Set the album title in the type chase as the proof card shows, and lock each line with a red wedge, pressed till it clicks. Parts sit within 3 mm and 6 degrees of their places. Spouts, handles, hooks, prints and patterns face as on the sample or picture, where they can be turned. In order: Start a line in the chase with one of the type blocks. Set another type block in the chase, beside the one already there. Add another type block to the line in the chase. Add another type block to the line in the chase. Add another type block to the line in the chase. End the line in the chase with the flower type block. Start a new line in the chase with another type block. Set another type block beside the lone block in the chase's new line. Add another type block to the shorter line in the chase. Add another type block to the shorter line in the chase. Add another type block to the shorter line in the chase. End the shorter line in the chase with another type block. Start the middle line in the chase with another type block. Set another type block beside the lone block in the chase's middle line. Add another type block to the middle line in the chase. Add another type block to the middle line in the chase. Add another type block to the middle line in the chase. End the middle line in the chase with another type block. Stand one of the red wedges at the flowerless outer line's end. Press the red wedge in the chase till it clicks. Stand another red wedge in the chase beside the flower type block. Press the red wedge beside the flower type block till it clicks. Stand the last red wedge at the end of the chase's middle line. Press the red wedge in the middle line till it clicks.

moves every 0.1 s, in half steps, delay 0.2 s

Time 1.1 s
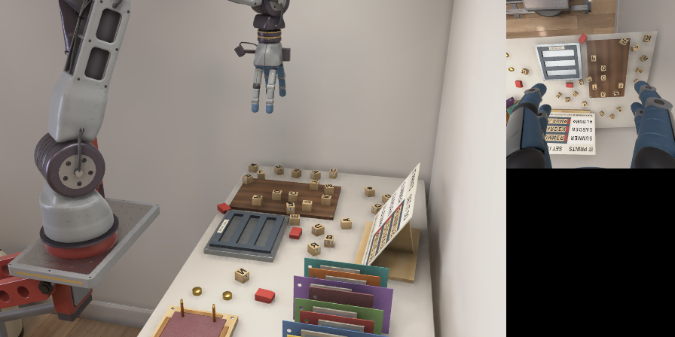C524 R509608597499600499526501597126t518426647i518574647m482574647r482426647e432521547

hold
B500499505
B500495518
B500491536
B500486552
B500483563
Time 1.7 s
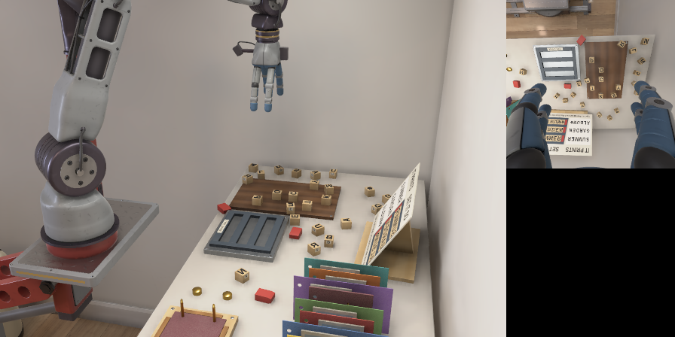C524 R506608602499600499522501597126t518426647i518574647m482574647r482426647e432521549

B499482569
B498483568
B497484561
B497487549
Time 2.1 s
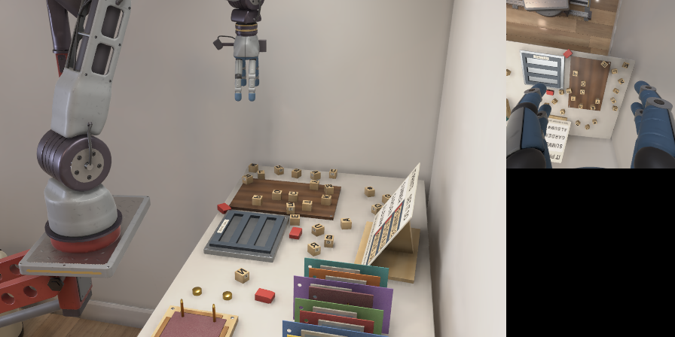C524 R491608627500600499504501600126t518426647i518574647m482574647r482426647e428521560

B498492534
B499497516
hold
hold
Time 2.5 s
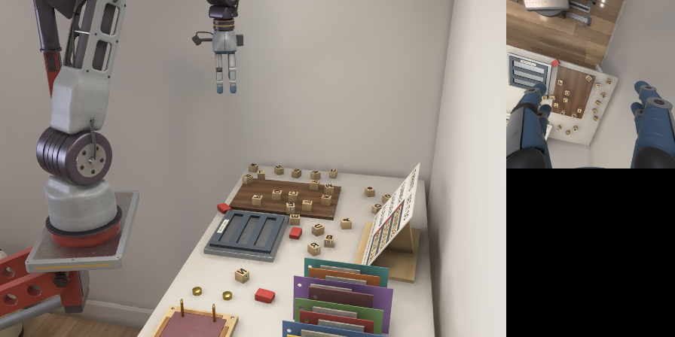C524 R477608642500600499491501600126t518426647i518574647m482574647r482426647e422521569

hold
hold
hold
R500504500
R503514500e504514499
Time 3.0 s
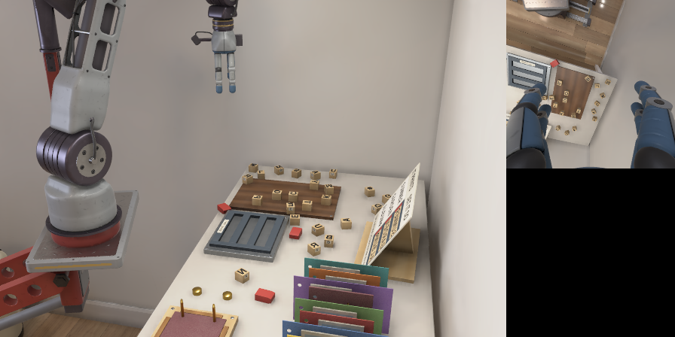C524 R477608642500600499491501600126t518426647i518574647m482574647r482426647e422521570

R503526500e506526498
R503538500e508536497
R500544500e508538497
R501554502e509542498
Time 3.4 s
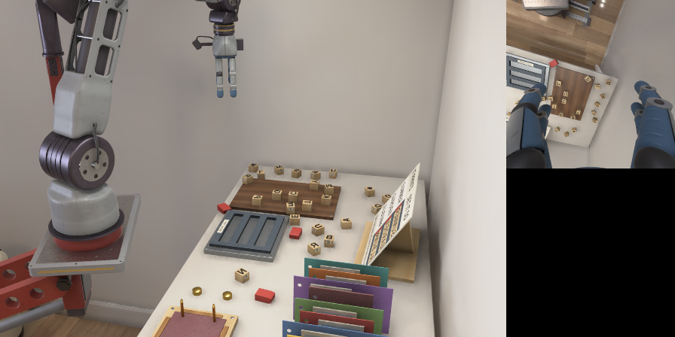C524 R478612642500600499491501600126t518426647i518574647m482574647r482426647e423524570

R498552501e506542498
R500546500e505542496
R499544498e505542496
R500546500e506542498
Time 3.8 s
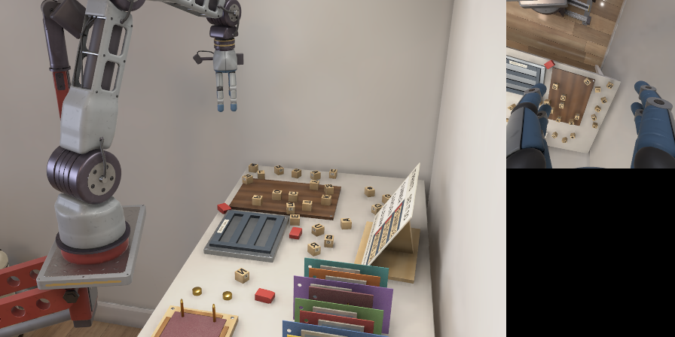C524 R478622642500600499491501600126t518426647i518574647m482574647r482426647e424532569

R500542500e503540498
R500542500e503540498
R497544500e503540498
R498542501e503540498
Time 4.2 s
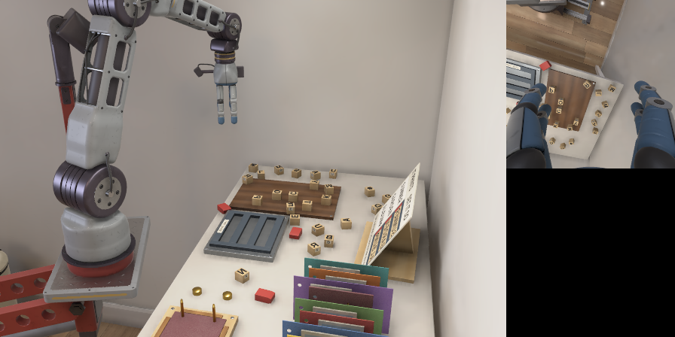C524 R478630642500600499491501600126t518426647i518574647m482574647r482426647e425541569

R500540500e503540498
R500540500e502540499
R497540500e502540499
R498540501e500540497
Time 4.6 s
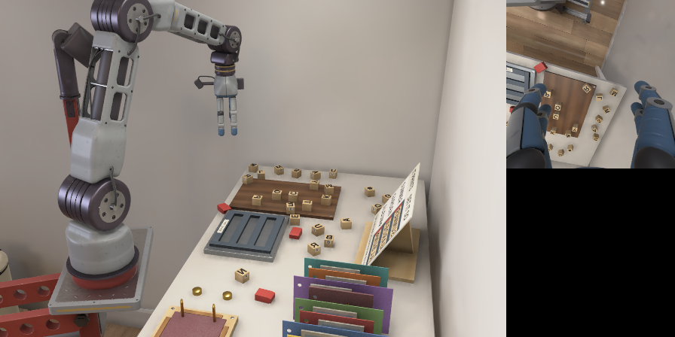C524 R478641642500600499491501600126t518426647i518574647m482574647r482426647e426549568

R500542500e502542499
R500542500e502542499
R499540498e500542500
R500542500e500542500
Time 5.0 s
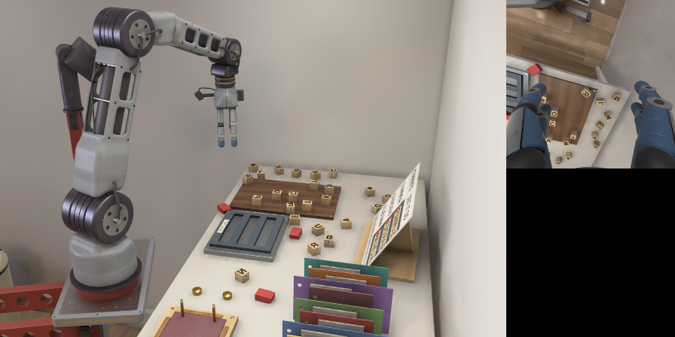C524 R477649642500600499491501600126t518426647i518574647m482574647r482426647e426558568

R500540500e499542498
R500530500e498542497
R500518500e498530497
hold
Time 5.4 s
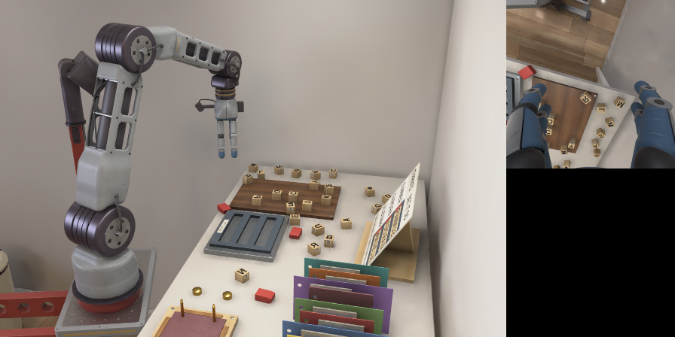C524 R477658642500600499491501600126t518426647i518574647m482574647r482426647e426567568

hold
hold
hold
hold
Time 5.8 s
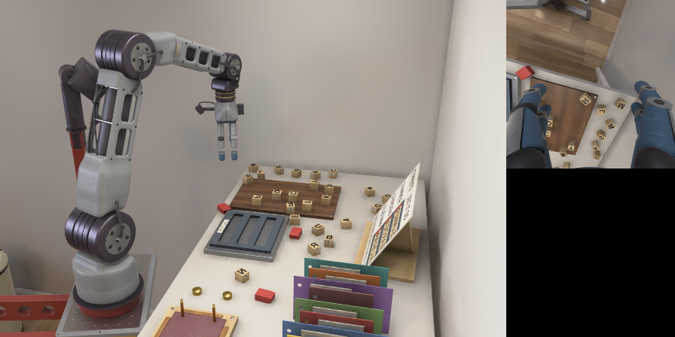C524 R477659642500600499491501600126t518426647i518574647m482574647r482426647e426571567

Rt500502500i500498500m500498500r500502500
Rt500505500i500495500m500495500r500505500
R504500502500502500500t500508500i500492500m500492500r500508500
R508500504500504503500t500510500i500490500m500490500r500510500
R514500504499506506500t500510500i500490500m500490500r500510500
R519500505499506506500t500508500i500489500m500489500r500511500
R526500507499510506500t500506500i500489500m500489500r500511500
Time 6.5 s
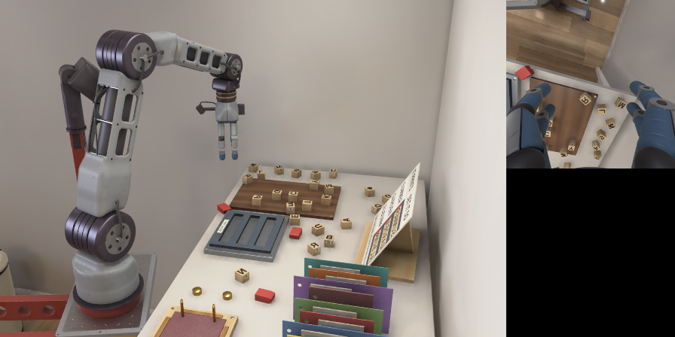C524 R478659643499600499493501600114t518435647i518565647m482565647r482435647e426571568

R533500509501514507500t500505500i500489500m500489500r500511500
R540498512500516510500t500506500i500489500m500489500r500511500
R546498512502518512500t500507500i500489500m500489500r500511500
R550500514503518513500t500508500i500489500m500489500r500511500
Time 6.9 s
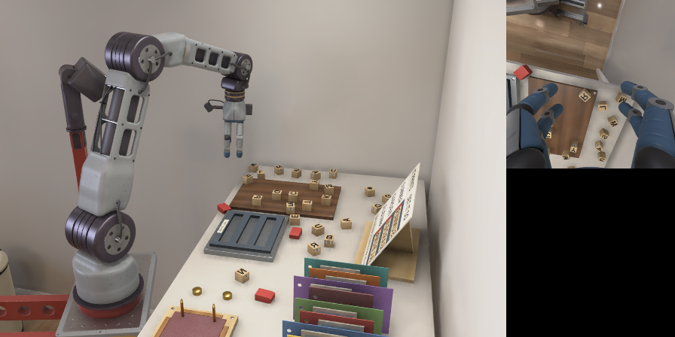C524 R483659644494600499500501600091t518444647i518552647m482552647r482448647e431573571

R552500515503520513500t500508500i500489500m500489500r500511500
R554500516501522514500t500508500i500489500m500489500r500511500
R555498515501522514500t500509500i500488500m500488500r500512500
R554500513503520513500t500509500i500494500m500494500r500506500
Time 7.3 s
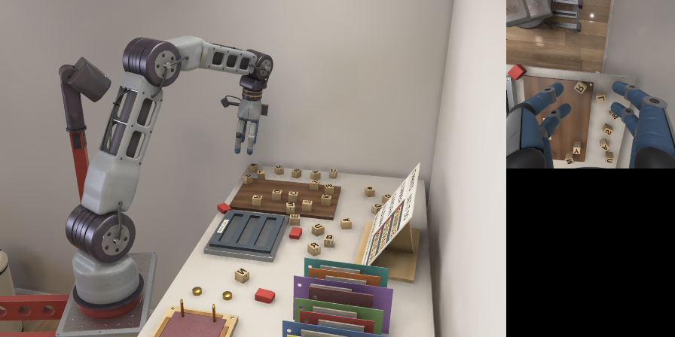C524 R491658647486599501511500599072t518452647i518540647m482540647r482460647e440578577

R554504513504520512500t500510500i500494500m500494500r500506500
R555508515506522513500t500510499
R555512515506522513500t500506499
R554516513506522513500t500506500
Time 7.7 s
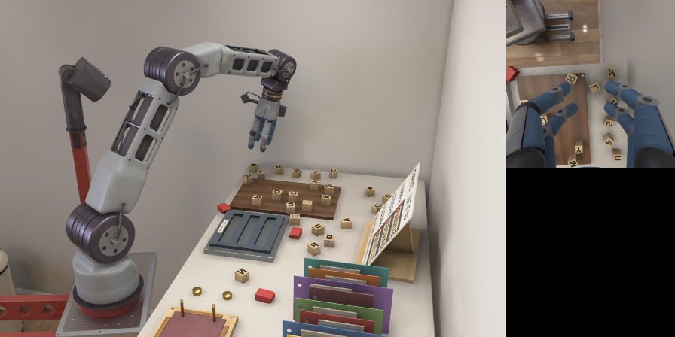C524 R504658650476597506528501596048t518465647i518529647m482529647r482471647e451585581

R554522513507520512500t500503499i500494498m500494498r500506498
R551528513506520511500t500512497i500481494m500481494r500519494
R547532511506518511500t500501500i500501500m500501500r500499500
R542534510505516509500i500506501m500506501r500494501
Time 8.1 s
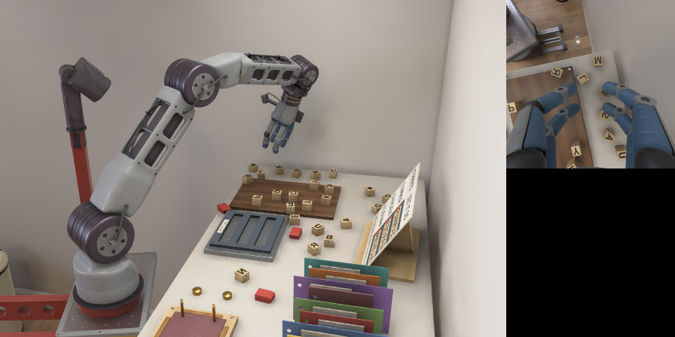C524 R515661654468594514543501590036t518473646i518525647m482525647r482475647e462593585

R539534507506516508500
R529532508505512506500i500504501m500504501r500496501
R525530506504510505500
R517526505502506503500
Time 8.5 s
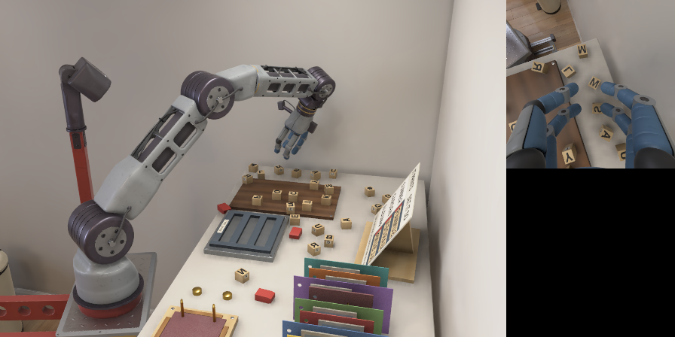C524 R524668656464591522554501584034t518475646i518524646m482524646r482476646e471601586

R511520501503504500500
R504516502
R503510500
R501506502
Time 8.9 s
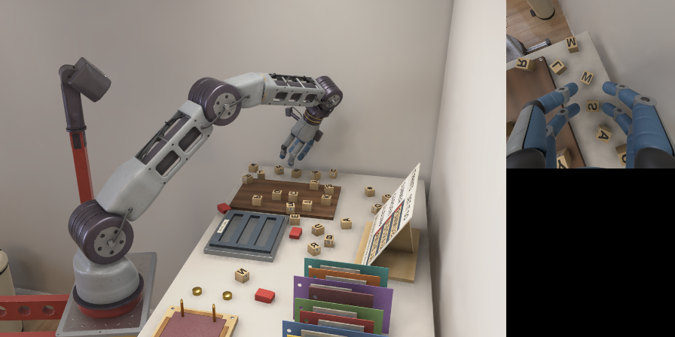C524 R527673657463589525558501582035t518474646i518525647m482525647r482475647e474605587

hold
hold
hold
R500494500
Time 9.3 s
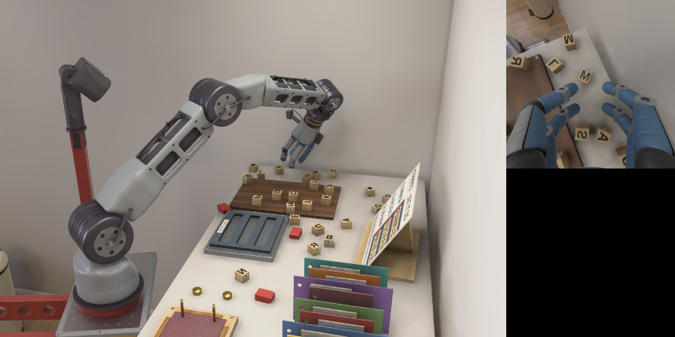C524 R528675657463589526558500581035t518474646i518525647m482525647r482475647e475606587

R499486498
R503476490500504500500
R507470479500508500500
R518478452501516502500
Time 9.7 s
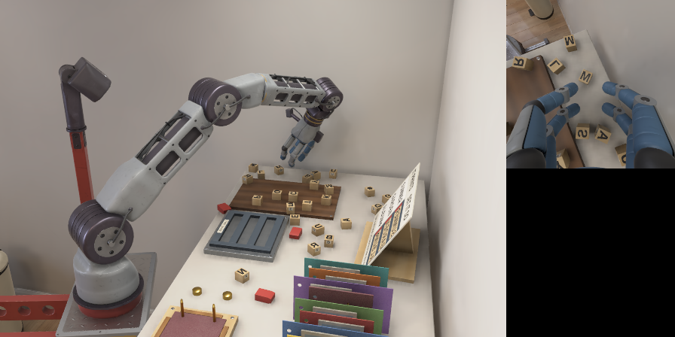C524 R528673657463589526558500581035t518474646i518525647m482525647r482475647e474605587

R529488424501524502500
R539496398498532501500
R543498384497536500500
R547500376500538500500
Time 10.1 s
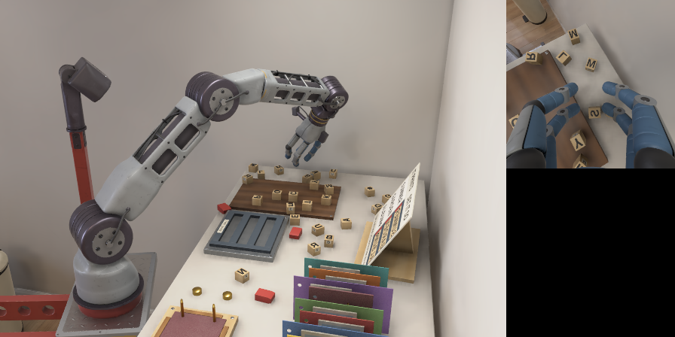C524 R533669645467589531569500573035t518474646i518525647m482525647r482475647e473600580

R546500374500540500500
R546500374499540498500
R545500377499538498500
R547500376500538500500
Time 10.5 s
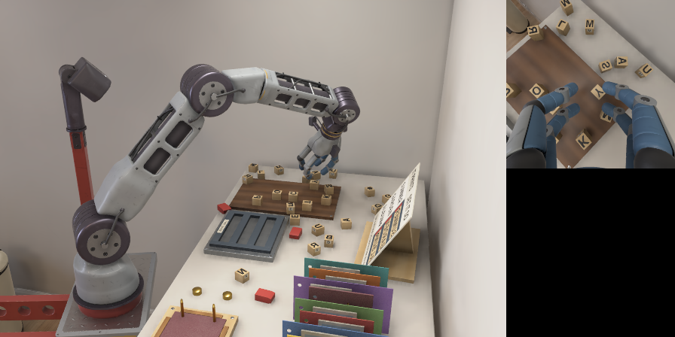C524 R542669620476589539586501551035t518474646i518525647m482525647r482475647e471591565

R545502377498540501500
R544502378497538500500
R541504388497536500500
R533516413500528500500
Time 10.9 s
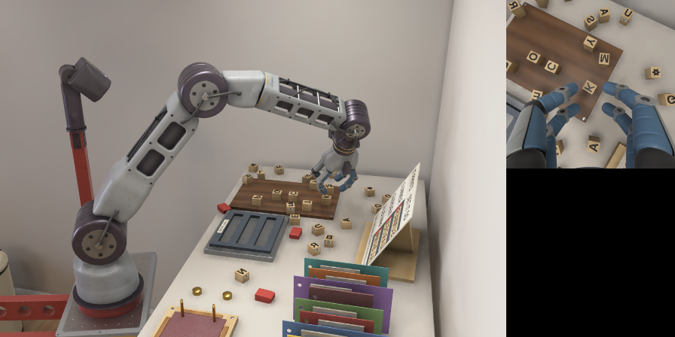C524 R552669595488589544597501524035t518474646i518525647m482525647r482475647e470587552

R523526439500520500500
R512526467
R506516488
R502510499
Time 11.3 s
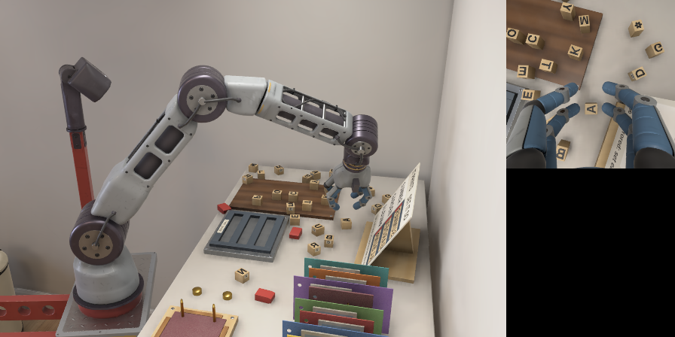C524 R559672579496589545600501507035t518474646i518525647m482525647r482475647e471587544

hold
hold
hold
R498506501
R498512501
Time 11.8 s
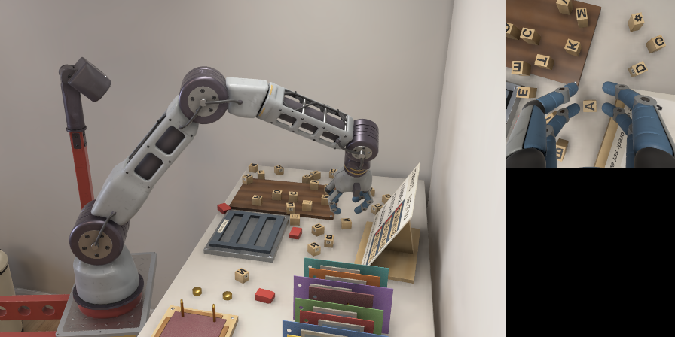C524 R559675577496589545600501506035t518474646i518525647m482525647r482475647e472588543

R497526500
R499534498
R499530498
R497518500499500498500
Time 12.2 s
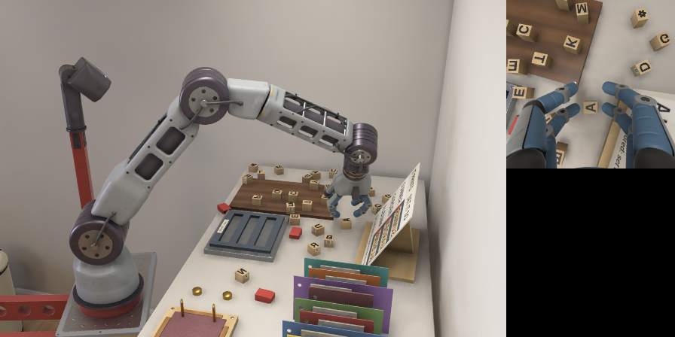C524 R559678577496589545600501506035t518474646i518525647m482525647r482475647e473588543

R500508500
hold
hold
hold
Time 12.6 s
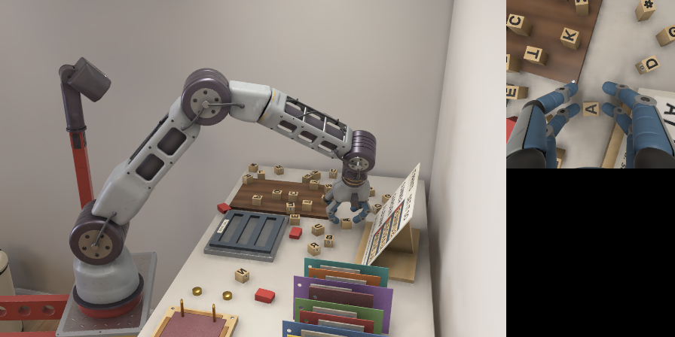C524 R559682577497590544600500506035t518474646i518525647m482525647r482475647e473589543

Rt500501500i500498500m500498500r500502500
Rt500504500i500495500m500495500r500505500
Ri500495500m500495500
Rt500504500i500495500m500495500r500505500
Rt500504500
Rt500508498i500488496m500488496r500513496
Rt500519492i500472486m500471486r500529486
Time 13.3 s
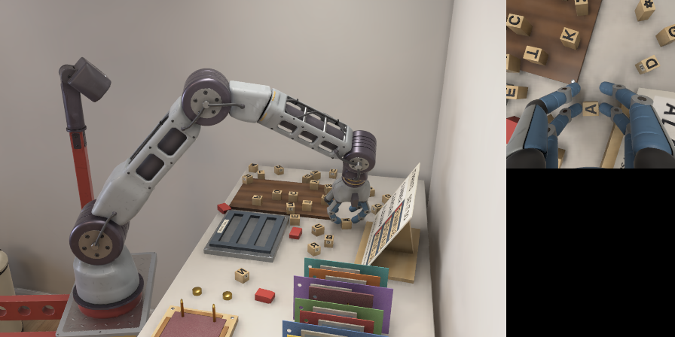C524 R559682577497590544600500506026t518478646i518521647m482521647r482479647e474589543

Rt500527485i500462476m500459475r500541475
R500498500t500494503i500510504m500500501r500500501
R500492500t500489505
R497480500i500516507
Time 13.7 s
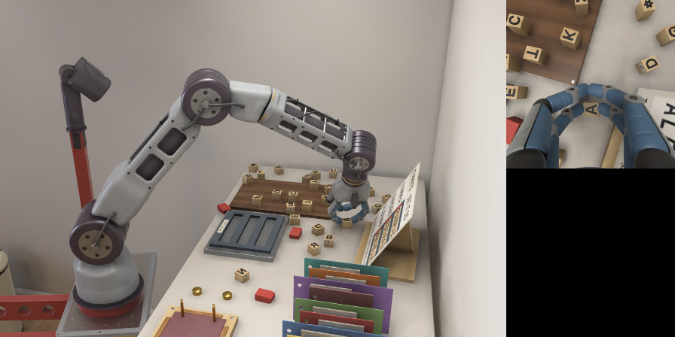C524 R559682577497590544600500506000t518491642i518503640m482518646r482482646e474589543

R488458497500490500500
R477442493500478500500t500499501m500498500
R453448486501454502500
R429464482500432503500t500501500m500497499r500502499
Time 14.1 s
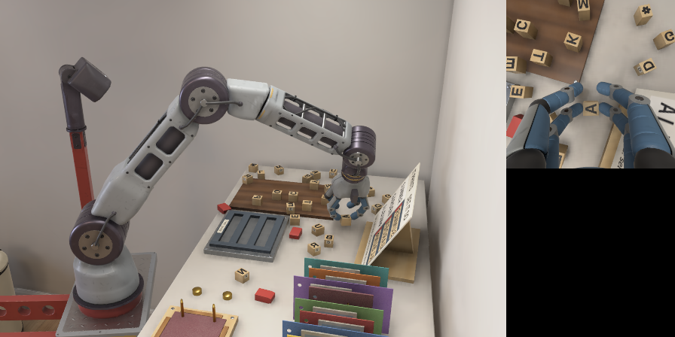C524 R558677577496590544600500509020t518481646i518517646m482520647r482480647e472588543

R412482476498414504500r500503499
R405494474498406504500m500496499
R402502470497402502500
R401502472497402502500m500496499r500504499
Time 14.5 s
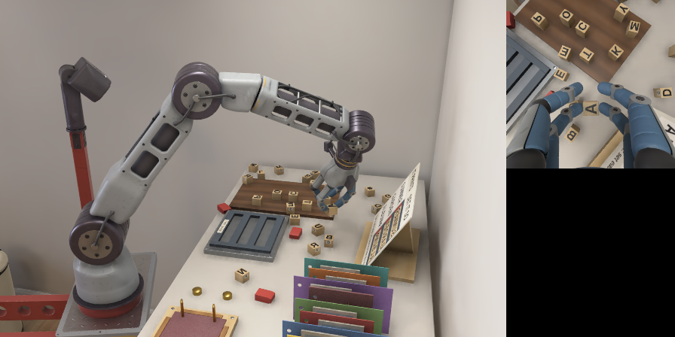C524 R544669573477589538586501550021t518482647i518518646m482520647r482480647e468585543

R401502472495402504500
R404502469495402504500
R404500469496402501500m500496498
R404500469496402501500r500505498
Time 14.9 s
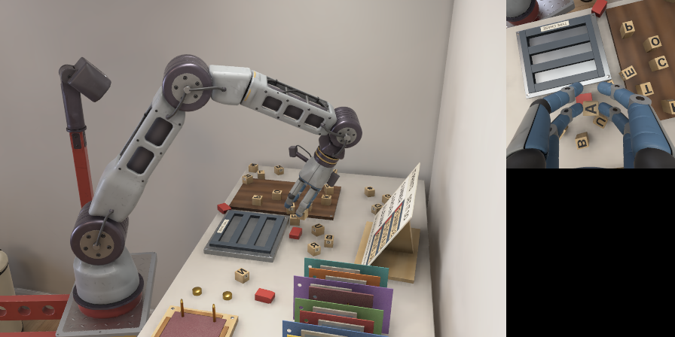C524 R523669566457589513535503594021t518482647i518518646m482519647r482480647e462581546

R404500469496402501500m500496498
R408502468494402499500
R409500470496402498500m500495499
R411500471496404498500r500505499
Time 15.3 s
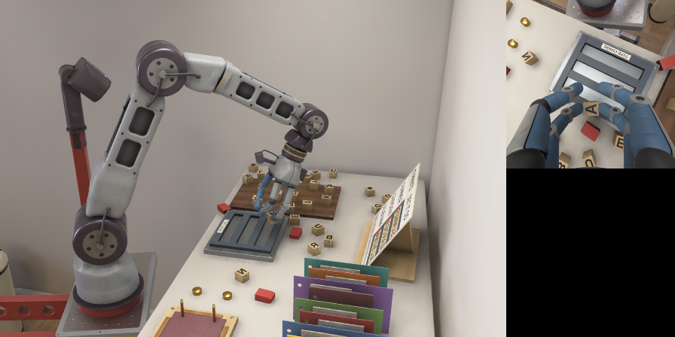C524 R504669558459589480466505594021t518482647i518518646m482519647r482481647e446573549

R416500472496410498500m500494499
R426502475499420498500
R445512482499442498500r500506498
R467520491500466500500m500494498
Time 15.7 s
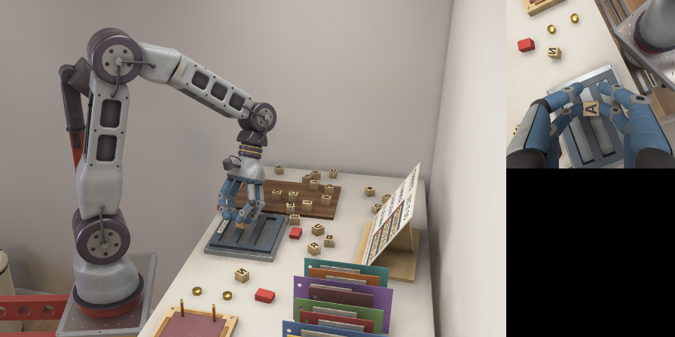C524 R486669551483589457414508551021t518482647i518518646m482519647r482481647e421566545

R488522497500486500500
R497516500500496500500
hold
R500502500m500493498r500507498
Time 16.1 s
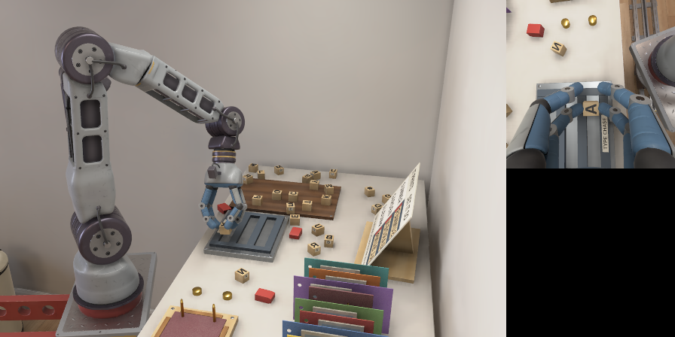C524 R479672548497589454403509523021t518482647i518518646m482519647r482481647e410565541

hold
hold
R499504493501500502500t500498500i500501500m500495498r500505498
R497510487502500503500
R496512488
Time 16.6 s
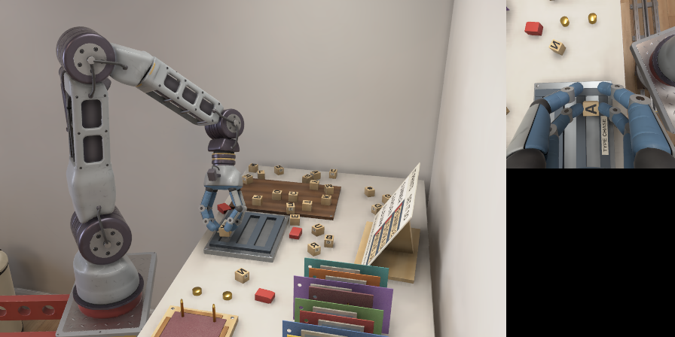C524 R479673548497589454403509523021t518482647i518518646m482519647r482481647e410565541

R498510494
R499506498
R500504500501500502500
R500506500502500506500
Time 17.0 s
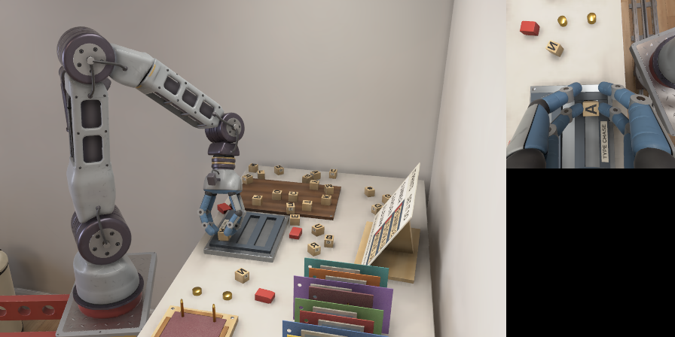C524 R478675546496589455403507523023t518480647i518519646m482519646r482481646e411565541

R503508498503500510500
R505510496502500512500m500496499r500505499
R505508496502500509500
R502506499502500506500
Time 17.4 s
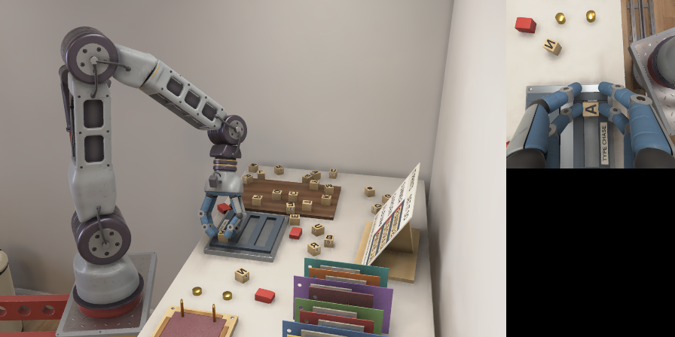C524 R478677546492589456403503523023t518480647i518519646m482519646r482481646e413565542

hold
R500500500r500504499
hold
Rt500499500i500502501m500498499r500503499
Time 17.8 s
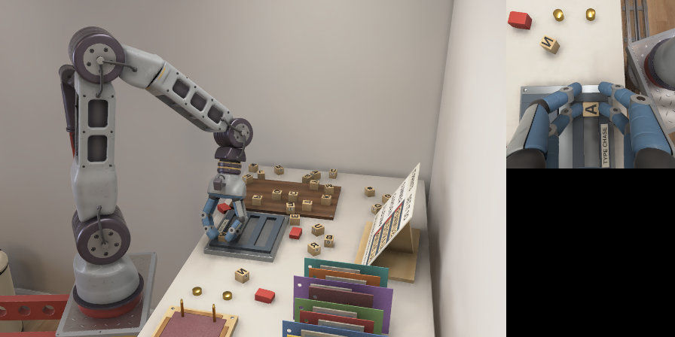C524 R478678546488590457403498523023t518480647i518519646m482519647r482481647e416565543

Rt500495500i500505501m500502499r500499499
Ri500505500m500503499r500498499
Rt500497500m500503499r500497499
Rm500503500r500497500
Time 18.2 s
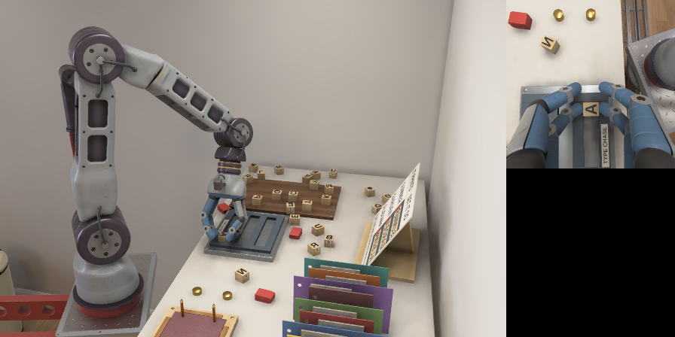C524 R478678546488590457403498523027t518478647i518521647m482520646r482480646e416565543

Rr500497501
R500498500m500502501
R500492500
R501484502500502500500r500499500
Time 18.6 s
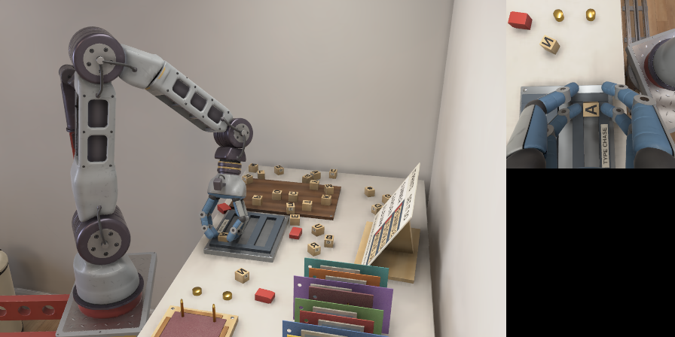C524 R478678546488590457403498523033t518475647i518524647m482524646r482477646e416565543

R503468513500506500500
R506458531500510500500
R513464564500522500500
R519480595500532500500
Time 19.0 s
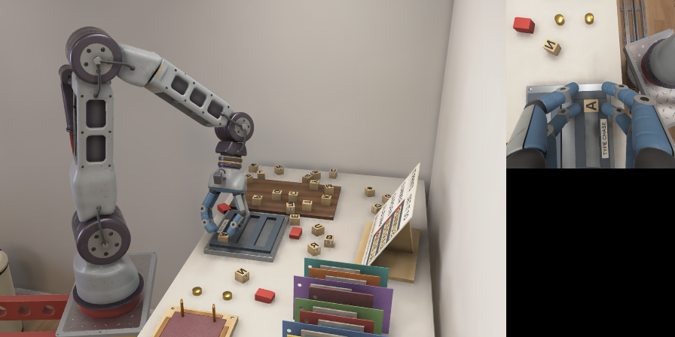C524 R479673547487590457403498526033t518475647i518524646m482525646r482476646e414565542

R525492618498540501500
R527498630498544501500
R529502636500546500500
R529500636502546499500
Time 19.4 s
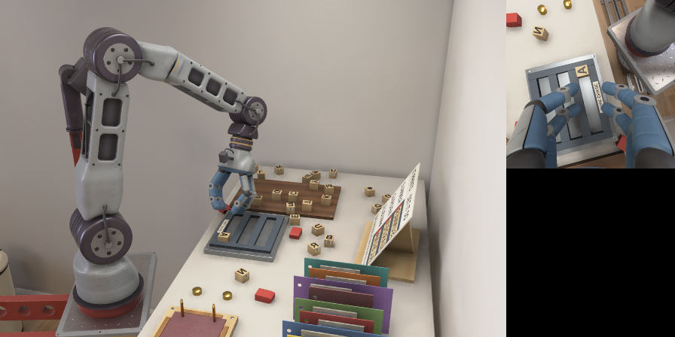C524 R483669568478589461412499548033t518475647i518524646m482525646r482476646e423567548

R529500636500546500500
R529502636501548502500
R529502636501548502500
R529502636500546500500
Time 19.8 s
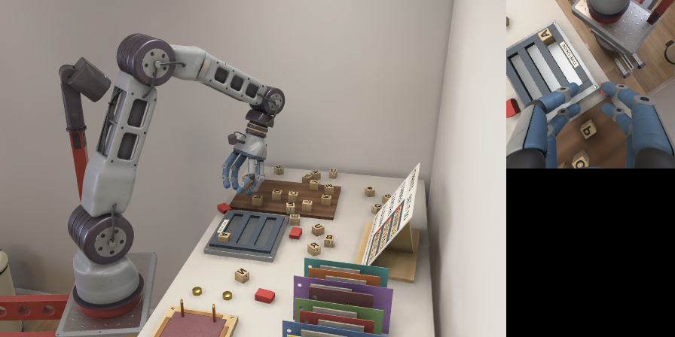C524 R488669597467589469432500573033t518475647i518524646m482525646r482476646e438572562

R530502634500546500500
R530502634503546500500
R532502633503546500500
R528504626500544500500
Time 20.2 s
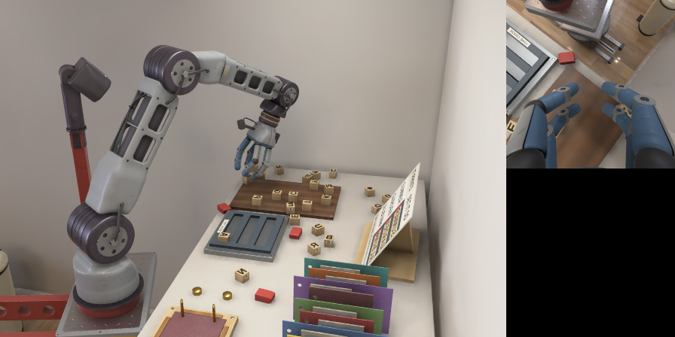C524 R493669625458589481460501592033t518475647i518524646m482525646r482476646e450582576

R524516601500536500500
R516528572503526500500
R510528538503514500500
R505520516
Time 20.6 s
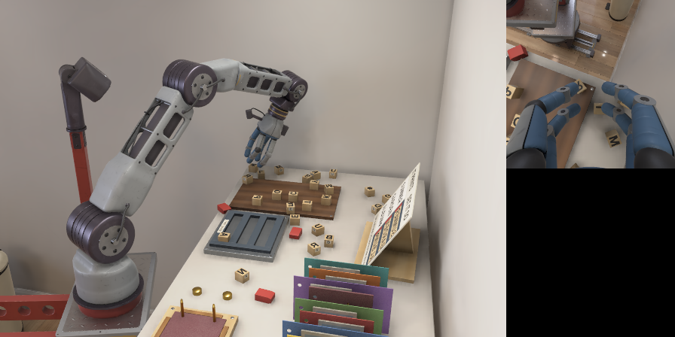C524 R498671649455589492486501599033t518475647i518524646m482525646r482476646e459594589

hold
hold
hold
hold
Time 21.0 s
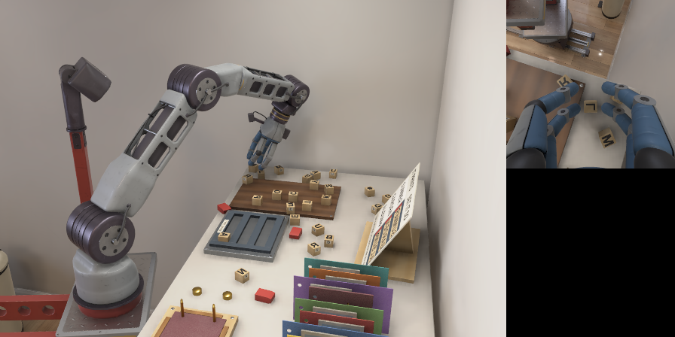C524 R499675652454589495490501599033t518475647i518524646m482525646r482476646e461597592

R500506500500502500500t500499500i500501500m500501500r500499500
R502514499
R502526499
R502534499
R500530500500502500500
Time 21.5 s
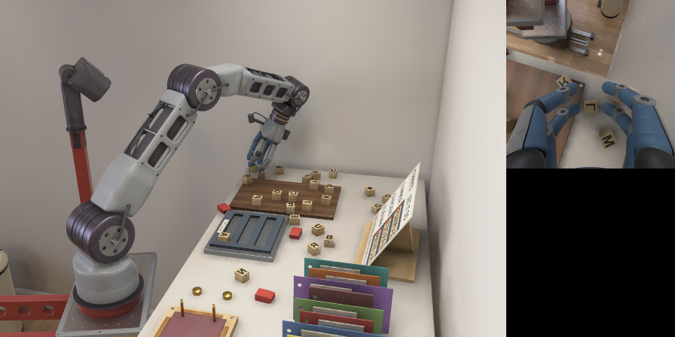C524 R499676652454589495491500600034t518475647i518525647m482525647r482475646e461597591

R500518500
R500508500
hold
hold
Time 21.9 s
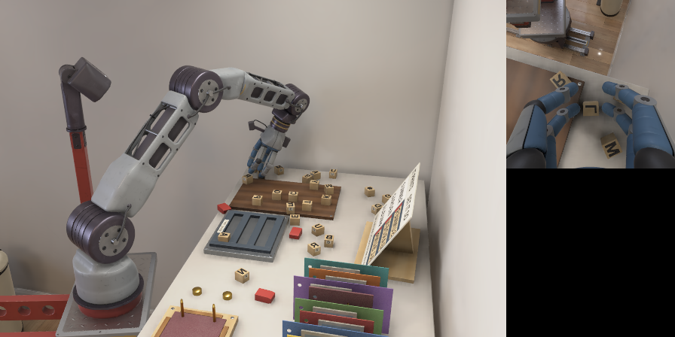C524 R499681652454589496492500600035t518475647i518525647m482526647r482475646e462598592

hold
Rt500504500i500497500m500497500r500503500
Rt500506500i500495500m500495500r500505500
hold
Rt500504500i500495500m500495500r500505500
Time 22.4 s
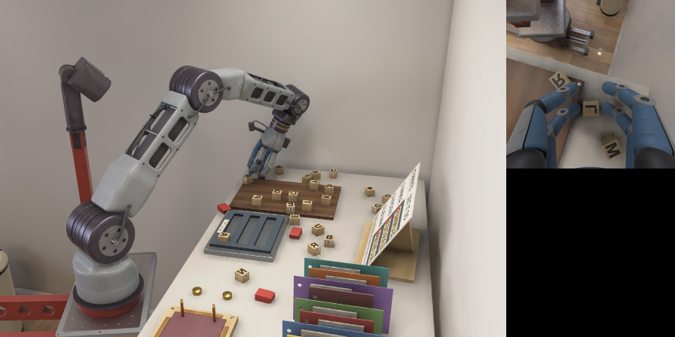C524 R499682652454589496492500600032t518477647i518524647m482524647r482476646e462598592

Rt500505498i500493498m500493498r500507498
Rt500515494i500480492m500480492r500520492
R500496500t500499500i500500501m500498500r500502500
R500488500t500495502i500505502
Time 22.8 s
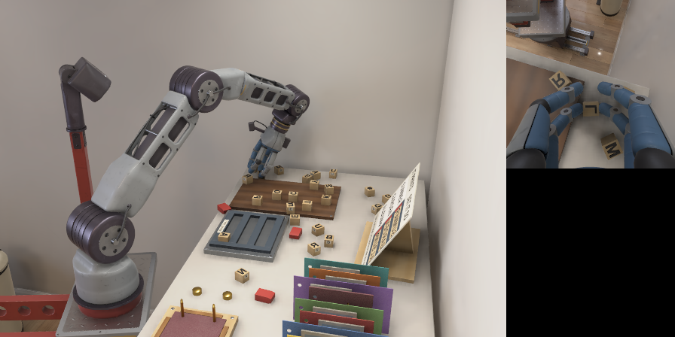C524 R499682652454589496492500600017t518483646i518517645m482519646r482481646e462598592

R499472493499498498500t500492503m500499501r500501501
R495452481499494498500i500504501
R488444456500484500500m500497500
R483452424498472501500
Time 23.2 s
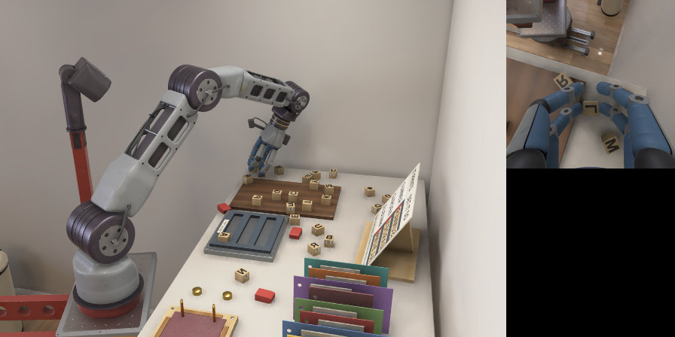C524 R499678651455589495491501600019t518482646i518517646m482520647r482480647e462598592

R478468395497462500500r500503499
R473486379496454498500m500496499
R469496368496452498500r500504499
R470500366496452498500
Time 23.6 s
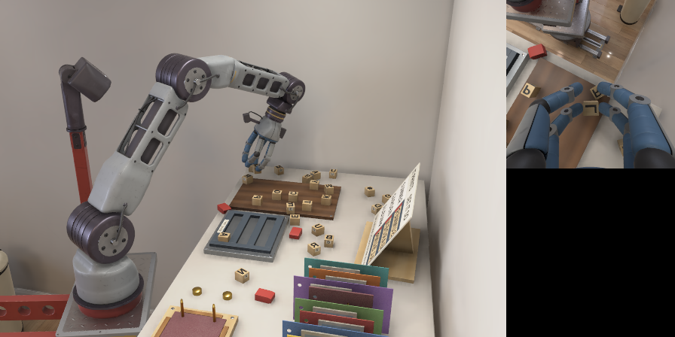C524 R495669634457589485470501595020t518482646i518518646m482520648r482480647e456589584

R471500364494450499500m500496498r500504499
R471502367494450499500
R471502367496450498500m500496498
R471500367498450497500m500495498r500505498
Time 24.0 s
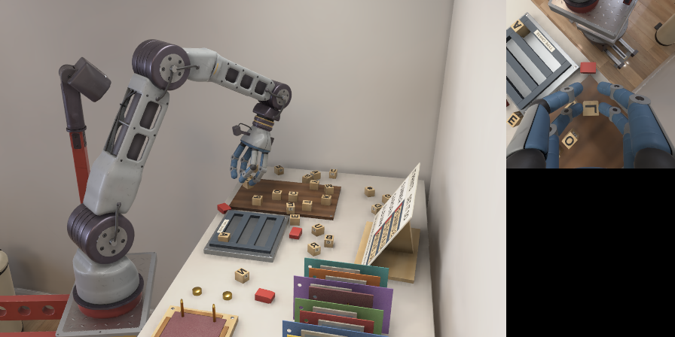C524 R490669606466589469439504579020t518482646i518518646m482519647r482480647e445577571

R471500367496450498500
R471500367496450498500
R473500373496452495500
R476500383496456495500r500506499
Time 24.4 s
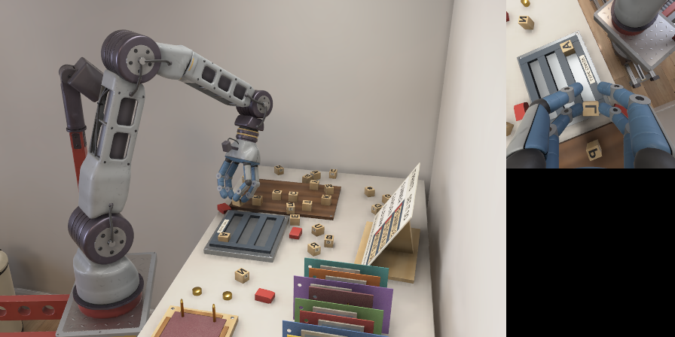C524 R484669578480589459416505553020t518482646i518518646m482519646r482481647e431569557

R481508408498466497500m500495499
R487518439499478498500
R494522469499488498500m500494499r500506498
R498520488r500506498
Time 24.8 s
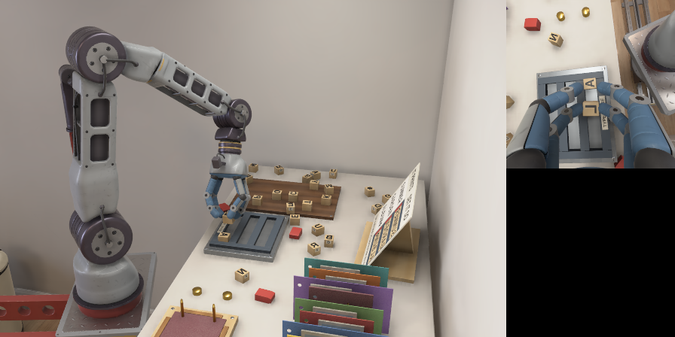C524 R480670557493589454405508530020t518482646i518518646m482519646r482481647e415565544

R500512497
R500506500r500506498
Rm500493498
hold
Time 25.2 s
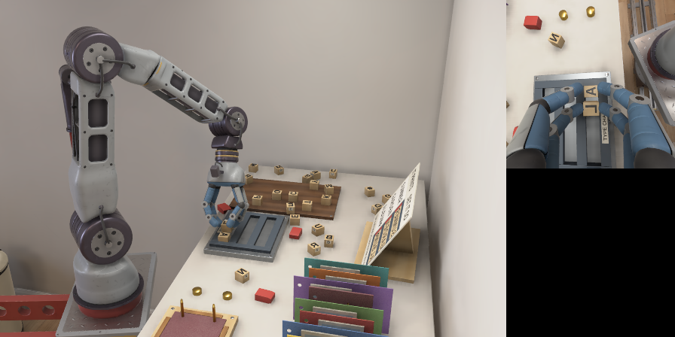C524 R480674553496588454403508525020t518482646i518518646m482519647r482481647e414565543

hold
R501504494500498503500t500499500i500502500m500494497r500505497
R501510492
R499512493501498502500t500499500r500505498
R499508496m500495498
R499506498501500502500r500505499
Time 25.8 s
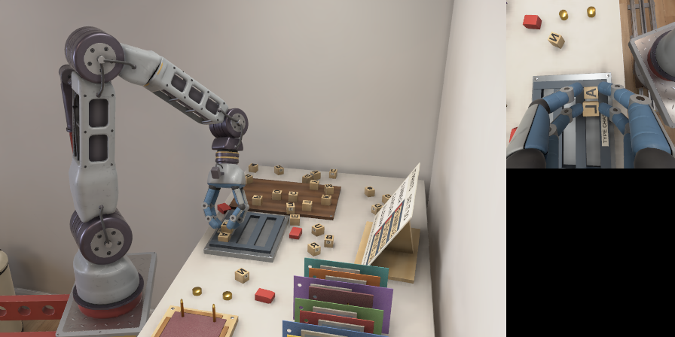C524 R480675552495588453403507524022t518481646i518519646m482519646r482481646e415565544

Rm500495499
R502506499502500506500
R503508498502500509500m500496499
R503510498502500512500r500505499
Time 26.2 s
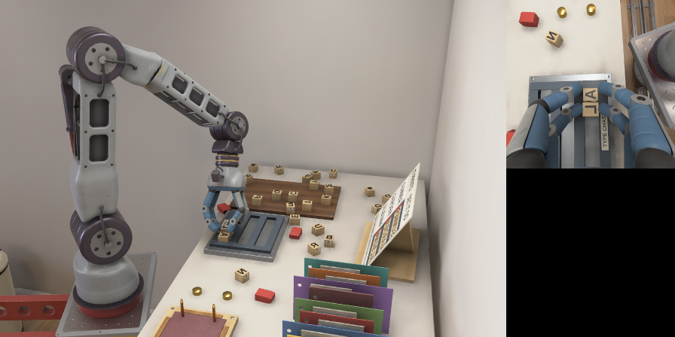C524 R479676552494589454403506524023t518481646i518520646m482519646r482480646e415565544

R503508498502500509500m500496499
R503506498502500506500
hold
Rr500504499
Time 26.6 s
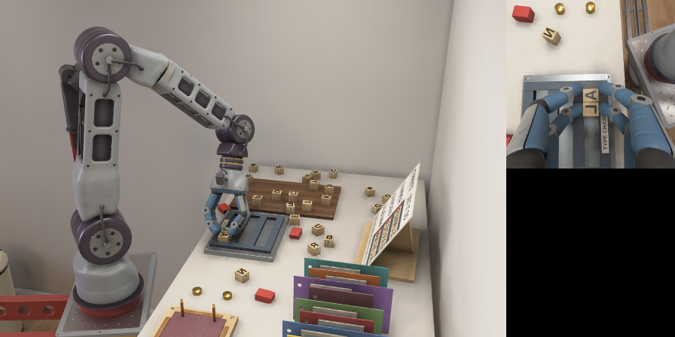C524 R480678551488589455403499524023t518481646i518520646m482519646r482481646e419566545

hold
Rt500498500i500502500m500498499r500502499
Rt500495500i500505500m500502499r500498499
Rm500503499
Rm500503500r500497499
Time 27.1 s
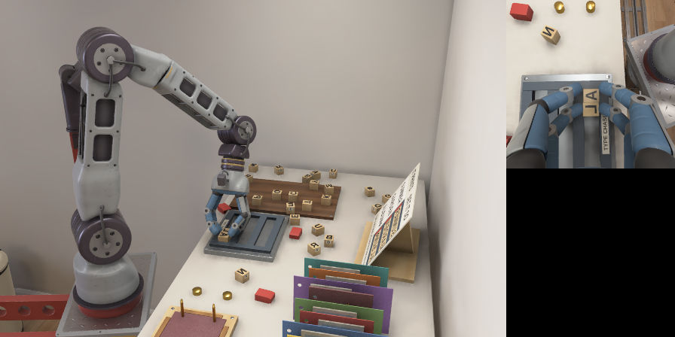C524 R480678551487589456403498524025t518479646i518521646m482520646r482480646e420566545

R500498500m500503500r500497500
R500492500m500503501r500497501
R502482499500502500500m500502501
R513466500500510500500
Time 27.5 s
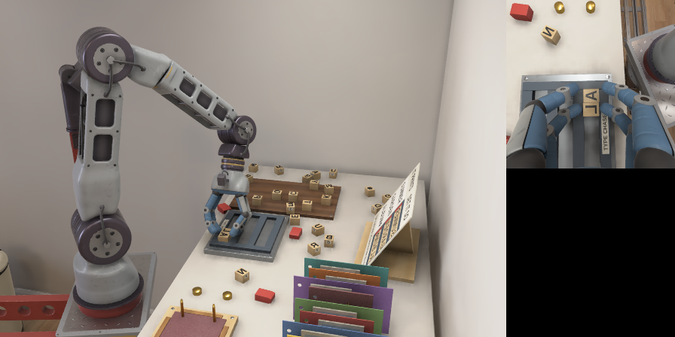C524 R480678551487589456403498524033t518476646i518525646m482523646r482477646e419566545

R530456499500522500500
R564464497500544500500
R594480496500566500500
R620494497499582498500
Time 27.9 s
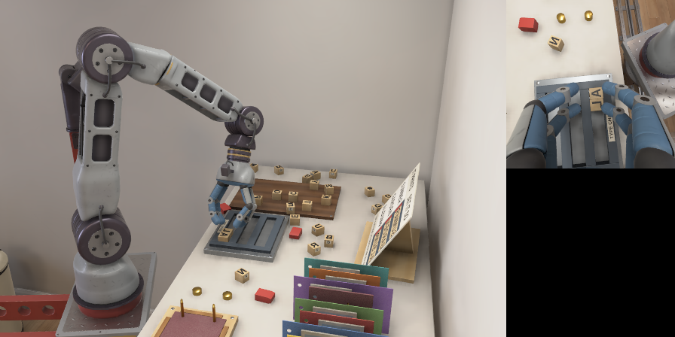C524 R484671551483589458406498534033t518476646i518525646m482525647r482476646e419566545

R628498498499590498500
R634502498499594498500
R633500497500594500500
R631502498500590500500
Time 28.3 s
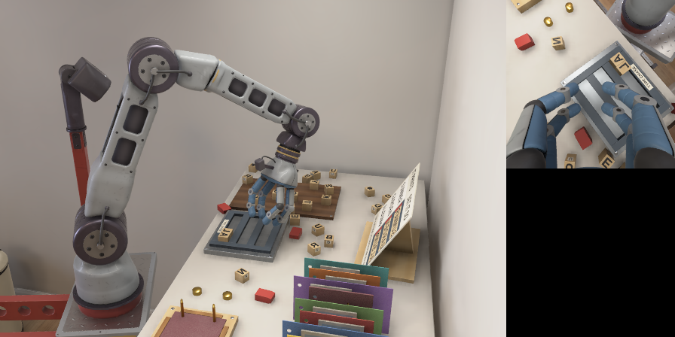C524 R508669551462589474442499581033t518476646i518525646m482525647r482476646e444572548

R625504500499586498500
R601516502499568498500
R571526500500548500500
R538526500500526500500
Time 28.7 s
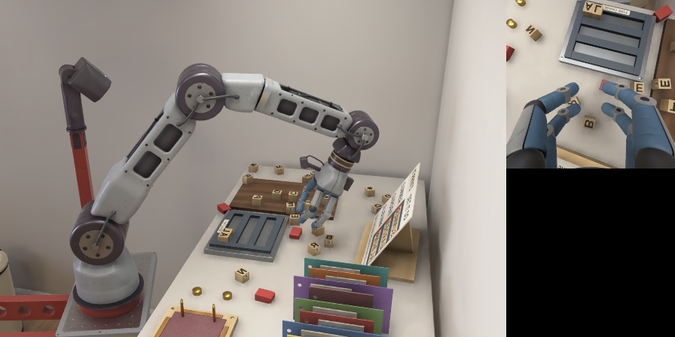C524 R535670552454589501502500600033t518476646i518525646m482525647r482476646e470587545

R516518500499512498500
R502508503
hold
hold
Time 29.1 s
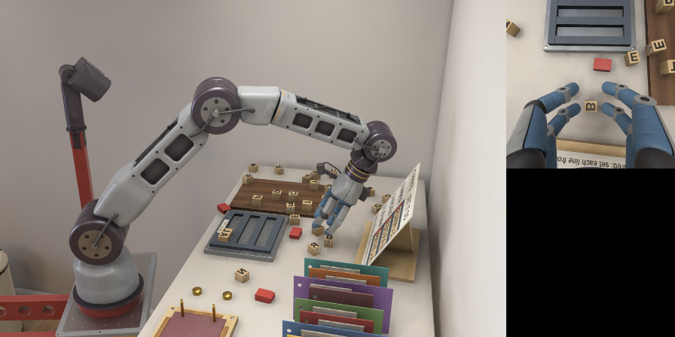C524 R542674552455589508519501598033t518476646i518525646m482525647r482476646e479594542

hold
R500504500t500499500i500501500m500501500r500499500
R500512500502500499500
R500524497
R500532497502498499500
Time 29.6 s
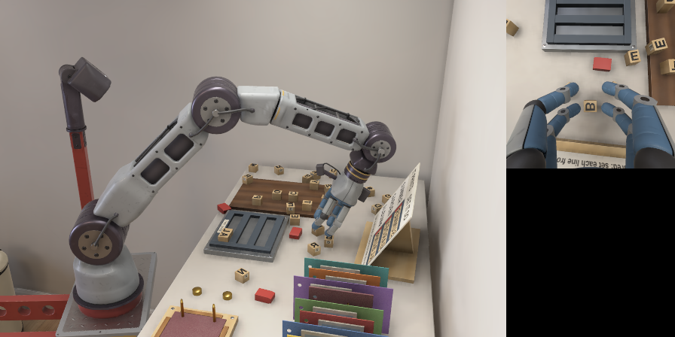C524 R542675553455589508519501598034t518475646i518525646m482525647r482476646e479594542

R499530498
R500520500
hold
hold
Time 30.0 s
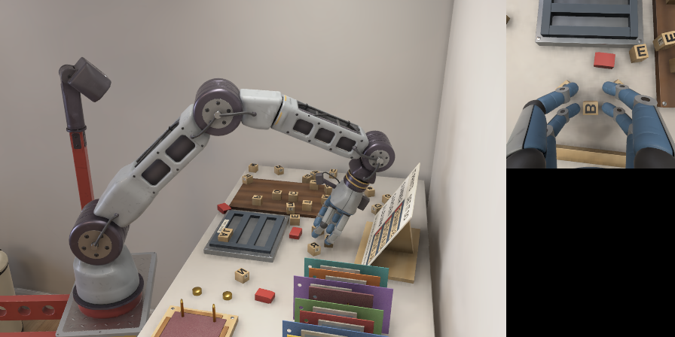C524 R542681552456589509518500598035t518475646i518526646m482525647r482475646e480595542

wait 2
Rt500503500i500497500m500496500r500503500
Rt500505500i500495500m500495500r500505500
Rm500495500
Rt500504500i500495500m500495500r500505500
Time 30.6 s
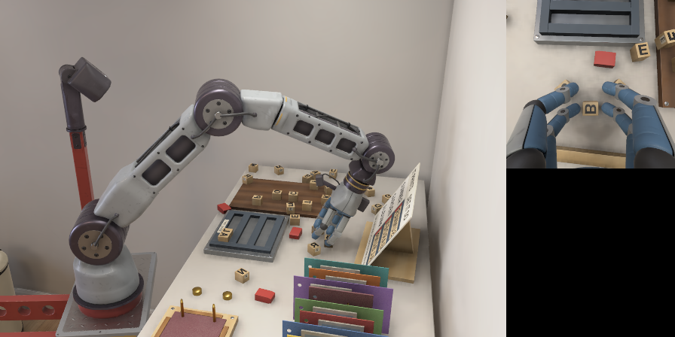C524 R542681552456589509518500598032t518476646i518524646m482524647r482476646e480595542

Rt500504499i500494498m500493498r500506498
Rt500515494i500478491m500478491r500522491
Rt500524488i500466482m500464481r500535481
Rm500465480r500535481
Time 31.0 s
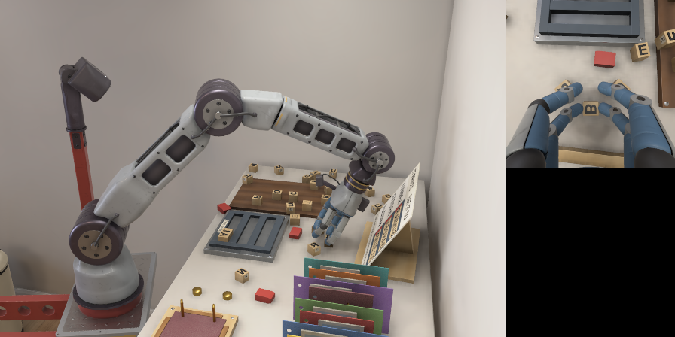C524 R542681552456589509518500598019t518482646i518517645m482519646r482481646e480595542

R500496500t500489505i500515507m500500501r500500501
R500490500t500488505m500501501
R494474502501504502500m500501501r500500501
R484454502501512502500
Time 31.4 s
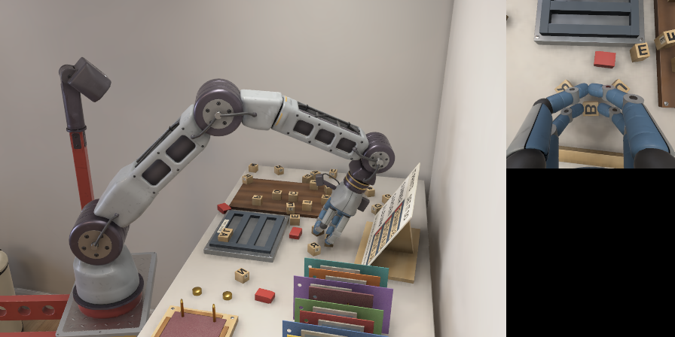C524 R542681552456589509518500598003t518489644i518507642m482519647r482481646e480595542

R462444507502528499500m500498500r500502500
R434452514503550498500t500501500r500503500
R409468521503568498500
R392486525503582498500m500497499
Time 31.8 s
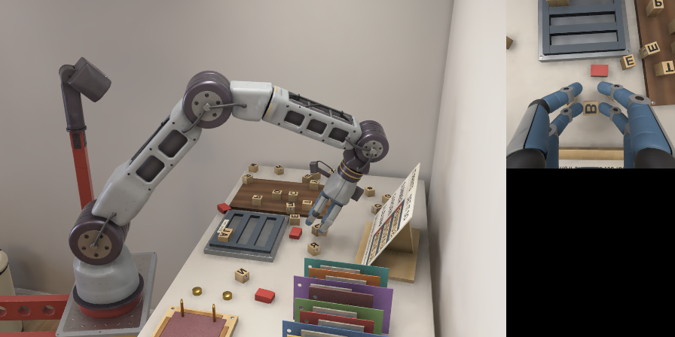C524 R538673553456589513528499596021t518481646i518518647m482520647r482480647e475590541

R383494527505588496500r500503499
R382498525505590496500
R382500525503590498500m500496499r500504499
R382500522502590496500
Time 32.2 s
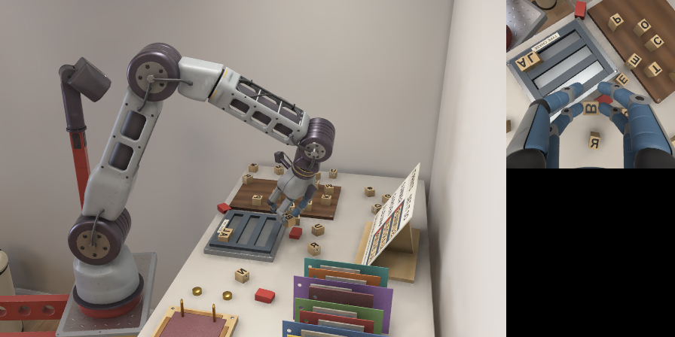C524 R514669559476589538579495561021t518482646i518518647m482520647r482480647e448573538

R388500523502586496500r500504499
R398502520500576497500m500496498
R423508515499558498500m500495498r500504498
R451516509499538498500r500505498
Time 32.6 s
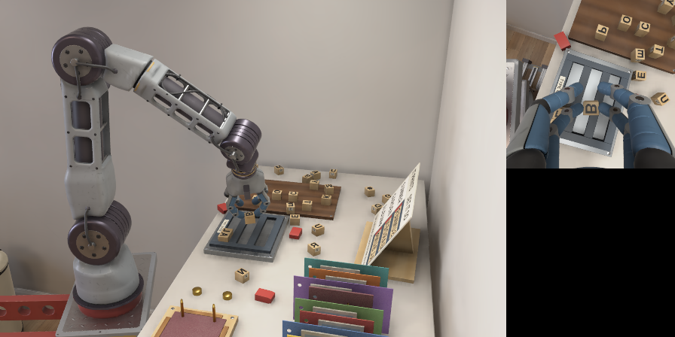C524 R492669564507589545600492502021t518482646i518518647m482520647r482481647e411565539

R477522506500520500500
R491518502
R500512500
Rm500495498
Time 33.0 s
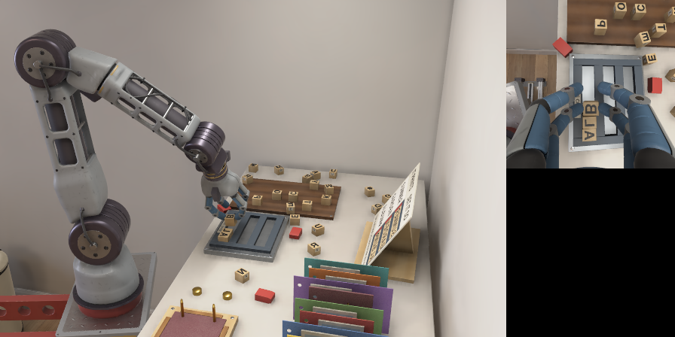C524 R483672566518589541597490477021t518482646i518518647m482519647r482481647e391566538

R500500500r500506498
Rm500494498
Rm500494499
hold
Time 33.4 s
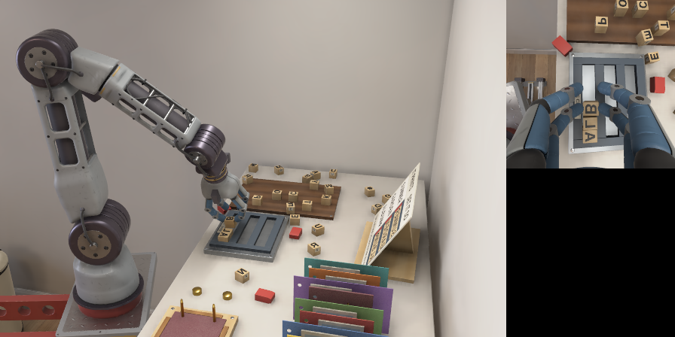C524 R483673566518589541597491477021t518482646i518518647m482519646r482481647e392566538

R500502500t500498500i500501500m500495499r500504498
R499506496501498504500
R498512491501498507500
R499512493
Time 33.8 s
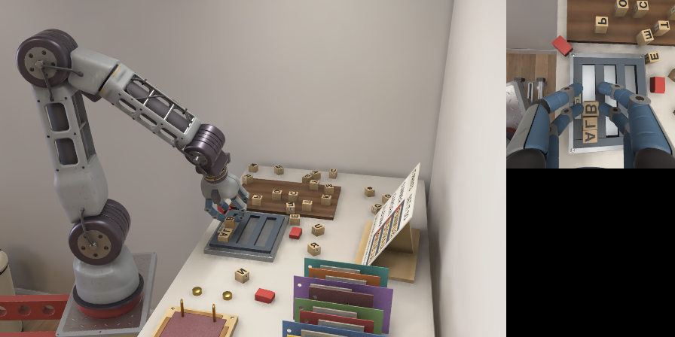C524 R483674566518589541597491478022t518481646i518519647m482519647r482481646e392566538

R499510496m500496498
R499506498r500504499
R497504500501500502500
R500506500502500506500
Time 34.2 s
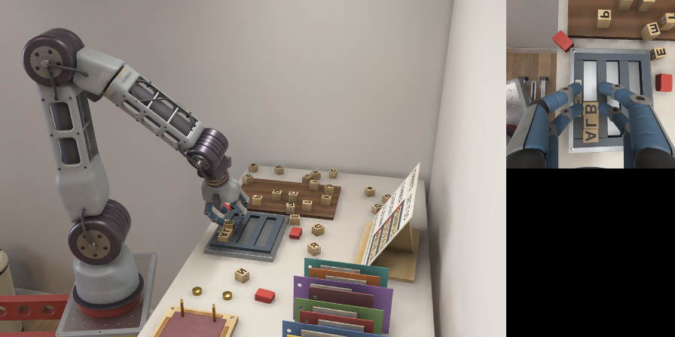C524 R482676565515590542597494478023t518480646i518519647m482519647r482481646e395565539

R503510498503500510500
R505510496502500512500
R503508498502500509500
R502504499501500504500m500496499
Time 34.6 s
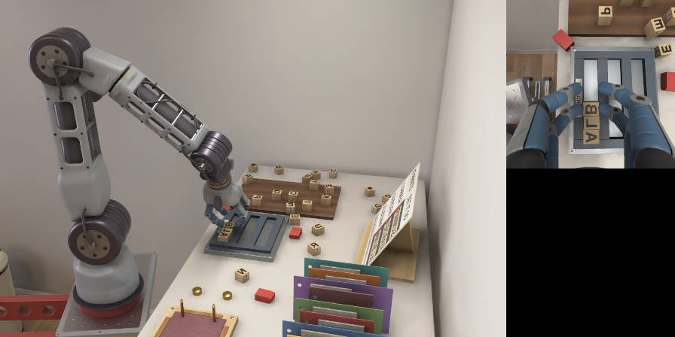C524 R482677564510590543598499478023t518480646i518519647m482520646r482481646e398565539

Rr500503500
hold
hold
hold
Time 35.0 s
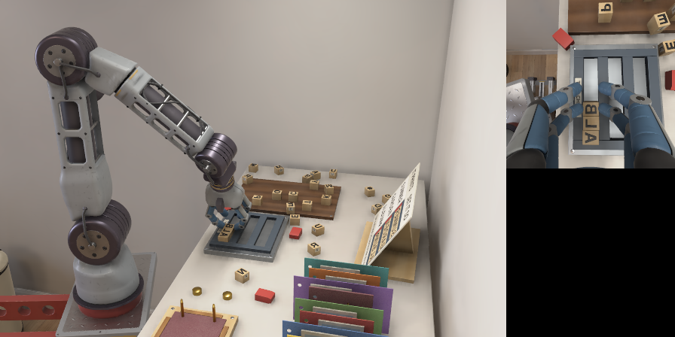C524 R483678564508590543598502478023t518480646i518519647m482519646r482480647e402565539

Rt500498500i500502500m500498500r500502499
Rt500495500i500505500m500502500r500498499
Rm500503500r500497499
Rm500503500r500497499
Rm500503500r500497500
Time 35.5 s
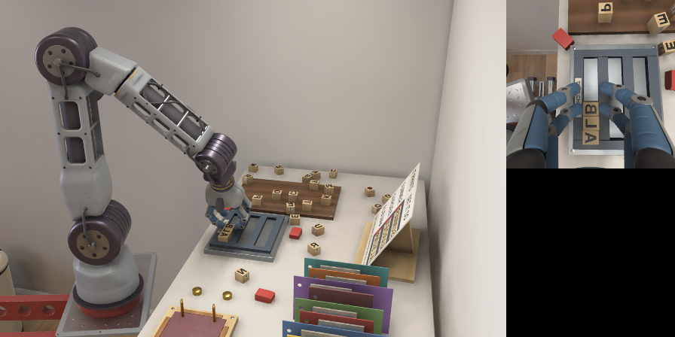C524 R483678564508590543598502478029t518477646i518522647m482520646r482479646e402565539

R500496500
R502486499m500502500
R510470500500496500500
R522458503500490500500
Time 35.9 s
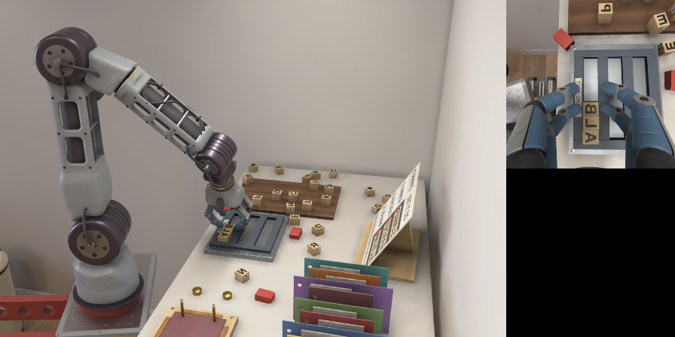C524 R483678564508590543598502478033t518475646i518524647m482523646r482477646e402565539

R551464506500478500500
R580476508500466500500
R606490508500456500500
R618496511502450499500
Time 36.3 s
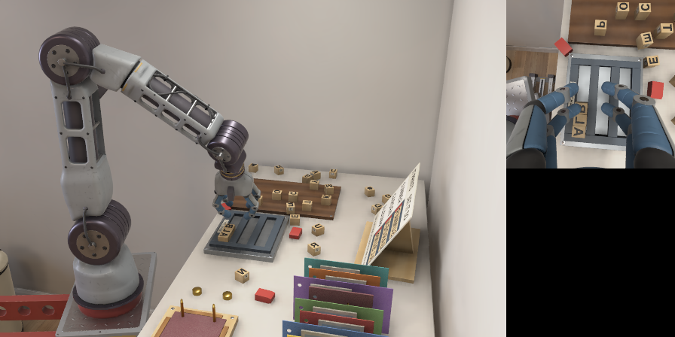C524 R488670565505590544599502486033t518475646i518524647m482524646r482476646e404565539

R624500511502446499500
R624500511502446499500
R620502509502448499500
R614506509502452499500
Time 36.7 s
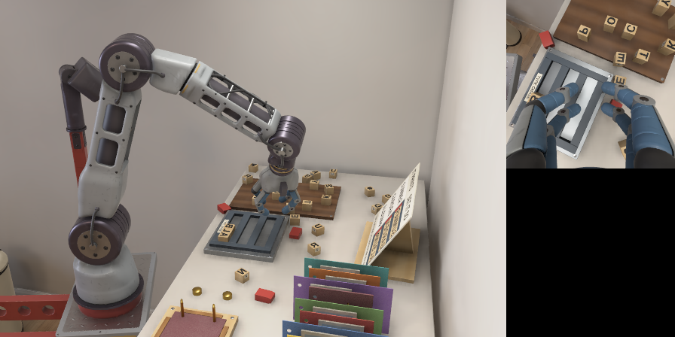C524 R514669567487590543597502526033t518475646i518524647m482524646r482476646e434568539

R590516507502462499500
R562526504502474499500
R532524502502486499500
R514518502
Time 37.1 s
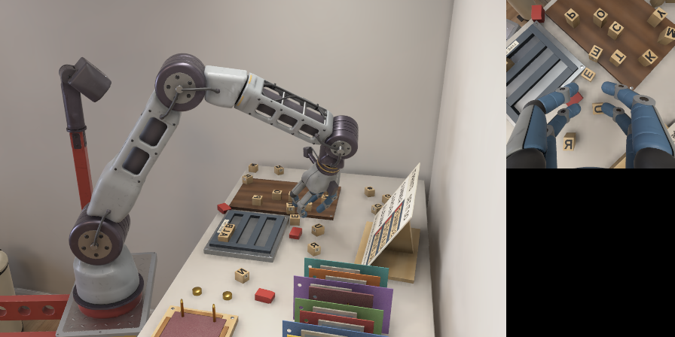C524 R535671569474589537584501555033t518475646i518524647m482524646r482476646e461580541

R503508500
hold
hold
R500506500t500499500i500501499m500501500r500498500
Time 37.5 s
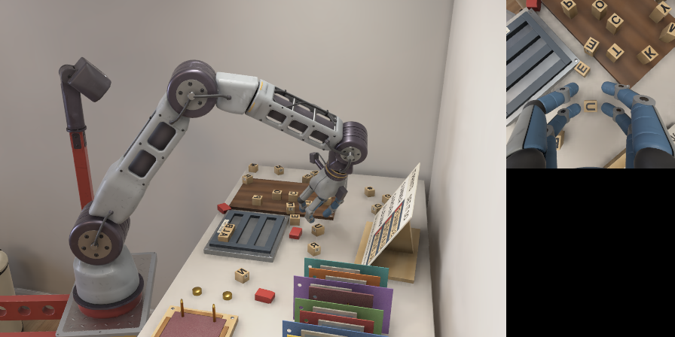C524 R538675569473589537581501558033t518475646i518524647m482524646r482476646e467584541

R500514500i500501499
R499526498i500501500
R499532498500500497500
R500530500
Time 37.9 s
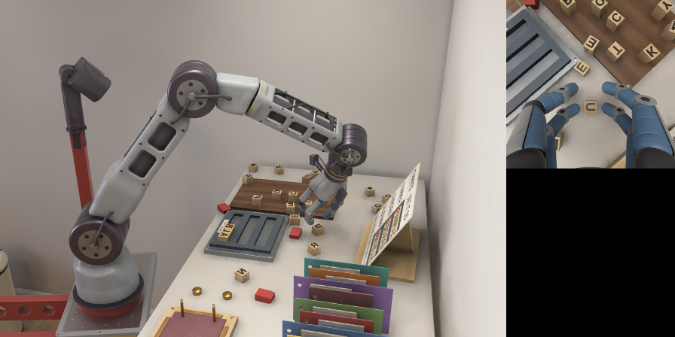C524 R538676569473589537582501558035t518474646i518525646m482525646r482475646e467584541

R500518500
R500508500
hold
hold
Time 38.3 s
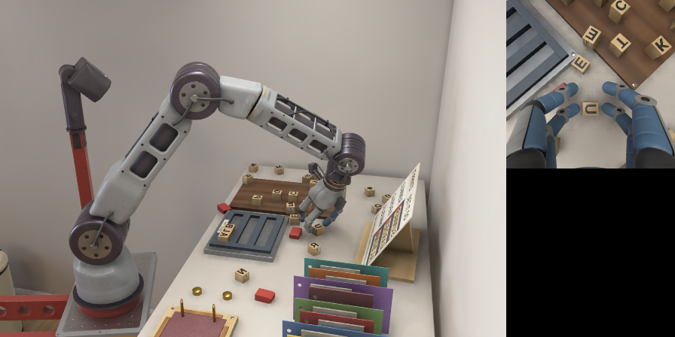C524 R537682568474589537582500558035t518474646i518525647m482525646r482474646e468585541

R500500500t500503500i500497500m500497500r500502500
Rt500504500i500495500m500495500r500504500
Rt500504500i500495500
Rt500504500i500495500m500495500r500504500
Rt500504500r500504500
Rt500500501i500499500m500499500r500500501
Rt500508497i500487495m500487495r500512496
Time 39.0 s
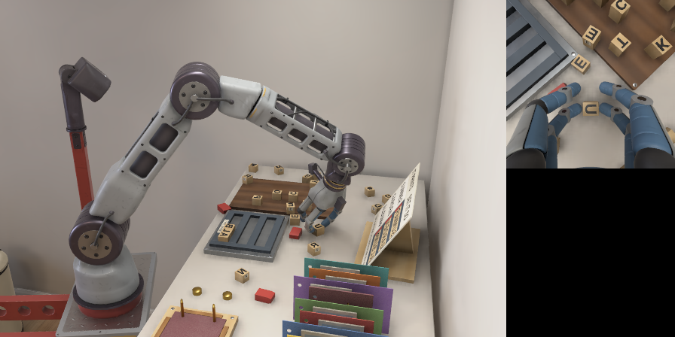C524 R537682568474589537582500558026t518479646i518520647m482520646r482478646e468585541

Rt500517492i500475488m500474488r500525489
R500496500t500521490i500470484m500469484r500532484
R500488500t500493503i500511505m500501501r500501501
R493472501500504500500t500490505r500501501
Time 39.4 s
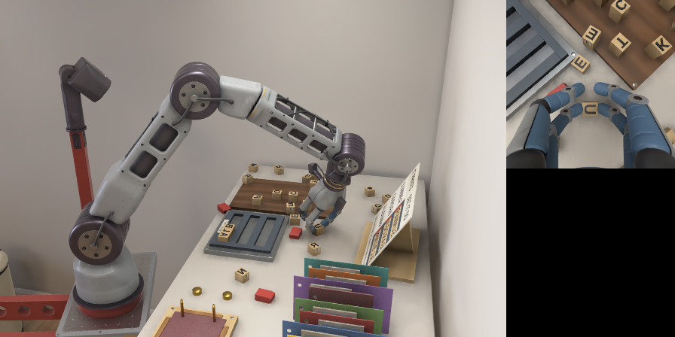C524 R537682568474589537582500558003t518488643i518508642m482517645r482480646e468585541

R483452501500508500500i500515506m500502501r500502501
R458444502502518499500m500500501
R427452504502532496500r500503500
R397468505502544496500r500503500
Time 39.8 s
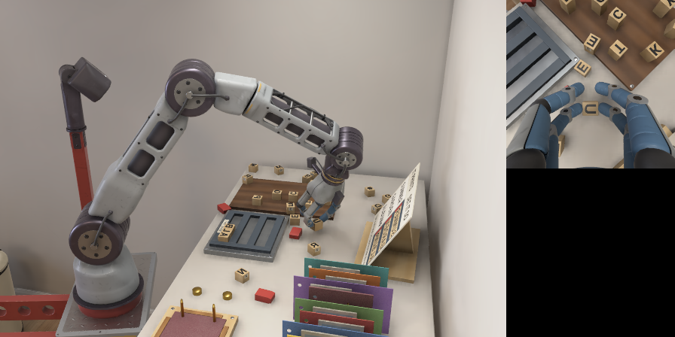C524 R536676569475589538583500556017t518483646i518516646m482520647r482480647e465582541

R380486506502554496500m500497499
R371498505502558496500r500503499
R370500507501558494500m500496499
R374500506501554494500
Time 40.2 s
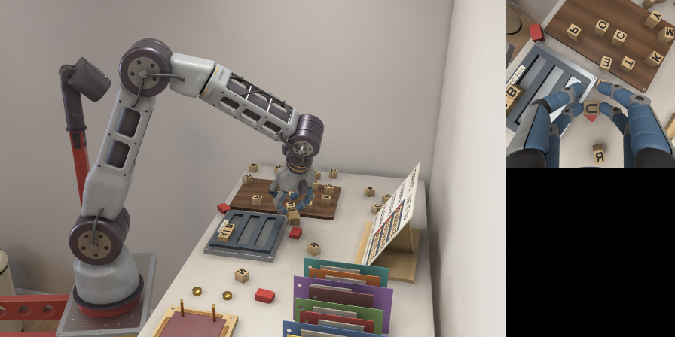C524 R517669570490589544596496529020t518482647i518518646m482521648r482481648e439570540

R384502505499550496500m500496499r500504499
R410508505500540497500m500496498r500504498
R441518503499524498500m500495498
R470522501500512500500
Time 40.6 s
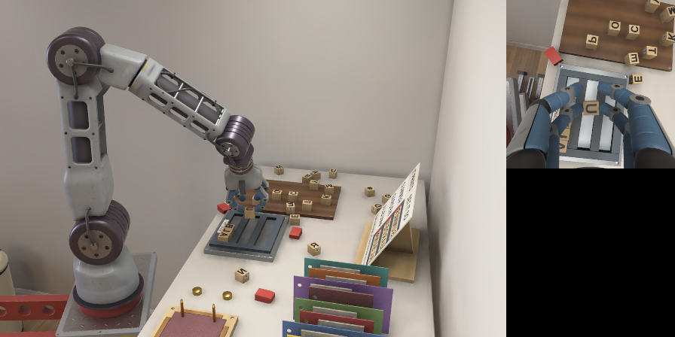C524 R492669571512589544599492489021t518482647i518518646m482520648r482481647e403565539

R488520502
R498512501
Rm500495498r500505499
hold
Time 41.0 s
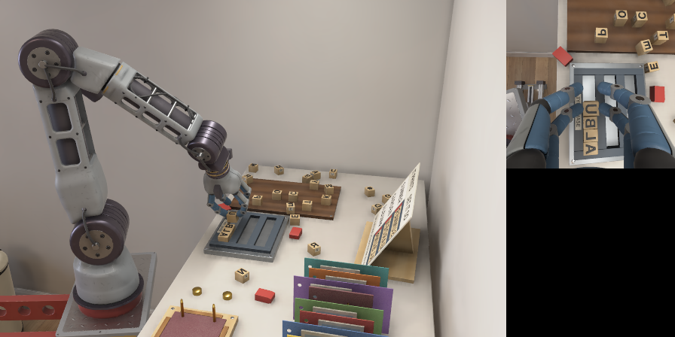C524 R484673571518589542597491477021t518482647i518518646m482520647r482481647e393565538

R502500499m500494498
hold
Rr500506498
Rt500498500i500501500m500496499r500504498
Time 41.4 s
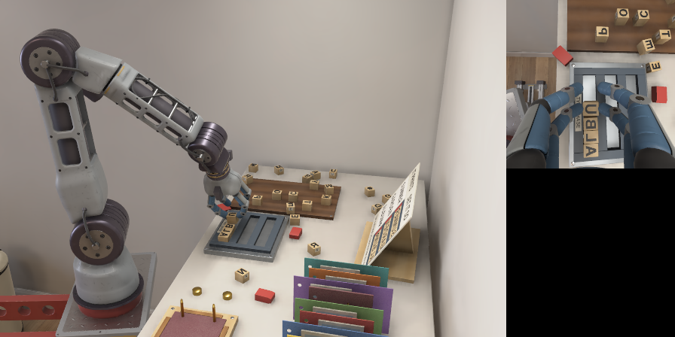C524 R484674571518589542597491477021t518482647i518518646m482519646r482481647e394565538

R499506496500500503500
R498512491499500506500
R498512491498498504500i500501500
R499508496
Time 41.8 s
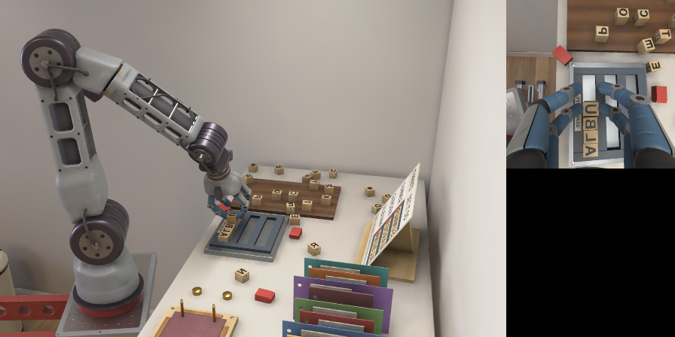C524 R484674571518589542597492477023t518481647i518519647m482519646r482481646e395565538

R499506498498500501500
R498506501501502504500
R500506500502500506500r500504499
R503508498502500509500m500497499
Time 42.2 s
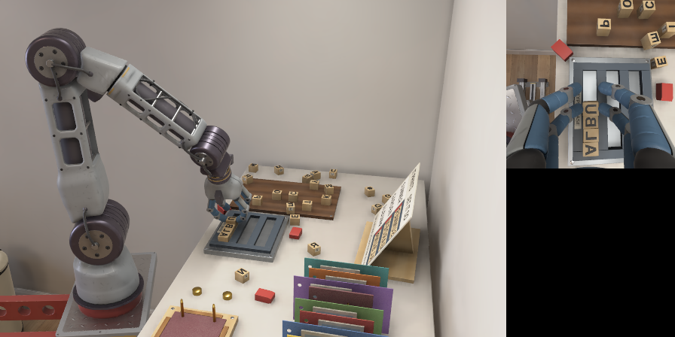C524 R484676570515590541597493478024t518480647i518520647m482519646r482480646e397565538

R505510496503500510500
R505510496503500510500
hold
hold
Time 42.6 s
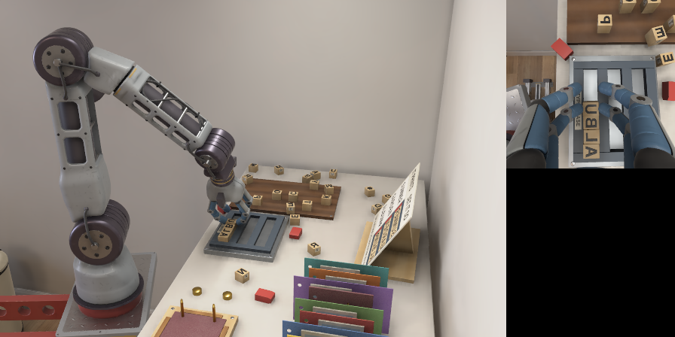C524 R484678569510590543597499478024t518480647i518520647m482519646r482480646e401565539

hold
Rt500497500i500504500m500501500r500500499
Rt500495500i500505500m500503500r500498500
Rt500496500m500504500r500497500
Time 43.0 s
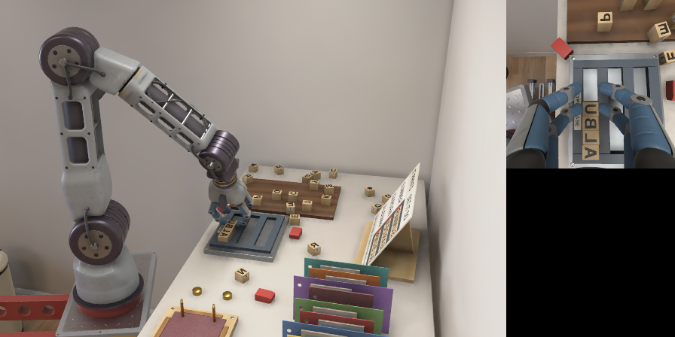C524 R484678569508590543597502478024t518480647i518520647m482519646r482480646e404565539

Rm500504500r500497500
Rr500497500
hold
R500496500
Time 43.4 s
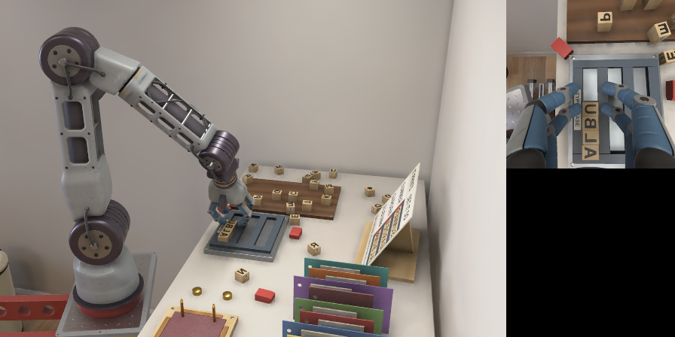C524 R484678569508590543597502478033t518476647i518524647m482523646r482477646e404565539

R500488500
R505476503500502500500
R514460512500508500500
R538458529500518500500
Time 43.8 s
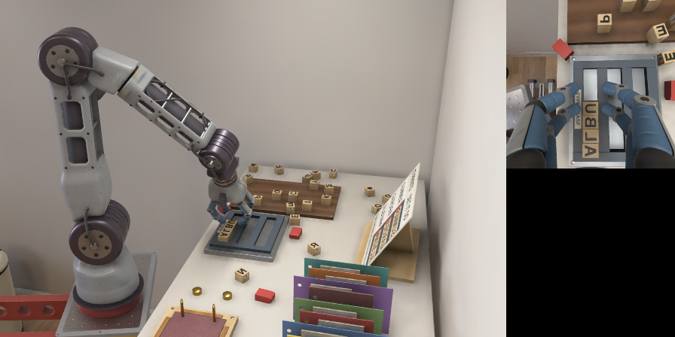C524 R484677569508590543597502477033t518476647i518525647m482524646r482476646e403565539

R564468549500530500500
R589484564502542499500
R603492574500548497500
R609498579500552497500
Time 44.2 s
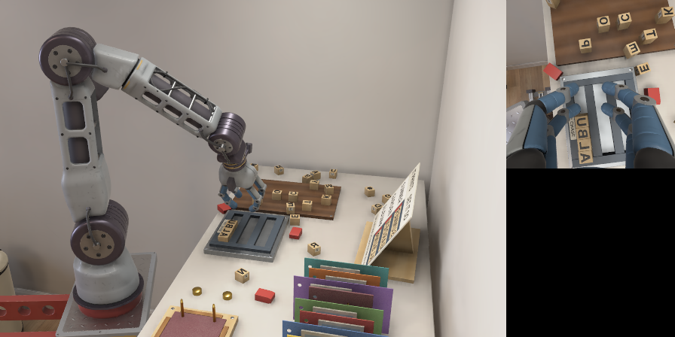C524 R494670576515590541593502462033t518475647i518525647m482524646r482476646e403565538

R610500581500552497500
R610500581500552497500
R610500581500554497500
R610500581502554496500
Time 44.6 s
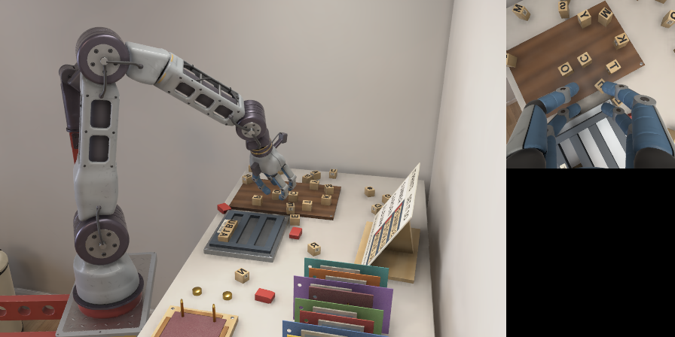C524 R517669593529590532573501432033t518475647i518525647m482524646r482476646e419566543

R610500581502552496500
R606500579500550497500
R603500574499550498500
R586506560500542497500
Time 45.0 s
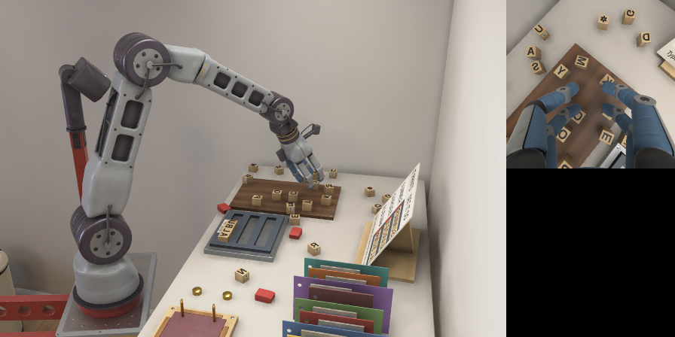C524 R540669609540590518543500409033t518475647i518525647m482524646r482476646e437571555

R559514542500530497500
R534516524502518499500
R516514510
R504510502
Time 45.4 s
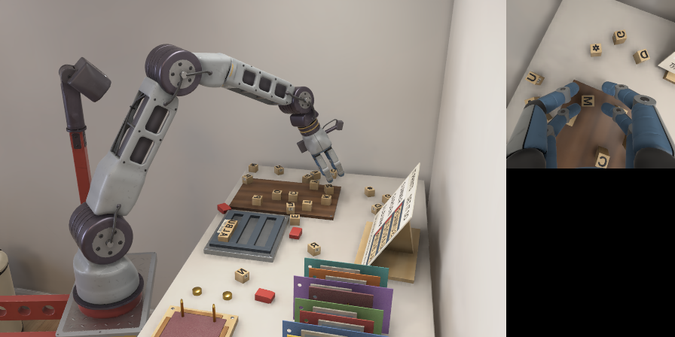C524 R555670619544590507519499402033t518475647i518525647m482524646r482476646e452580568

hold
hold
hold
R499504498t500499500i500501500m500501500r500499500
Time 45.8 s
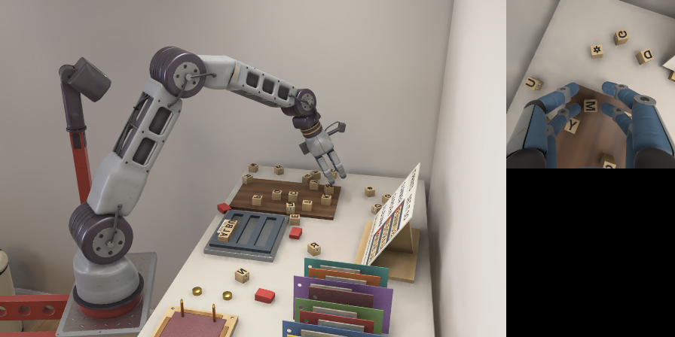C524 R557672621544589506515499401033t518475647i518525647m482524646r482476646e455582570

R499512498
R500524500
R501534502
R500530500500498500500
R500518500
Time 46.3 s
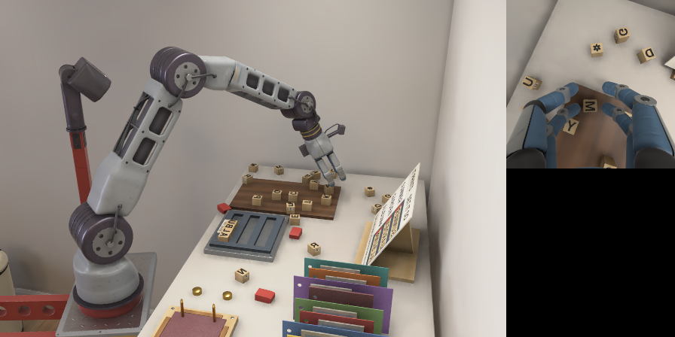C524 R556675621544589506516499401035t518475647i518525647m482525646r482475646e455582570

R500506500
R500504500
hold
hold
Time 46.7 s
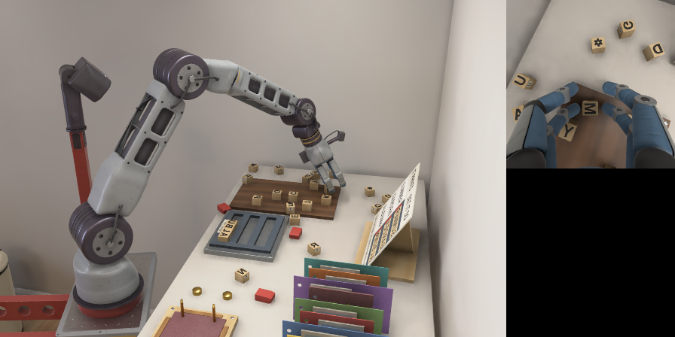C524 R557679621544589507516499401035t518475647i518526647m482525646r482475646e456583571

Rt500502500i500498500m500499500r500501500
Rt500505500i500495500m500495500r500504500
Rt500505500i500495500
Rt500505500i500495500m500495500r500504500
Ri500496500m500496500r500504500
Rt500509497i500487496m500488496r500512496
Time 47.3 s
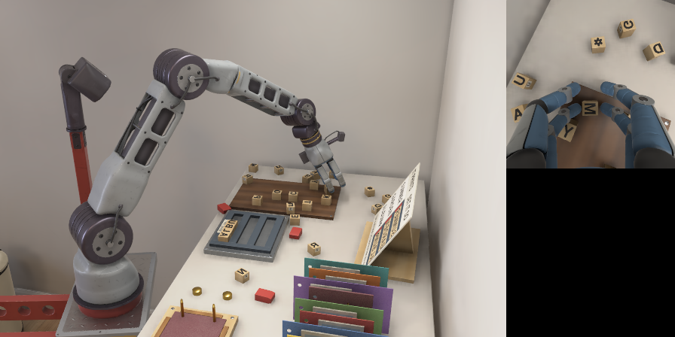C524 R557679621544589507516499401027t518479647i518522647m482522646r482478646e456583571

R500498500t500518492i500474488m500474488r500526489
R500492500t500499500i500502500m500499500r500502500
R499482498t500492503i500510504r500501501
R491466495499496498500m500500501
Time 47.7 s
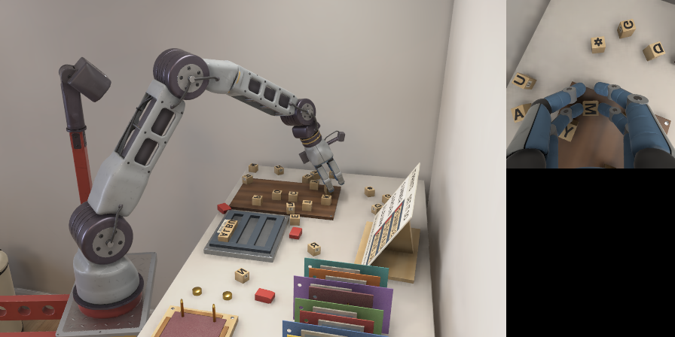C524 R557679621544589507516499401003t518489644i518508643m482518646r482481646e456583571

R479454486499490498500
R452456469497476500500r500503500
R426470452497464500500r500503500
R403486439497454500500m500497499
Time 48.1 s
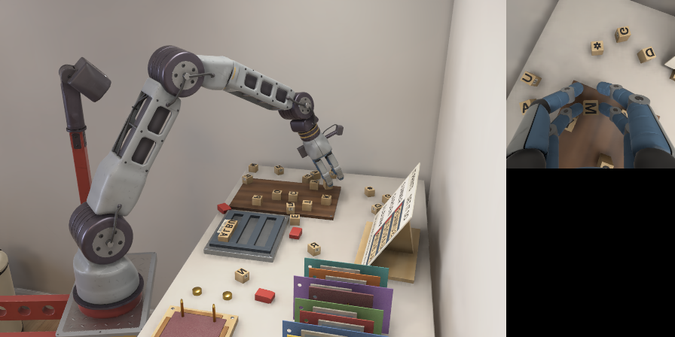C524 R555674620545589507518499402019t518482646i518517646m482520647r482480647e453580568

R392496432497448500500r500504499
R390500429496446498500
R389500428496446498500m500496499
R387502429496446498500
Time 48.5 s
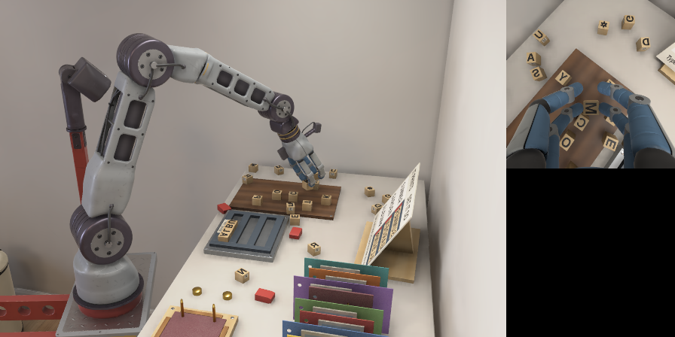C524 R536669608541589520549497413021t518482646i518518647m482520647r482480648e436570555

R386500427496446498500
R386500427496446498500m500495499r500504498
R389500428496446498500r500505498
R396502434497448500500
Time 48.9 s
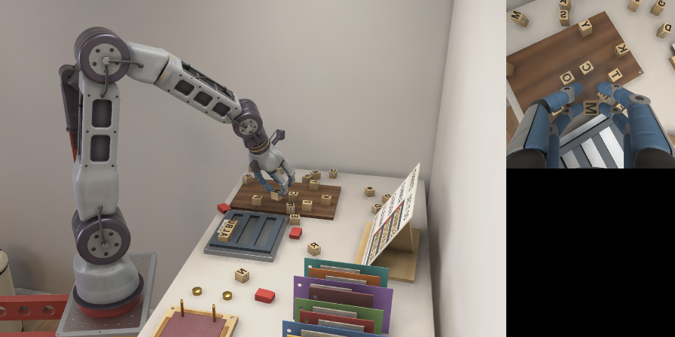C524 R512669593533589532578494437021t518482646i518518647m482520647r482481647e416565543

R410504441497454500500
R436514459497468500500m500495498
R462522474497480500500m500494498
R484522490r500505498
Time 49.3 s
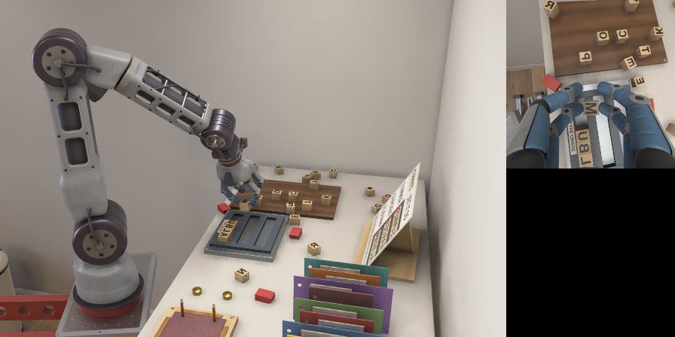C524 R490669580522589541594491468021t518482646i518518647m482520647r482481647e397565537

R495514497
R502508499r500506498
Rm500494498
hold
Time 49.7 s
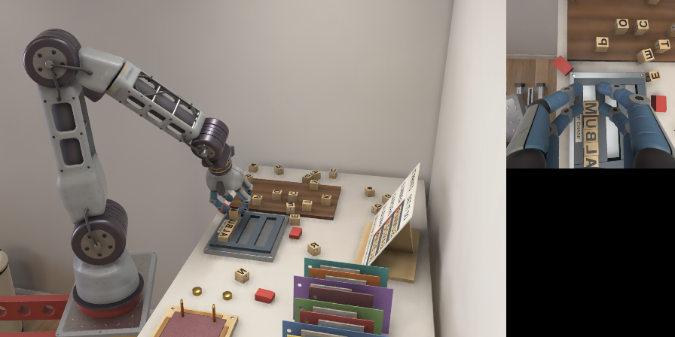C524 R485673577519589542597491477021t518482646i518518647m482519647r482481647e395565537

Rm500493498
R500500500t500499500i500502500m500495498r500505498
R498506497501500502500
R497512492t500499500
R497512492
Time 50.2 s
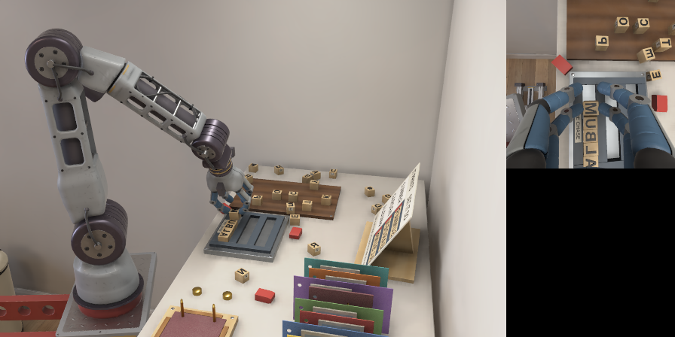C524 R485673576518589542597491477021t518481646i518518647m482519647r482481647e396565537

R498510497r500504499
R499506498m500496499
R500504500500500503500
R502506499502500506500
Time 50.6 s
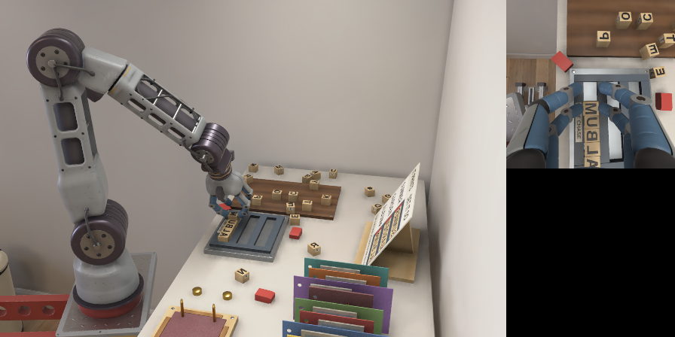C524 R485676575518589542597492477024t518480647i518520647m482519646r482481646e397565537

R503510498503500510500
R503510498503500510500
R503508498502500509500
hold
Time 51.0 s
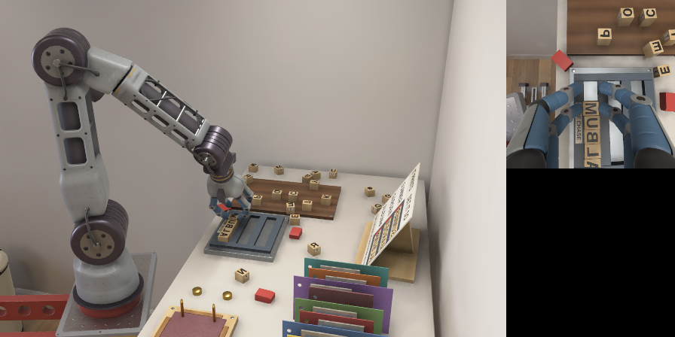C524 R485677575514589543597496477024t518480647i518520647m482519647r482481646e400565538

R502502499500500503500r500504499
hold
hold
hold
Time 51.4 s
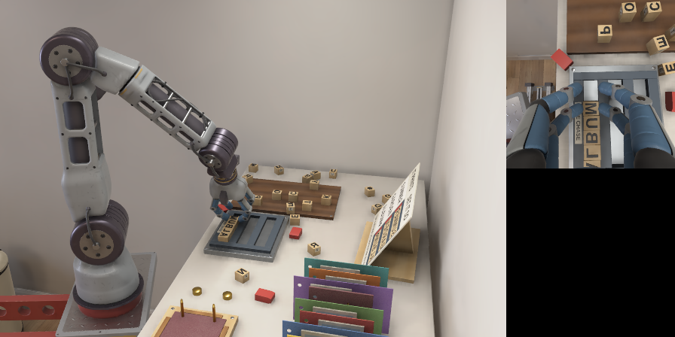C524 R485678575510589544597500477024t518480647i518520647m482519647r482481646e404565538

Rt500497500i500503500m500500499r500500499
Rt500495500i500505500m500503499r500498499
Ri500504500m500503499r500497500
Rm500503499r500497500
Rm500503501r500497501
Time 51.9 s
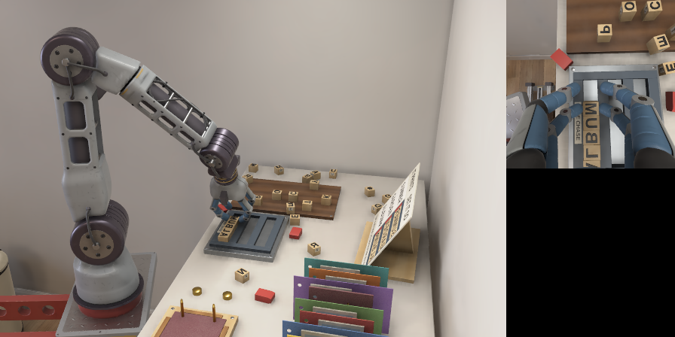C524 R485678575510589544597500477028t518478647i518522647m482520646r482480646e404565539

hold
R500496500
R500488500r500499500
R505476503500502500500
R520460509500506500500
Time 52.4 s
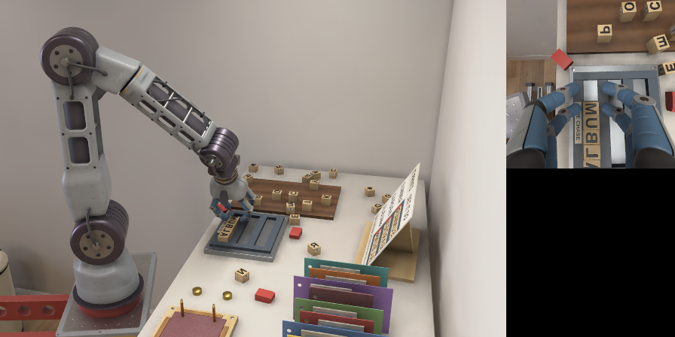C524 R485678575510589544597501477033t518476647i518524647m482524647r482476647e404565538

R545456521500514500500
R578468537500524500500
R604486550500532500500
R620496558502536499500
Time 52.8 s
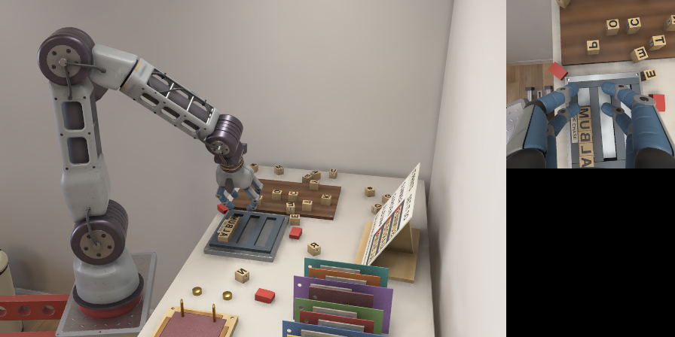C524 R492670577513589543595500470033t518476647i518524647m482524647r482476647e402565538

R627498560502538499500
R628500562502540499500
R628500562502540499500
R628500562500540497500
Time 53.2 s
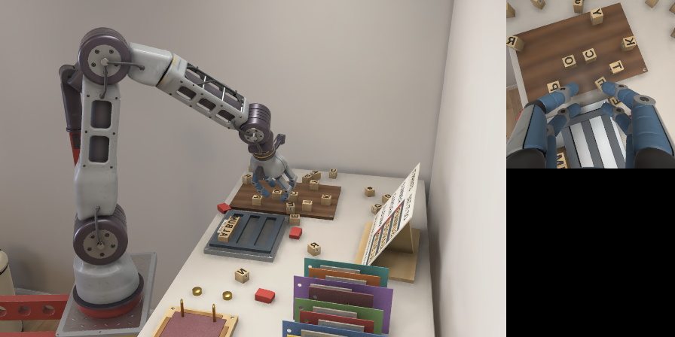C524 R517669590523590538584501446033t518476647i518524647m482524647r482476647e420566542

R630500560500540497500
R629498559500540497500
R629500559500540500500
R627500560500540500500
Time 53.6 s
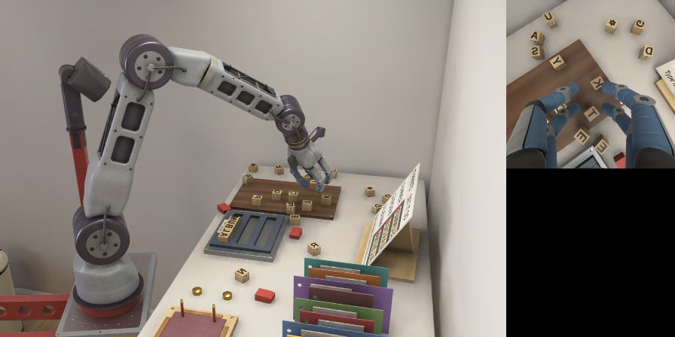C524 R544669602534589529566500425033t518476647i518524647m482524647r482476647e440571551

R627502560500540497500
R623502558500540497500
R611510552502534499500
R588522540502526499500
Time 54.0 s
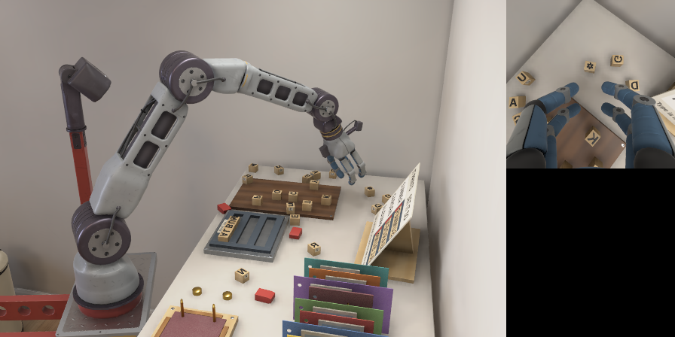C524 R567669613540590520545500411033t518476647i518524647m482524647r482476647e460583563

R558528525500518497500
R527526512499510498500
R508516504
hold
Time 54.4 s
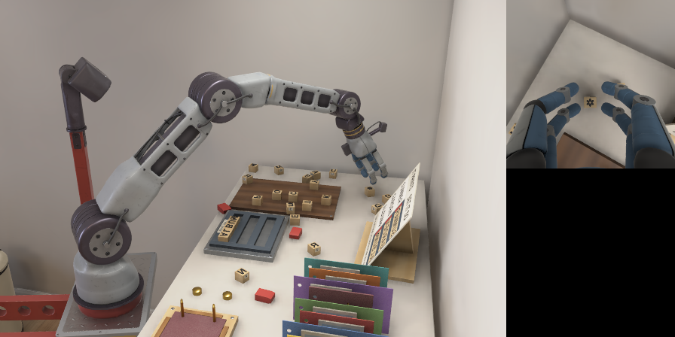C524 R586673622543590511525499403033t518476647i518524647m482524647r482476647e475598573

hold
hold
R500506500t500499500i500501500m500501500r500499500
R500512500
R500526500
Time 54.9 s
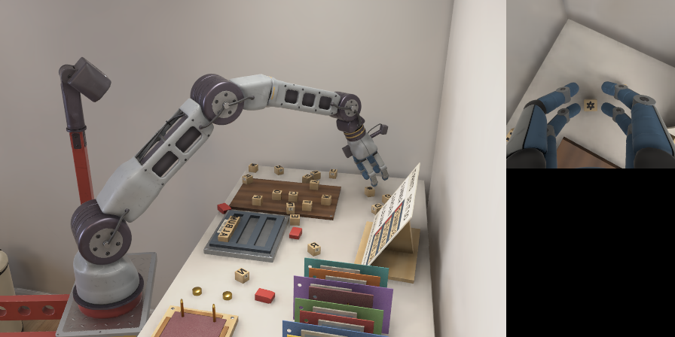C524 R587675622543589510525499403033t518476647i518524647m482524647r482476647e477600574

R503532500502498499500
R503530500
R500516500
R498508501
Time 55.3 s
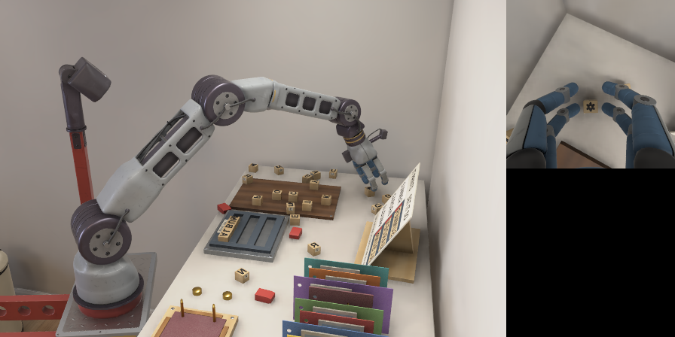C524 R587680622543589511525499403035t518475647i518525647m482525647r482475647e477601574

hold
hold
hold
Rt500503500i500496500m500496500r500503500
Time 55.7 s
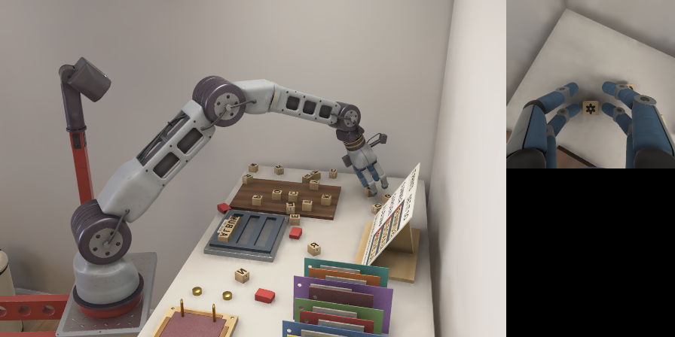C524 R587682622544589511526500403035t518475647i518525647m482525647r482475647e478601574

Rt500505500i500495500m500495500r500505500
Rt500505500i500495500m500495500
Rt500505500i500496500m500496500r500505500
Rt500509497i500486496m500487496r500513496
Rt500520491i500471486m500471486r500529486
R500496500t500499500i500501500m500499500r500501500
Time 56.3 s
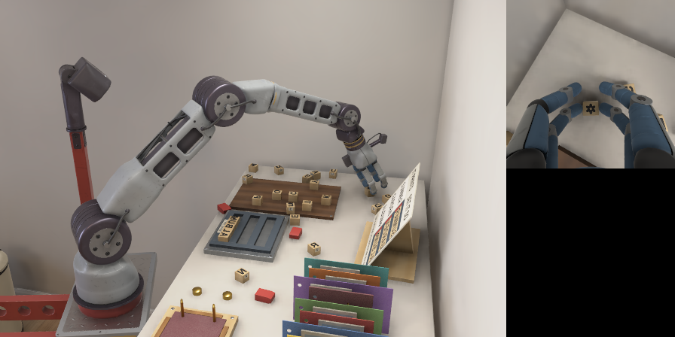C524 R587682622544589511526500403024t518480647i518520647m482520647r482479647e478601574

R500486500i500511504
R492468496500498500500t500491504
R480448491498492501500m500498500r500502500
R451442480497484500500
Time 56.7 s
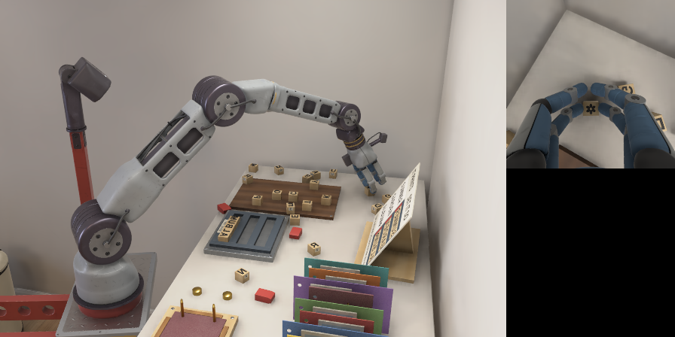C524 R587681622544589511526500403011t518485645i518512644m482520647r482480647e478601574

R418454468499474498500
R391472456499466498500m500497499
R376490448497462500500r500503499
R371498447497460500500m500496499r500504499
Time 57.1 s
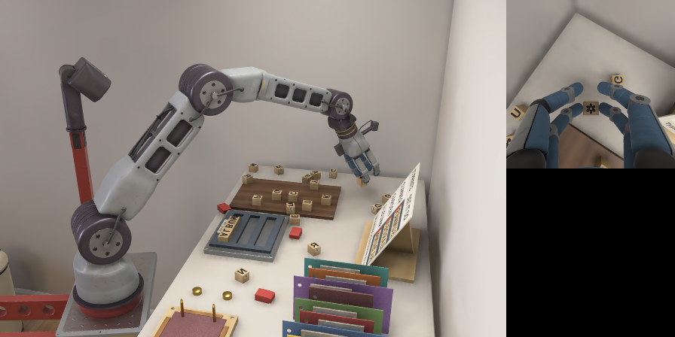C524 R577670618543589515536499407020t518482646i518518646m482520647r482480647e468590569

R368500447497460500500
R368502447497460500500
R368500447497458500500m500496499r500504499
R368502447497458500500r500505499
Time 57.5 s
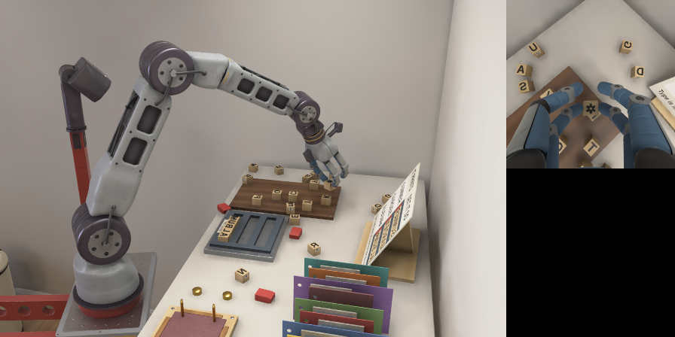C524 R554669609539589524558497419020t518482646i518518646m482520647r482480647e447575557

R368500447497458500500
R367500445497458500500m500495499
R367500445497458500500
R372502448497460500500
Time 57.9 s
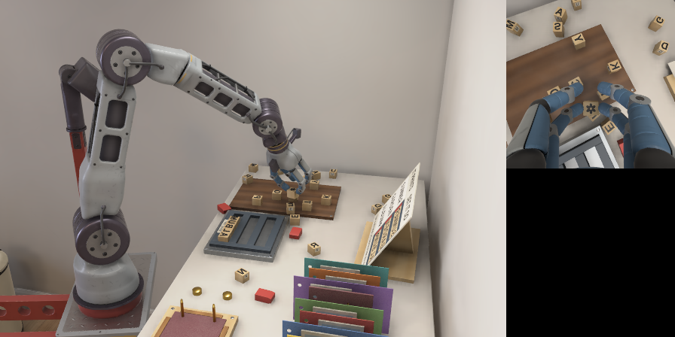C524 R523669597531589535581494442020t518482646i518518646m482520647r482481647e426567546

R379502451497462500500r500505498
R402508460498470501500m500494498r500506498
R435516473500478500500
R466522486498488501500
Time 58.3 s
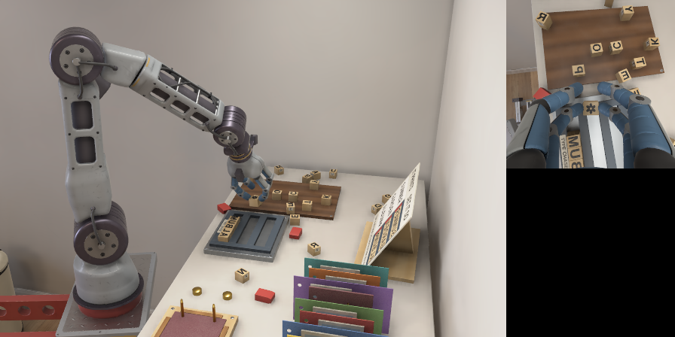C524 R496669586522589541594492467020t518482646i518518646m482519647r482481647e404565538

R488518494
R499512498m500494498
Rr500506498
R500502500
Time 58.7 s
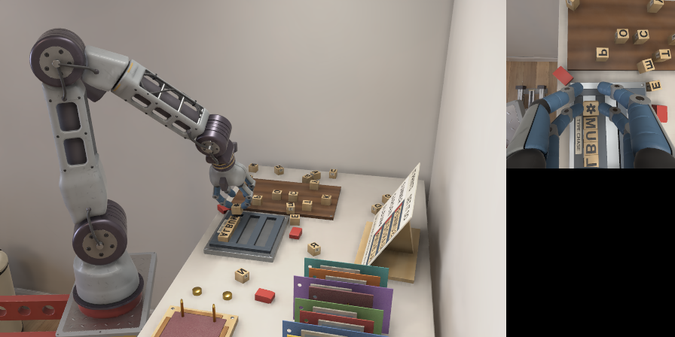C524 R487673582518589543597492477020t518482646i518518646m482519647r482481647e398565537

Rm500493498
Rr500507498
Rt500498500i500502500m500495498r500505498
R499504496
R497510492i500501500
R498512494m500495498
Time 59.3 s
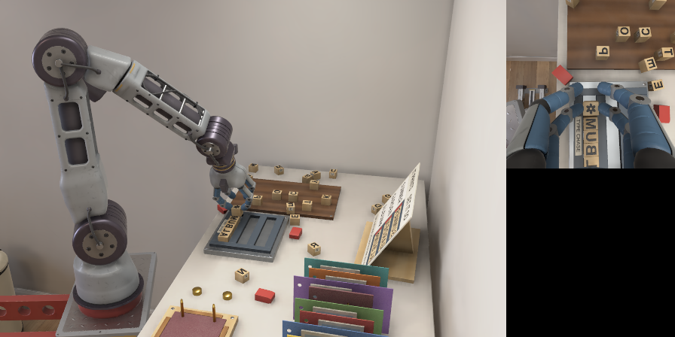C524 R487673582517589542597492477021t518482646i518519646m482519647r482481647e399565537

R500510497
R499506498501500502500m500495498
R499504498r500504498
R502506499502500506500
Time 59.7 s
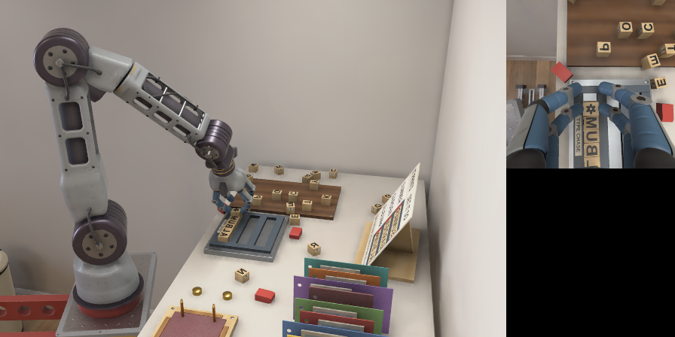C524 R486676581517589543597492477024t518480646i518520646m482519646r482481646e400565537

R503510498503500510500
R503510498503500510500
R503508498502500509500m500496499
Rr500504499
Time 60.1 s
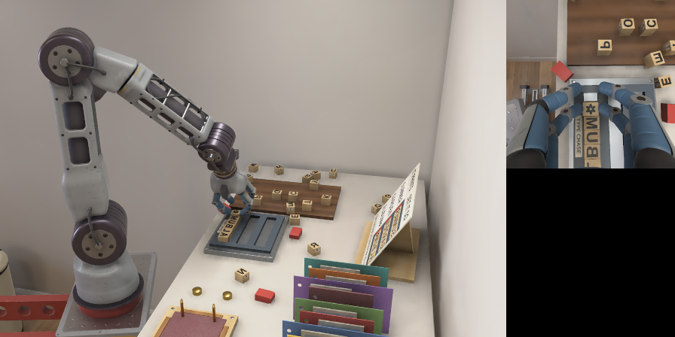C524 R486677580513589544597497477024t518480646i518520646m482519646r482480646e403565538

R502502499
hold
Rr500504500
Rt500498500i500502500m500499499r500502500
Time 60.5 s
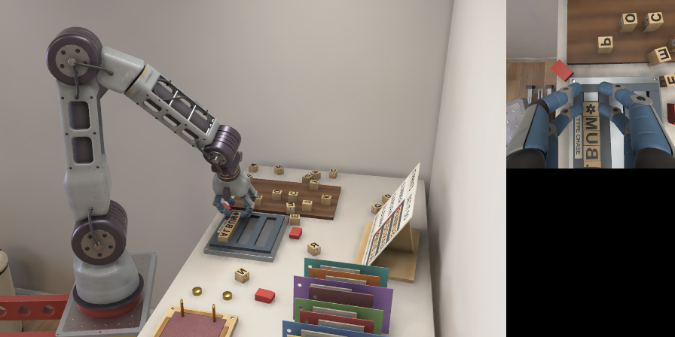C524 R486678580510589545597501477024t518480646i518520646m482519646r482480646e406565539

Rt500495500i500505500m500502499r500499500
Rt500496500m500503499r500498499
Rm500503500r500497499
Rm500503501r500497500
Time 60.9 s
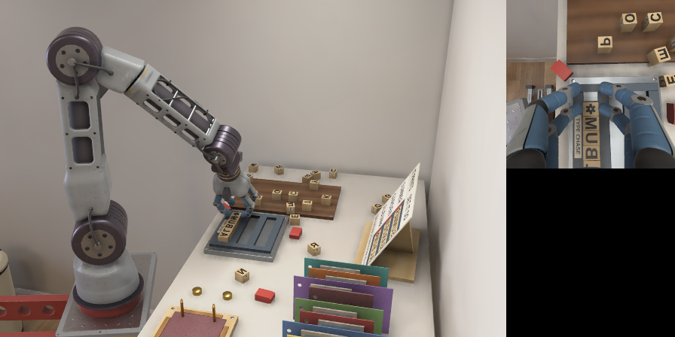C524 R487678580510589545597501477028t518478646i518521646m482520646r482480647e406565539

R500494500m500503501r500497501
R500486500
R506470508501502502500
R515458519501504502500
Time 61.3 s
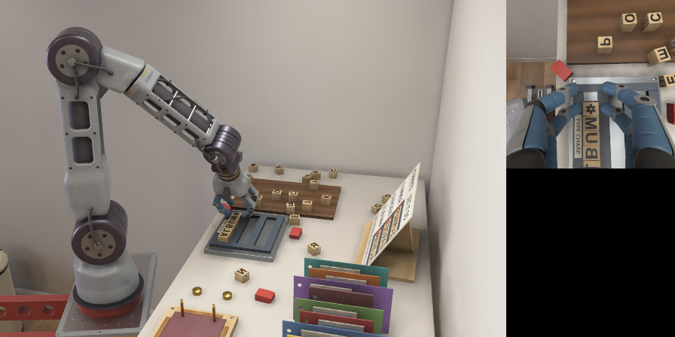C524 R487678580510589545597501477033t518476646i518525647m482523646r482477646e406565539

R534462542500508500500
R552474566502512499500
R570488585502516499500
R578496594502520499500
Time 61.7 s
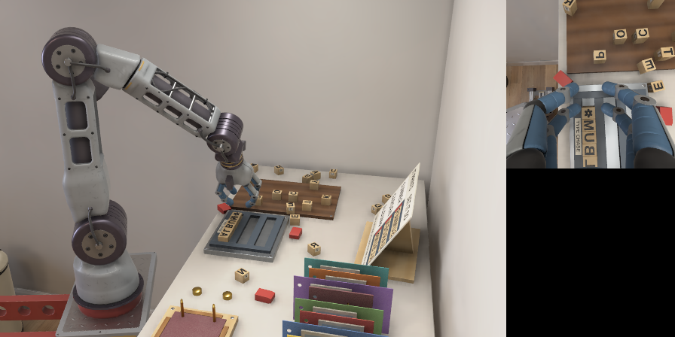C524 R490670584511589544597501474033t518476646i518525647m482524646r482476647e405565538

R583500600503520498500
R583500600503520498500
R583500600503520498500
R583500600503520498500
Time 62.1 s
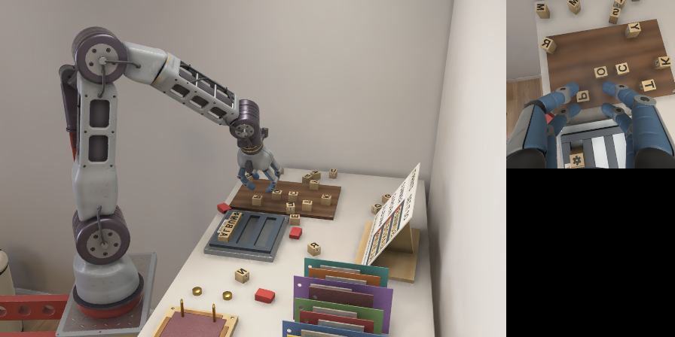C524 R503669600516589543593501463033t518476646i518525647m482524646r482476647e419566544

R583498600503520498500
R583498600503520498500
R578502599503520498500
R575508591503520498500
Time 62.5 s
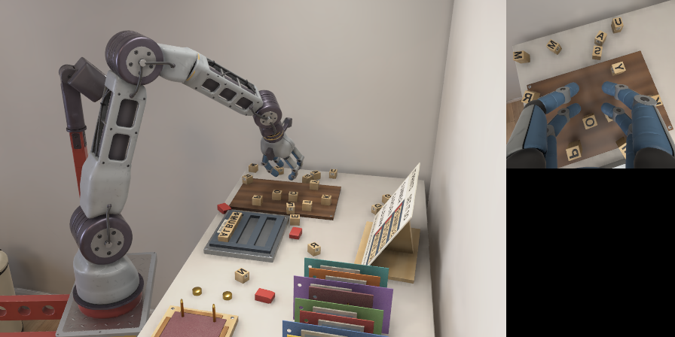C524 R523669624524588541586500449033t518476646i518525647m482524646r482476647e435570556

R560518572503516498500
R544528552502510499500
R522526528
R509520511502502499500
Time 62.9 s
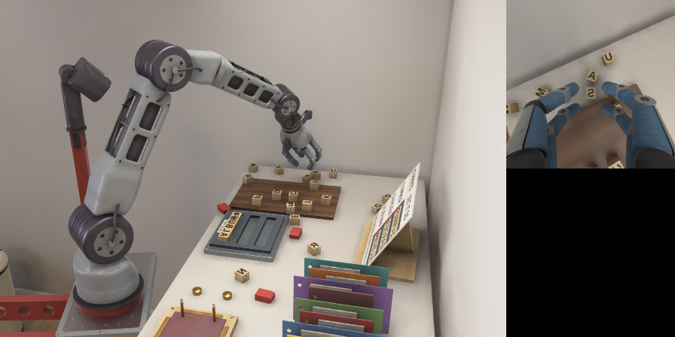C524 R538671643530587538578500438033t518476646i518525647m482524646r482476647e448578568

R503510500
hold
hold
hold
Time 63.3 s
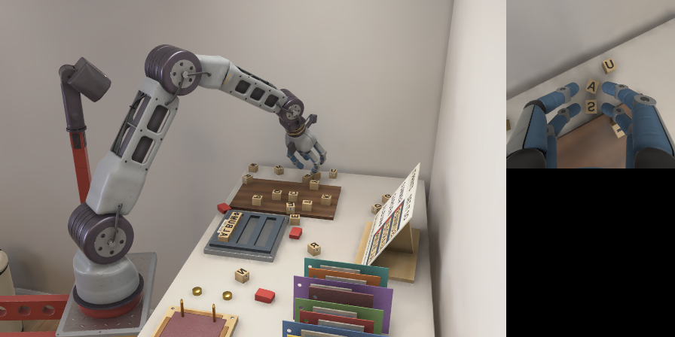C524 R541675647531587538577500436033t518476646i518525647m482524646r482476647e452581572

R499504498i500499500r500501500
R500512500t500506499i500491498m500491498r500510498
R500526500t500501500i500499500m500499500r500501500
R500534500501500502500t500505499i500493498m500493498r500508498
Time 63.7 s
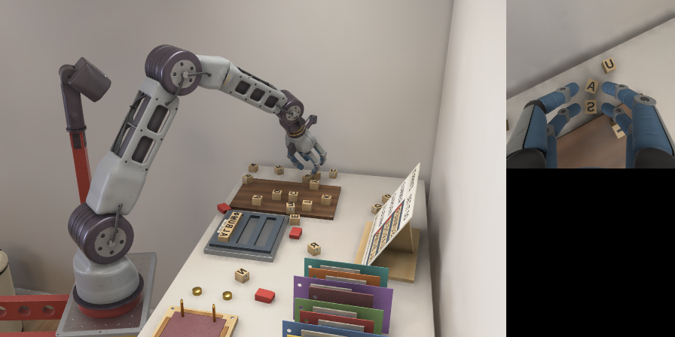C524 R541676646532587538577500436033t518476646i518524646m482524646r482476647e452581572

R500528500t500498501i500503501m500503501r500496501
R500518500
R500510500
R500504500t500499500
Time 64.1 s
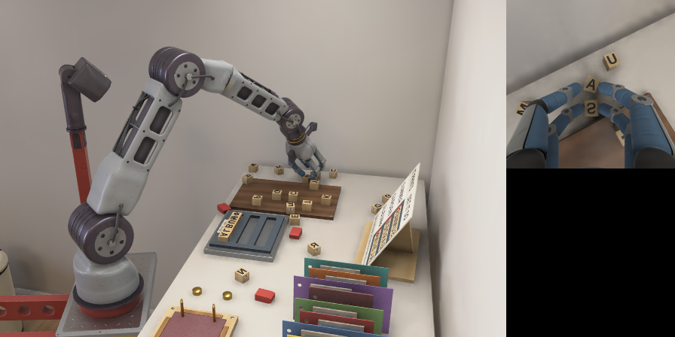C524 R541681646531587539577501436026t518479646i518520646m482520646r482481646e454582573

hold
hold
Rt500504500i500497500m500497500r500504500
Rt500505500i500495500m500496500r500505500
Rt500505500m500496500r500506500
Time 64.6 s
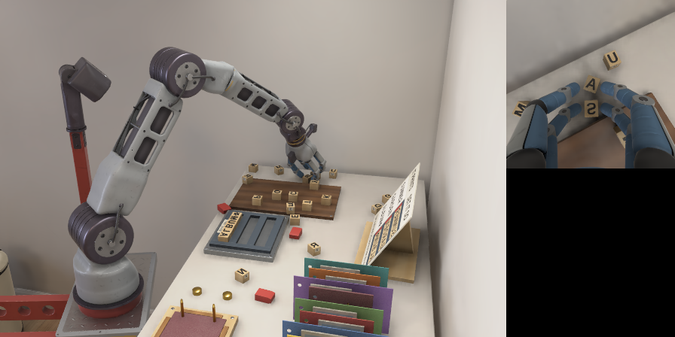C524 R541682646531587539577501436030t518477647i518523647m482523646r482477647e454583573

Rt500503500i500496500m500496500
Rt500509497i500488496m500488496r500513495
Rt500518492i500475488m500474488r500526487
R500496500t500499501i500501501m500498501r500501500
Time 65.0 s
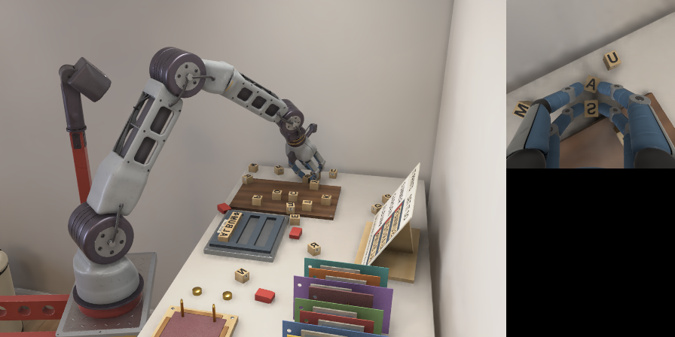C524 R541682646531587539577501436018t518483647i518517646m482519647r482483647e454583573

R500488500i500509504m500499501r500499501
R495468494
R486444483500502500500t500497501
R469436461500506500500m500497500
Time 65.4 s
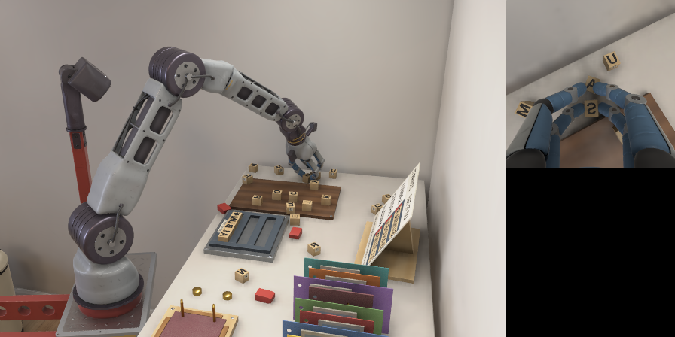C524 R541681646531587539577501436012t518485646i518513646m482518647r482483647e454582573

R451450439497510500500m500497499
R444484432497510500500m500496499r500502499
R450522440497510500500
R466540458r500503499
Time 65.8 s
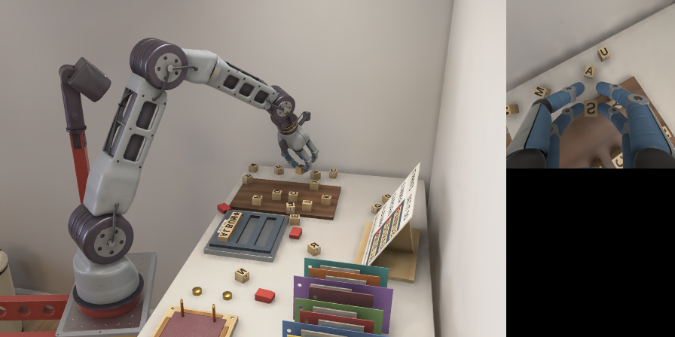C524 R534669637533587537574500433016t518484647i518516646m482518647r482482647e444576566

R484534480500504500500
R497520492m500496498r500504499
hold
R500502500
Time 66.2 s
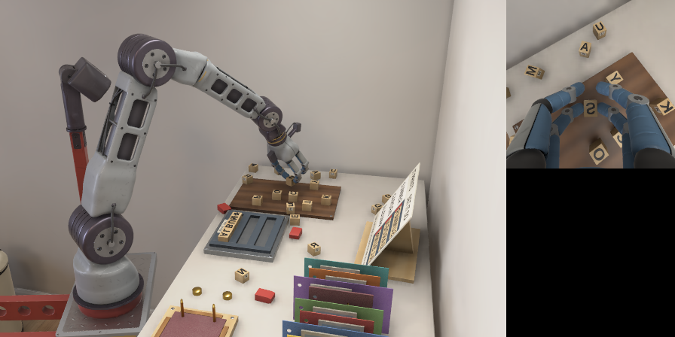C524 R528676630535587535571500429016t518484647i518516646m482517647r482482647e439572561

Rr500505499
hold
Rt500498500i500502500m500498499r500504499
R501506502m500498499r500503499
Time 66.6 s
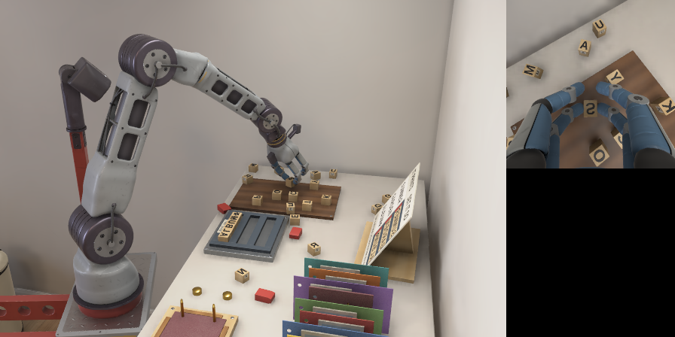C524 R528677629535587535571500429016t518484647i518516646m482517646r482482647e439573561

R501512502m500498499
R500516500m500498499r500503498
R500512500
R500510500m500498499
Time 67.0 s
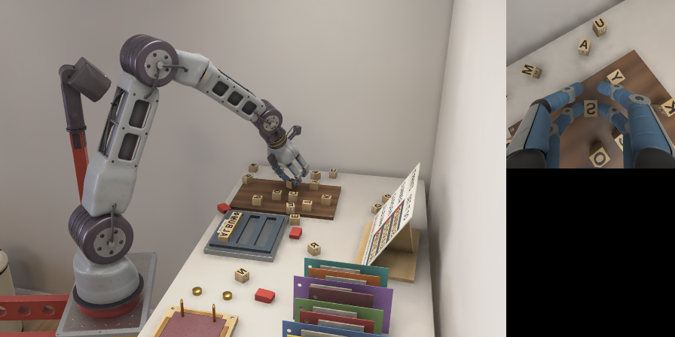C524 R528678630535587535571500429020t518482647i518518646m482518646r482482647e440573562

R500508500r500502499
hold
hold
Rm500498500r500502500
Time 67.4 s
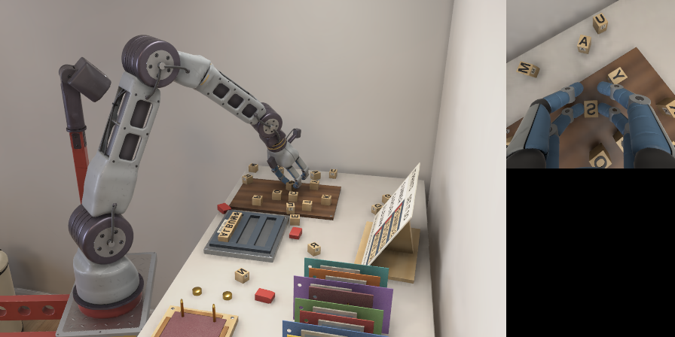C524 R528680630535587535571500429020t518482647i518518647m482518646r482483646e441573563

hold
Rt500498500i500502500m500499500r500500501
Rt500495500i500505500m500504500r500496500
Rm500505500r500495500
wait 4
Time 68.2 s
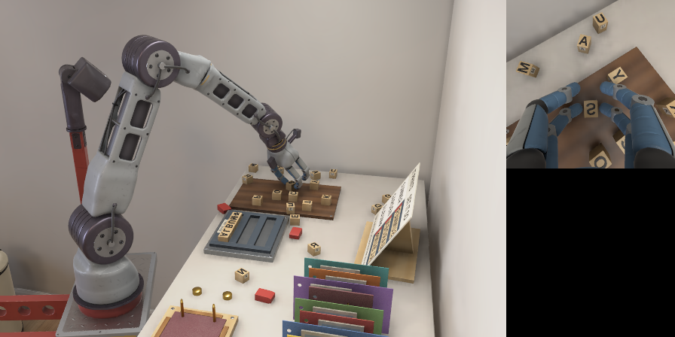C524 R528680630535587535571500429029t518477647i518522647m482522646r482478646e441573563

R500494500
R500486500
R500468500499496498500
R500452500499488498500
R498452501498468501500
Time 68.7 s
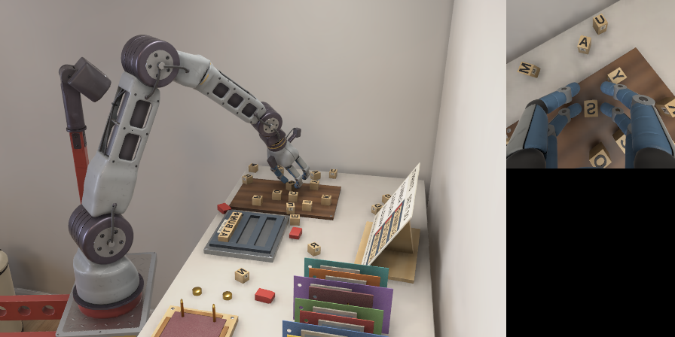C524 R528679630535587535571500429030t518477647i518523647m482523646r482477647e440573562

R498464501497448502500
R497480502498430501500
R495492504498418501500
R495500504498412501500
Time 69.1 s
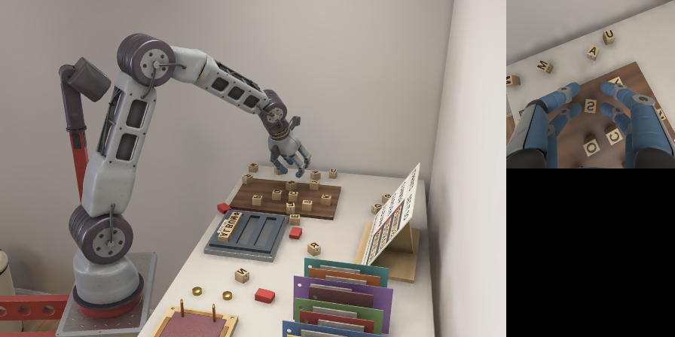C524 R527671630529587539581499441030t518477647i518523647m482523646r482477647e439572560

R494500502497412500500
R494500499497412500500
R494502499496412501500
R496504498496416501500
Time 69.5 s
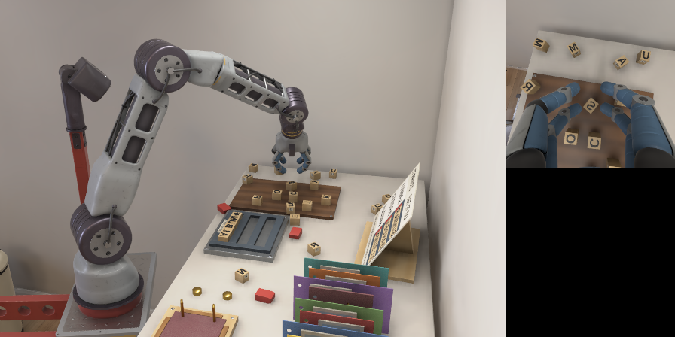C524 R526669631502588547600500495030t518477647i518523647m482523646r482477647e449576561

R494504499497424500500
R496508498500442500500
R497516500500464500500
R499516498500482500500
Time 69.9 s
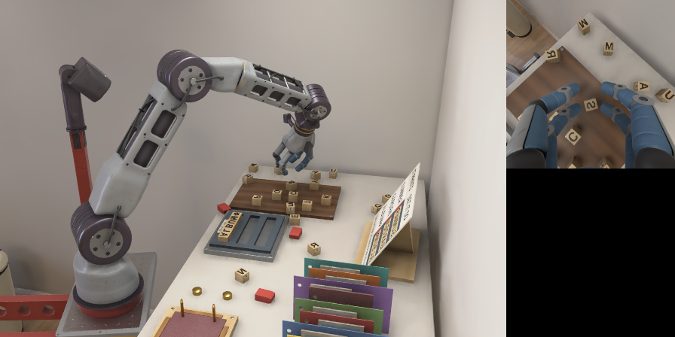C524 R524669630475589538584500554030t518477647i518523647m482523646r482477647e460584566

R500512500
hold
hold
R500500500
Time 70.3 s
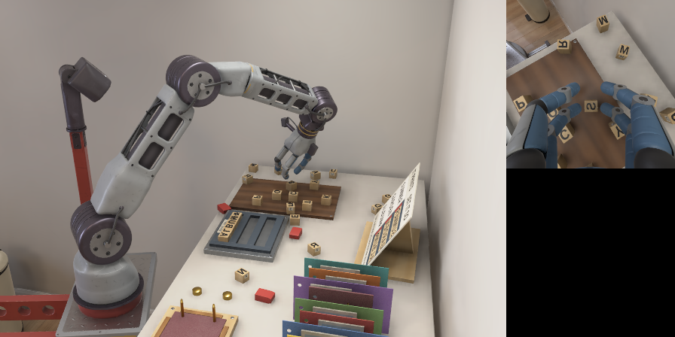C524 R523672630467589531569500572030t518477647i518523647m482523646r482477647e464587568

hold
Rt500499500i500501500m500501500r500499500
R500504500t500497500i500503500m500503500r500497500
R500512500
R500524500
R501532502
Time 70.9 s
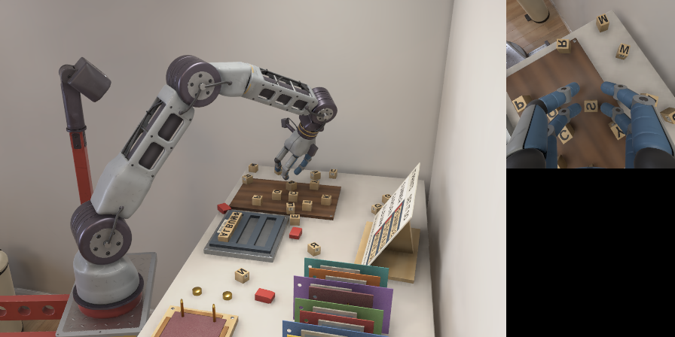C524 R523672630467589531569500572032t518476647i518524647m482524647r482476647e464587568

R501530502498502501500
R500520500
R500510500
hold
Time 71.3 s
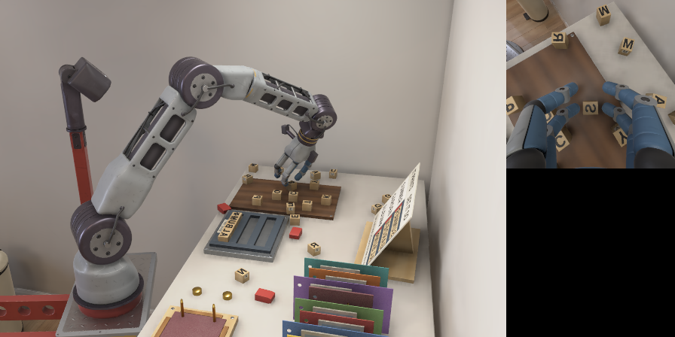C524 R523678630467589531570501572036t518474647i518526647m482526647r482474647e465588569

hold
hold
Rt500504500i500497500m500497500r500503500
Rt500506500i500495500m500495500r500505500
Ri500495500r500505500
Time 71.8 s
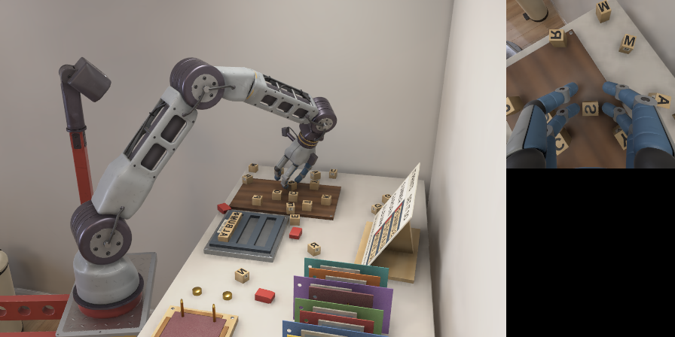C524 R523679630467589531570501571036t518474647i518526647m482526647r482474647e466589570

Rt500504500i500495500m500495500r500505500
Rt500504499i500495499m500495499r500505499
Rt500514495i500481493m500481493r500519493
R500496500t500522490i500471485m500470485r500530485
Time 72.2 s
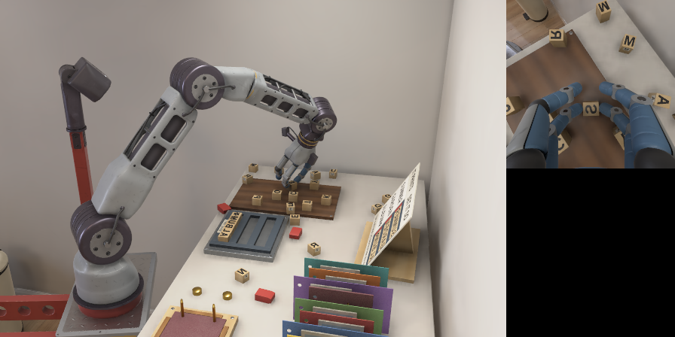C524 R523679630467589531570501571023t518481647i518520647m482520647r482480647e466589570

R500488500t500497501i500503501m500499500r500501500
R498476494499496498500i500513506m500500501r500500501
R493458482499488498500
R486452460500470500500
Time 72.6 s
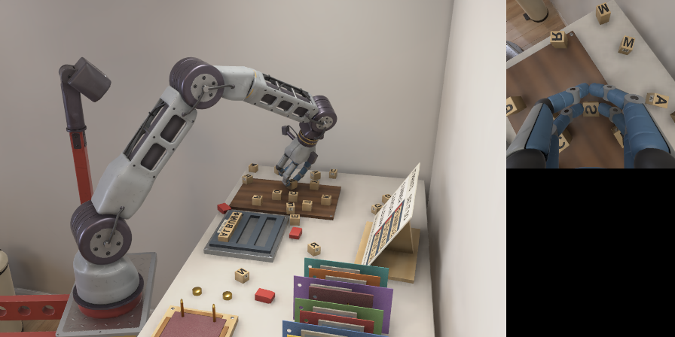C524 R523678630467589531570501572003t518489644i518508642m482519646r482481646e465588569

R477464426498446501500m500497500r500502500
R469482397497426502500
R463494379496414501500r500503500
R461498370496408501500m500497499r500503499
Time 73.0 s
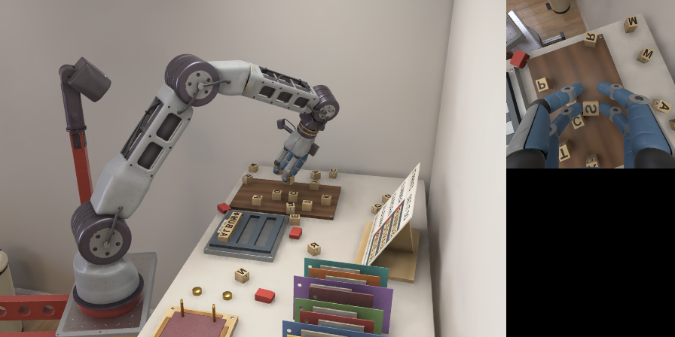C524 R519670618460590520547501588020t518482646i518518647m482520647r482480647e463586567

R460500366494404502500r500504499
R461500365493402501500m500496499
R461500365493402498500
R464500365493404498500r500504498
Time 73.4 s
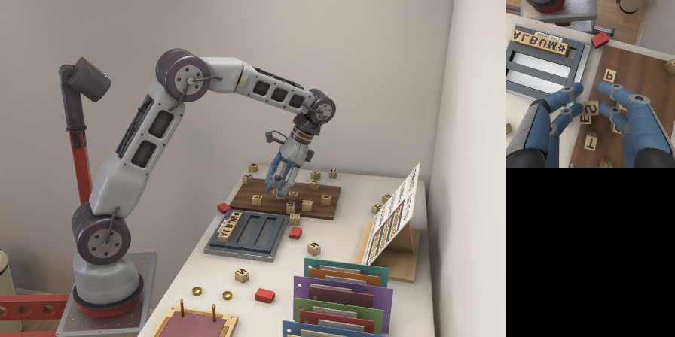C524 R511669590456589490484503599020t518482646i518518647m482520647r482480647e458581562

R464502365493404498500r500505498
R466500371496406498500
R468500380496412498500m500495498
R474506400498426497500
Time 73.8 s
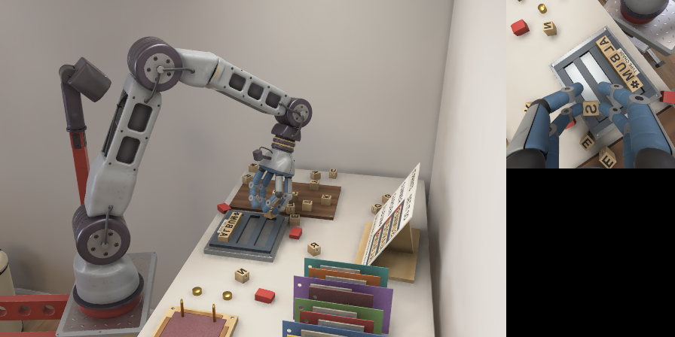C524 R505669562474589463425506566020t518482646i518518647m482520647r482481647e444573554

R482518435498450497500
R490522465498472497500m500495498r500505498
R497520487
R499512496m500494498r500506498
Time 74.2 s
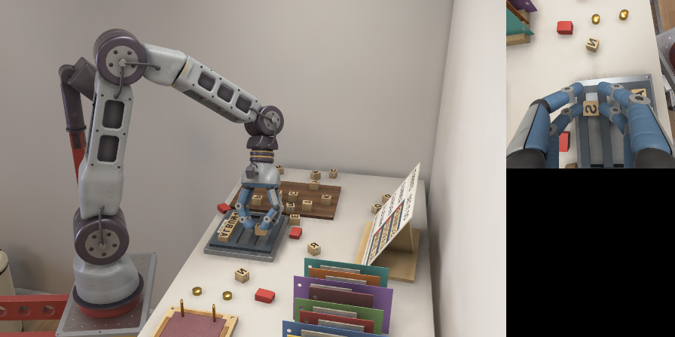C524 R501671544495589455404508527020t518482646i518518647m482519647r482481647e427567546

R500508500
R500502500500500500500
hold
hold
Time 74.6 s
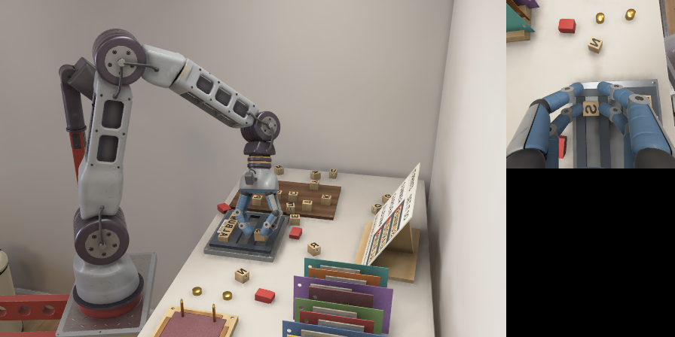C524 R501674543496589454403509524020t518482646i518518647m482519647r482481646e427567546

R501506494501500502500t500498501i500502500m500495499r500505499
R500512490501498502500
R500512490t500498500m500495498r500504499
R499508496
R499506498501500502500m500496498
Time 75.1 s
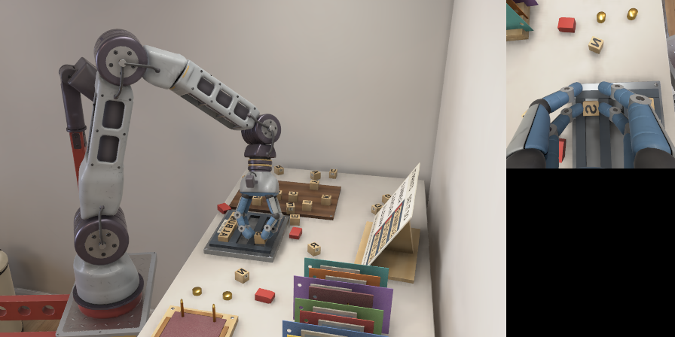C524 R501675541496589455403508524023t518481647i518519647m482519647r482481647e428567546

R498504501501500504500
R502506499502500506500
R503510498502500509500m500496499
R503510498503500510500
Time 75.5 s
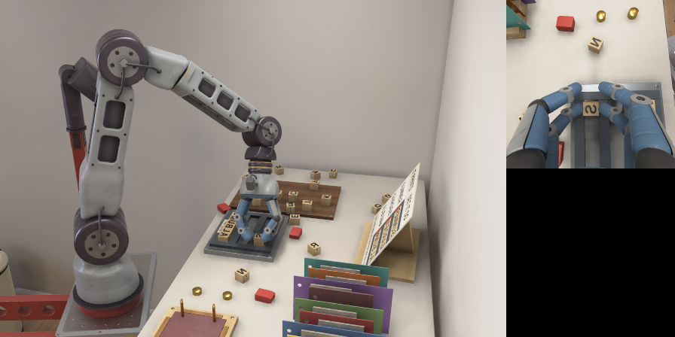C524 R500676541494589455403506523024t518480647i518520647m482519646r482481647e428567546

R503508498502500509500r500504498
R502504496502500506500
hold
R500500500
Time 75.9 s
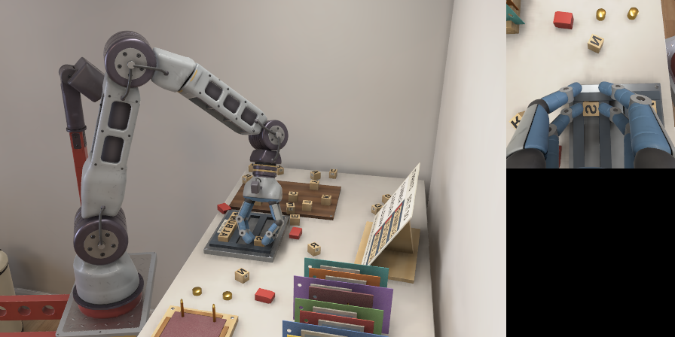C524 R501678540489589456403499524024t518480647i518520647m482519646r482481646e432568546

hold
Rr500504499
Rm500496500
Rt500497500i500504500m500501500r500499500
Rt500496500i500505500m500502500r500497500
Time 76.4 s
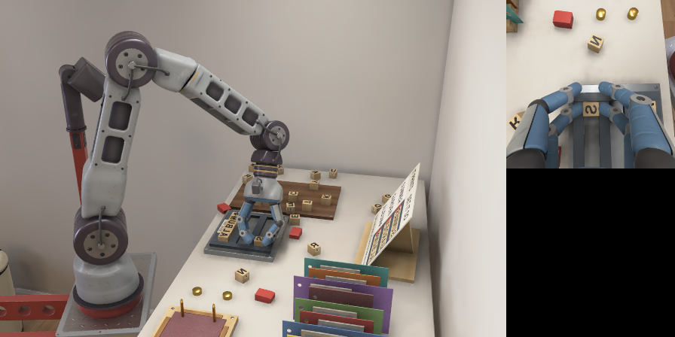C524 R501678540488589457403498523024t518480647i518520647m482519646r482481646e433568546

Rt500496500m500503500r500497500
Rm500503500r500497500
Rm500503500r500497501
hold
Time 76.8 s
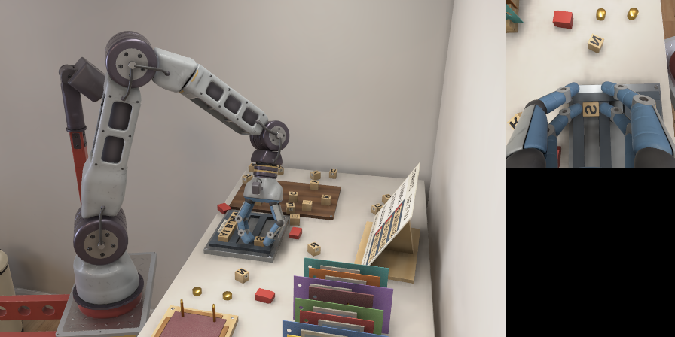C524 R501678540488589457403498523033t518476647i518524647m482522647r482478646e433568546

R500498500
R500490500
R502476506500504500500
R507460515500512500500
R517458535498530501500
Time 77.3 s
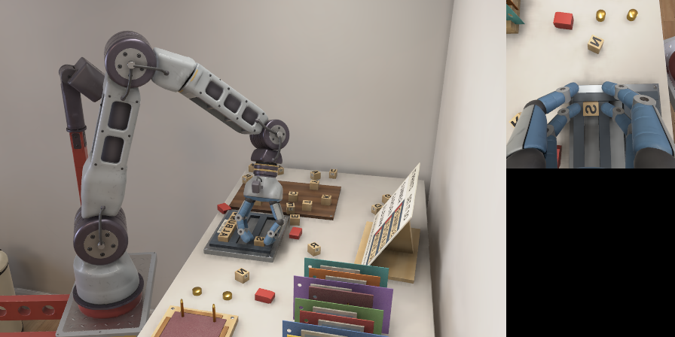C524 R501677540488589457403498524033t518475647i518525647m482524647r482476647e433568546

R530468563498552501500
R543486589498572501500
R551494605500586500500
R557500613500592500500
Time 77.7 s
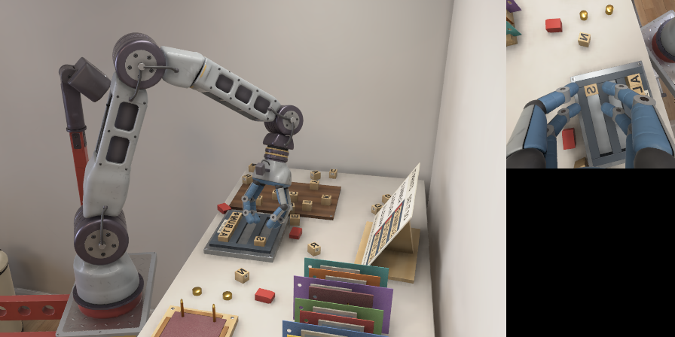C524 R505669550477589461413499549033t518475647i518525647m482524647r482476647e437570548

R557500616500594503500
R558502618500594503500
R561502618501596502500
R561500618503596500500
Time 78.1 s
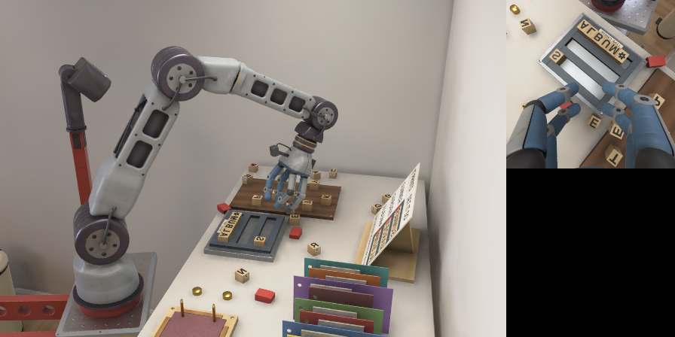C524 R516669575457588482461500592034t518475647i518525647m482524647r482476647e456579556

R562500617503596500500
R562500617501594502500
R563500618504596502500
R565500617503596500500
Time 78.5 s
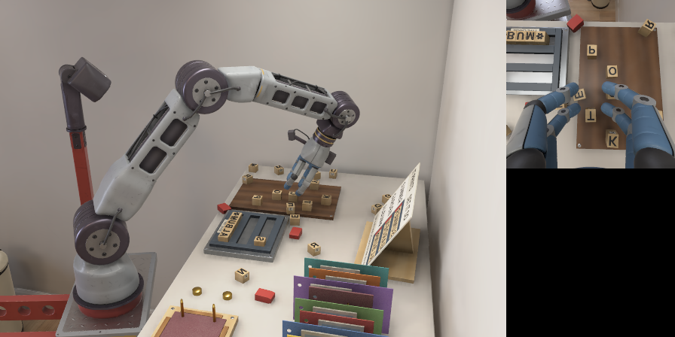C524 R528669600455588513527500596034t518475647i518525647m482524647r482476647e469588561

R567500616503596500500
R567500616503596500500
R567498613504596499500
R568500612504594499500
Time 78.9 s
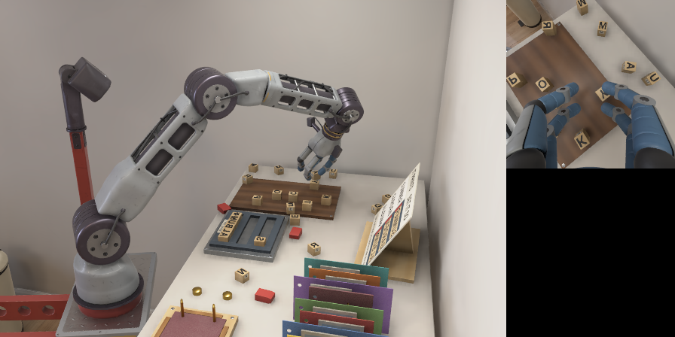C524 R542669625472588538581501558034t518475647i518525647m482524647r482476647e474593565

R566502609503592498500
R559510596503584498500
R544520572503564498500
R530532548503542498500
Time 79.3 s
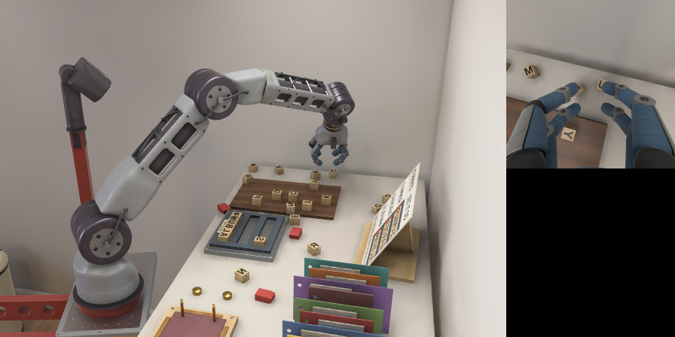C524 R556669649501588548600501496034t518475647i518525647m482524647r482476647e473596573

R516526523500522497500
R505516506
hold
R500502500
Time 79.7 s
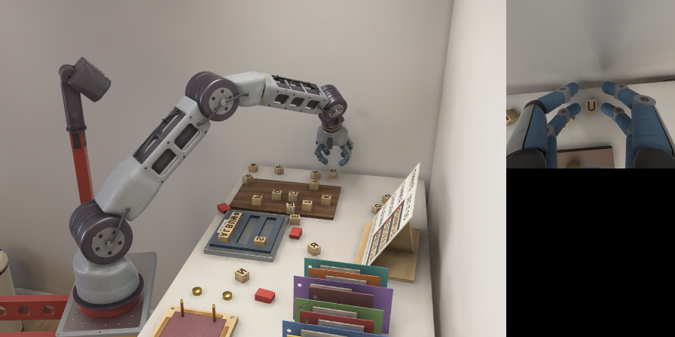C524 R561674657514587547596500471034t518475647i518525647m482524647r482476647e473599579

hold
hold
R500506500t500501500i500498500m500498500r500502500
R502512499t500506499i500491498m500492498r500509498
R503526500503502500500t500501500i500499500m500499500r500501500
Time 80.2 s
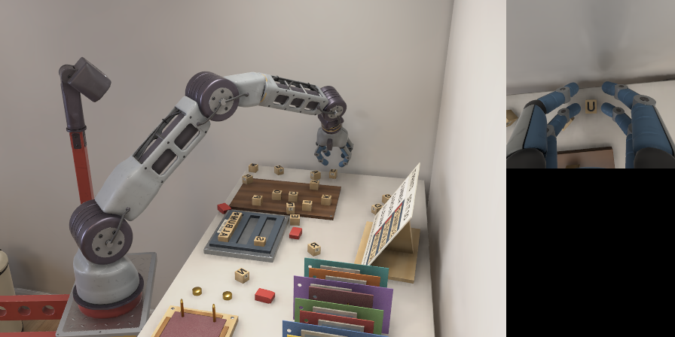C524 R561675657515587547595500470034t518475647i518525647m482524647r482476647e473599579

R501536502i500501500r500499500
R500532500
R500518500
hold
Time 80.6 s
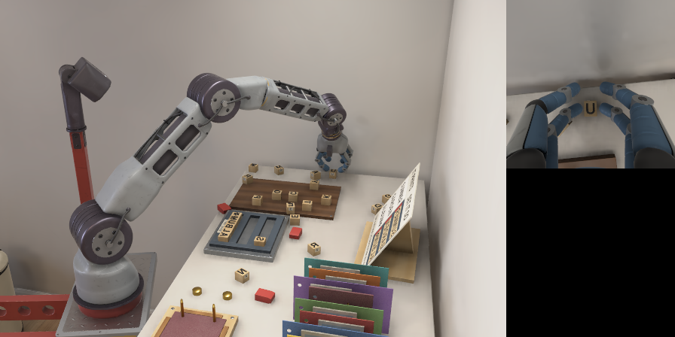C524 R562681657515587548595500469029t518477646i518522646m482522646r482478647e474601580

R500504500
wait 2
Rt500502500i500499500m500499500r500502500
Rt500505500i500495500m500495500r500505500
hold
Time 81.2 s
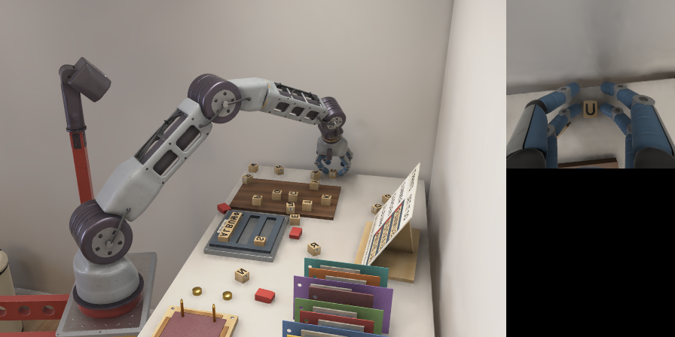C524 R562683657515587548595500469030t518477647i518523646m482523646r482477647e475601580

Rt500505500i500495500m500495500r500505500
Rt500504499i500494498m500494498r500506498
Rt500514494i500480491m500480491r500521491
R500498500t500522489i500469483m500467483r500533482
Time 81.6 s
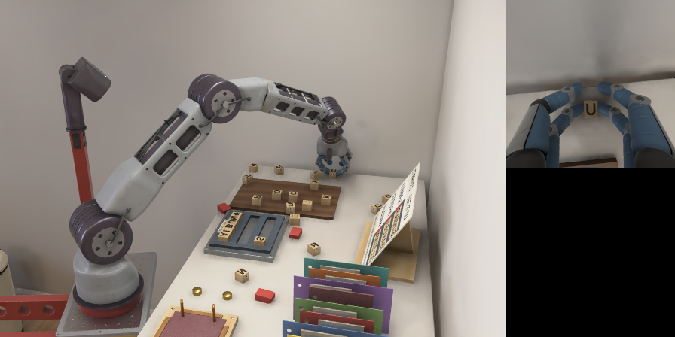C524 R562683657515587548595500469021t518482647i518518646m482518647r482482647e475601580

R500492500i500474486m500468483
R500482500t500491504i500512506m500500501r500499501
R502462499500506500500t500490505i500514507m500501502
R502444496500514500500t500491504
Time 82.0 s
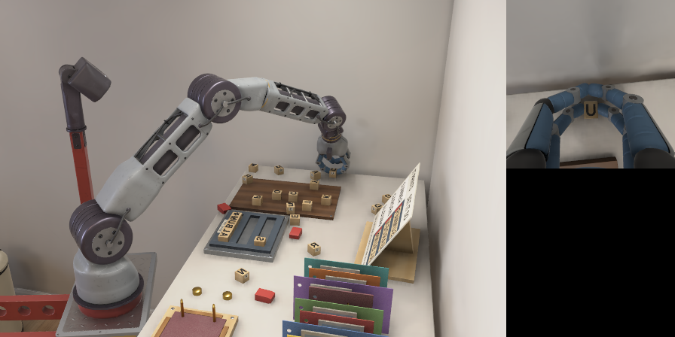C524 R562682657515587548595500469000t518493642i518503640m482516645r482484646e474601580

R505438491500534500500
R509446485500552500500
R508464481500566500500m500497499r500502500
R508484478500574500500i500499500
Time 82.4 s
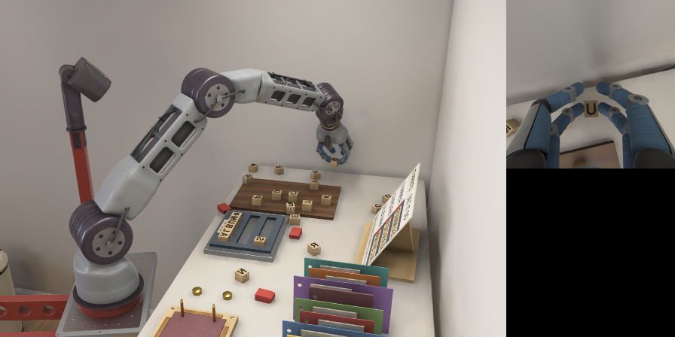C524 R563671656523587544589500453017t518483647i518517647m482518648r482482647e471597579

R511496478500578500500m500497499
R511500478500578500500m500497499r500503500
R510508477500578500500r500503499
R510520477498578501500m500496499
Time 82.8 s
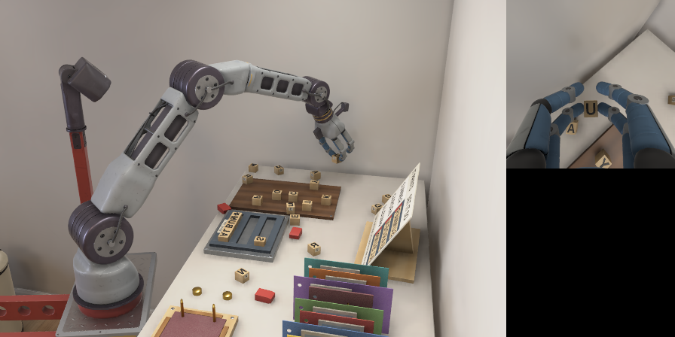C524 R566667651542587527553500415017t518483647i518516647m482518647r482482647e464592579

R509536480498570501500i500501500r500504499
R508550484499552498500r500504499
R503550490499532498500
R500538497500516500500m500496498r500504498
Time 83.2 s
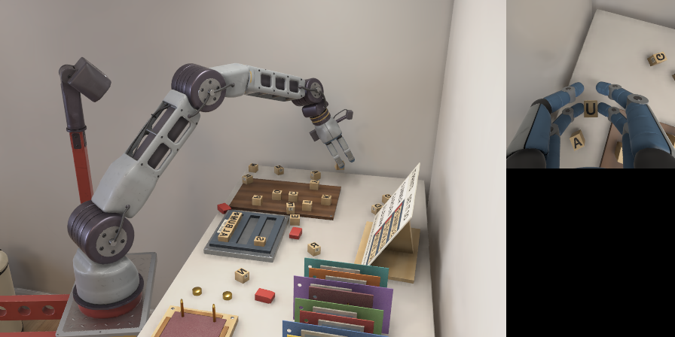C524 R568672645549587502505499400017t518483647i518516647m482517647r482482647e465596585

R500520500
Rt500501500m500495498r500505498
hold
hold
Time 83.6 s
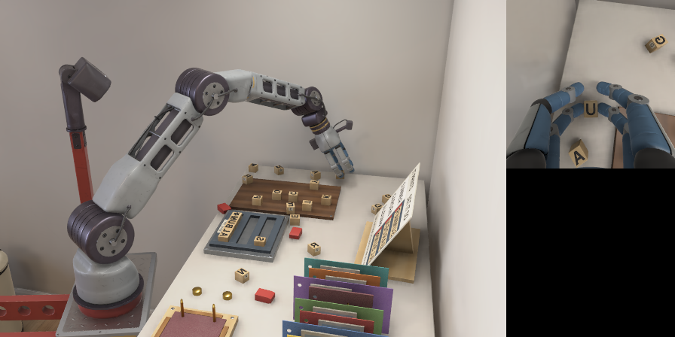C524 R568679644550587497495499400018t518483647i518517647m482517647r482482647e466599588

R502504499t500498500i500502500m500497499r500503499
R504510499501500502500
R503512500i500501500
R500510500m500498499
R500510500
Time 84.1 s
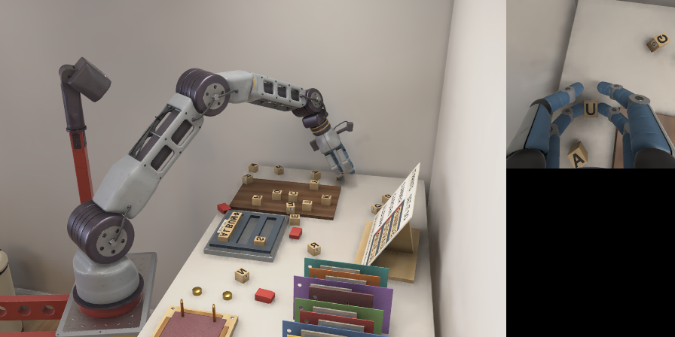C524 R568681644549587497495500400020t518482647i518518647m482517647r482482647e467599588

R500510500
Rr500502498
hold
hold
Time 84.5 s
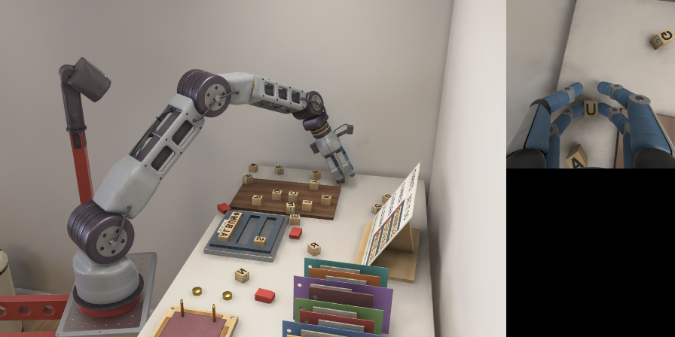C524 R568682644549587497495500400021t518482647i518518647m482518646r482483647e467600589

hold
Rt500498500i500501500m500499499r500501500
Rt500495500i500505500m500503499r500496500
Rm500504499r500495500
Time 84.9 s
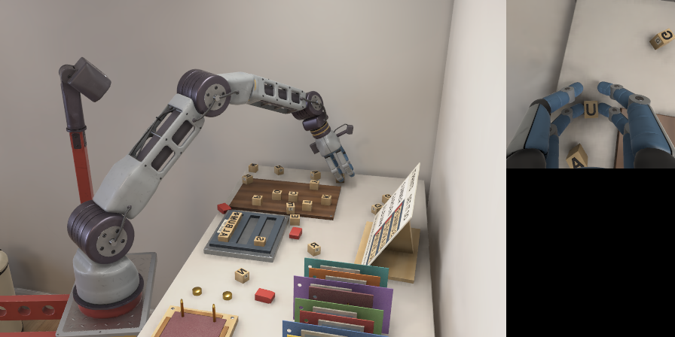C524 R568682644549587497495500400021t518482647i518518647m482518646r482482646e467600589

Rm500505500r500495500
Rm500503501r500497501
R500492500r500499501
R500482500
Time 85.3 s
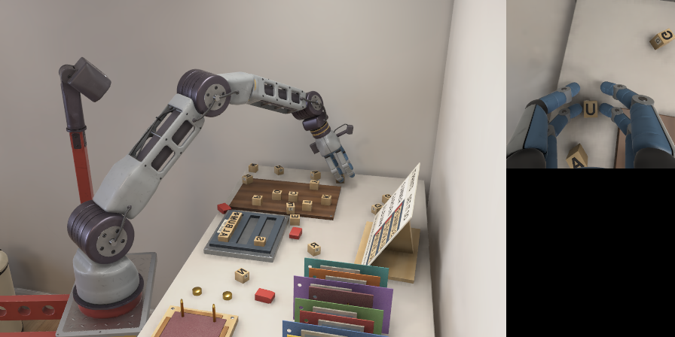C524 R568682644549587497495500400030t518477647i518523647m482522646r482478646e467600589

R500458500500492500500
R500440500498480501500
R498440501498456501500
R498458504500434503500
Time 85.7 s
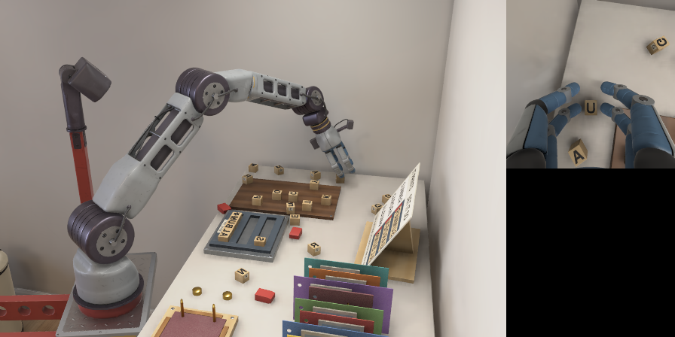C524 R568679645549587498497500400030t518477647i518523647m482523646r482477647e467599588

R500478503500424503500
R501492504500422503500
R498500504498420501500
R497500505498418501500
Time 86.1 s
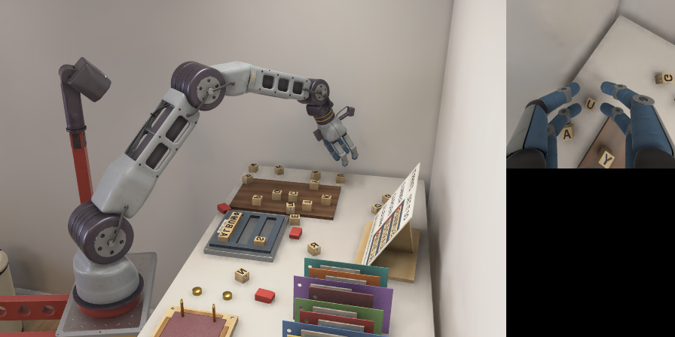C524 R568669646543588520543499410030t518477647i518523647m482523646r482477647e465593581

R497500505498416501500
R495502504498412501500
R494506502498412501500
R495518504498426501500
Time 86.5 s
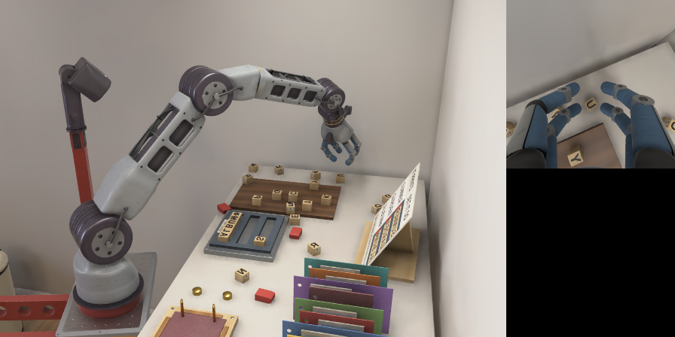C524 R566669648524589539586500449030t518477647i518523647m482523646r482477647e470595576

R497530502498444501500
R497530502498468501500
R499522498500486500500
R500510500
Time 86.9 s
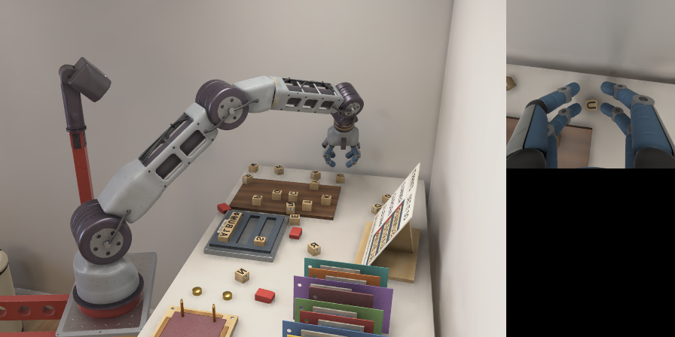C524 R565673648502589545600500495030t518477647i518523647m482523646r482477647e479604577

hold
R500500500
hold
Rt500498500i500501500m500502500r500498500
R500504500i500502500m500503500
R500512500500502500500t500498500r500498500
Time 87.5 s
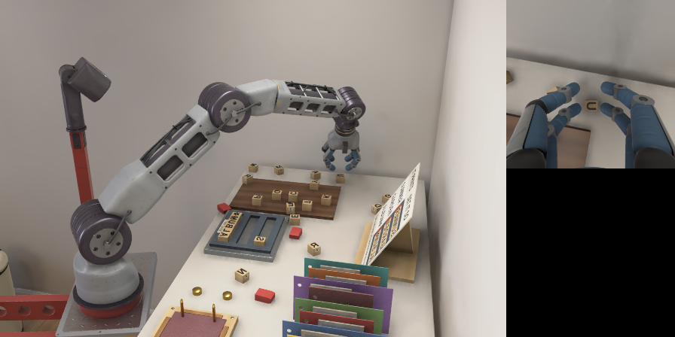C524 R565675648501589545600500498031t518477647i518523647m482523646r482477647e481606577

R501524502
R501532502498504501500
R503528500
R500518500500502500500
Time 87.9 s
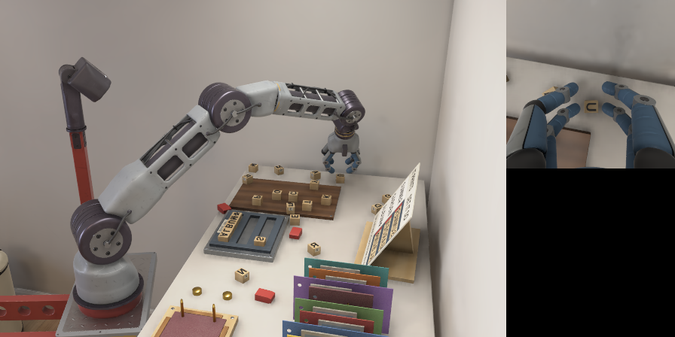C524 R565678648501589545600500497034t518475647i518525647m482526646r482475647e481606577

hold
R500502500
hold
hold
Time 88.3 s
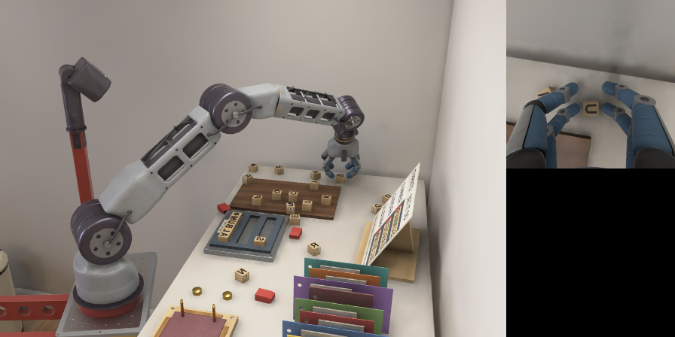C524 R565682648502590545600501495035t518475647i518525647m482526646r482475647e481607578

Rt500504500i500496500m500497500r500504500
Rt500505500i500494500m500495500r500505500
Rt500505500r500505500
Rt500504500i500496500m500495500r500504500
Rt500504499i500494498m500495499r500506499
Rt500513495i500481492m500482493r500519493
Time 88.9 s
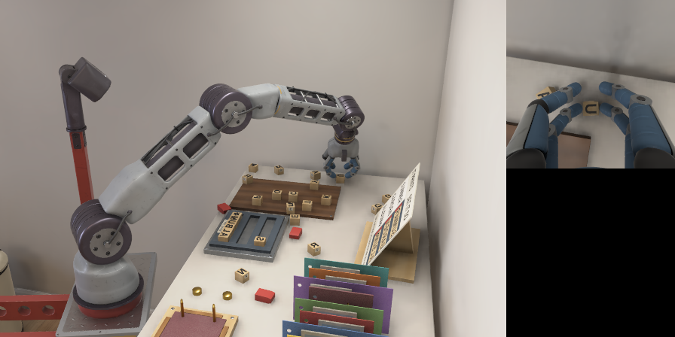C524 R565682648502590544600501495024t518480647i518520647m482521646r482479647e481607578

R500496500t500501500i500501500m500498500r500501500
R500490500t500497501i500505502
R496472495m500498501
R490452485500502500500t500497501r500501500
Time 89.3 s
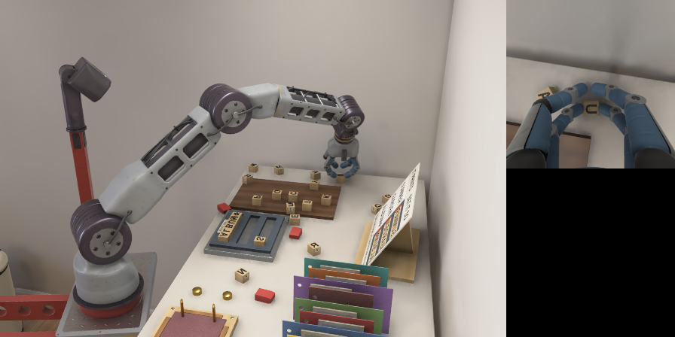C524 R565681648502590544600501495009t518486645i518511644m482520646r482481647e481607578

R476442463m500497500r500502500
R456452435499504498500m500496499
R440468412500506497500r500503499
R432484398500506497500
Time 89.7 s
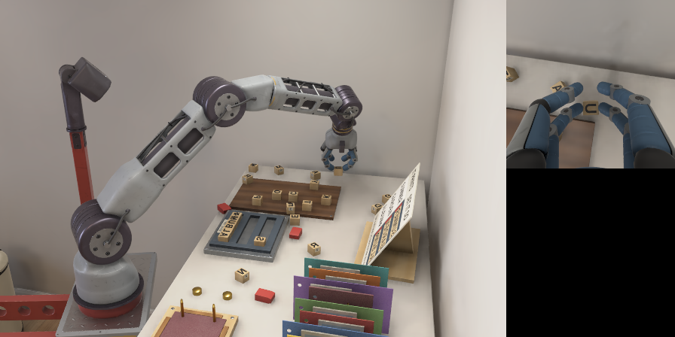C524 R562672643502590545600500494020t518482647i518518646m482520647r482480647e478601575

R428496391499506498500r500504499
R426500390498506497500r500504498
R424502389498506497500m500496498
R424502389499506498500r500505498
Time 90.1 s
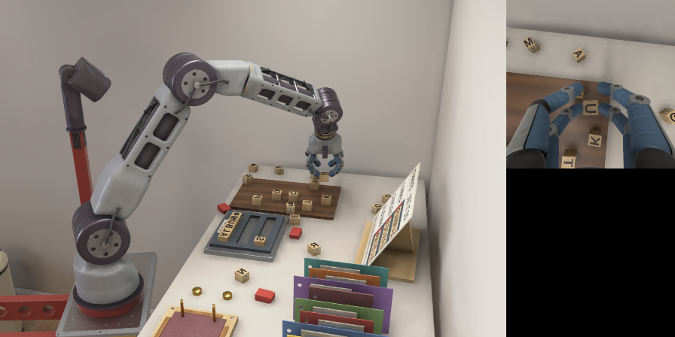C524 R548669622507589544599498489020t518482647i518518646m482519647r482480647e462584562

R424500389499506498500
R426500390499506498500r500505499
R427500389498506497500m500495499
R427502389498506497500
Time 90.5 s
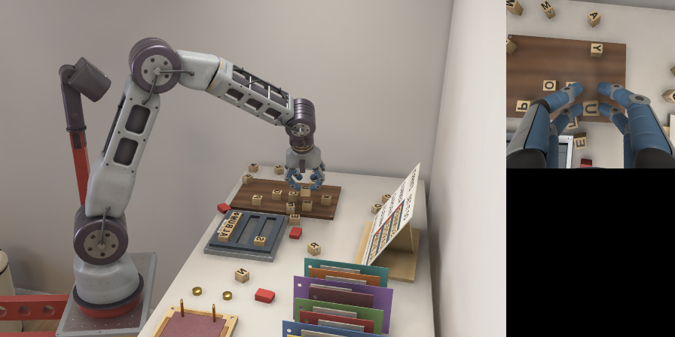C524 R532669598511589544599495485020t518482647i518518646m482519647r482480646e445573550

R424500389498506497500r500506499
R424500389499506498500
R429500395497504500500
R437502405497504500500m500494498
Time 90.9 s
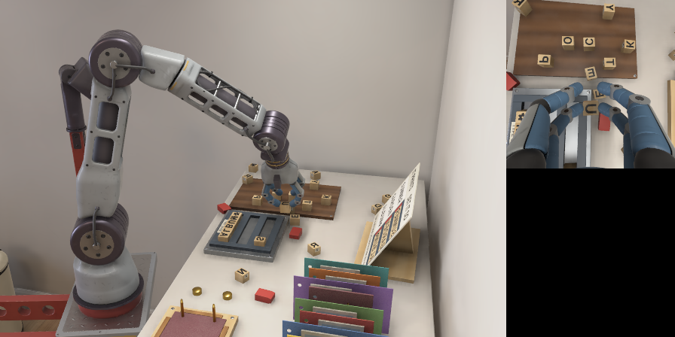C524 R517669575516589543598492480020t518482647i518518646m482519647r482481647e427567541

R450508425497504500500r500506498
R469516451
R486522476
R495518491
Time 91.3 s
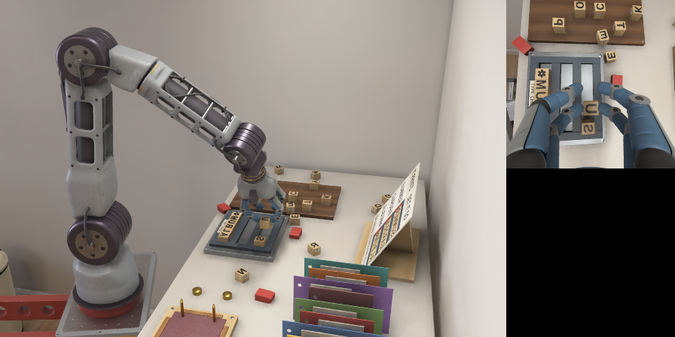C524 R505670557518589542597491477020t518482647i518518646m482519647r482481647e413565538

R499512498m500493498r500507498
hold
hold
hold
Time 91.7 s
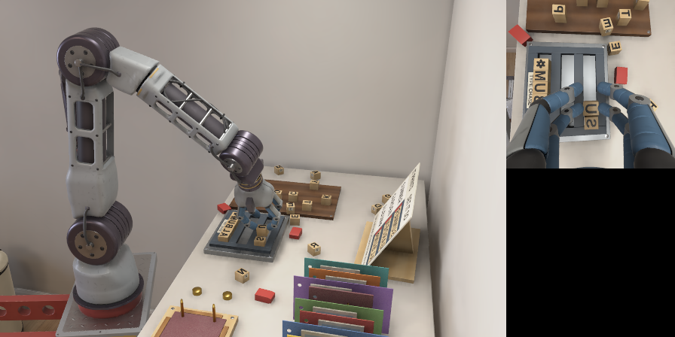C524 R503673555518589542597492477020t518482647i518518646m482519647r482481647e414565538

R502504496500502500500t500499500i500502500m500495498r500505498
R501510492
R499512493t500499500r500505497
R500510497m500495498
R499506498r500505498
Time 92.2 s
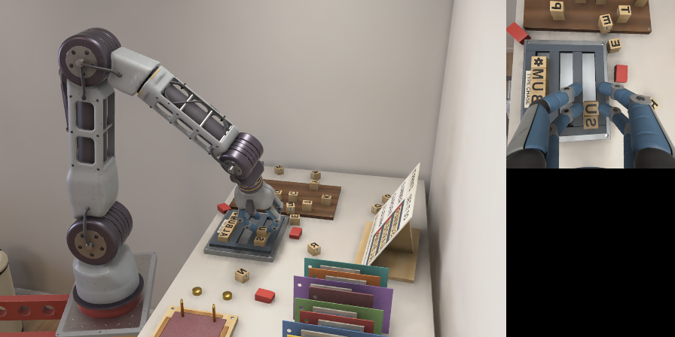C524 R504675554518589542597492476023t518481647i518519646m482519647r482481647e415565538

R499504498500500503500
R500506497501500507500
R503510498503500510500r500504499
R503510498503500510500
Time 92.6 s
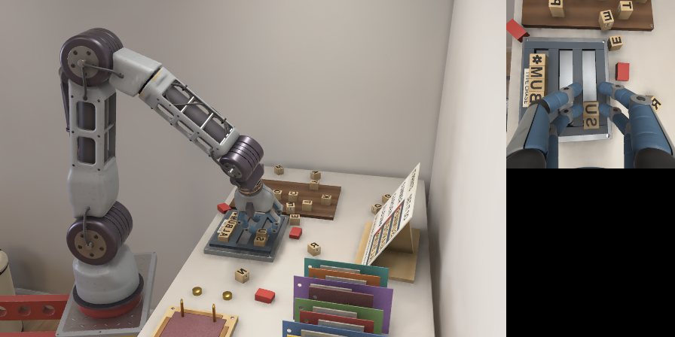C524 R503676554517589542597492476023t518481647i518520646m482519646r482481646e416565537

R503508498502500509500
R503504498502500506500
Rm500496499
Rr500504499
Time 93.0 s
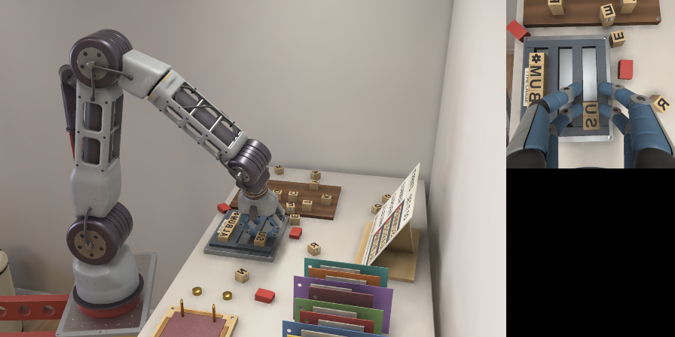C524 R504678553511590543597500476023t518481647i518520646m482519646r482480646e421566537

hold
Rt500498500i500502500m500498499r500503500
Rt500495500i500505500m500502499r500499500
Rm500503500r500498500
Rm500504500r500498500
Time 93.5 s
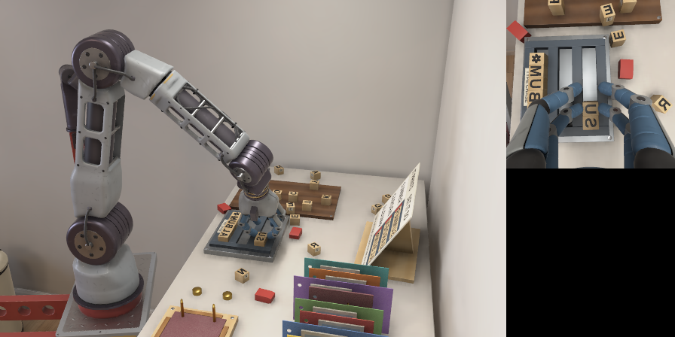C524 R504678553510589544597501476023t518481647i518520646m482519646r482480646e422566536

Rr500498500
Rm500503501r500497500
hold
R498494501
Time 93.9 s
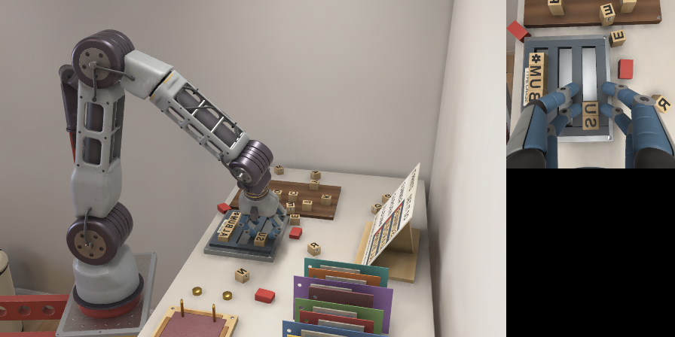C524 R504678553510589544597501476033t518476647i518524647m482523646r482478646e422566536

R500484503
R500468513
R498458530500502500500
R496462562
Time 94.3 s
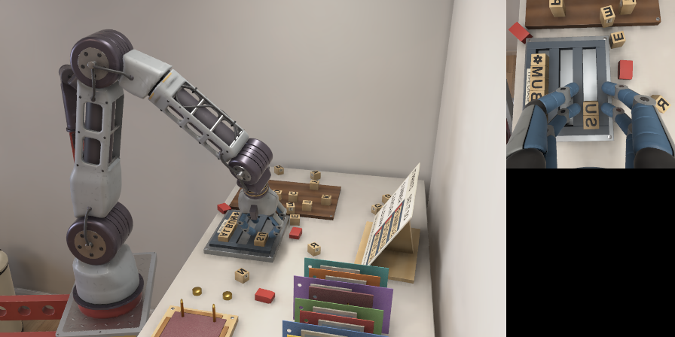C524 R504676553510589544597501476033t518476647i518524647m482524647r482476646e421566537

R497478592500504500500
R495492616500504500500
R494496627502506499500
R493498633502506499500
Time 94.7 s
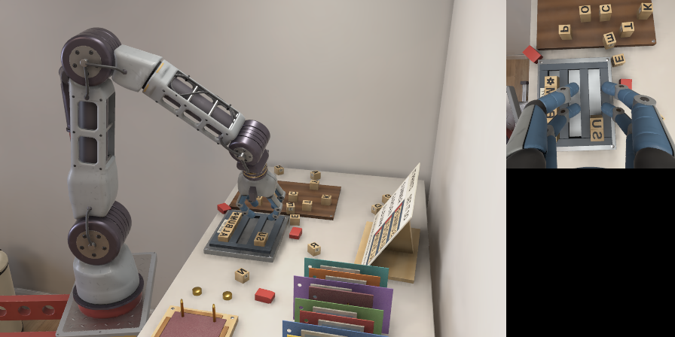C524 R503669565511590543597500474033t518476647i518525647m482524647r482476646e415565539

R493500633502506499500
R495502635
R493500636503504500500
R495500635503506500500
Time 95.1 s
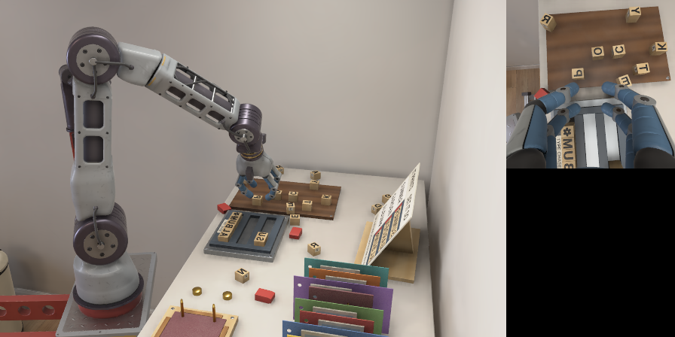C524 R502669589513590542596500471033t518476647i518525647m482524647r482475646e415565542

R493500633503506500500
R493500633501506502500
R493500636
R495502635502504499500
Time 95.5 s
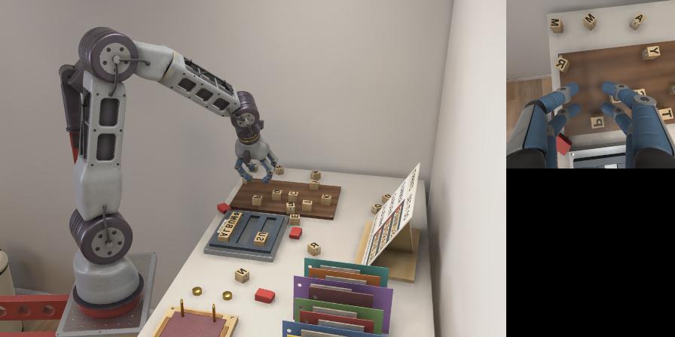C524 R501669620515590542594500467033t518476647i518525647m482524647r482475646e422566549

R493502633502506499500
R492502629502506499500
R495506622503504500500
R496516595
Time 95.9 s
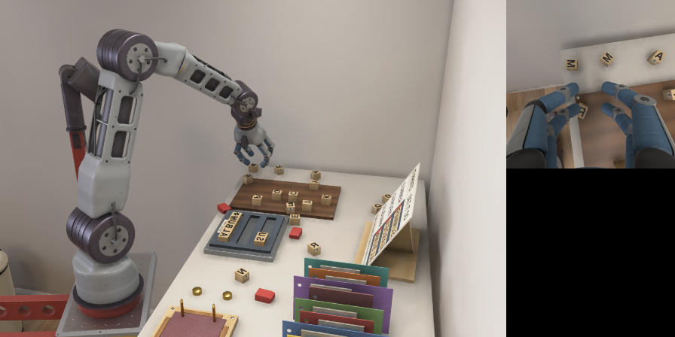C524 R499669647516590541593499464033t518476647i518525647m482524647r482475646e429570562

R497528567502502499500
R497526535
R500518516
R501508502
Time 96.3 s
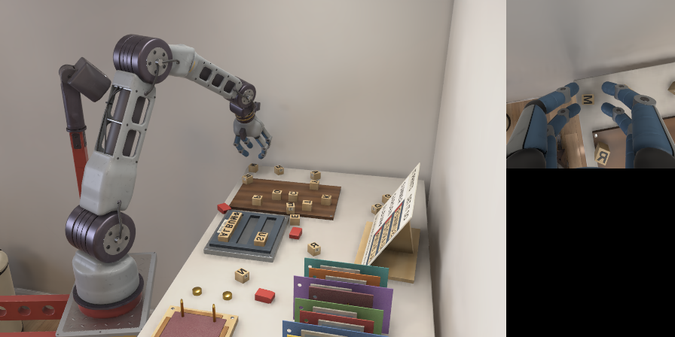C524 R498671667517590541592500462033t518476647i518525647m482524647r482475646e434575575

hold
hold
hold
R502506499t500499500i500501500m500501500r500499500
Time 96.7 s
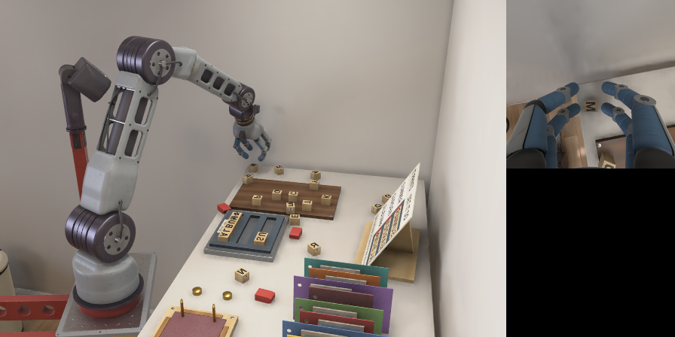C524 R498675670518589541592499461033t518476647i518525647m482524647r482475646e435576577

R502514499
R500526500
R500534500
R500530500
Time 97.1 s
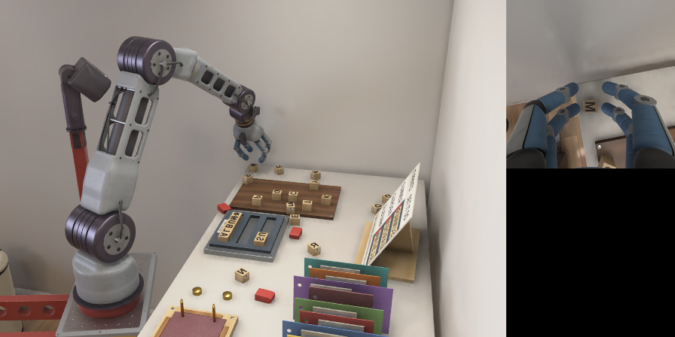C524 R498677670518589541592499461034t518475647i518525647m482525647r482475647e436576577

R500520500
hold
hold
R500500500
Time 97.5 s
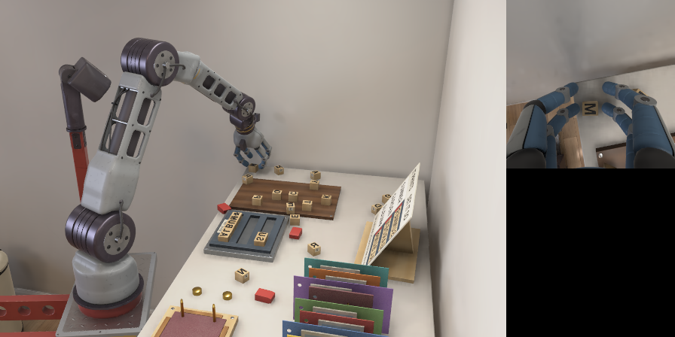C524 R498682670518589541592499461035t518475647i518525647m482525647r482475647e437578579

hold
Rt500502500i500498500m500498500r500502500
Rt500505500i500495500m500495500r500505500
Rt500505500m500495500
Rt500505500i500495500m500495500r500505500
Rt500504499i500494498m500494498r500506498
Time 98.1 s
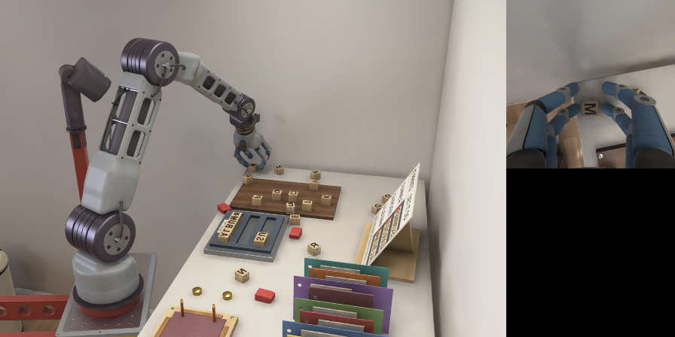C524 R498682670518589541592499461031t518477647i518524647m482524647r482476647e437578579

Rt500515495i500479492m500478492r500521492
R500498500t500523489i500468483m500466482r500533483
R500492500i500474486m500468483r500532484
R500482497t500489504i500514506m500501501r500500501
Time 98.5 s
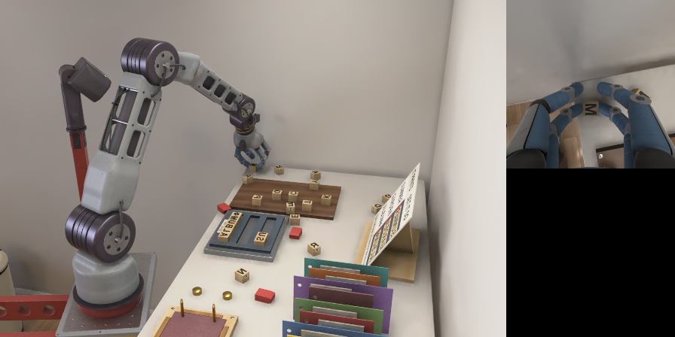C524 R498682670518589541592499461013t518485645i518514644m482519646r482481646e437578579

R500462487t500488504i500516507
R502446473t500489504
R504446443500498500500r500502500
R504458412499496498500i500502501
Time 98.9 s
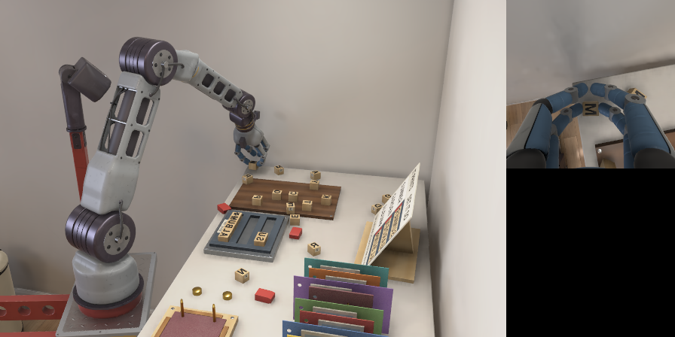C524 R498678669518589541592499461010t518486645i518512644m482519647r482480647e436576577

R507476387499494498500t500501500m500498500r500503500
R508490376499494498500t500501500
R509500370499494498500m500497499r500503499
R508500369498494497500r500503499
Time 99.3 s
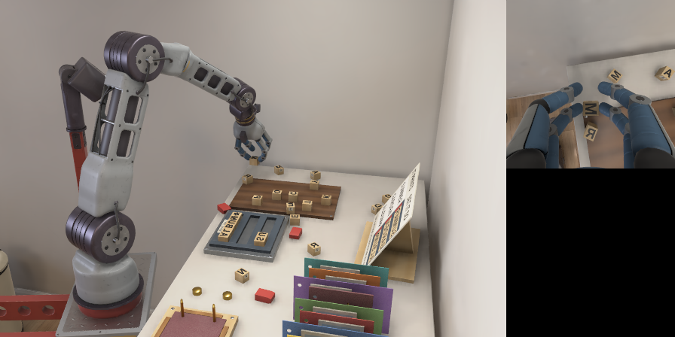C524 R499669652518589541593498464022t518481646i518519647m482520647r482480647e430571564

R508502369498496497500r500504499
R508500369498496497500m500496499
R508500369496494498500r500504499
R508502369496494498500
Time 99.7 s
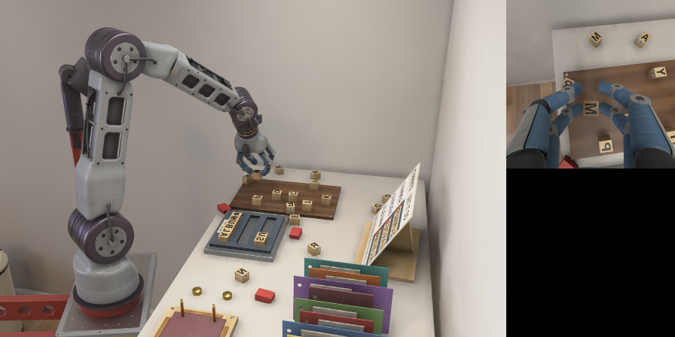C524 R501669625518589542594497467021t518482646i518519647m482520647r482481647e423567551

R508502369498494497500m500496498
R508500369498496497500m500495498r500504498
R509500370498496497500
R508502371496494498500r500505498
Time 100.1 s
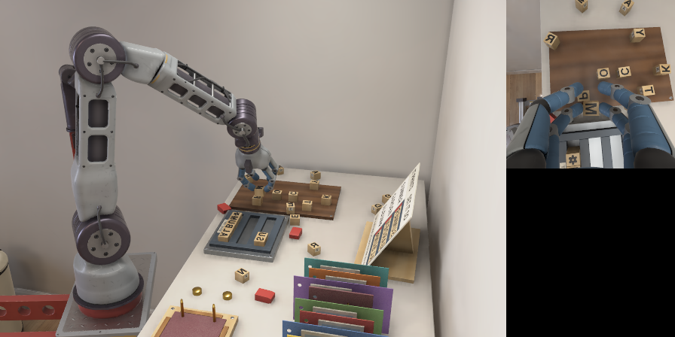C524 R503669598518589542596495471021t518482646i518519647m482520647r482481647e415565542

R507504380496494498500
R508504394m500495499
R507514425497498500500
R504522456497498500500m500494499r500506499
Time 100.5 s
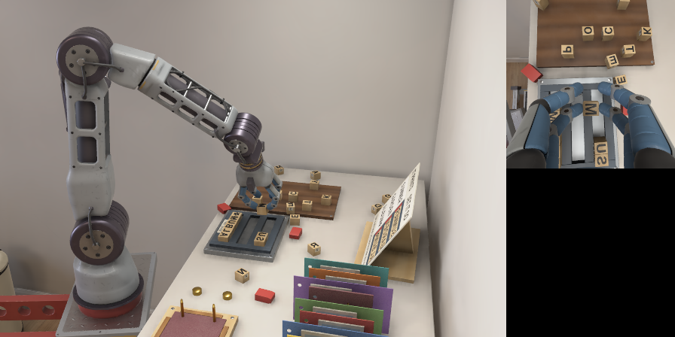C524 R504669571518589542597492475021t518482646i518519647m482519647r482481647e412565539

R503522482
R501516494m500494498
R500510500500500500500r500506498
hold
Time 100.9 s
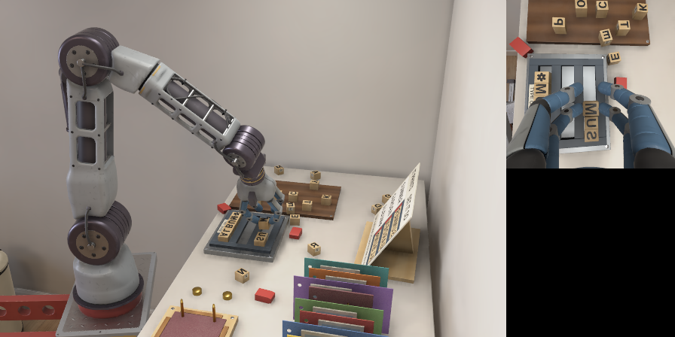C524 R505673560518589542597492476021t518482646i518519647m482519647r482481647e414565538

Rm500494498
Rr500507498
R502500499t500498500i500501500m500495498r500505498
R499506496
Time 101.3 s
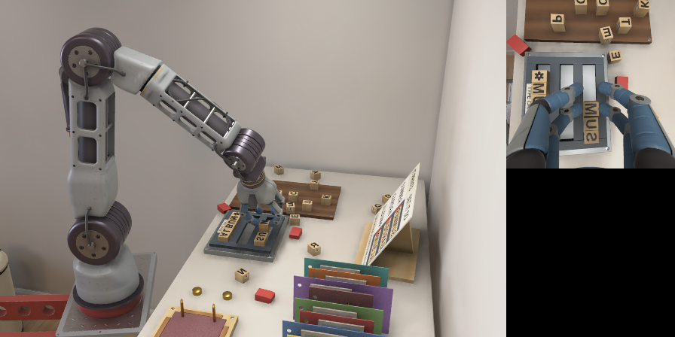C524 R505674560518589542597492476021t518482646i518519647m482519647r482481647e415565538

R498512491500498503500
R498512491
R499510496
Rr500504498
R498504501501500502500
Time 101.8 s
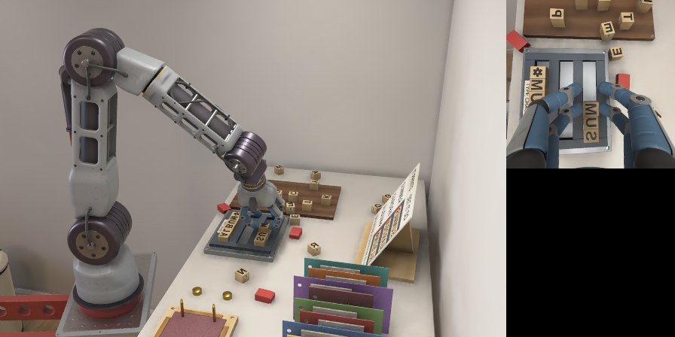C524 R505676559516589542597493477024t518480646i518520647m482519646r482481647e417565538

R502506499502500506500m500496498
R503510498502500509500
R505510496502500512500m500496499
R503506498502500509500
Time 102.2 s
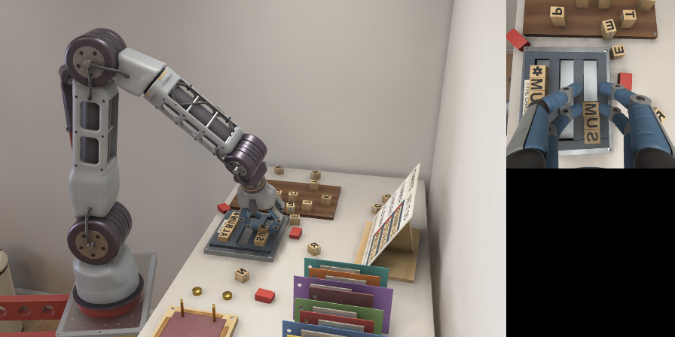C524 R505677559515589543597495477024t518480646i518520647m482519646r482480646e418565538

R503504498502500506500r500504499
Rm500496499
hold
hold
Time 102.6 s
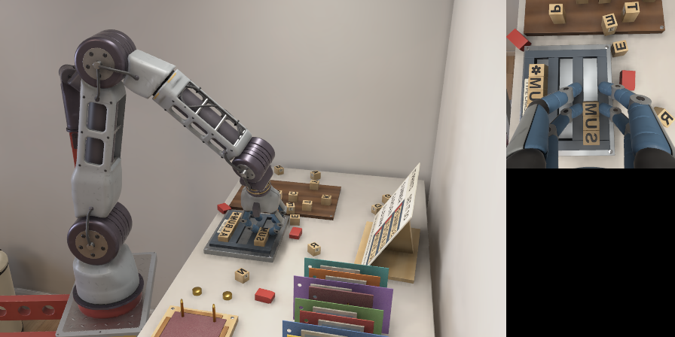C524 R505678558509589544597501477024t518480646i518520647m482519646r482481646e423566537

Rt500498500i500502499m500499499r500502499
Rt500495500i500505500m500502500r500499500
Rm500503500r500498500
Rm500503500r500497500
Rm500503500r500497500
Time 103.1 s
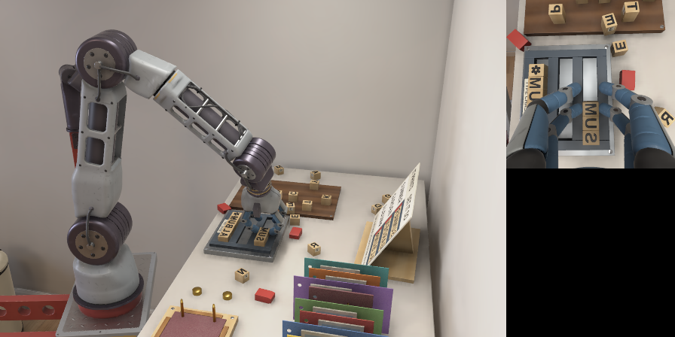C524 R505678558509589544597501477027t518478646i518521646m482520646r482480646e423566537

R500492500
R500482503m500502500r500498500
R501466514500504500500
R503456533500508500500
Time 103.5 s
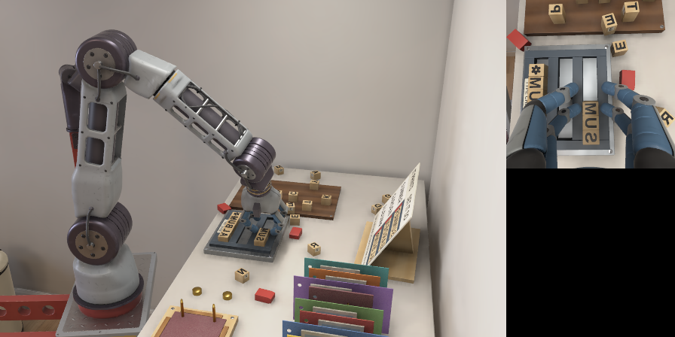C524 R505678558509589544597501477033t518475646i518524647m482523646r482477646e423566537

R510462567500514500500
R514478598500522500500
R519490620502528499500
R519496630502530499500
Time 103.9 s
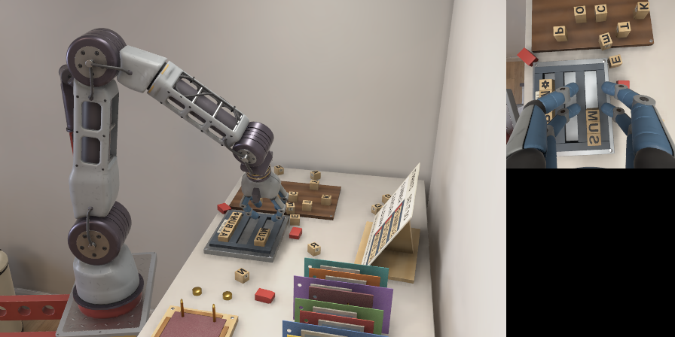C524 R506670565512589543596501472033t518475646i518524647m482524646r482476646e418565539

R520500635502530499500
R520500637502532499500
R519500636502532499500
R519500636502532499500
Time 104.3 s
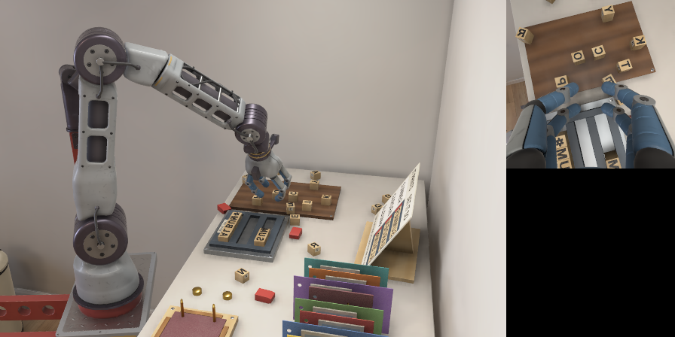C524 R510669591520590539588501453033t518475646i518524647m482525646r482476646e419566543

R520500637502532499500
R520500637502532499500
R519500636502530499500
R519500633502530499500
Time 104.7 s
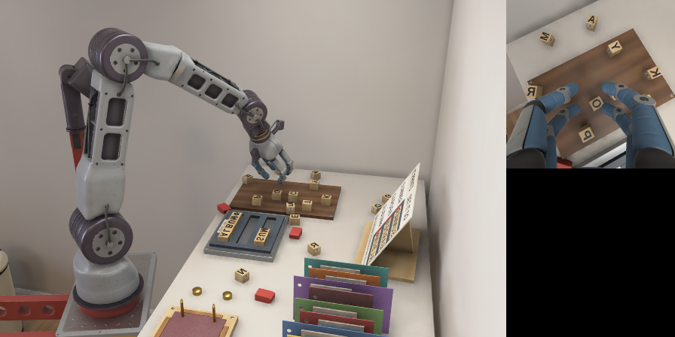C524 R514669619530590533575500434033t518475646i518524647m482525646r482476646e426568552

R518502632501532502500
R517504624501530502500
R514516598502524499500
R510528571502518499500
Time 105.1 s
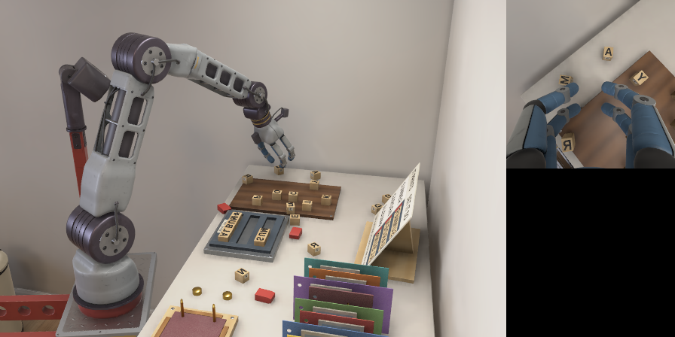C524 R518669647536590525558499419033t518475646i518524647m482525646r482476646e436574569

R506528539
R501520514
R501510502
hold
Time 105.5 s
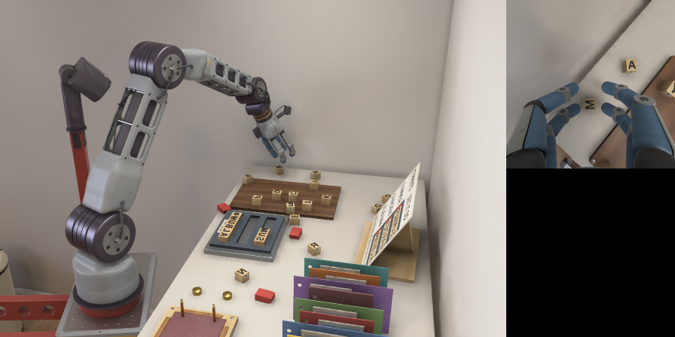C524 R521674663539590520547499412033t518475646i518524647m482525646r482476646e441581582

hold
R499498498
hold
hold
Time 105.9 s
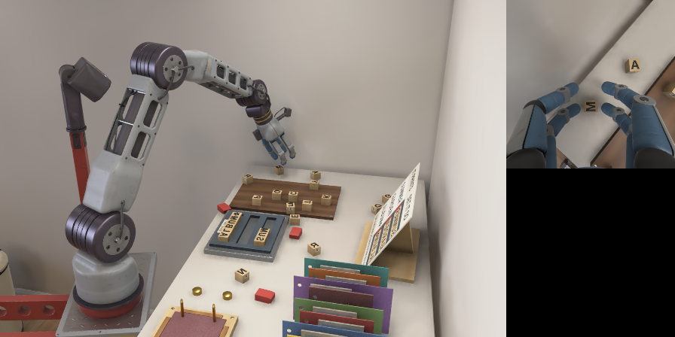C524 R521675663540590520547499412033t518475646i518524647m482525646r482476646e442581583

R500506500t500499500i500501499m500501500r500499500
R500512500
R500524500i500501500
R500532500
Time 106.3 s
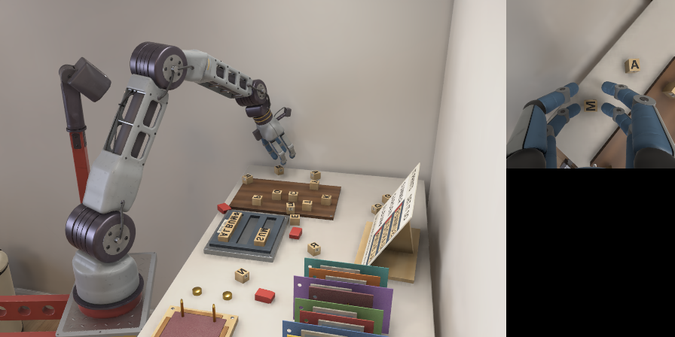C524 R521675663540590521547499412034t518475646i518525647m482525646r482475646e441581583

R500530500
R500520500
hold
hold
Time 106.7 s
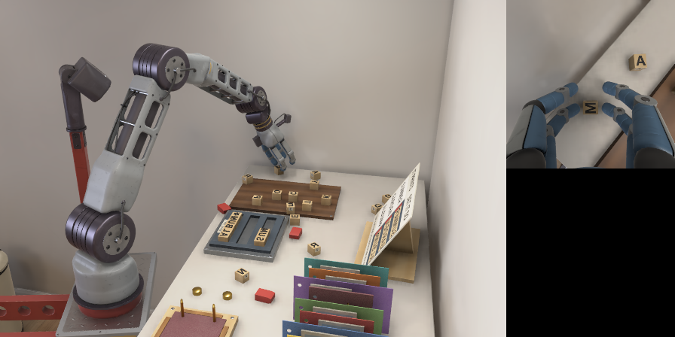C524 R521680663540590520547499412035t518474646i518526647m482525646r482475646e443582584

hold
R500500500
Rt500501500i500498500m500499500r500501500
Rt500505500i500495500m500496500r500504500
Ri500495500
Rt500504500i500495500m500496500r500504500
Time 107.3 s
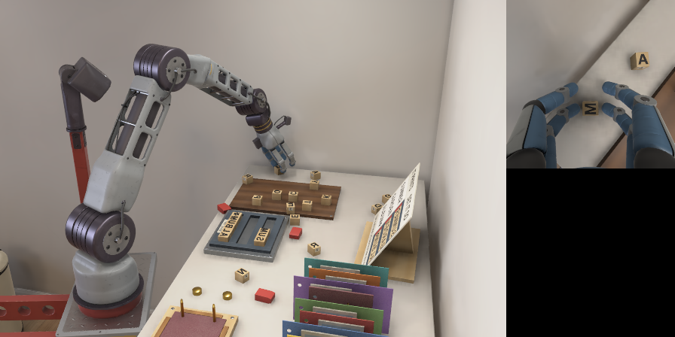C524 R521682663540590521547499412034t518475646i518525647m482525646r482475646e443582585

Rt500504500i500496500m500496500r500504500
Rt500504499i500494498m500494499r500505499
Rt500515495i500478491m500478492r500521492
Rt500524488i500465481m500465481r500535481
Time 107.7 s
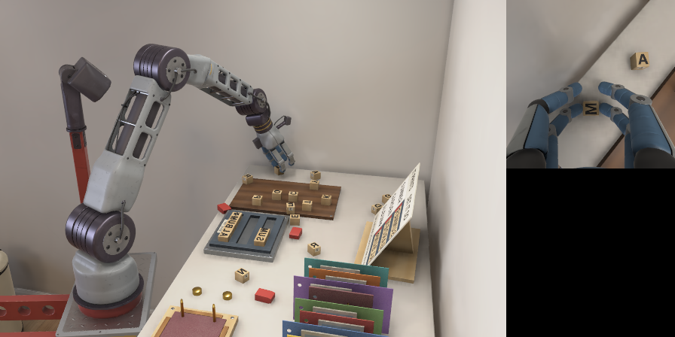C524 R521682663540590521547499412022t518481646i518519647m482520646r482480646e443582585

R500498500t500521489m500465481r500535481
R500492500t500490504i500515506m500501501r500500501
R499482498t500488505i500517507r500500502
R499462493502492499500t500489504
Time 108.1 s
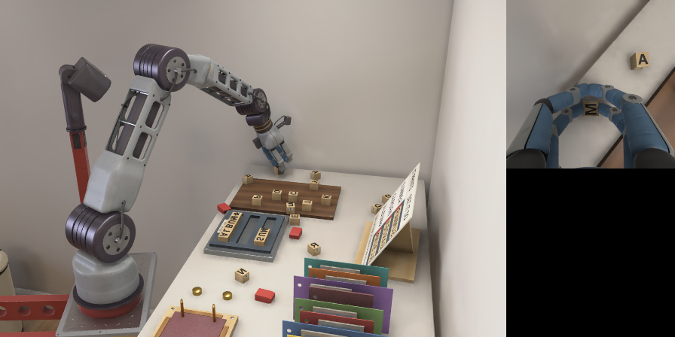C524 R521682663540590521547499412000t518492642i518502640m482518645r482482645e443582584

R498446484502482499500
R495448471500464500500t500499500
R492462458500450500500i500501500m500498500r500503499
R491476451500442500500t500501500i500499500
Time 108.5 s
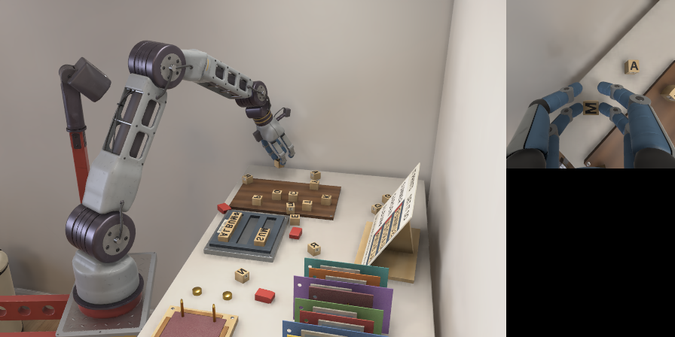C524 R520673661538589525555500417022t518481647i518519647m482520647r482480648e441580580

R492488448500438500500i500499500m500497500r500503499
R493498449500438500500r500503499
R490500446501434502500m500496499
R488500443500430503500r500504499
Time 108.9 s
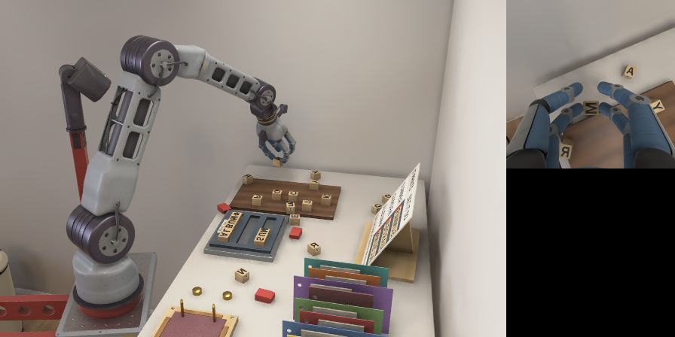C524 R518669651524589538584500446021t518482647i518518647m482520648r482480647e439575570

R487502436498424501500
R485500430500416500500m500496498
R486502424498410501500r500504498
R485502420498408501500m500495498
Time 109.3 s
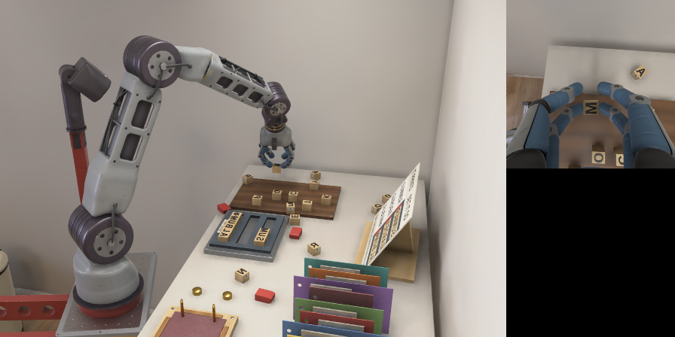C524 R515669639501589545600501494021t518482647i518518647m482520647r482481647e441574563

R484502418497406502500r500505498
R485500417497406502500
R487504416497406502500
R486502414496406501500
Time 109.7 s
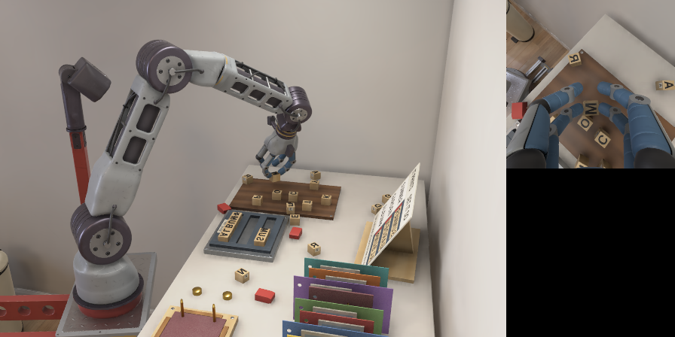C524 R511669622473589536583502556021t518482647i518518647m482519647r482481647e448576560

R486502414496406501500m500494499
R487502416494406499500m500494498
R490504413494406499500r500506498
R490502413494406499500r500506499
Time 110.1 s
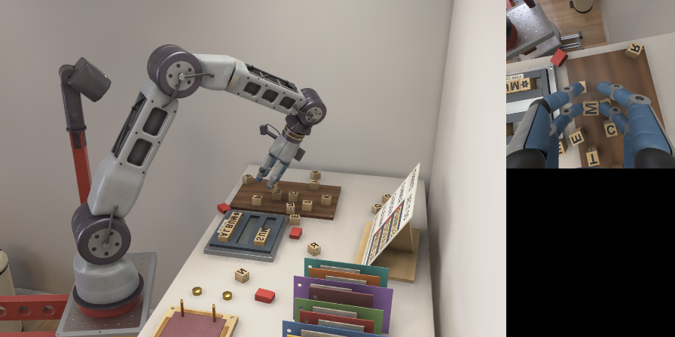C524 R507669604456589511530503595021t518482647i518518647m482519647r482481647e454579560

R490500413494406499500
R491500415493406498500m500494498
R493500414495406497500r500507498
R496500414495406497500
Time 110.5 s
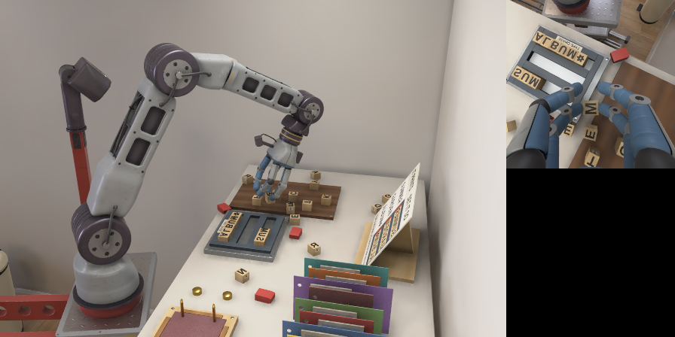C524 R505669585459589480465505594021t518482647i518518647m482519647r482481647e452578560

R495500417496406495500
R496500424496414495500
R497502436498426497500m500493498
R499512457496450498500r500508497
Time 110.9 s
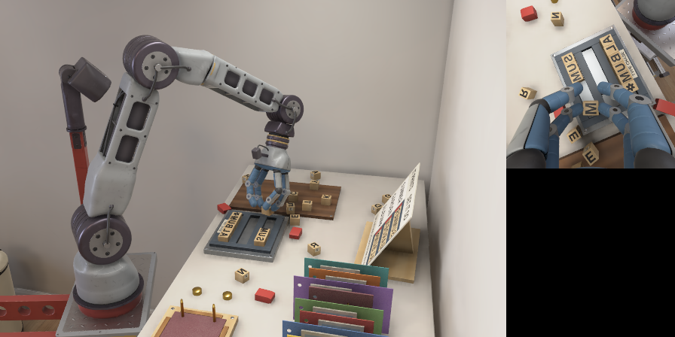C524 R504669567481589459415507553021t518482647i518518647m482519647r482481647e442572556

R499520476499472498500
R500520490499488498500
R500512497
R501506502
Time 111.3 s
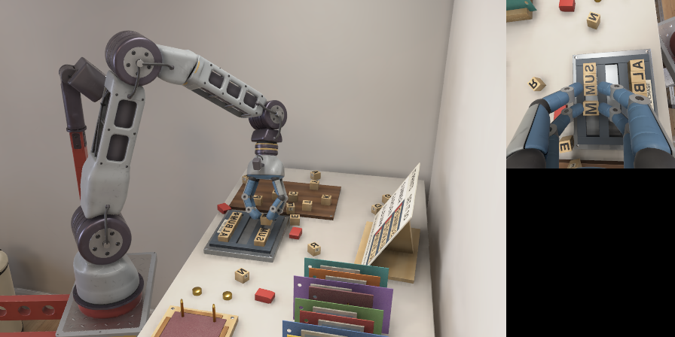C524 R504672559496589454403508524021t518482647i518518647m482519647r482481647e433569552

R500502500
Rm500492498
hold
R500502500t500499500i500502500m500494498r500507498
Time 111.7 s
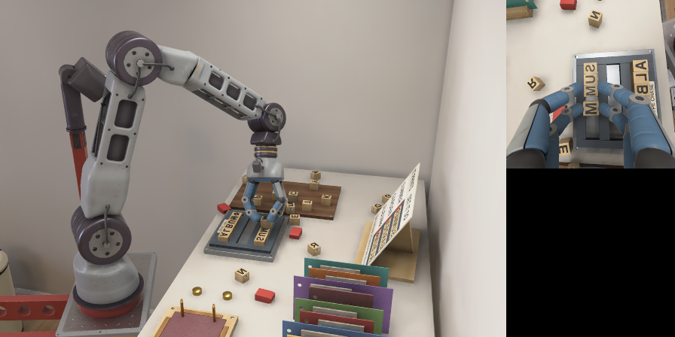C524 R505673559497589454403508523021t518482647i518518647m482519647r482481647e433569552

R499508496
R498512491r500506498
R499512493t500499500
R500510497
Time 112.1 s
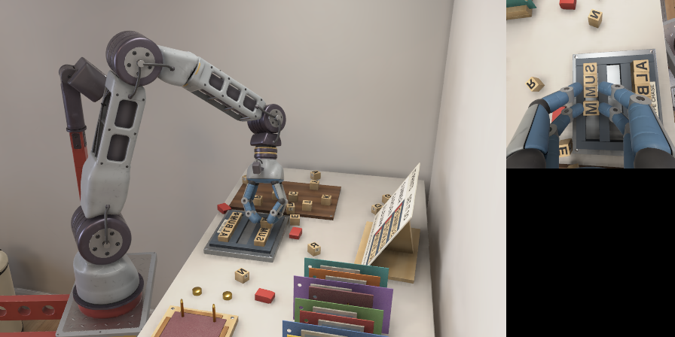C524 R504674558496589454403508524023t518481647i518519647m482519647r482481647e434569552

R499506498
R499504498500498503500
R502506499501498507500r500505498
R503510498503500510500m500494498
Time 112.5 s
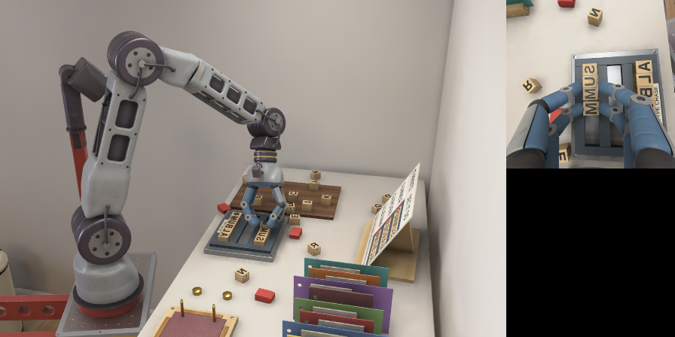C524 R504676557496589454403508523024t518480647i518520647m482519647r482481647e434569552

R503510498503502510500
R503508498502500509500
R502504499502500506500m500495498
hold
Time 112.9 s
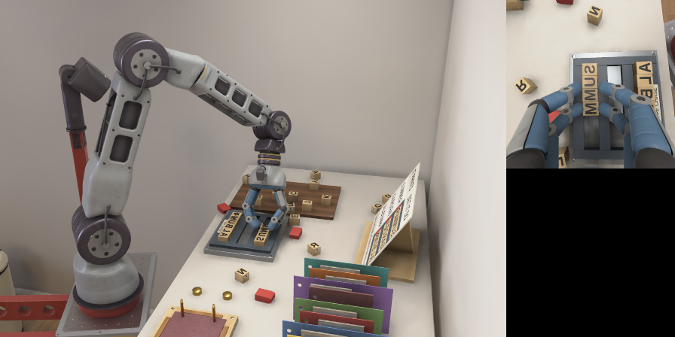C524 R505678557490589455403501523024t518480647i518520647m482519646r482481646e437570553

hold
Rm500496499r500505498
Rt500496500i500504500m500500499r500500499
Rt500495500i500505500m500502499r500499499
Rt500496500i500504500m500502499r500498499
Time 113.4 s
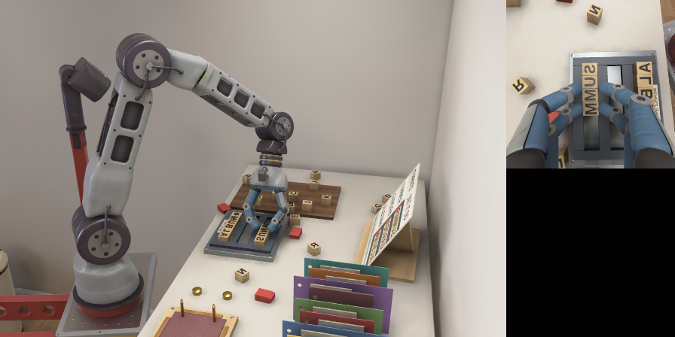C524 R505678557489589456403499523024t518480647i518520647m482519646r482481646e439571553

Rm500503500r500498500
Rm500503501r500497501
Rm500503501r500497501
R502496499
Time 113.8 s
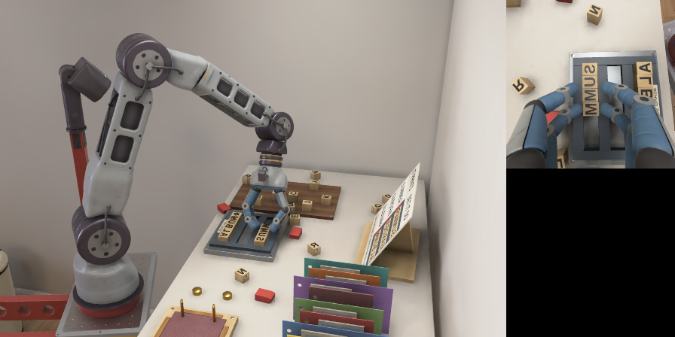C524 R505678557489589456403499523033t518475647i518524647m482521645r482479645e439571553

R502490499
R502476503500504500500
R503462510500512500500
R510460525500528500500
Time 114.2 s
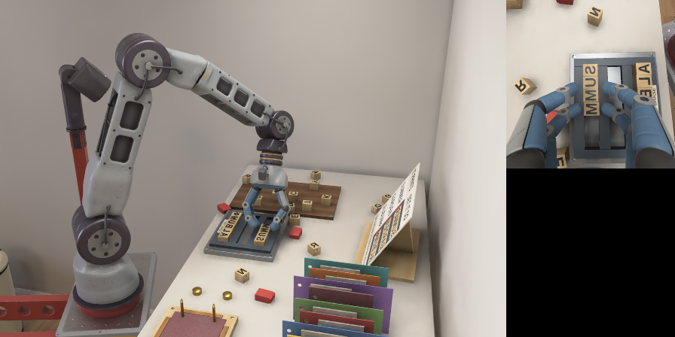C524 R505677556489589456403499524033t518475647i518524647m482524646r482476646e438571552

R519470543500550500500
R529486559500570500500
R535494569500582500500
R537500575501586502500
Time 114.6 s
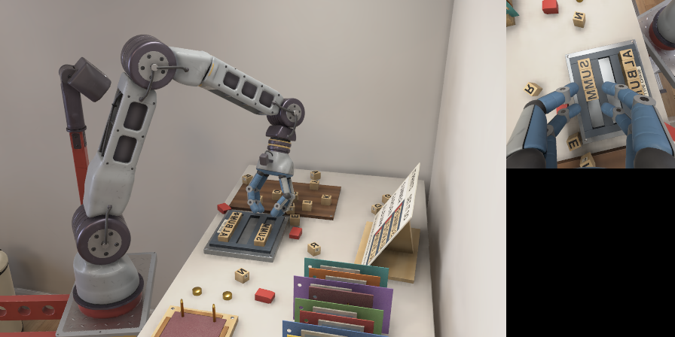C524 R507669563478589460412500548033t518475647i518524647m482524646r482476646e441572554

R537502578501588502500
R537502575500586500500
R535500569500580500500
R528506554501562502500
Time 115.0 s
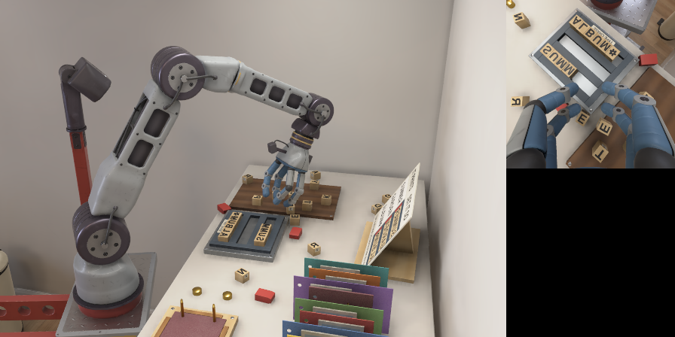C524 R514669580459589480457500590033t518475647i518525647m482524646r482476646e456579559

R519514536501542502500
R511516520500522500500
R503512508502510499500
hold
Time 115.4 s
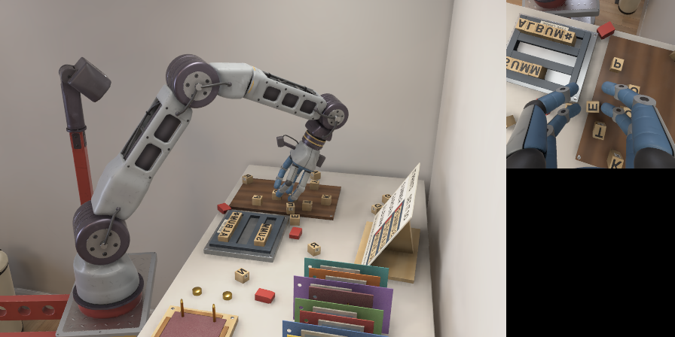C524 R519671591454589497495501600033t518475647i518525647m482524646r482476646e464585560

R499502498
hold
hold
Rm500501500r500499500
R500506500t500499500i500501500r500498500
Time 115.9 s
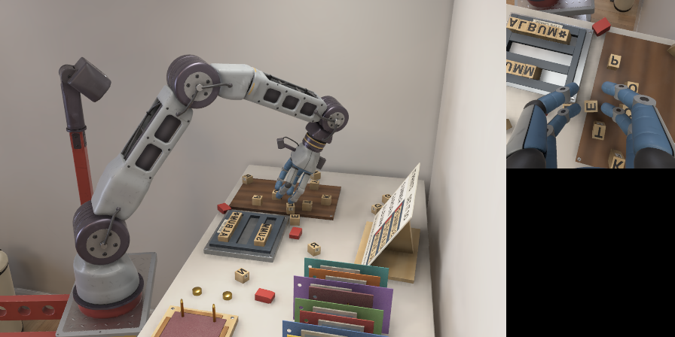C524 R519672591454589499498500600033t518475647i518525647m482524646r482476646e464585560

R500512500
R501524502
R501532502
R500530500
R500518500
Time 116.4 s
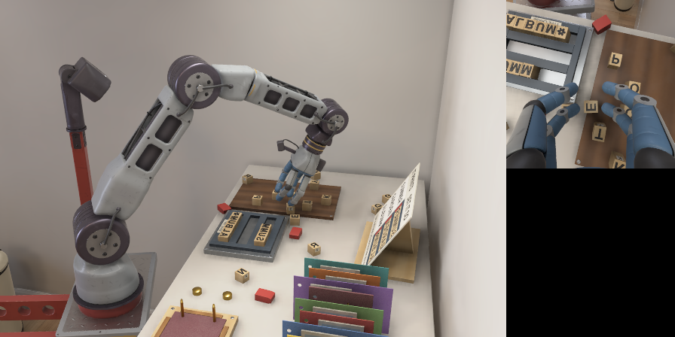C524 R519675591454589499498500600035t518474647i518525647m482525646r482474646e465585561

R500508500
hold
hold
Rt500502500i500498500m500499500r500501500
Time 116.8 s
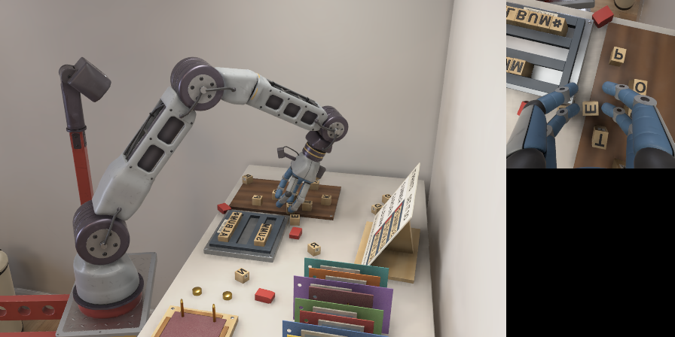C524 R519679591454589499498500600035t518474647i518525647m482525646r482474646e466586561

Rt500505500i500495500m500496500r500504500
Rt500505500i500495500
Rt500505500i500495500m500496500r500504500
Rm500496500r500504500
Rt500501500m500499500r500500501
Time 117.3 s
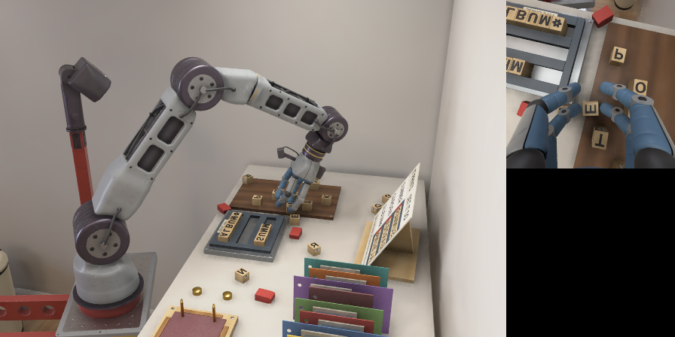C524 R519679591454589499498500600026t518479647i518521647m482522646r482477646e466586561

Rt500508497i500488496m500489497r500511497
Rt500516493i500478490m500478491r500522491
Rt500518492i500474488m500473488r500527488
R500492500t500493503i500509504m500500501r500501501
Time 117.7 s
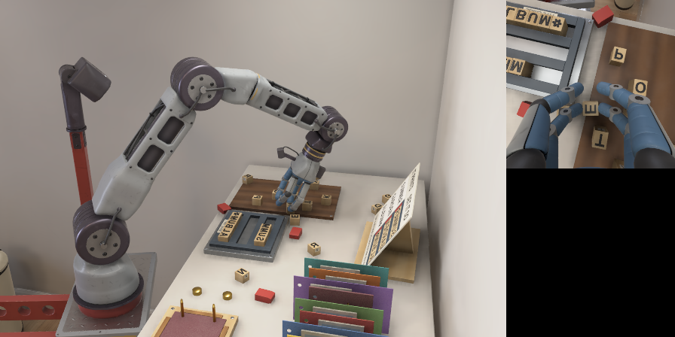C524 R519679591454589499498500600012t518485645i518513645m482518646r482481646e466586561

R500482500i500514506
R498464497500508500500
R493452491500522500500m500499500
R485456481502548499500r500503499
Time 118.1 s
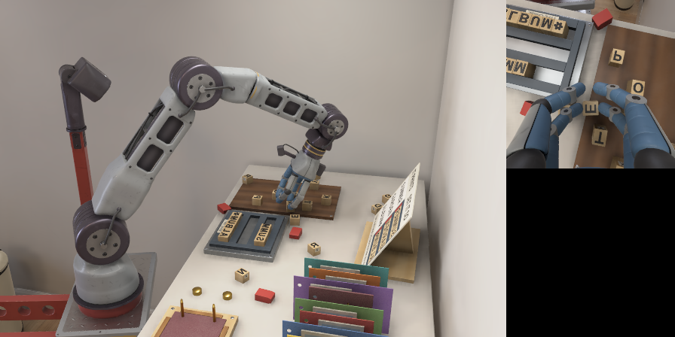C524 R519677591454589499498500600015t518484646i518514646m482520647r482480647e466586561

R480474472503570500500
R477490465504586499500m500498499r500504499
R476498463506594498500m500497499
R474498462505596496500
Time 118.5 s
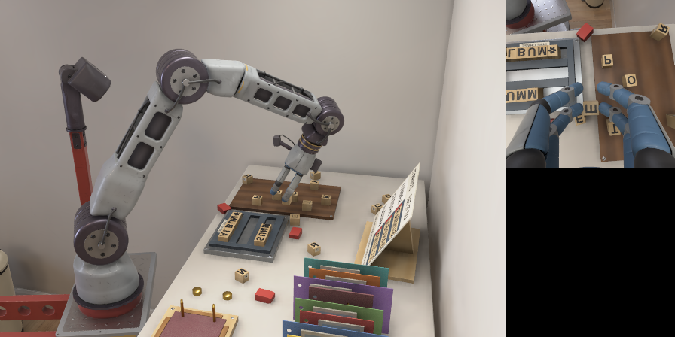C524 R516669587458589517536499593020t518482647i518518647m482520647r482480647e459580554

R474500462503598498500r500504499
R473498460502598496500m500496499
R476500460502596496500
R479500461501590494500
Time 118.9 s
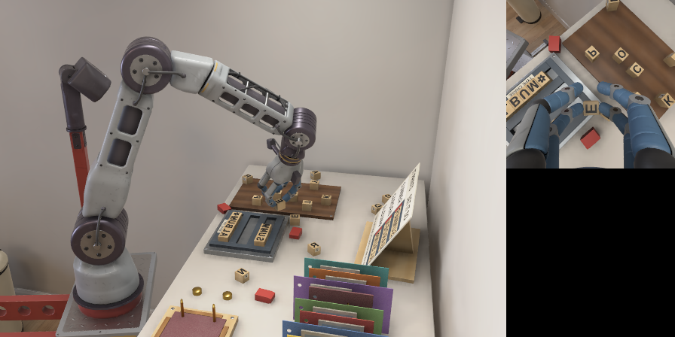C524 R512669580481589542588495548020t518482647i518518647m482520647r482481647e442571544

R481502464499582496500m500495498
R484510474500560497500r500504498
R490520485499536498500m500495498r500505498
R497522492499516498500
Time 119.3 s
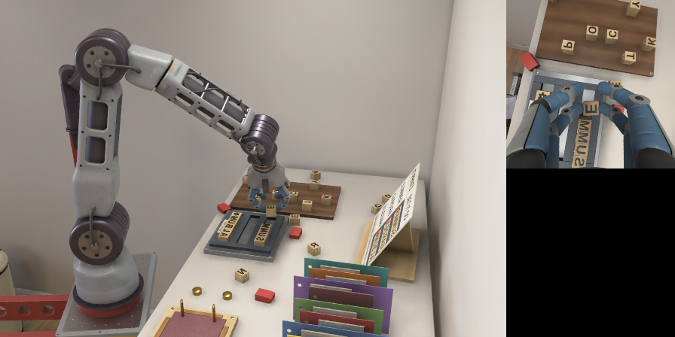C524 R508669573513589544599492488020t518482647i518518647m482520647r482481647e421566540

R499516498m500495499
R500510500
Rm500494499
hold
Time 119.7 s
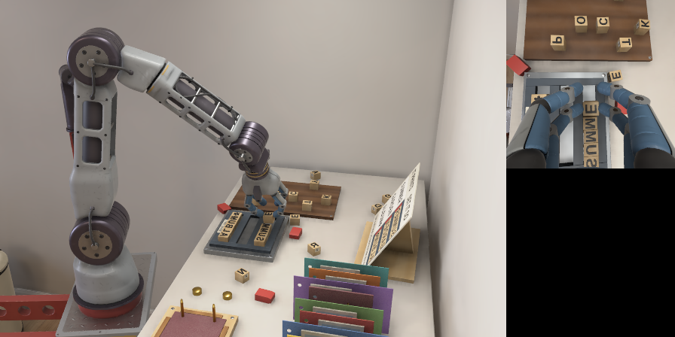C524 R508673571518589543597491477020t518482647i518518647m482519647r482481647e417565539

Rm500494498r500506498
Rt500498500i500502500m500495498r500504499
R498506494500502500500
R495510491499502498500
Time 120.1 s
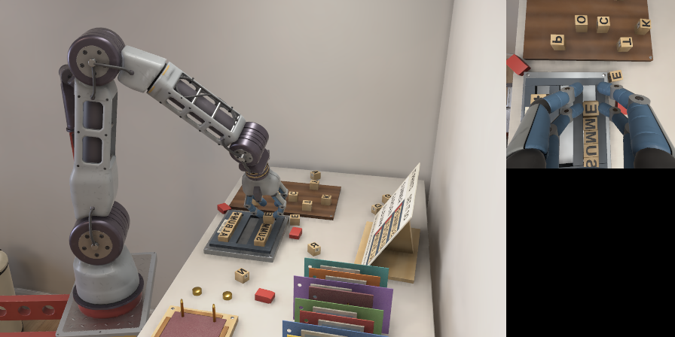C524 R508674571518589542597491477020t518482647i518518647m482519647r482481647e418565539

R497510492499502498500m500496498
R499508498
R500506500
R498504501500500503500m500496499r500504498
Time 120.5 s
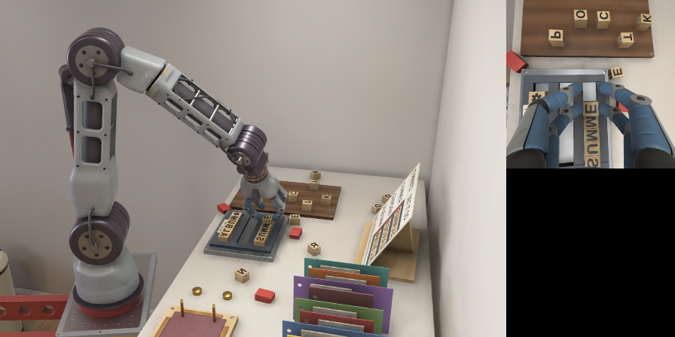C524 R507675570519589542597490476024t518480647i518520647m482519646r482481647e417565539

R499506498501500507500
R503510498503500510500
R505510496503500510500m500496499
R505508496502500509500
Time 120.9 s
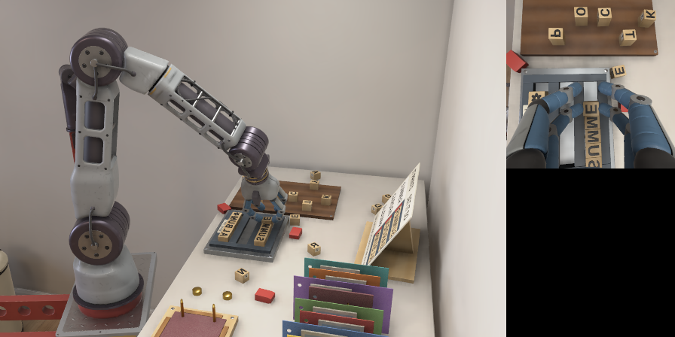C524 R507677570516589542597494476024t518480647i518520647m482520646r482481646e419566539

R503504498502500506500
Rr500503499
hold
Rr500503500
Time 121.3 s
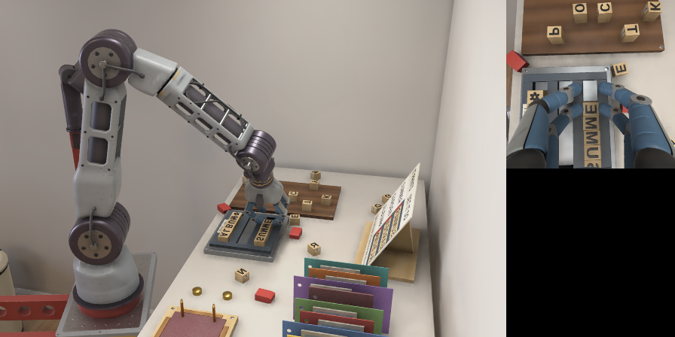C524 R508678569511589544597499476024t518480647i518520647m482520646r482481646e424566539

Rt500498500i500502500m500498500r500501500
Rt500495500i500505500m500502500r500498500
Rt500496500m500503500r500497500
Rm500504500
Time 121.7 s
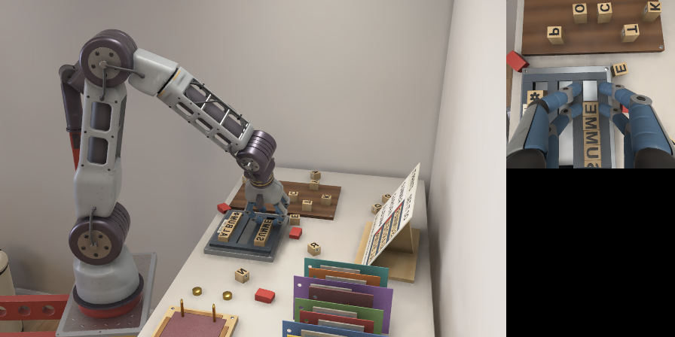C524 R508678569511589544597499476026t518479647i518520647m482520646r482480647e424566539

Rr500497500
hold
Rm500501500
R500494500m500501500
R498484501
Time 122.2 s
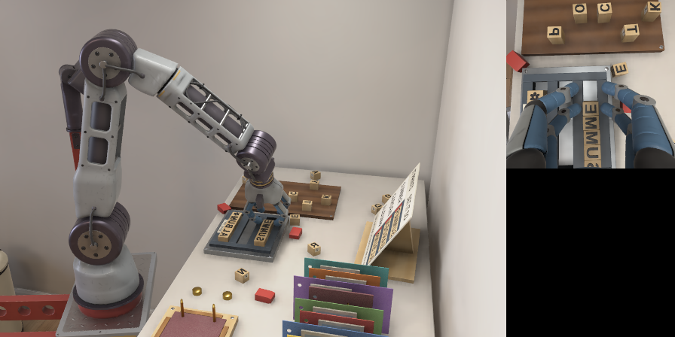C524 R508678569511589544597499476033t518476647i518524647m482523647r482476647e424566539

R496466514500494500500
R492456532500488500500
R485462565500474500500
R479480596500462500500
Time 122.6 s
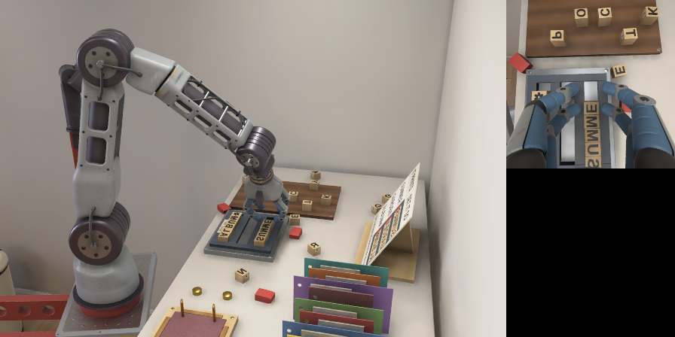C524 R507675570511589544597500477033t518476647i518524647m482524647r482476647e422566539

R475492620500454500500
R472498629501450502500
R471500633501446502500
R471500633501446502500
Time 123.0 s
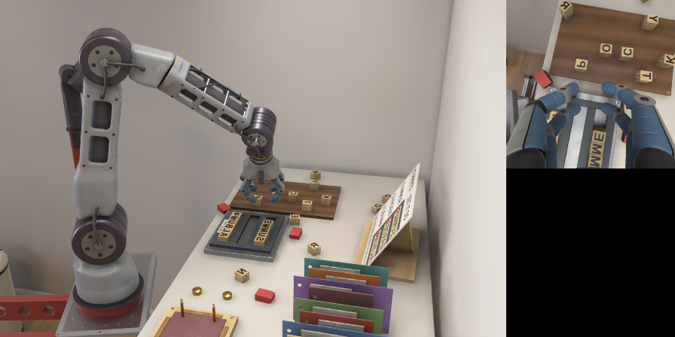C524 R503669588500589545600499501033t518476647i518524647m482524647r482476647e422566542

R471500633501446502500
R472500632501448502500
R473502626501450502500
R475502617501454502500
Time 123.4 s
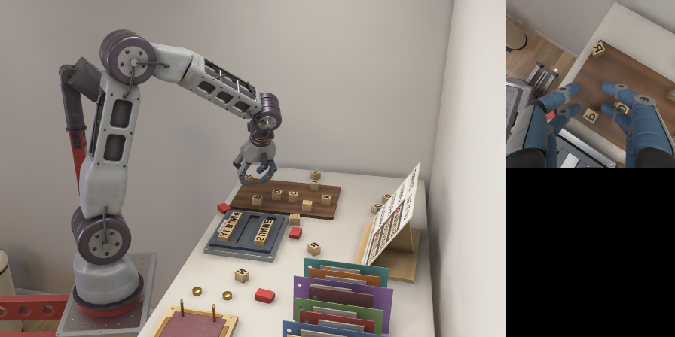C524 R496669615483590541592500539033t518476647i518524647m482524647r482476647e432569552

R481508589501464502500
R488514558502476499500
R494516528
R499512508
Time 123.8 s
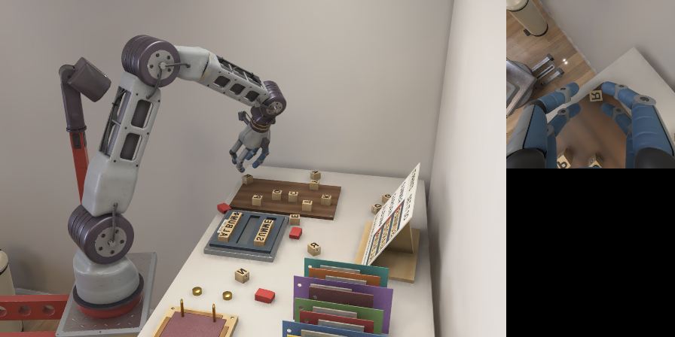C524 R490670639470589533575501566033t518476647i518524647m482524647r482476647e441574566

R500506500501500502500
hold
hold
hold
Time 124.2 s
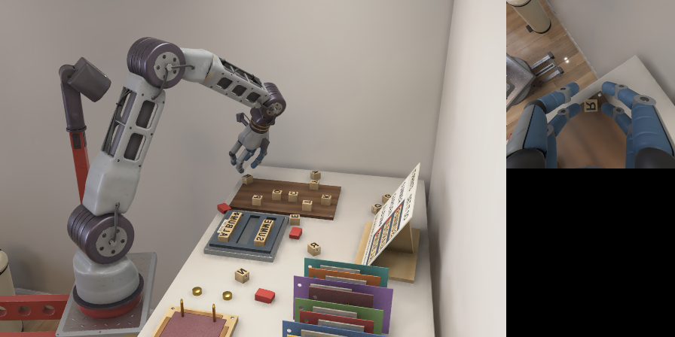C524 R490672642468589532572501570033t518476647i518524647m482524647r482476647e443576568

R500506500t500499500i500501500m500501500r500499500
R500514500
R500526500
R502532499
R502528499
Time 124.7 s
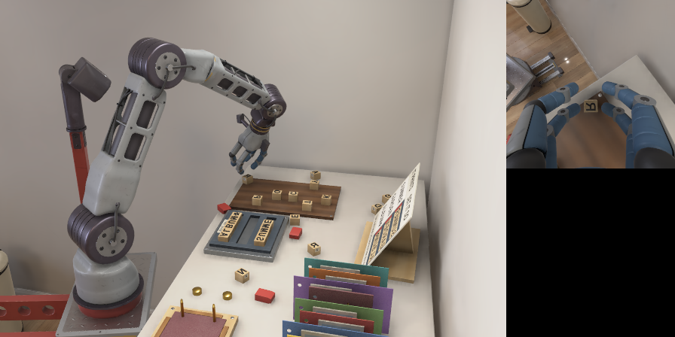C524 R490674642468589532572501570034t518475647i518525647m482525647r482475647e443576569

R500518500
R500510500
R500504500
hold
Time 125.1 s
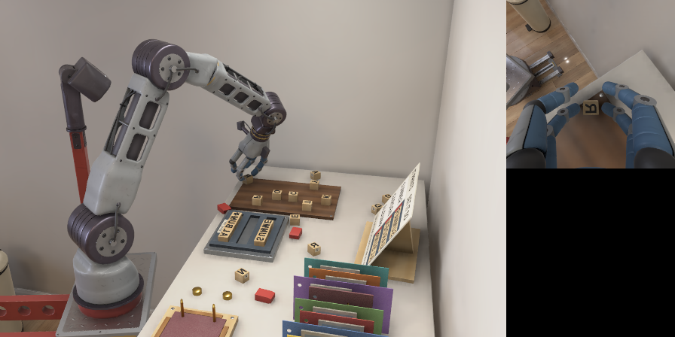C524 R490679642468589532572501570035t518475647i518525647m482525647r482475647e445577570

hold
Rt500504500i500496500m500497500r500503500
Rt500505500i500495500m500495500r500505500
Rt500505500i500495500m500495500
Rt500504500i500496500m500495500r500505500
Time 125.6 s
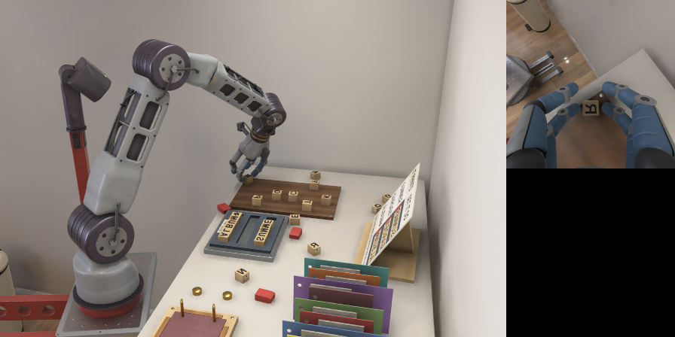C524 R490679642468589532572501570033t518476647i518525647m482525647r482475647e445577570

Rt500509497i500487496m500487496r500513496
Rt500520491i500472487m500472487r500528487
R500496500t500499500i500501500m500499500r500501500
R500490500t500492503i500510504
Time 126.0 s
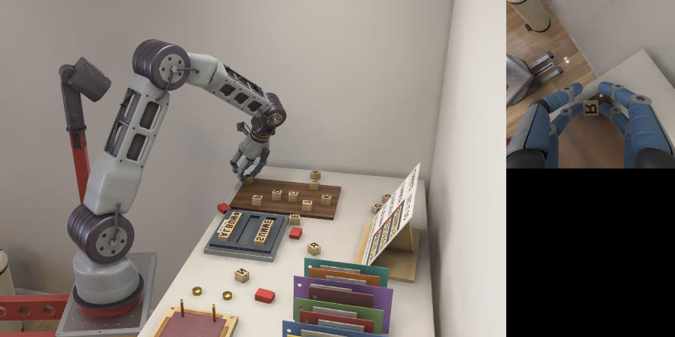C524 R490679642468589532572501570019t518483646i518517646m482519647r482481646e445577570

R501474494503502500500
R503458485503506500500
R510452461502516499500m500498500r500502500
R519462431500530497500m500497500r500503500
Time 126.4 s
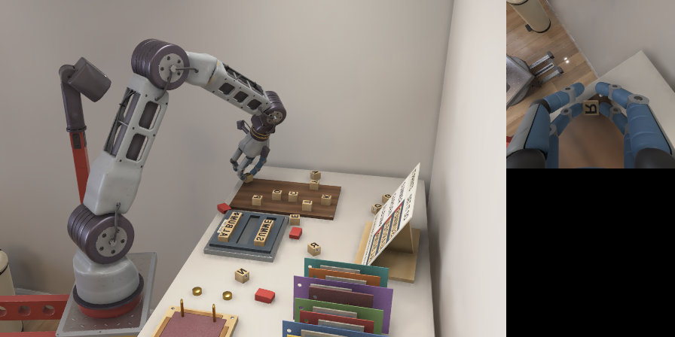C524 R490678642468589532572501570015t518484646i518515645m482520647r482480647e444577569

R525478403500542497500
R530492384502550496500
R531498375502554496500m500496499r500503499
R532500373499556496500r500504498
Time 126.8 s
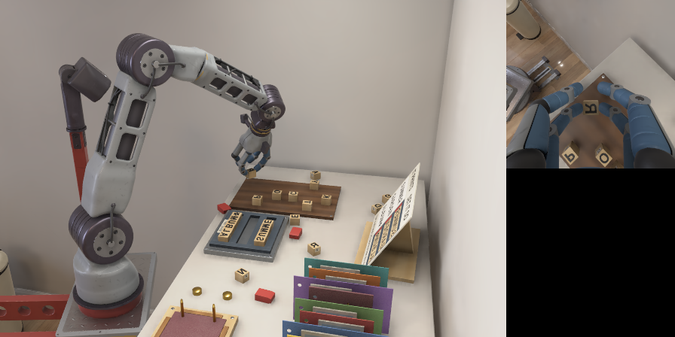C524 R494669629477589539584498554021t518482646i518518646m482520647r482480647e437571558

R534500373499556496500
R534500373498556494500m500496498
R531502378498554494500r500504499
R528502388498548497500m500495498
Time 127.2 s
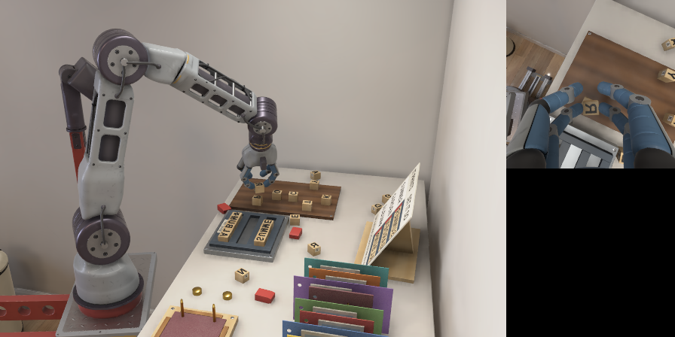C524 R501669603496589546598495517021t518482646i518518646m482520648r482481647e426567546

R523510410498538497500r500505499
R517520441498526497500
R509524470499514498500
R504520489
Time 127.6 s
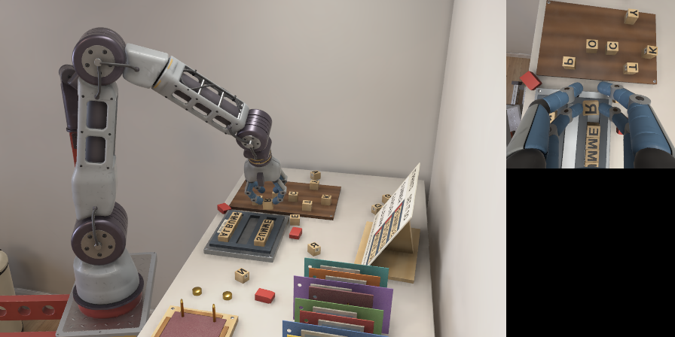C524 R508670580514589544598493483021t518482646i518518646m482519647r482480647e418565541

R502512499m500495498
Rr500506498
Rm500494498
hold
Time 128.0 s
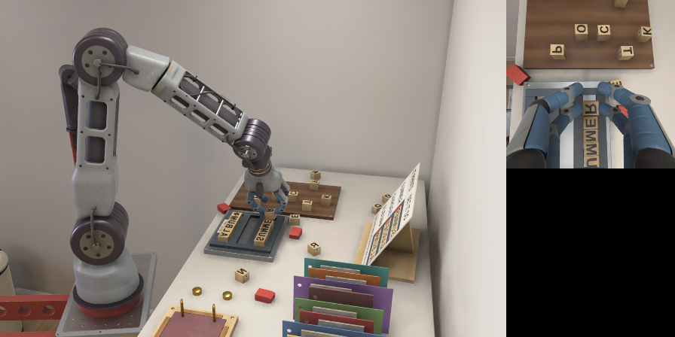C524 R509674576517589542597492477021t518482646i518518646m482519647r482481647e419566540

hold
R499506496498500501500t500499500i500502500m500496498r500505498
R497510492500500503500
R498512494i500501500m500496499r500504499
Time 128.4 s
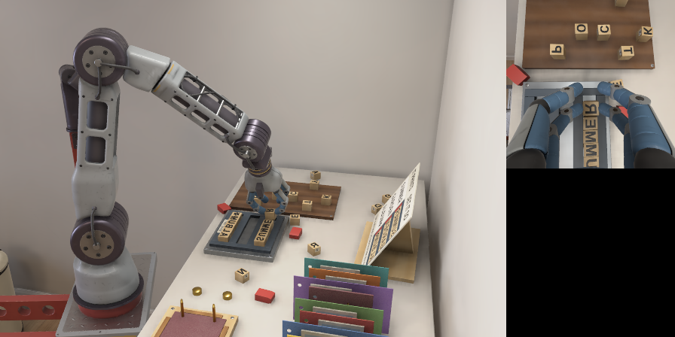C524 R509674576517589542597492477021t518482646i518518647m482519646r482481647e420566540

R498510497r500504499
R499508498
R499504498500500503500r500504499
R502506499501500507500
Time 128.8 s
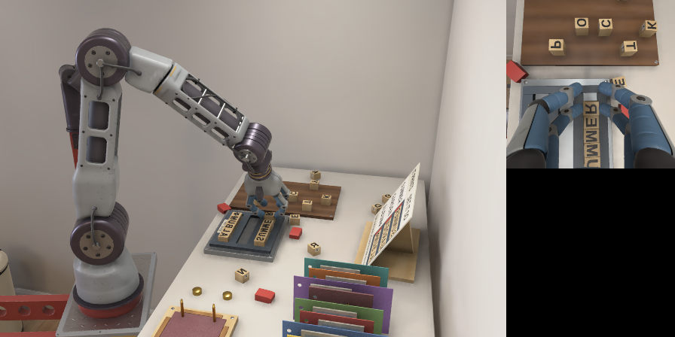C524 R508676575516589542597493477023t518481646i518520647m482520646r482481647e421566540

R503508498503500510500
R503510498503500510500r500503499
R503508498502500509500
R502506499
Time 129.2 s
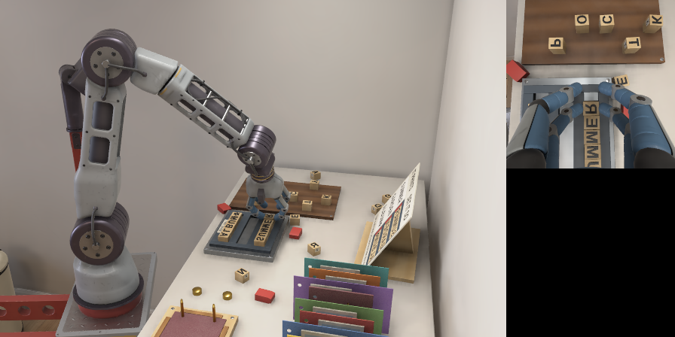C524 R509678575512589543597498477023t518481646i518520647m482520646r482481647e424566540

R502502499501500502500
hold
hold
hold
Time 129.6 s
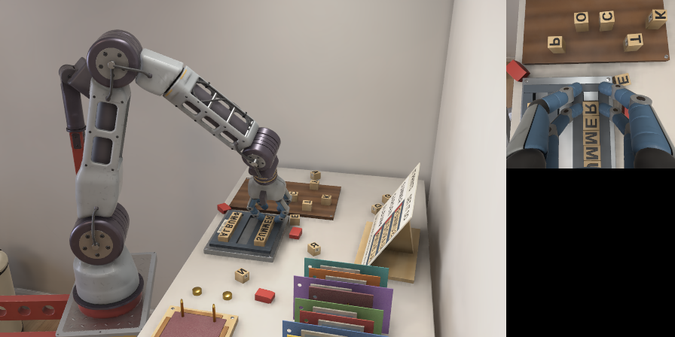C524 R509678574509589544597502477023t518481646i518520647m482519646r482480647e427567540

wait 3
Rm500497500
hold
hold
Rt500497500i500503500m500499499r500501499
Rt500495500i500505500m500503499r500497499
Rr500497499
Rm500504499r500496499
R500498500m500503500r500497500
R500490500r500498501
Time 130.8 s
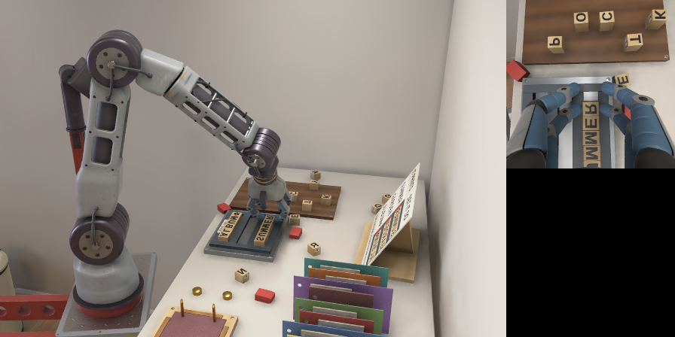C524 R509679574509589544597502477031t518477646i518523647m482521646r482479646e427567540

R503478500m500501501
R515462506500504500500
R535454515500512500500
R568464528500522500500
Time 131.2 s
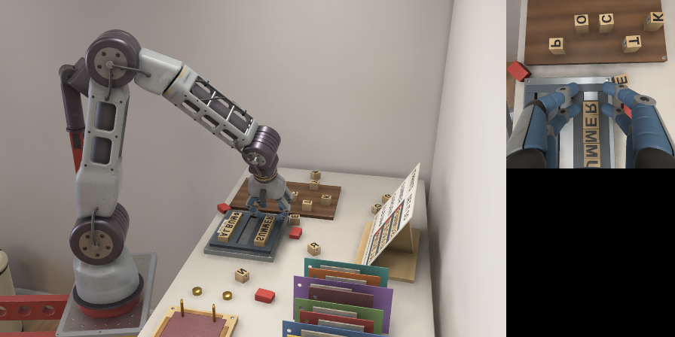C524 R509676574509589544597502477033t518476646i518525647m482524646r482475646e426567540

R598480540500530500500
R617494547500536500500
R625498551500538497500
R631500552500540497500
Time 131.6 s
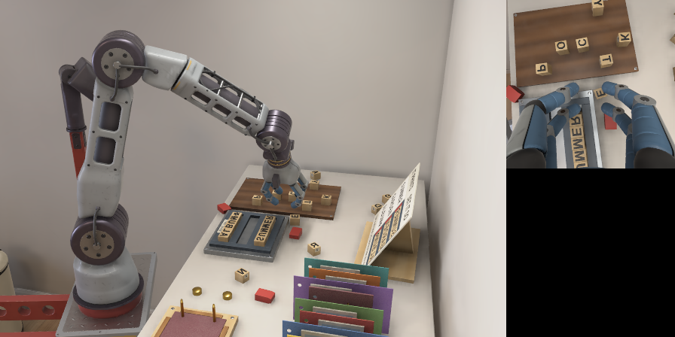C524 R522669580515590542593502464033t518476646i518525647m482524647r482475646e431568542

R632500553500540497500
R631500552500540497500
R629500553500542497500
R629500553500542497500
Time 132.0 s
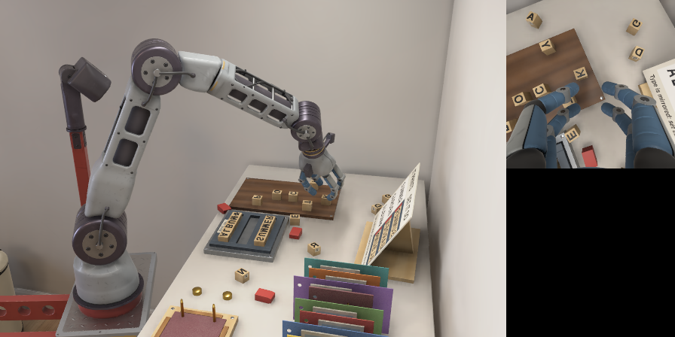C524 R549669590526590535580501439033t518476646i518525647m482524647r482475646e448574549

R631500552500540497500
R628502549500540497500
R616508546500536497500
R591520537500528497500
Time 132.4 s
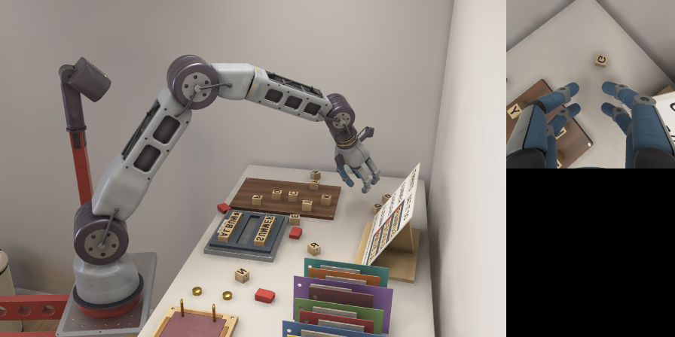C524 R576669601536590526559500419033t518476646i518525647m482524647r482475646e467586558

R564528526499520498500
R534526514500512500500
R514518504
hold
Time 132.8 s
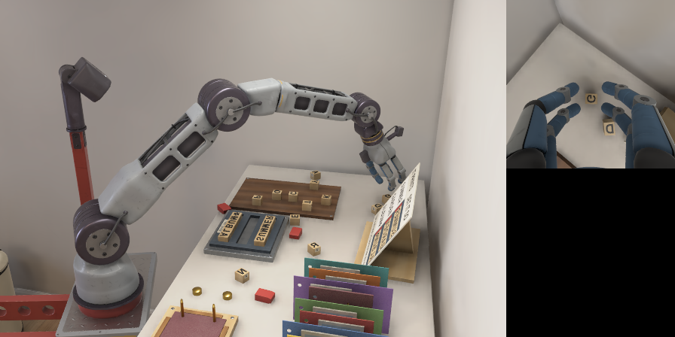C524 R596673609540590517540499409033t518476646i518525647m482524647r482475646e482602566

hold
hold
hold
R500506500t500499500i500501500m500501500r500499500
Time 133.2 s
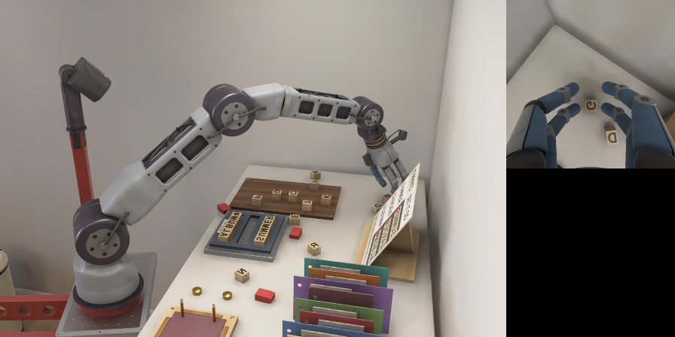C524 R597675610541590517538500408033t518476646i518525647m482524647r482475646e484604567

R502514499
R502528499
R500536497499500498500
R500532500
R500518500
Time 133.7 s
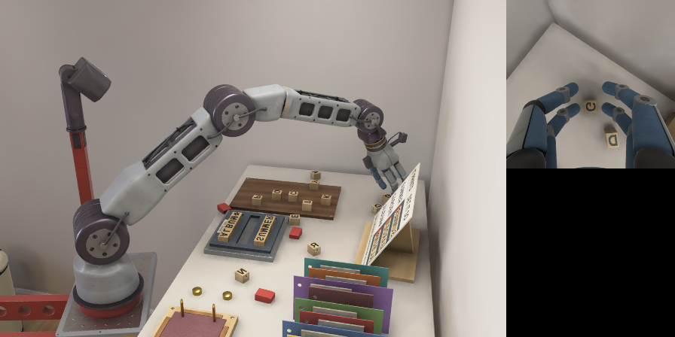C524 R598678609541590517539500408035t518475646i518525647m482525647r482475646e484605567

R500508500
hold
hold
hold
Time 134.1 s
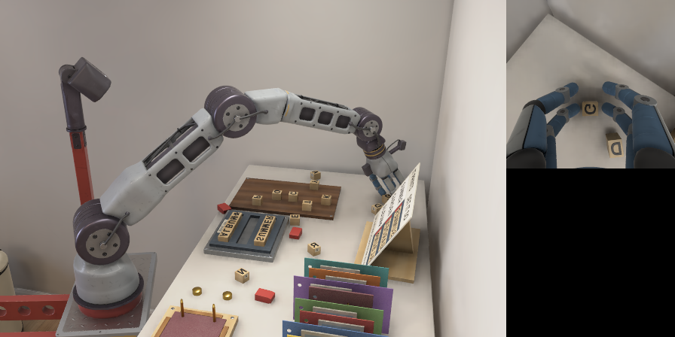C524 R598682609542589516539499408035t518475646i518525647m482525647r482475646e485606567

R500500500t500503500i500496500m500496500r500503500
Rt500504500i500495500m500495500r500505500
Rt500504500i500495500m500495500
Rt500504500i500495500m500496500r500505500
Rt500504499i500493498m500493498r500506498
Rt500515494i500477491m500477490r500522491
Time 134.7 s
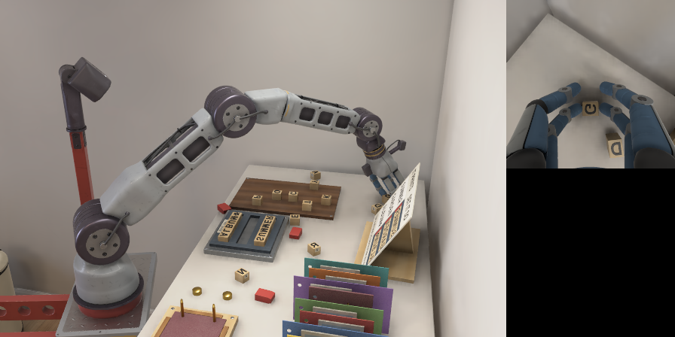C524 R598682609542589516539499408026t518479646i518521647m482521647r482479646e485606567

Rt500525488i500465480m500463479r500536480
Rt500522488i500469481m500462478r500537479
R500496500t500490505i500515506m500501501r500500501
R500488500t500489505i500517507
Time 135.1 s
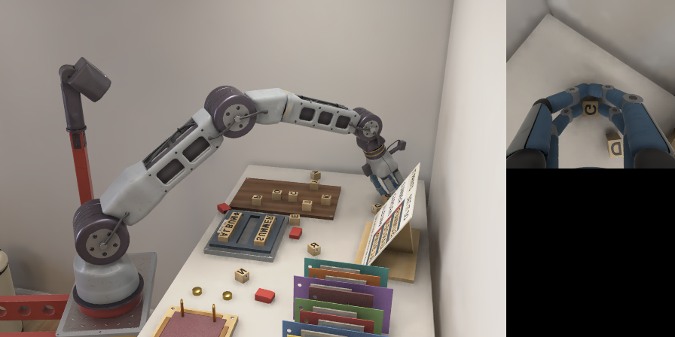C524 R598682609542589516539499408000t518492642i518502640m482517645r482482645e485606567

R492468496m500501502
R481446489500496500500r500502501
R456440476499488498500
R425452460499480498500r500503500
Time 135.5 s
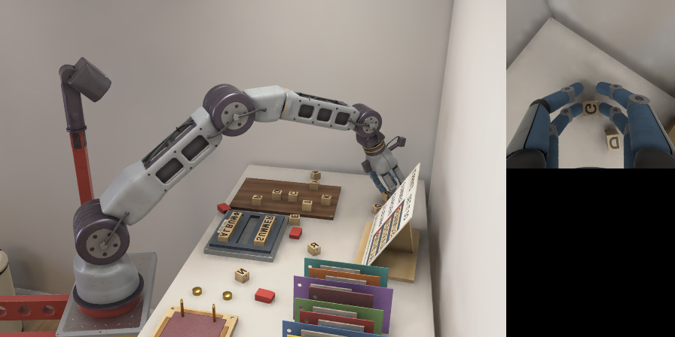C524 R597678609542589516539499408020t518482646i518517646m482520647r482480647e484604567

R399468447499474498500i500499500m500498499
R385486438497470500500i500499500m500497499r500503499
R378498433497468500500m500497498
R376502435497468500500r500504498
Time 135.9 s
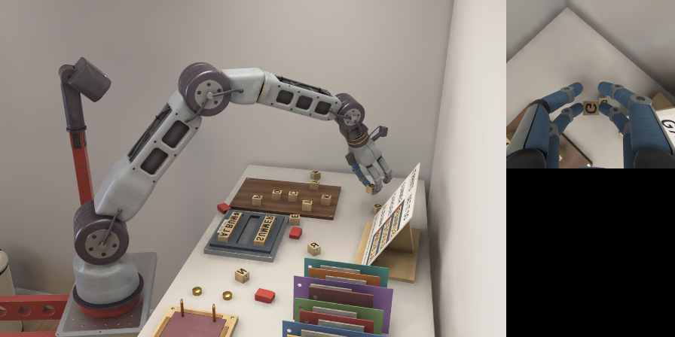C524 R580669600540589522552497415021t518481646i518519646m482520648r482480648e471589560

R378502433497470500500m500497498
R376502435497468500500
R375500433497468500500m500496499
R375500433498468501500m500495499r500504499
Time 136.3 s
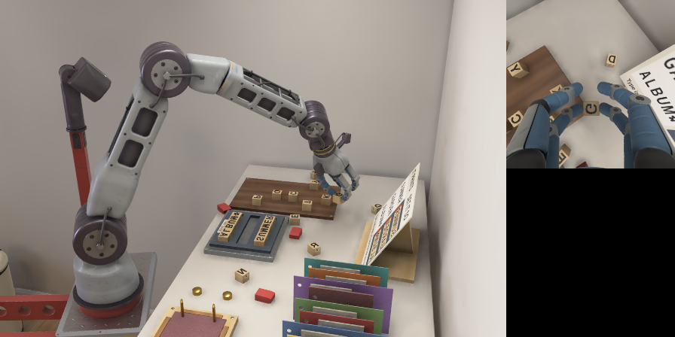C524 R554669586536589529570495429021t518481646i518518646m482520647r482481647e451575550

R378500433498468501500
R378502433497468500500
R375502433497468500500m500495499
R375502433497468500500m500494499
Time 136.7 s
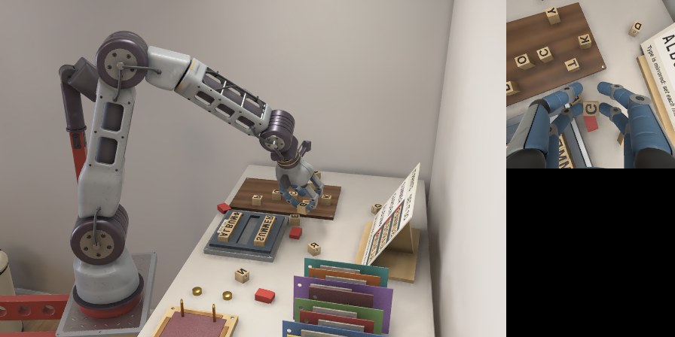C524 R528669573529589536584494447021t518481646i518518646m482520647r482481647e430568542

R381502434497468500500
R389500438497470500500r500505498
R409508450498476501500
R438518467498482501500m500494498
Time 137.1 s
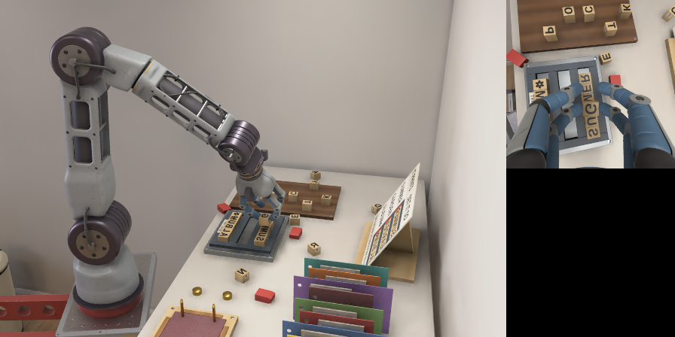C524 R503669559523588541594491467021t518481646i518518646m482519647r482481647e410565539

R468524482
R488520492498496501500r500506498
R498514497m500494498
hold
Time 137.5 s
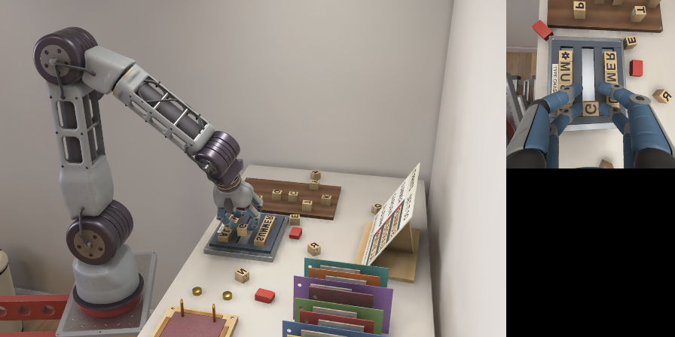C524 R491673553519589543597491477021t518481646i518518646m482519647r482481647e401565540

Rm500493498
Rr500507498
hold
R500502497t500499500i500502500m500495498r500505498
R499508493
R499512493
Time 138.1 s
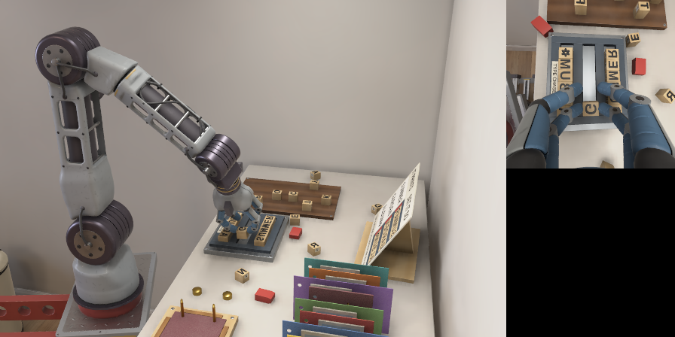C524 R491674552518589542597491477021t518481646i518518646m482519647r482481647e403565539

R499512496r500505499
R499508498498502501500
R499506498m500496498
R499504498501500504500
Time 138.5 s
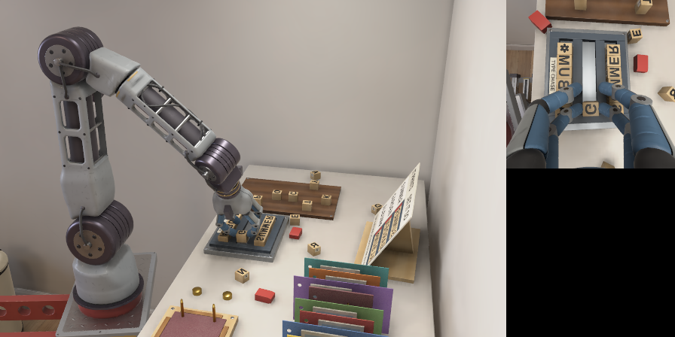C524 R491676551518589542597491477023t518480646i518520646m482519646r482480646e404565539

R502504496502500509500
R505504496503500510500m500496499
R503504498503500510500
R503504498
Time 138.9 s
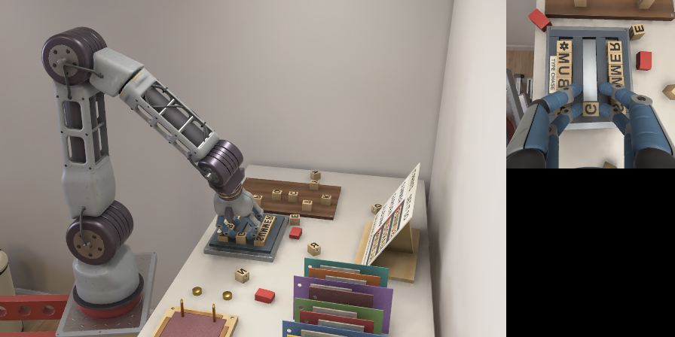C524 R491677551514589542597495477024t518480646i518520646m482519646r482481647e406565539

R502502499501500504500
hold
R500500500500500500500m500497499
hold
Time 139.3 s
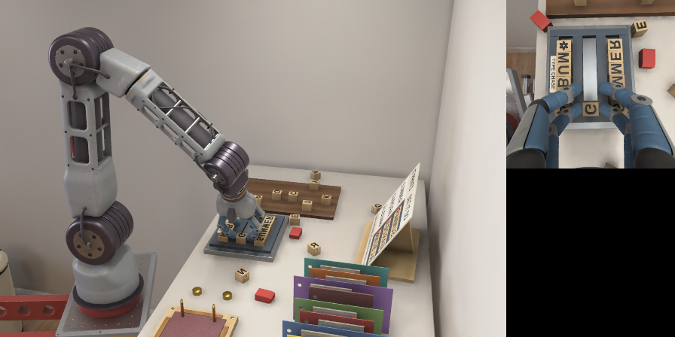C524 R491677550510589544597500477024t518480646i518520646m482519646r482481647e410565538

Rt500496500i500504500m500501500r500500499
Rm500502500
Rm500502500r500499499
Rm500502500r500499499
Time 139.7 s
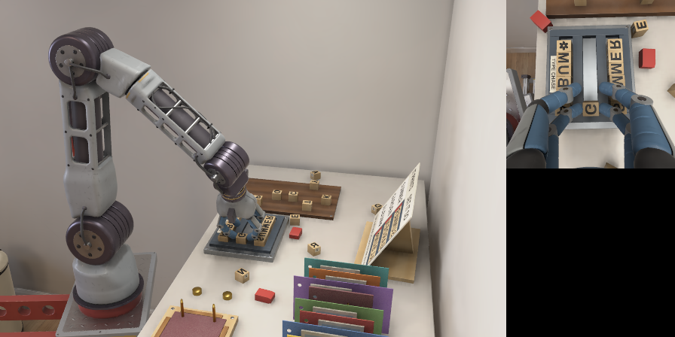C524 R491677550511589544597500477027t518478646i518521646m482520646r482480646e410565538

Rm500502500r500498500
Rr500497501
R500498500
R500490500
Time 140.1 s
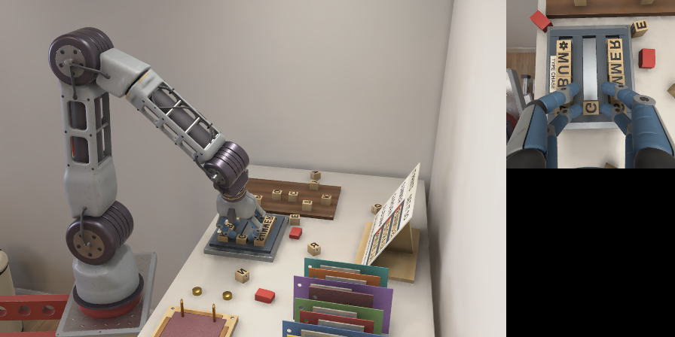C524 R491677550511589544597500477031t518477646i518524646m482523646r482479646e410565538

R503476508500498500500
R509462518500496500500
R521462539500492500500
R536472568500486500500
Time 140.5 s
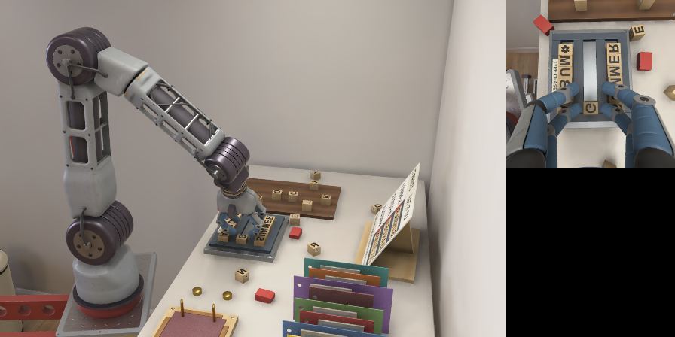C524 R492674551510589544597500477031t518477646i518524646m482523646r482477646e409565538

R550486595500480500500
R557494610503478500500
R562500617503478500500
R563502618502476499500
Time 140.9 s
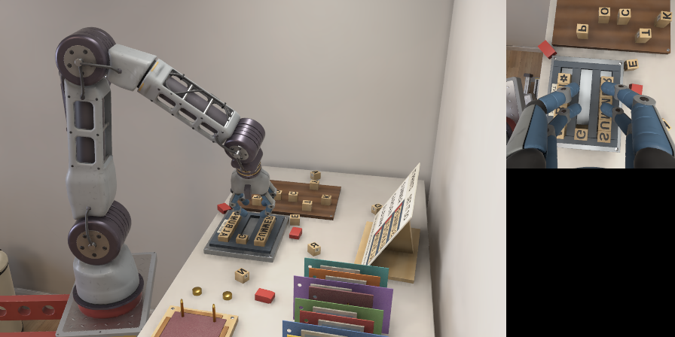C524 R499669567505590544599500488031t518477646i518524646m482523646r482477646e412565539

R563500618502476499500
R562500619502476499500
R565500620503476500500
R563500618503476500500
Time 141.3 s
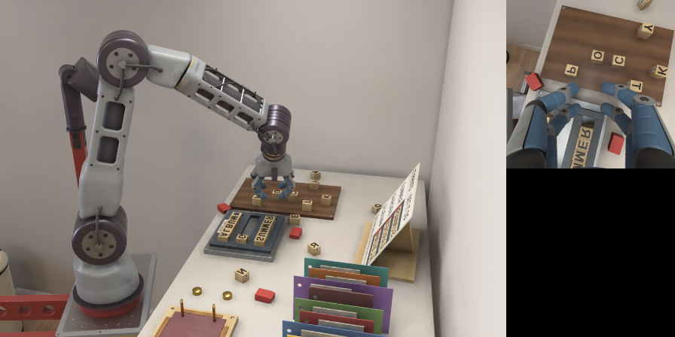C524 R512669591497590544600500505031t518477646i518524646m482523646r482477647e430568544

R563500618502476499500
R562500619502476499500
R563502618503476500500
R562500617503476500500
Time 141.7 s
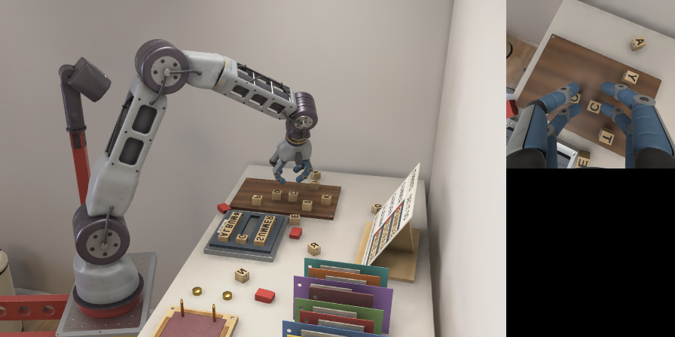C524 R525669616489590543597500523031t518477646i518524646m482523646r482477647e448575555

R561502615502476499500
R558502612502478499500
R552512597502482499500
R540524573502486499500
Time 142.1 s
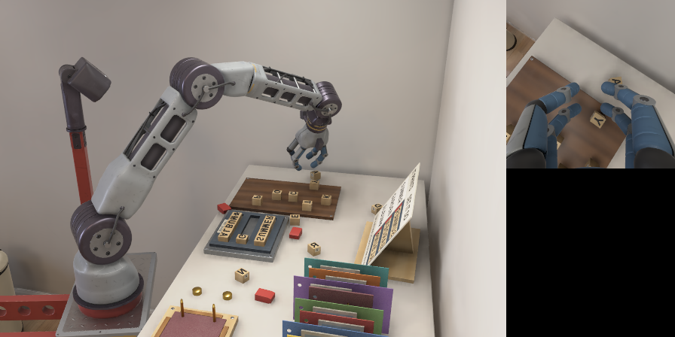C524 R537669641482589541592501540031t518477646i518524646m482523646r482477647e465588569

R526528546502492499500
R512522521500496500500
R504510505
R500506500
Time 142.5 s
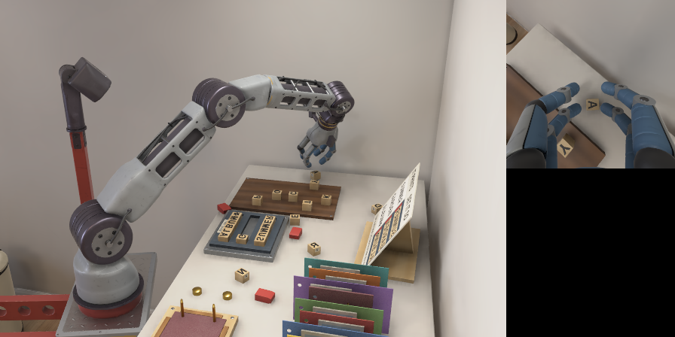C524 R544674654478589539588501548031t518477646i518524646m482523646r482477647e477604581

R500500500
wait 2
R500506500t500498500i500502500m500502500r500498500
R500512500
R500524500r500498500
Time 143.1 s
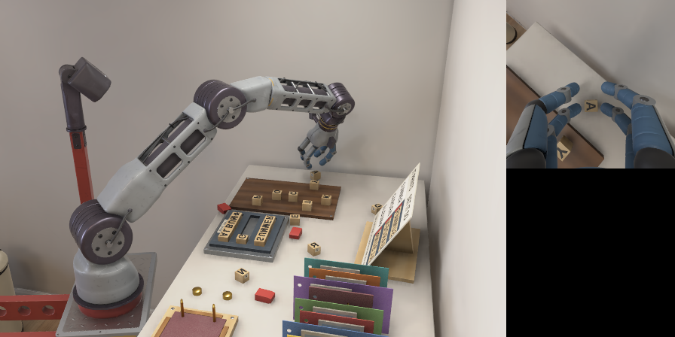C524 R544675654478589539588501548031t518477646i518524646m482523646r482477647e478605582

R502532499503498500500
R502530499
R503520500
hold
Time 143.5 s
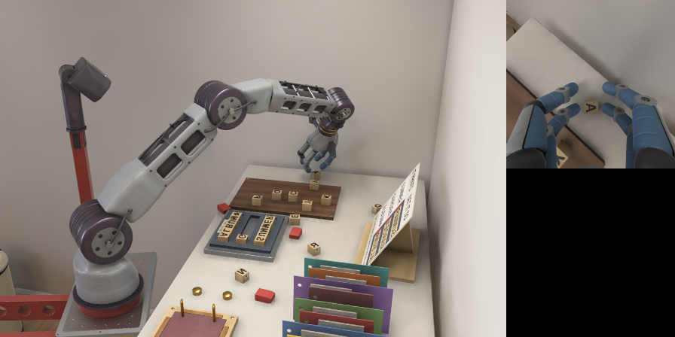C524 R544679654478589539587500549035t518475646i518526646m482525646r482475647e478606582

hold
hold
hold
Rt500501500i500499500m500499500r500502500
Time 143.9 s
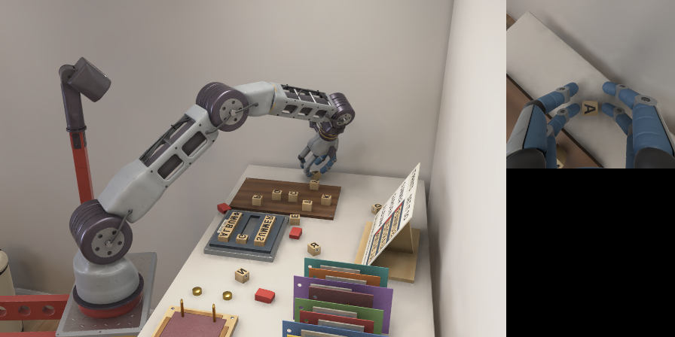C524 R545682655477589540587500549035t518475646i518526646m482525646r482475647e479607582

Rt500505500i500496500m500495500r500505500
hold
Rt500505500i500496500m500495500r500505500
Rt500503500i500496500
Rt500504499i500494498m500494498r500507498
Rt500513495i500481493m500480492r500520492
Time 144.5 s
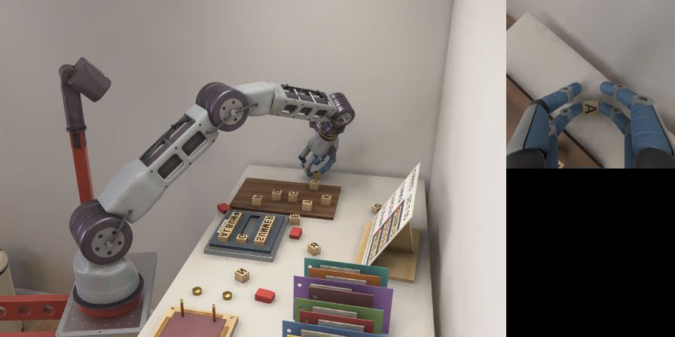C524 R545682655477589540587500549025t518480646i518521646m482520646r482480647e479607582

Rt500521490i500470485m500468484r500532484
Ri500476488
R500492500t500489505i500513506m500500501r500500501
R498482497t500488505i500515507
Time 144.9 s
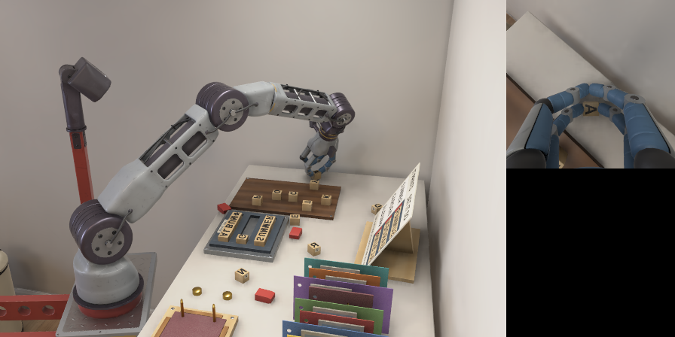C524 R545682655477589540587500549000t518493642i518505640m482518646r482482646e479607582

R494460489500502500500m500500501r500500501
R486446476500506500500t500496501
R472444448500512497500m500498500
R456458422500518497500r500502499
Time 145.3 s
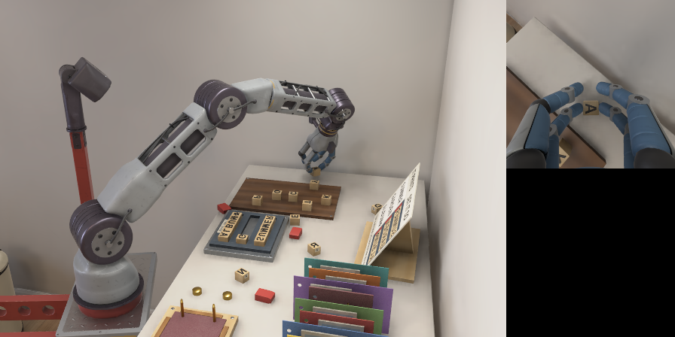C524 R544676653478589540588500548020t518482646i518517646m482520647r482480647e478605581

R443476400500522497500m500497500r500503499
R437492389502524499500m500497499
R436498385500524497500r500503499
R436500385499524498500m500496499
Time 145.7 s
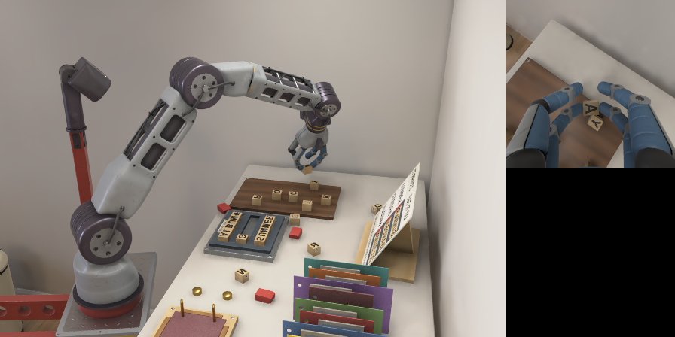C524 R534669636485589543593498536021t518482646i518518647m482520648r482480647e465588570

R435502383499526498500m500496499r500504499
R435502383499526498500
R435500386499524498500
R435500386499524498500m500496498
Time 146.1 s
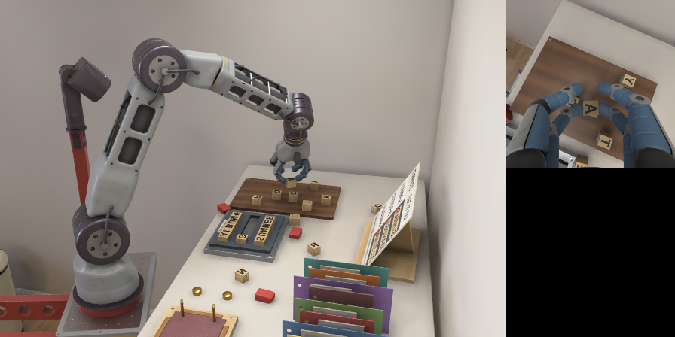C524 R521669612495589546598496518021t518482646i518518647m482519647r482480647e447574555

R436500385499526498500m500495498r500504498
R436500385498526497500r500505498
R436502385498524497500
R438502386498524497500
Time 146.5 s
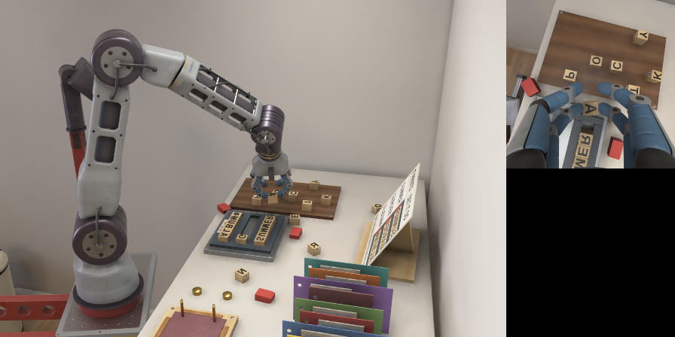C524 R509669588506588546600494499021t518482646i518518647m482519647r482480647e427567543

R442502395499522498500
R448502409497520500500r500506499
R465512436497514500500m500495498
R481520464497508500500
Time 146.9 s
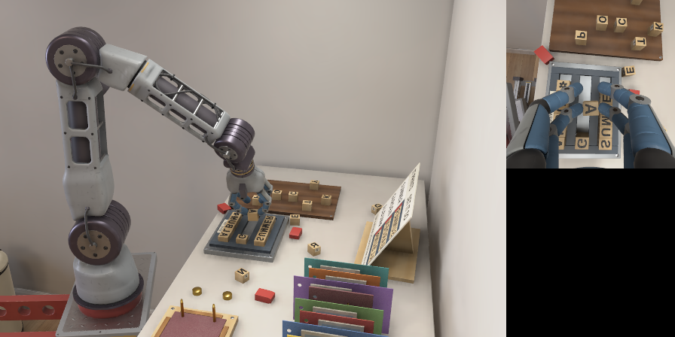C524 R496669565515588544598492483021t518482646i518518647m482519647r482481647e407565539

R495520484m500494498
R499514493r500506498
Rm500494499
Rr500507498
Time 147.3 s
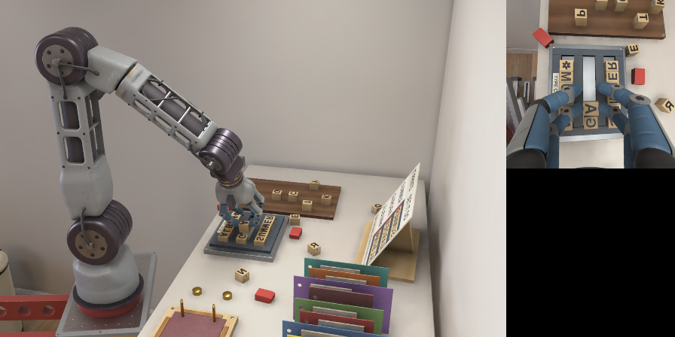C524 R492673558518589543597491477021t518482646i518518647m482519646r482481647e402565539

hold
Rm500493498
R500502500t500499500i500501500m500495498r500505498
R498508497500502500500
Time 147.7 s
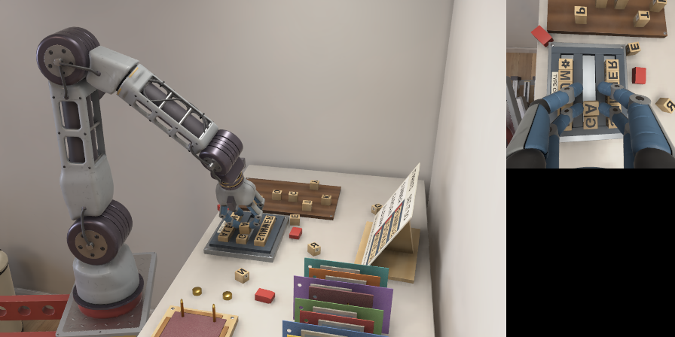C524 R492673558518589542597491477021t518482646i518518647m482519647r482481647e403565539

R497512492t500499500i500501500
R498512494503502500500
R500510497
R499506498
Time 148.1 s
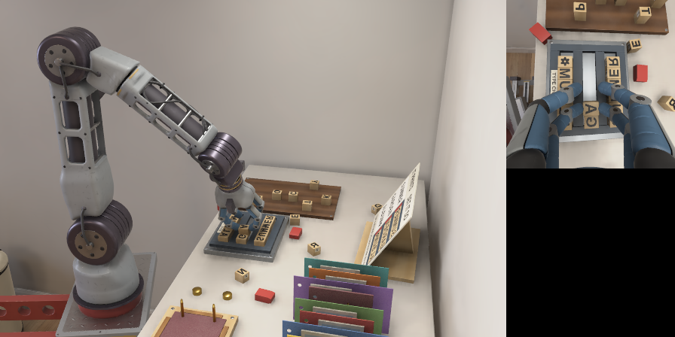C524 R492675557518589542597491477023t518481646i518519647m482519647r482481647e403565539

R497504500500500503500r500504498
R499506498501500507500
R503508498502500509500
R505508496503500510500
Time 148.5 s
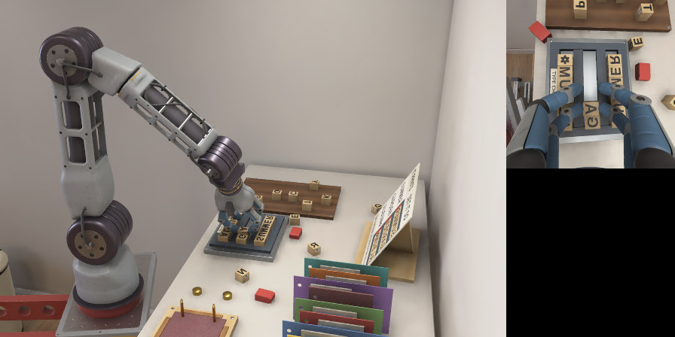C524 R492676557517589543597493476023t518481646i518519647m482520647r482481646e405565539

R503506498503500510500
R502504499
Rr500503500
R500500500
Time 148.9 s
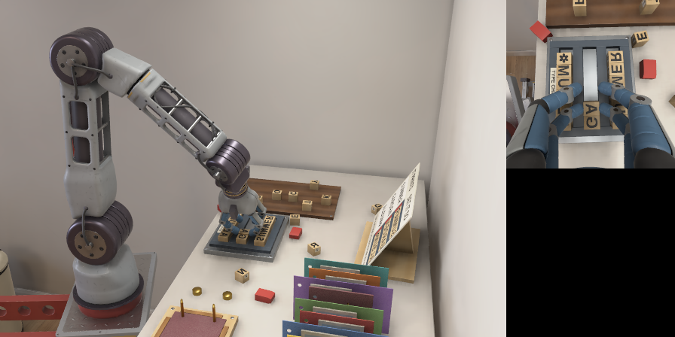C524 R492678556511589545597500476023t518481646i518519647m482520647r482481646e410565538

Rr500503500
hold
Rr500503499
Rt500497500i500503500m500499499r500500499
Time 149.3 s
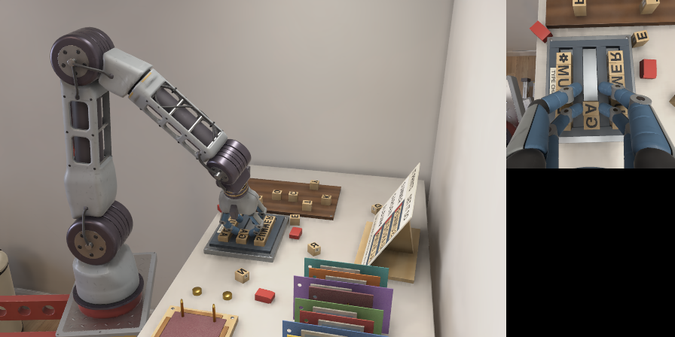C524 R492678556511589545597500476023t518481646i518519647m482519646r482480647e411565538

Rt500496500i500504500m500500499r500498499
Rm500501499
Rm500501499r500498500
Rm500502500r500498500
Rm500503501
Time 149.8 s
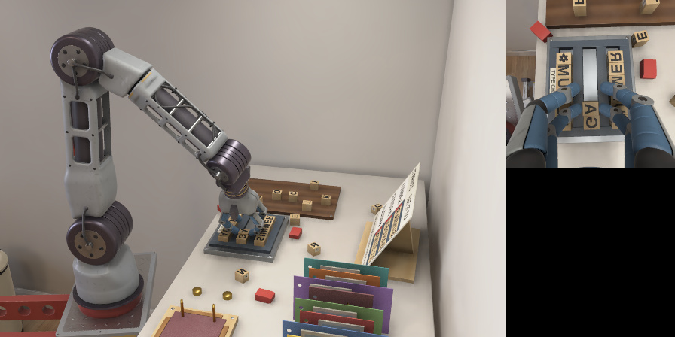C524 R492678556511589545597500476030t518477646i518523647m482520646r482479646e411565538

R500496500r500497501
R500488500
R502476499500494500500
R509462498500484500500
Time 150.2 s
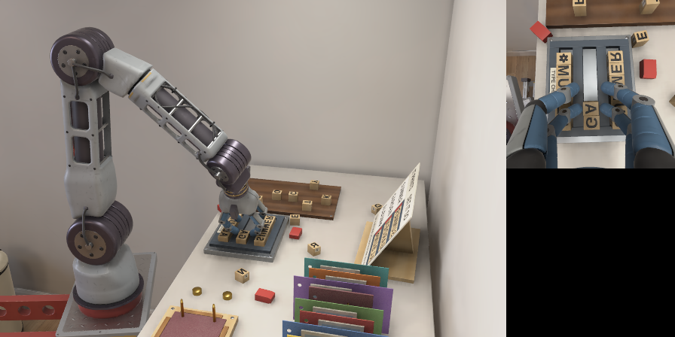C524 R492677556511589545597500476031t518477646i518523647m482523646r482478646e410565538

R521460494500466500500r500501500
R534472491498442501500
R547488488498420501500
R553498486500408500500
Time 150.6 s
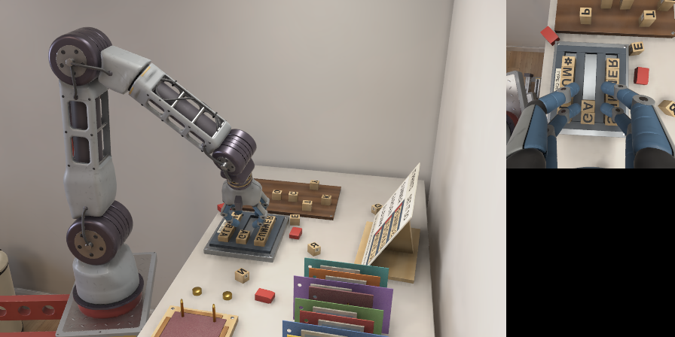C524 R494671555506589546599500488031t518477646i518523647m482523646r482476647e411565538

R556500484500404500500
R556502481500404500500
R559502481500402500500
R558502480500402500500
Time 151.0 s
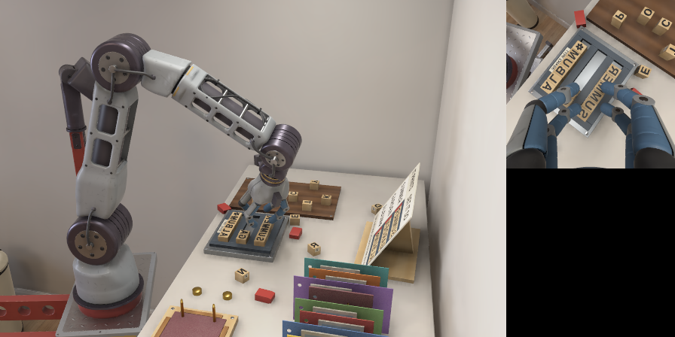C524 R504669552478589540587500548031t518477646i518523647m482523646r482477647e434569536

R558500480500402500500
R559500478500402500500r500499500
R561502480499404498500
R561502480499406498500
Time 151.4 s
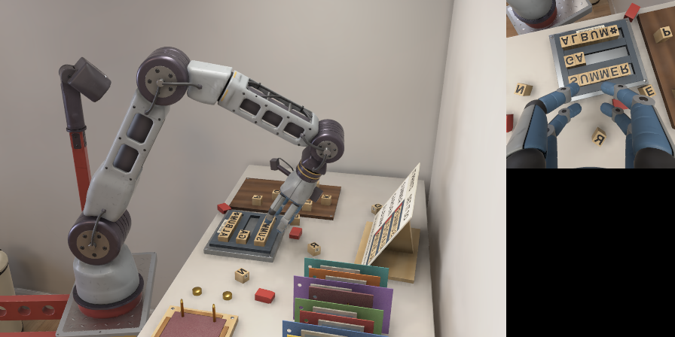C524 R515669547457589516535500594031t518477646i518523647m482523646r482477647e455577538

R555508482500414500500
R544520485500432500500
R528526490499456498500
R513524494499478498500
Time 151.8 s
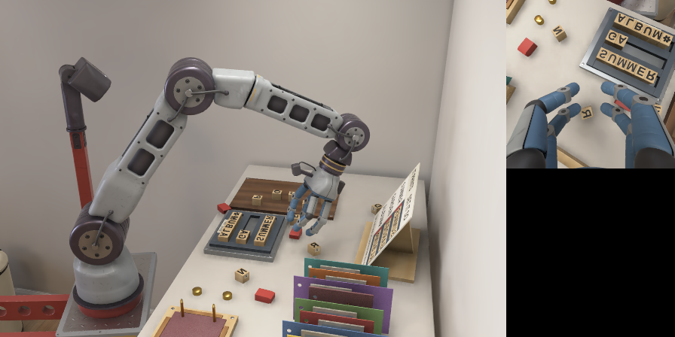C524 R528670542456589486469499595031t518477646i518523647m482523646r482476647e466583543

R504516499
R500508500
R500502500500500500500
R500500500
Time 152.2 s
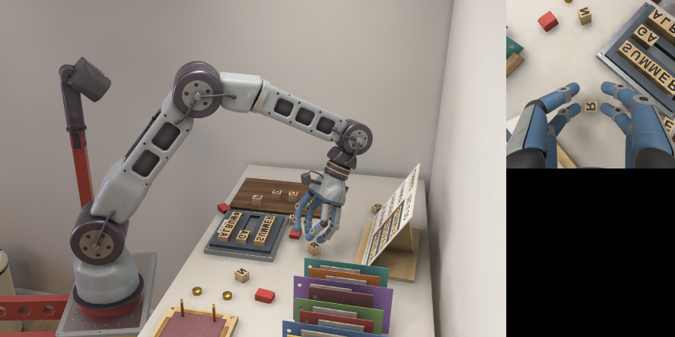C524 R532674540460589477450500587031t518477646i518523647m482523646r482476647e469585545

hold
R500502500t500498500i500502500m500502500r500498500
R500508500
R500518500m500502500
R500528500
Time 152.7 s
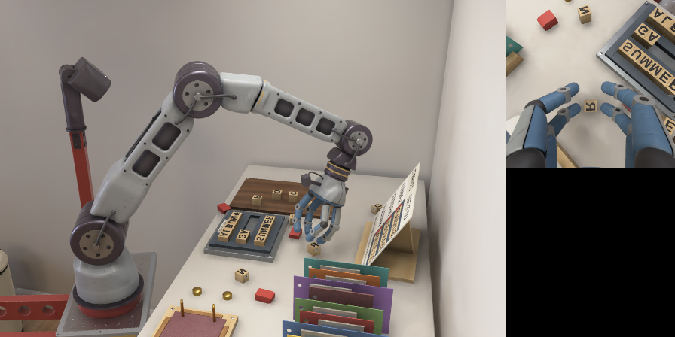C524 R532675541460589477450500587033t518476646i518524647m482524646r482475647e469585545

R500532500
R500526500
R500514500
hold
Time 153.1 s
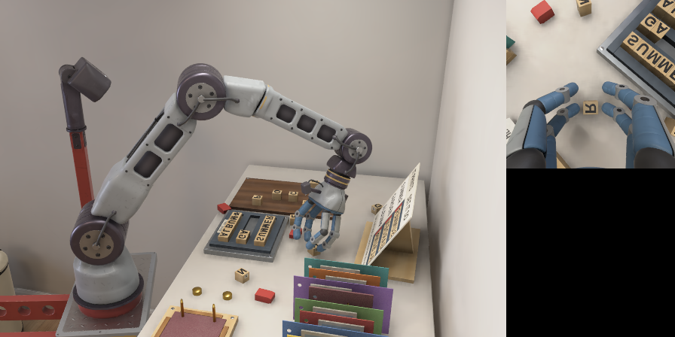C524 R532680541460589477450500587035t518475646i518525647m482525646r482474647e470587545

hold
R500500500
hold
Rt500503500i500496500m500497500r500504500
Rt500505500i500495500m500495500r500505500
Ri500495500r500505500
Rt500504500i500496500m500495500r500505500
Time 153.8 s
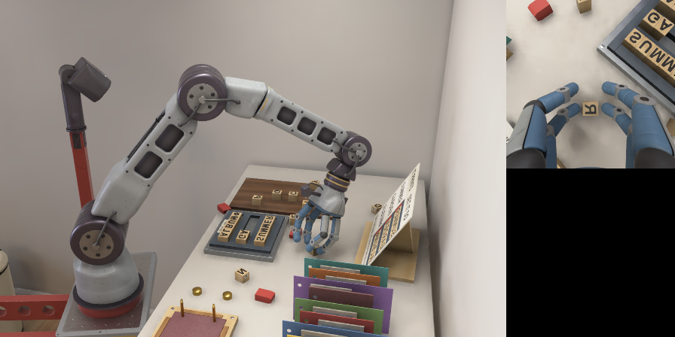C524 R532682541460589477450500587032t518476646i518524647m482524646r482476647e471587545

Rt500507498i500488497m500489497r500512497
Rt500519492i500472487m500473488r500528487
R500496500t500527486i500462477m500461477r500540476
R500490500t500494503i500509504m500500501r500500501
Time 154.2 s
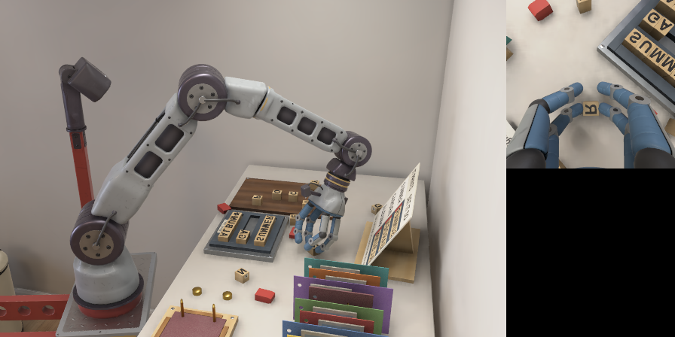C524 R532682541460589477450500587020t518482646i518518646m482519646r482481647e471587545

R497476502500504500500i500516507m500500501r500499501
R492454503500512500500t500490504
R482444509501526502500m500498500
R468452515503548500500
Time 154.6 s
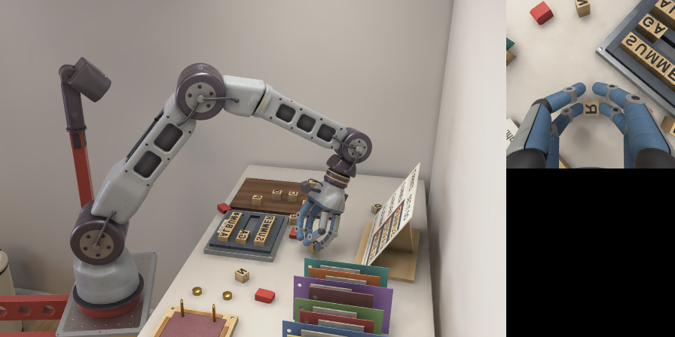C524 R532679541460589478451500587009t518486645i518510645m482520647r482481647e470586545

R456468522503570500500i500501500m500497500
R449484525503584500500r500502499
R444496529506590501500m500497499r500503499
R444500529506592501500m500497499
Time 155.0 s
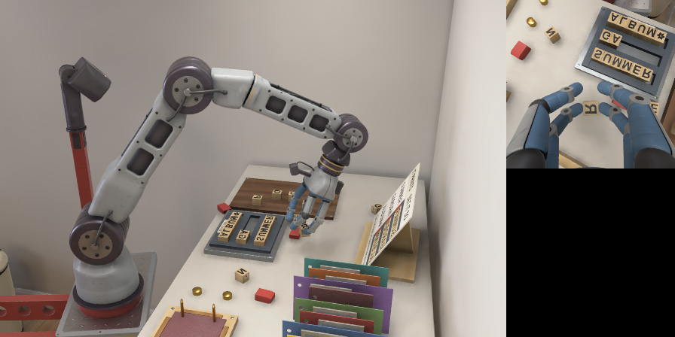C524 R524669545455589496489499599021t518481646i518518647m482520647r482480647e464582543

R444500529504592499500
R447500530504592499500m500496498r500504499
R447498530503592498500
R448500528503592498500
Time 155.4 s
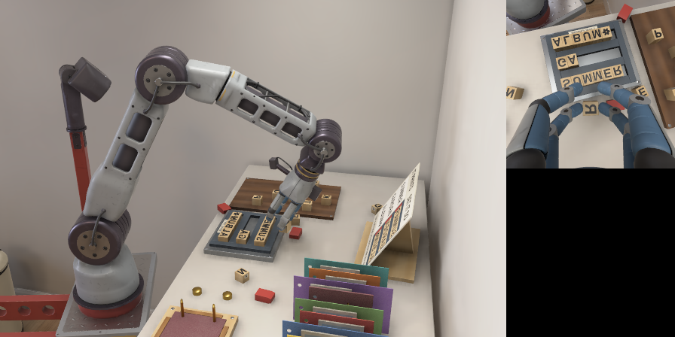C524 R513669552463589527552496585021t518481646i518518647m482519647r482480647e452575538

R447498527503592498500r500505499
R449498525503592498500
R450498524500588497500m500496499
R455500523500580497500r500506499
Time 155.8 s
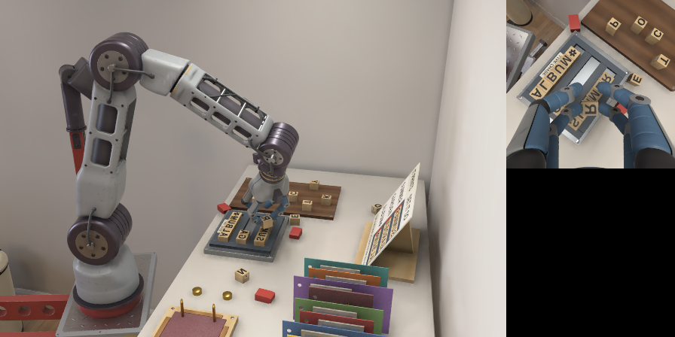C524 R502669558490589545594494535021t518481646i518518647m482519647r482480647e430567537

R464506519500564497500
R476516511500542500500m500495499
R488522504500522500500r500506498
R497520502
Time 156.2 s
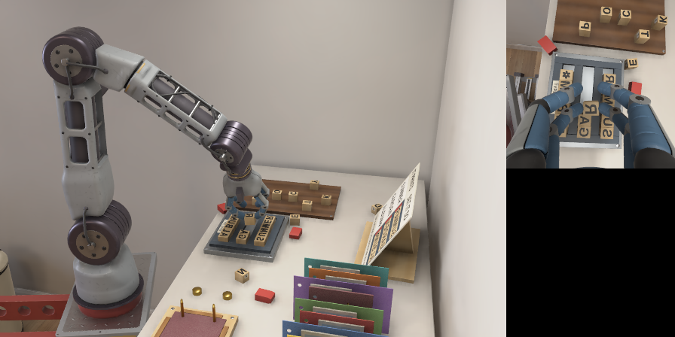C524 R495670563515589543598492483021t518481646i518518647m482519647r482481647e406565539

R498512501
R500506500m500494498
Rm500493498
Rr500506498
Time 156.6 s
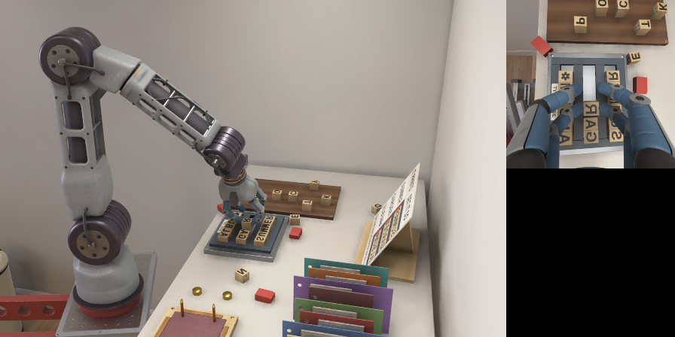C524 R494673563518589542597492477021t518481646i518518647m482520647r482481647e404565539

hold
R500502497t500499500i500501500m500494498r500504498
R499508493498502501500
R498512491m500495498
R498512494i500501500r500504498
R498508497
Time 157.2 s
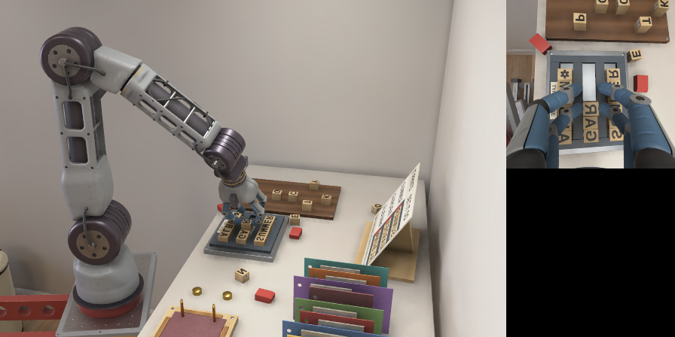C524 R494675562518589542597492476023t518481646i518519647m482519647r482481647e405565539

R497506500
R497504500500500503500
R502506499502500509500
R503508498503500510500m500496499
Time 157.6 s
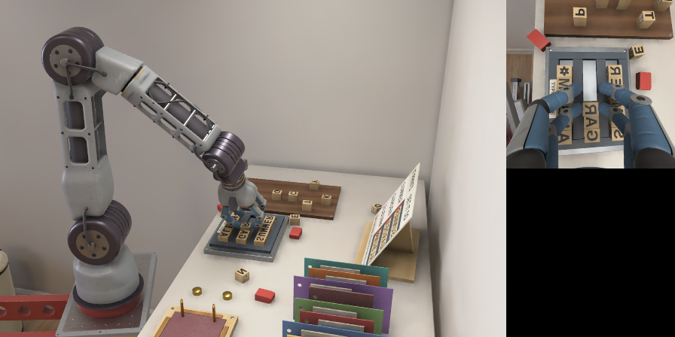C524 R493676562518589542597492476023t518481646i518520647m482519646r482480646e405565539

R505508496503500510500
R503504498502500509500
Rr500503500
hold
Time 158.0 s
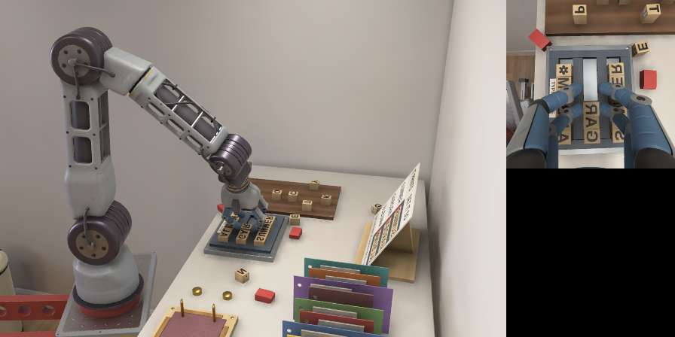C524 R494677561511589543597499476023t518481646i518520647m482520646r482481646e410565538

hold
hold
Rt500499500i500501500m500497499r500502499
Rt500496500i500504500m500500499r500499499
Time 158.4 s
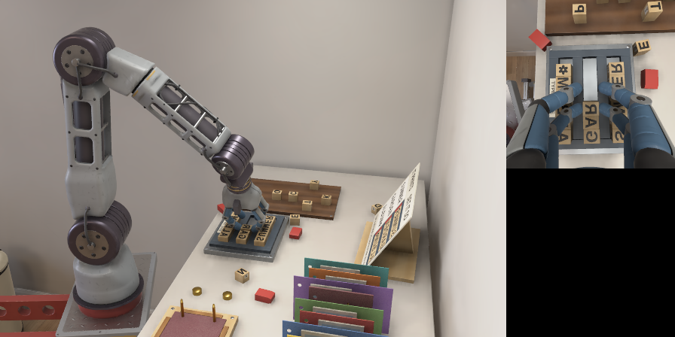C524 R494678561510590543597501476023t518480646i518520647m482519646r482480647e411565538

Rm500501499r500498499
Rm500501499
Rm500502500r500498500
R500494500m500503501r500498501
R500484500
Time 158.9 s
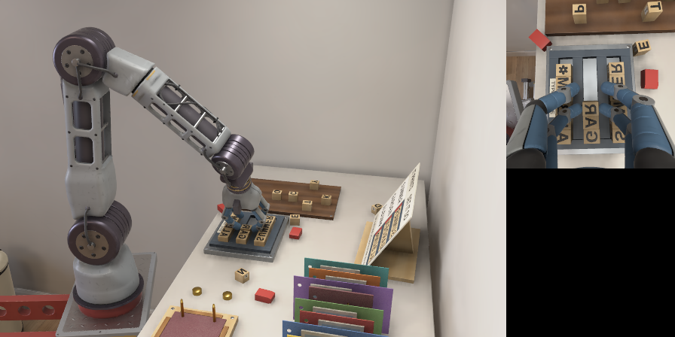C524 R494678561510590543597500476031t518477646i518523647m482520646r482479646e411565538

R512470506500498500500
R530458512497494500500
R561464525491486502500
R590478539487478503500
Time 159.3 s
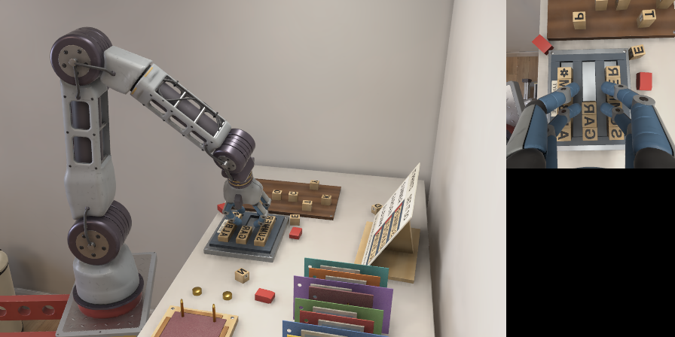C524 R495674562510590543597500477031t518477646i518524647m482523646r482477647e410565539

R615496549486472501500
R625500554486470501500
R629502556484470500500
R629502556483470498500
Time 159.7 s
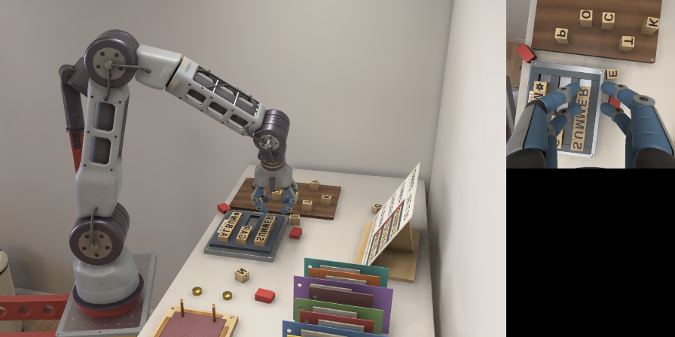C524 R515669570502593535600500494031t518477646i518524647m482523647r482477647e426567540

R628502554483470498500
R628502554483470498500
R628500554483470495500
R628502554485470494500
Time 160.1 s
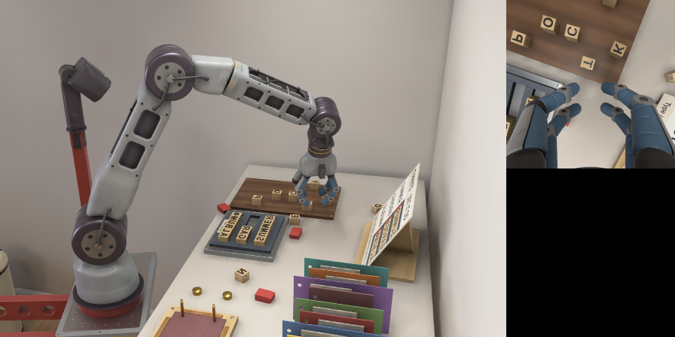C524 R541670581495597523599501516031t518477646i518524647m482523647r482477647e453576548

R619502551487472493500
R610504545487474493500
R597508538488476492500
R579522532492480493500
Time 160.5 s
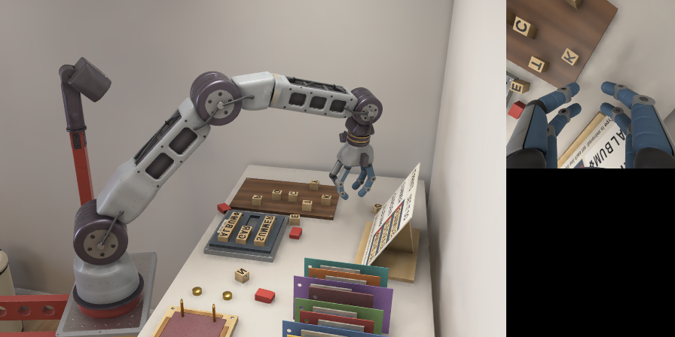C524 R566671592494599511593501536031t518477646i518524647m482523647r482477647e477594558

R556528522493488495500
R530526512498494497500
R511514507
R503504500
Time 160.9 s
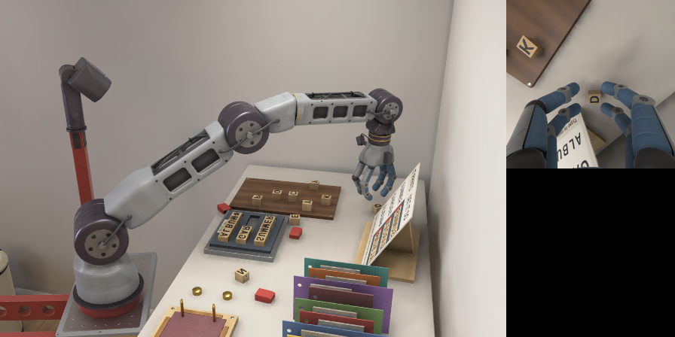C524 R581675597497600504588501547031t518477646i518524647m482523647r482477647e492615566

hold
hold
hold
R500506500t500498500i500502500m500502500r500498500
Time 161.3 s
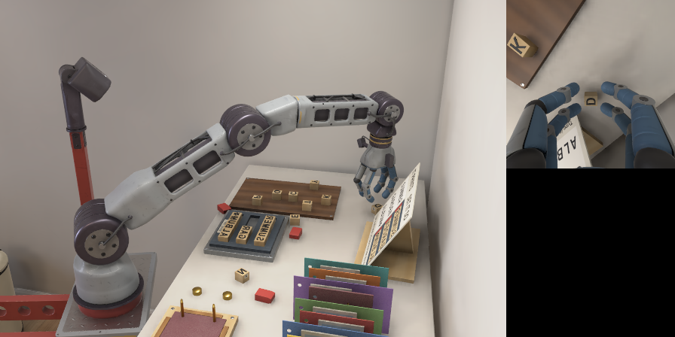C524 R582677598497600505588500547031t518477646i518524647m482523647r482477647e493617566

R500512500
R500524500m500502500
R502532499499502498500
R502528499
R500516500
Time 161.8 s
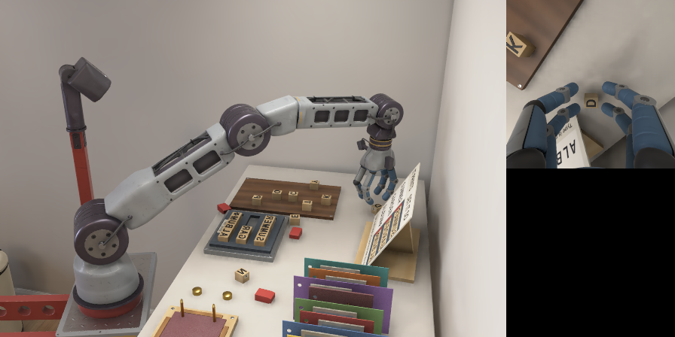C524 R582679598497600505588500547035t518475646i518525647m482525647r482475647e493617566

R500508500
hold
hold
hold
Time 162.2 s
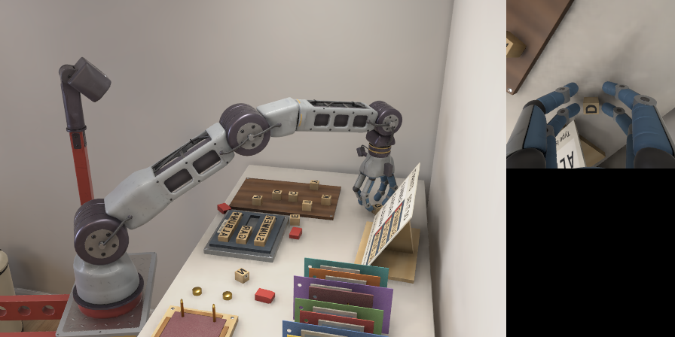C524 R582683598498600504588500547035t518475646i518525647m482525647r482475647e493617566

Rt500503500i500496500m500497500r500504500
Rt500505500i500495500m500495500r500505500
Ri500495500m500495500r500505500
Rt500504500i500495500m500495500r500504500
Rt500509497i500486495m500487495r500514495
Rt500520491i500470486m500471486r500530486
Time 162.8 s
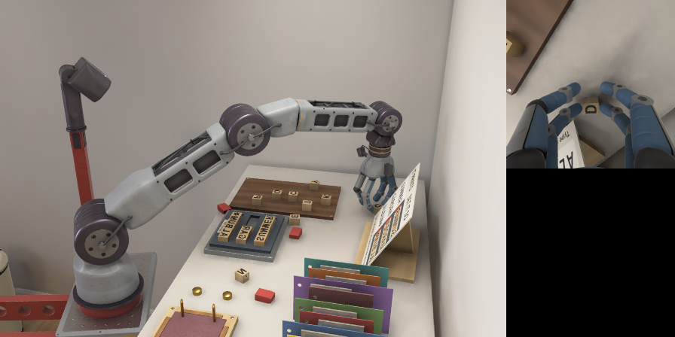C524 R582684598498600504588500547027t518479646i518521647m482521647r482479647e493617566

R500496500t500526486i500463478m500461477r500540477
R500490500t500493504i500511505m500500501r500500501
R494474499t500489505
R485454497500504500500i500516506
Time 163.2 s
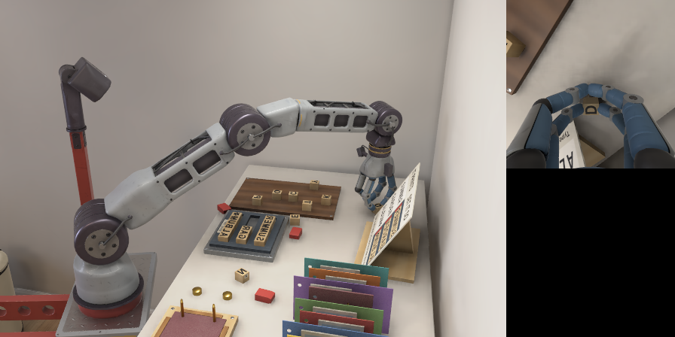C524 R582683598498600504588500547000t518492641i518502640m482518645r482482646e493617566

R463444489500508500500i500508502
R435450480500516500500t500499500m500498500
R408464471500522497500
R391484466500526497500m500497500r500502499
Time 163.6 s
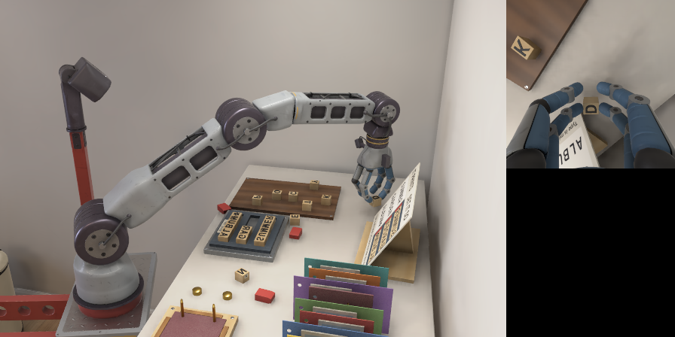C524 R580677597498600504589500545019t518482646i518517646m482520647r482480647e489611565

R382496464500528497500
R379502461500528497500m500496499r500503499
R378500462500528497500
R379500461502530499500
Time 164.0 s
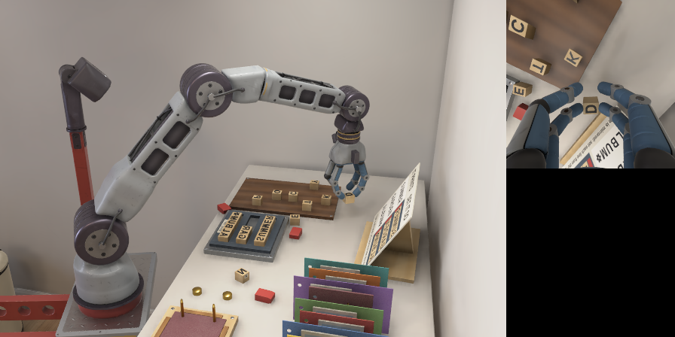C524 R557671590501600505596497528021t518482646i518518646m482520647r482480647e469587559

R379500461500530497500m500496499r500504499
R379502461499528498500
R379502463499528498500
R380500462499528498500m500495498r500505499
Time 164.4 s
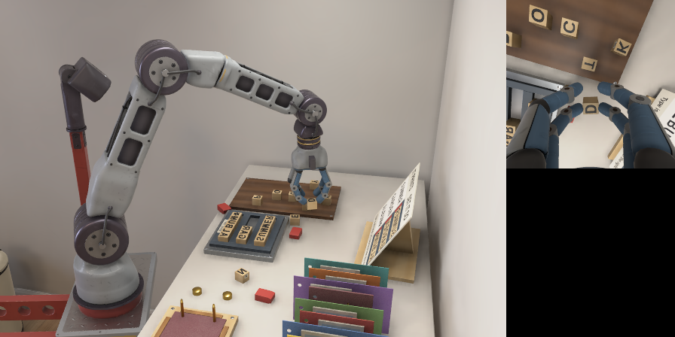C524 R532671581506600505600494507021t518482646i518518646m482519647r482480647e445573551

R386500463499526498500
R397502467499524498500
R420508474500520500500
R451518483500512500500r500506498
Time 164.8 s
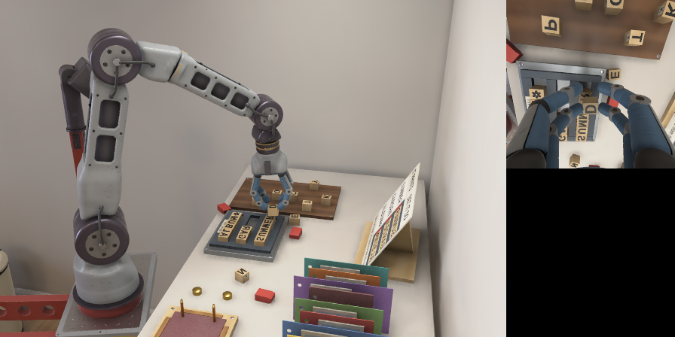C524 R508671573509600503599492487021t518482646i518518646m482519647r482480647e422566544

R475524492498506501500
R490518497
R500510500r500506498
Rm500495498
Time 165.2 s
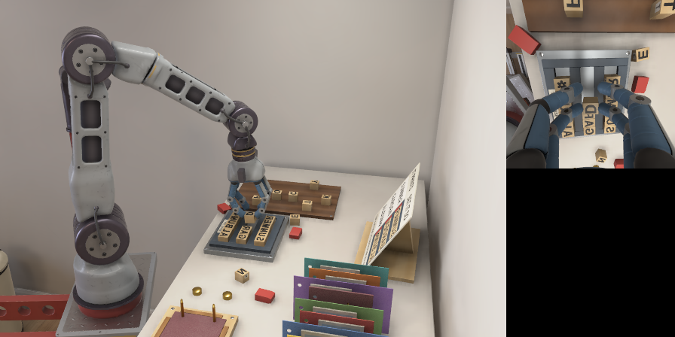C524 R496674569510600501597491477021t518482646i518518646m482519647r482481647e412565541

Rm500494498r500507498
R500500500
hold
R499504498t500499500i500501500m500496498r500505498
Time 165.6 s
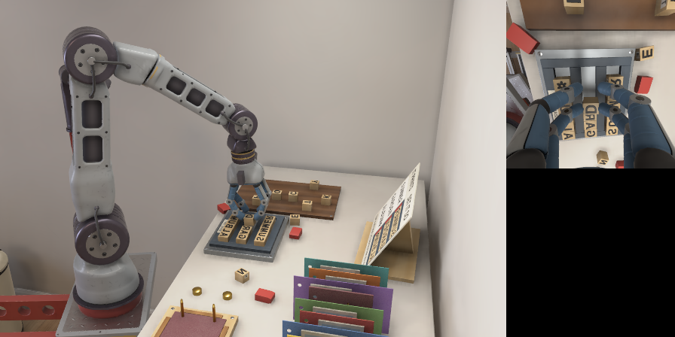C524 R496675569510600501597491477021t518482646i518518646m482519647r482481647e413565541

R498510494
R497514492i500501500
R498512494m500495499
R499508498r500504499
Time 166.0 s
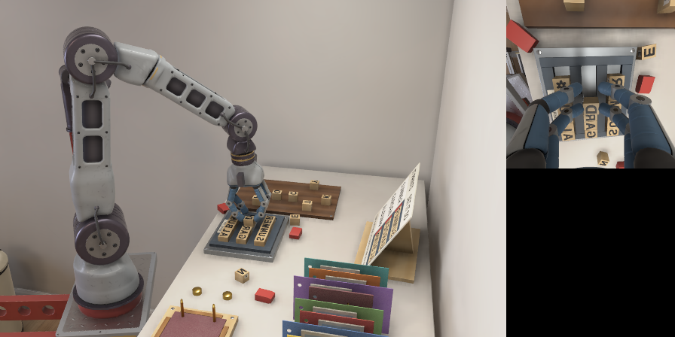C524 R495676569509600501597491477022t518481646i518519646m482520646r482481646e413565541

R499504498501500502500
R499504498501500504500
R502506499503500508500r500504499
R503508498503500510500
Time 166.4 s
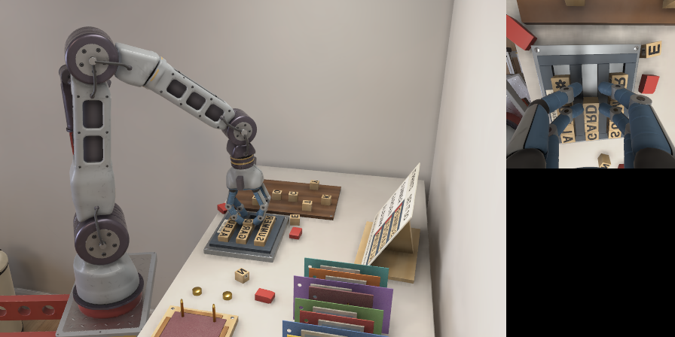C524 R495678568509600502597492477023t518481646i518519647m482520646r482481646e413565541

R505506496503500510500r500503499
R503504498501500507500
hold
Rm500496499
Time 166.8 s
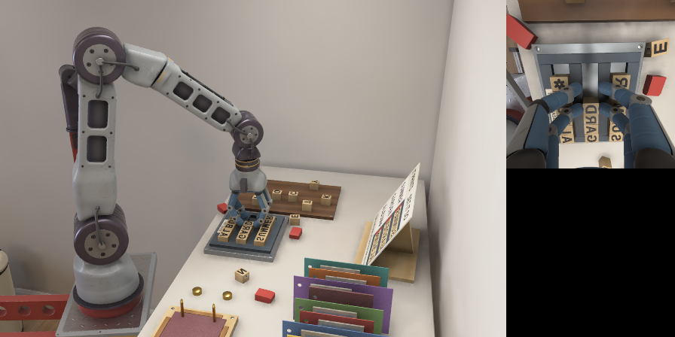C524 R495679567502600504597499477023t518481646i518519647m482519646r482481647e417565542

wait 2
Rt500496500i500504500m500500499r500500499
Rm500501499r500499499
Rm500502499r500498499
Rm500502500
Rm500502500r500498500
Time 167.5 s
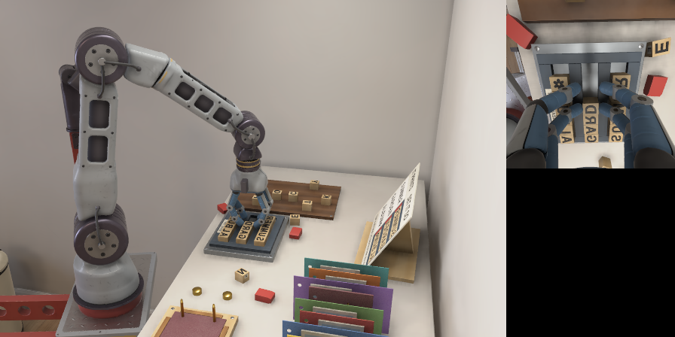C524 R495680567501600503597499477028t518478646i518522647m482520646r482479646e418566542

Rm500502501r500498501
R500496500m500502501
R500490500
R503478500501504502500
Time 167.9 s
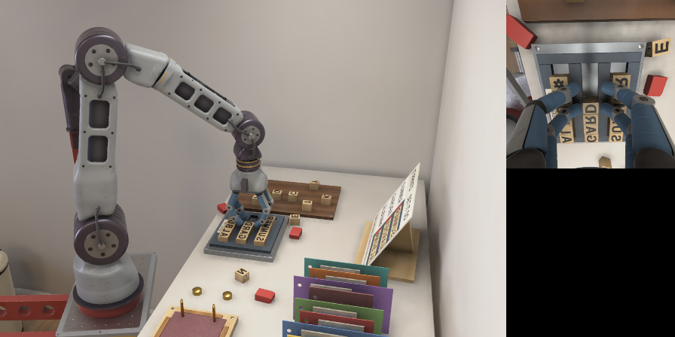C524 R495679567501600503597499477031t518477646i518523647m482522646r482478646e418566542

R510462503503512500500
R525458508506528498500
R544468514511548494500
R559484520515566493500
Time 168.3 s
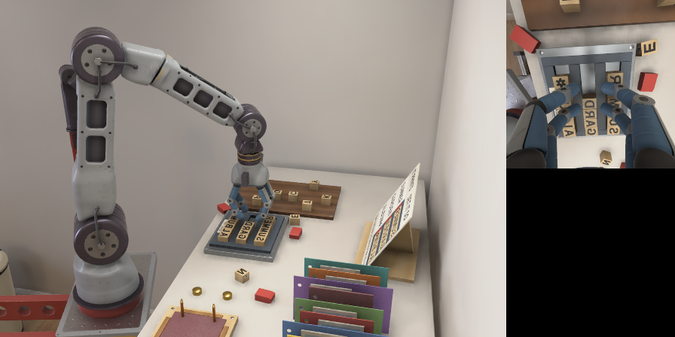C524 R497674568502600505596500471031t518477646i518523647m482523647r482477646e417565542

R570492524515580490500
R574496525513586487500
R573496524512588483500
R569500522511586481500
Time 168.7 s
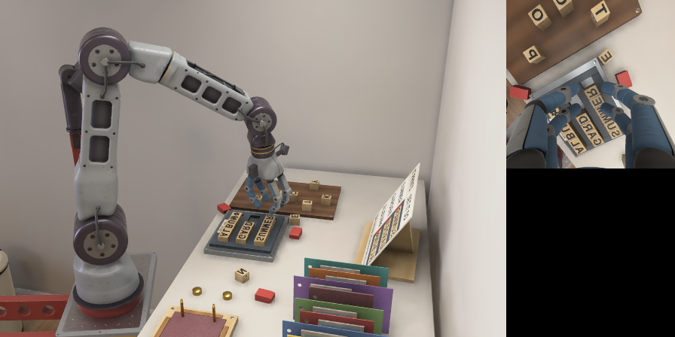C524 R510670572511599511570500429031t518477646i518523647m482523647r482477646e420566543

R564502523508584481500
R556514522505572483500
R541528516503556488500
R526534510501536492500
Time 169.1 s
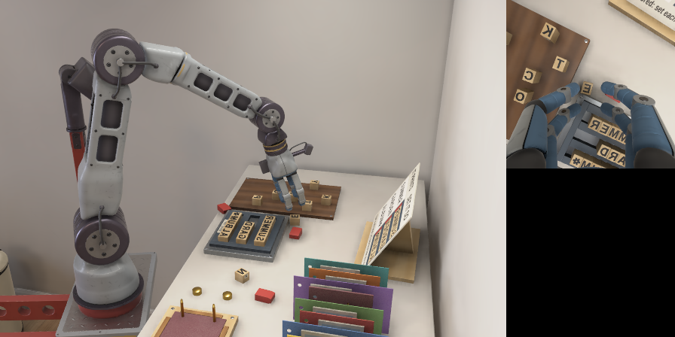C524 R524670577529596504517499401031t518477646i518523647m482523647r482477646e426567546

R509526505
R501514502502506499500
hold
R500502500500500500500
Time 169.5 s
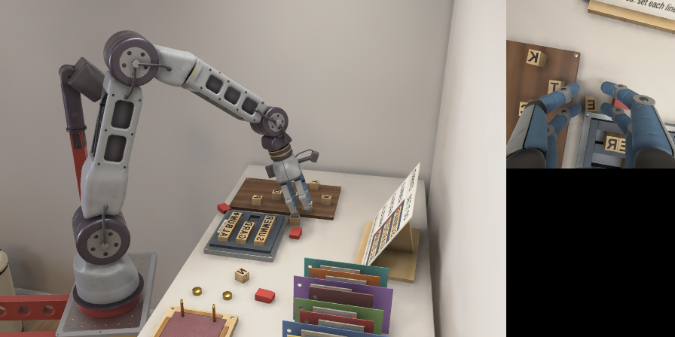C524 R529676579534594498495499400031t518477646i518523647m482523647r482477646e432569549

hold
hold
R500504500
R502512499
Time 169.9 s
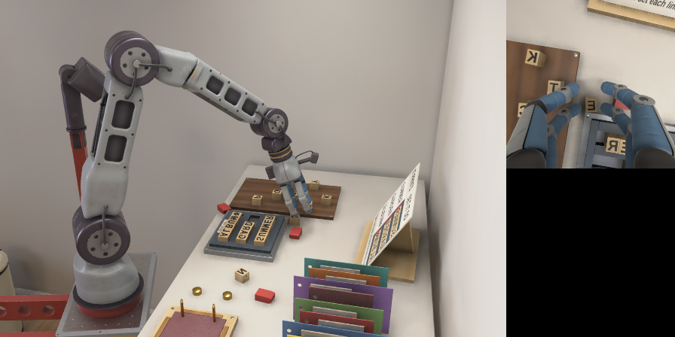C524 R529677579534594498495499400031t518477646i518523647m482523647r482477646e433569550

R500524497
R500534497497498500500
R499530498
R500520500
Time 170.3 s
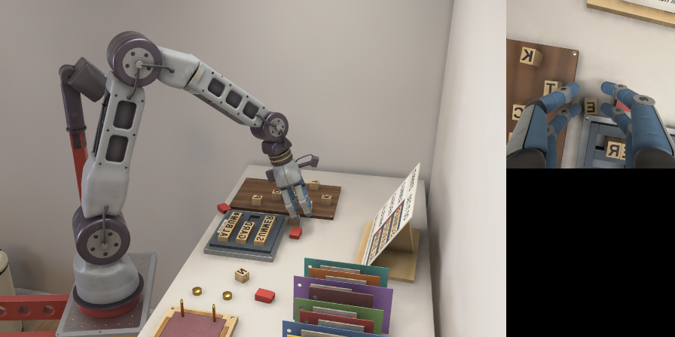C524 R529680579534594498495499400031t518477646i518523647m482523647r482477646e434569550

hold
R500502500
hold
hold
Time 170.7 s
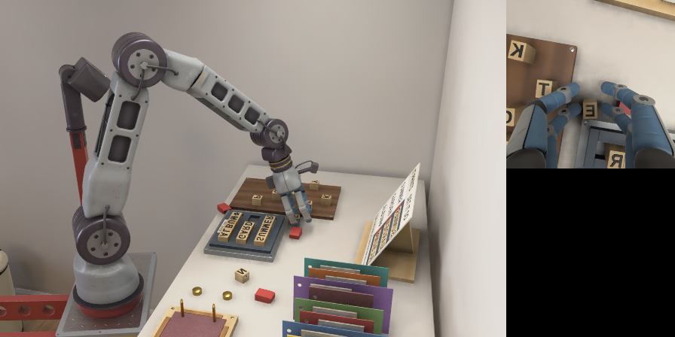C524 R529684578534594497496498400031t518477646i518523647m482523647r482477646e436570551

R500500500t500503500i500497500m500496500r500503500
Rt500504500i500495500m500495500r500505500
Rt500504500m500495500
Rt500504500i500495500m500496500r500505500
Rt500504499i500494498m500494498r500506498
Rt500515494i500478490m500478490r500522490
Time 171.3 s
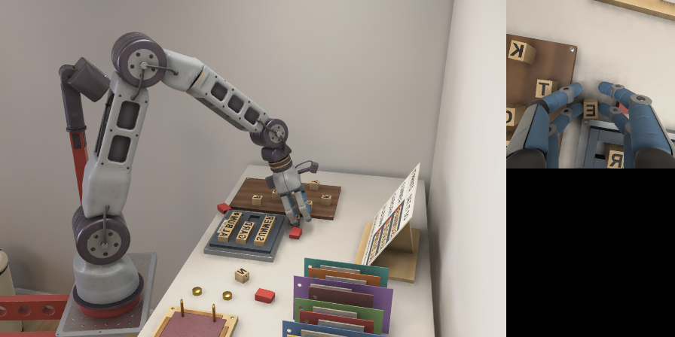C524 R529684578534594497496498400022t518481646i518519647m482519647r482481647e436570551

Rt500524488i500465480m500463479r500536480
Rt500522488i500469481m500462477r500538478
R500496500t500491504i500513506m500501501r500500501
R500486500t500490505i500515507r500499502
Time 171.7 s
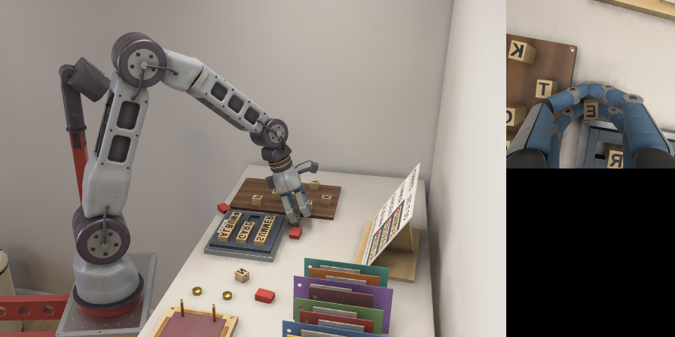C524 R529684578534594497496498400000t518492642i518502640m482516645r482484645e436570551

R506464495500504500500t500491504m500501501
R517440489500514500500m500499501
R537436476500528500500r500502500
R560456460503544500500m500498500
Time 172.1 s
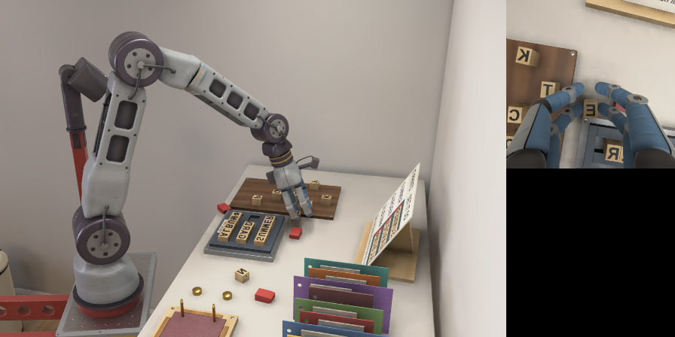C524 R530678578534594496494498400017t518483647i518516646m482518647r482482647e435569550

R568496454503550500500r500503499
R559538458500544500500t500501500i500499500m500497499
R540554473499530498500
R520544487499516498500r500503499
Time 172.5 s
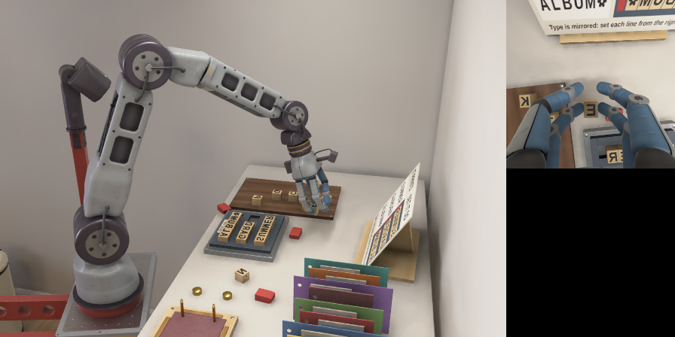C524 R542673570531594488464500407018t518483647i518517647m482518648r482482647e440571550

R505522496
R500510500m500496498
Rr500504498
hold
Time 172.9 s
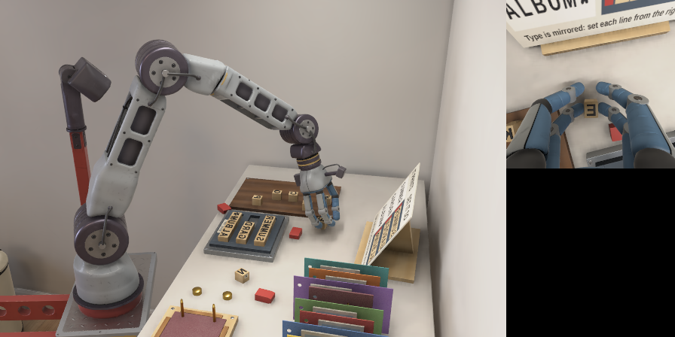C524 R546680567530594484454499411016t518484647i518516647m482518648r482483647e448574552

hold
Rm500496498
Rt500498500i500502500m500497499r500503499
R502504499r500502499
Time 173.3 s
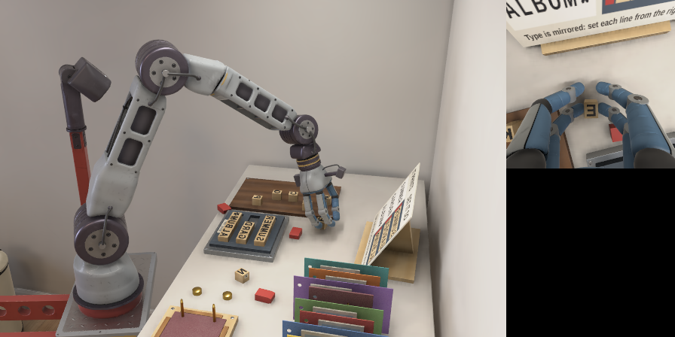C524 R546681567530594484455499411016t518484647i518516647m482518647r482483647e448574552

R503508498500500503500i500502500m500498499
R503510498
R502510499r500502499
R500510500
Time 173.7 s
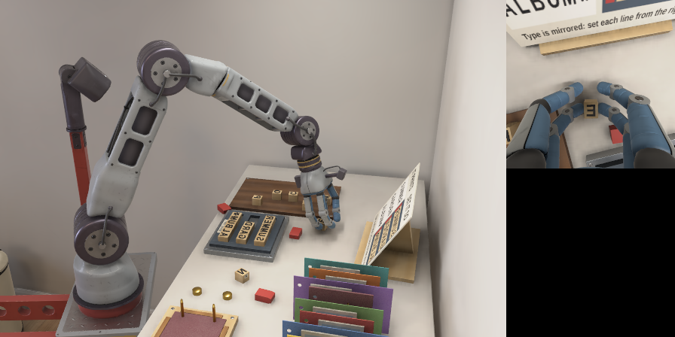C524 R546682567529594484455498411020t518482647i518518647m482518646r482482646e449575552

R500510500
hold
hold
R498500501
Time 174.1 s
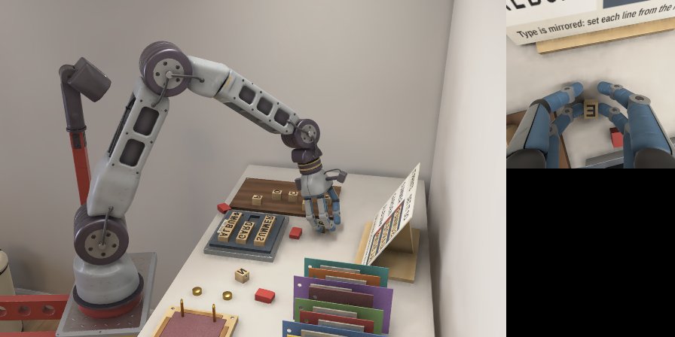C524 R546684567529594484455498411020t518482647i518518647m482518646r482482646e450575553

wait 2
Rm500498500r500501500
Rt500497500i500503500m500502500r500498500
Rt500495500i500505500m500504500r500496500
Rm500505500r500495500
hold
Rr500498500
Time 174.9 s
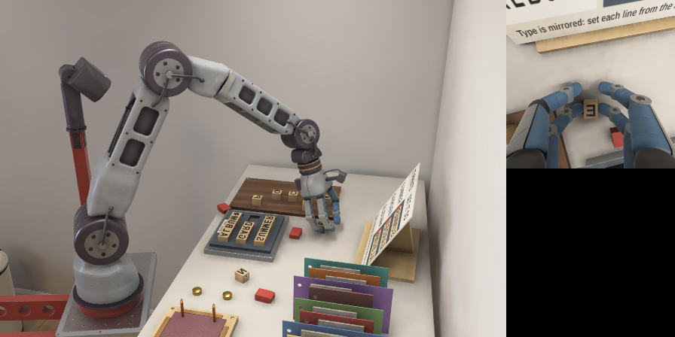C524 R546684567529594484455498411025t518479647i518520647m482519646r482480646e450575553

hold
R500496500
R500488500
R500474500500496500500
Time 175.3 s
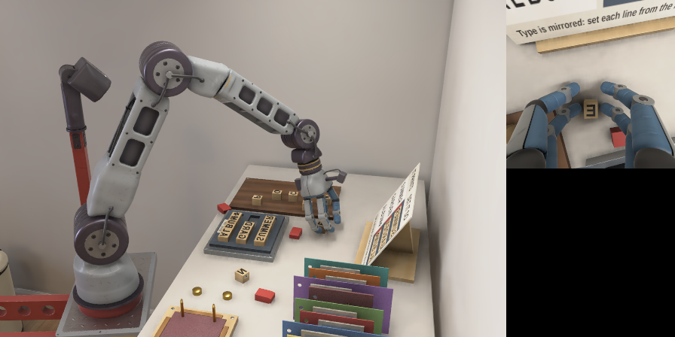C524 R546684567529594484455498411030t518477647i518523647m482523647r482477646e450575553

R501450502500488497500
R501436502500474497500
R499442506499450496500
R501462507498432494500
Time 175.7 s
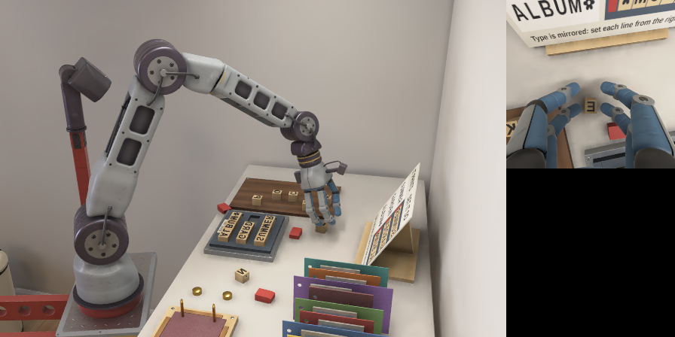C524 R546676567531594486460499408030t518477647i518523647m482523647r482477646e447574552

R498482507499424493500
R499496506501424494500
R498498507501426494500
R498500507501426494500
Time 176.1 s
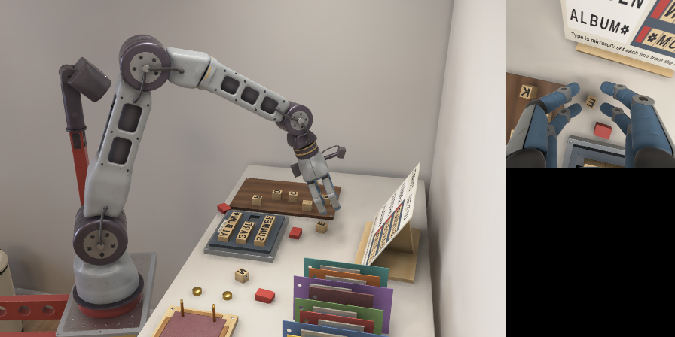C524 R546669569537593502507499400030t518477647i518523647m482523647r482477646e440571548

R497500505502426493500
R497500502503424495500
R495502504505424496500
R495512504505430496500
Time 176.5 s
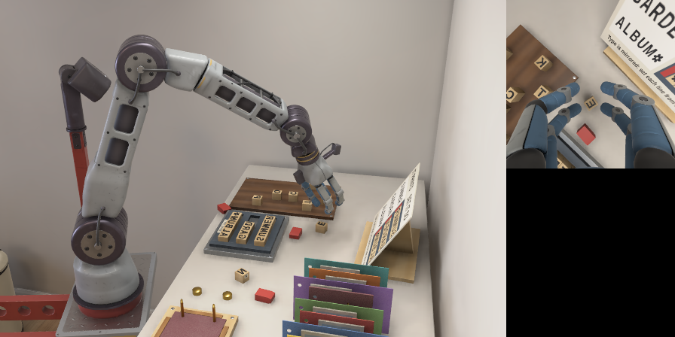C524 R545669571534591523556500417030t518477647i518523647m482523647r482477646e439570544

R495524504503442498500
R497526502502460499500
R498524501502480499500
R500514500
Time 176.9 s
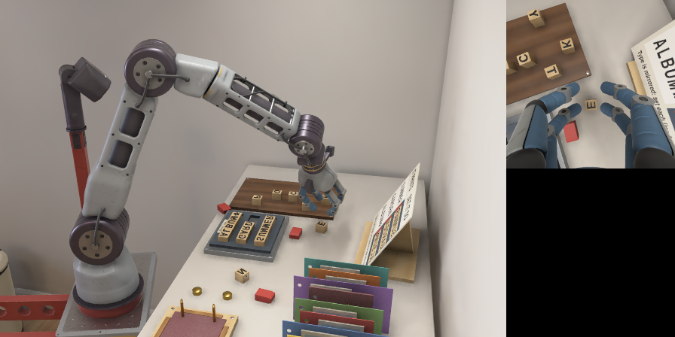C524 R544672572522590539587500450030t518477647i518523647m482523647r482477646e445572542

hold
hold
R500502500
R500506500t500498500i500503500m500502500r500498500
R500512500
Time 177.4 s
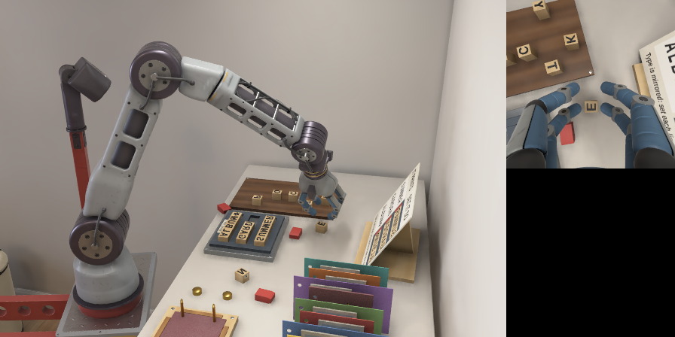C524 R544675572520589540589500455030t518477647i518523647m482523647r482477646e448573541

R500524497i500502500m500502500r500498500
R500534497498500501500
R500530497
R500518500
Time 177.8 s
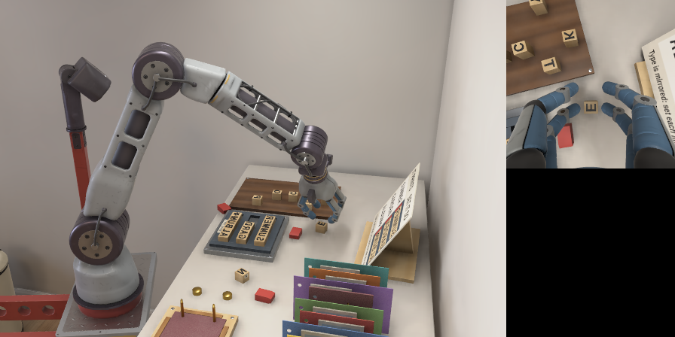C524 R544678572520589540589500455035t518475647i518525647m482525647r482475646e449574541

R500508500
hold
hold
hold
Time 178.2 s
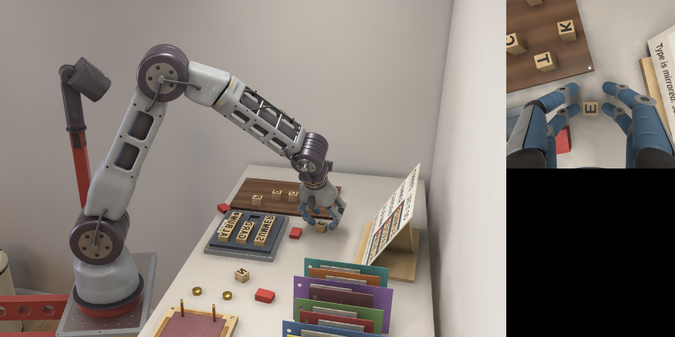C524 R544682572520590540589500455035t518475647i518525647m482525647r482475646e451575542

Rt500504500i500496500m500497500r500503500
Rt500505500i500495500m500495500r500505500
Rt500505500i500495500m500495500
Rt500504500i500496500m500495500r500505500
Rt500509497i500487496m500488496r500512496
Rt500520491i500472487m500472487r500528487
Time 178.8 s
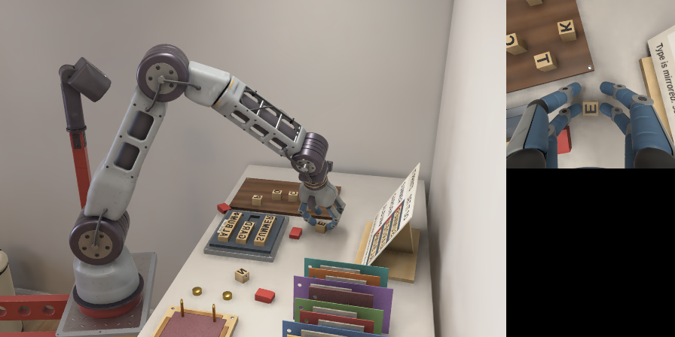C524 R544682572520590540589500455026t518479647i518521647m482521647r482479646e451575542

R500496500t500499500i500501500m500499500r500501500
R500486500t500492503i500510504
R493470501
R478448502499496498500m500498500r500502500
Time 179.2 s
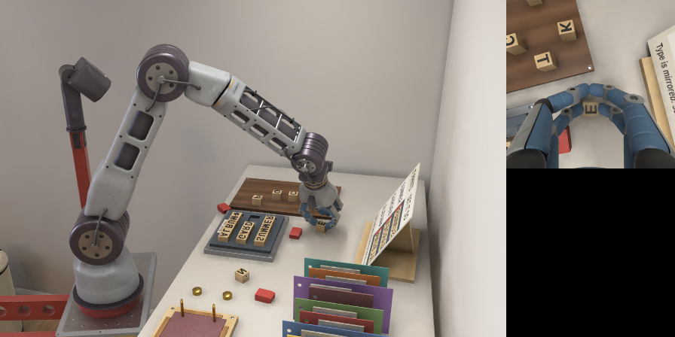C524 R544682572520590540589500455000t518492642i518505641m482518646r482481646e451575542

R450442501500492497500
R413452503499488496500r500503500
R384472505498484494500m500497500
R368488508496480495500r500503500
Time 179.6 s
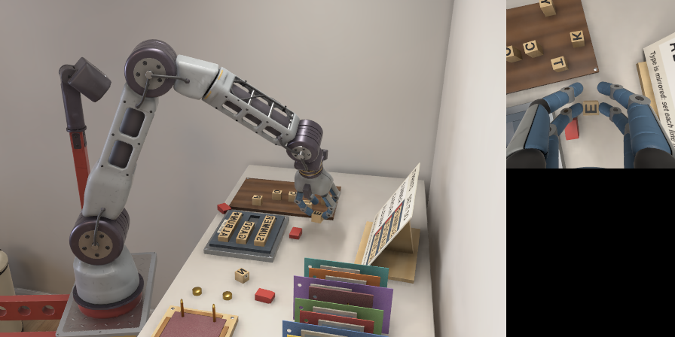C524 R539673572520589540590499457020t518482646i518518646m482520647r482480647e443571541

R367500506496480495500m500496499
R371502505498482494500r500504499
R396508504499486496500
R430518502499490498500
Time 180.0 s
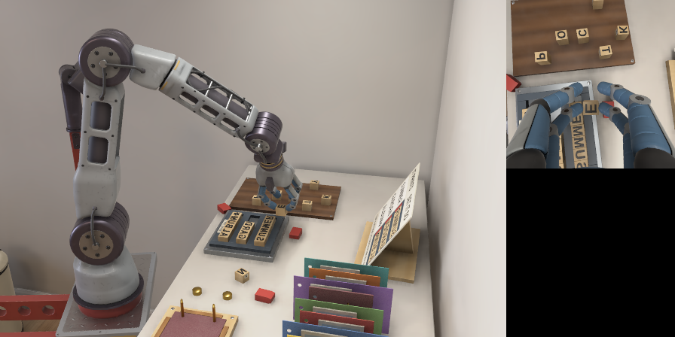C524 R513669573519589541595494469021t518482646i518518647m482520648r482480648e420566540

R463524501498494501500m500496498r500505498
R486520501
R498514501
Rm500495498
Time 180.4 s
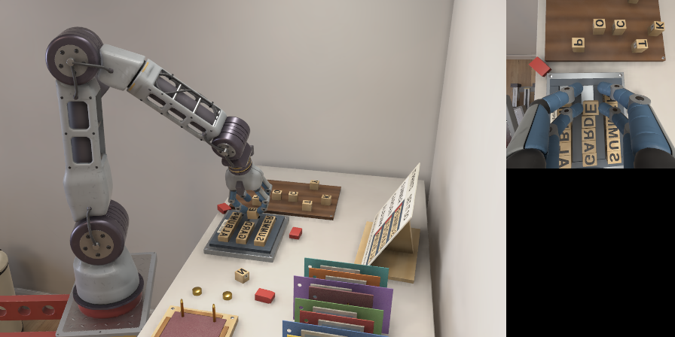C524 R497672574518589542597492476021t518482646i518518647m482519647r482481647e406565539

Rm500495499r500505498
hold
Rm500494499
hold
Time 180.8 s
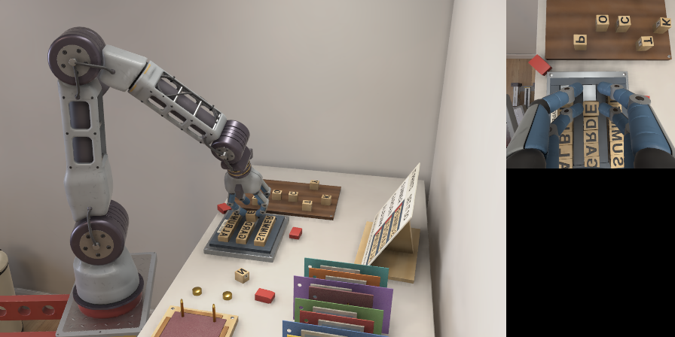C524 R496674574517589542597492476021t518482646i518518647m482519647r482481647e407565539

R499500498t500499500i500502500m500495498r500504498
R498504494500500497500
R497510492t500499500i500501500r500504499
R498512494r500504499
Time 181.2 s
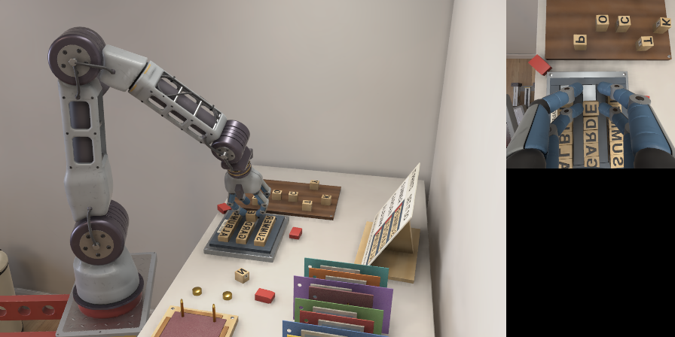C524 R496674574517589542597492476021t518482646i518519647m482519647r482481646e407565539

R498510497m500496499
R499506498r500504499
R499504498
R500506497501500504500
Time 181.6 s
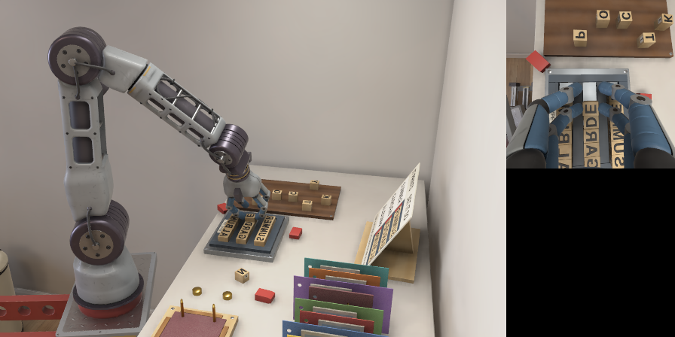C524 R496676573518589542597491477023t518481646i518520647m482519646r482480646e408565539

R503508498502500509500
R505508496502500512500m500497499
R503504498503500510500
R502502499502500506500
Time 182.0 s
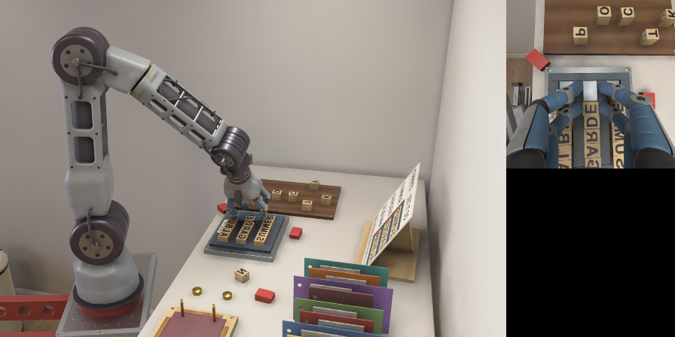C524 R496677572516589542597494476023t518481646i518520647m482519646r482480646e410565539

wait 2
Rt500498500i500501500m500498499r500502499
Rt500496500i500504500m500501499r500499499
Rm500502499r500499500
Rm500502499r500498500
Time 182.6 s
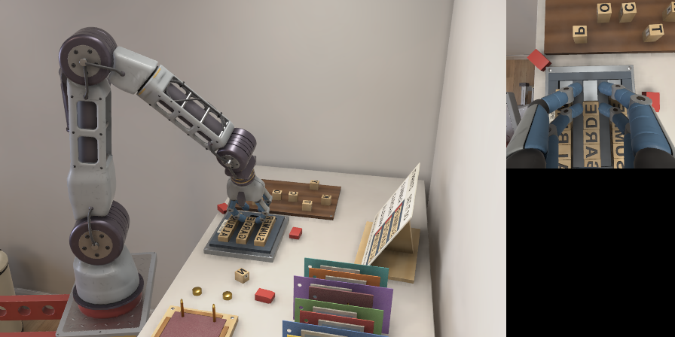C524 R496678572512589543597499476024t518480646i518520647m482520646r482480646e413565539

Rm500502500
R500494500m500502501r500498500
R499484498
R499470486500502500500r500498500
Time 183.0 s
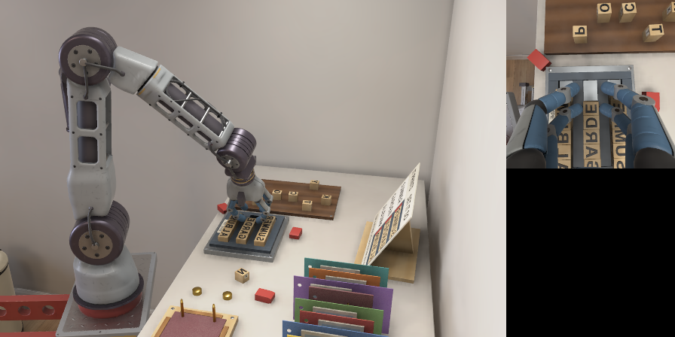C524 R496678572512589543597499476031t518477646i518523647m482522645r482479646e413565539

R498458468501508502500
R496462434501518502500
R494478400500526500500
R492494374498532501500
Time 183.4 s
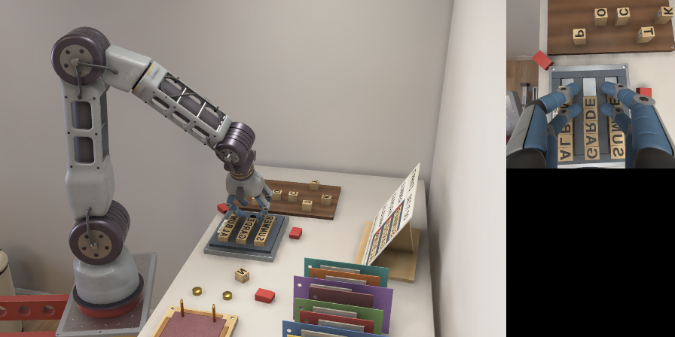C524 R496672569512589543597499474031t518477646i518524647m482523646r482477646e409565539

R491500364500534503500
R492502358501536502500
R492504361500536500500
R492514384498530501500
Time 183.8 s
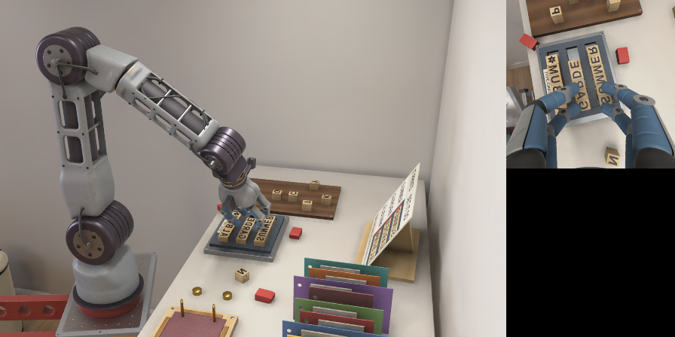C524 R495669545521589540589500454031t518477646i518524647m482523646r482476646e403565539

R494526413498522501500
R497530448498514501500
R498524478
R499514496
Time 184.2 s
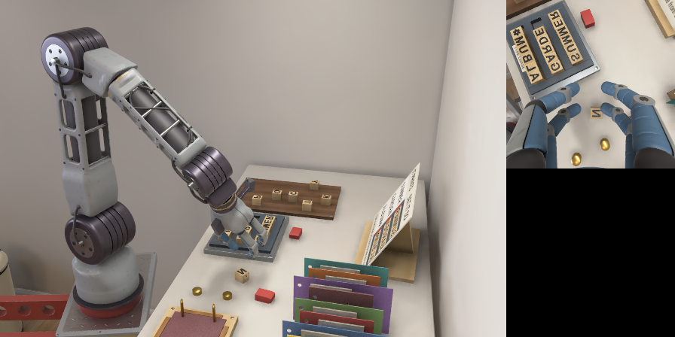C524 R494671521529589536577501437031t518477646i518524647m482523646r482476646e407565538

hold
hold
hold
R500504500t500498500i500502500m500502500r500498500
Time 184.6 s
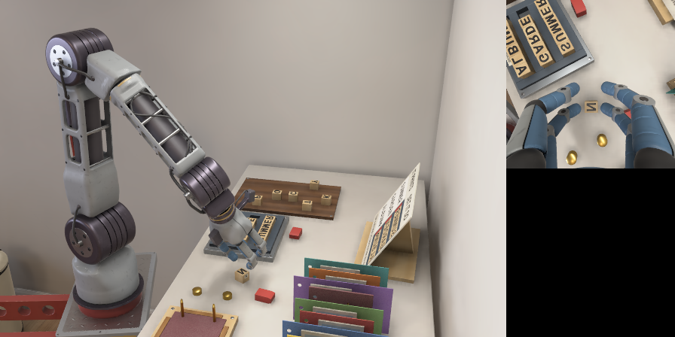C524 R494675518529589535576501435031t518477646i518524647m482523646r482476646e409565537

R500512500
R500524500498500501500
R500530497498502501500
R500526497
R500518500
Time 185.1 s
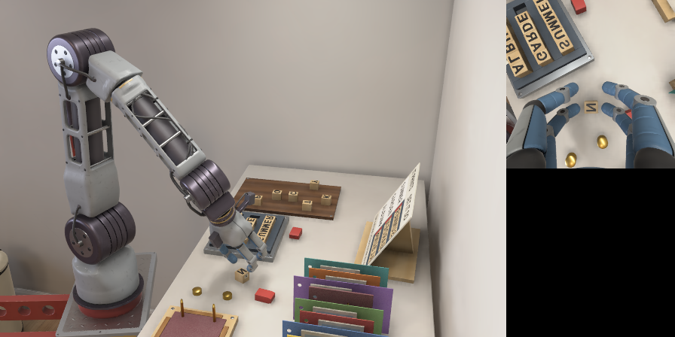C524 R494676518529589535576501435034t518475646i518525647m482525647r482475646e411565536

hold
R500502500
hold
hold
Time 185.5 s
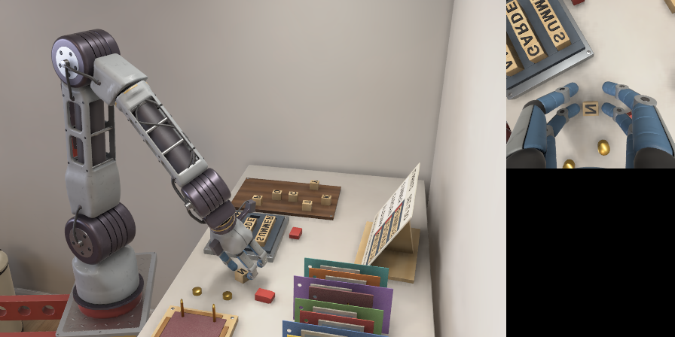C524 R494681518529589534575501434035t518475646i518525647m482525647r482475646e413565534

Rt500501500i500498500m500498500r500501500
Rt500504500i500495500m500495500r500504500
Ri500495500
Rt500504500i500495500m500495500r500504500
Rt500504500i500496500r500504500
Rt500503499i500494498m500494498r500505499
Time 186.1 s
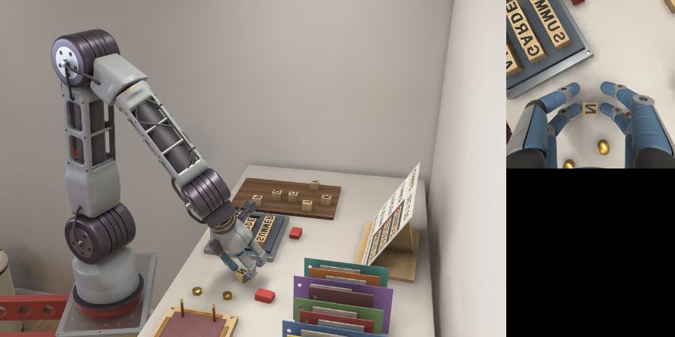C524 R494681517529590534575501434028t518478646i518522647m482522647r482477646e413565534

Rt500514495i500479491m500479491r500521492
Rt500523489i500467482m500465482r500534483
Rt500521489i500470482m500464480r500536480
R500492500t500490505i500515507m500501502r500501501
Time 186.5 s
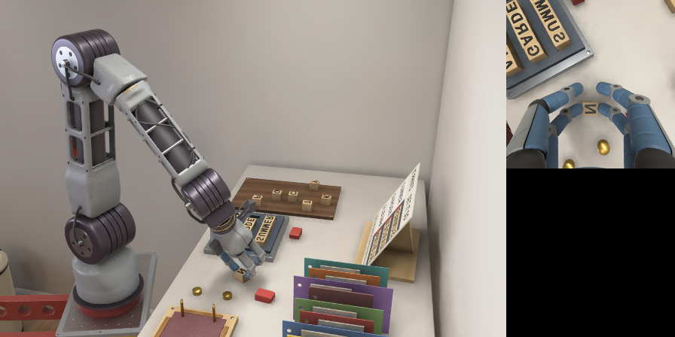C524 R494681517529590534575501434012t518484645i518513644m482518646r482480646e413565534

R500480503499498498500t500489505i500517508m500502502
R501458507499488498500m500502501
R501444514500476500500i500508502
R501450530501452502500r500503500
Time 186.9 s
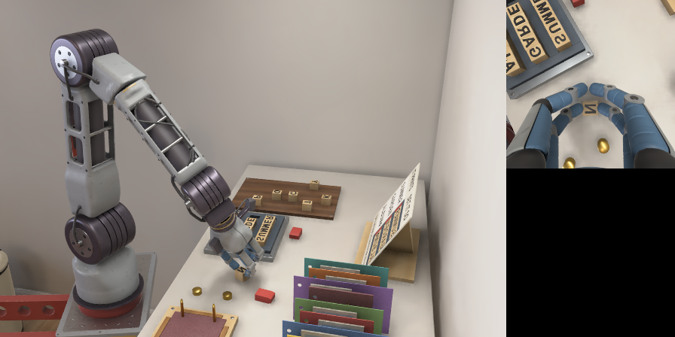C524 R494679518529589534575500434009t518486645i518511644m482519647r482480647e412565535

R499468544500428503500m500498500
R500486554500412503500r500503499
R499496557502406503500t500501500m500497499r500503499
R499500557502402503500r500503499
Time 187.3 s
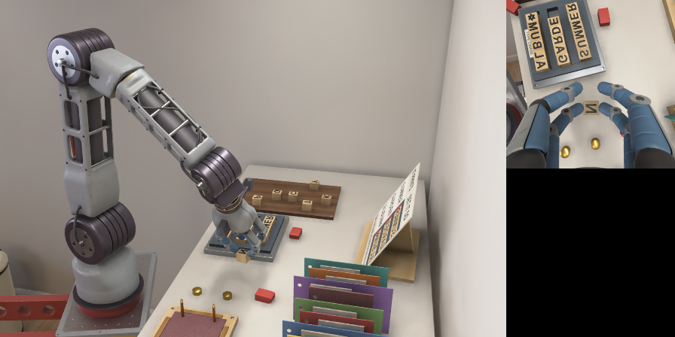C524 R493670524516590541592500462021t518481647i518519646m482520647r482481647e411565536

R501500556500402503500m500496499r500503499
R501500556500402503500m500496499
R500500554500402503500
R501500553500404503500m500495498
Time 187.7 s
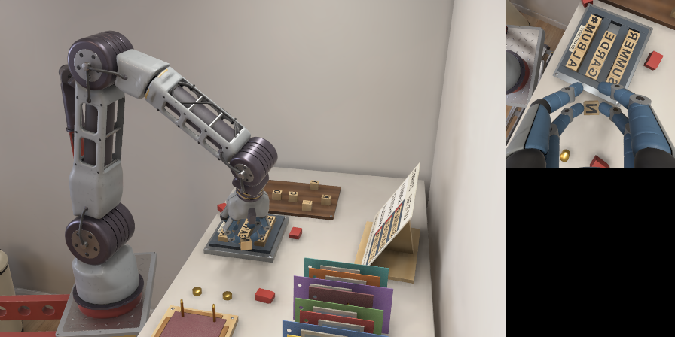C524 R492669535485590541595502530021t518482647i518519646m482520647r482481647e423566533

R501500553498404501500
R503502552498402501500r500504498
R503500552498402501500
R504500550498404501500r500505498
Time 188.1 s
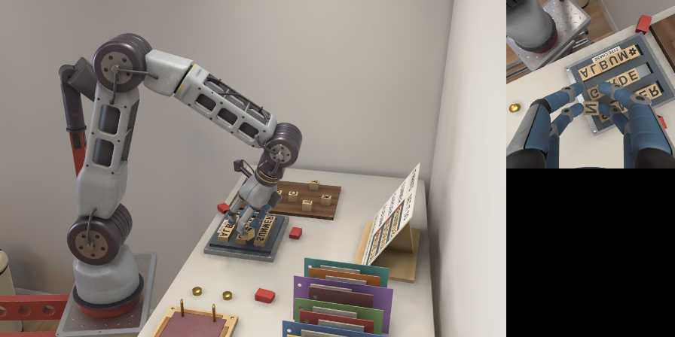C524 R491669546460589520553504585021t518482647i518519646m482519647r482481647e433568537

R504500550498404501500m500495499
R504502550497404500500
R507500551497402500500r500505499
R507498551499402498500
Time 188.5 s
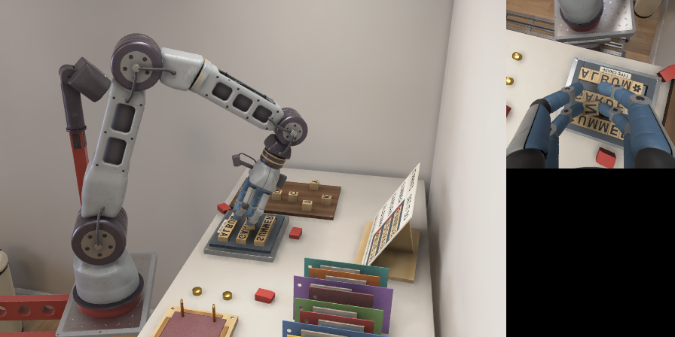C524 R492669555456589488485506599021t518482647i518519646m482519647r482481647e437570545

R510500551499404498500m500494498
R509500549499410498500r500506498
R508504542499418498500
R505510532499440498500r500507498
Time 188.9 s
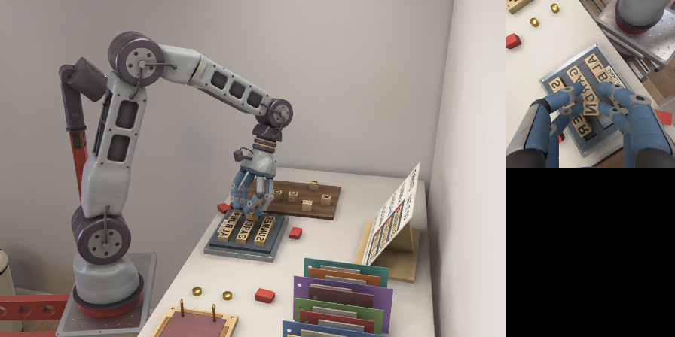C524 R494669565475589461424507565021t518482647i518519646m482519647r482481647e434569552

R503518520500464500500
R502520509500484500500
R501516502502496499500
Rr500507498
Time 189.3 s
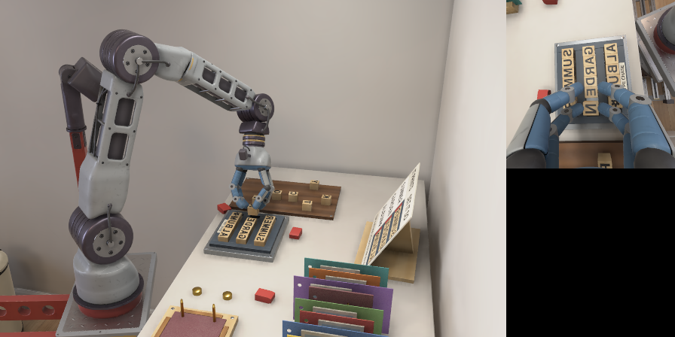C524 R496671572495588453404508525021t518482647i518519646m482519647r482481647e431569555

hold
Rm500494498r500508498
hold
R499502498t500498500i500501500m500495499r500506498
R496506495499500496500
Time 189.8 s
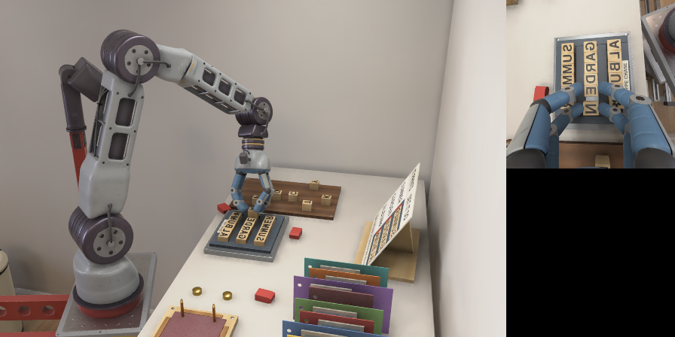C524 R496673572496589454403508523021t518482647i518519646m482519647r482481647e431569555

R495508491501500492500
R497508492m500495498
R498508497500500497500r500505498
R497508500
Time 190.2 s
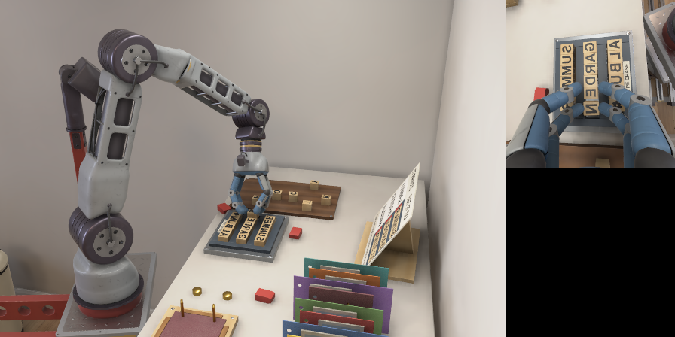C524 R496674571499589454403511523023t518480647i518519647m482520647r482481647e430569555

R497504500500500503500
R502506499501500507500r500504498
R505510496503500510500
R505510496503500510500
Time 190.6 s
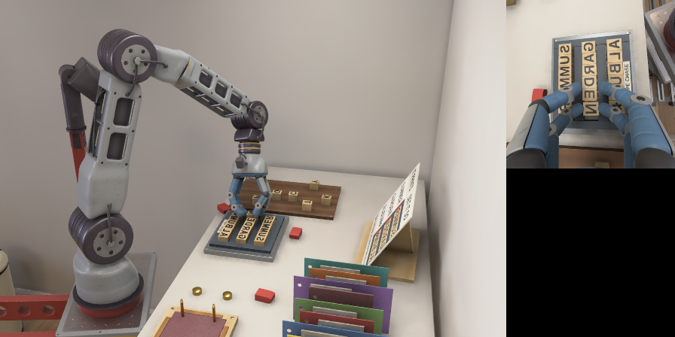C524 R495676570499589454403511523023t518480647i518520647m482519646r482481646e429569555

R502508496502500509500r500506499
R502506499
Rm500497499
R500500500
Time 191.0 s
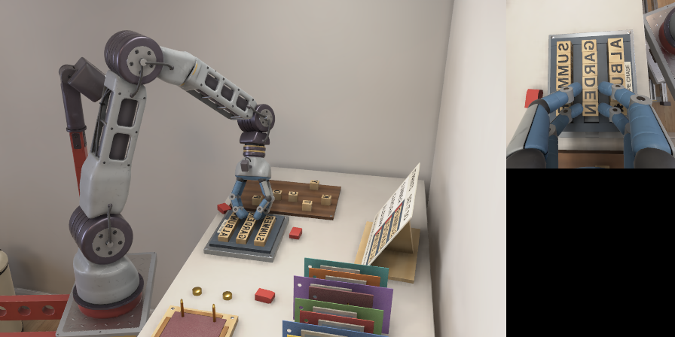C524 R496677570493589456403505524023t518480647i518520647m482519646r482480646e433569555

hold
Rt500498500i500502500m500499500r500504499
Rt500496500i500504500m500501500r500501499
Rm500502500r500500499
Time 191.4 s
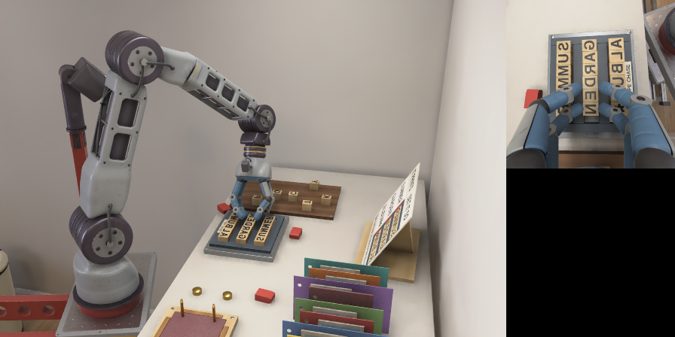C524 R496678570493589456403504524024t518480647i518520647m482519646r482480646e433570556

Rm500502499r500499499
Rm500503500
Rm500503500r500499500
Rm500504501r500498501
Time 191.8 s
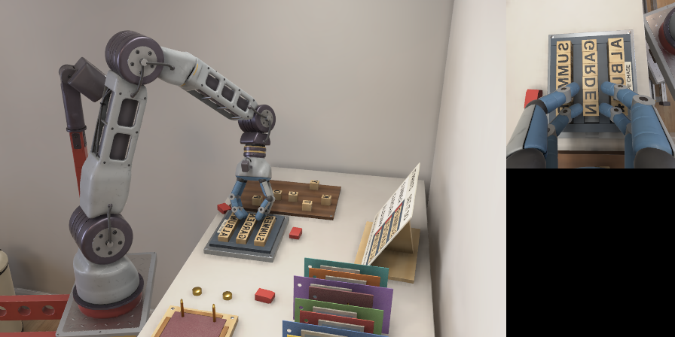C524 R496677570493589456403504524031t518476647i518523647m482520646r482479646e433570556

R500494500
R500484497m500504501r500498501
R500468487503508500500
R499460473504518499500m500501500
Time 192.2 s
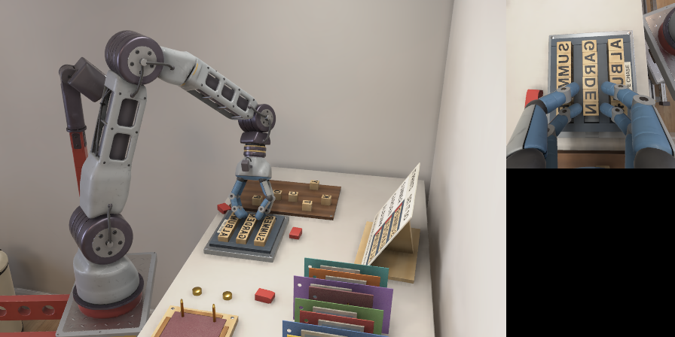C524 R496677570493589456403504524031t518476647i518523647m482523646r482478646e433570555

R498466440507540499500m500499500
R499480409512560498500m500499500
R500492385515576493500
R498498376515584490500
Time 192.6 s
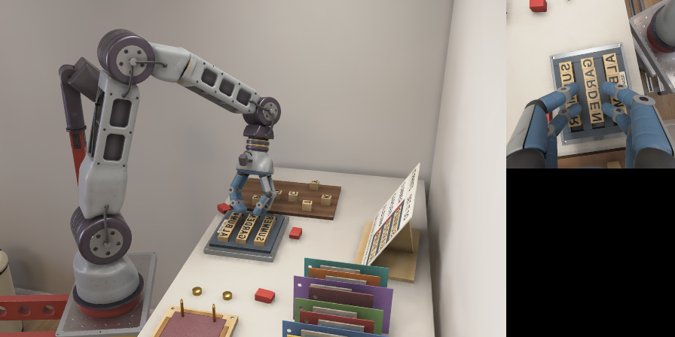C524 R496670561485591462410503543031t518476647i518523647m482524647r482477647e430568551

R498502372514586489500
R499502373510588487500
R500502375509588485500
R500502378508586484500
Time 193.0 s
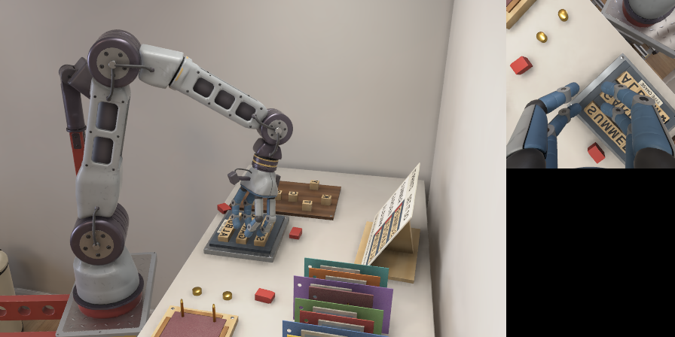C524 R495670536475596485450500587031t518476647i518523647m482524647r482477647e427567541

R501506379503584482500
R501512389499580483500
R503526411497564487500
R501536438498546491500
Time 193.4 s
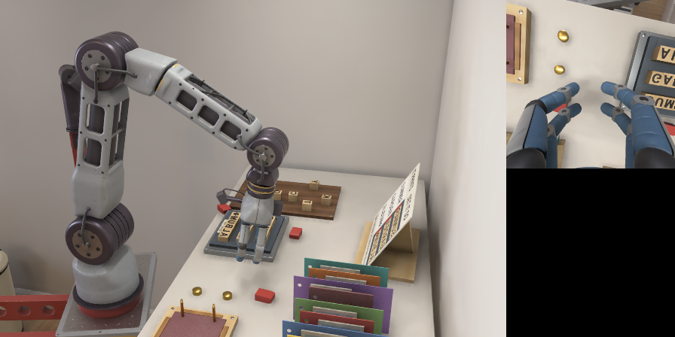C524 R496671511484599504511498599031t518476647i518523647m482524647r482477647e425566534

R501534466498524494500
R500522487498510497500
R502510499
hold
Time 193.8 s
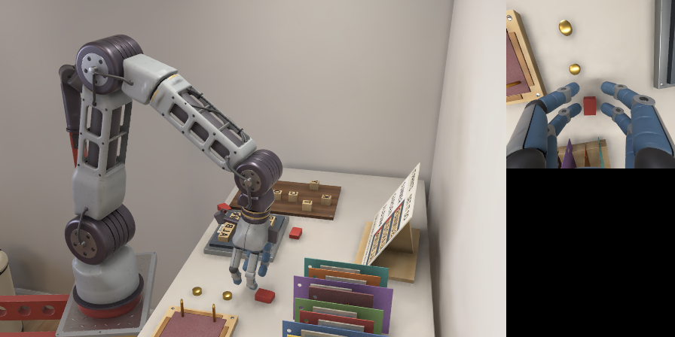C524 R496677500491599507538497592031t518476647i518523647m482524647r482477647e427567529

hold
hold
R500506500t500499500i500502500m500501500r500498500
R500512500
R500524500501498502500t500499500i500501500
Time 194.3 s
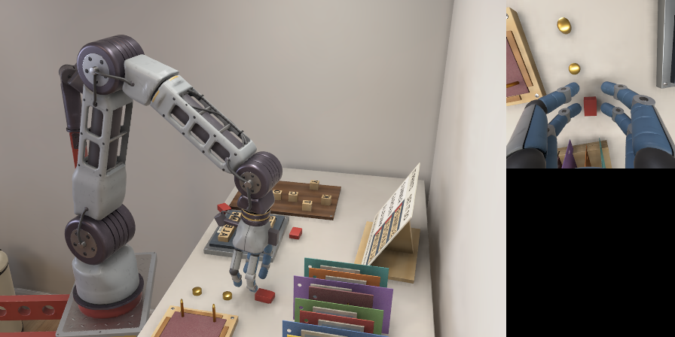C524 R496678500491599506539498592031t518476647i518523647m482524647r482477647e427567529

R500532500m500501500
R500530500
R500518500498500501500
hold
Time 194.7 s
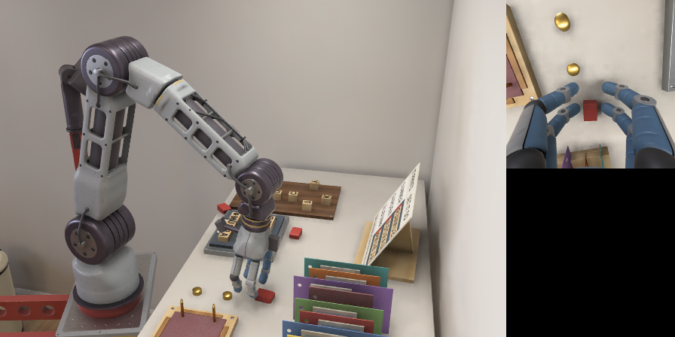C524 R496683500490599507538497592034t518475647i518525647m482524647r482475647e430568528

hold
hold
Rt500504500i500496500m500497500r500504500
Rt500505500i500495500m500495500r500505500
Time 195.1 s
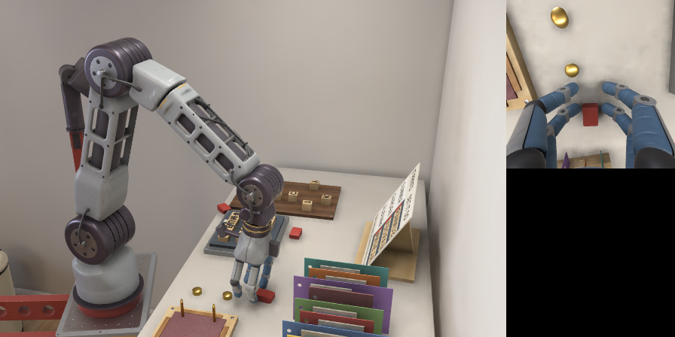C524 R496685500490599506538498592034t518475647i518525647m482525647r482475647e431568528

Rt500505500i500495500m500495500r500505500
Rt500501500i500499500m500499500r500502500
Rt500510497i500487496m500487496r500514496
Rt500501500i500499500m500499500r500502500
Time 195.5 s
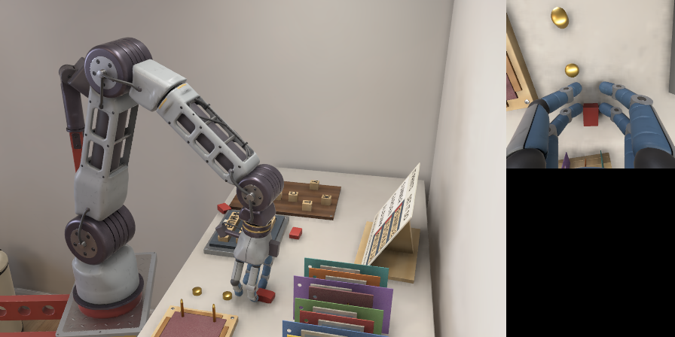C524 R496685500490599506538498592025t518480647i518521647m482521647r482479647e431568528

R500496500t500504499i500494498m500493498r500507498
R500490500t500496501i500504502m500499500r500501500
R498470501m500498500r500501500
R500444503
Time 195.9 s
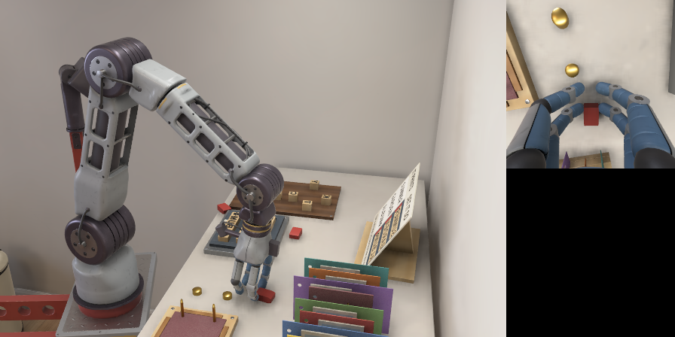C524 R496684500490599506538498592015t518484646i518515645m482520646r482481647e431568528

R502424516502506503500m500497500
R508418539503518508500
R515430570507534512500r500502499
R520454602512548518500m500497499
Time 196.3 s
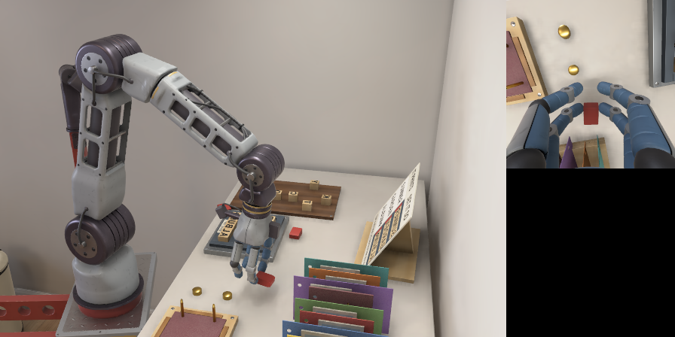C524 R497672502489599507541498591020t518482646i518518647m482520647r482481647e426567530

R523476622517558522500m500496499
R525490631522564521500r500503499
R526498633525566518500
R526500633527566517500
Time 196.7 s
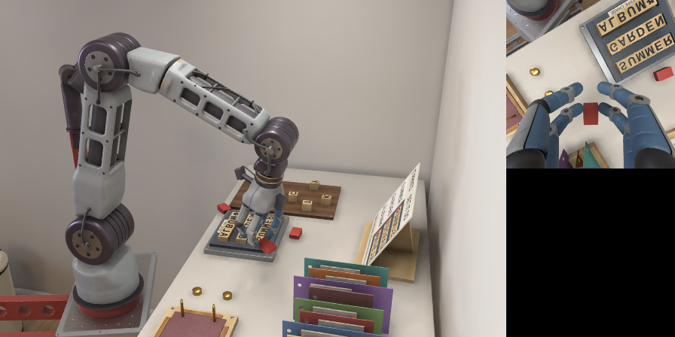C524 R500663524481596520570499571021t518482646i518518647m482519647r482480647e427567533

R525498631530566515500r500504499
R524500629532566511500m500496499
R524500627531566506500
R522500623531566504500
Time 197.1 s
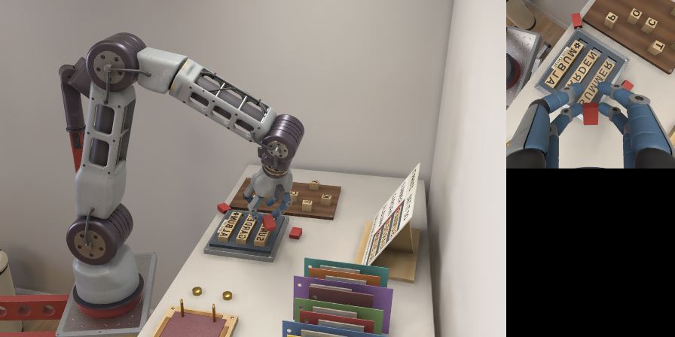C524 R505662552485588545595500531021t518482646i518518647m482519647r482480647e429567535

R517500612528560500500r500505499
R513504590524548499500
R509516559516532498500m500496498r500505498
R505532529509518498500r500505498
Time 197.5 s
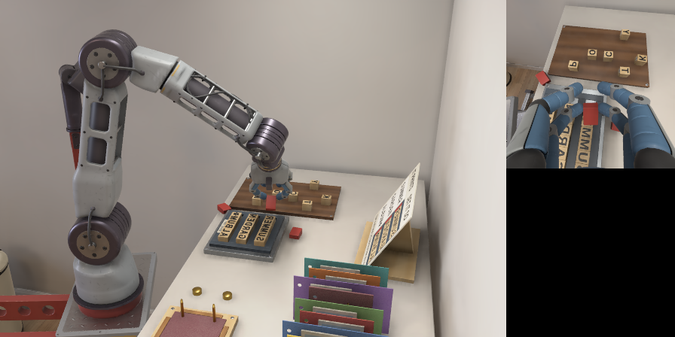C524 R510662577507577563599500488021t518482646i518518647m482519647r482481647e424566538

R503536510503508498500m500495498
R501528502
R500516500r500505499
hold
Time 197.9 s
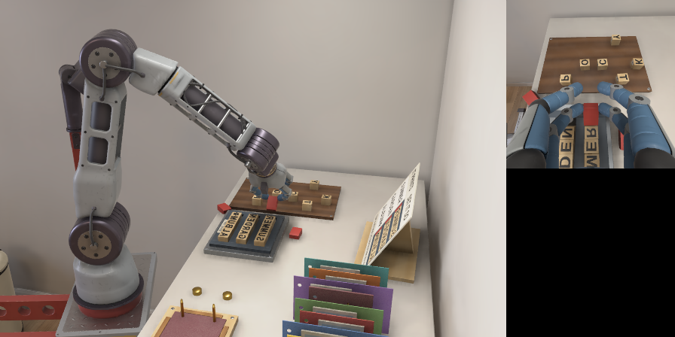C524 R511667583516574566597500477021t518482646i518518647m482519647r482481646e424566539

hold
Rm500494499
Rr500506499
R500504500t500499501i500502500m500496499r500504499
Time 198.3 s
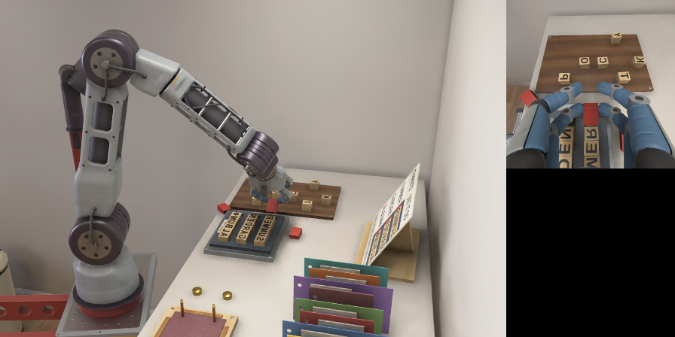C524 R511669583516573566597500477021t518482646i518518647m482519647r482481647e425566539

R500506500t500499500r500504498
R500510500t500499500
R500514500m500497498
R500516500
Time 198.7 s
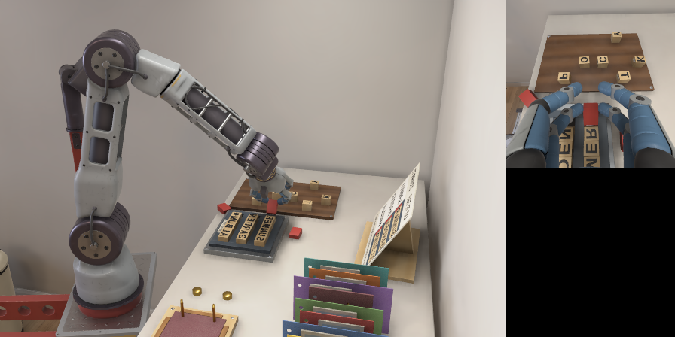C524 R511669583516573566597500477023t518481647i518519647m482519647r482481647e425566539

R498514501
R498506497r500503499
R497498487
R495494481
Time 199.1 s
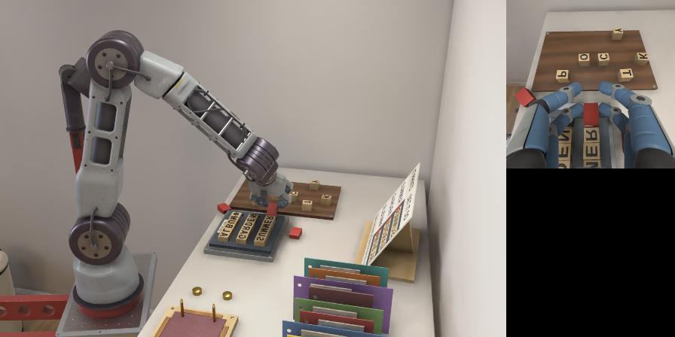C524 R511672583516573566597500477024t518480647i518520647m482519646r482481646e427567539

R494494479
R495496481m500497500
R496500482r500502499
R497504487
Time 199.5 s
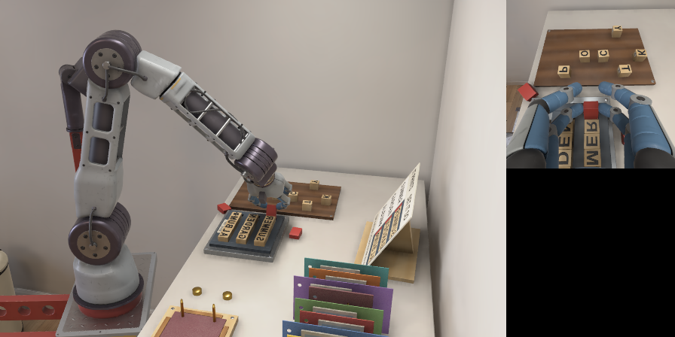C524 R510671580516573566597500477024t518480647i518520647m482519646r482481646e426567539

R499506493
R500508497r500502500
R500510500
Rm500498499
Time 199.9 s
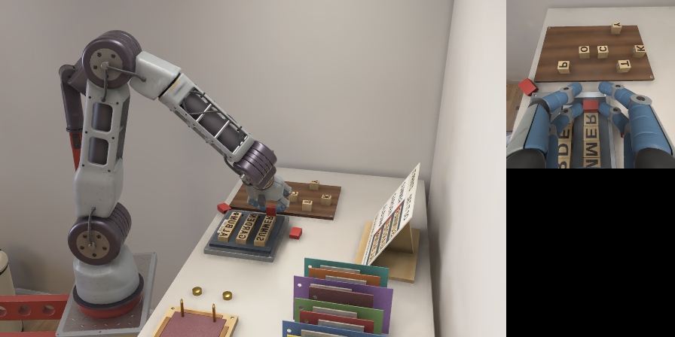C524 R510672577516573566597500477024t518480647i518520647m482519647r482480646e426567538

R500504500
hold
hold
hold
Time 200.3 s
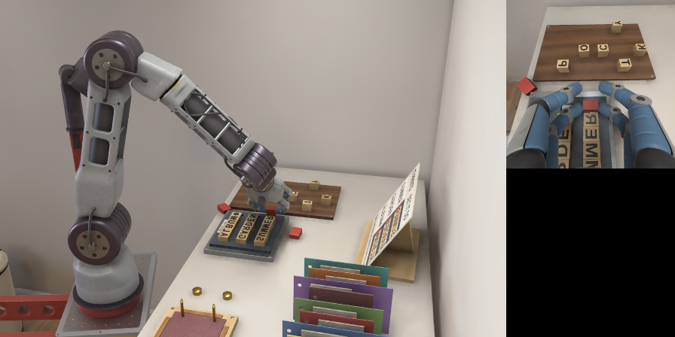C524 R510673577516573566597500477024t518480647i518520647m482519646r482480647e427567538

Rt500497500i500503500m500502500r500499500
hold
Rm500503500r500498500
Rr500498500
R500496500
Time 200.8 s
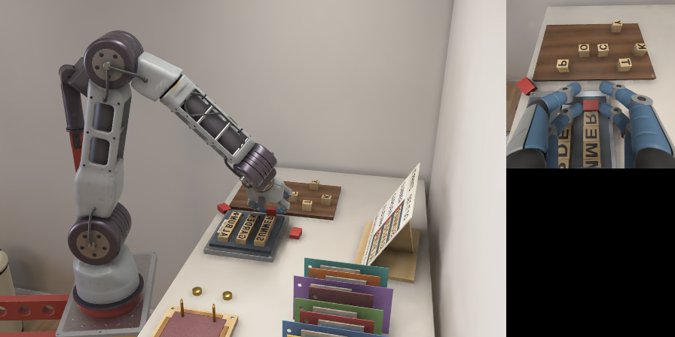C524 R510673577516573566597500477028t518478647i518522647m482521646r482480647e427567538

R500488500
R500482500
R500480500
R500484500
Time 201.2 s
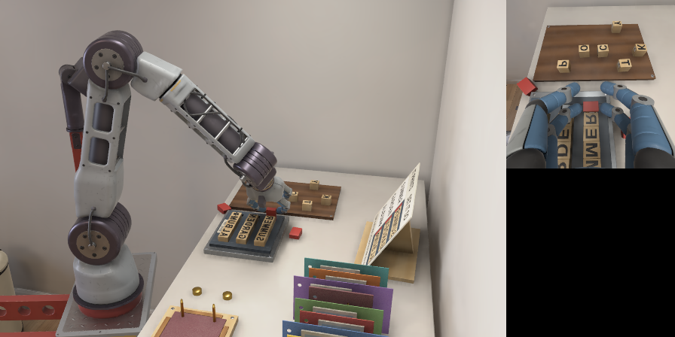C524 R510672577516574566597500477030t518477647i518523647m482523646r482478647e426567538

hold
hold
hold
R500500503493500501500t500503500i500496500m500497500r500504500
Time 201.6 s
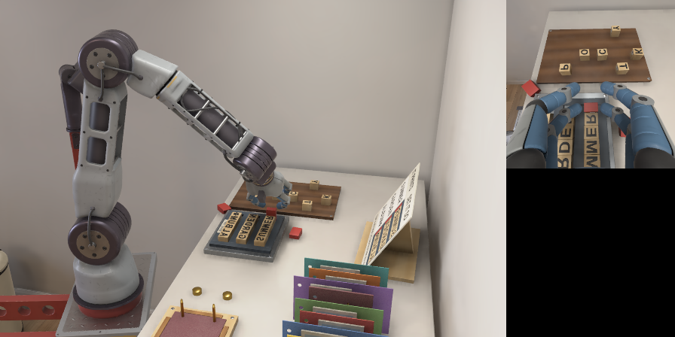C524 R510669577516573566597500477030t518477647i518523647m482523646r482478647e424566538

R501500507482500504500t500505500i500494500m500496500r500505500
R502502512462500510500t500505500m500496500r500505500
R504504518441500516500t500505500i500494500m500496500r500505500
R505504522430500518500t500505500i500494500m500496500r500505500
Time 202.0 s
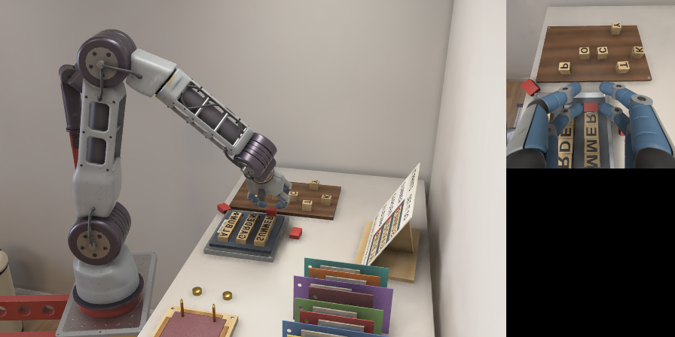C524 R509670578515577562597499477024t518480647i518520647m482521646r482480647e423566539

R508506519427500517500t500505500i500494500m500496500r500505500
R506506511444502514500t500505500i500494500m500496500r500505500
R504504505467502506500t500505500i500494500m500496500r500505500
R500502500485500504500t500505500i500494499m500496500r500505500
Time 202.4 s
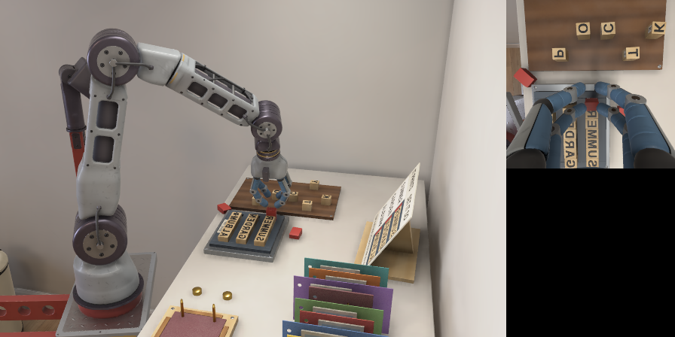C524 R510671580504598520598500478011t518486647i518513647m482516646r482486647e426567544

R500506500496500501500t500505500i500494499m500496500r500505500
R500512500t500505500i500496500m500496500r500505500
R500516500m500496500r500504500
R501520502m500495501
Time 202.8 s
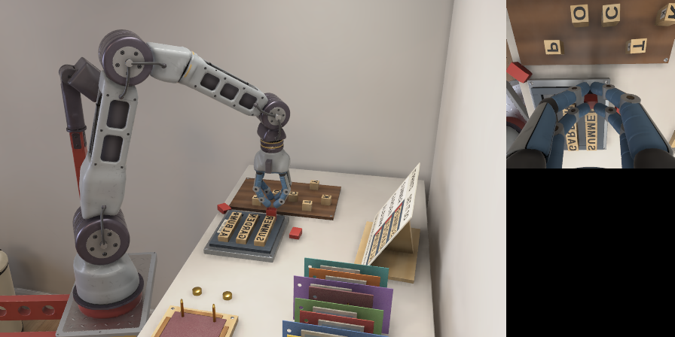C524 R510672581501600505597500477000t518492647i518507647m482512646r482492647e430568548

R501526502i500497499m500495500
R500534503m500495500
R500540503t500505497i500492496m500497498r500505498
R500544503m500497498
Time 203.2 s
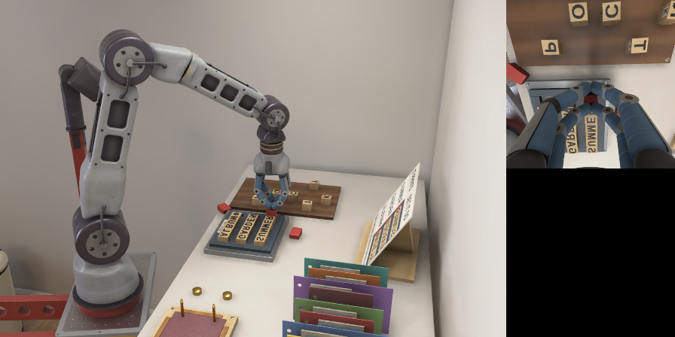C524 R511673581502600504597499477000t518494647i518507648m482507646r482494646e431568548

R500544503t500505498r500506499
Rm500496500
hold
hold
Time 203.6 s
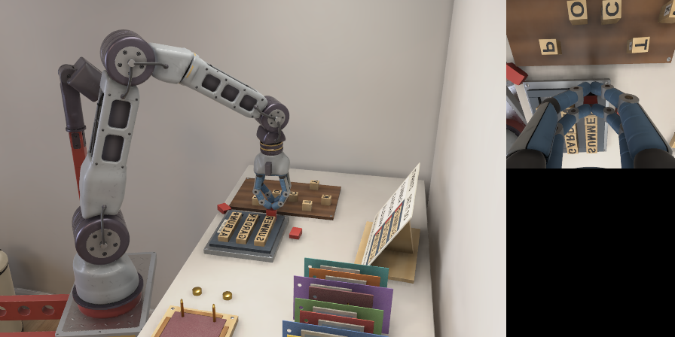C524 R511674581502600503597499477000t518494647i518506647m482508644r482493643e431568549

R500524500t500502499i500496498m500497502r500504502
R500508500t500492500i500507500m500507503r500493503
R499492498t500479500i500520500m500518503r500481503
R499480498t500476499i500525500m500523502r500475502
R499478498m500520501r500478501
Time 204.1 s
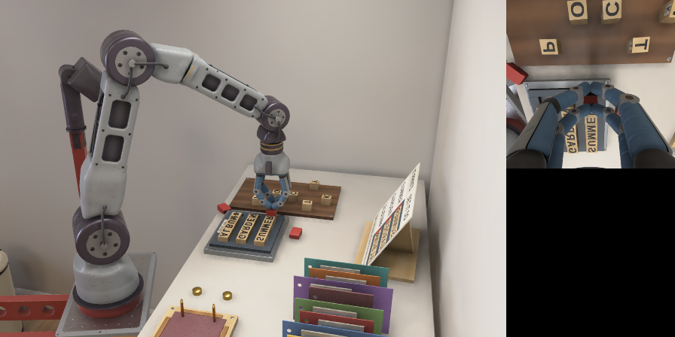C524 R511674581501600503597499477000t518492647i518507647m482508645r482494645e431568548

R502488499m500510500r500489500
R502494499501504502500t500498500i500503500r500496500
R505494496503510500500
R513494490506526498500
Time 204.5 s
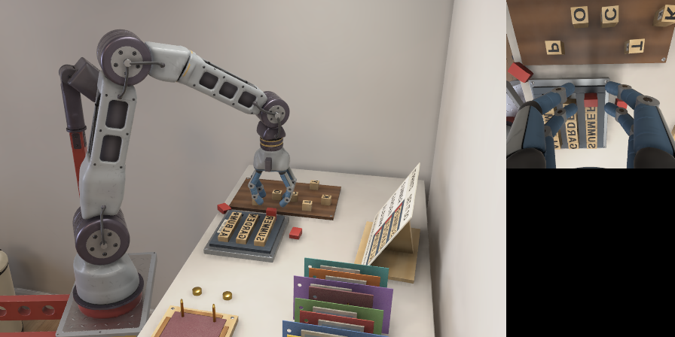C524 R510671580501600505597500477046t518469646i518531647m482530647r482469647e429568547

R521496481508546497500
R530498474511568494500
R534498468511582491500
R534498465511588488500
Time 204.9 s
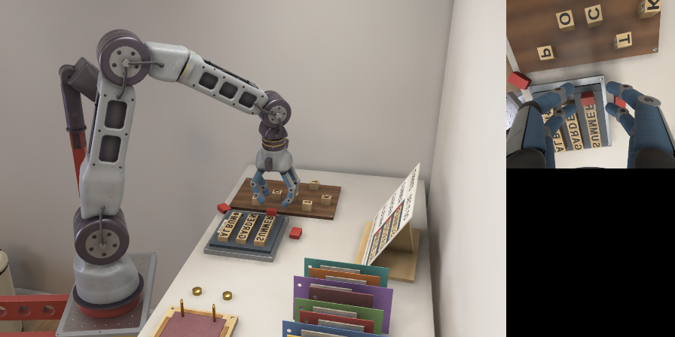C524 R513670579503600508591500460047t518469646i518531647m482531647r482469647e429568546

R533498464510588487500
R533498464507590487500
R530498464505590483500
R528504465502588483500
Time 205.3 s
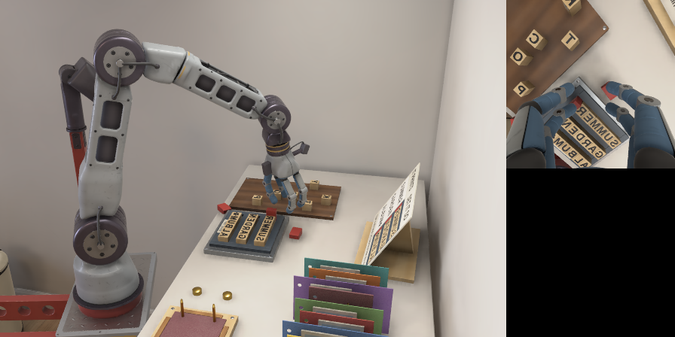C524 R520669572517598510552500414047t518469646i518531647m482531647r482469647e427567544

R524512469500582484500
R518530475498568488500
R512542483498548491500
R508538491499528496500
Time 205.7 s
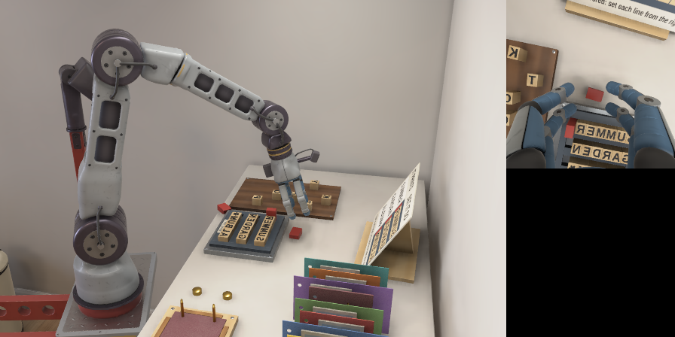C524 R527670564530595497492499400047t518469646i518531647m482531647r482469647e427567544

R503524498
hold
hold
R499500498
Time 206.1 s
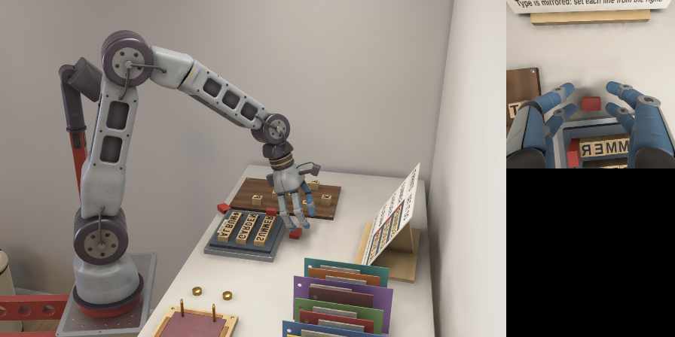C524 R529677561532594489468499405047t518469646i518531647m482531647r482469647e431568546

hold
hold
hold
R500504500
R500512500500502500500
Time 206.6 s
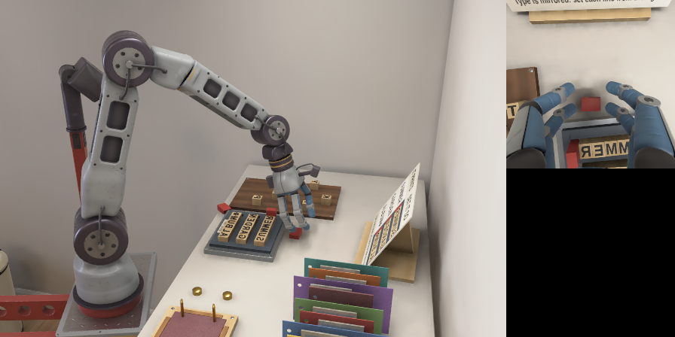C524 R529677561532594488469499405047t518469646i518531647m482531647r482469647e431568546

R502524499500502497500
R502534499
R499530498500502497500
R499518498
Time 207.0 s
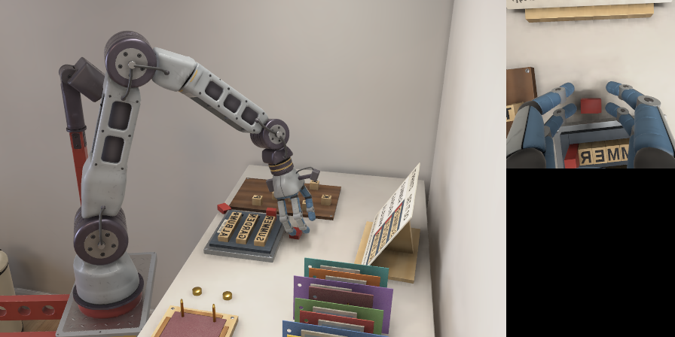C524 R529681561533594488468499405047t518469646i518531647m482531647r482469647e433568546

R500506500
hold
R500500500
hold
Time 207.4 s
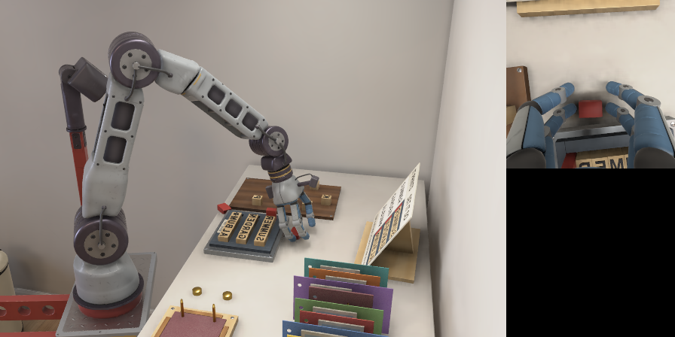C524 R529684561533594488467500406046t518469646i518531647m482531647r482469647e435569547

Rt500501500i500498500m500498500r500502500
Rt500505500i500494500m500495500r500505500
Rm500495500r500505500
Rt500505500i500495500m500495500r500505500
Rt500504499i500493498m500494498r500506498
Rt500514496i500478493m500478493r500521493
Rt500523491i500467485m500466485r500534485
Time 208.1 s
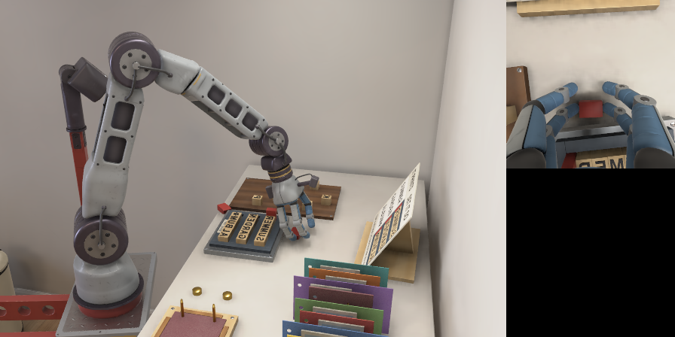C524 R529684561533594488467500406035t518474646i518525647m482526647r482474647e435569547

R500494500t500497502i500506502m500500501r500500501
R500484500r500500501
R503464500500496500500
R507446502500492500500t500495501
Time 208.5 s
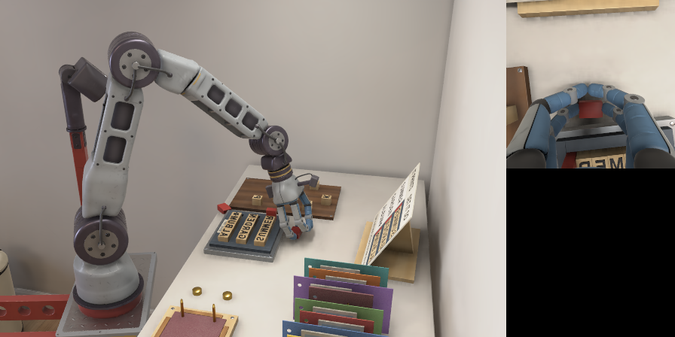C524 R529683561533594488467500406009t518484644i518509642m482525647r482475646e434569547

R514438504500486500500m500498500
R522444505500478503500r500502500
R529478505500472503500m500497499
R531518506500472503500r500503500
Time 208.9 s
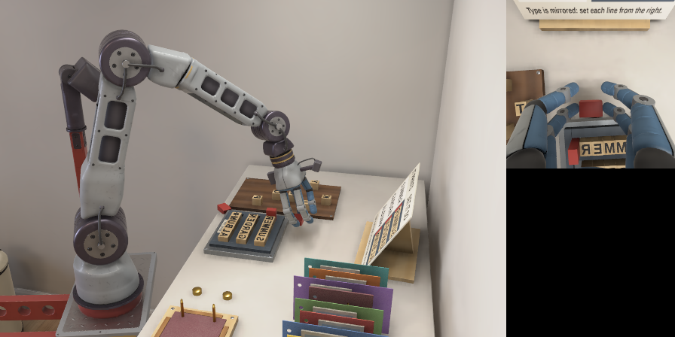C524 R531672562534594491474500403032t518475647i518524647m482526647r482474647e430568545

R525546506498476501500m500497499r500503499
R518554503500484500500m500497499r500504499
R510542503500492500500
R503526500r500504499
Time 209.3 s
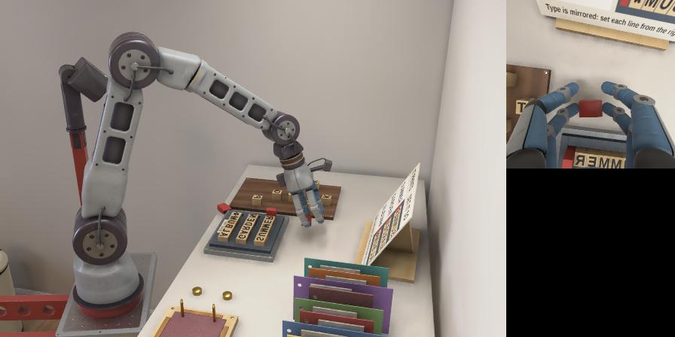C524 R536677563533594496493499400033t518475647i518524647m482525647r482474647e435569546

Rm500496499
R500504500
Rr500504499
Rr500505499
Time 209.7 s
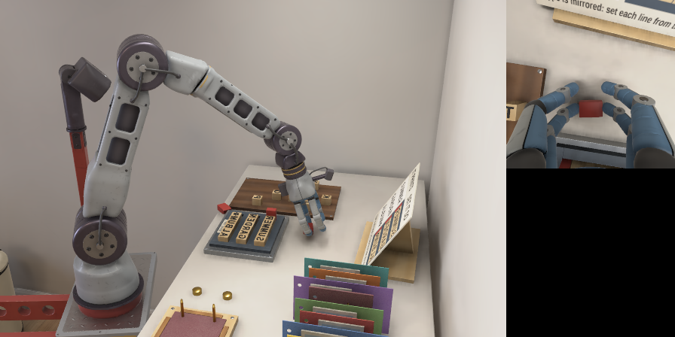C524 R537681563533594497494499400033t518475647i518524647m482525647r482474647e439570546

hold
R500502500t500498500i500502500m500497499r500503499
R498508501
R498514501501498502500i500502500m500498499
R500514500
R502510499r500502499
R500508500
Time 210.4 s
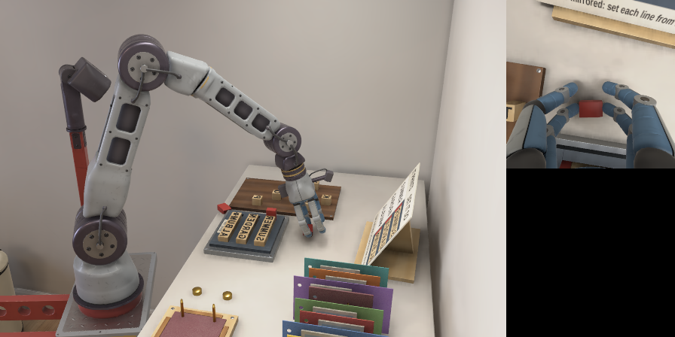C524 R537683563533594498495499400036t518474647i518526647m482526647r482475647e440571547

R500506500r500502499
Rr500502499
hold
hold
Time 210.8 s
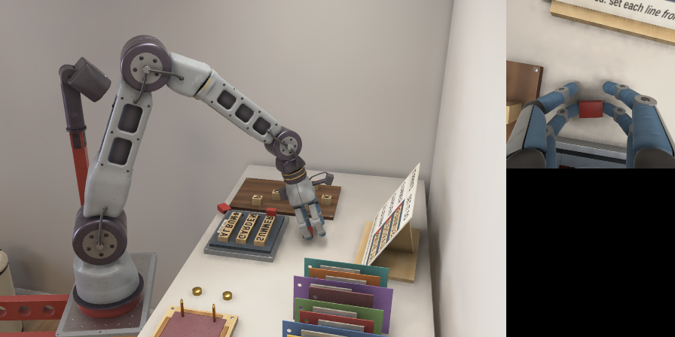C524 R537685563533594498495500400037t518473647i518526647m482526646r482474646e441571547

Rr500501500
hold
Ri500501500m500499500
Rt500496500i500504500m500503500r500497500
Ri500505500m500504500r500495500
Rm500505500r500495500
Rm500503500
Rt500499500
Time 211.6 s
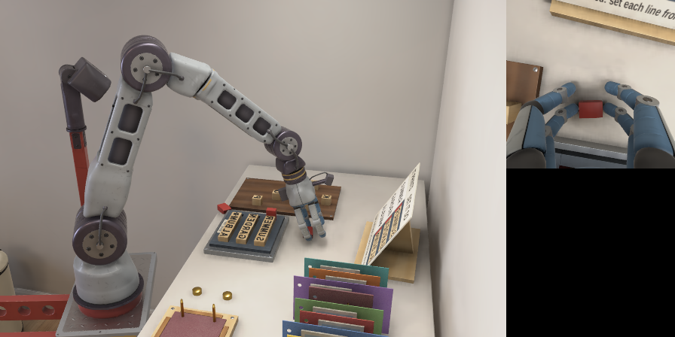C524 R537685563533594498495499400044t518470647i518530647m482529646r482471646e441571547

hold
R500494500
R500486500
R498462501500494500500
R500438503500484503500
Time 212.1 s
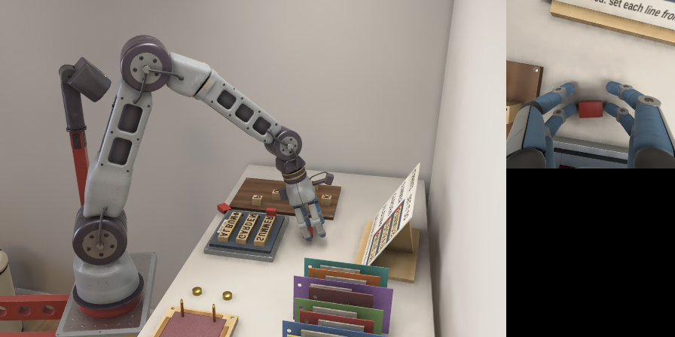C524 R537685563533594498495499400046t518469647i518531647m482531646r482469646e441571547

R501430507499462506500
R503442510499440511500
R501464514496422514500
R499484518492410516500
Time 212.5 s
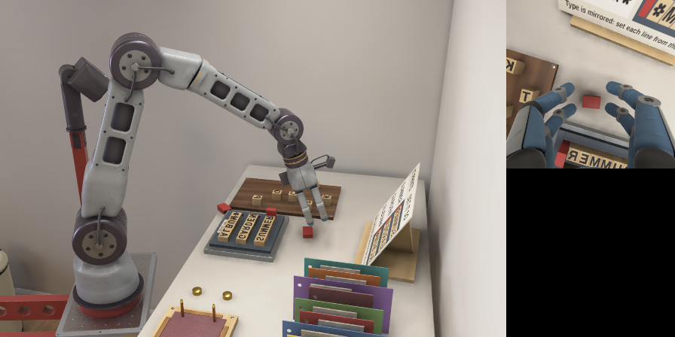C524 R537672564530595504514499401046t518469647i518531647m482531646r482469646e436569545

R498498520490404516500
R496504521488404514500
R493506521486406511500
R491510517486408508500
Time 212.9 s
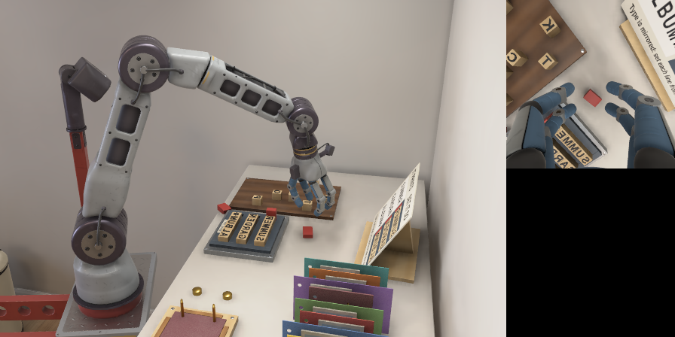C524 R536669568515598512564499423046t518469647i518531647m482531646r482469646e440571545

R493524513487420506500
R493542508488438504500
R495544507492462503500
R498532501497482500500
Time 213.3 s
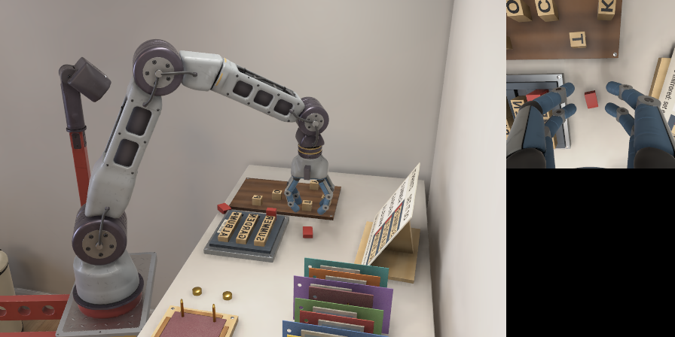C524 R534672571502600508597500477046t518469647i518531647m482531646r482469646e447573548

R500516500
hold
hold
R498504501t500501500i500499500
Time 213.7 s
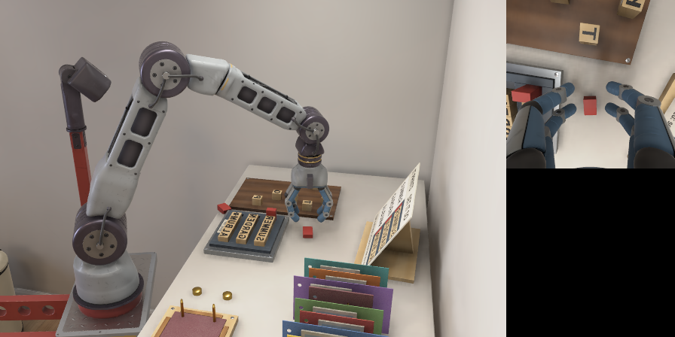C524 R534679572500600505600500495046t518469647i518531647m482531646r482469646e450575549

R498512501t500505500i500495500m500496501r500503501
R498524501500500503500i500494500r500504501
R500532500t500505500m500495500r500505500
R500530500t500504499i500495499m500495499r500505499
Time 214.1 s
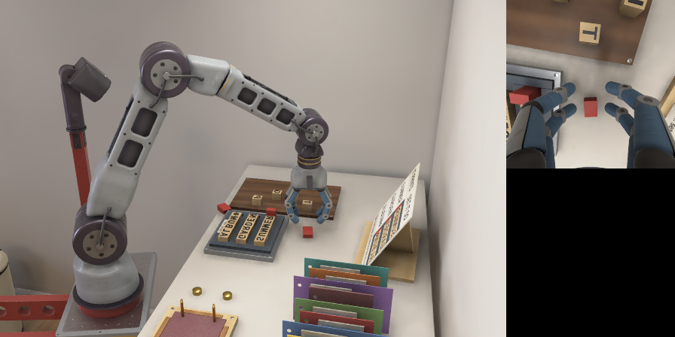C524 R533680572500600505600500495041t518472647i518529647m482529647r482470647e450575549

R500518500t500512497i500483495m500482495r500517495
R498508501t500499500i500500499m500499500r500502500
Rt500497501i500504501r500498501
Rm500507502r500494502
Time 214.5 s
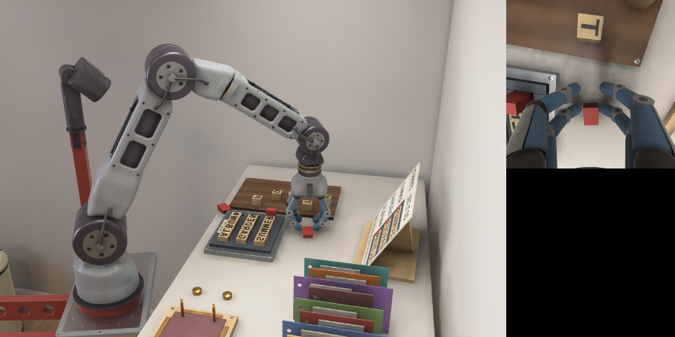C524 R533685572499600505600501495021t518481645i518517645m482519645r482480645e453576550

Rr500497501
Rt500502500i500499500m500498500r500501500
Rt500505500i500495500m500494500r500505500
Rt500505500
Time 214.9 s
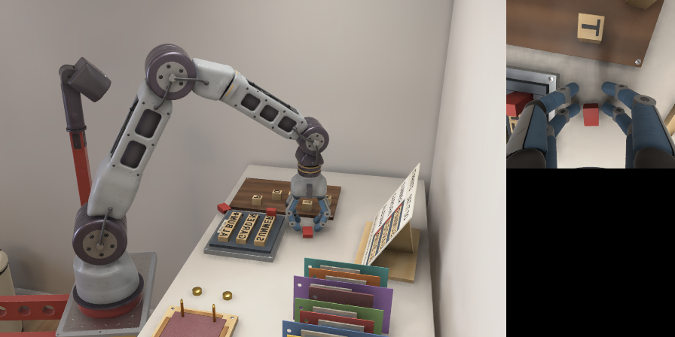C524 R533685572499600505600501495033t518476647i518524646m482525647r482475647e453576550

Rt500504500i500495500m500496500r500505500
Rt500505499i500494498m500493498r500507498
Rt500513495i500482493m500481492r500519493
Rt500500501i500500501m500499500r500502500
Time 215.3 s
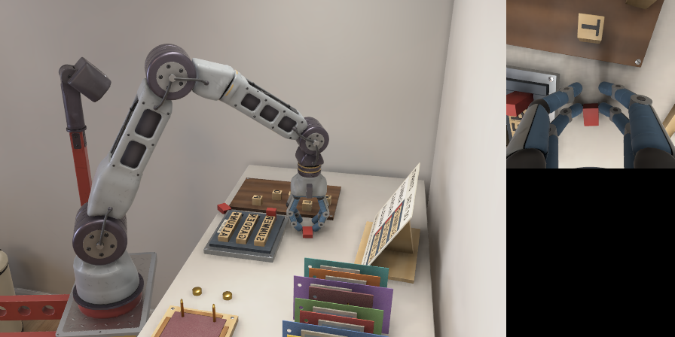C524 R533685572499600505600501495022t518481647i518519646m482520647r482480647e453576550

R500492500t500496501
R500480500
R497450500i500504501
R491426502504500499500
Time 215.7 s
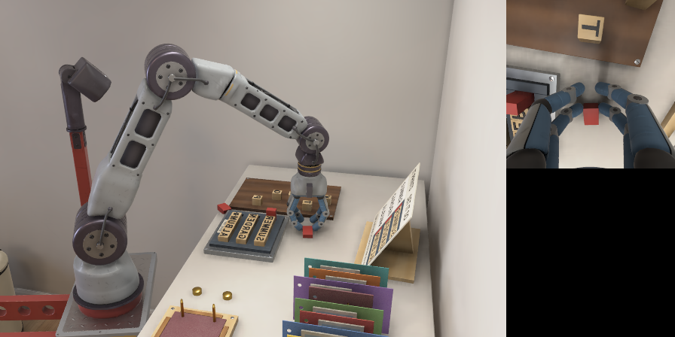C524 R533685572499600505600501495014t518484646i518514646m482519647r482480647e453576550

R467412511514504499500m500498499
R439418520527508499500r500503499
R407442531540510496500m500497499
R385468538552514495500
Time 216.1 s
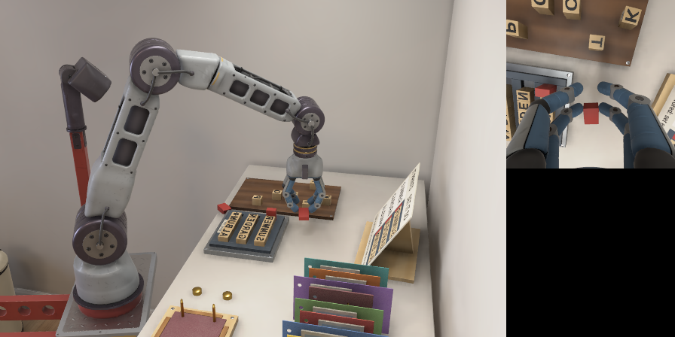C524 R529669574500599512600501493021t518482646i518518647m482520647r482480647e445573548

R373486542558516492500r500503499
R374494541557516491500m500496499
R388500536551512490500r500504499
R410506528539510492500
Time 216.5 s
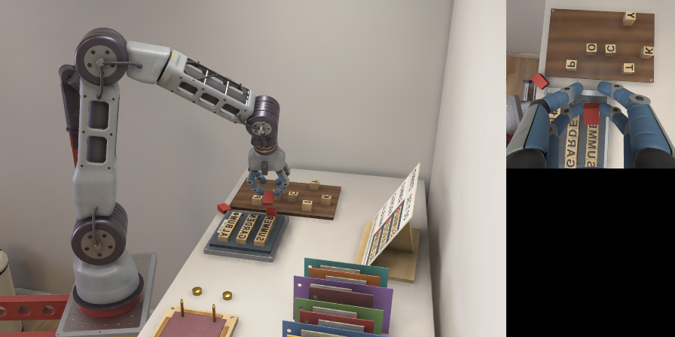C524 R505662583507588546599500484021t518482646i518518647m482520647r482481647e420566541

R445522518525506496500m500496499
R473534508512504498500
R493534501r500504499
R497524500m500495499
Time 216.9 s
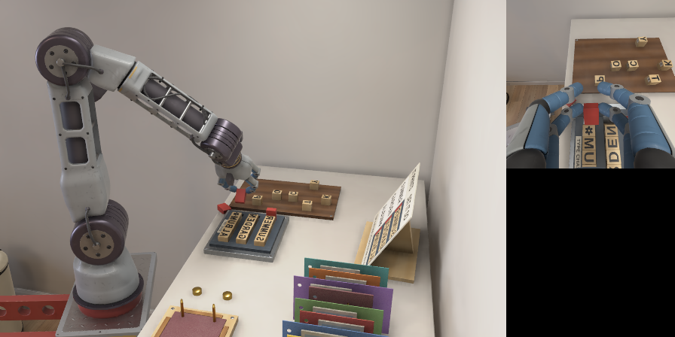C524 R489665589515574565597500477021t518482646i518518647m482519647r482481647e401565538

hold
Rr500505499
R500500500
hold
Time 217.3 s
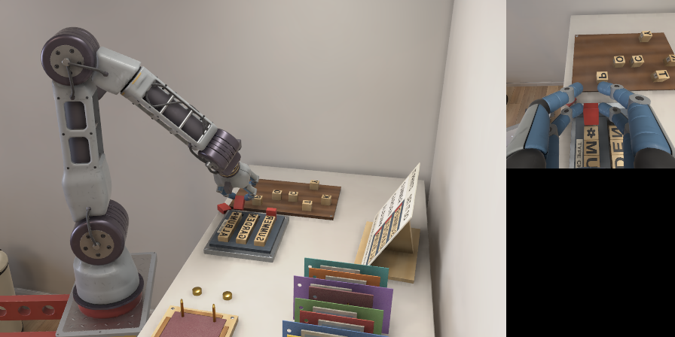C524 R489669589516574566597500477021t518482646i518518647m482519647r482481647e404565539

Rt500498501i500502500m500497499r500503499
R501504502
R501508502501500502500m500497498
R500512500
R500512500501500502500
R501512502501500502500
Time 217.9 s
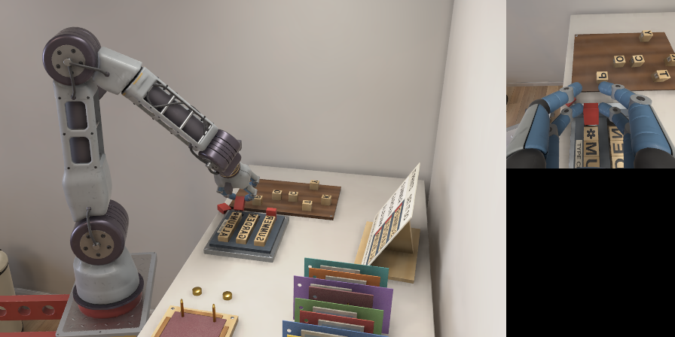C524 R489670589515574566597501477024t518480647i518520647m482519647r482481647e405565539

R500508500
R497502492m500497499r500503498
R495496484r500502498
R495494478
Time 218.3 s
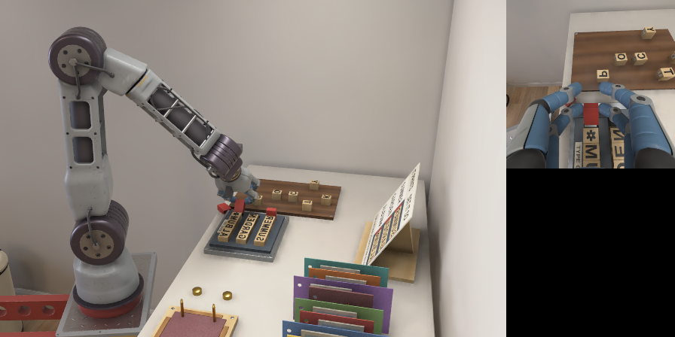C524 R489672589515573567597502477024t518480647i518520647m482519646r482481647e408565539

R497496480m500498500
R495500484
R495502484r500502500
R497506490r500502500
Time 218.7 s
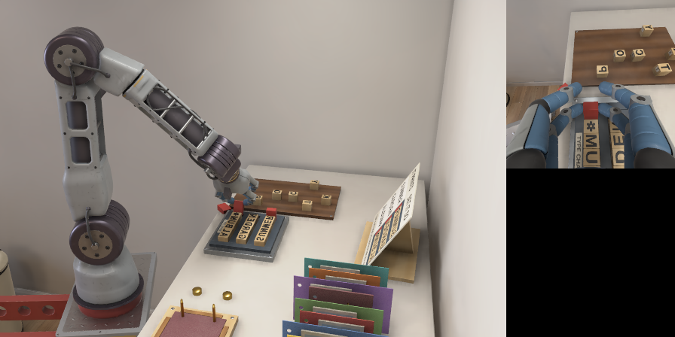C524 R488671585515573567597502477024t518480647i518520647m482519646r482480646e406565539

R500508497
R502510499
R500508500r500502500
R500506500
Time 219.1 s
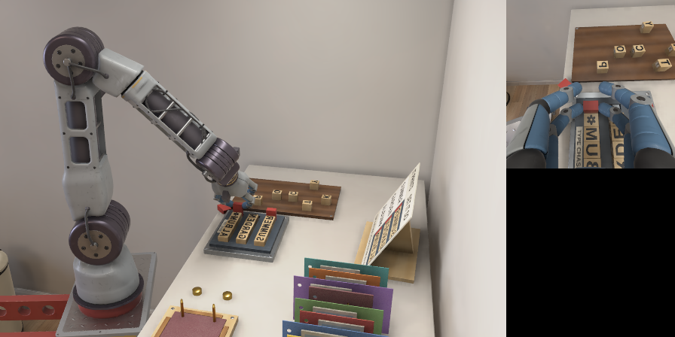C524 R487672583515573567597502477024t518480647i518520647m482520647r482480646e406565539

hold
hold
hold
Rt500497500i500503500m500501500r500499500
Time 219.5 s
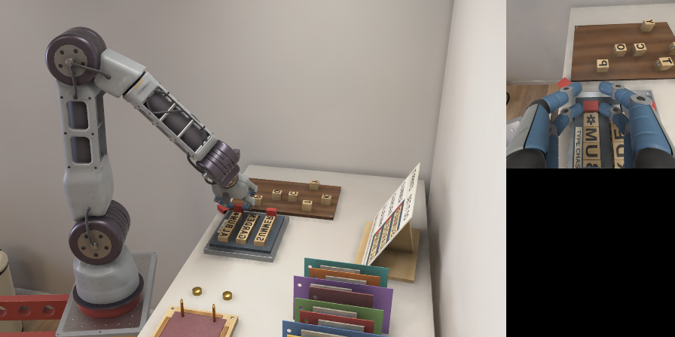C524 R487673583515573567597502477024t518480647i518520647m482519647r482480646e407565539

Rm500502500r500498500
Ri500502500m500503500r500498500
Rr500498500
R500496500
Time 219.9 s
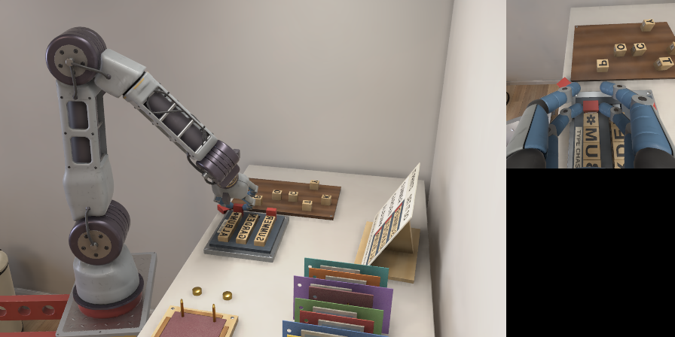C524 R487673583515573567597502477029t518478647i518522647m482521647r482479647e407565539

R500488500
R500482500
R500480500
R500484500
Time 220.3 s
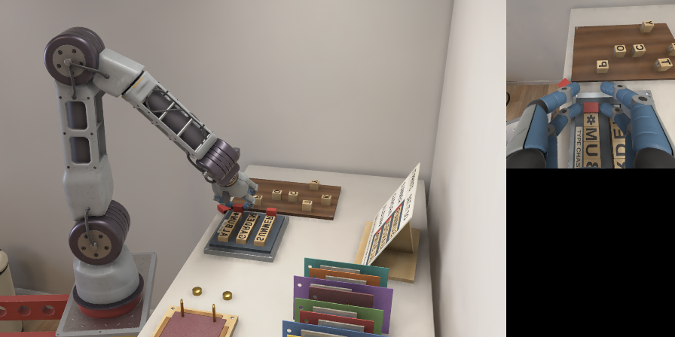C524 R487672583515573567597502477030t518477647i518523647m482522647r482478647e406565539

hold
hold
hold
R500500503492500503500t500505500i500496500m500496500r500503500
R501500504484500505500t500506500i500494500m500495500r500505500
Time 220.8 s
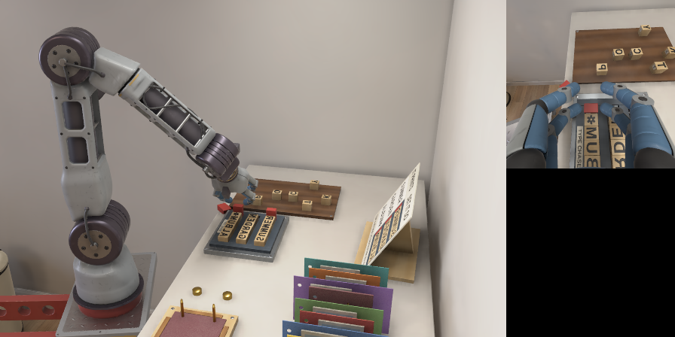C524 R487669583515573567597502477030t518477647i518523647m482523647r482478647e404565539

R500502510463498509500t500506500m500495500r500505500
R501504514444498514500t500506500i500494500m500495500r500505500
R505504519433498515500t500506500i500494500m500495500r500505500
R507506518428500516500t500506500i500494500m500495500r500505500
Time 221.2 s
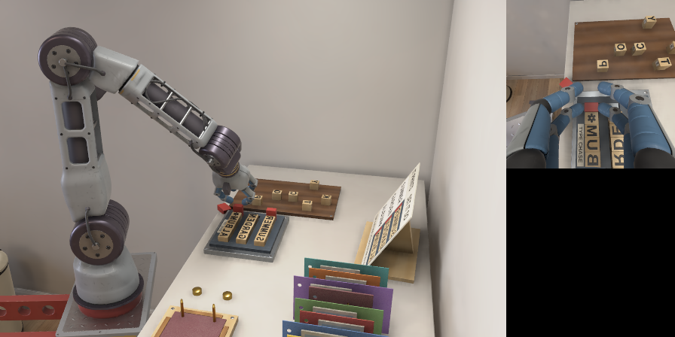C524 R487670583512579560597502477021t518482647i518519647m482519647r482481647e403565538

R506506513442500513500t500506500i500494500m500495500r500505500
R505504506462502507500t500506500i500494500m500495500r500505500
R501504502482502504500t500506500i500494500m500495500r500505500
R500506500i500494500m500495500r500505500
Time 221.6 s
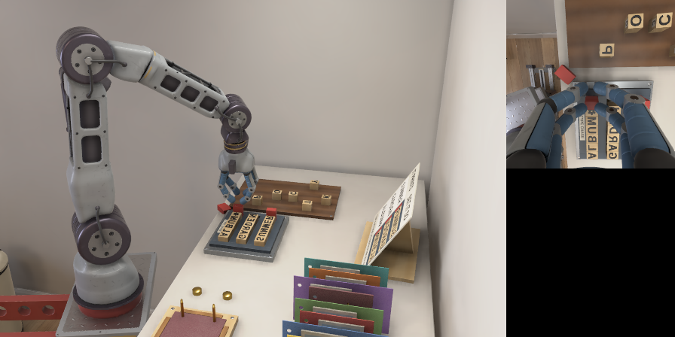C524 R488671586501599513597502478005t518490647i518511647m482513647r482487647e411565541

R500510500498500501500t500502499m500495500r500505500
R500514500t500503498i500496498m500498499r500502499
R498518501t500505498i500493497m500495498r500504498
R498524501t500506498i500492497m500495498r500505498
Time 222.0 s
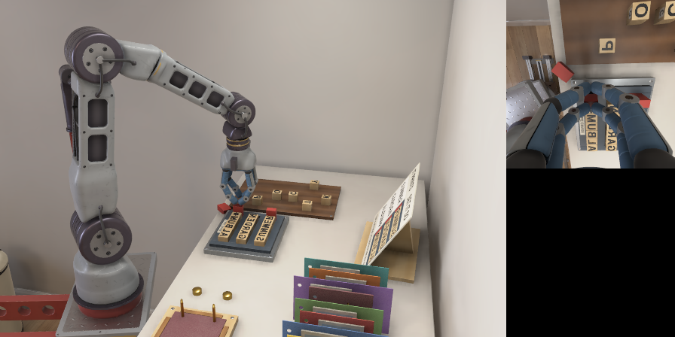C524 R488673586500600505597501477000t518494648i518507648m482507647r482492647e414565543

R500530503
R500536503i500492497
R500540503
R500542503m500496500
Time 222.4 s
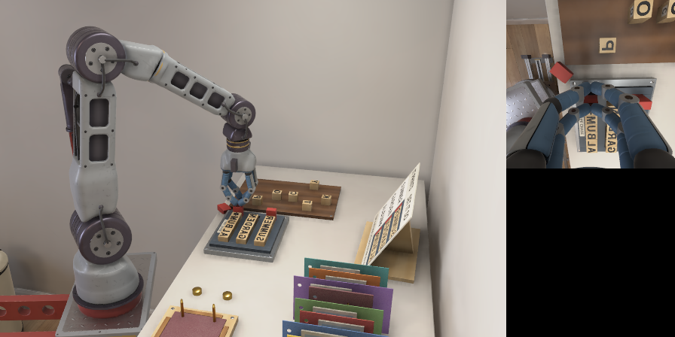C524 R488674586500600504597501477000t518495647i518507648m482507645r482492645e415565544

Rt500504497i500493496
hold
Ri500494497
Rt500504498
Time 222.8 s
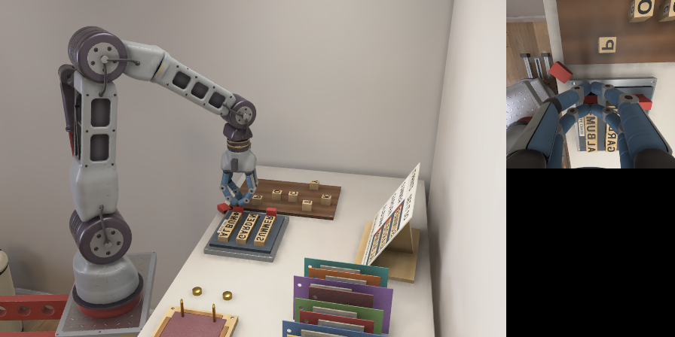C524 R488674586500600502597500476000t518495647i518507648m482506644r482492644e416565544

hold
R498530501t500501499i500498498m500499501r500503501
R497516500t500491500i500508500m500507502r500494502
R497498500t500482500i500518500m500516503r500485503
R498482497t500481500i500519500m500519502r500482502
R499474498i500514500m500519502r500482502
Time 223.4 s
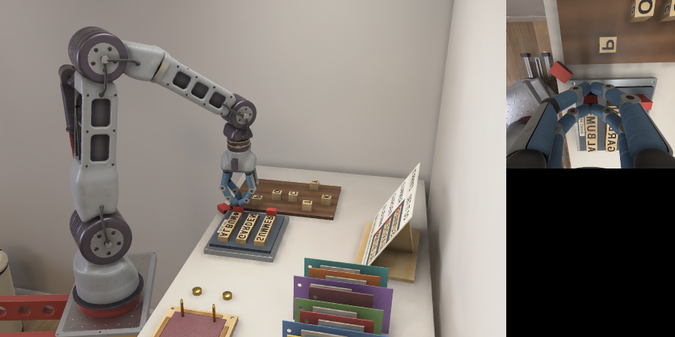C524 R488674586500600502597501477000t518492646i518508646m482507644r482492644e416565544

R500478497m500509501r500492501
R500472500t500499500i500502500m500502500r500498500
R500454500
R500440503
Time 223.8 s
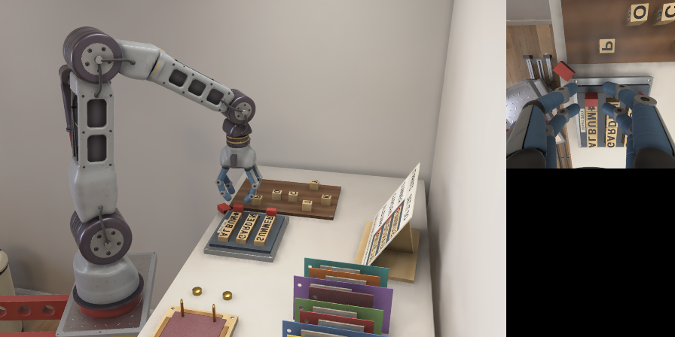C524 R488670586500600505597501477036t518474646i518526647m482526647r482474647e413565543

R501436504t500501500i500499500
R501450504
R501470502
R500486500
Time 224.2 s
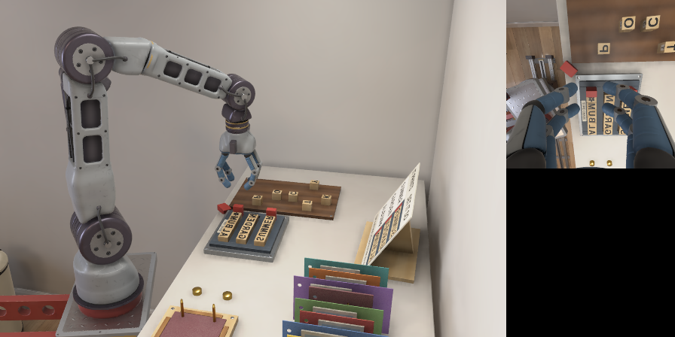C524 R488661586500600505597501477037t518474646i518526647m482526646r482474646e409565541

hold
hold
hold
R500500500
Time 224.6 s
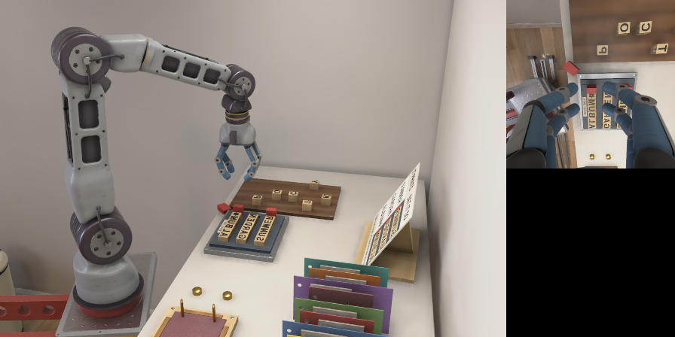C524 R488655586500600505597501477035t518474646i518525647m482526646r482474646e408565540

R500498500e496510498
Re493522498
Re492532496
Re492534496
Re493536498
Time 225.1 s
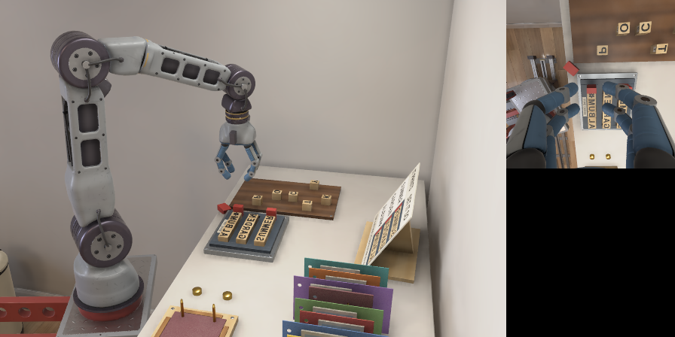C524 R488655586500600505597501477035t518474646i518525647m482526646r482474646e408567540

Re493536498
R500502500e494532499
Re496524498
hold
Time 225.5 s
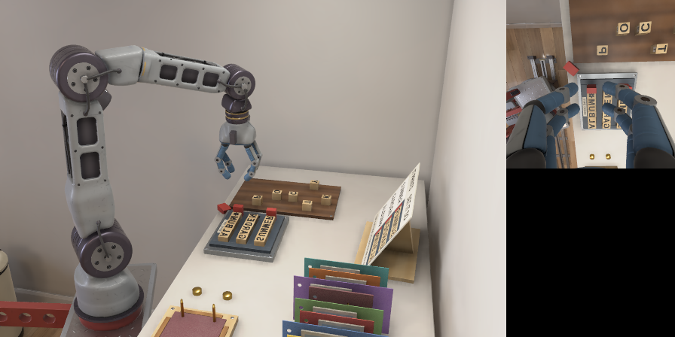C524 R488655586500600505597501477035t518474646i518525647m482526646r482474646e406574539

hold
hold
hold
hold
R498500501502496499500
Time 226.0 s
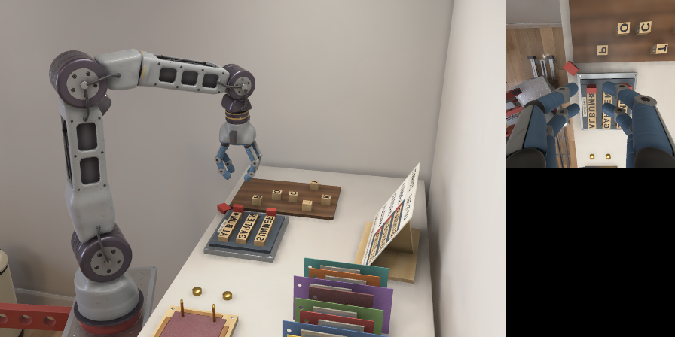C524 R488655586500600505597501477035t518474646i518525647m482526646r482474646e406577539

R495500504506490498500t500507499i500490498m500490498r500510498
R486500511513476497500t500501500i500499500m500499500r500501500
R478504517523460497500t500505499i500492498m500493498r500507498
R470518524533444499500t500498501i500503501m500503501r500497501
R467538526538434503500
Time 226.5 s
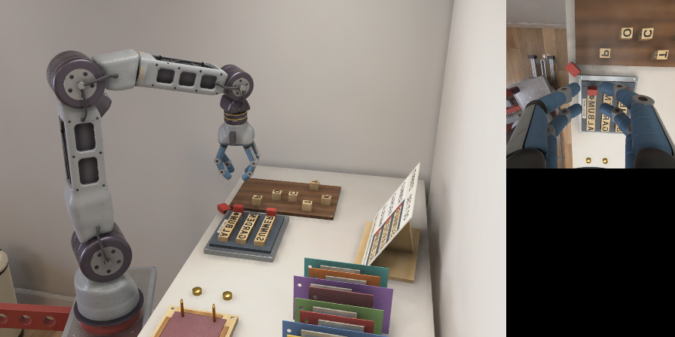C524 R487655588500600509599501485027t518478646i518521646m482521646r482479646e404577538

R468562528539432507500
R472578525536436510500t500499500
R479580519529450510500i500501500
R487570513519464508500
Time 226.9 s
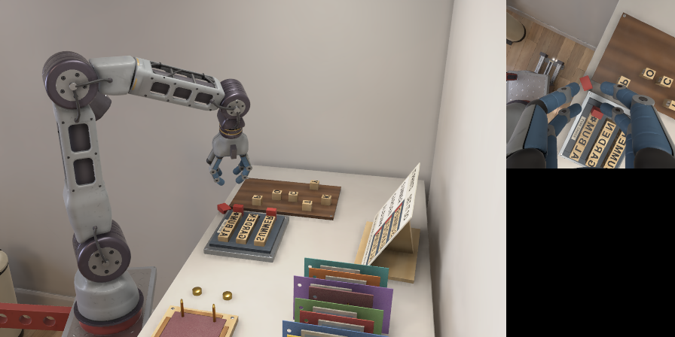C524 R480662593489594532596501529030t518477647i518523647m482523646r482477646e403577538

R492546506509480505500
R497524502504492502500
R500508500
hold
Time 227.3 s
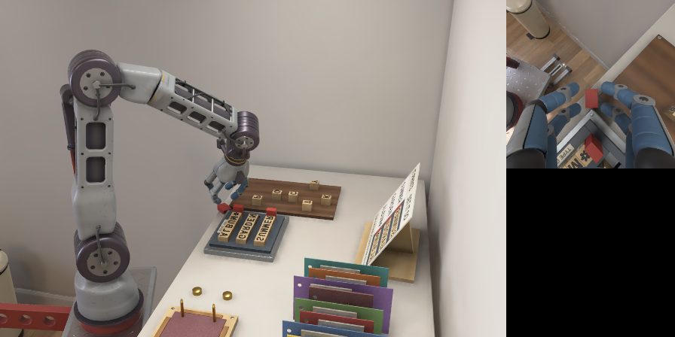C524 R476676597473587541584501554032t518476647i518524647m482524646r482477646e414578542

hold
R500506500
R500512500
R500524500500502500500
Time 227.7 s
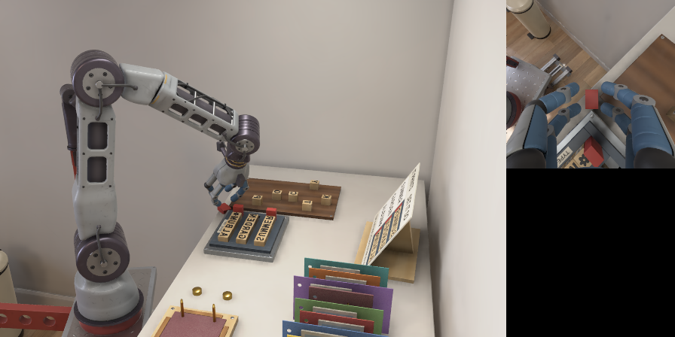C524 R476677597473587541584500554032t518476647i518524647m482524646r482477646e415578542

R499530498
R499528498
R500516500
R500508500
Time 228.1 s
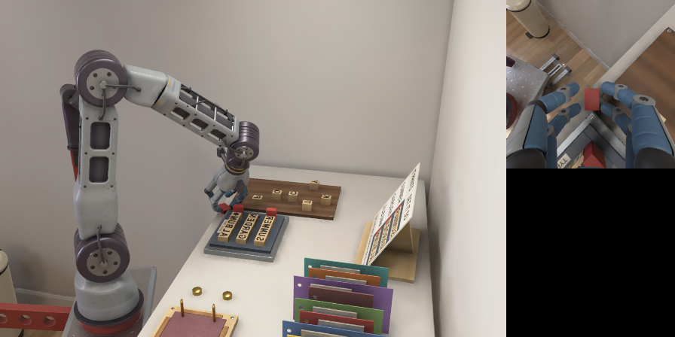C524 R476682597473587542584501554032t518476647i518524647m482524646r482476646e416578543

hold
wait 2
R501500502t500504500i500496500m500497500r500503500
R502500503t500505500i500495500m500495500r500505500
Rt500505500i500495500
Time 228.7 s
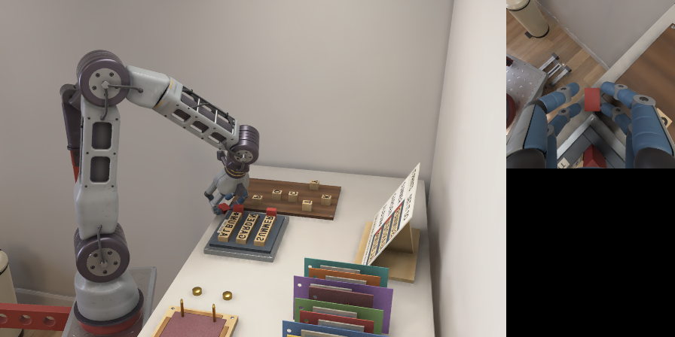C524 R476683597473587542584500554032t518476647i518524647m482524646r482476646e418578543

R501498502t500504499i500494499m500495499r500505499
R500492500t500514494i500480492m500480492r500520492
R501482502498502501500t500522490i500469484m500468484r500532484
R508460507500506500500t500497502i500505502m500499501r500501501
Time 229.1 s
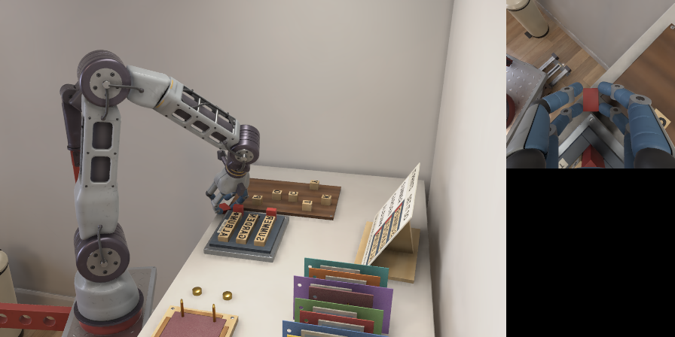C524 R476683597473587542584500554021t518482646i518518646m482520647r482480647e418578543

R518438519500512500500i500514506
R536434545500526500500
R556446570500540500500t500496501
R568474586501550502500
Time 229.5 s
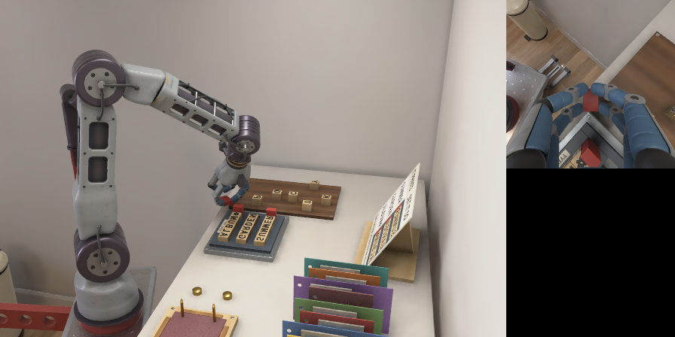C524 R478675599475587542587501550009t518486646i518512645m482519647r482481647e415578542

R571502589503554500500m500497499r500503499
R560532572502544499500
R541548549502530499500
R523544525502516499500m500496499r500503499
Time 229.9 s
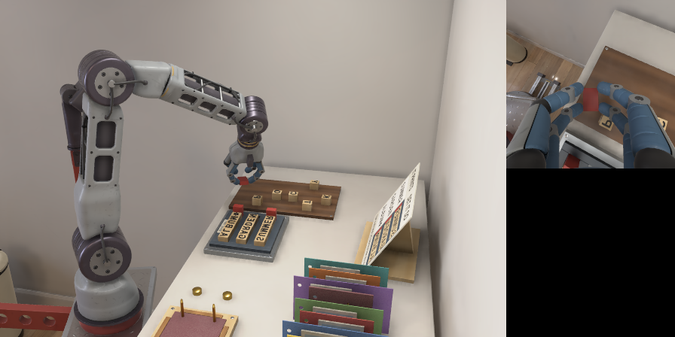C524 R491669615489587548598501519019t518482647i518518647m482520647r482480647e420578546

R507528509r500504499
R500512500r500504498
Rm500496498
Rr500504498
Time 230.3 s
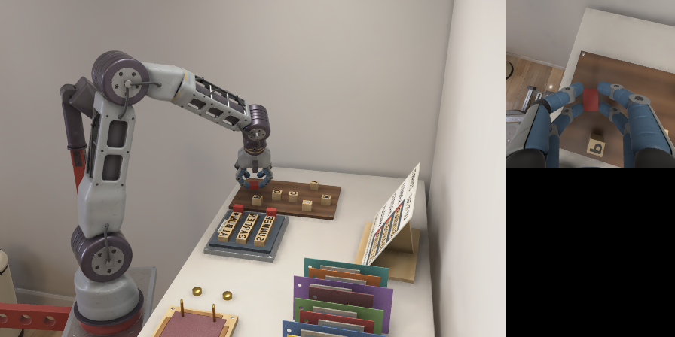C524 R497677622497587549600501505020t518482647i518518647m482519647r482481647e425580550

Rm500495498
Rr500505499
R500504500t500498500i500502500m500497499r500503499
R500510500
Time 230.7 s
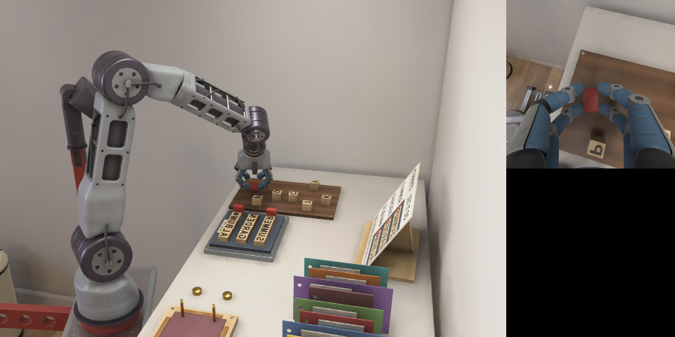C524 R497678622497587549600501505020t518482647i518518647m482519647r482481646e425580550

R500516500
R500514500m500497499r500503499
R503510500
R503508500m500498499
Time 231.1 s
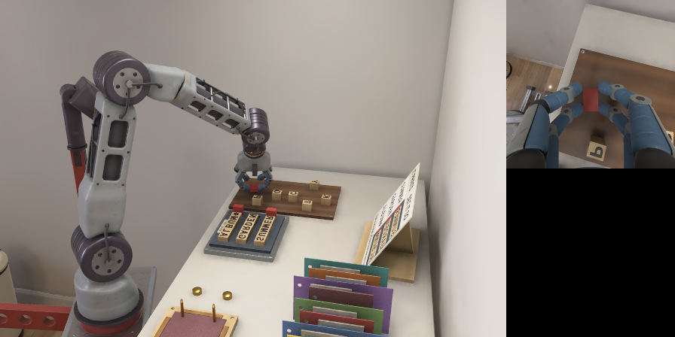C524 R497679622497587549600500505023t518481647i518519647m482519647r482481647e426580550

R500506500
Rr500502499
hold
hold
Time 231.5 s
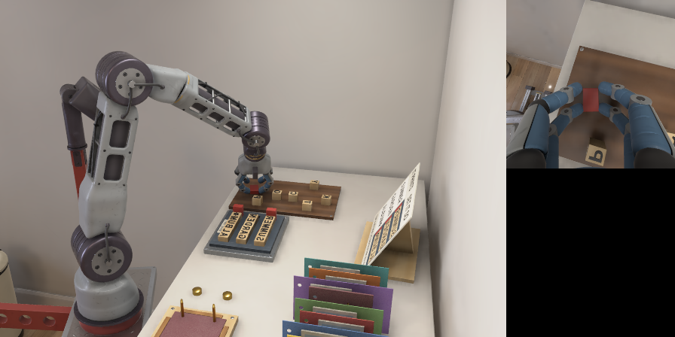C524 R497681622497587549600501506023t518480647i518520647m482520646r482481646e427580551

Rt500497500i500503500m500501499r500498500
Rt500495500i500505500m500503499r500496500
Rm500504500r500495500
hold
hold
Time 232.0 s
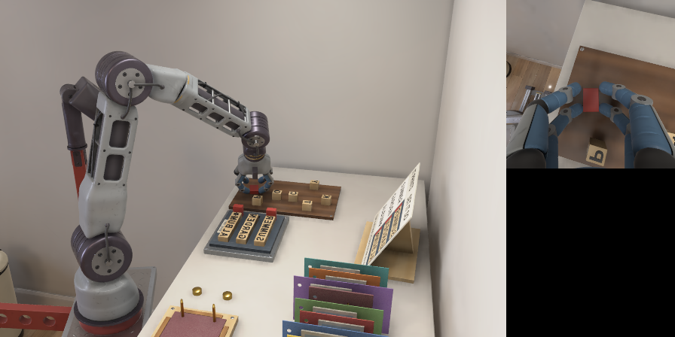C524 R497681622497587549600500506028t518478647i518522647m482521646r482479646e427580551

hold
R500496500
R500490500
R500474503494502499500
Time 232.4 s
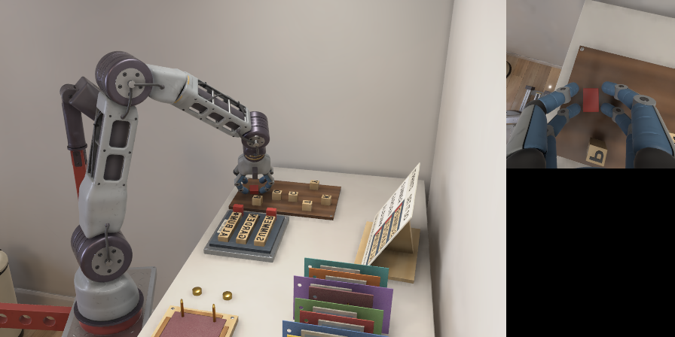C524 R497681622497587549600501506033t518476647i518525647m482524646r482476646e427580551

R500454510487502500500
R499446521474500500500
R497456535456498499500
R497480541445498498500
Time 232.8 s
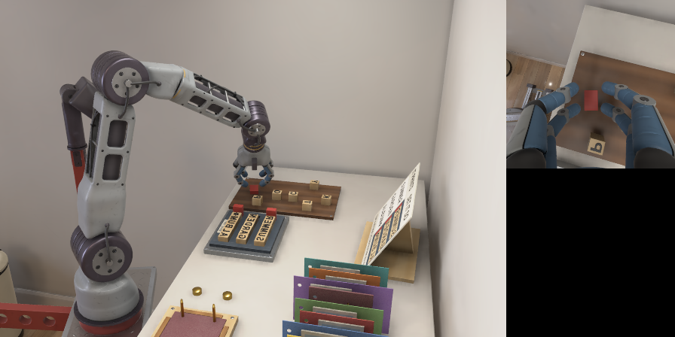C524 R497675623497590544600501505033t518476647i518525647m482524646r482476646e425580551

R500512538448500495500
R501530527462502497500
R500528516479500499500
R500516503
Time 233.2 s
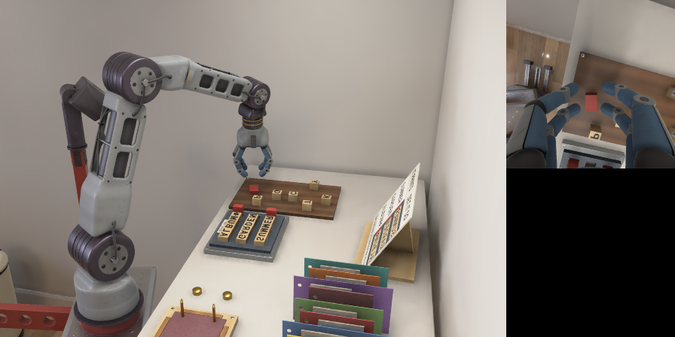C524 R497673630499600510600500505033t518476647i518525647m482524646r482476646e430582561

R499508498
hold
hold
hold
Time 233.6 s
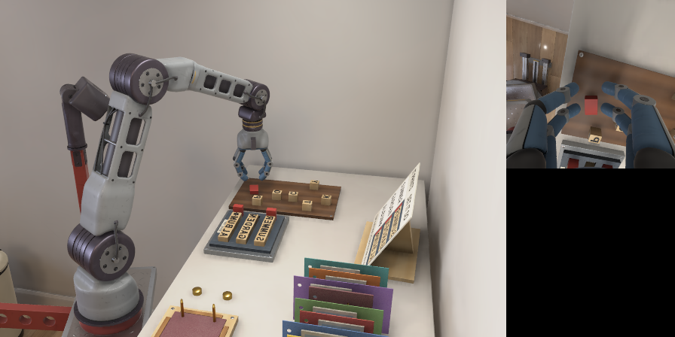C524 R497676631500600504600500505033t518476647i518525647m482524646r482476646e432584565

R501504502m500501501
R501512502500502500500
R501524502501504502500
R501532502
R503528500
R502518499500502500500
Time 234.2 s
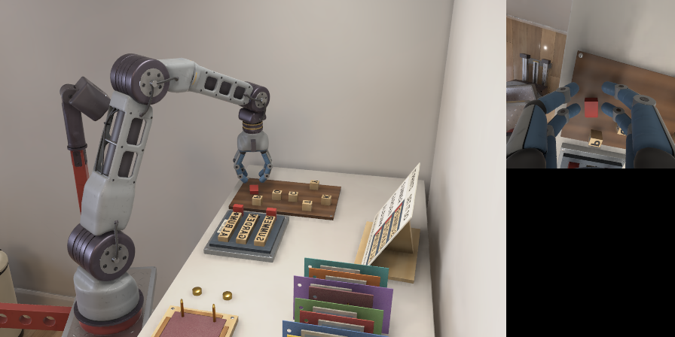C524 R497679631499600504600501504033t518476647i518525647m482525647r482476646e433585566

hold
R500502500
hold
hold
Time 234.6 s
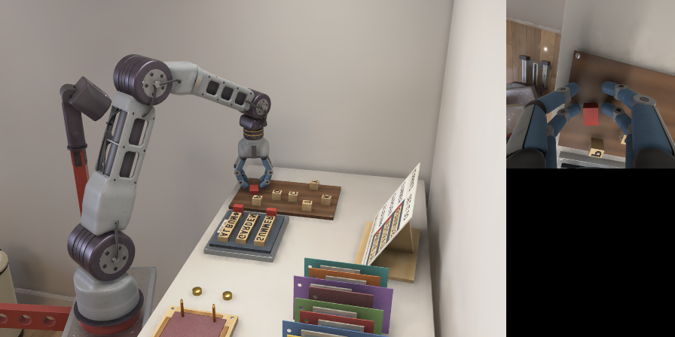C524 R497683631499600505600501503033t518476647i518525647m482525647r482476646e434585567

Rt500504500i500496500m500496500r500503501
Rt500505500i500495500m500494500r500504501
Rt500505500i500495500r500504500
Rt500503499i500495498m500494498r500506498
Rt500514495i500480492m500480492r500521492
Rt500502499i500497499m500496499r500503499
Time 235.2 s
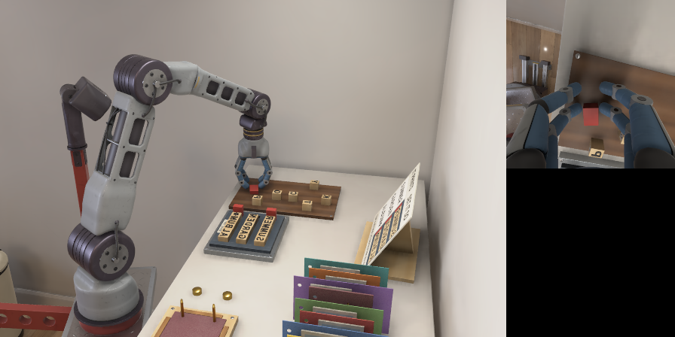C524 R497683631499600505600501503024t518480647i518520647m482520647r482479647e434585567

R500496500t500508497i500489496m500484494r500515495
R500490500t500493503i500509504m500500501r500501501
R500470500
R500444497503500500500
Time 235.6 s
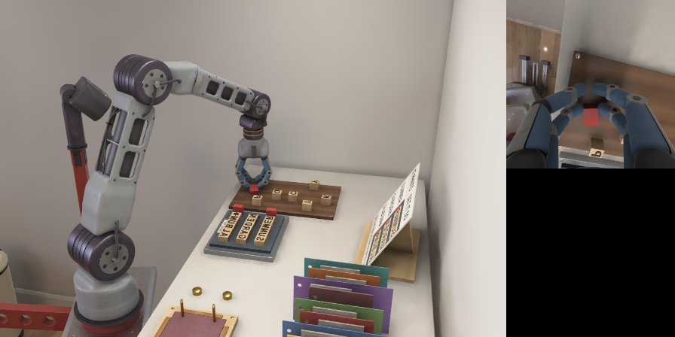C524 R497682631499600505600501503007t518487644i518510643m482518646r482481646e434585567

R501426482510502500500
R504424456520508499500
R503438421533514499500m500498499r500503499
R507460387547518498500
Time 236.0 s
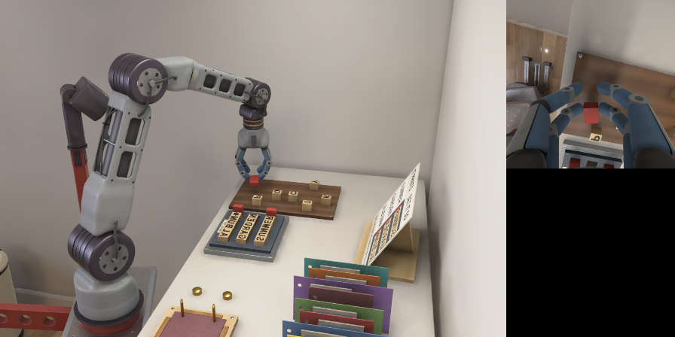C524 R497674631499600506600501503019t518482647i518517646m482520647r482480647e431583563

R507480367555520495500
R507492364555522492500r500503499
R504498374551522490500m500497499r500504499
R503502395542518492500
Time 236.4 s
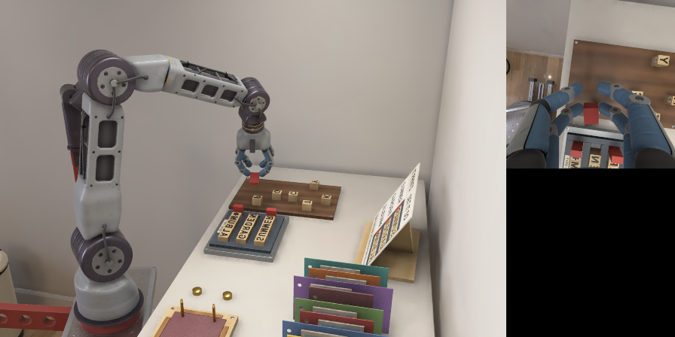C524 R499663613502594533600501492020t518482647i518518646m482520647r482481647e416578544

R503510423531512494500
R502526458518506496500m500496499
R499534483
R500530497r500504499
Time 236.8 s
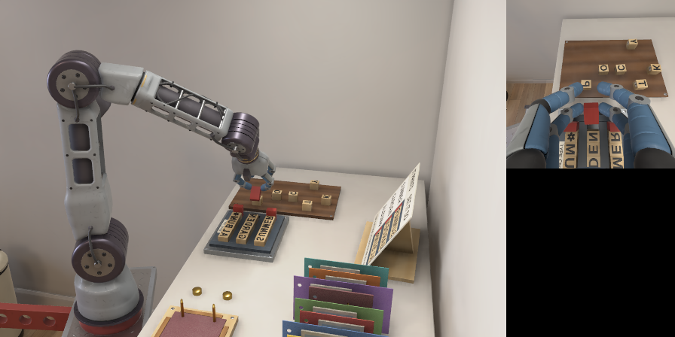C524 R500663588514576564597501478020t518482647i518518646m482520647r482481647e405577539

R500518500500500500500m500496498
R500510500m500495498
hold
hold
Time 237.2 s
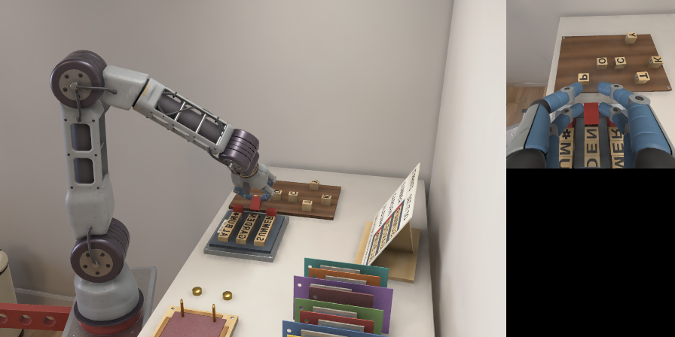C524 R500668586515573566597501477020t518482647i518518646m482519647r482481647e407577539

hold
R500502500t500498500i500502500m500497499r500503499
R500506500
R502510499500500503500t500499500r500503498
R502512499501498504500
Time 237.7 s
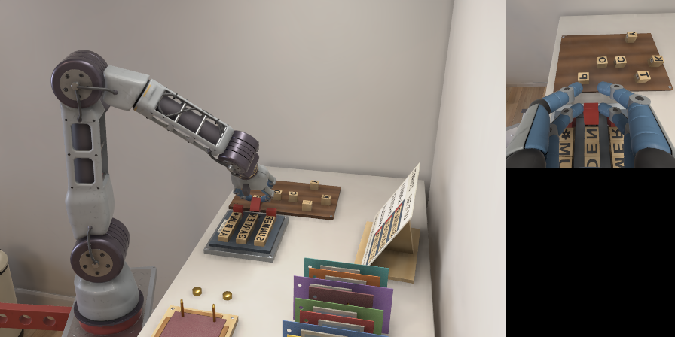C524 R500669586515573566597501477022t518481647i518518646m482519646r482481647e407577539

R502512499m500497499r500502499
R500510497r500502499
R498502491501500502500
R495496484
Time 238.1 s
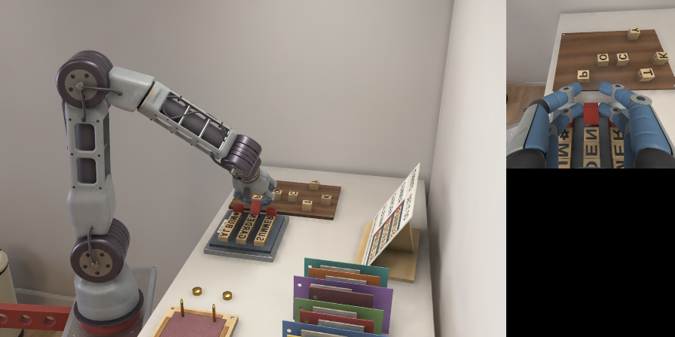C524 R500671586513573567597503478024t518480647i518519646m482519646r482481646e410577539

R495494481m500498499
R495496481
R496500482r500502500
R496502485
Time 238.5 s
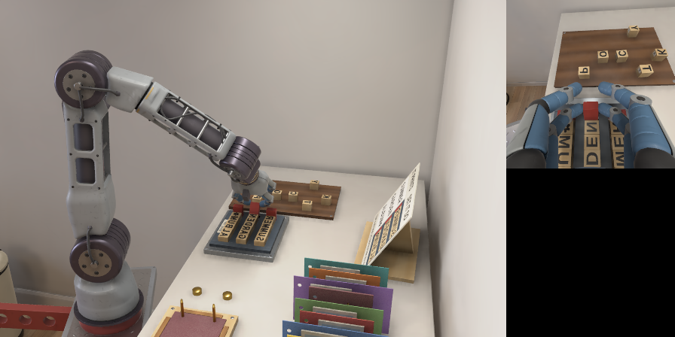C524 R499671583513573567597504478024t518480647i518519646m482519646r482480646e409577539

R498504491m500498500
R499506496
R500508500
R500508500
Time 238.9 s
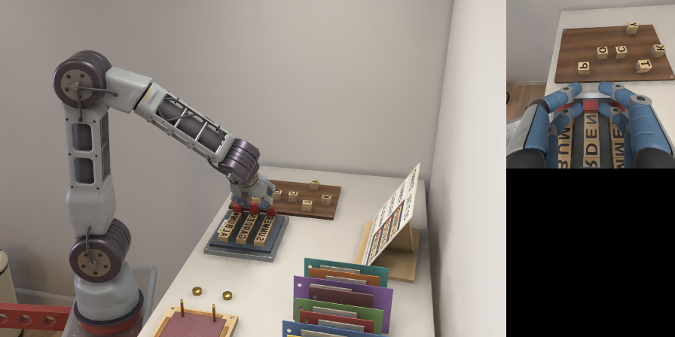C524 R499671580513573567597503478024t518480647i518519646m482519646r482480646e409577539

hold
Rm500499500
hold
hold
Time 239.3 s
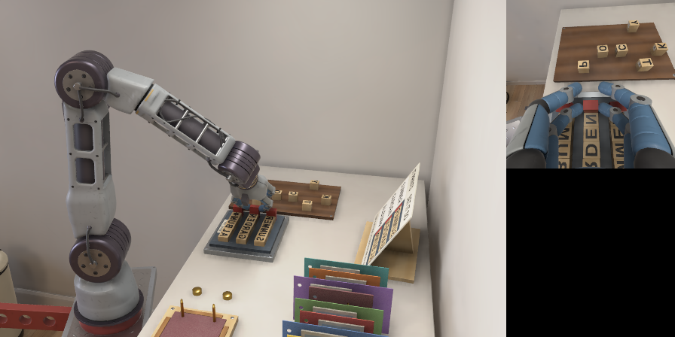C524 R499673580513573567597504478024t518480647i518519646m482519647r482480646e410577539

Rt500499500i500502500m500500499r500501500
Rt500497500i500503500m500502499r500499500
Rr500498500
Rm500502500r500498500
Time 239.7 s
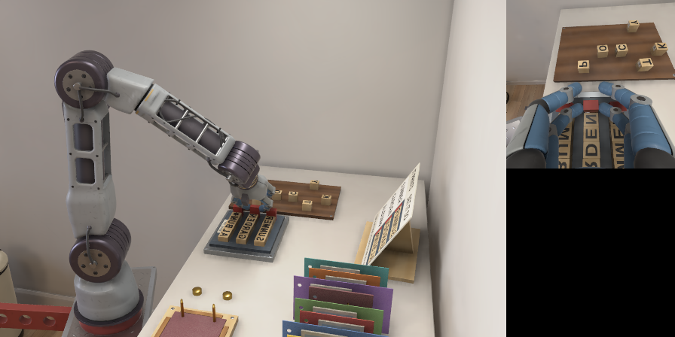C524 R499673580513573567597504478025t518480647i518520646m482520646r482480647e410577539

Rr500498500
R500494500m500502501
R500486500r500499500
R500480500
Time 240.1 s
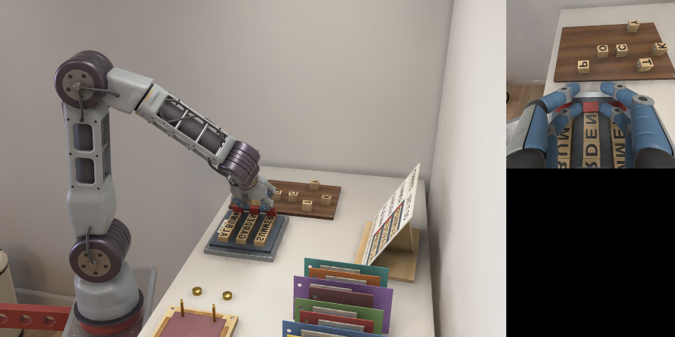C524 R499673580513573567597504478029t518477647i518522647m482521646r482478647e410577539

R500482500
R500488500
hold
R500498500
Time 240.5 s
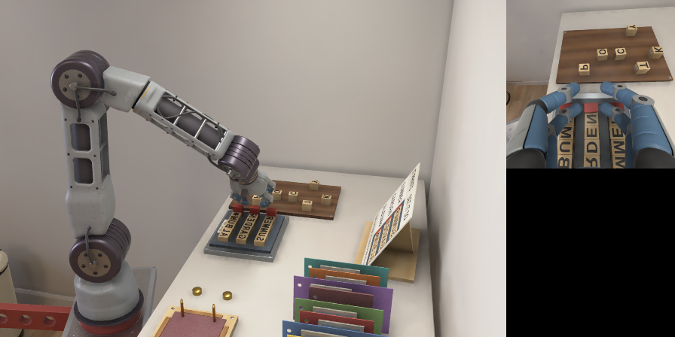C524 R499669580513573567597504478029t518477647i518522647m482523647r482478647e408577539

hold
R500500500497500500500t500502500i500499500m500498500r500501500
R500500503493500501500t500505500i500495500m500495500r500505500
R501500504485498504500t500505500m500495500
R502504512462498510500t500505500i500495500m500495500r500505500
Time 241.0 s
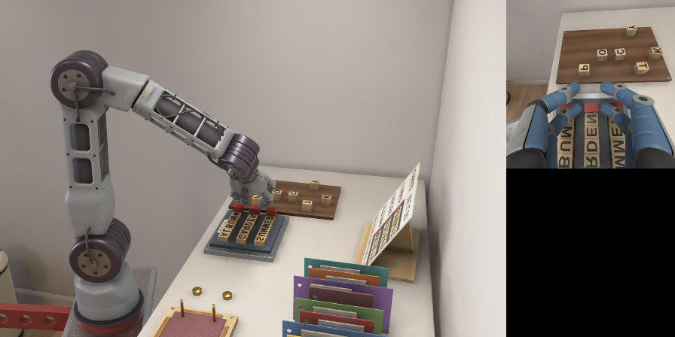C524 R499669580513574566597503478028t518478647i518522647m482522647r482478647e407577539

R502508519439500513500t500505500i500495500m500495500r500505500
R503506520426500513500t500505500i500495500m500495500r500505500
R507508518424500514500t500505500i500495500m500495500r500505500
R504508512443500509500t500505500i500495500m500494500r500505500
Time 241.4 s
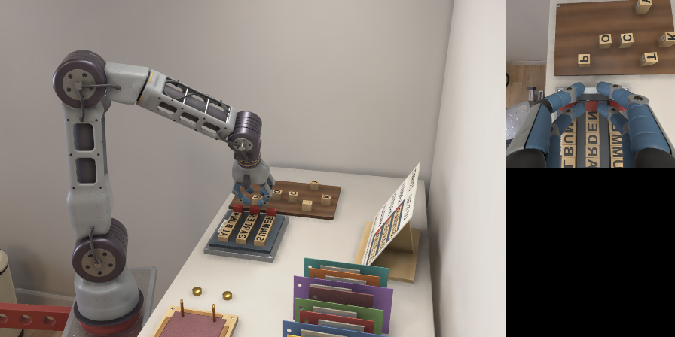C524 R498670582507589545597503478017t518484647i518517647m482517647r482483647e408577539

R502506506467500506500t500505500i500495500m500494500r500505500
R500502500t500505500i500495500m500494500r500505500
R501508502496500501500t500505500i500495500m500494500r500505500
R500510500t500504500i500495500r500505500
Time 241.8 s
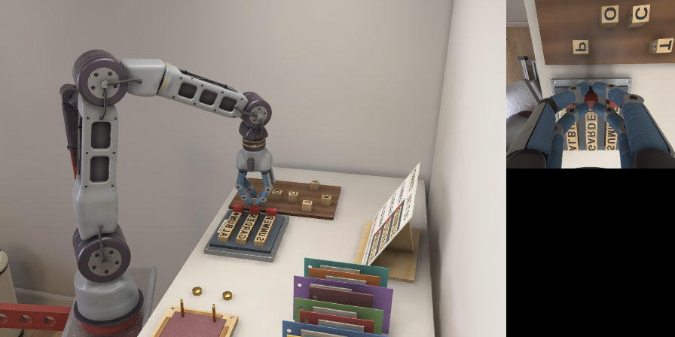C524 R499672583500600505597501478003t518491647i518510647m482509647r482490647e416578543

R500516500t500508496i500488494m500488494r500512494
R500520500t500521488i500471482m500471482r500529482
R501526502t500518491i500475486m500475486r500525486
R500530503t500510495i500486493m500486494r500514494
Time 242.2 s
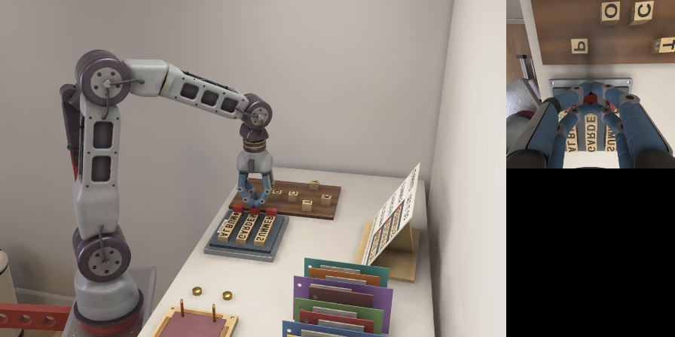C524 R499673583501600504597500478000t518495647i518506646m482505646r482494646e417578544

R500538503t500502499i500496498m500496499r500504499
R500540503i500496498m500497499r500504499
R500542503t500502498i500496498m500497500r500503500
Rm500497501
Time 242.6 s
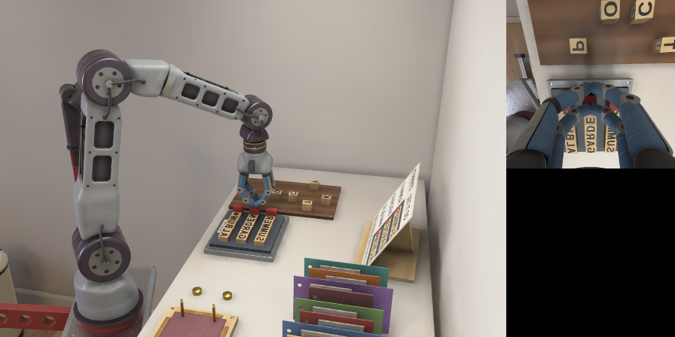C524 R500674583501600503597499477000t518495647i518507646m482505644r482494644e418578545

Rm500498501
Rr500503502
Rr500502502
R498536501t500502499i500497499m500499502
R498522501t500494501i500505501m500507504r500493504
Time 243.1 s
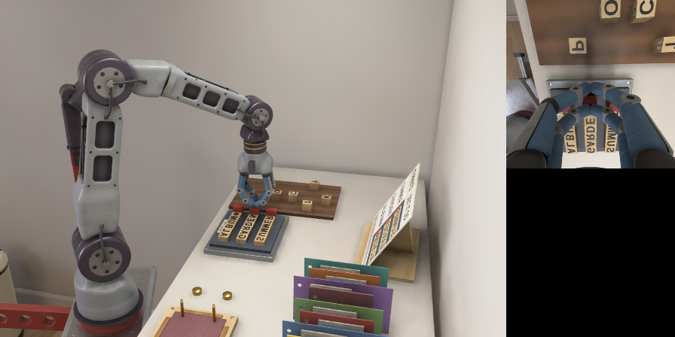C524 R500675583501600502597499477000t518494646i518507646m482505643r482494643e419578545

R497506500t500478502i500521502m500524505r500476505
R497490500506500501500t500470501i500533501m500537504r500463504
R498478497t500472499i500529499m500538503r500463503
R498476497i500518499
R499478498m500508499r500493499
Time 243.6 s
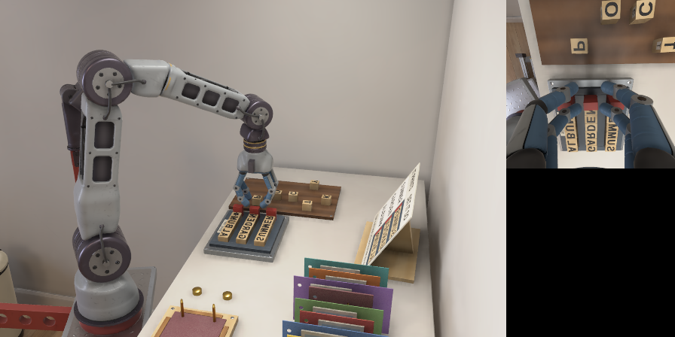C524 R499673583500600503597500477044t518469648i518529648m482529647r482470647e418578545

R496470498t500499500i500502500m500501500
R493454498m500498500r500502500
R491436495
R491426495m500498500r500502500
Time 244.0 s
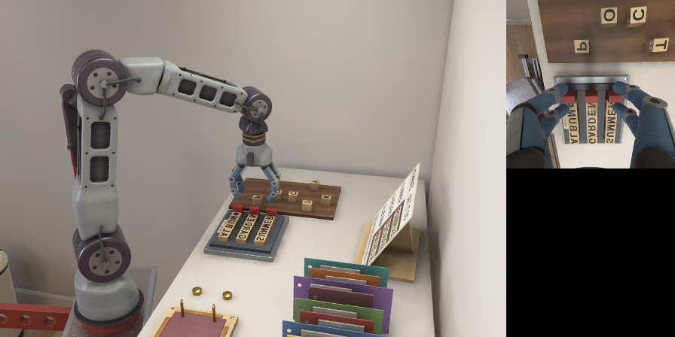C524 R499667583501600504597500477066t518459646i518541647m482543647r482457646e416578543

R488418494
R488420494
R488428494
R492442496t500501500i500499499m500499500r500501500
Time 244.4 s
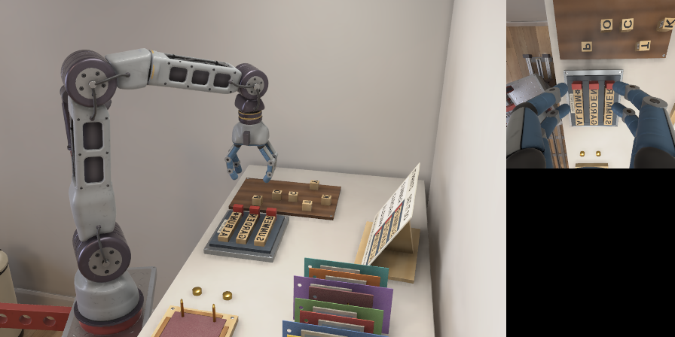C524 R496651582501600505597500477066t518459647i518541647m482541647r482459646e410577541

R493460498
R496478498
hold
hold
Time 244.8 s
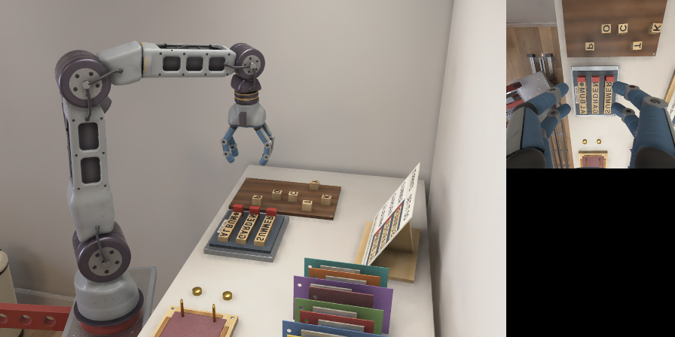C524 R495640581501600504597500477064t518460647i518540646m482541647r482459646e408577540

hold
R500500500
hold
hold
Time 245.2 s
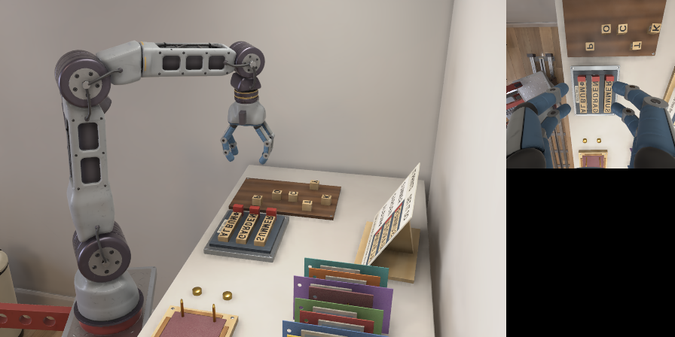C524 R495640581501600504597500477064t518460647i518540646m482541647r482459646e407577540

hold
hold
hold
hold
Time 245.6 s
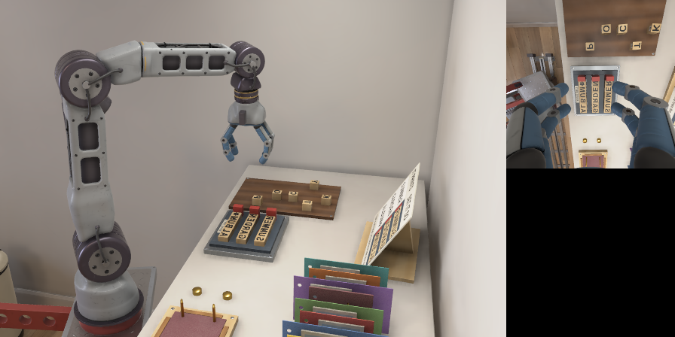C524 R495640581501600504597500477064t518460647i518540646m482541647r482459646e408577540

done
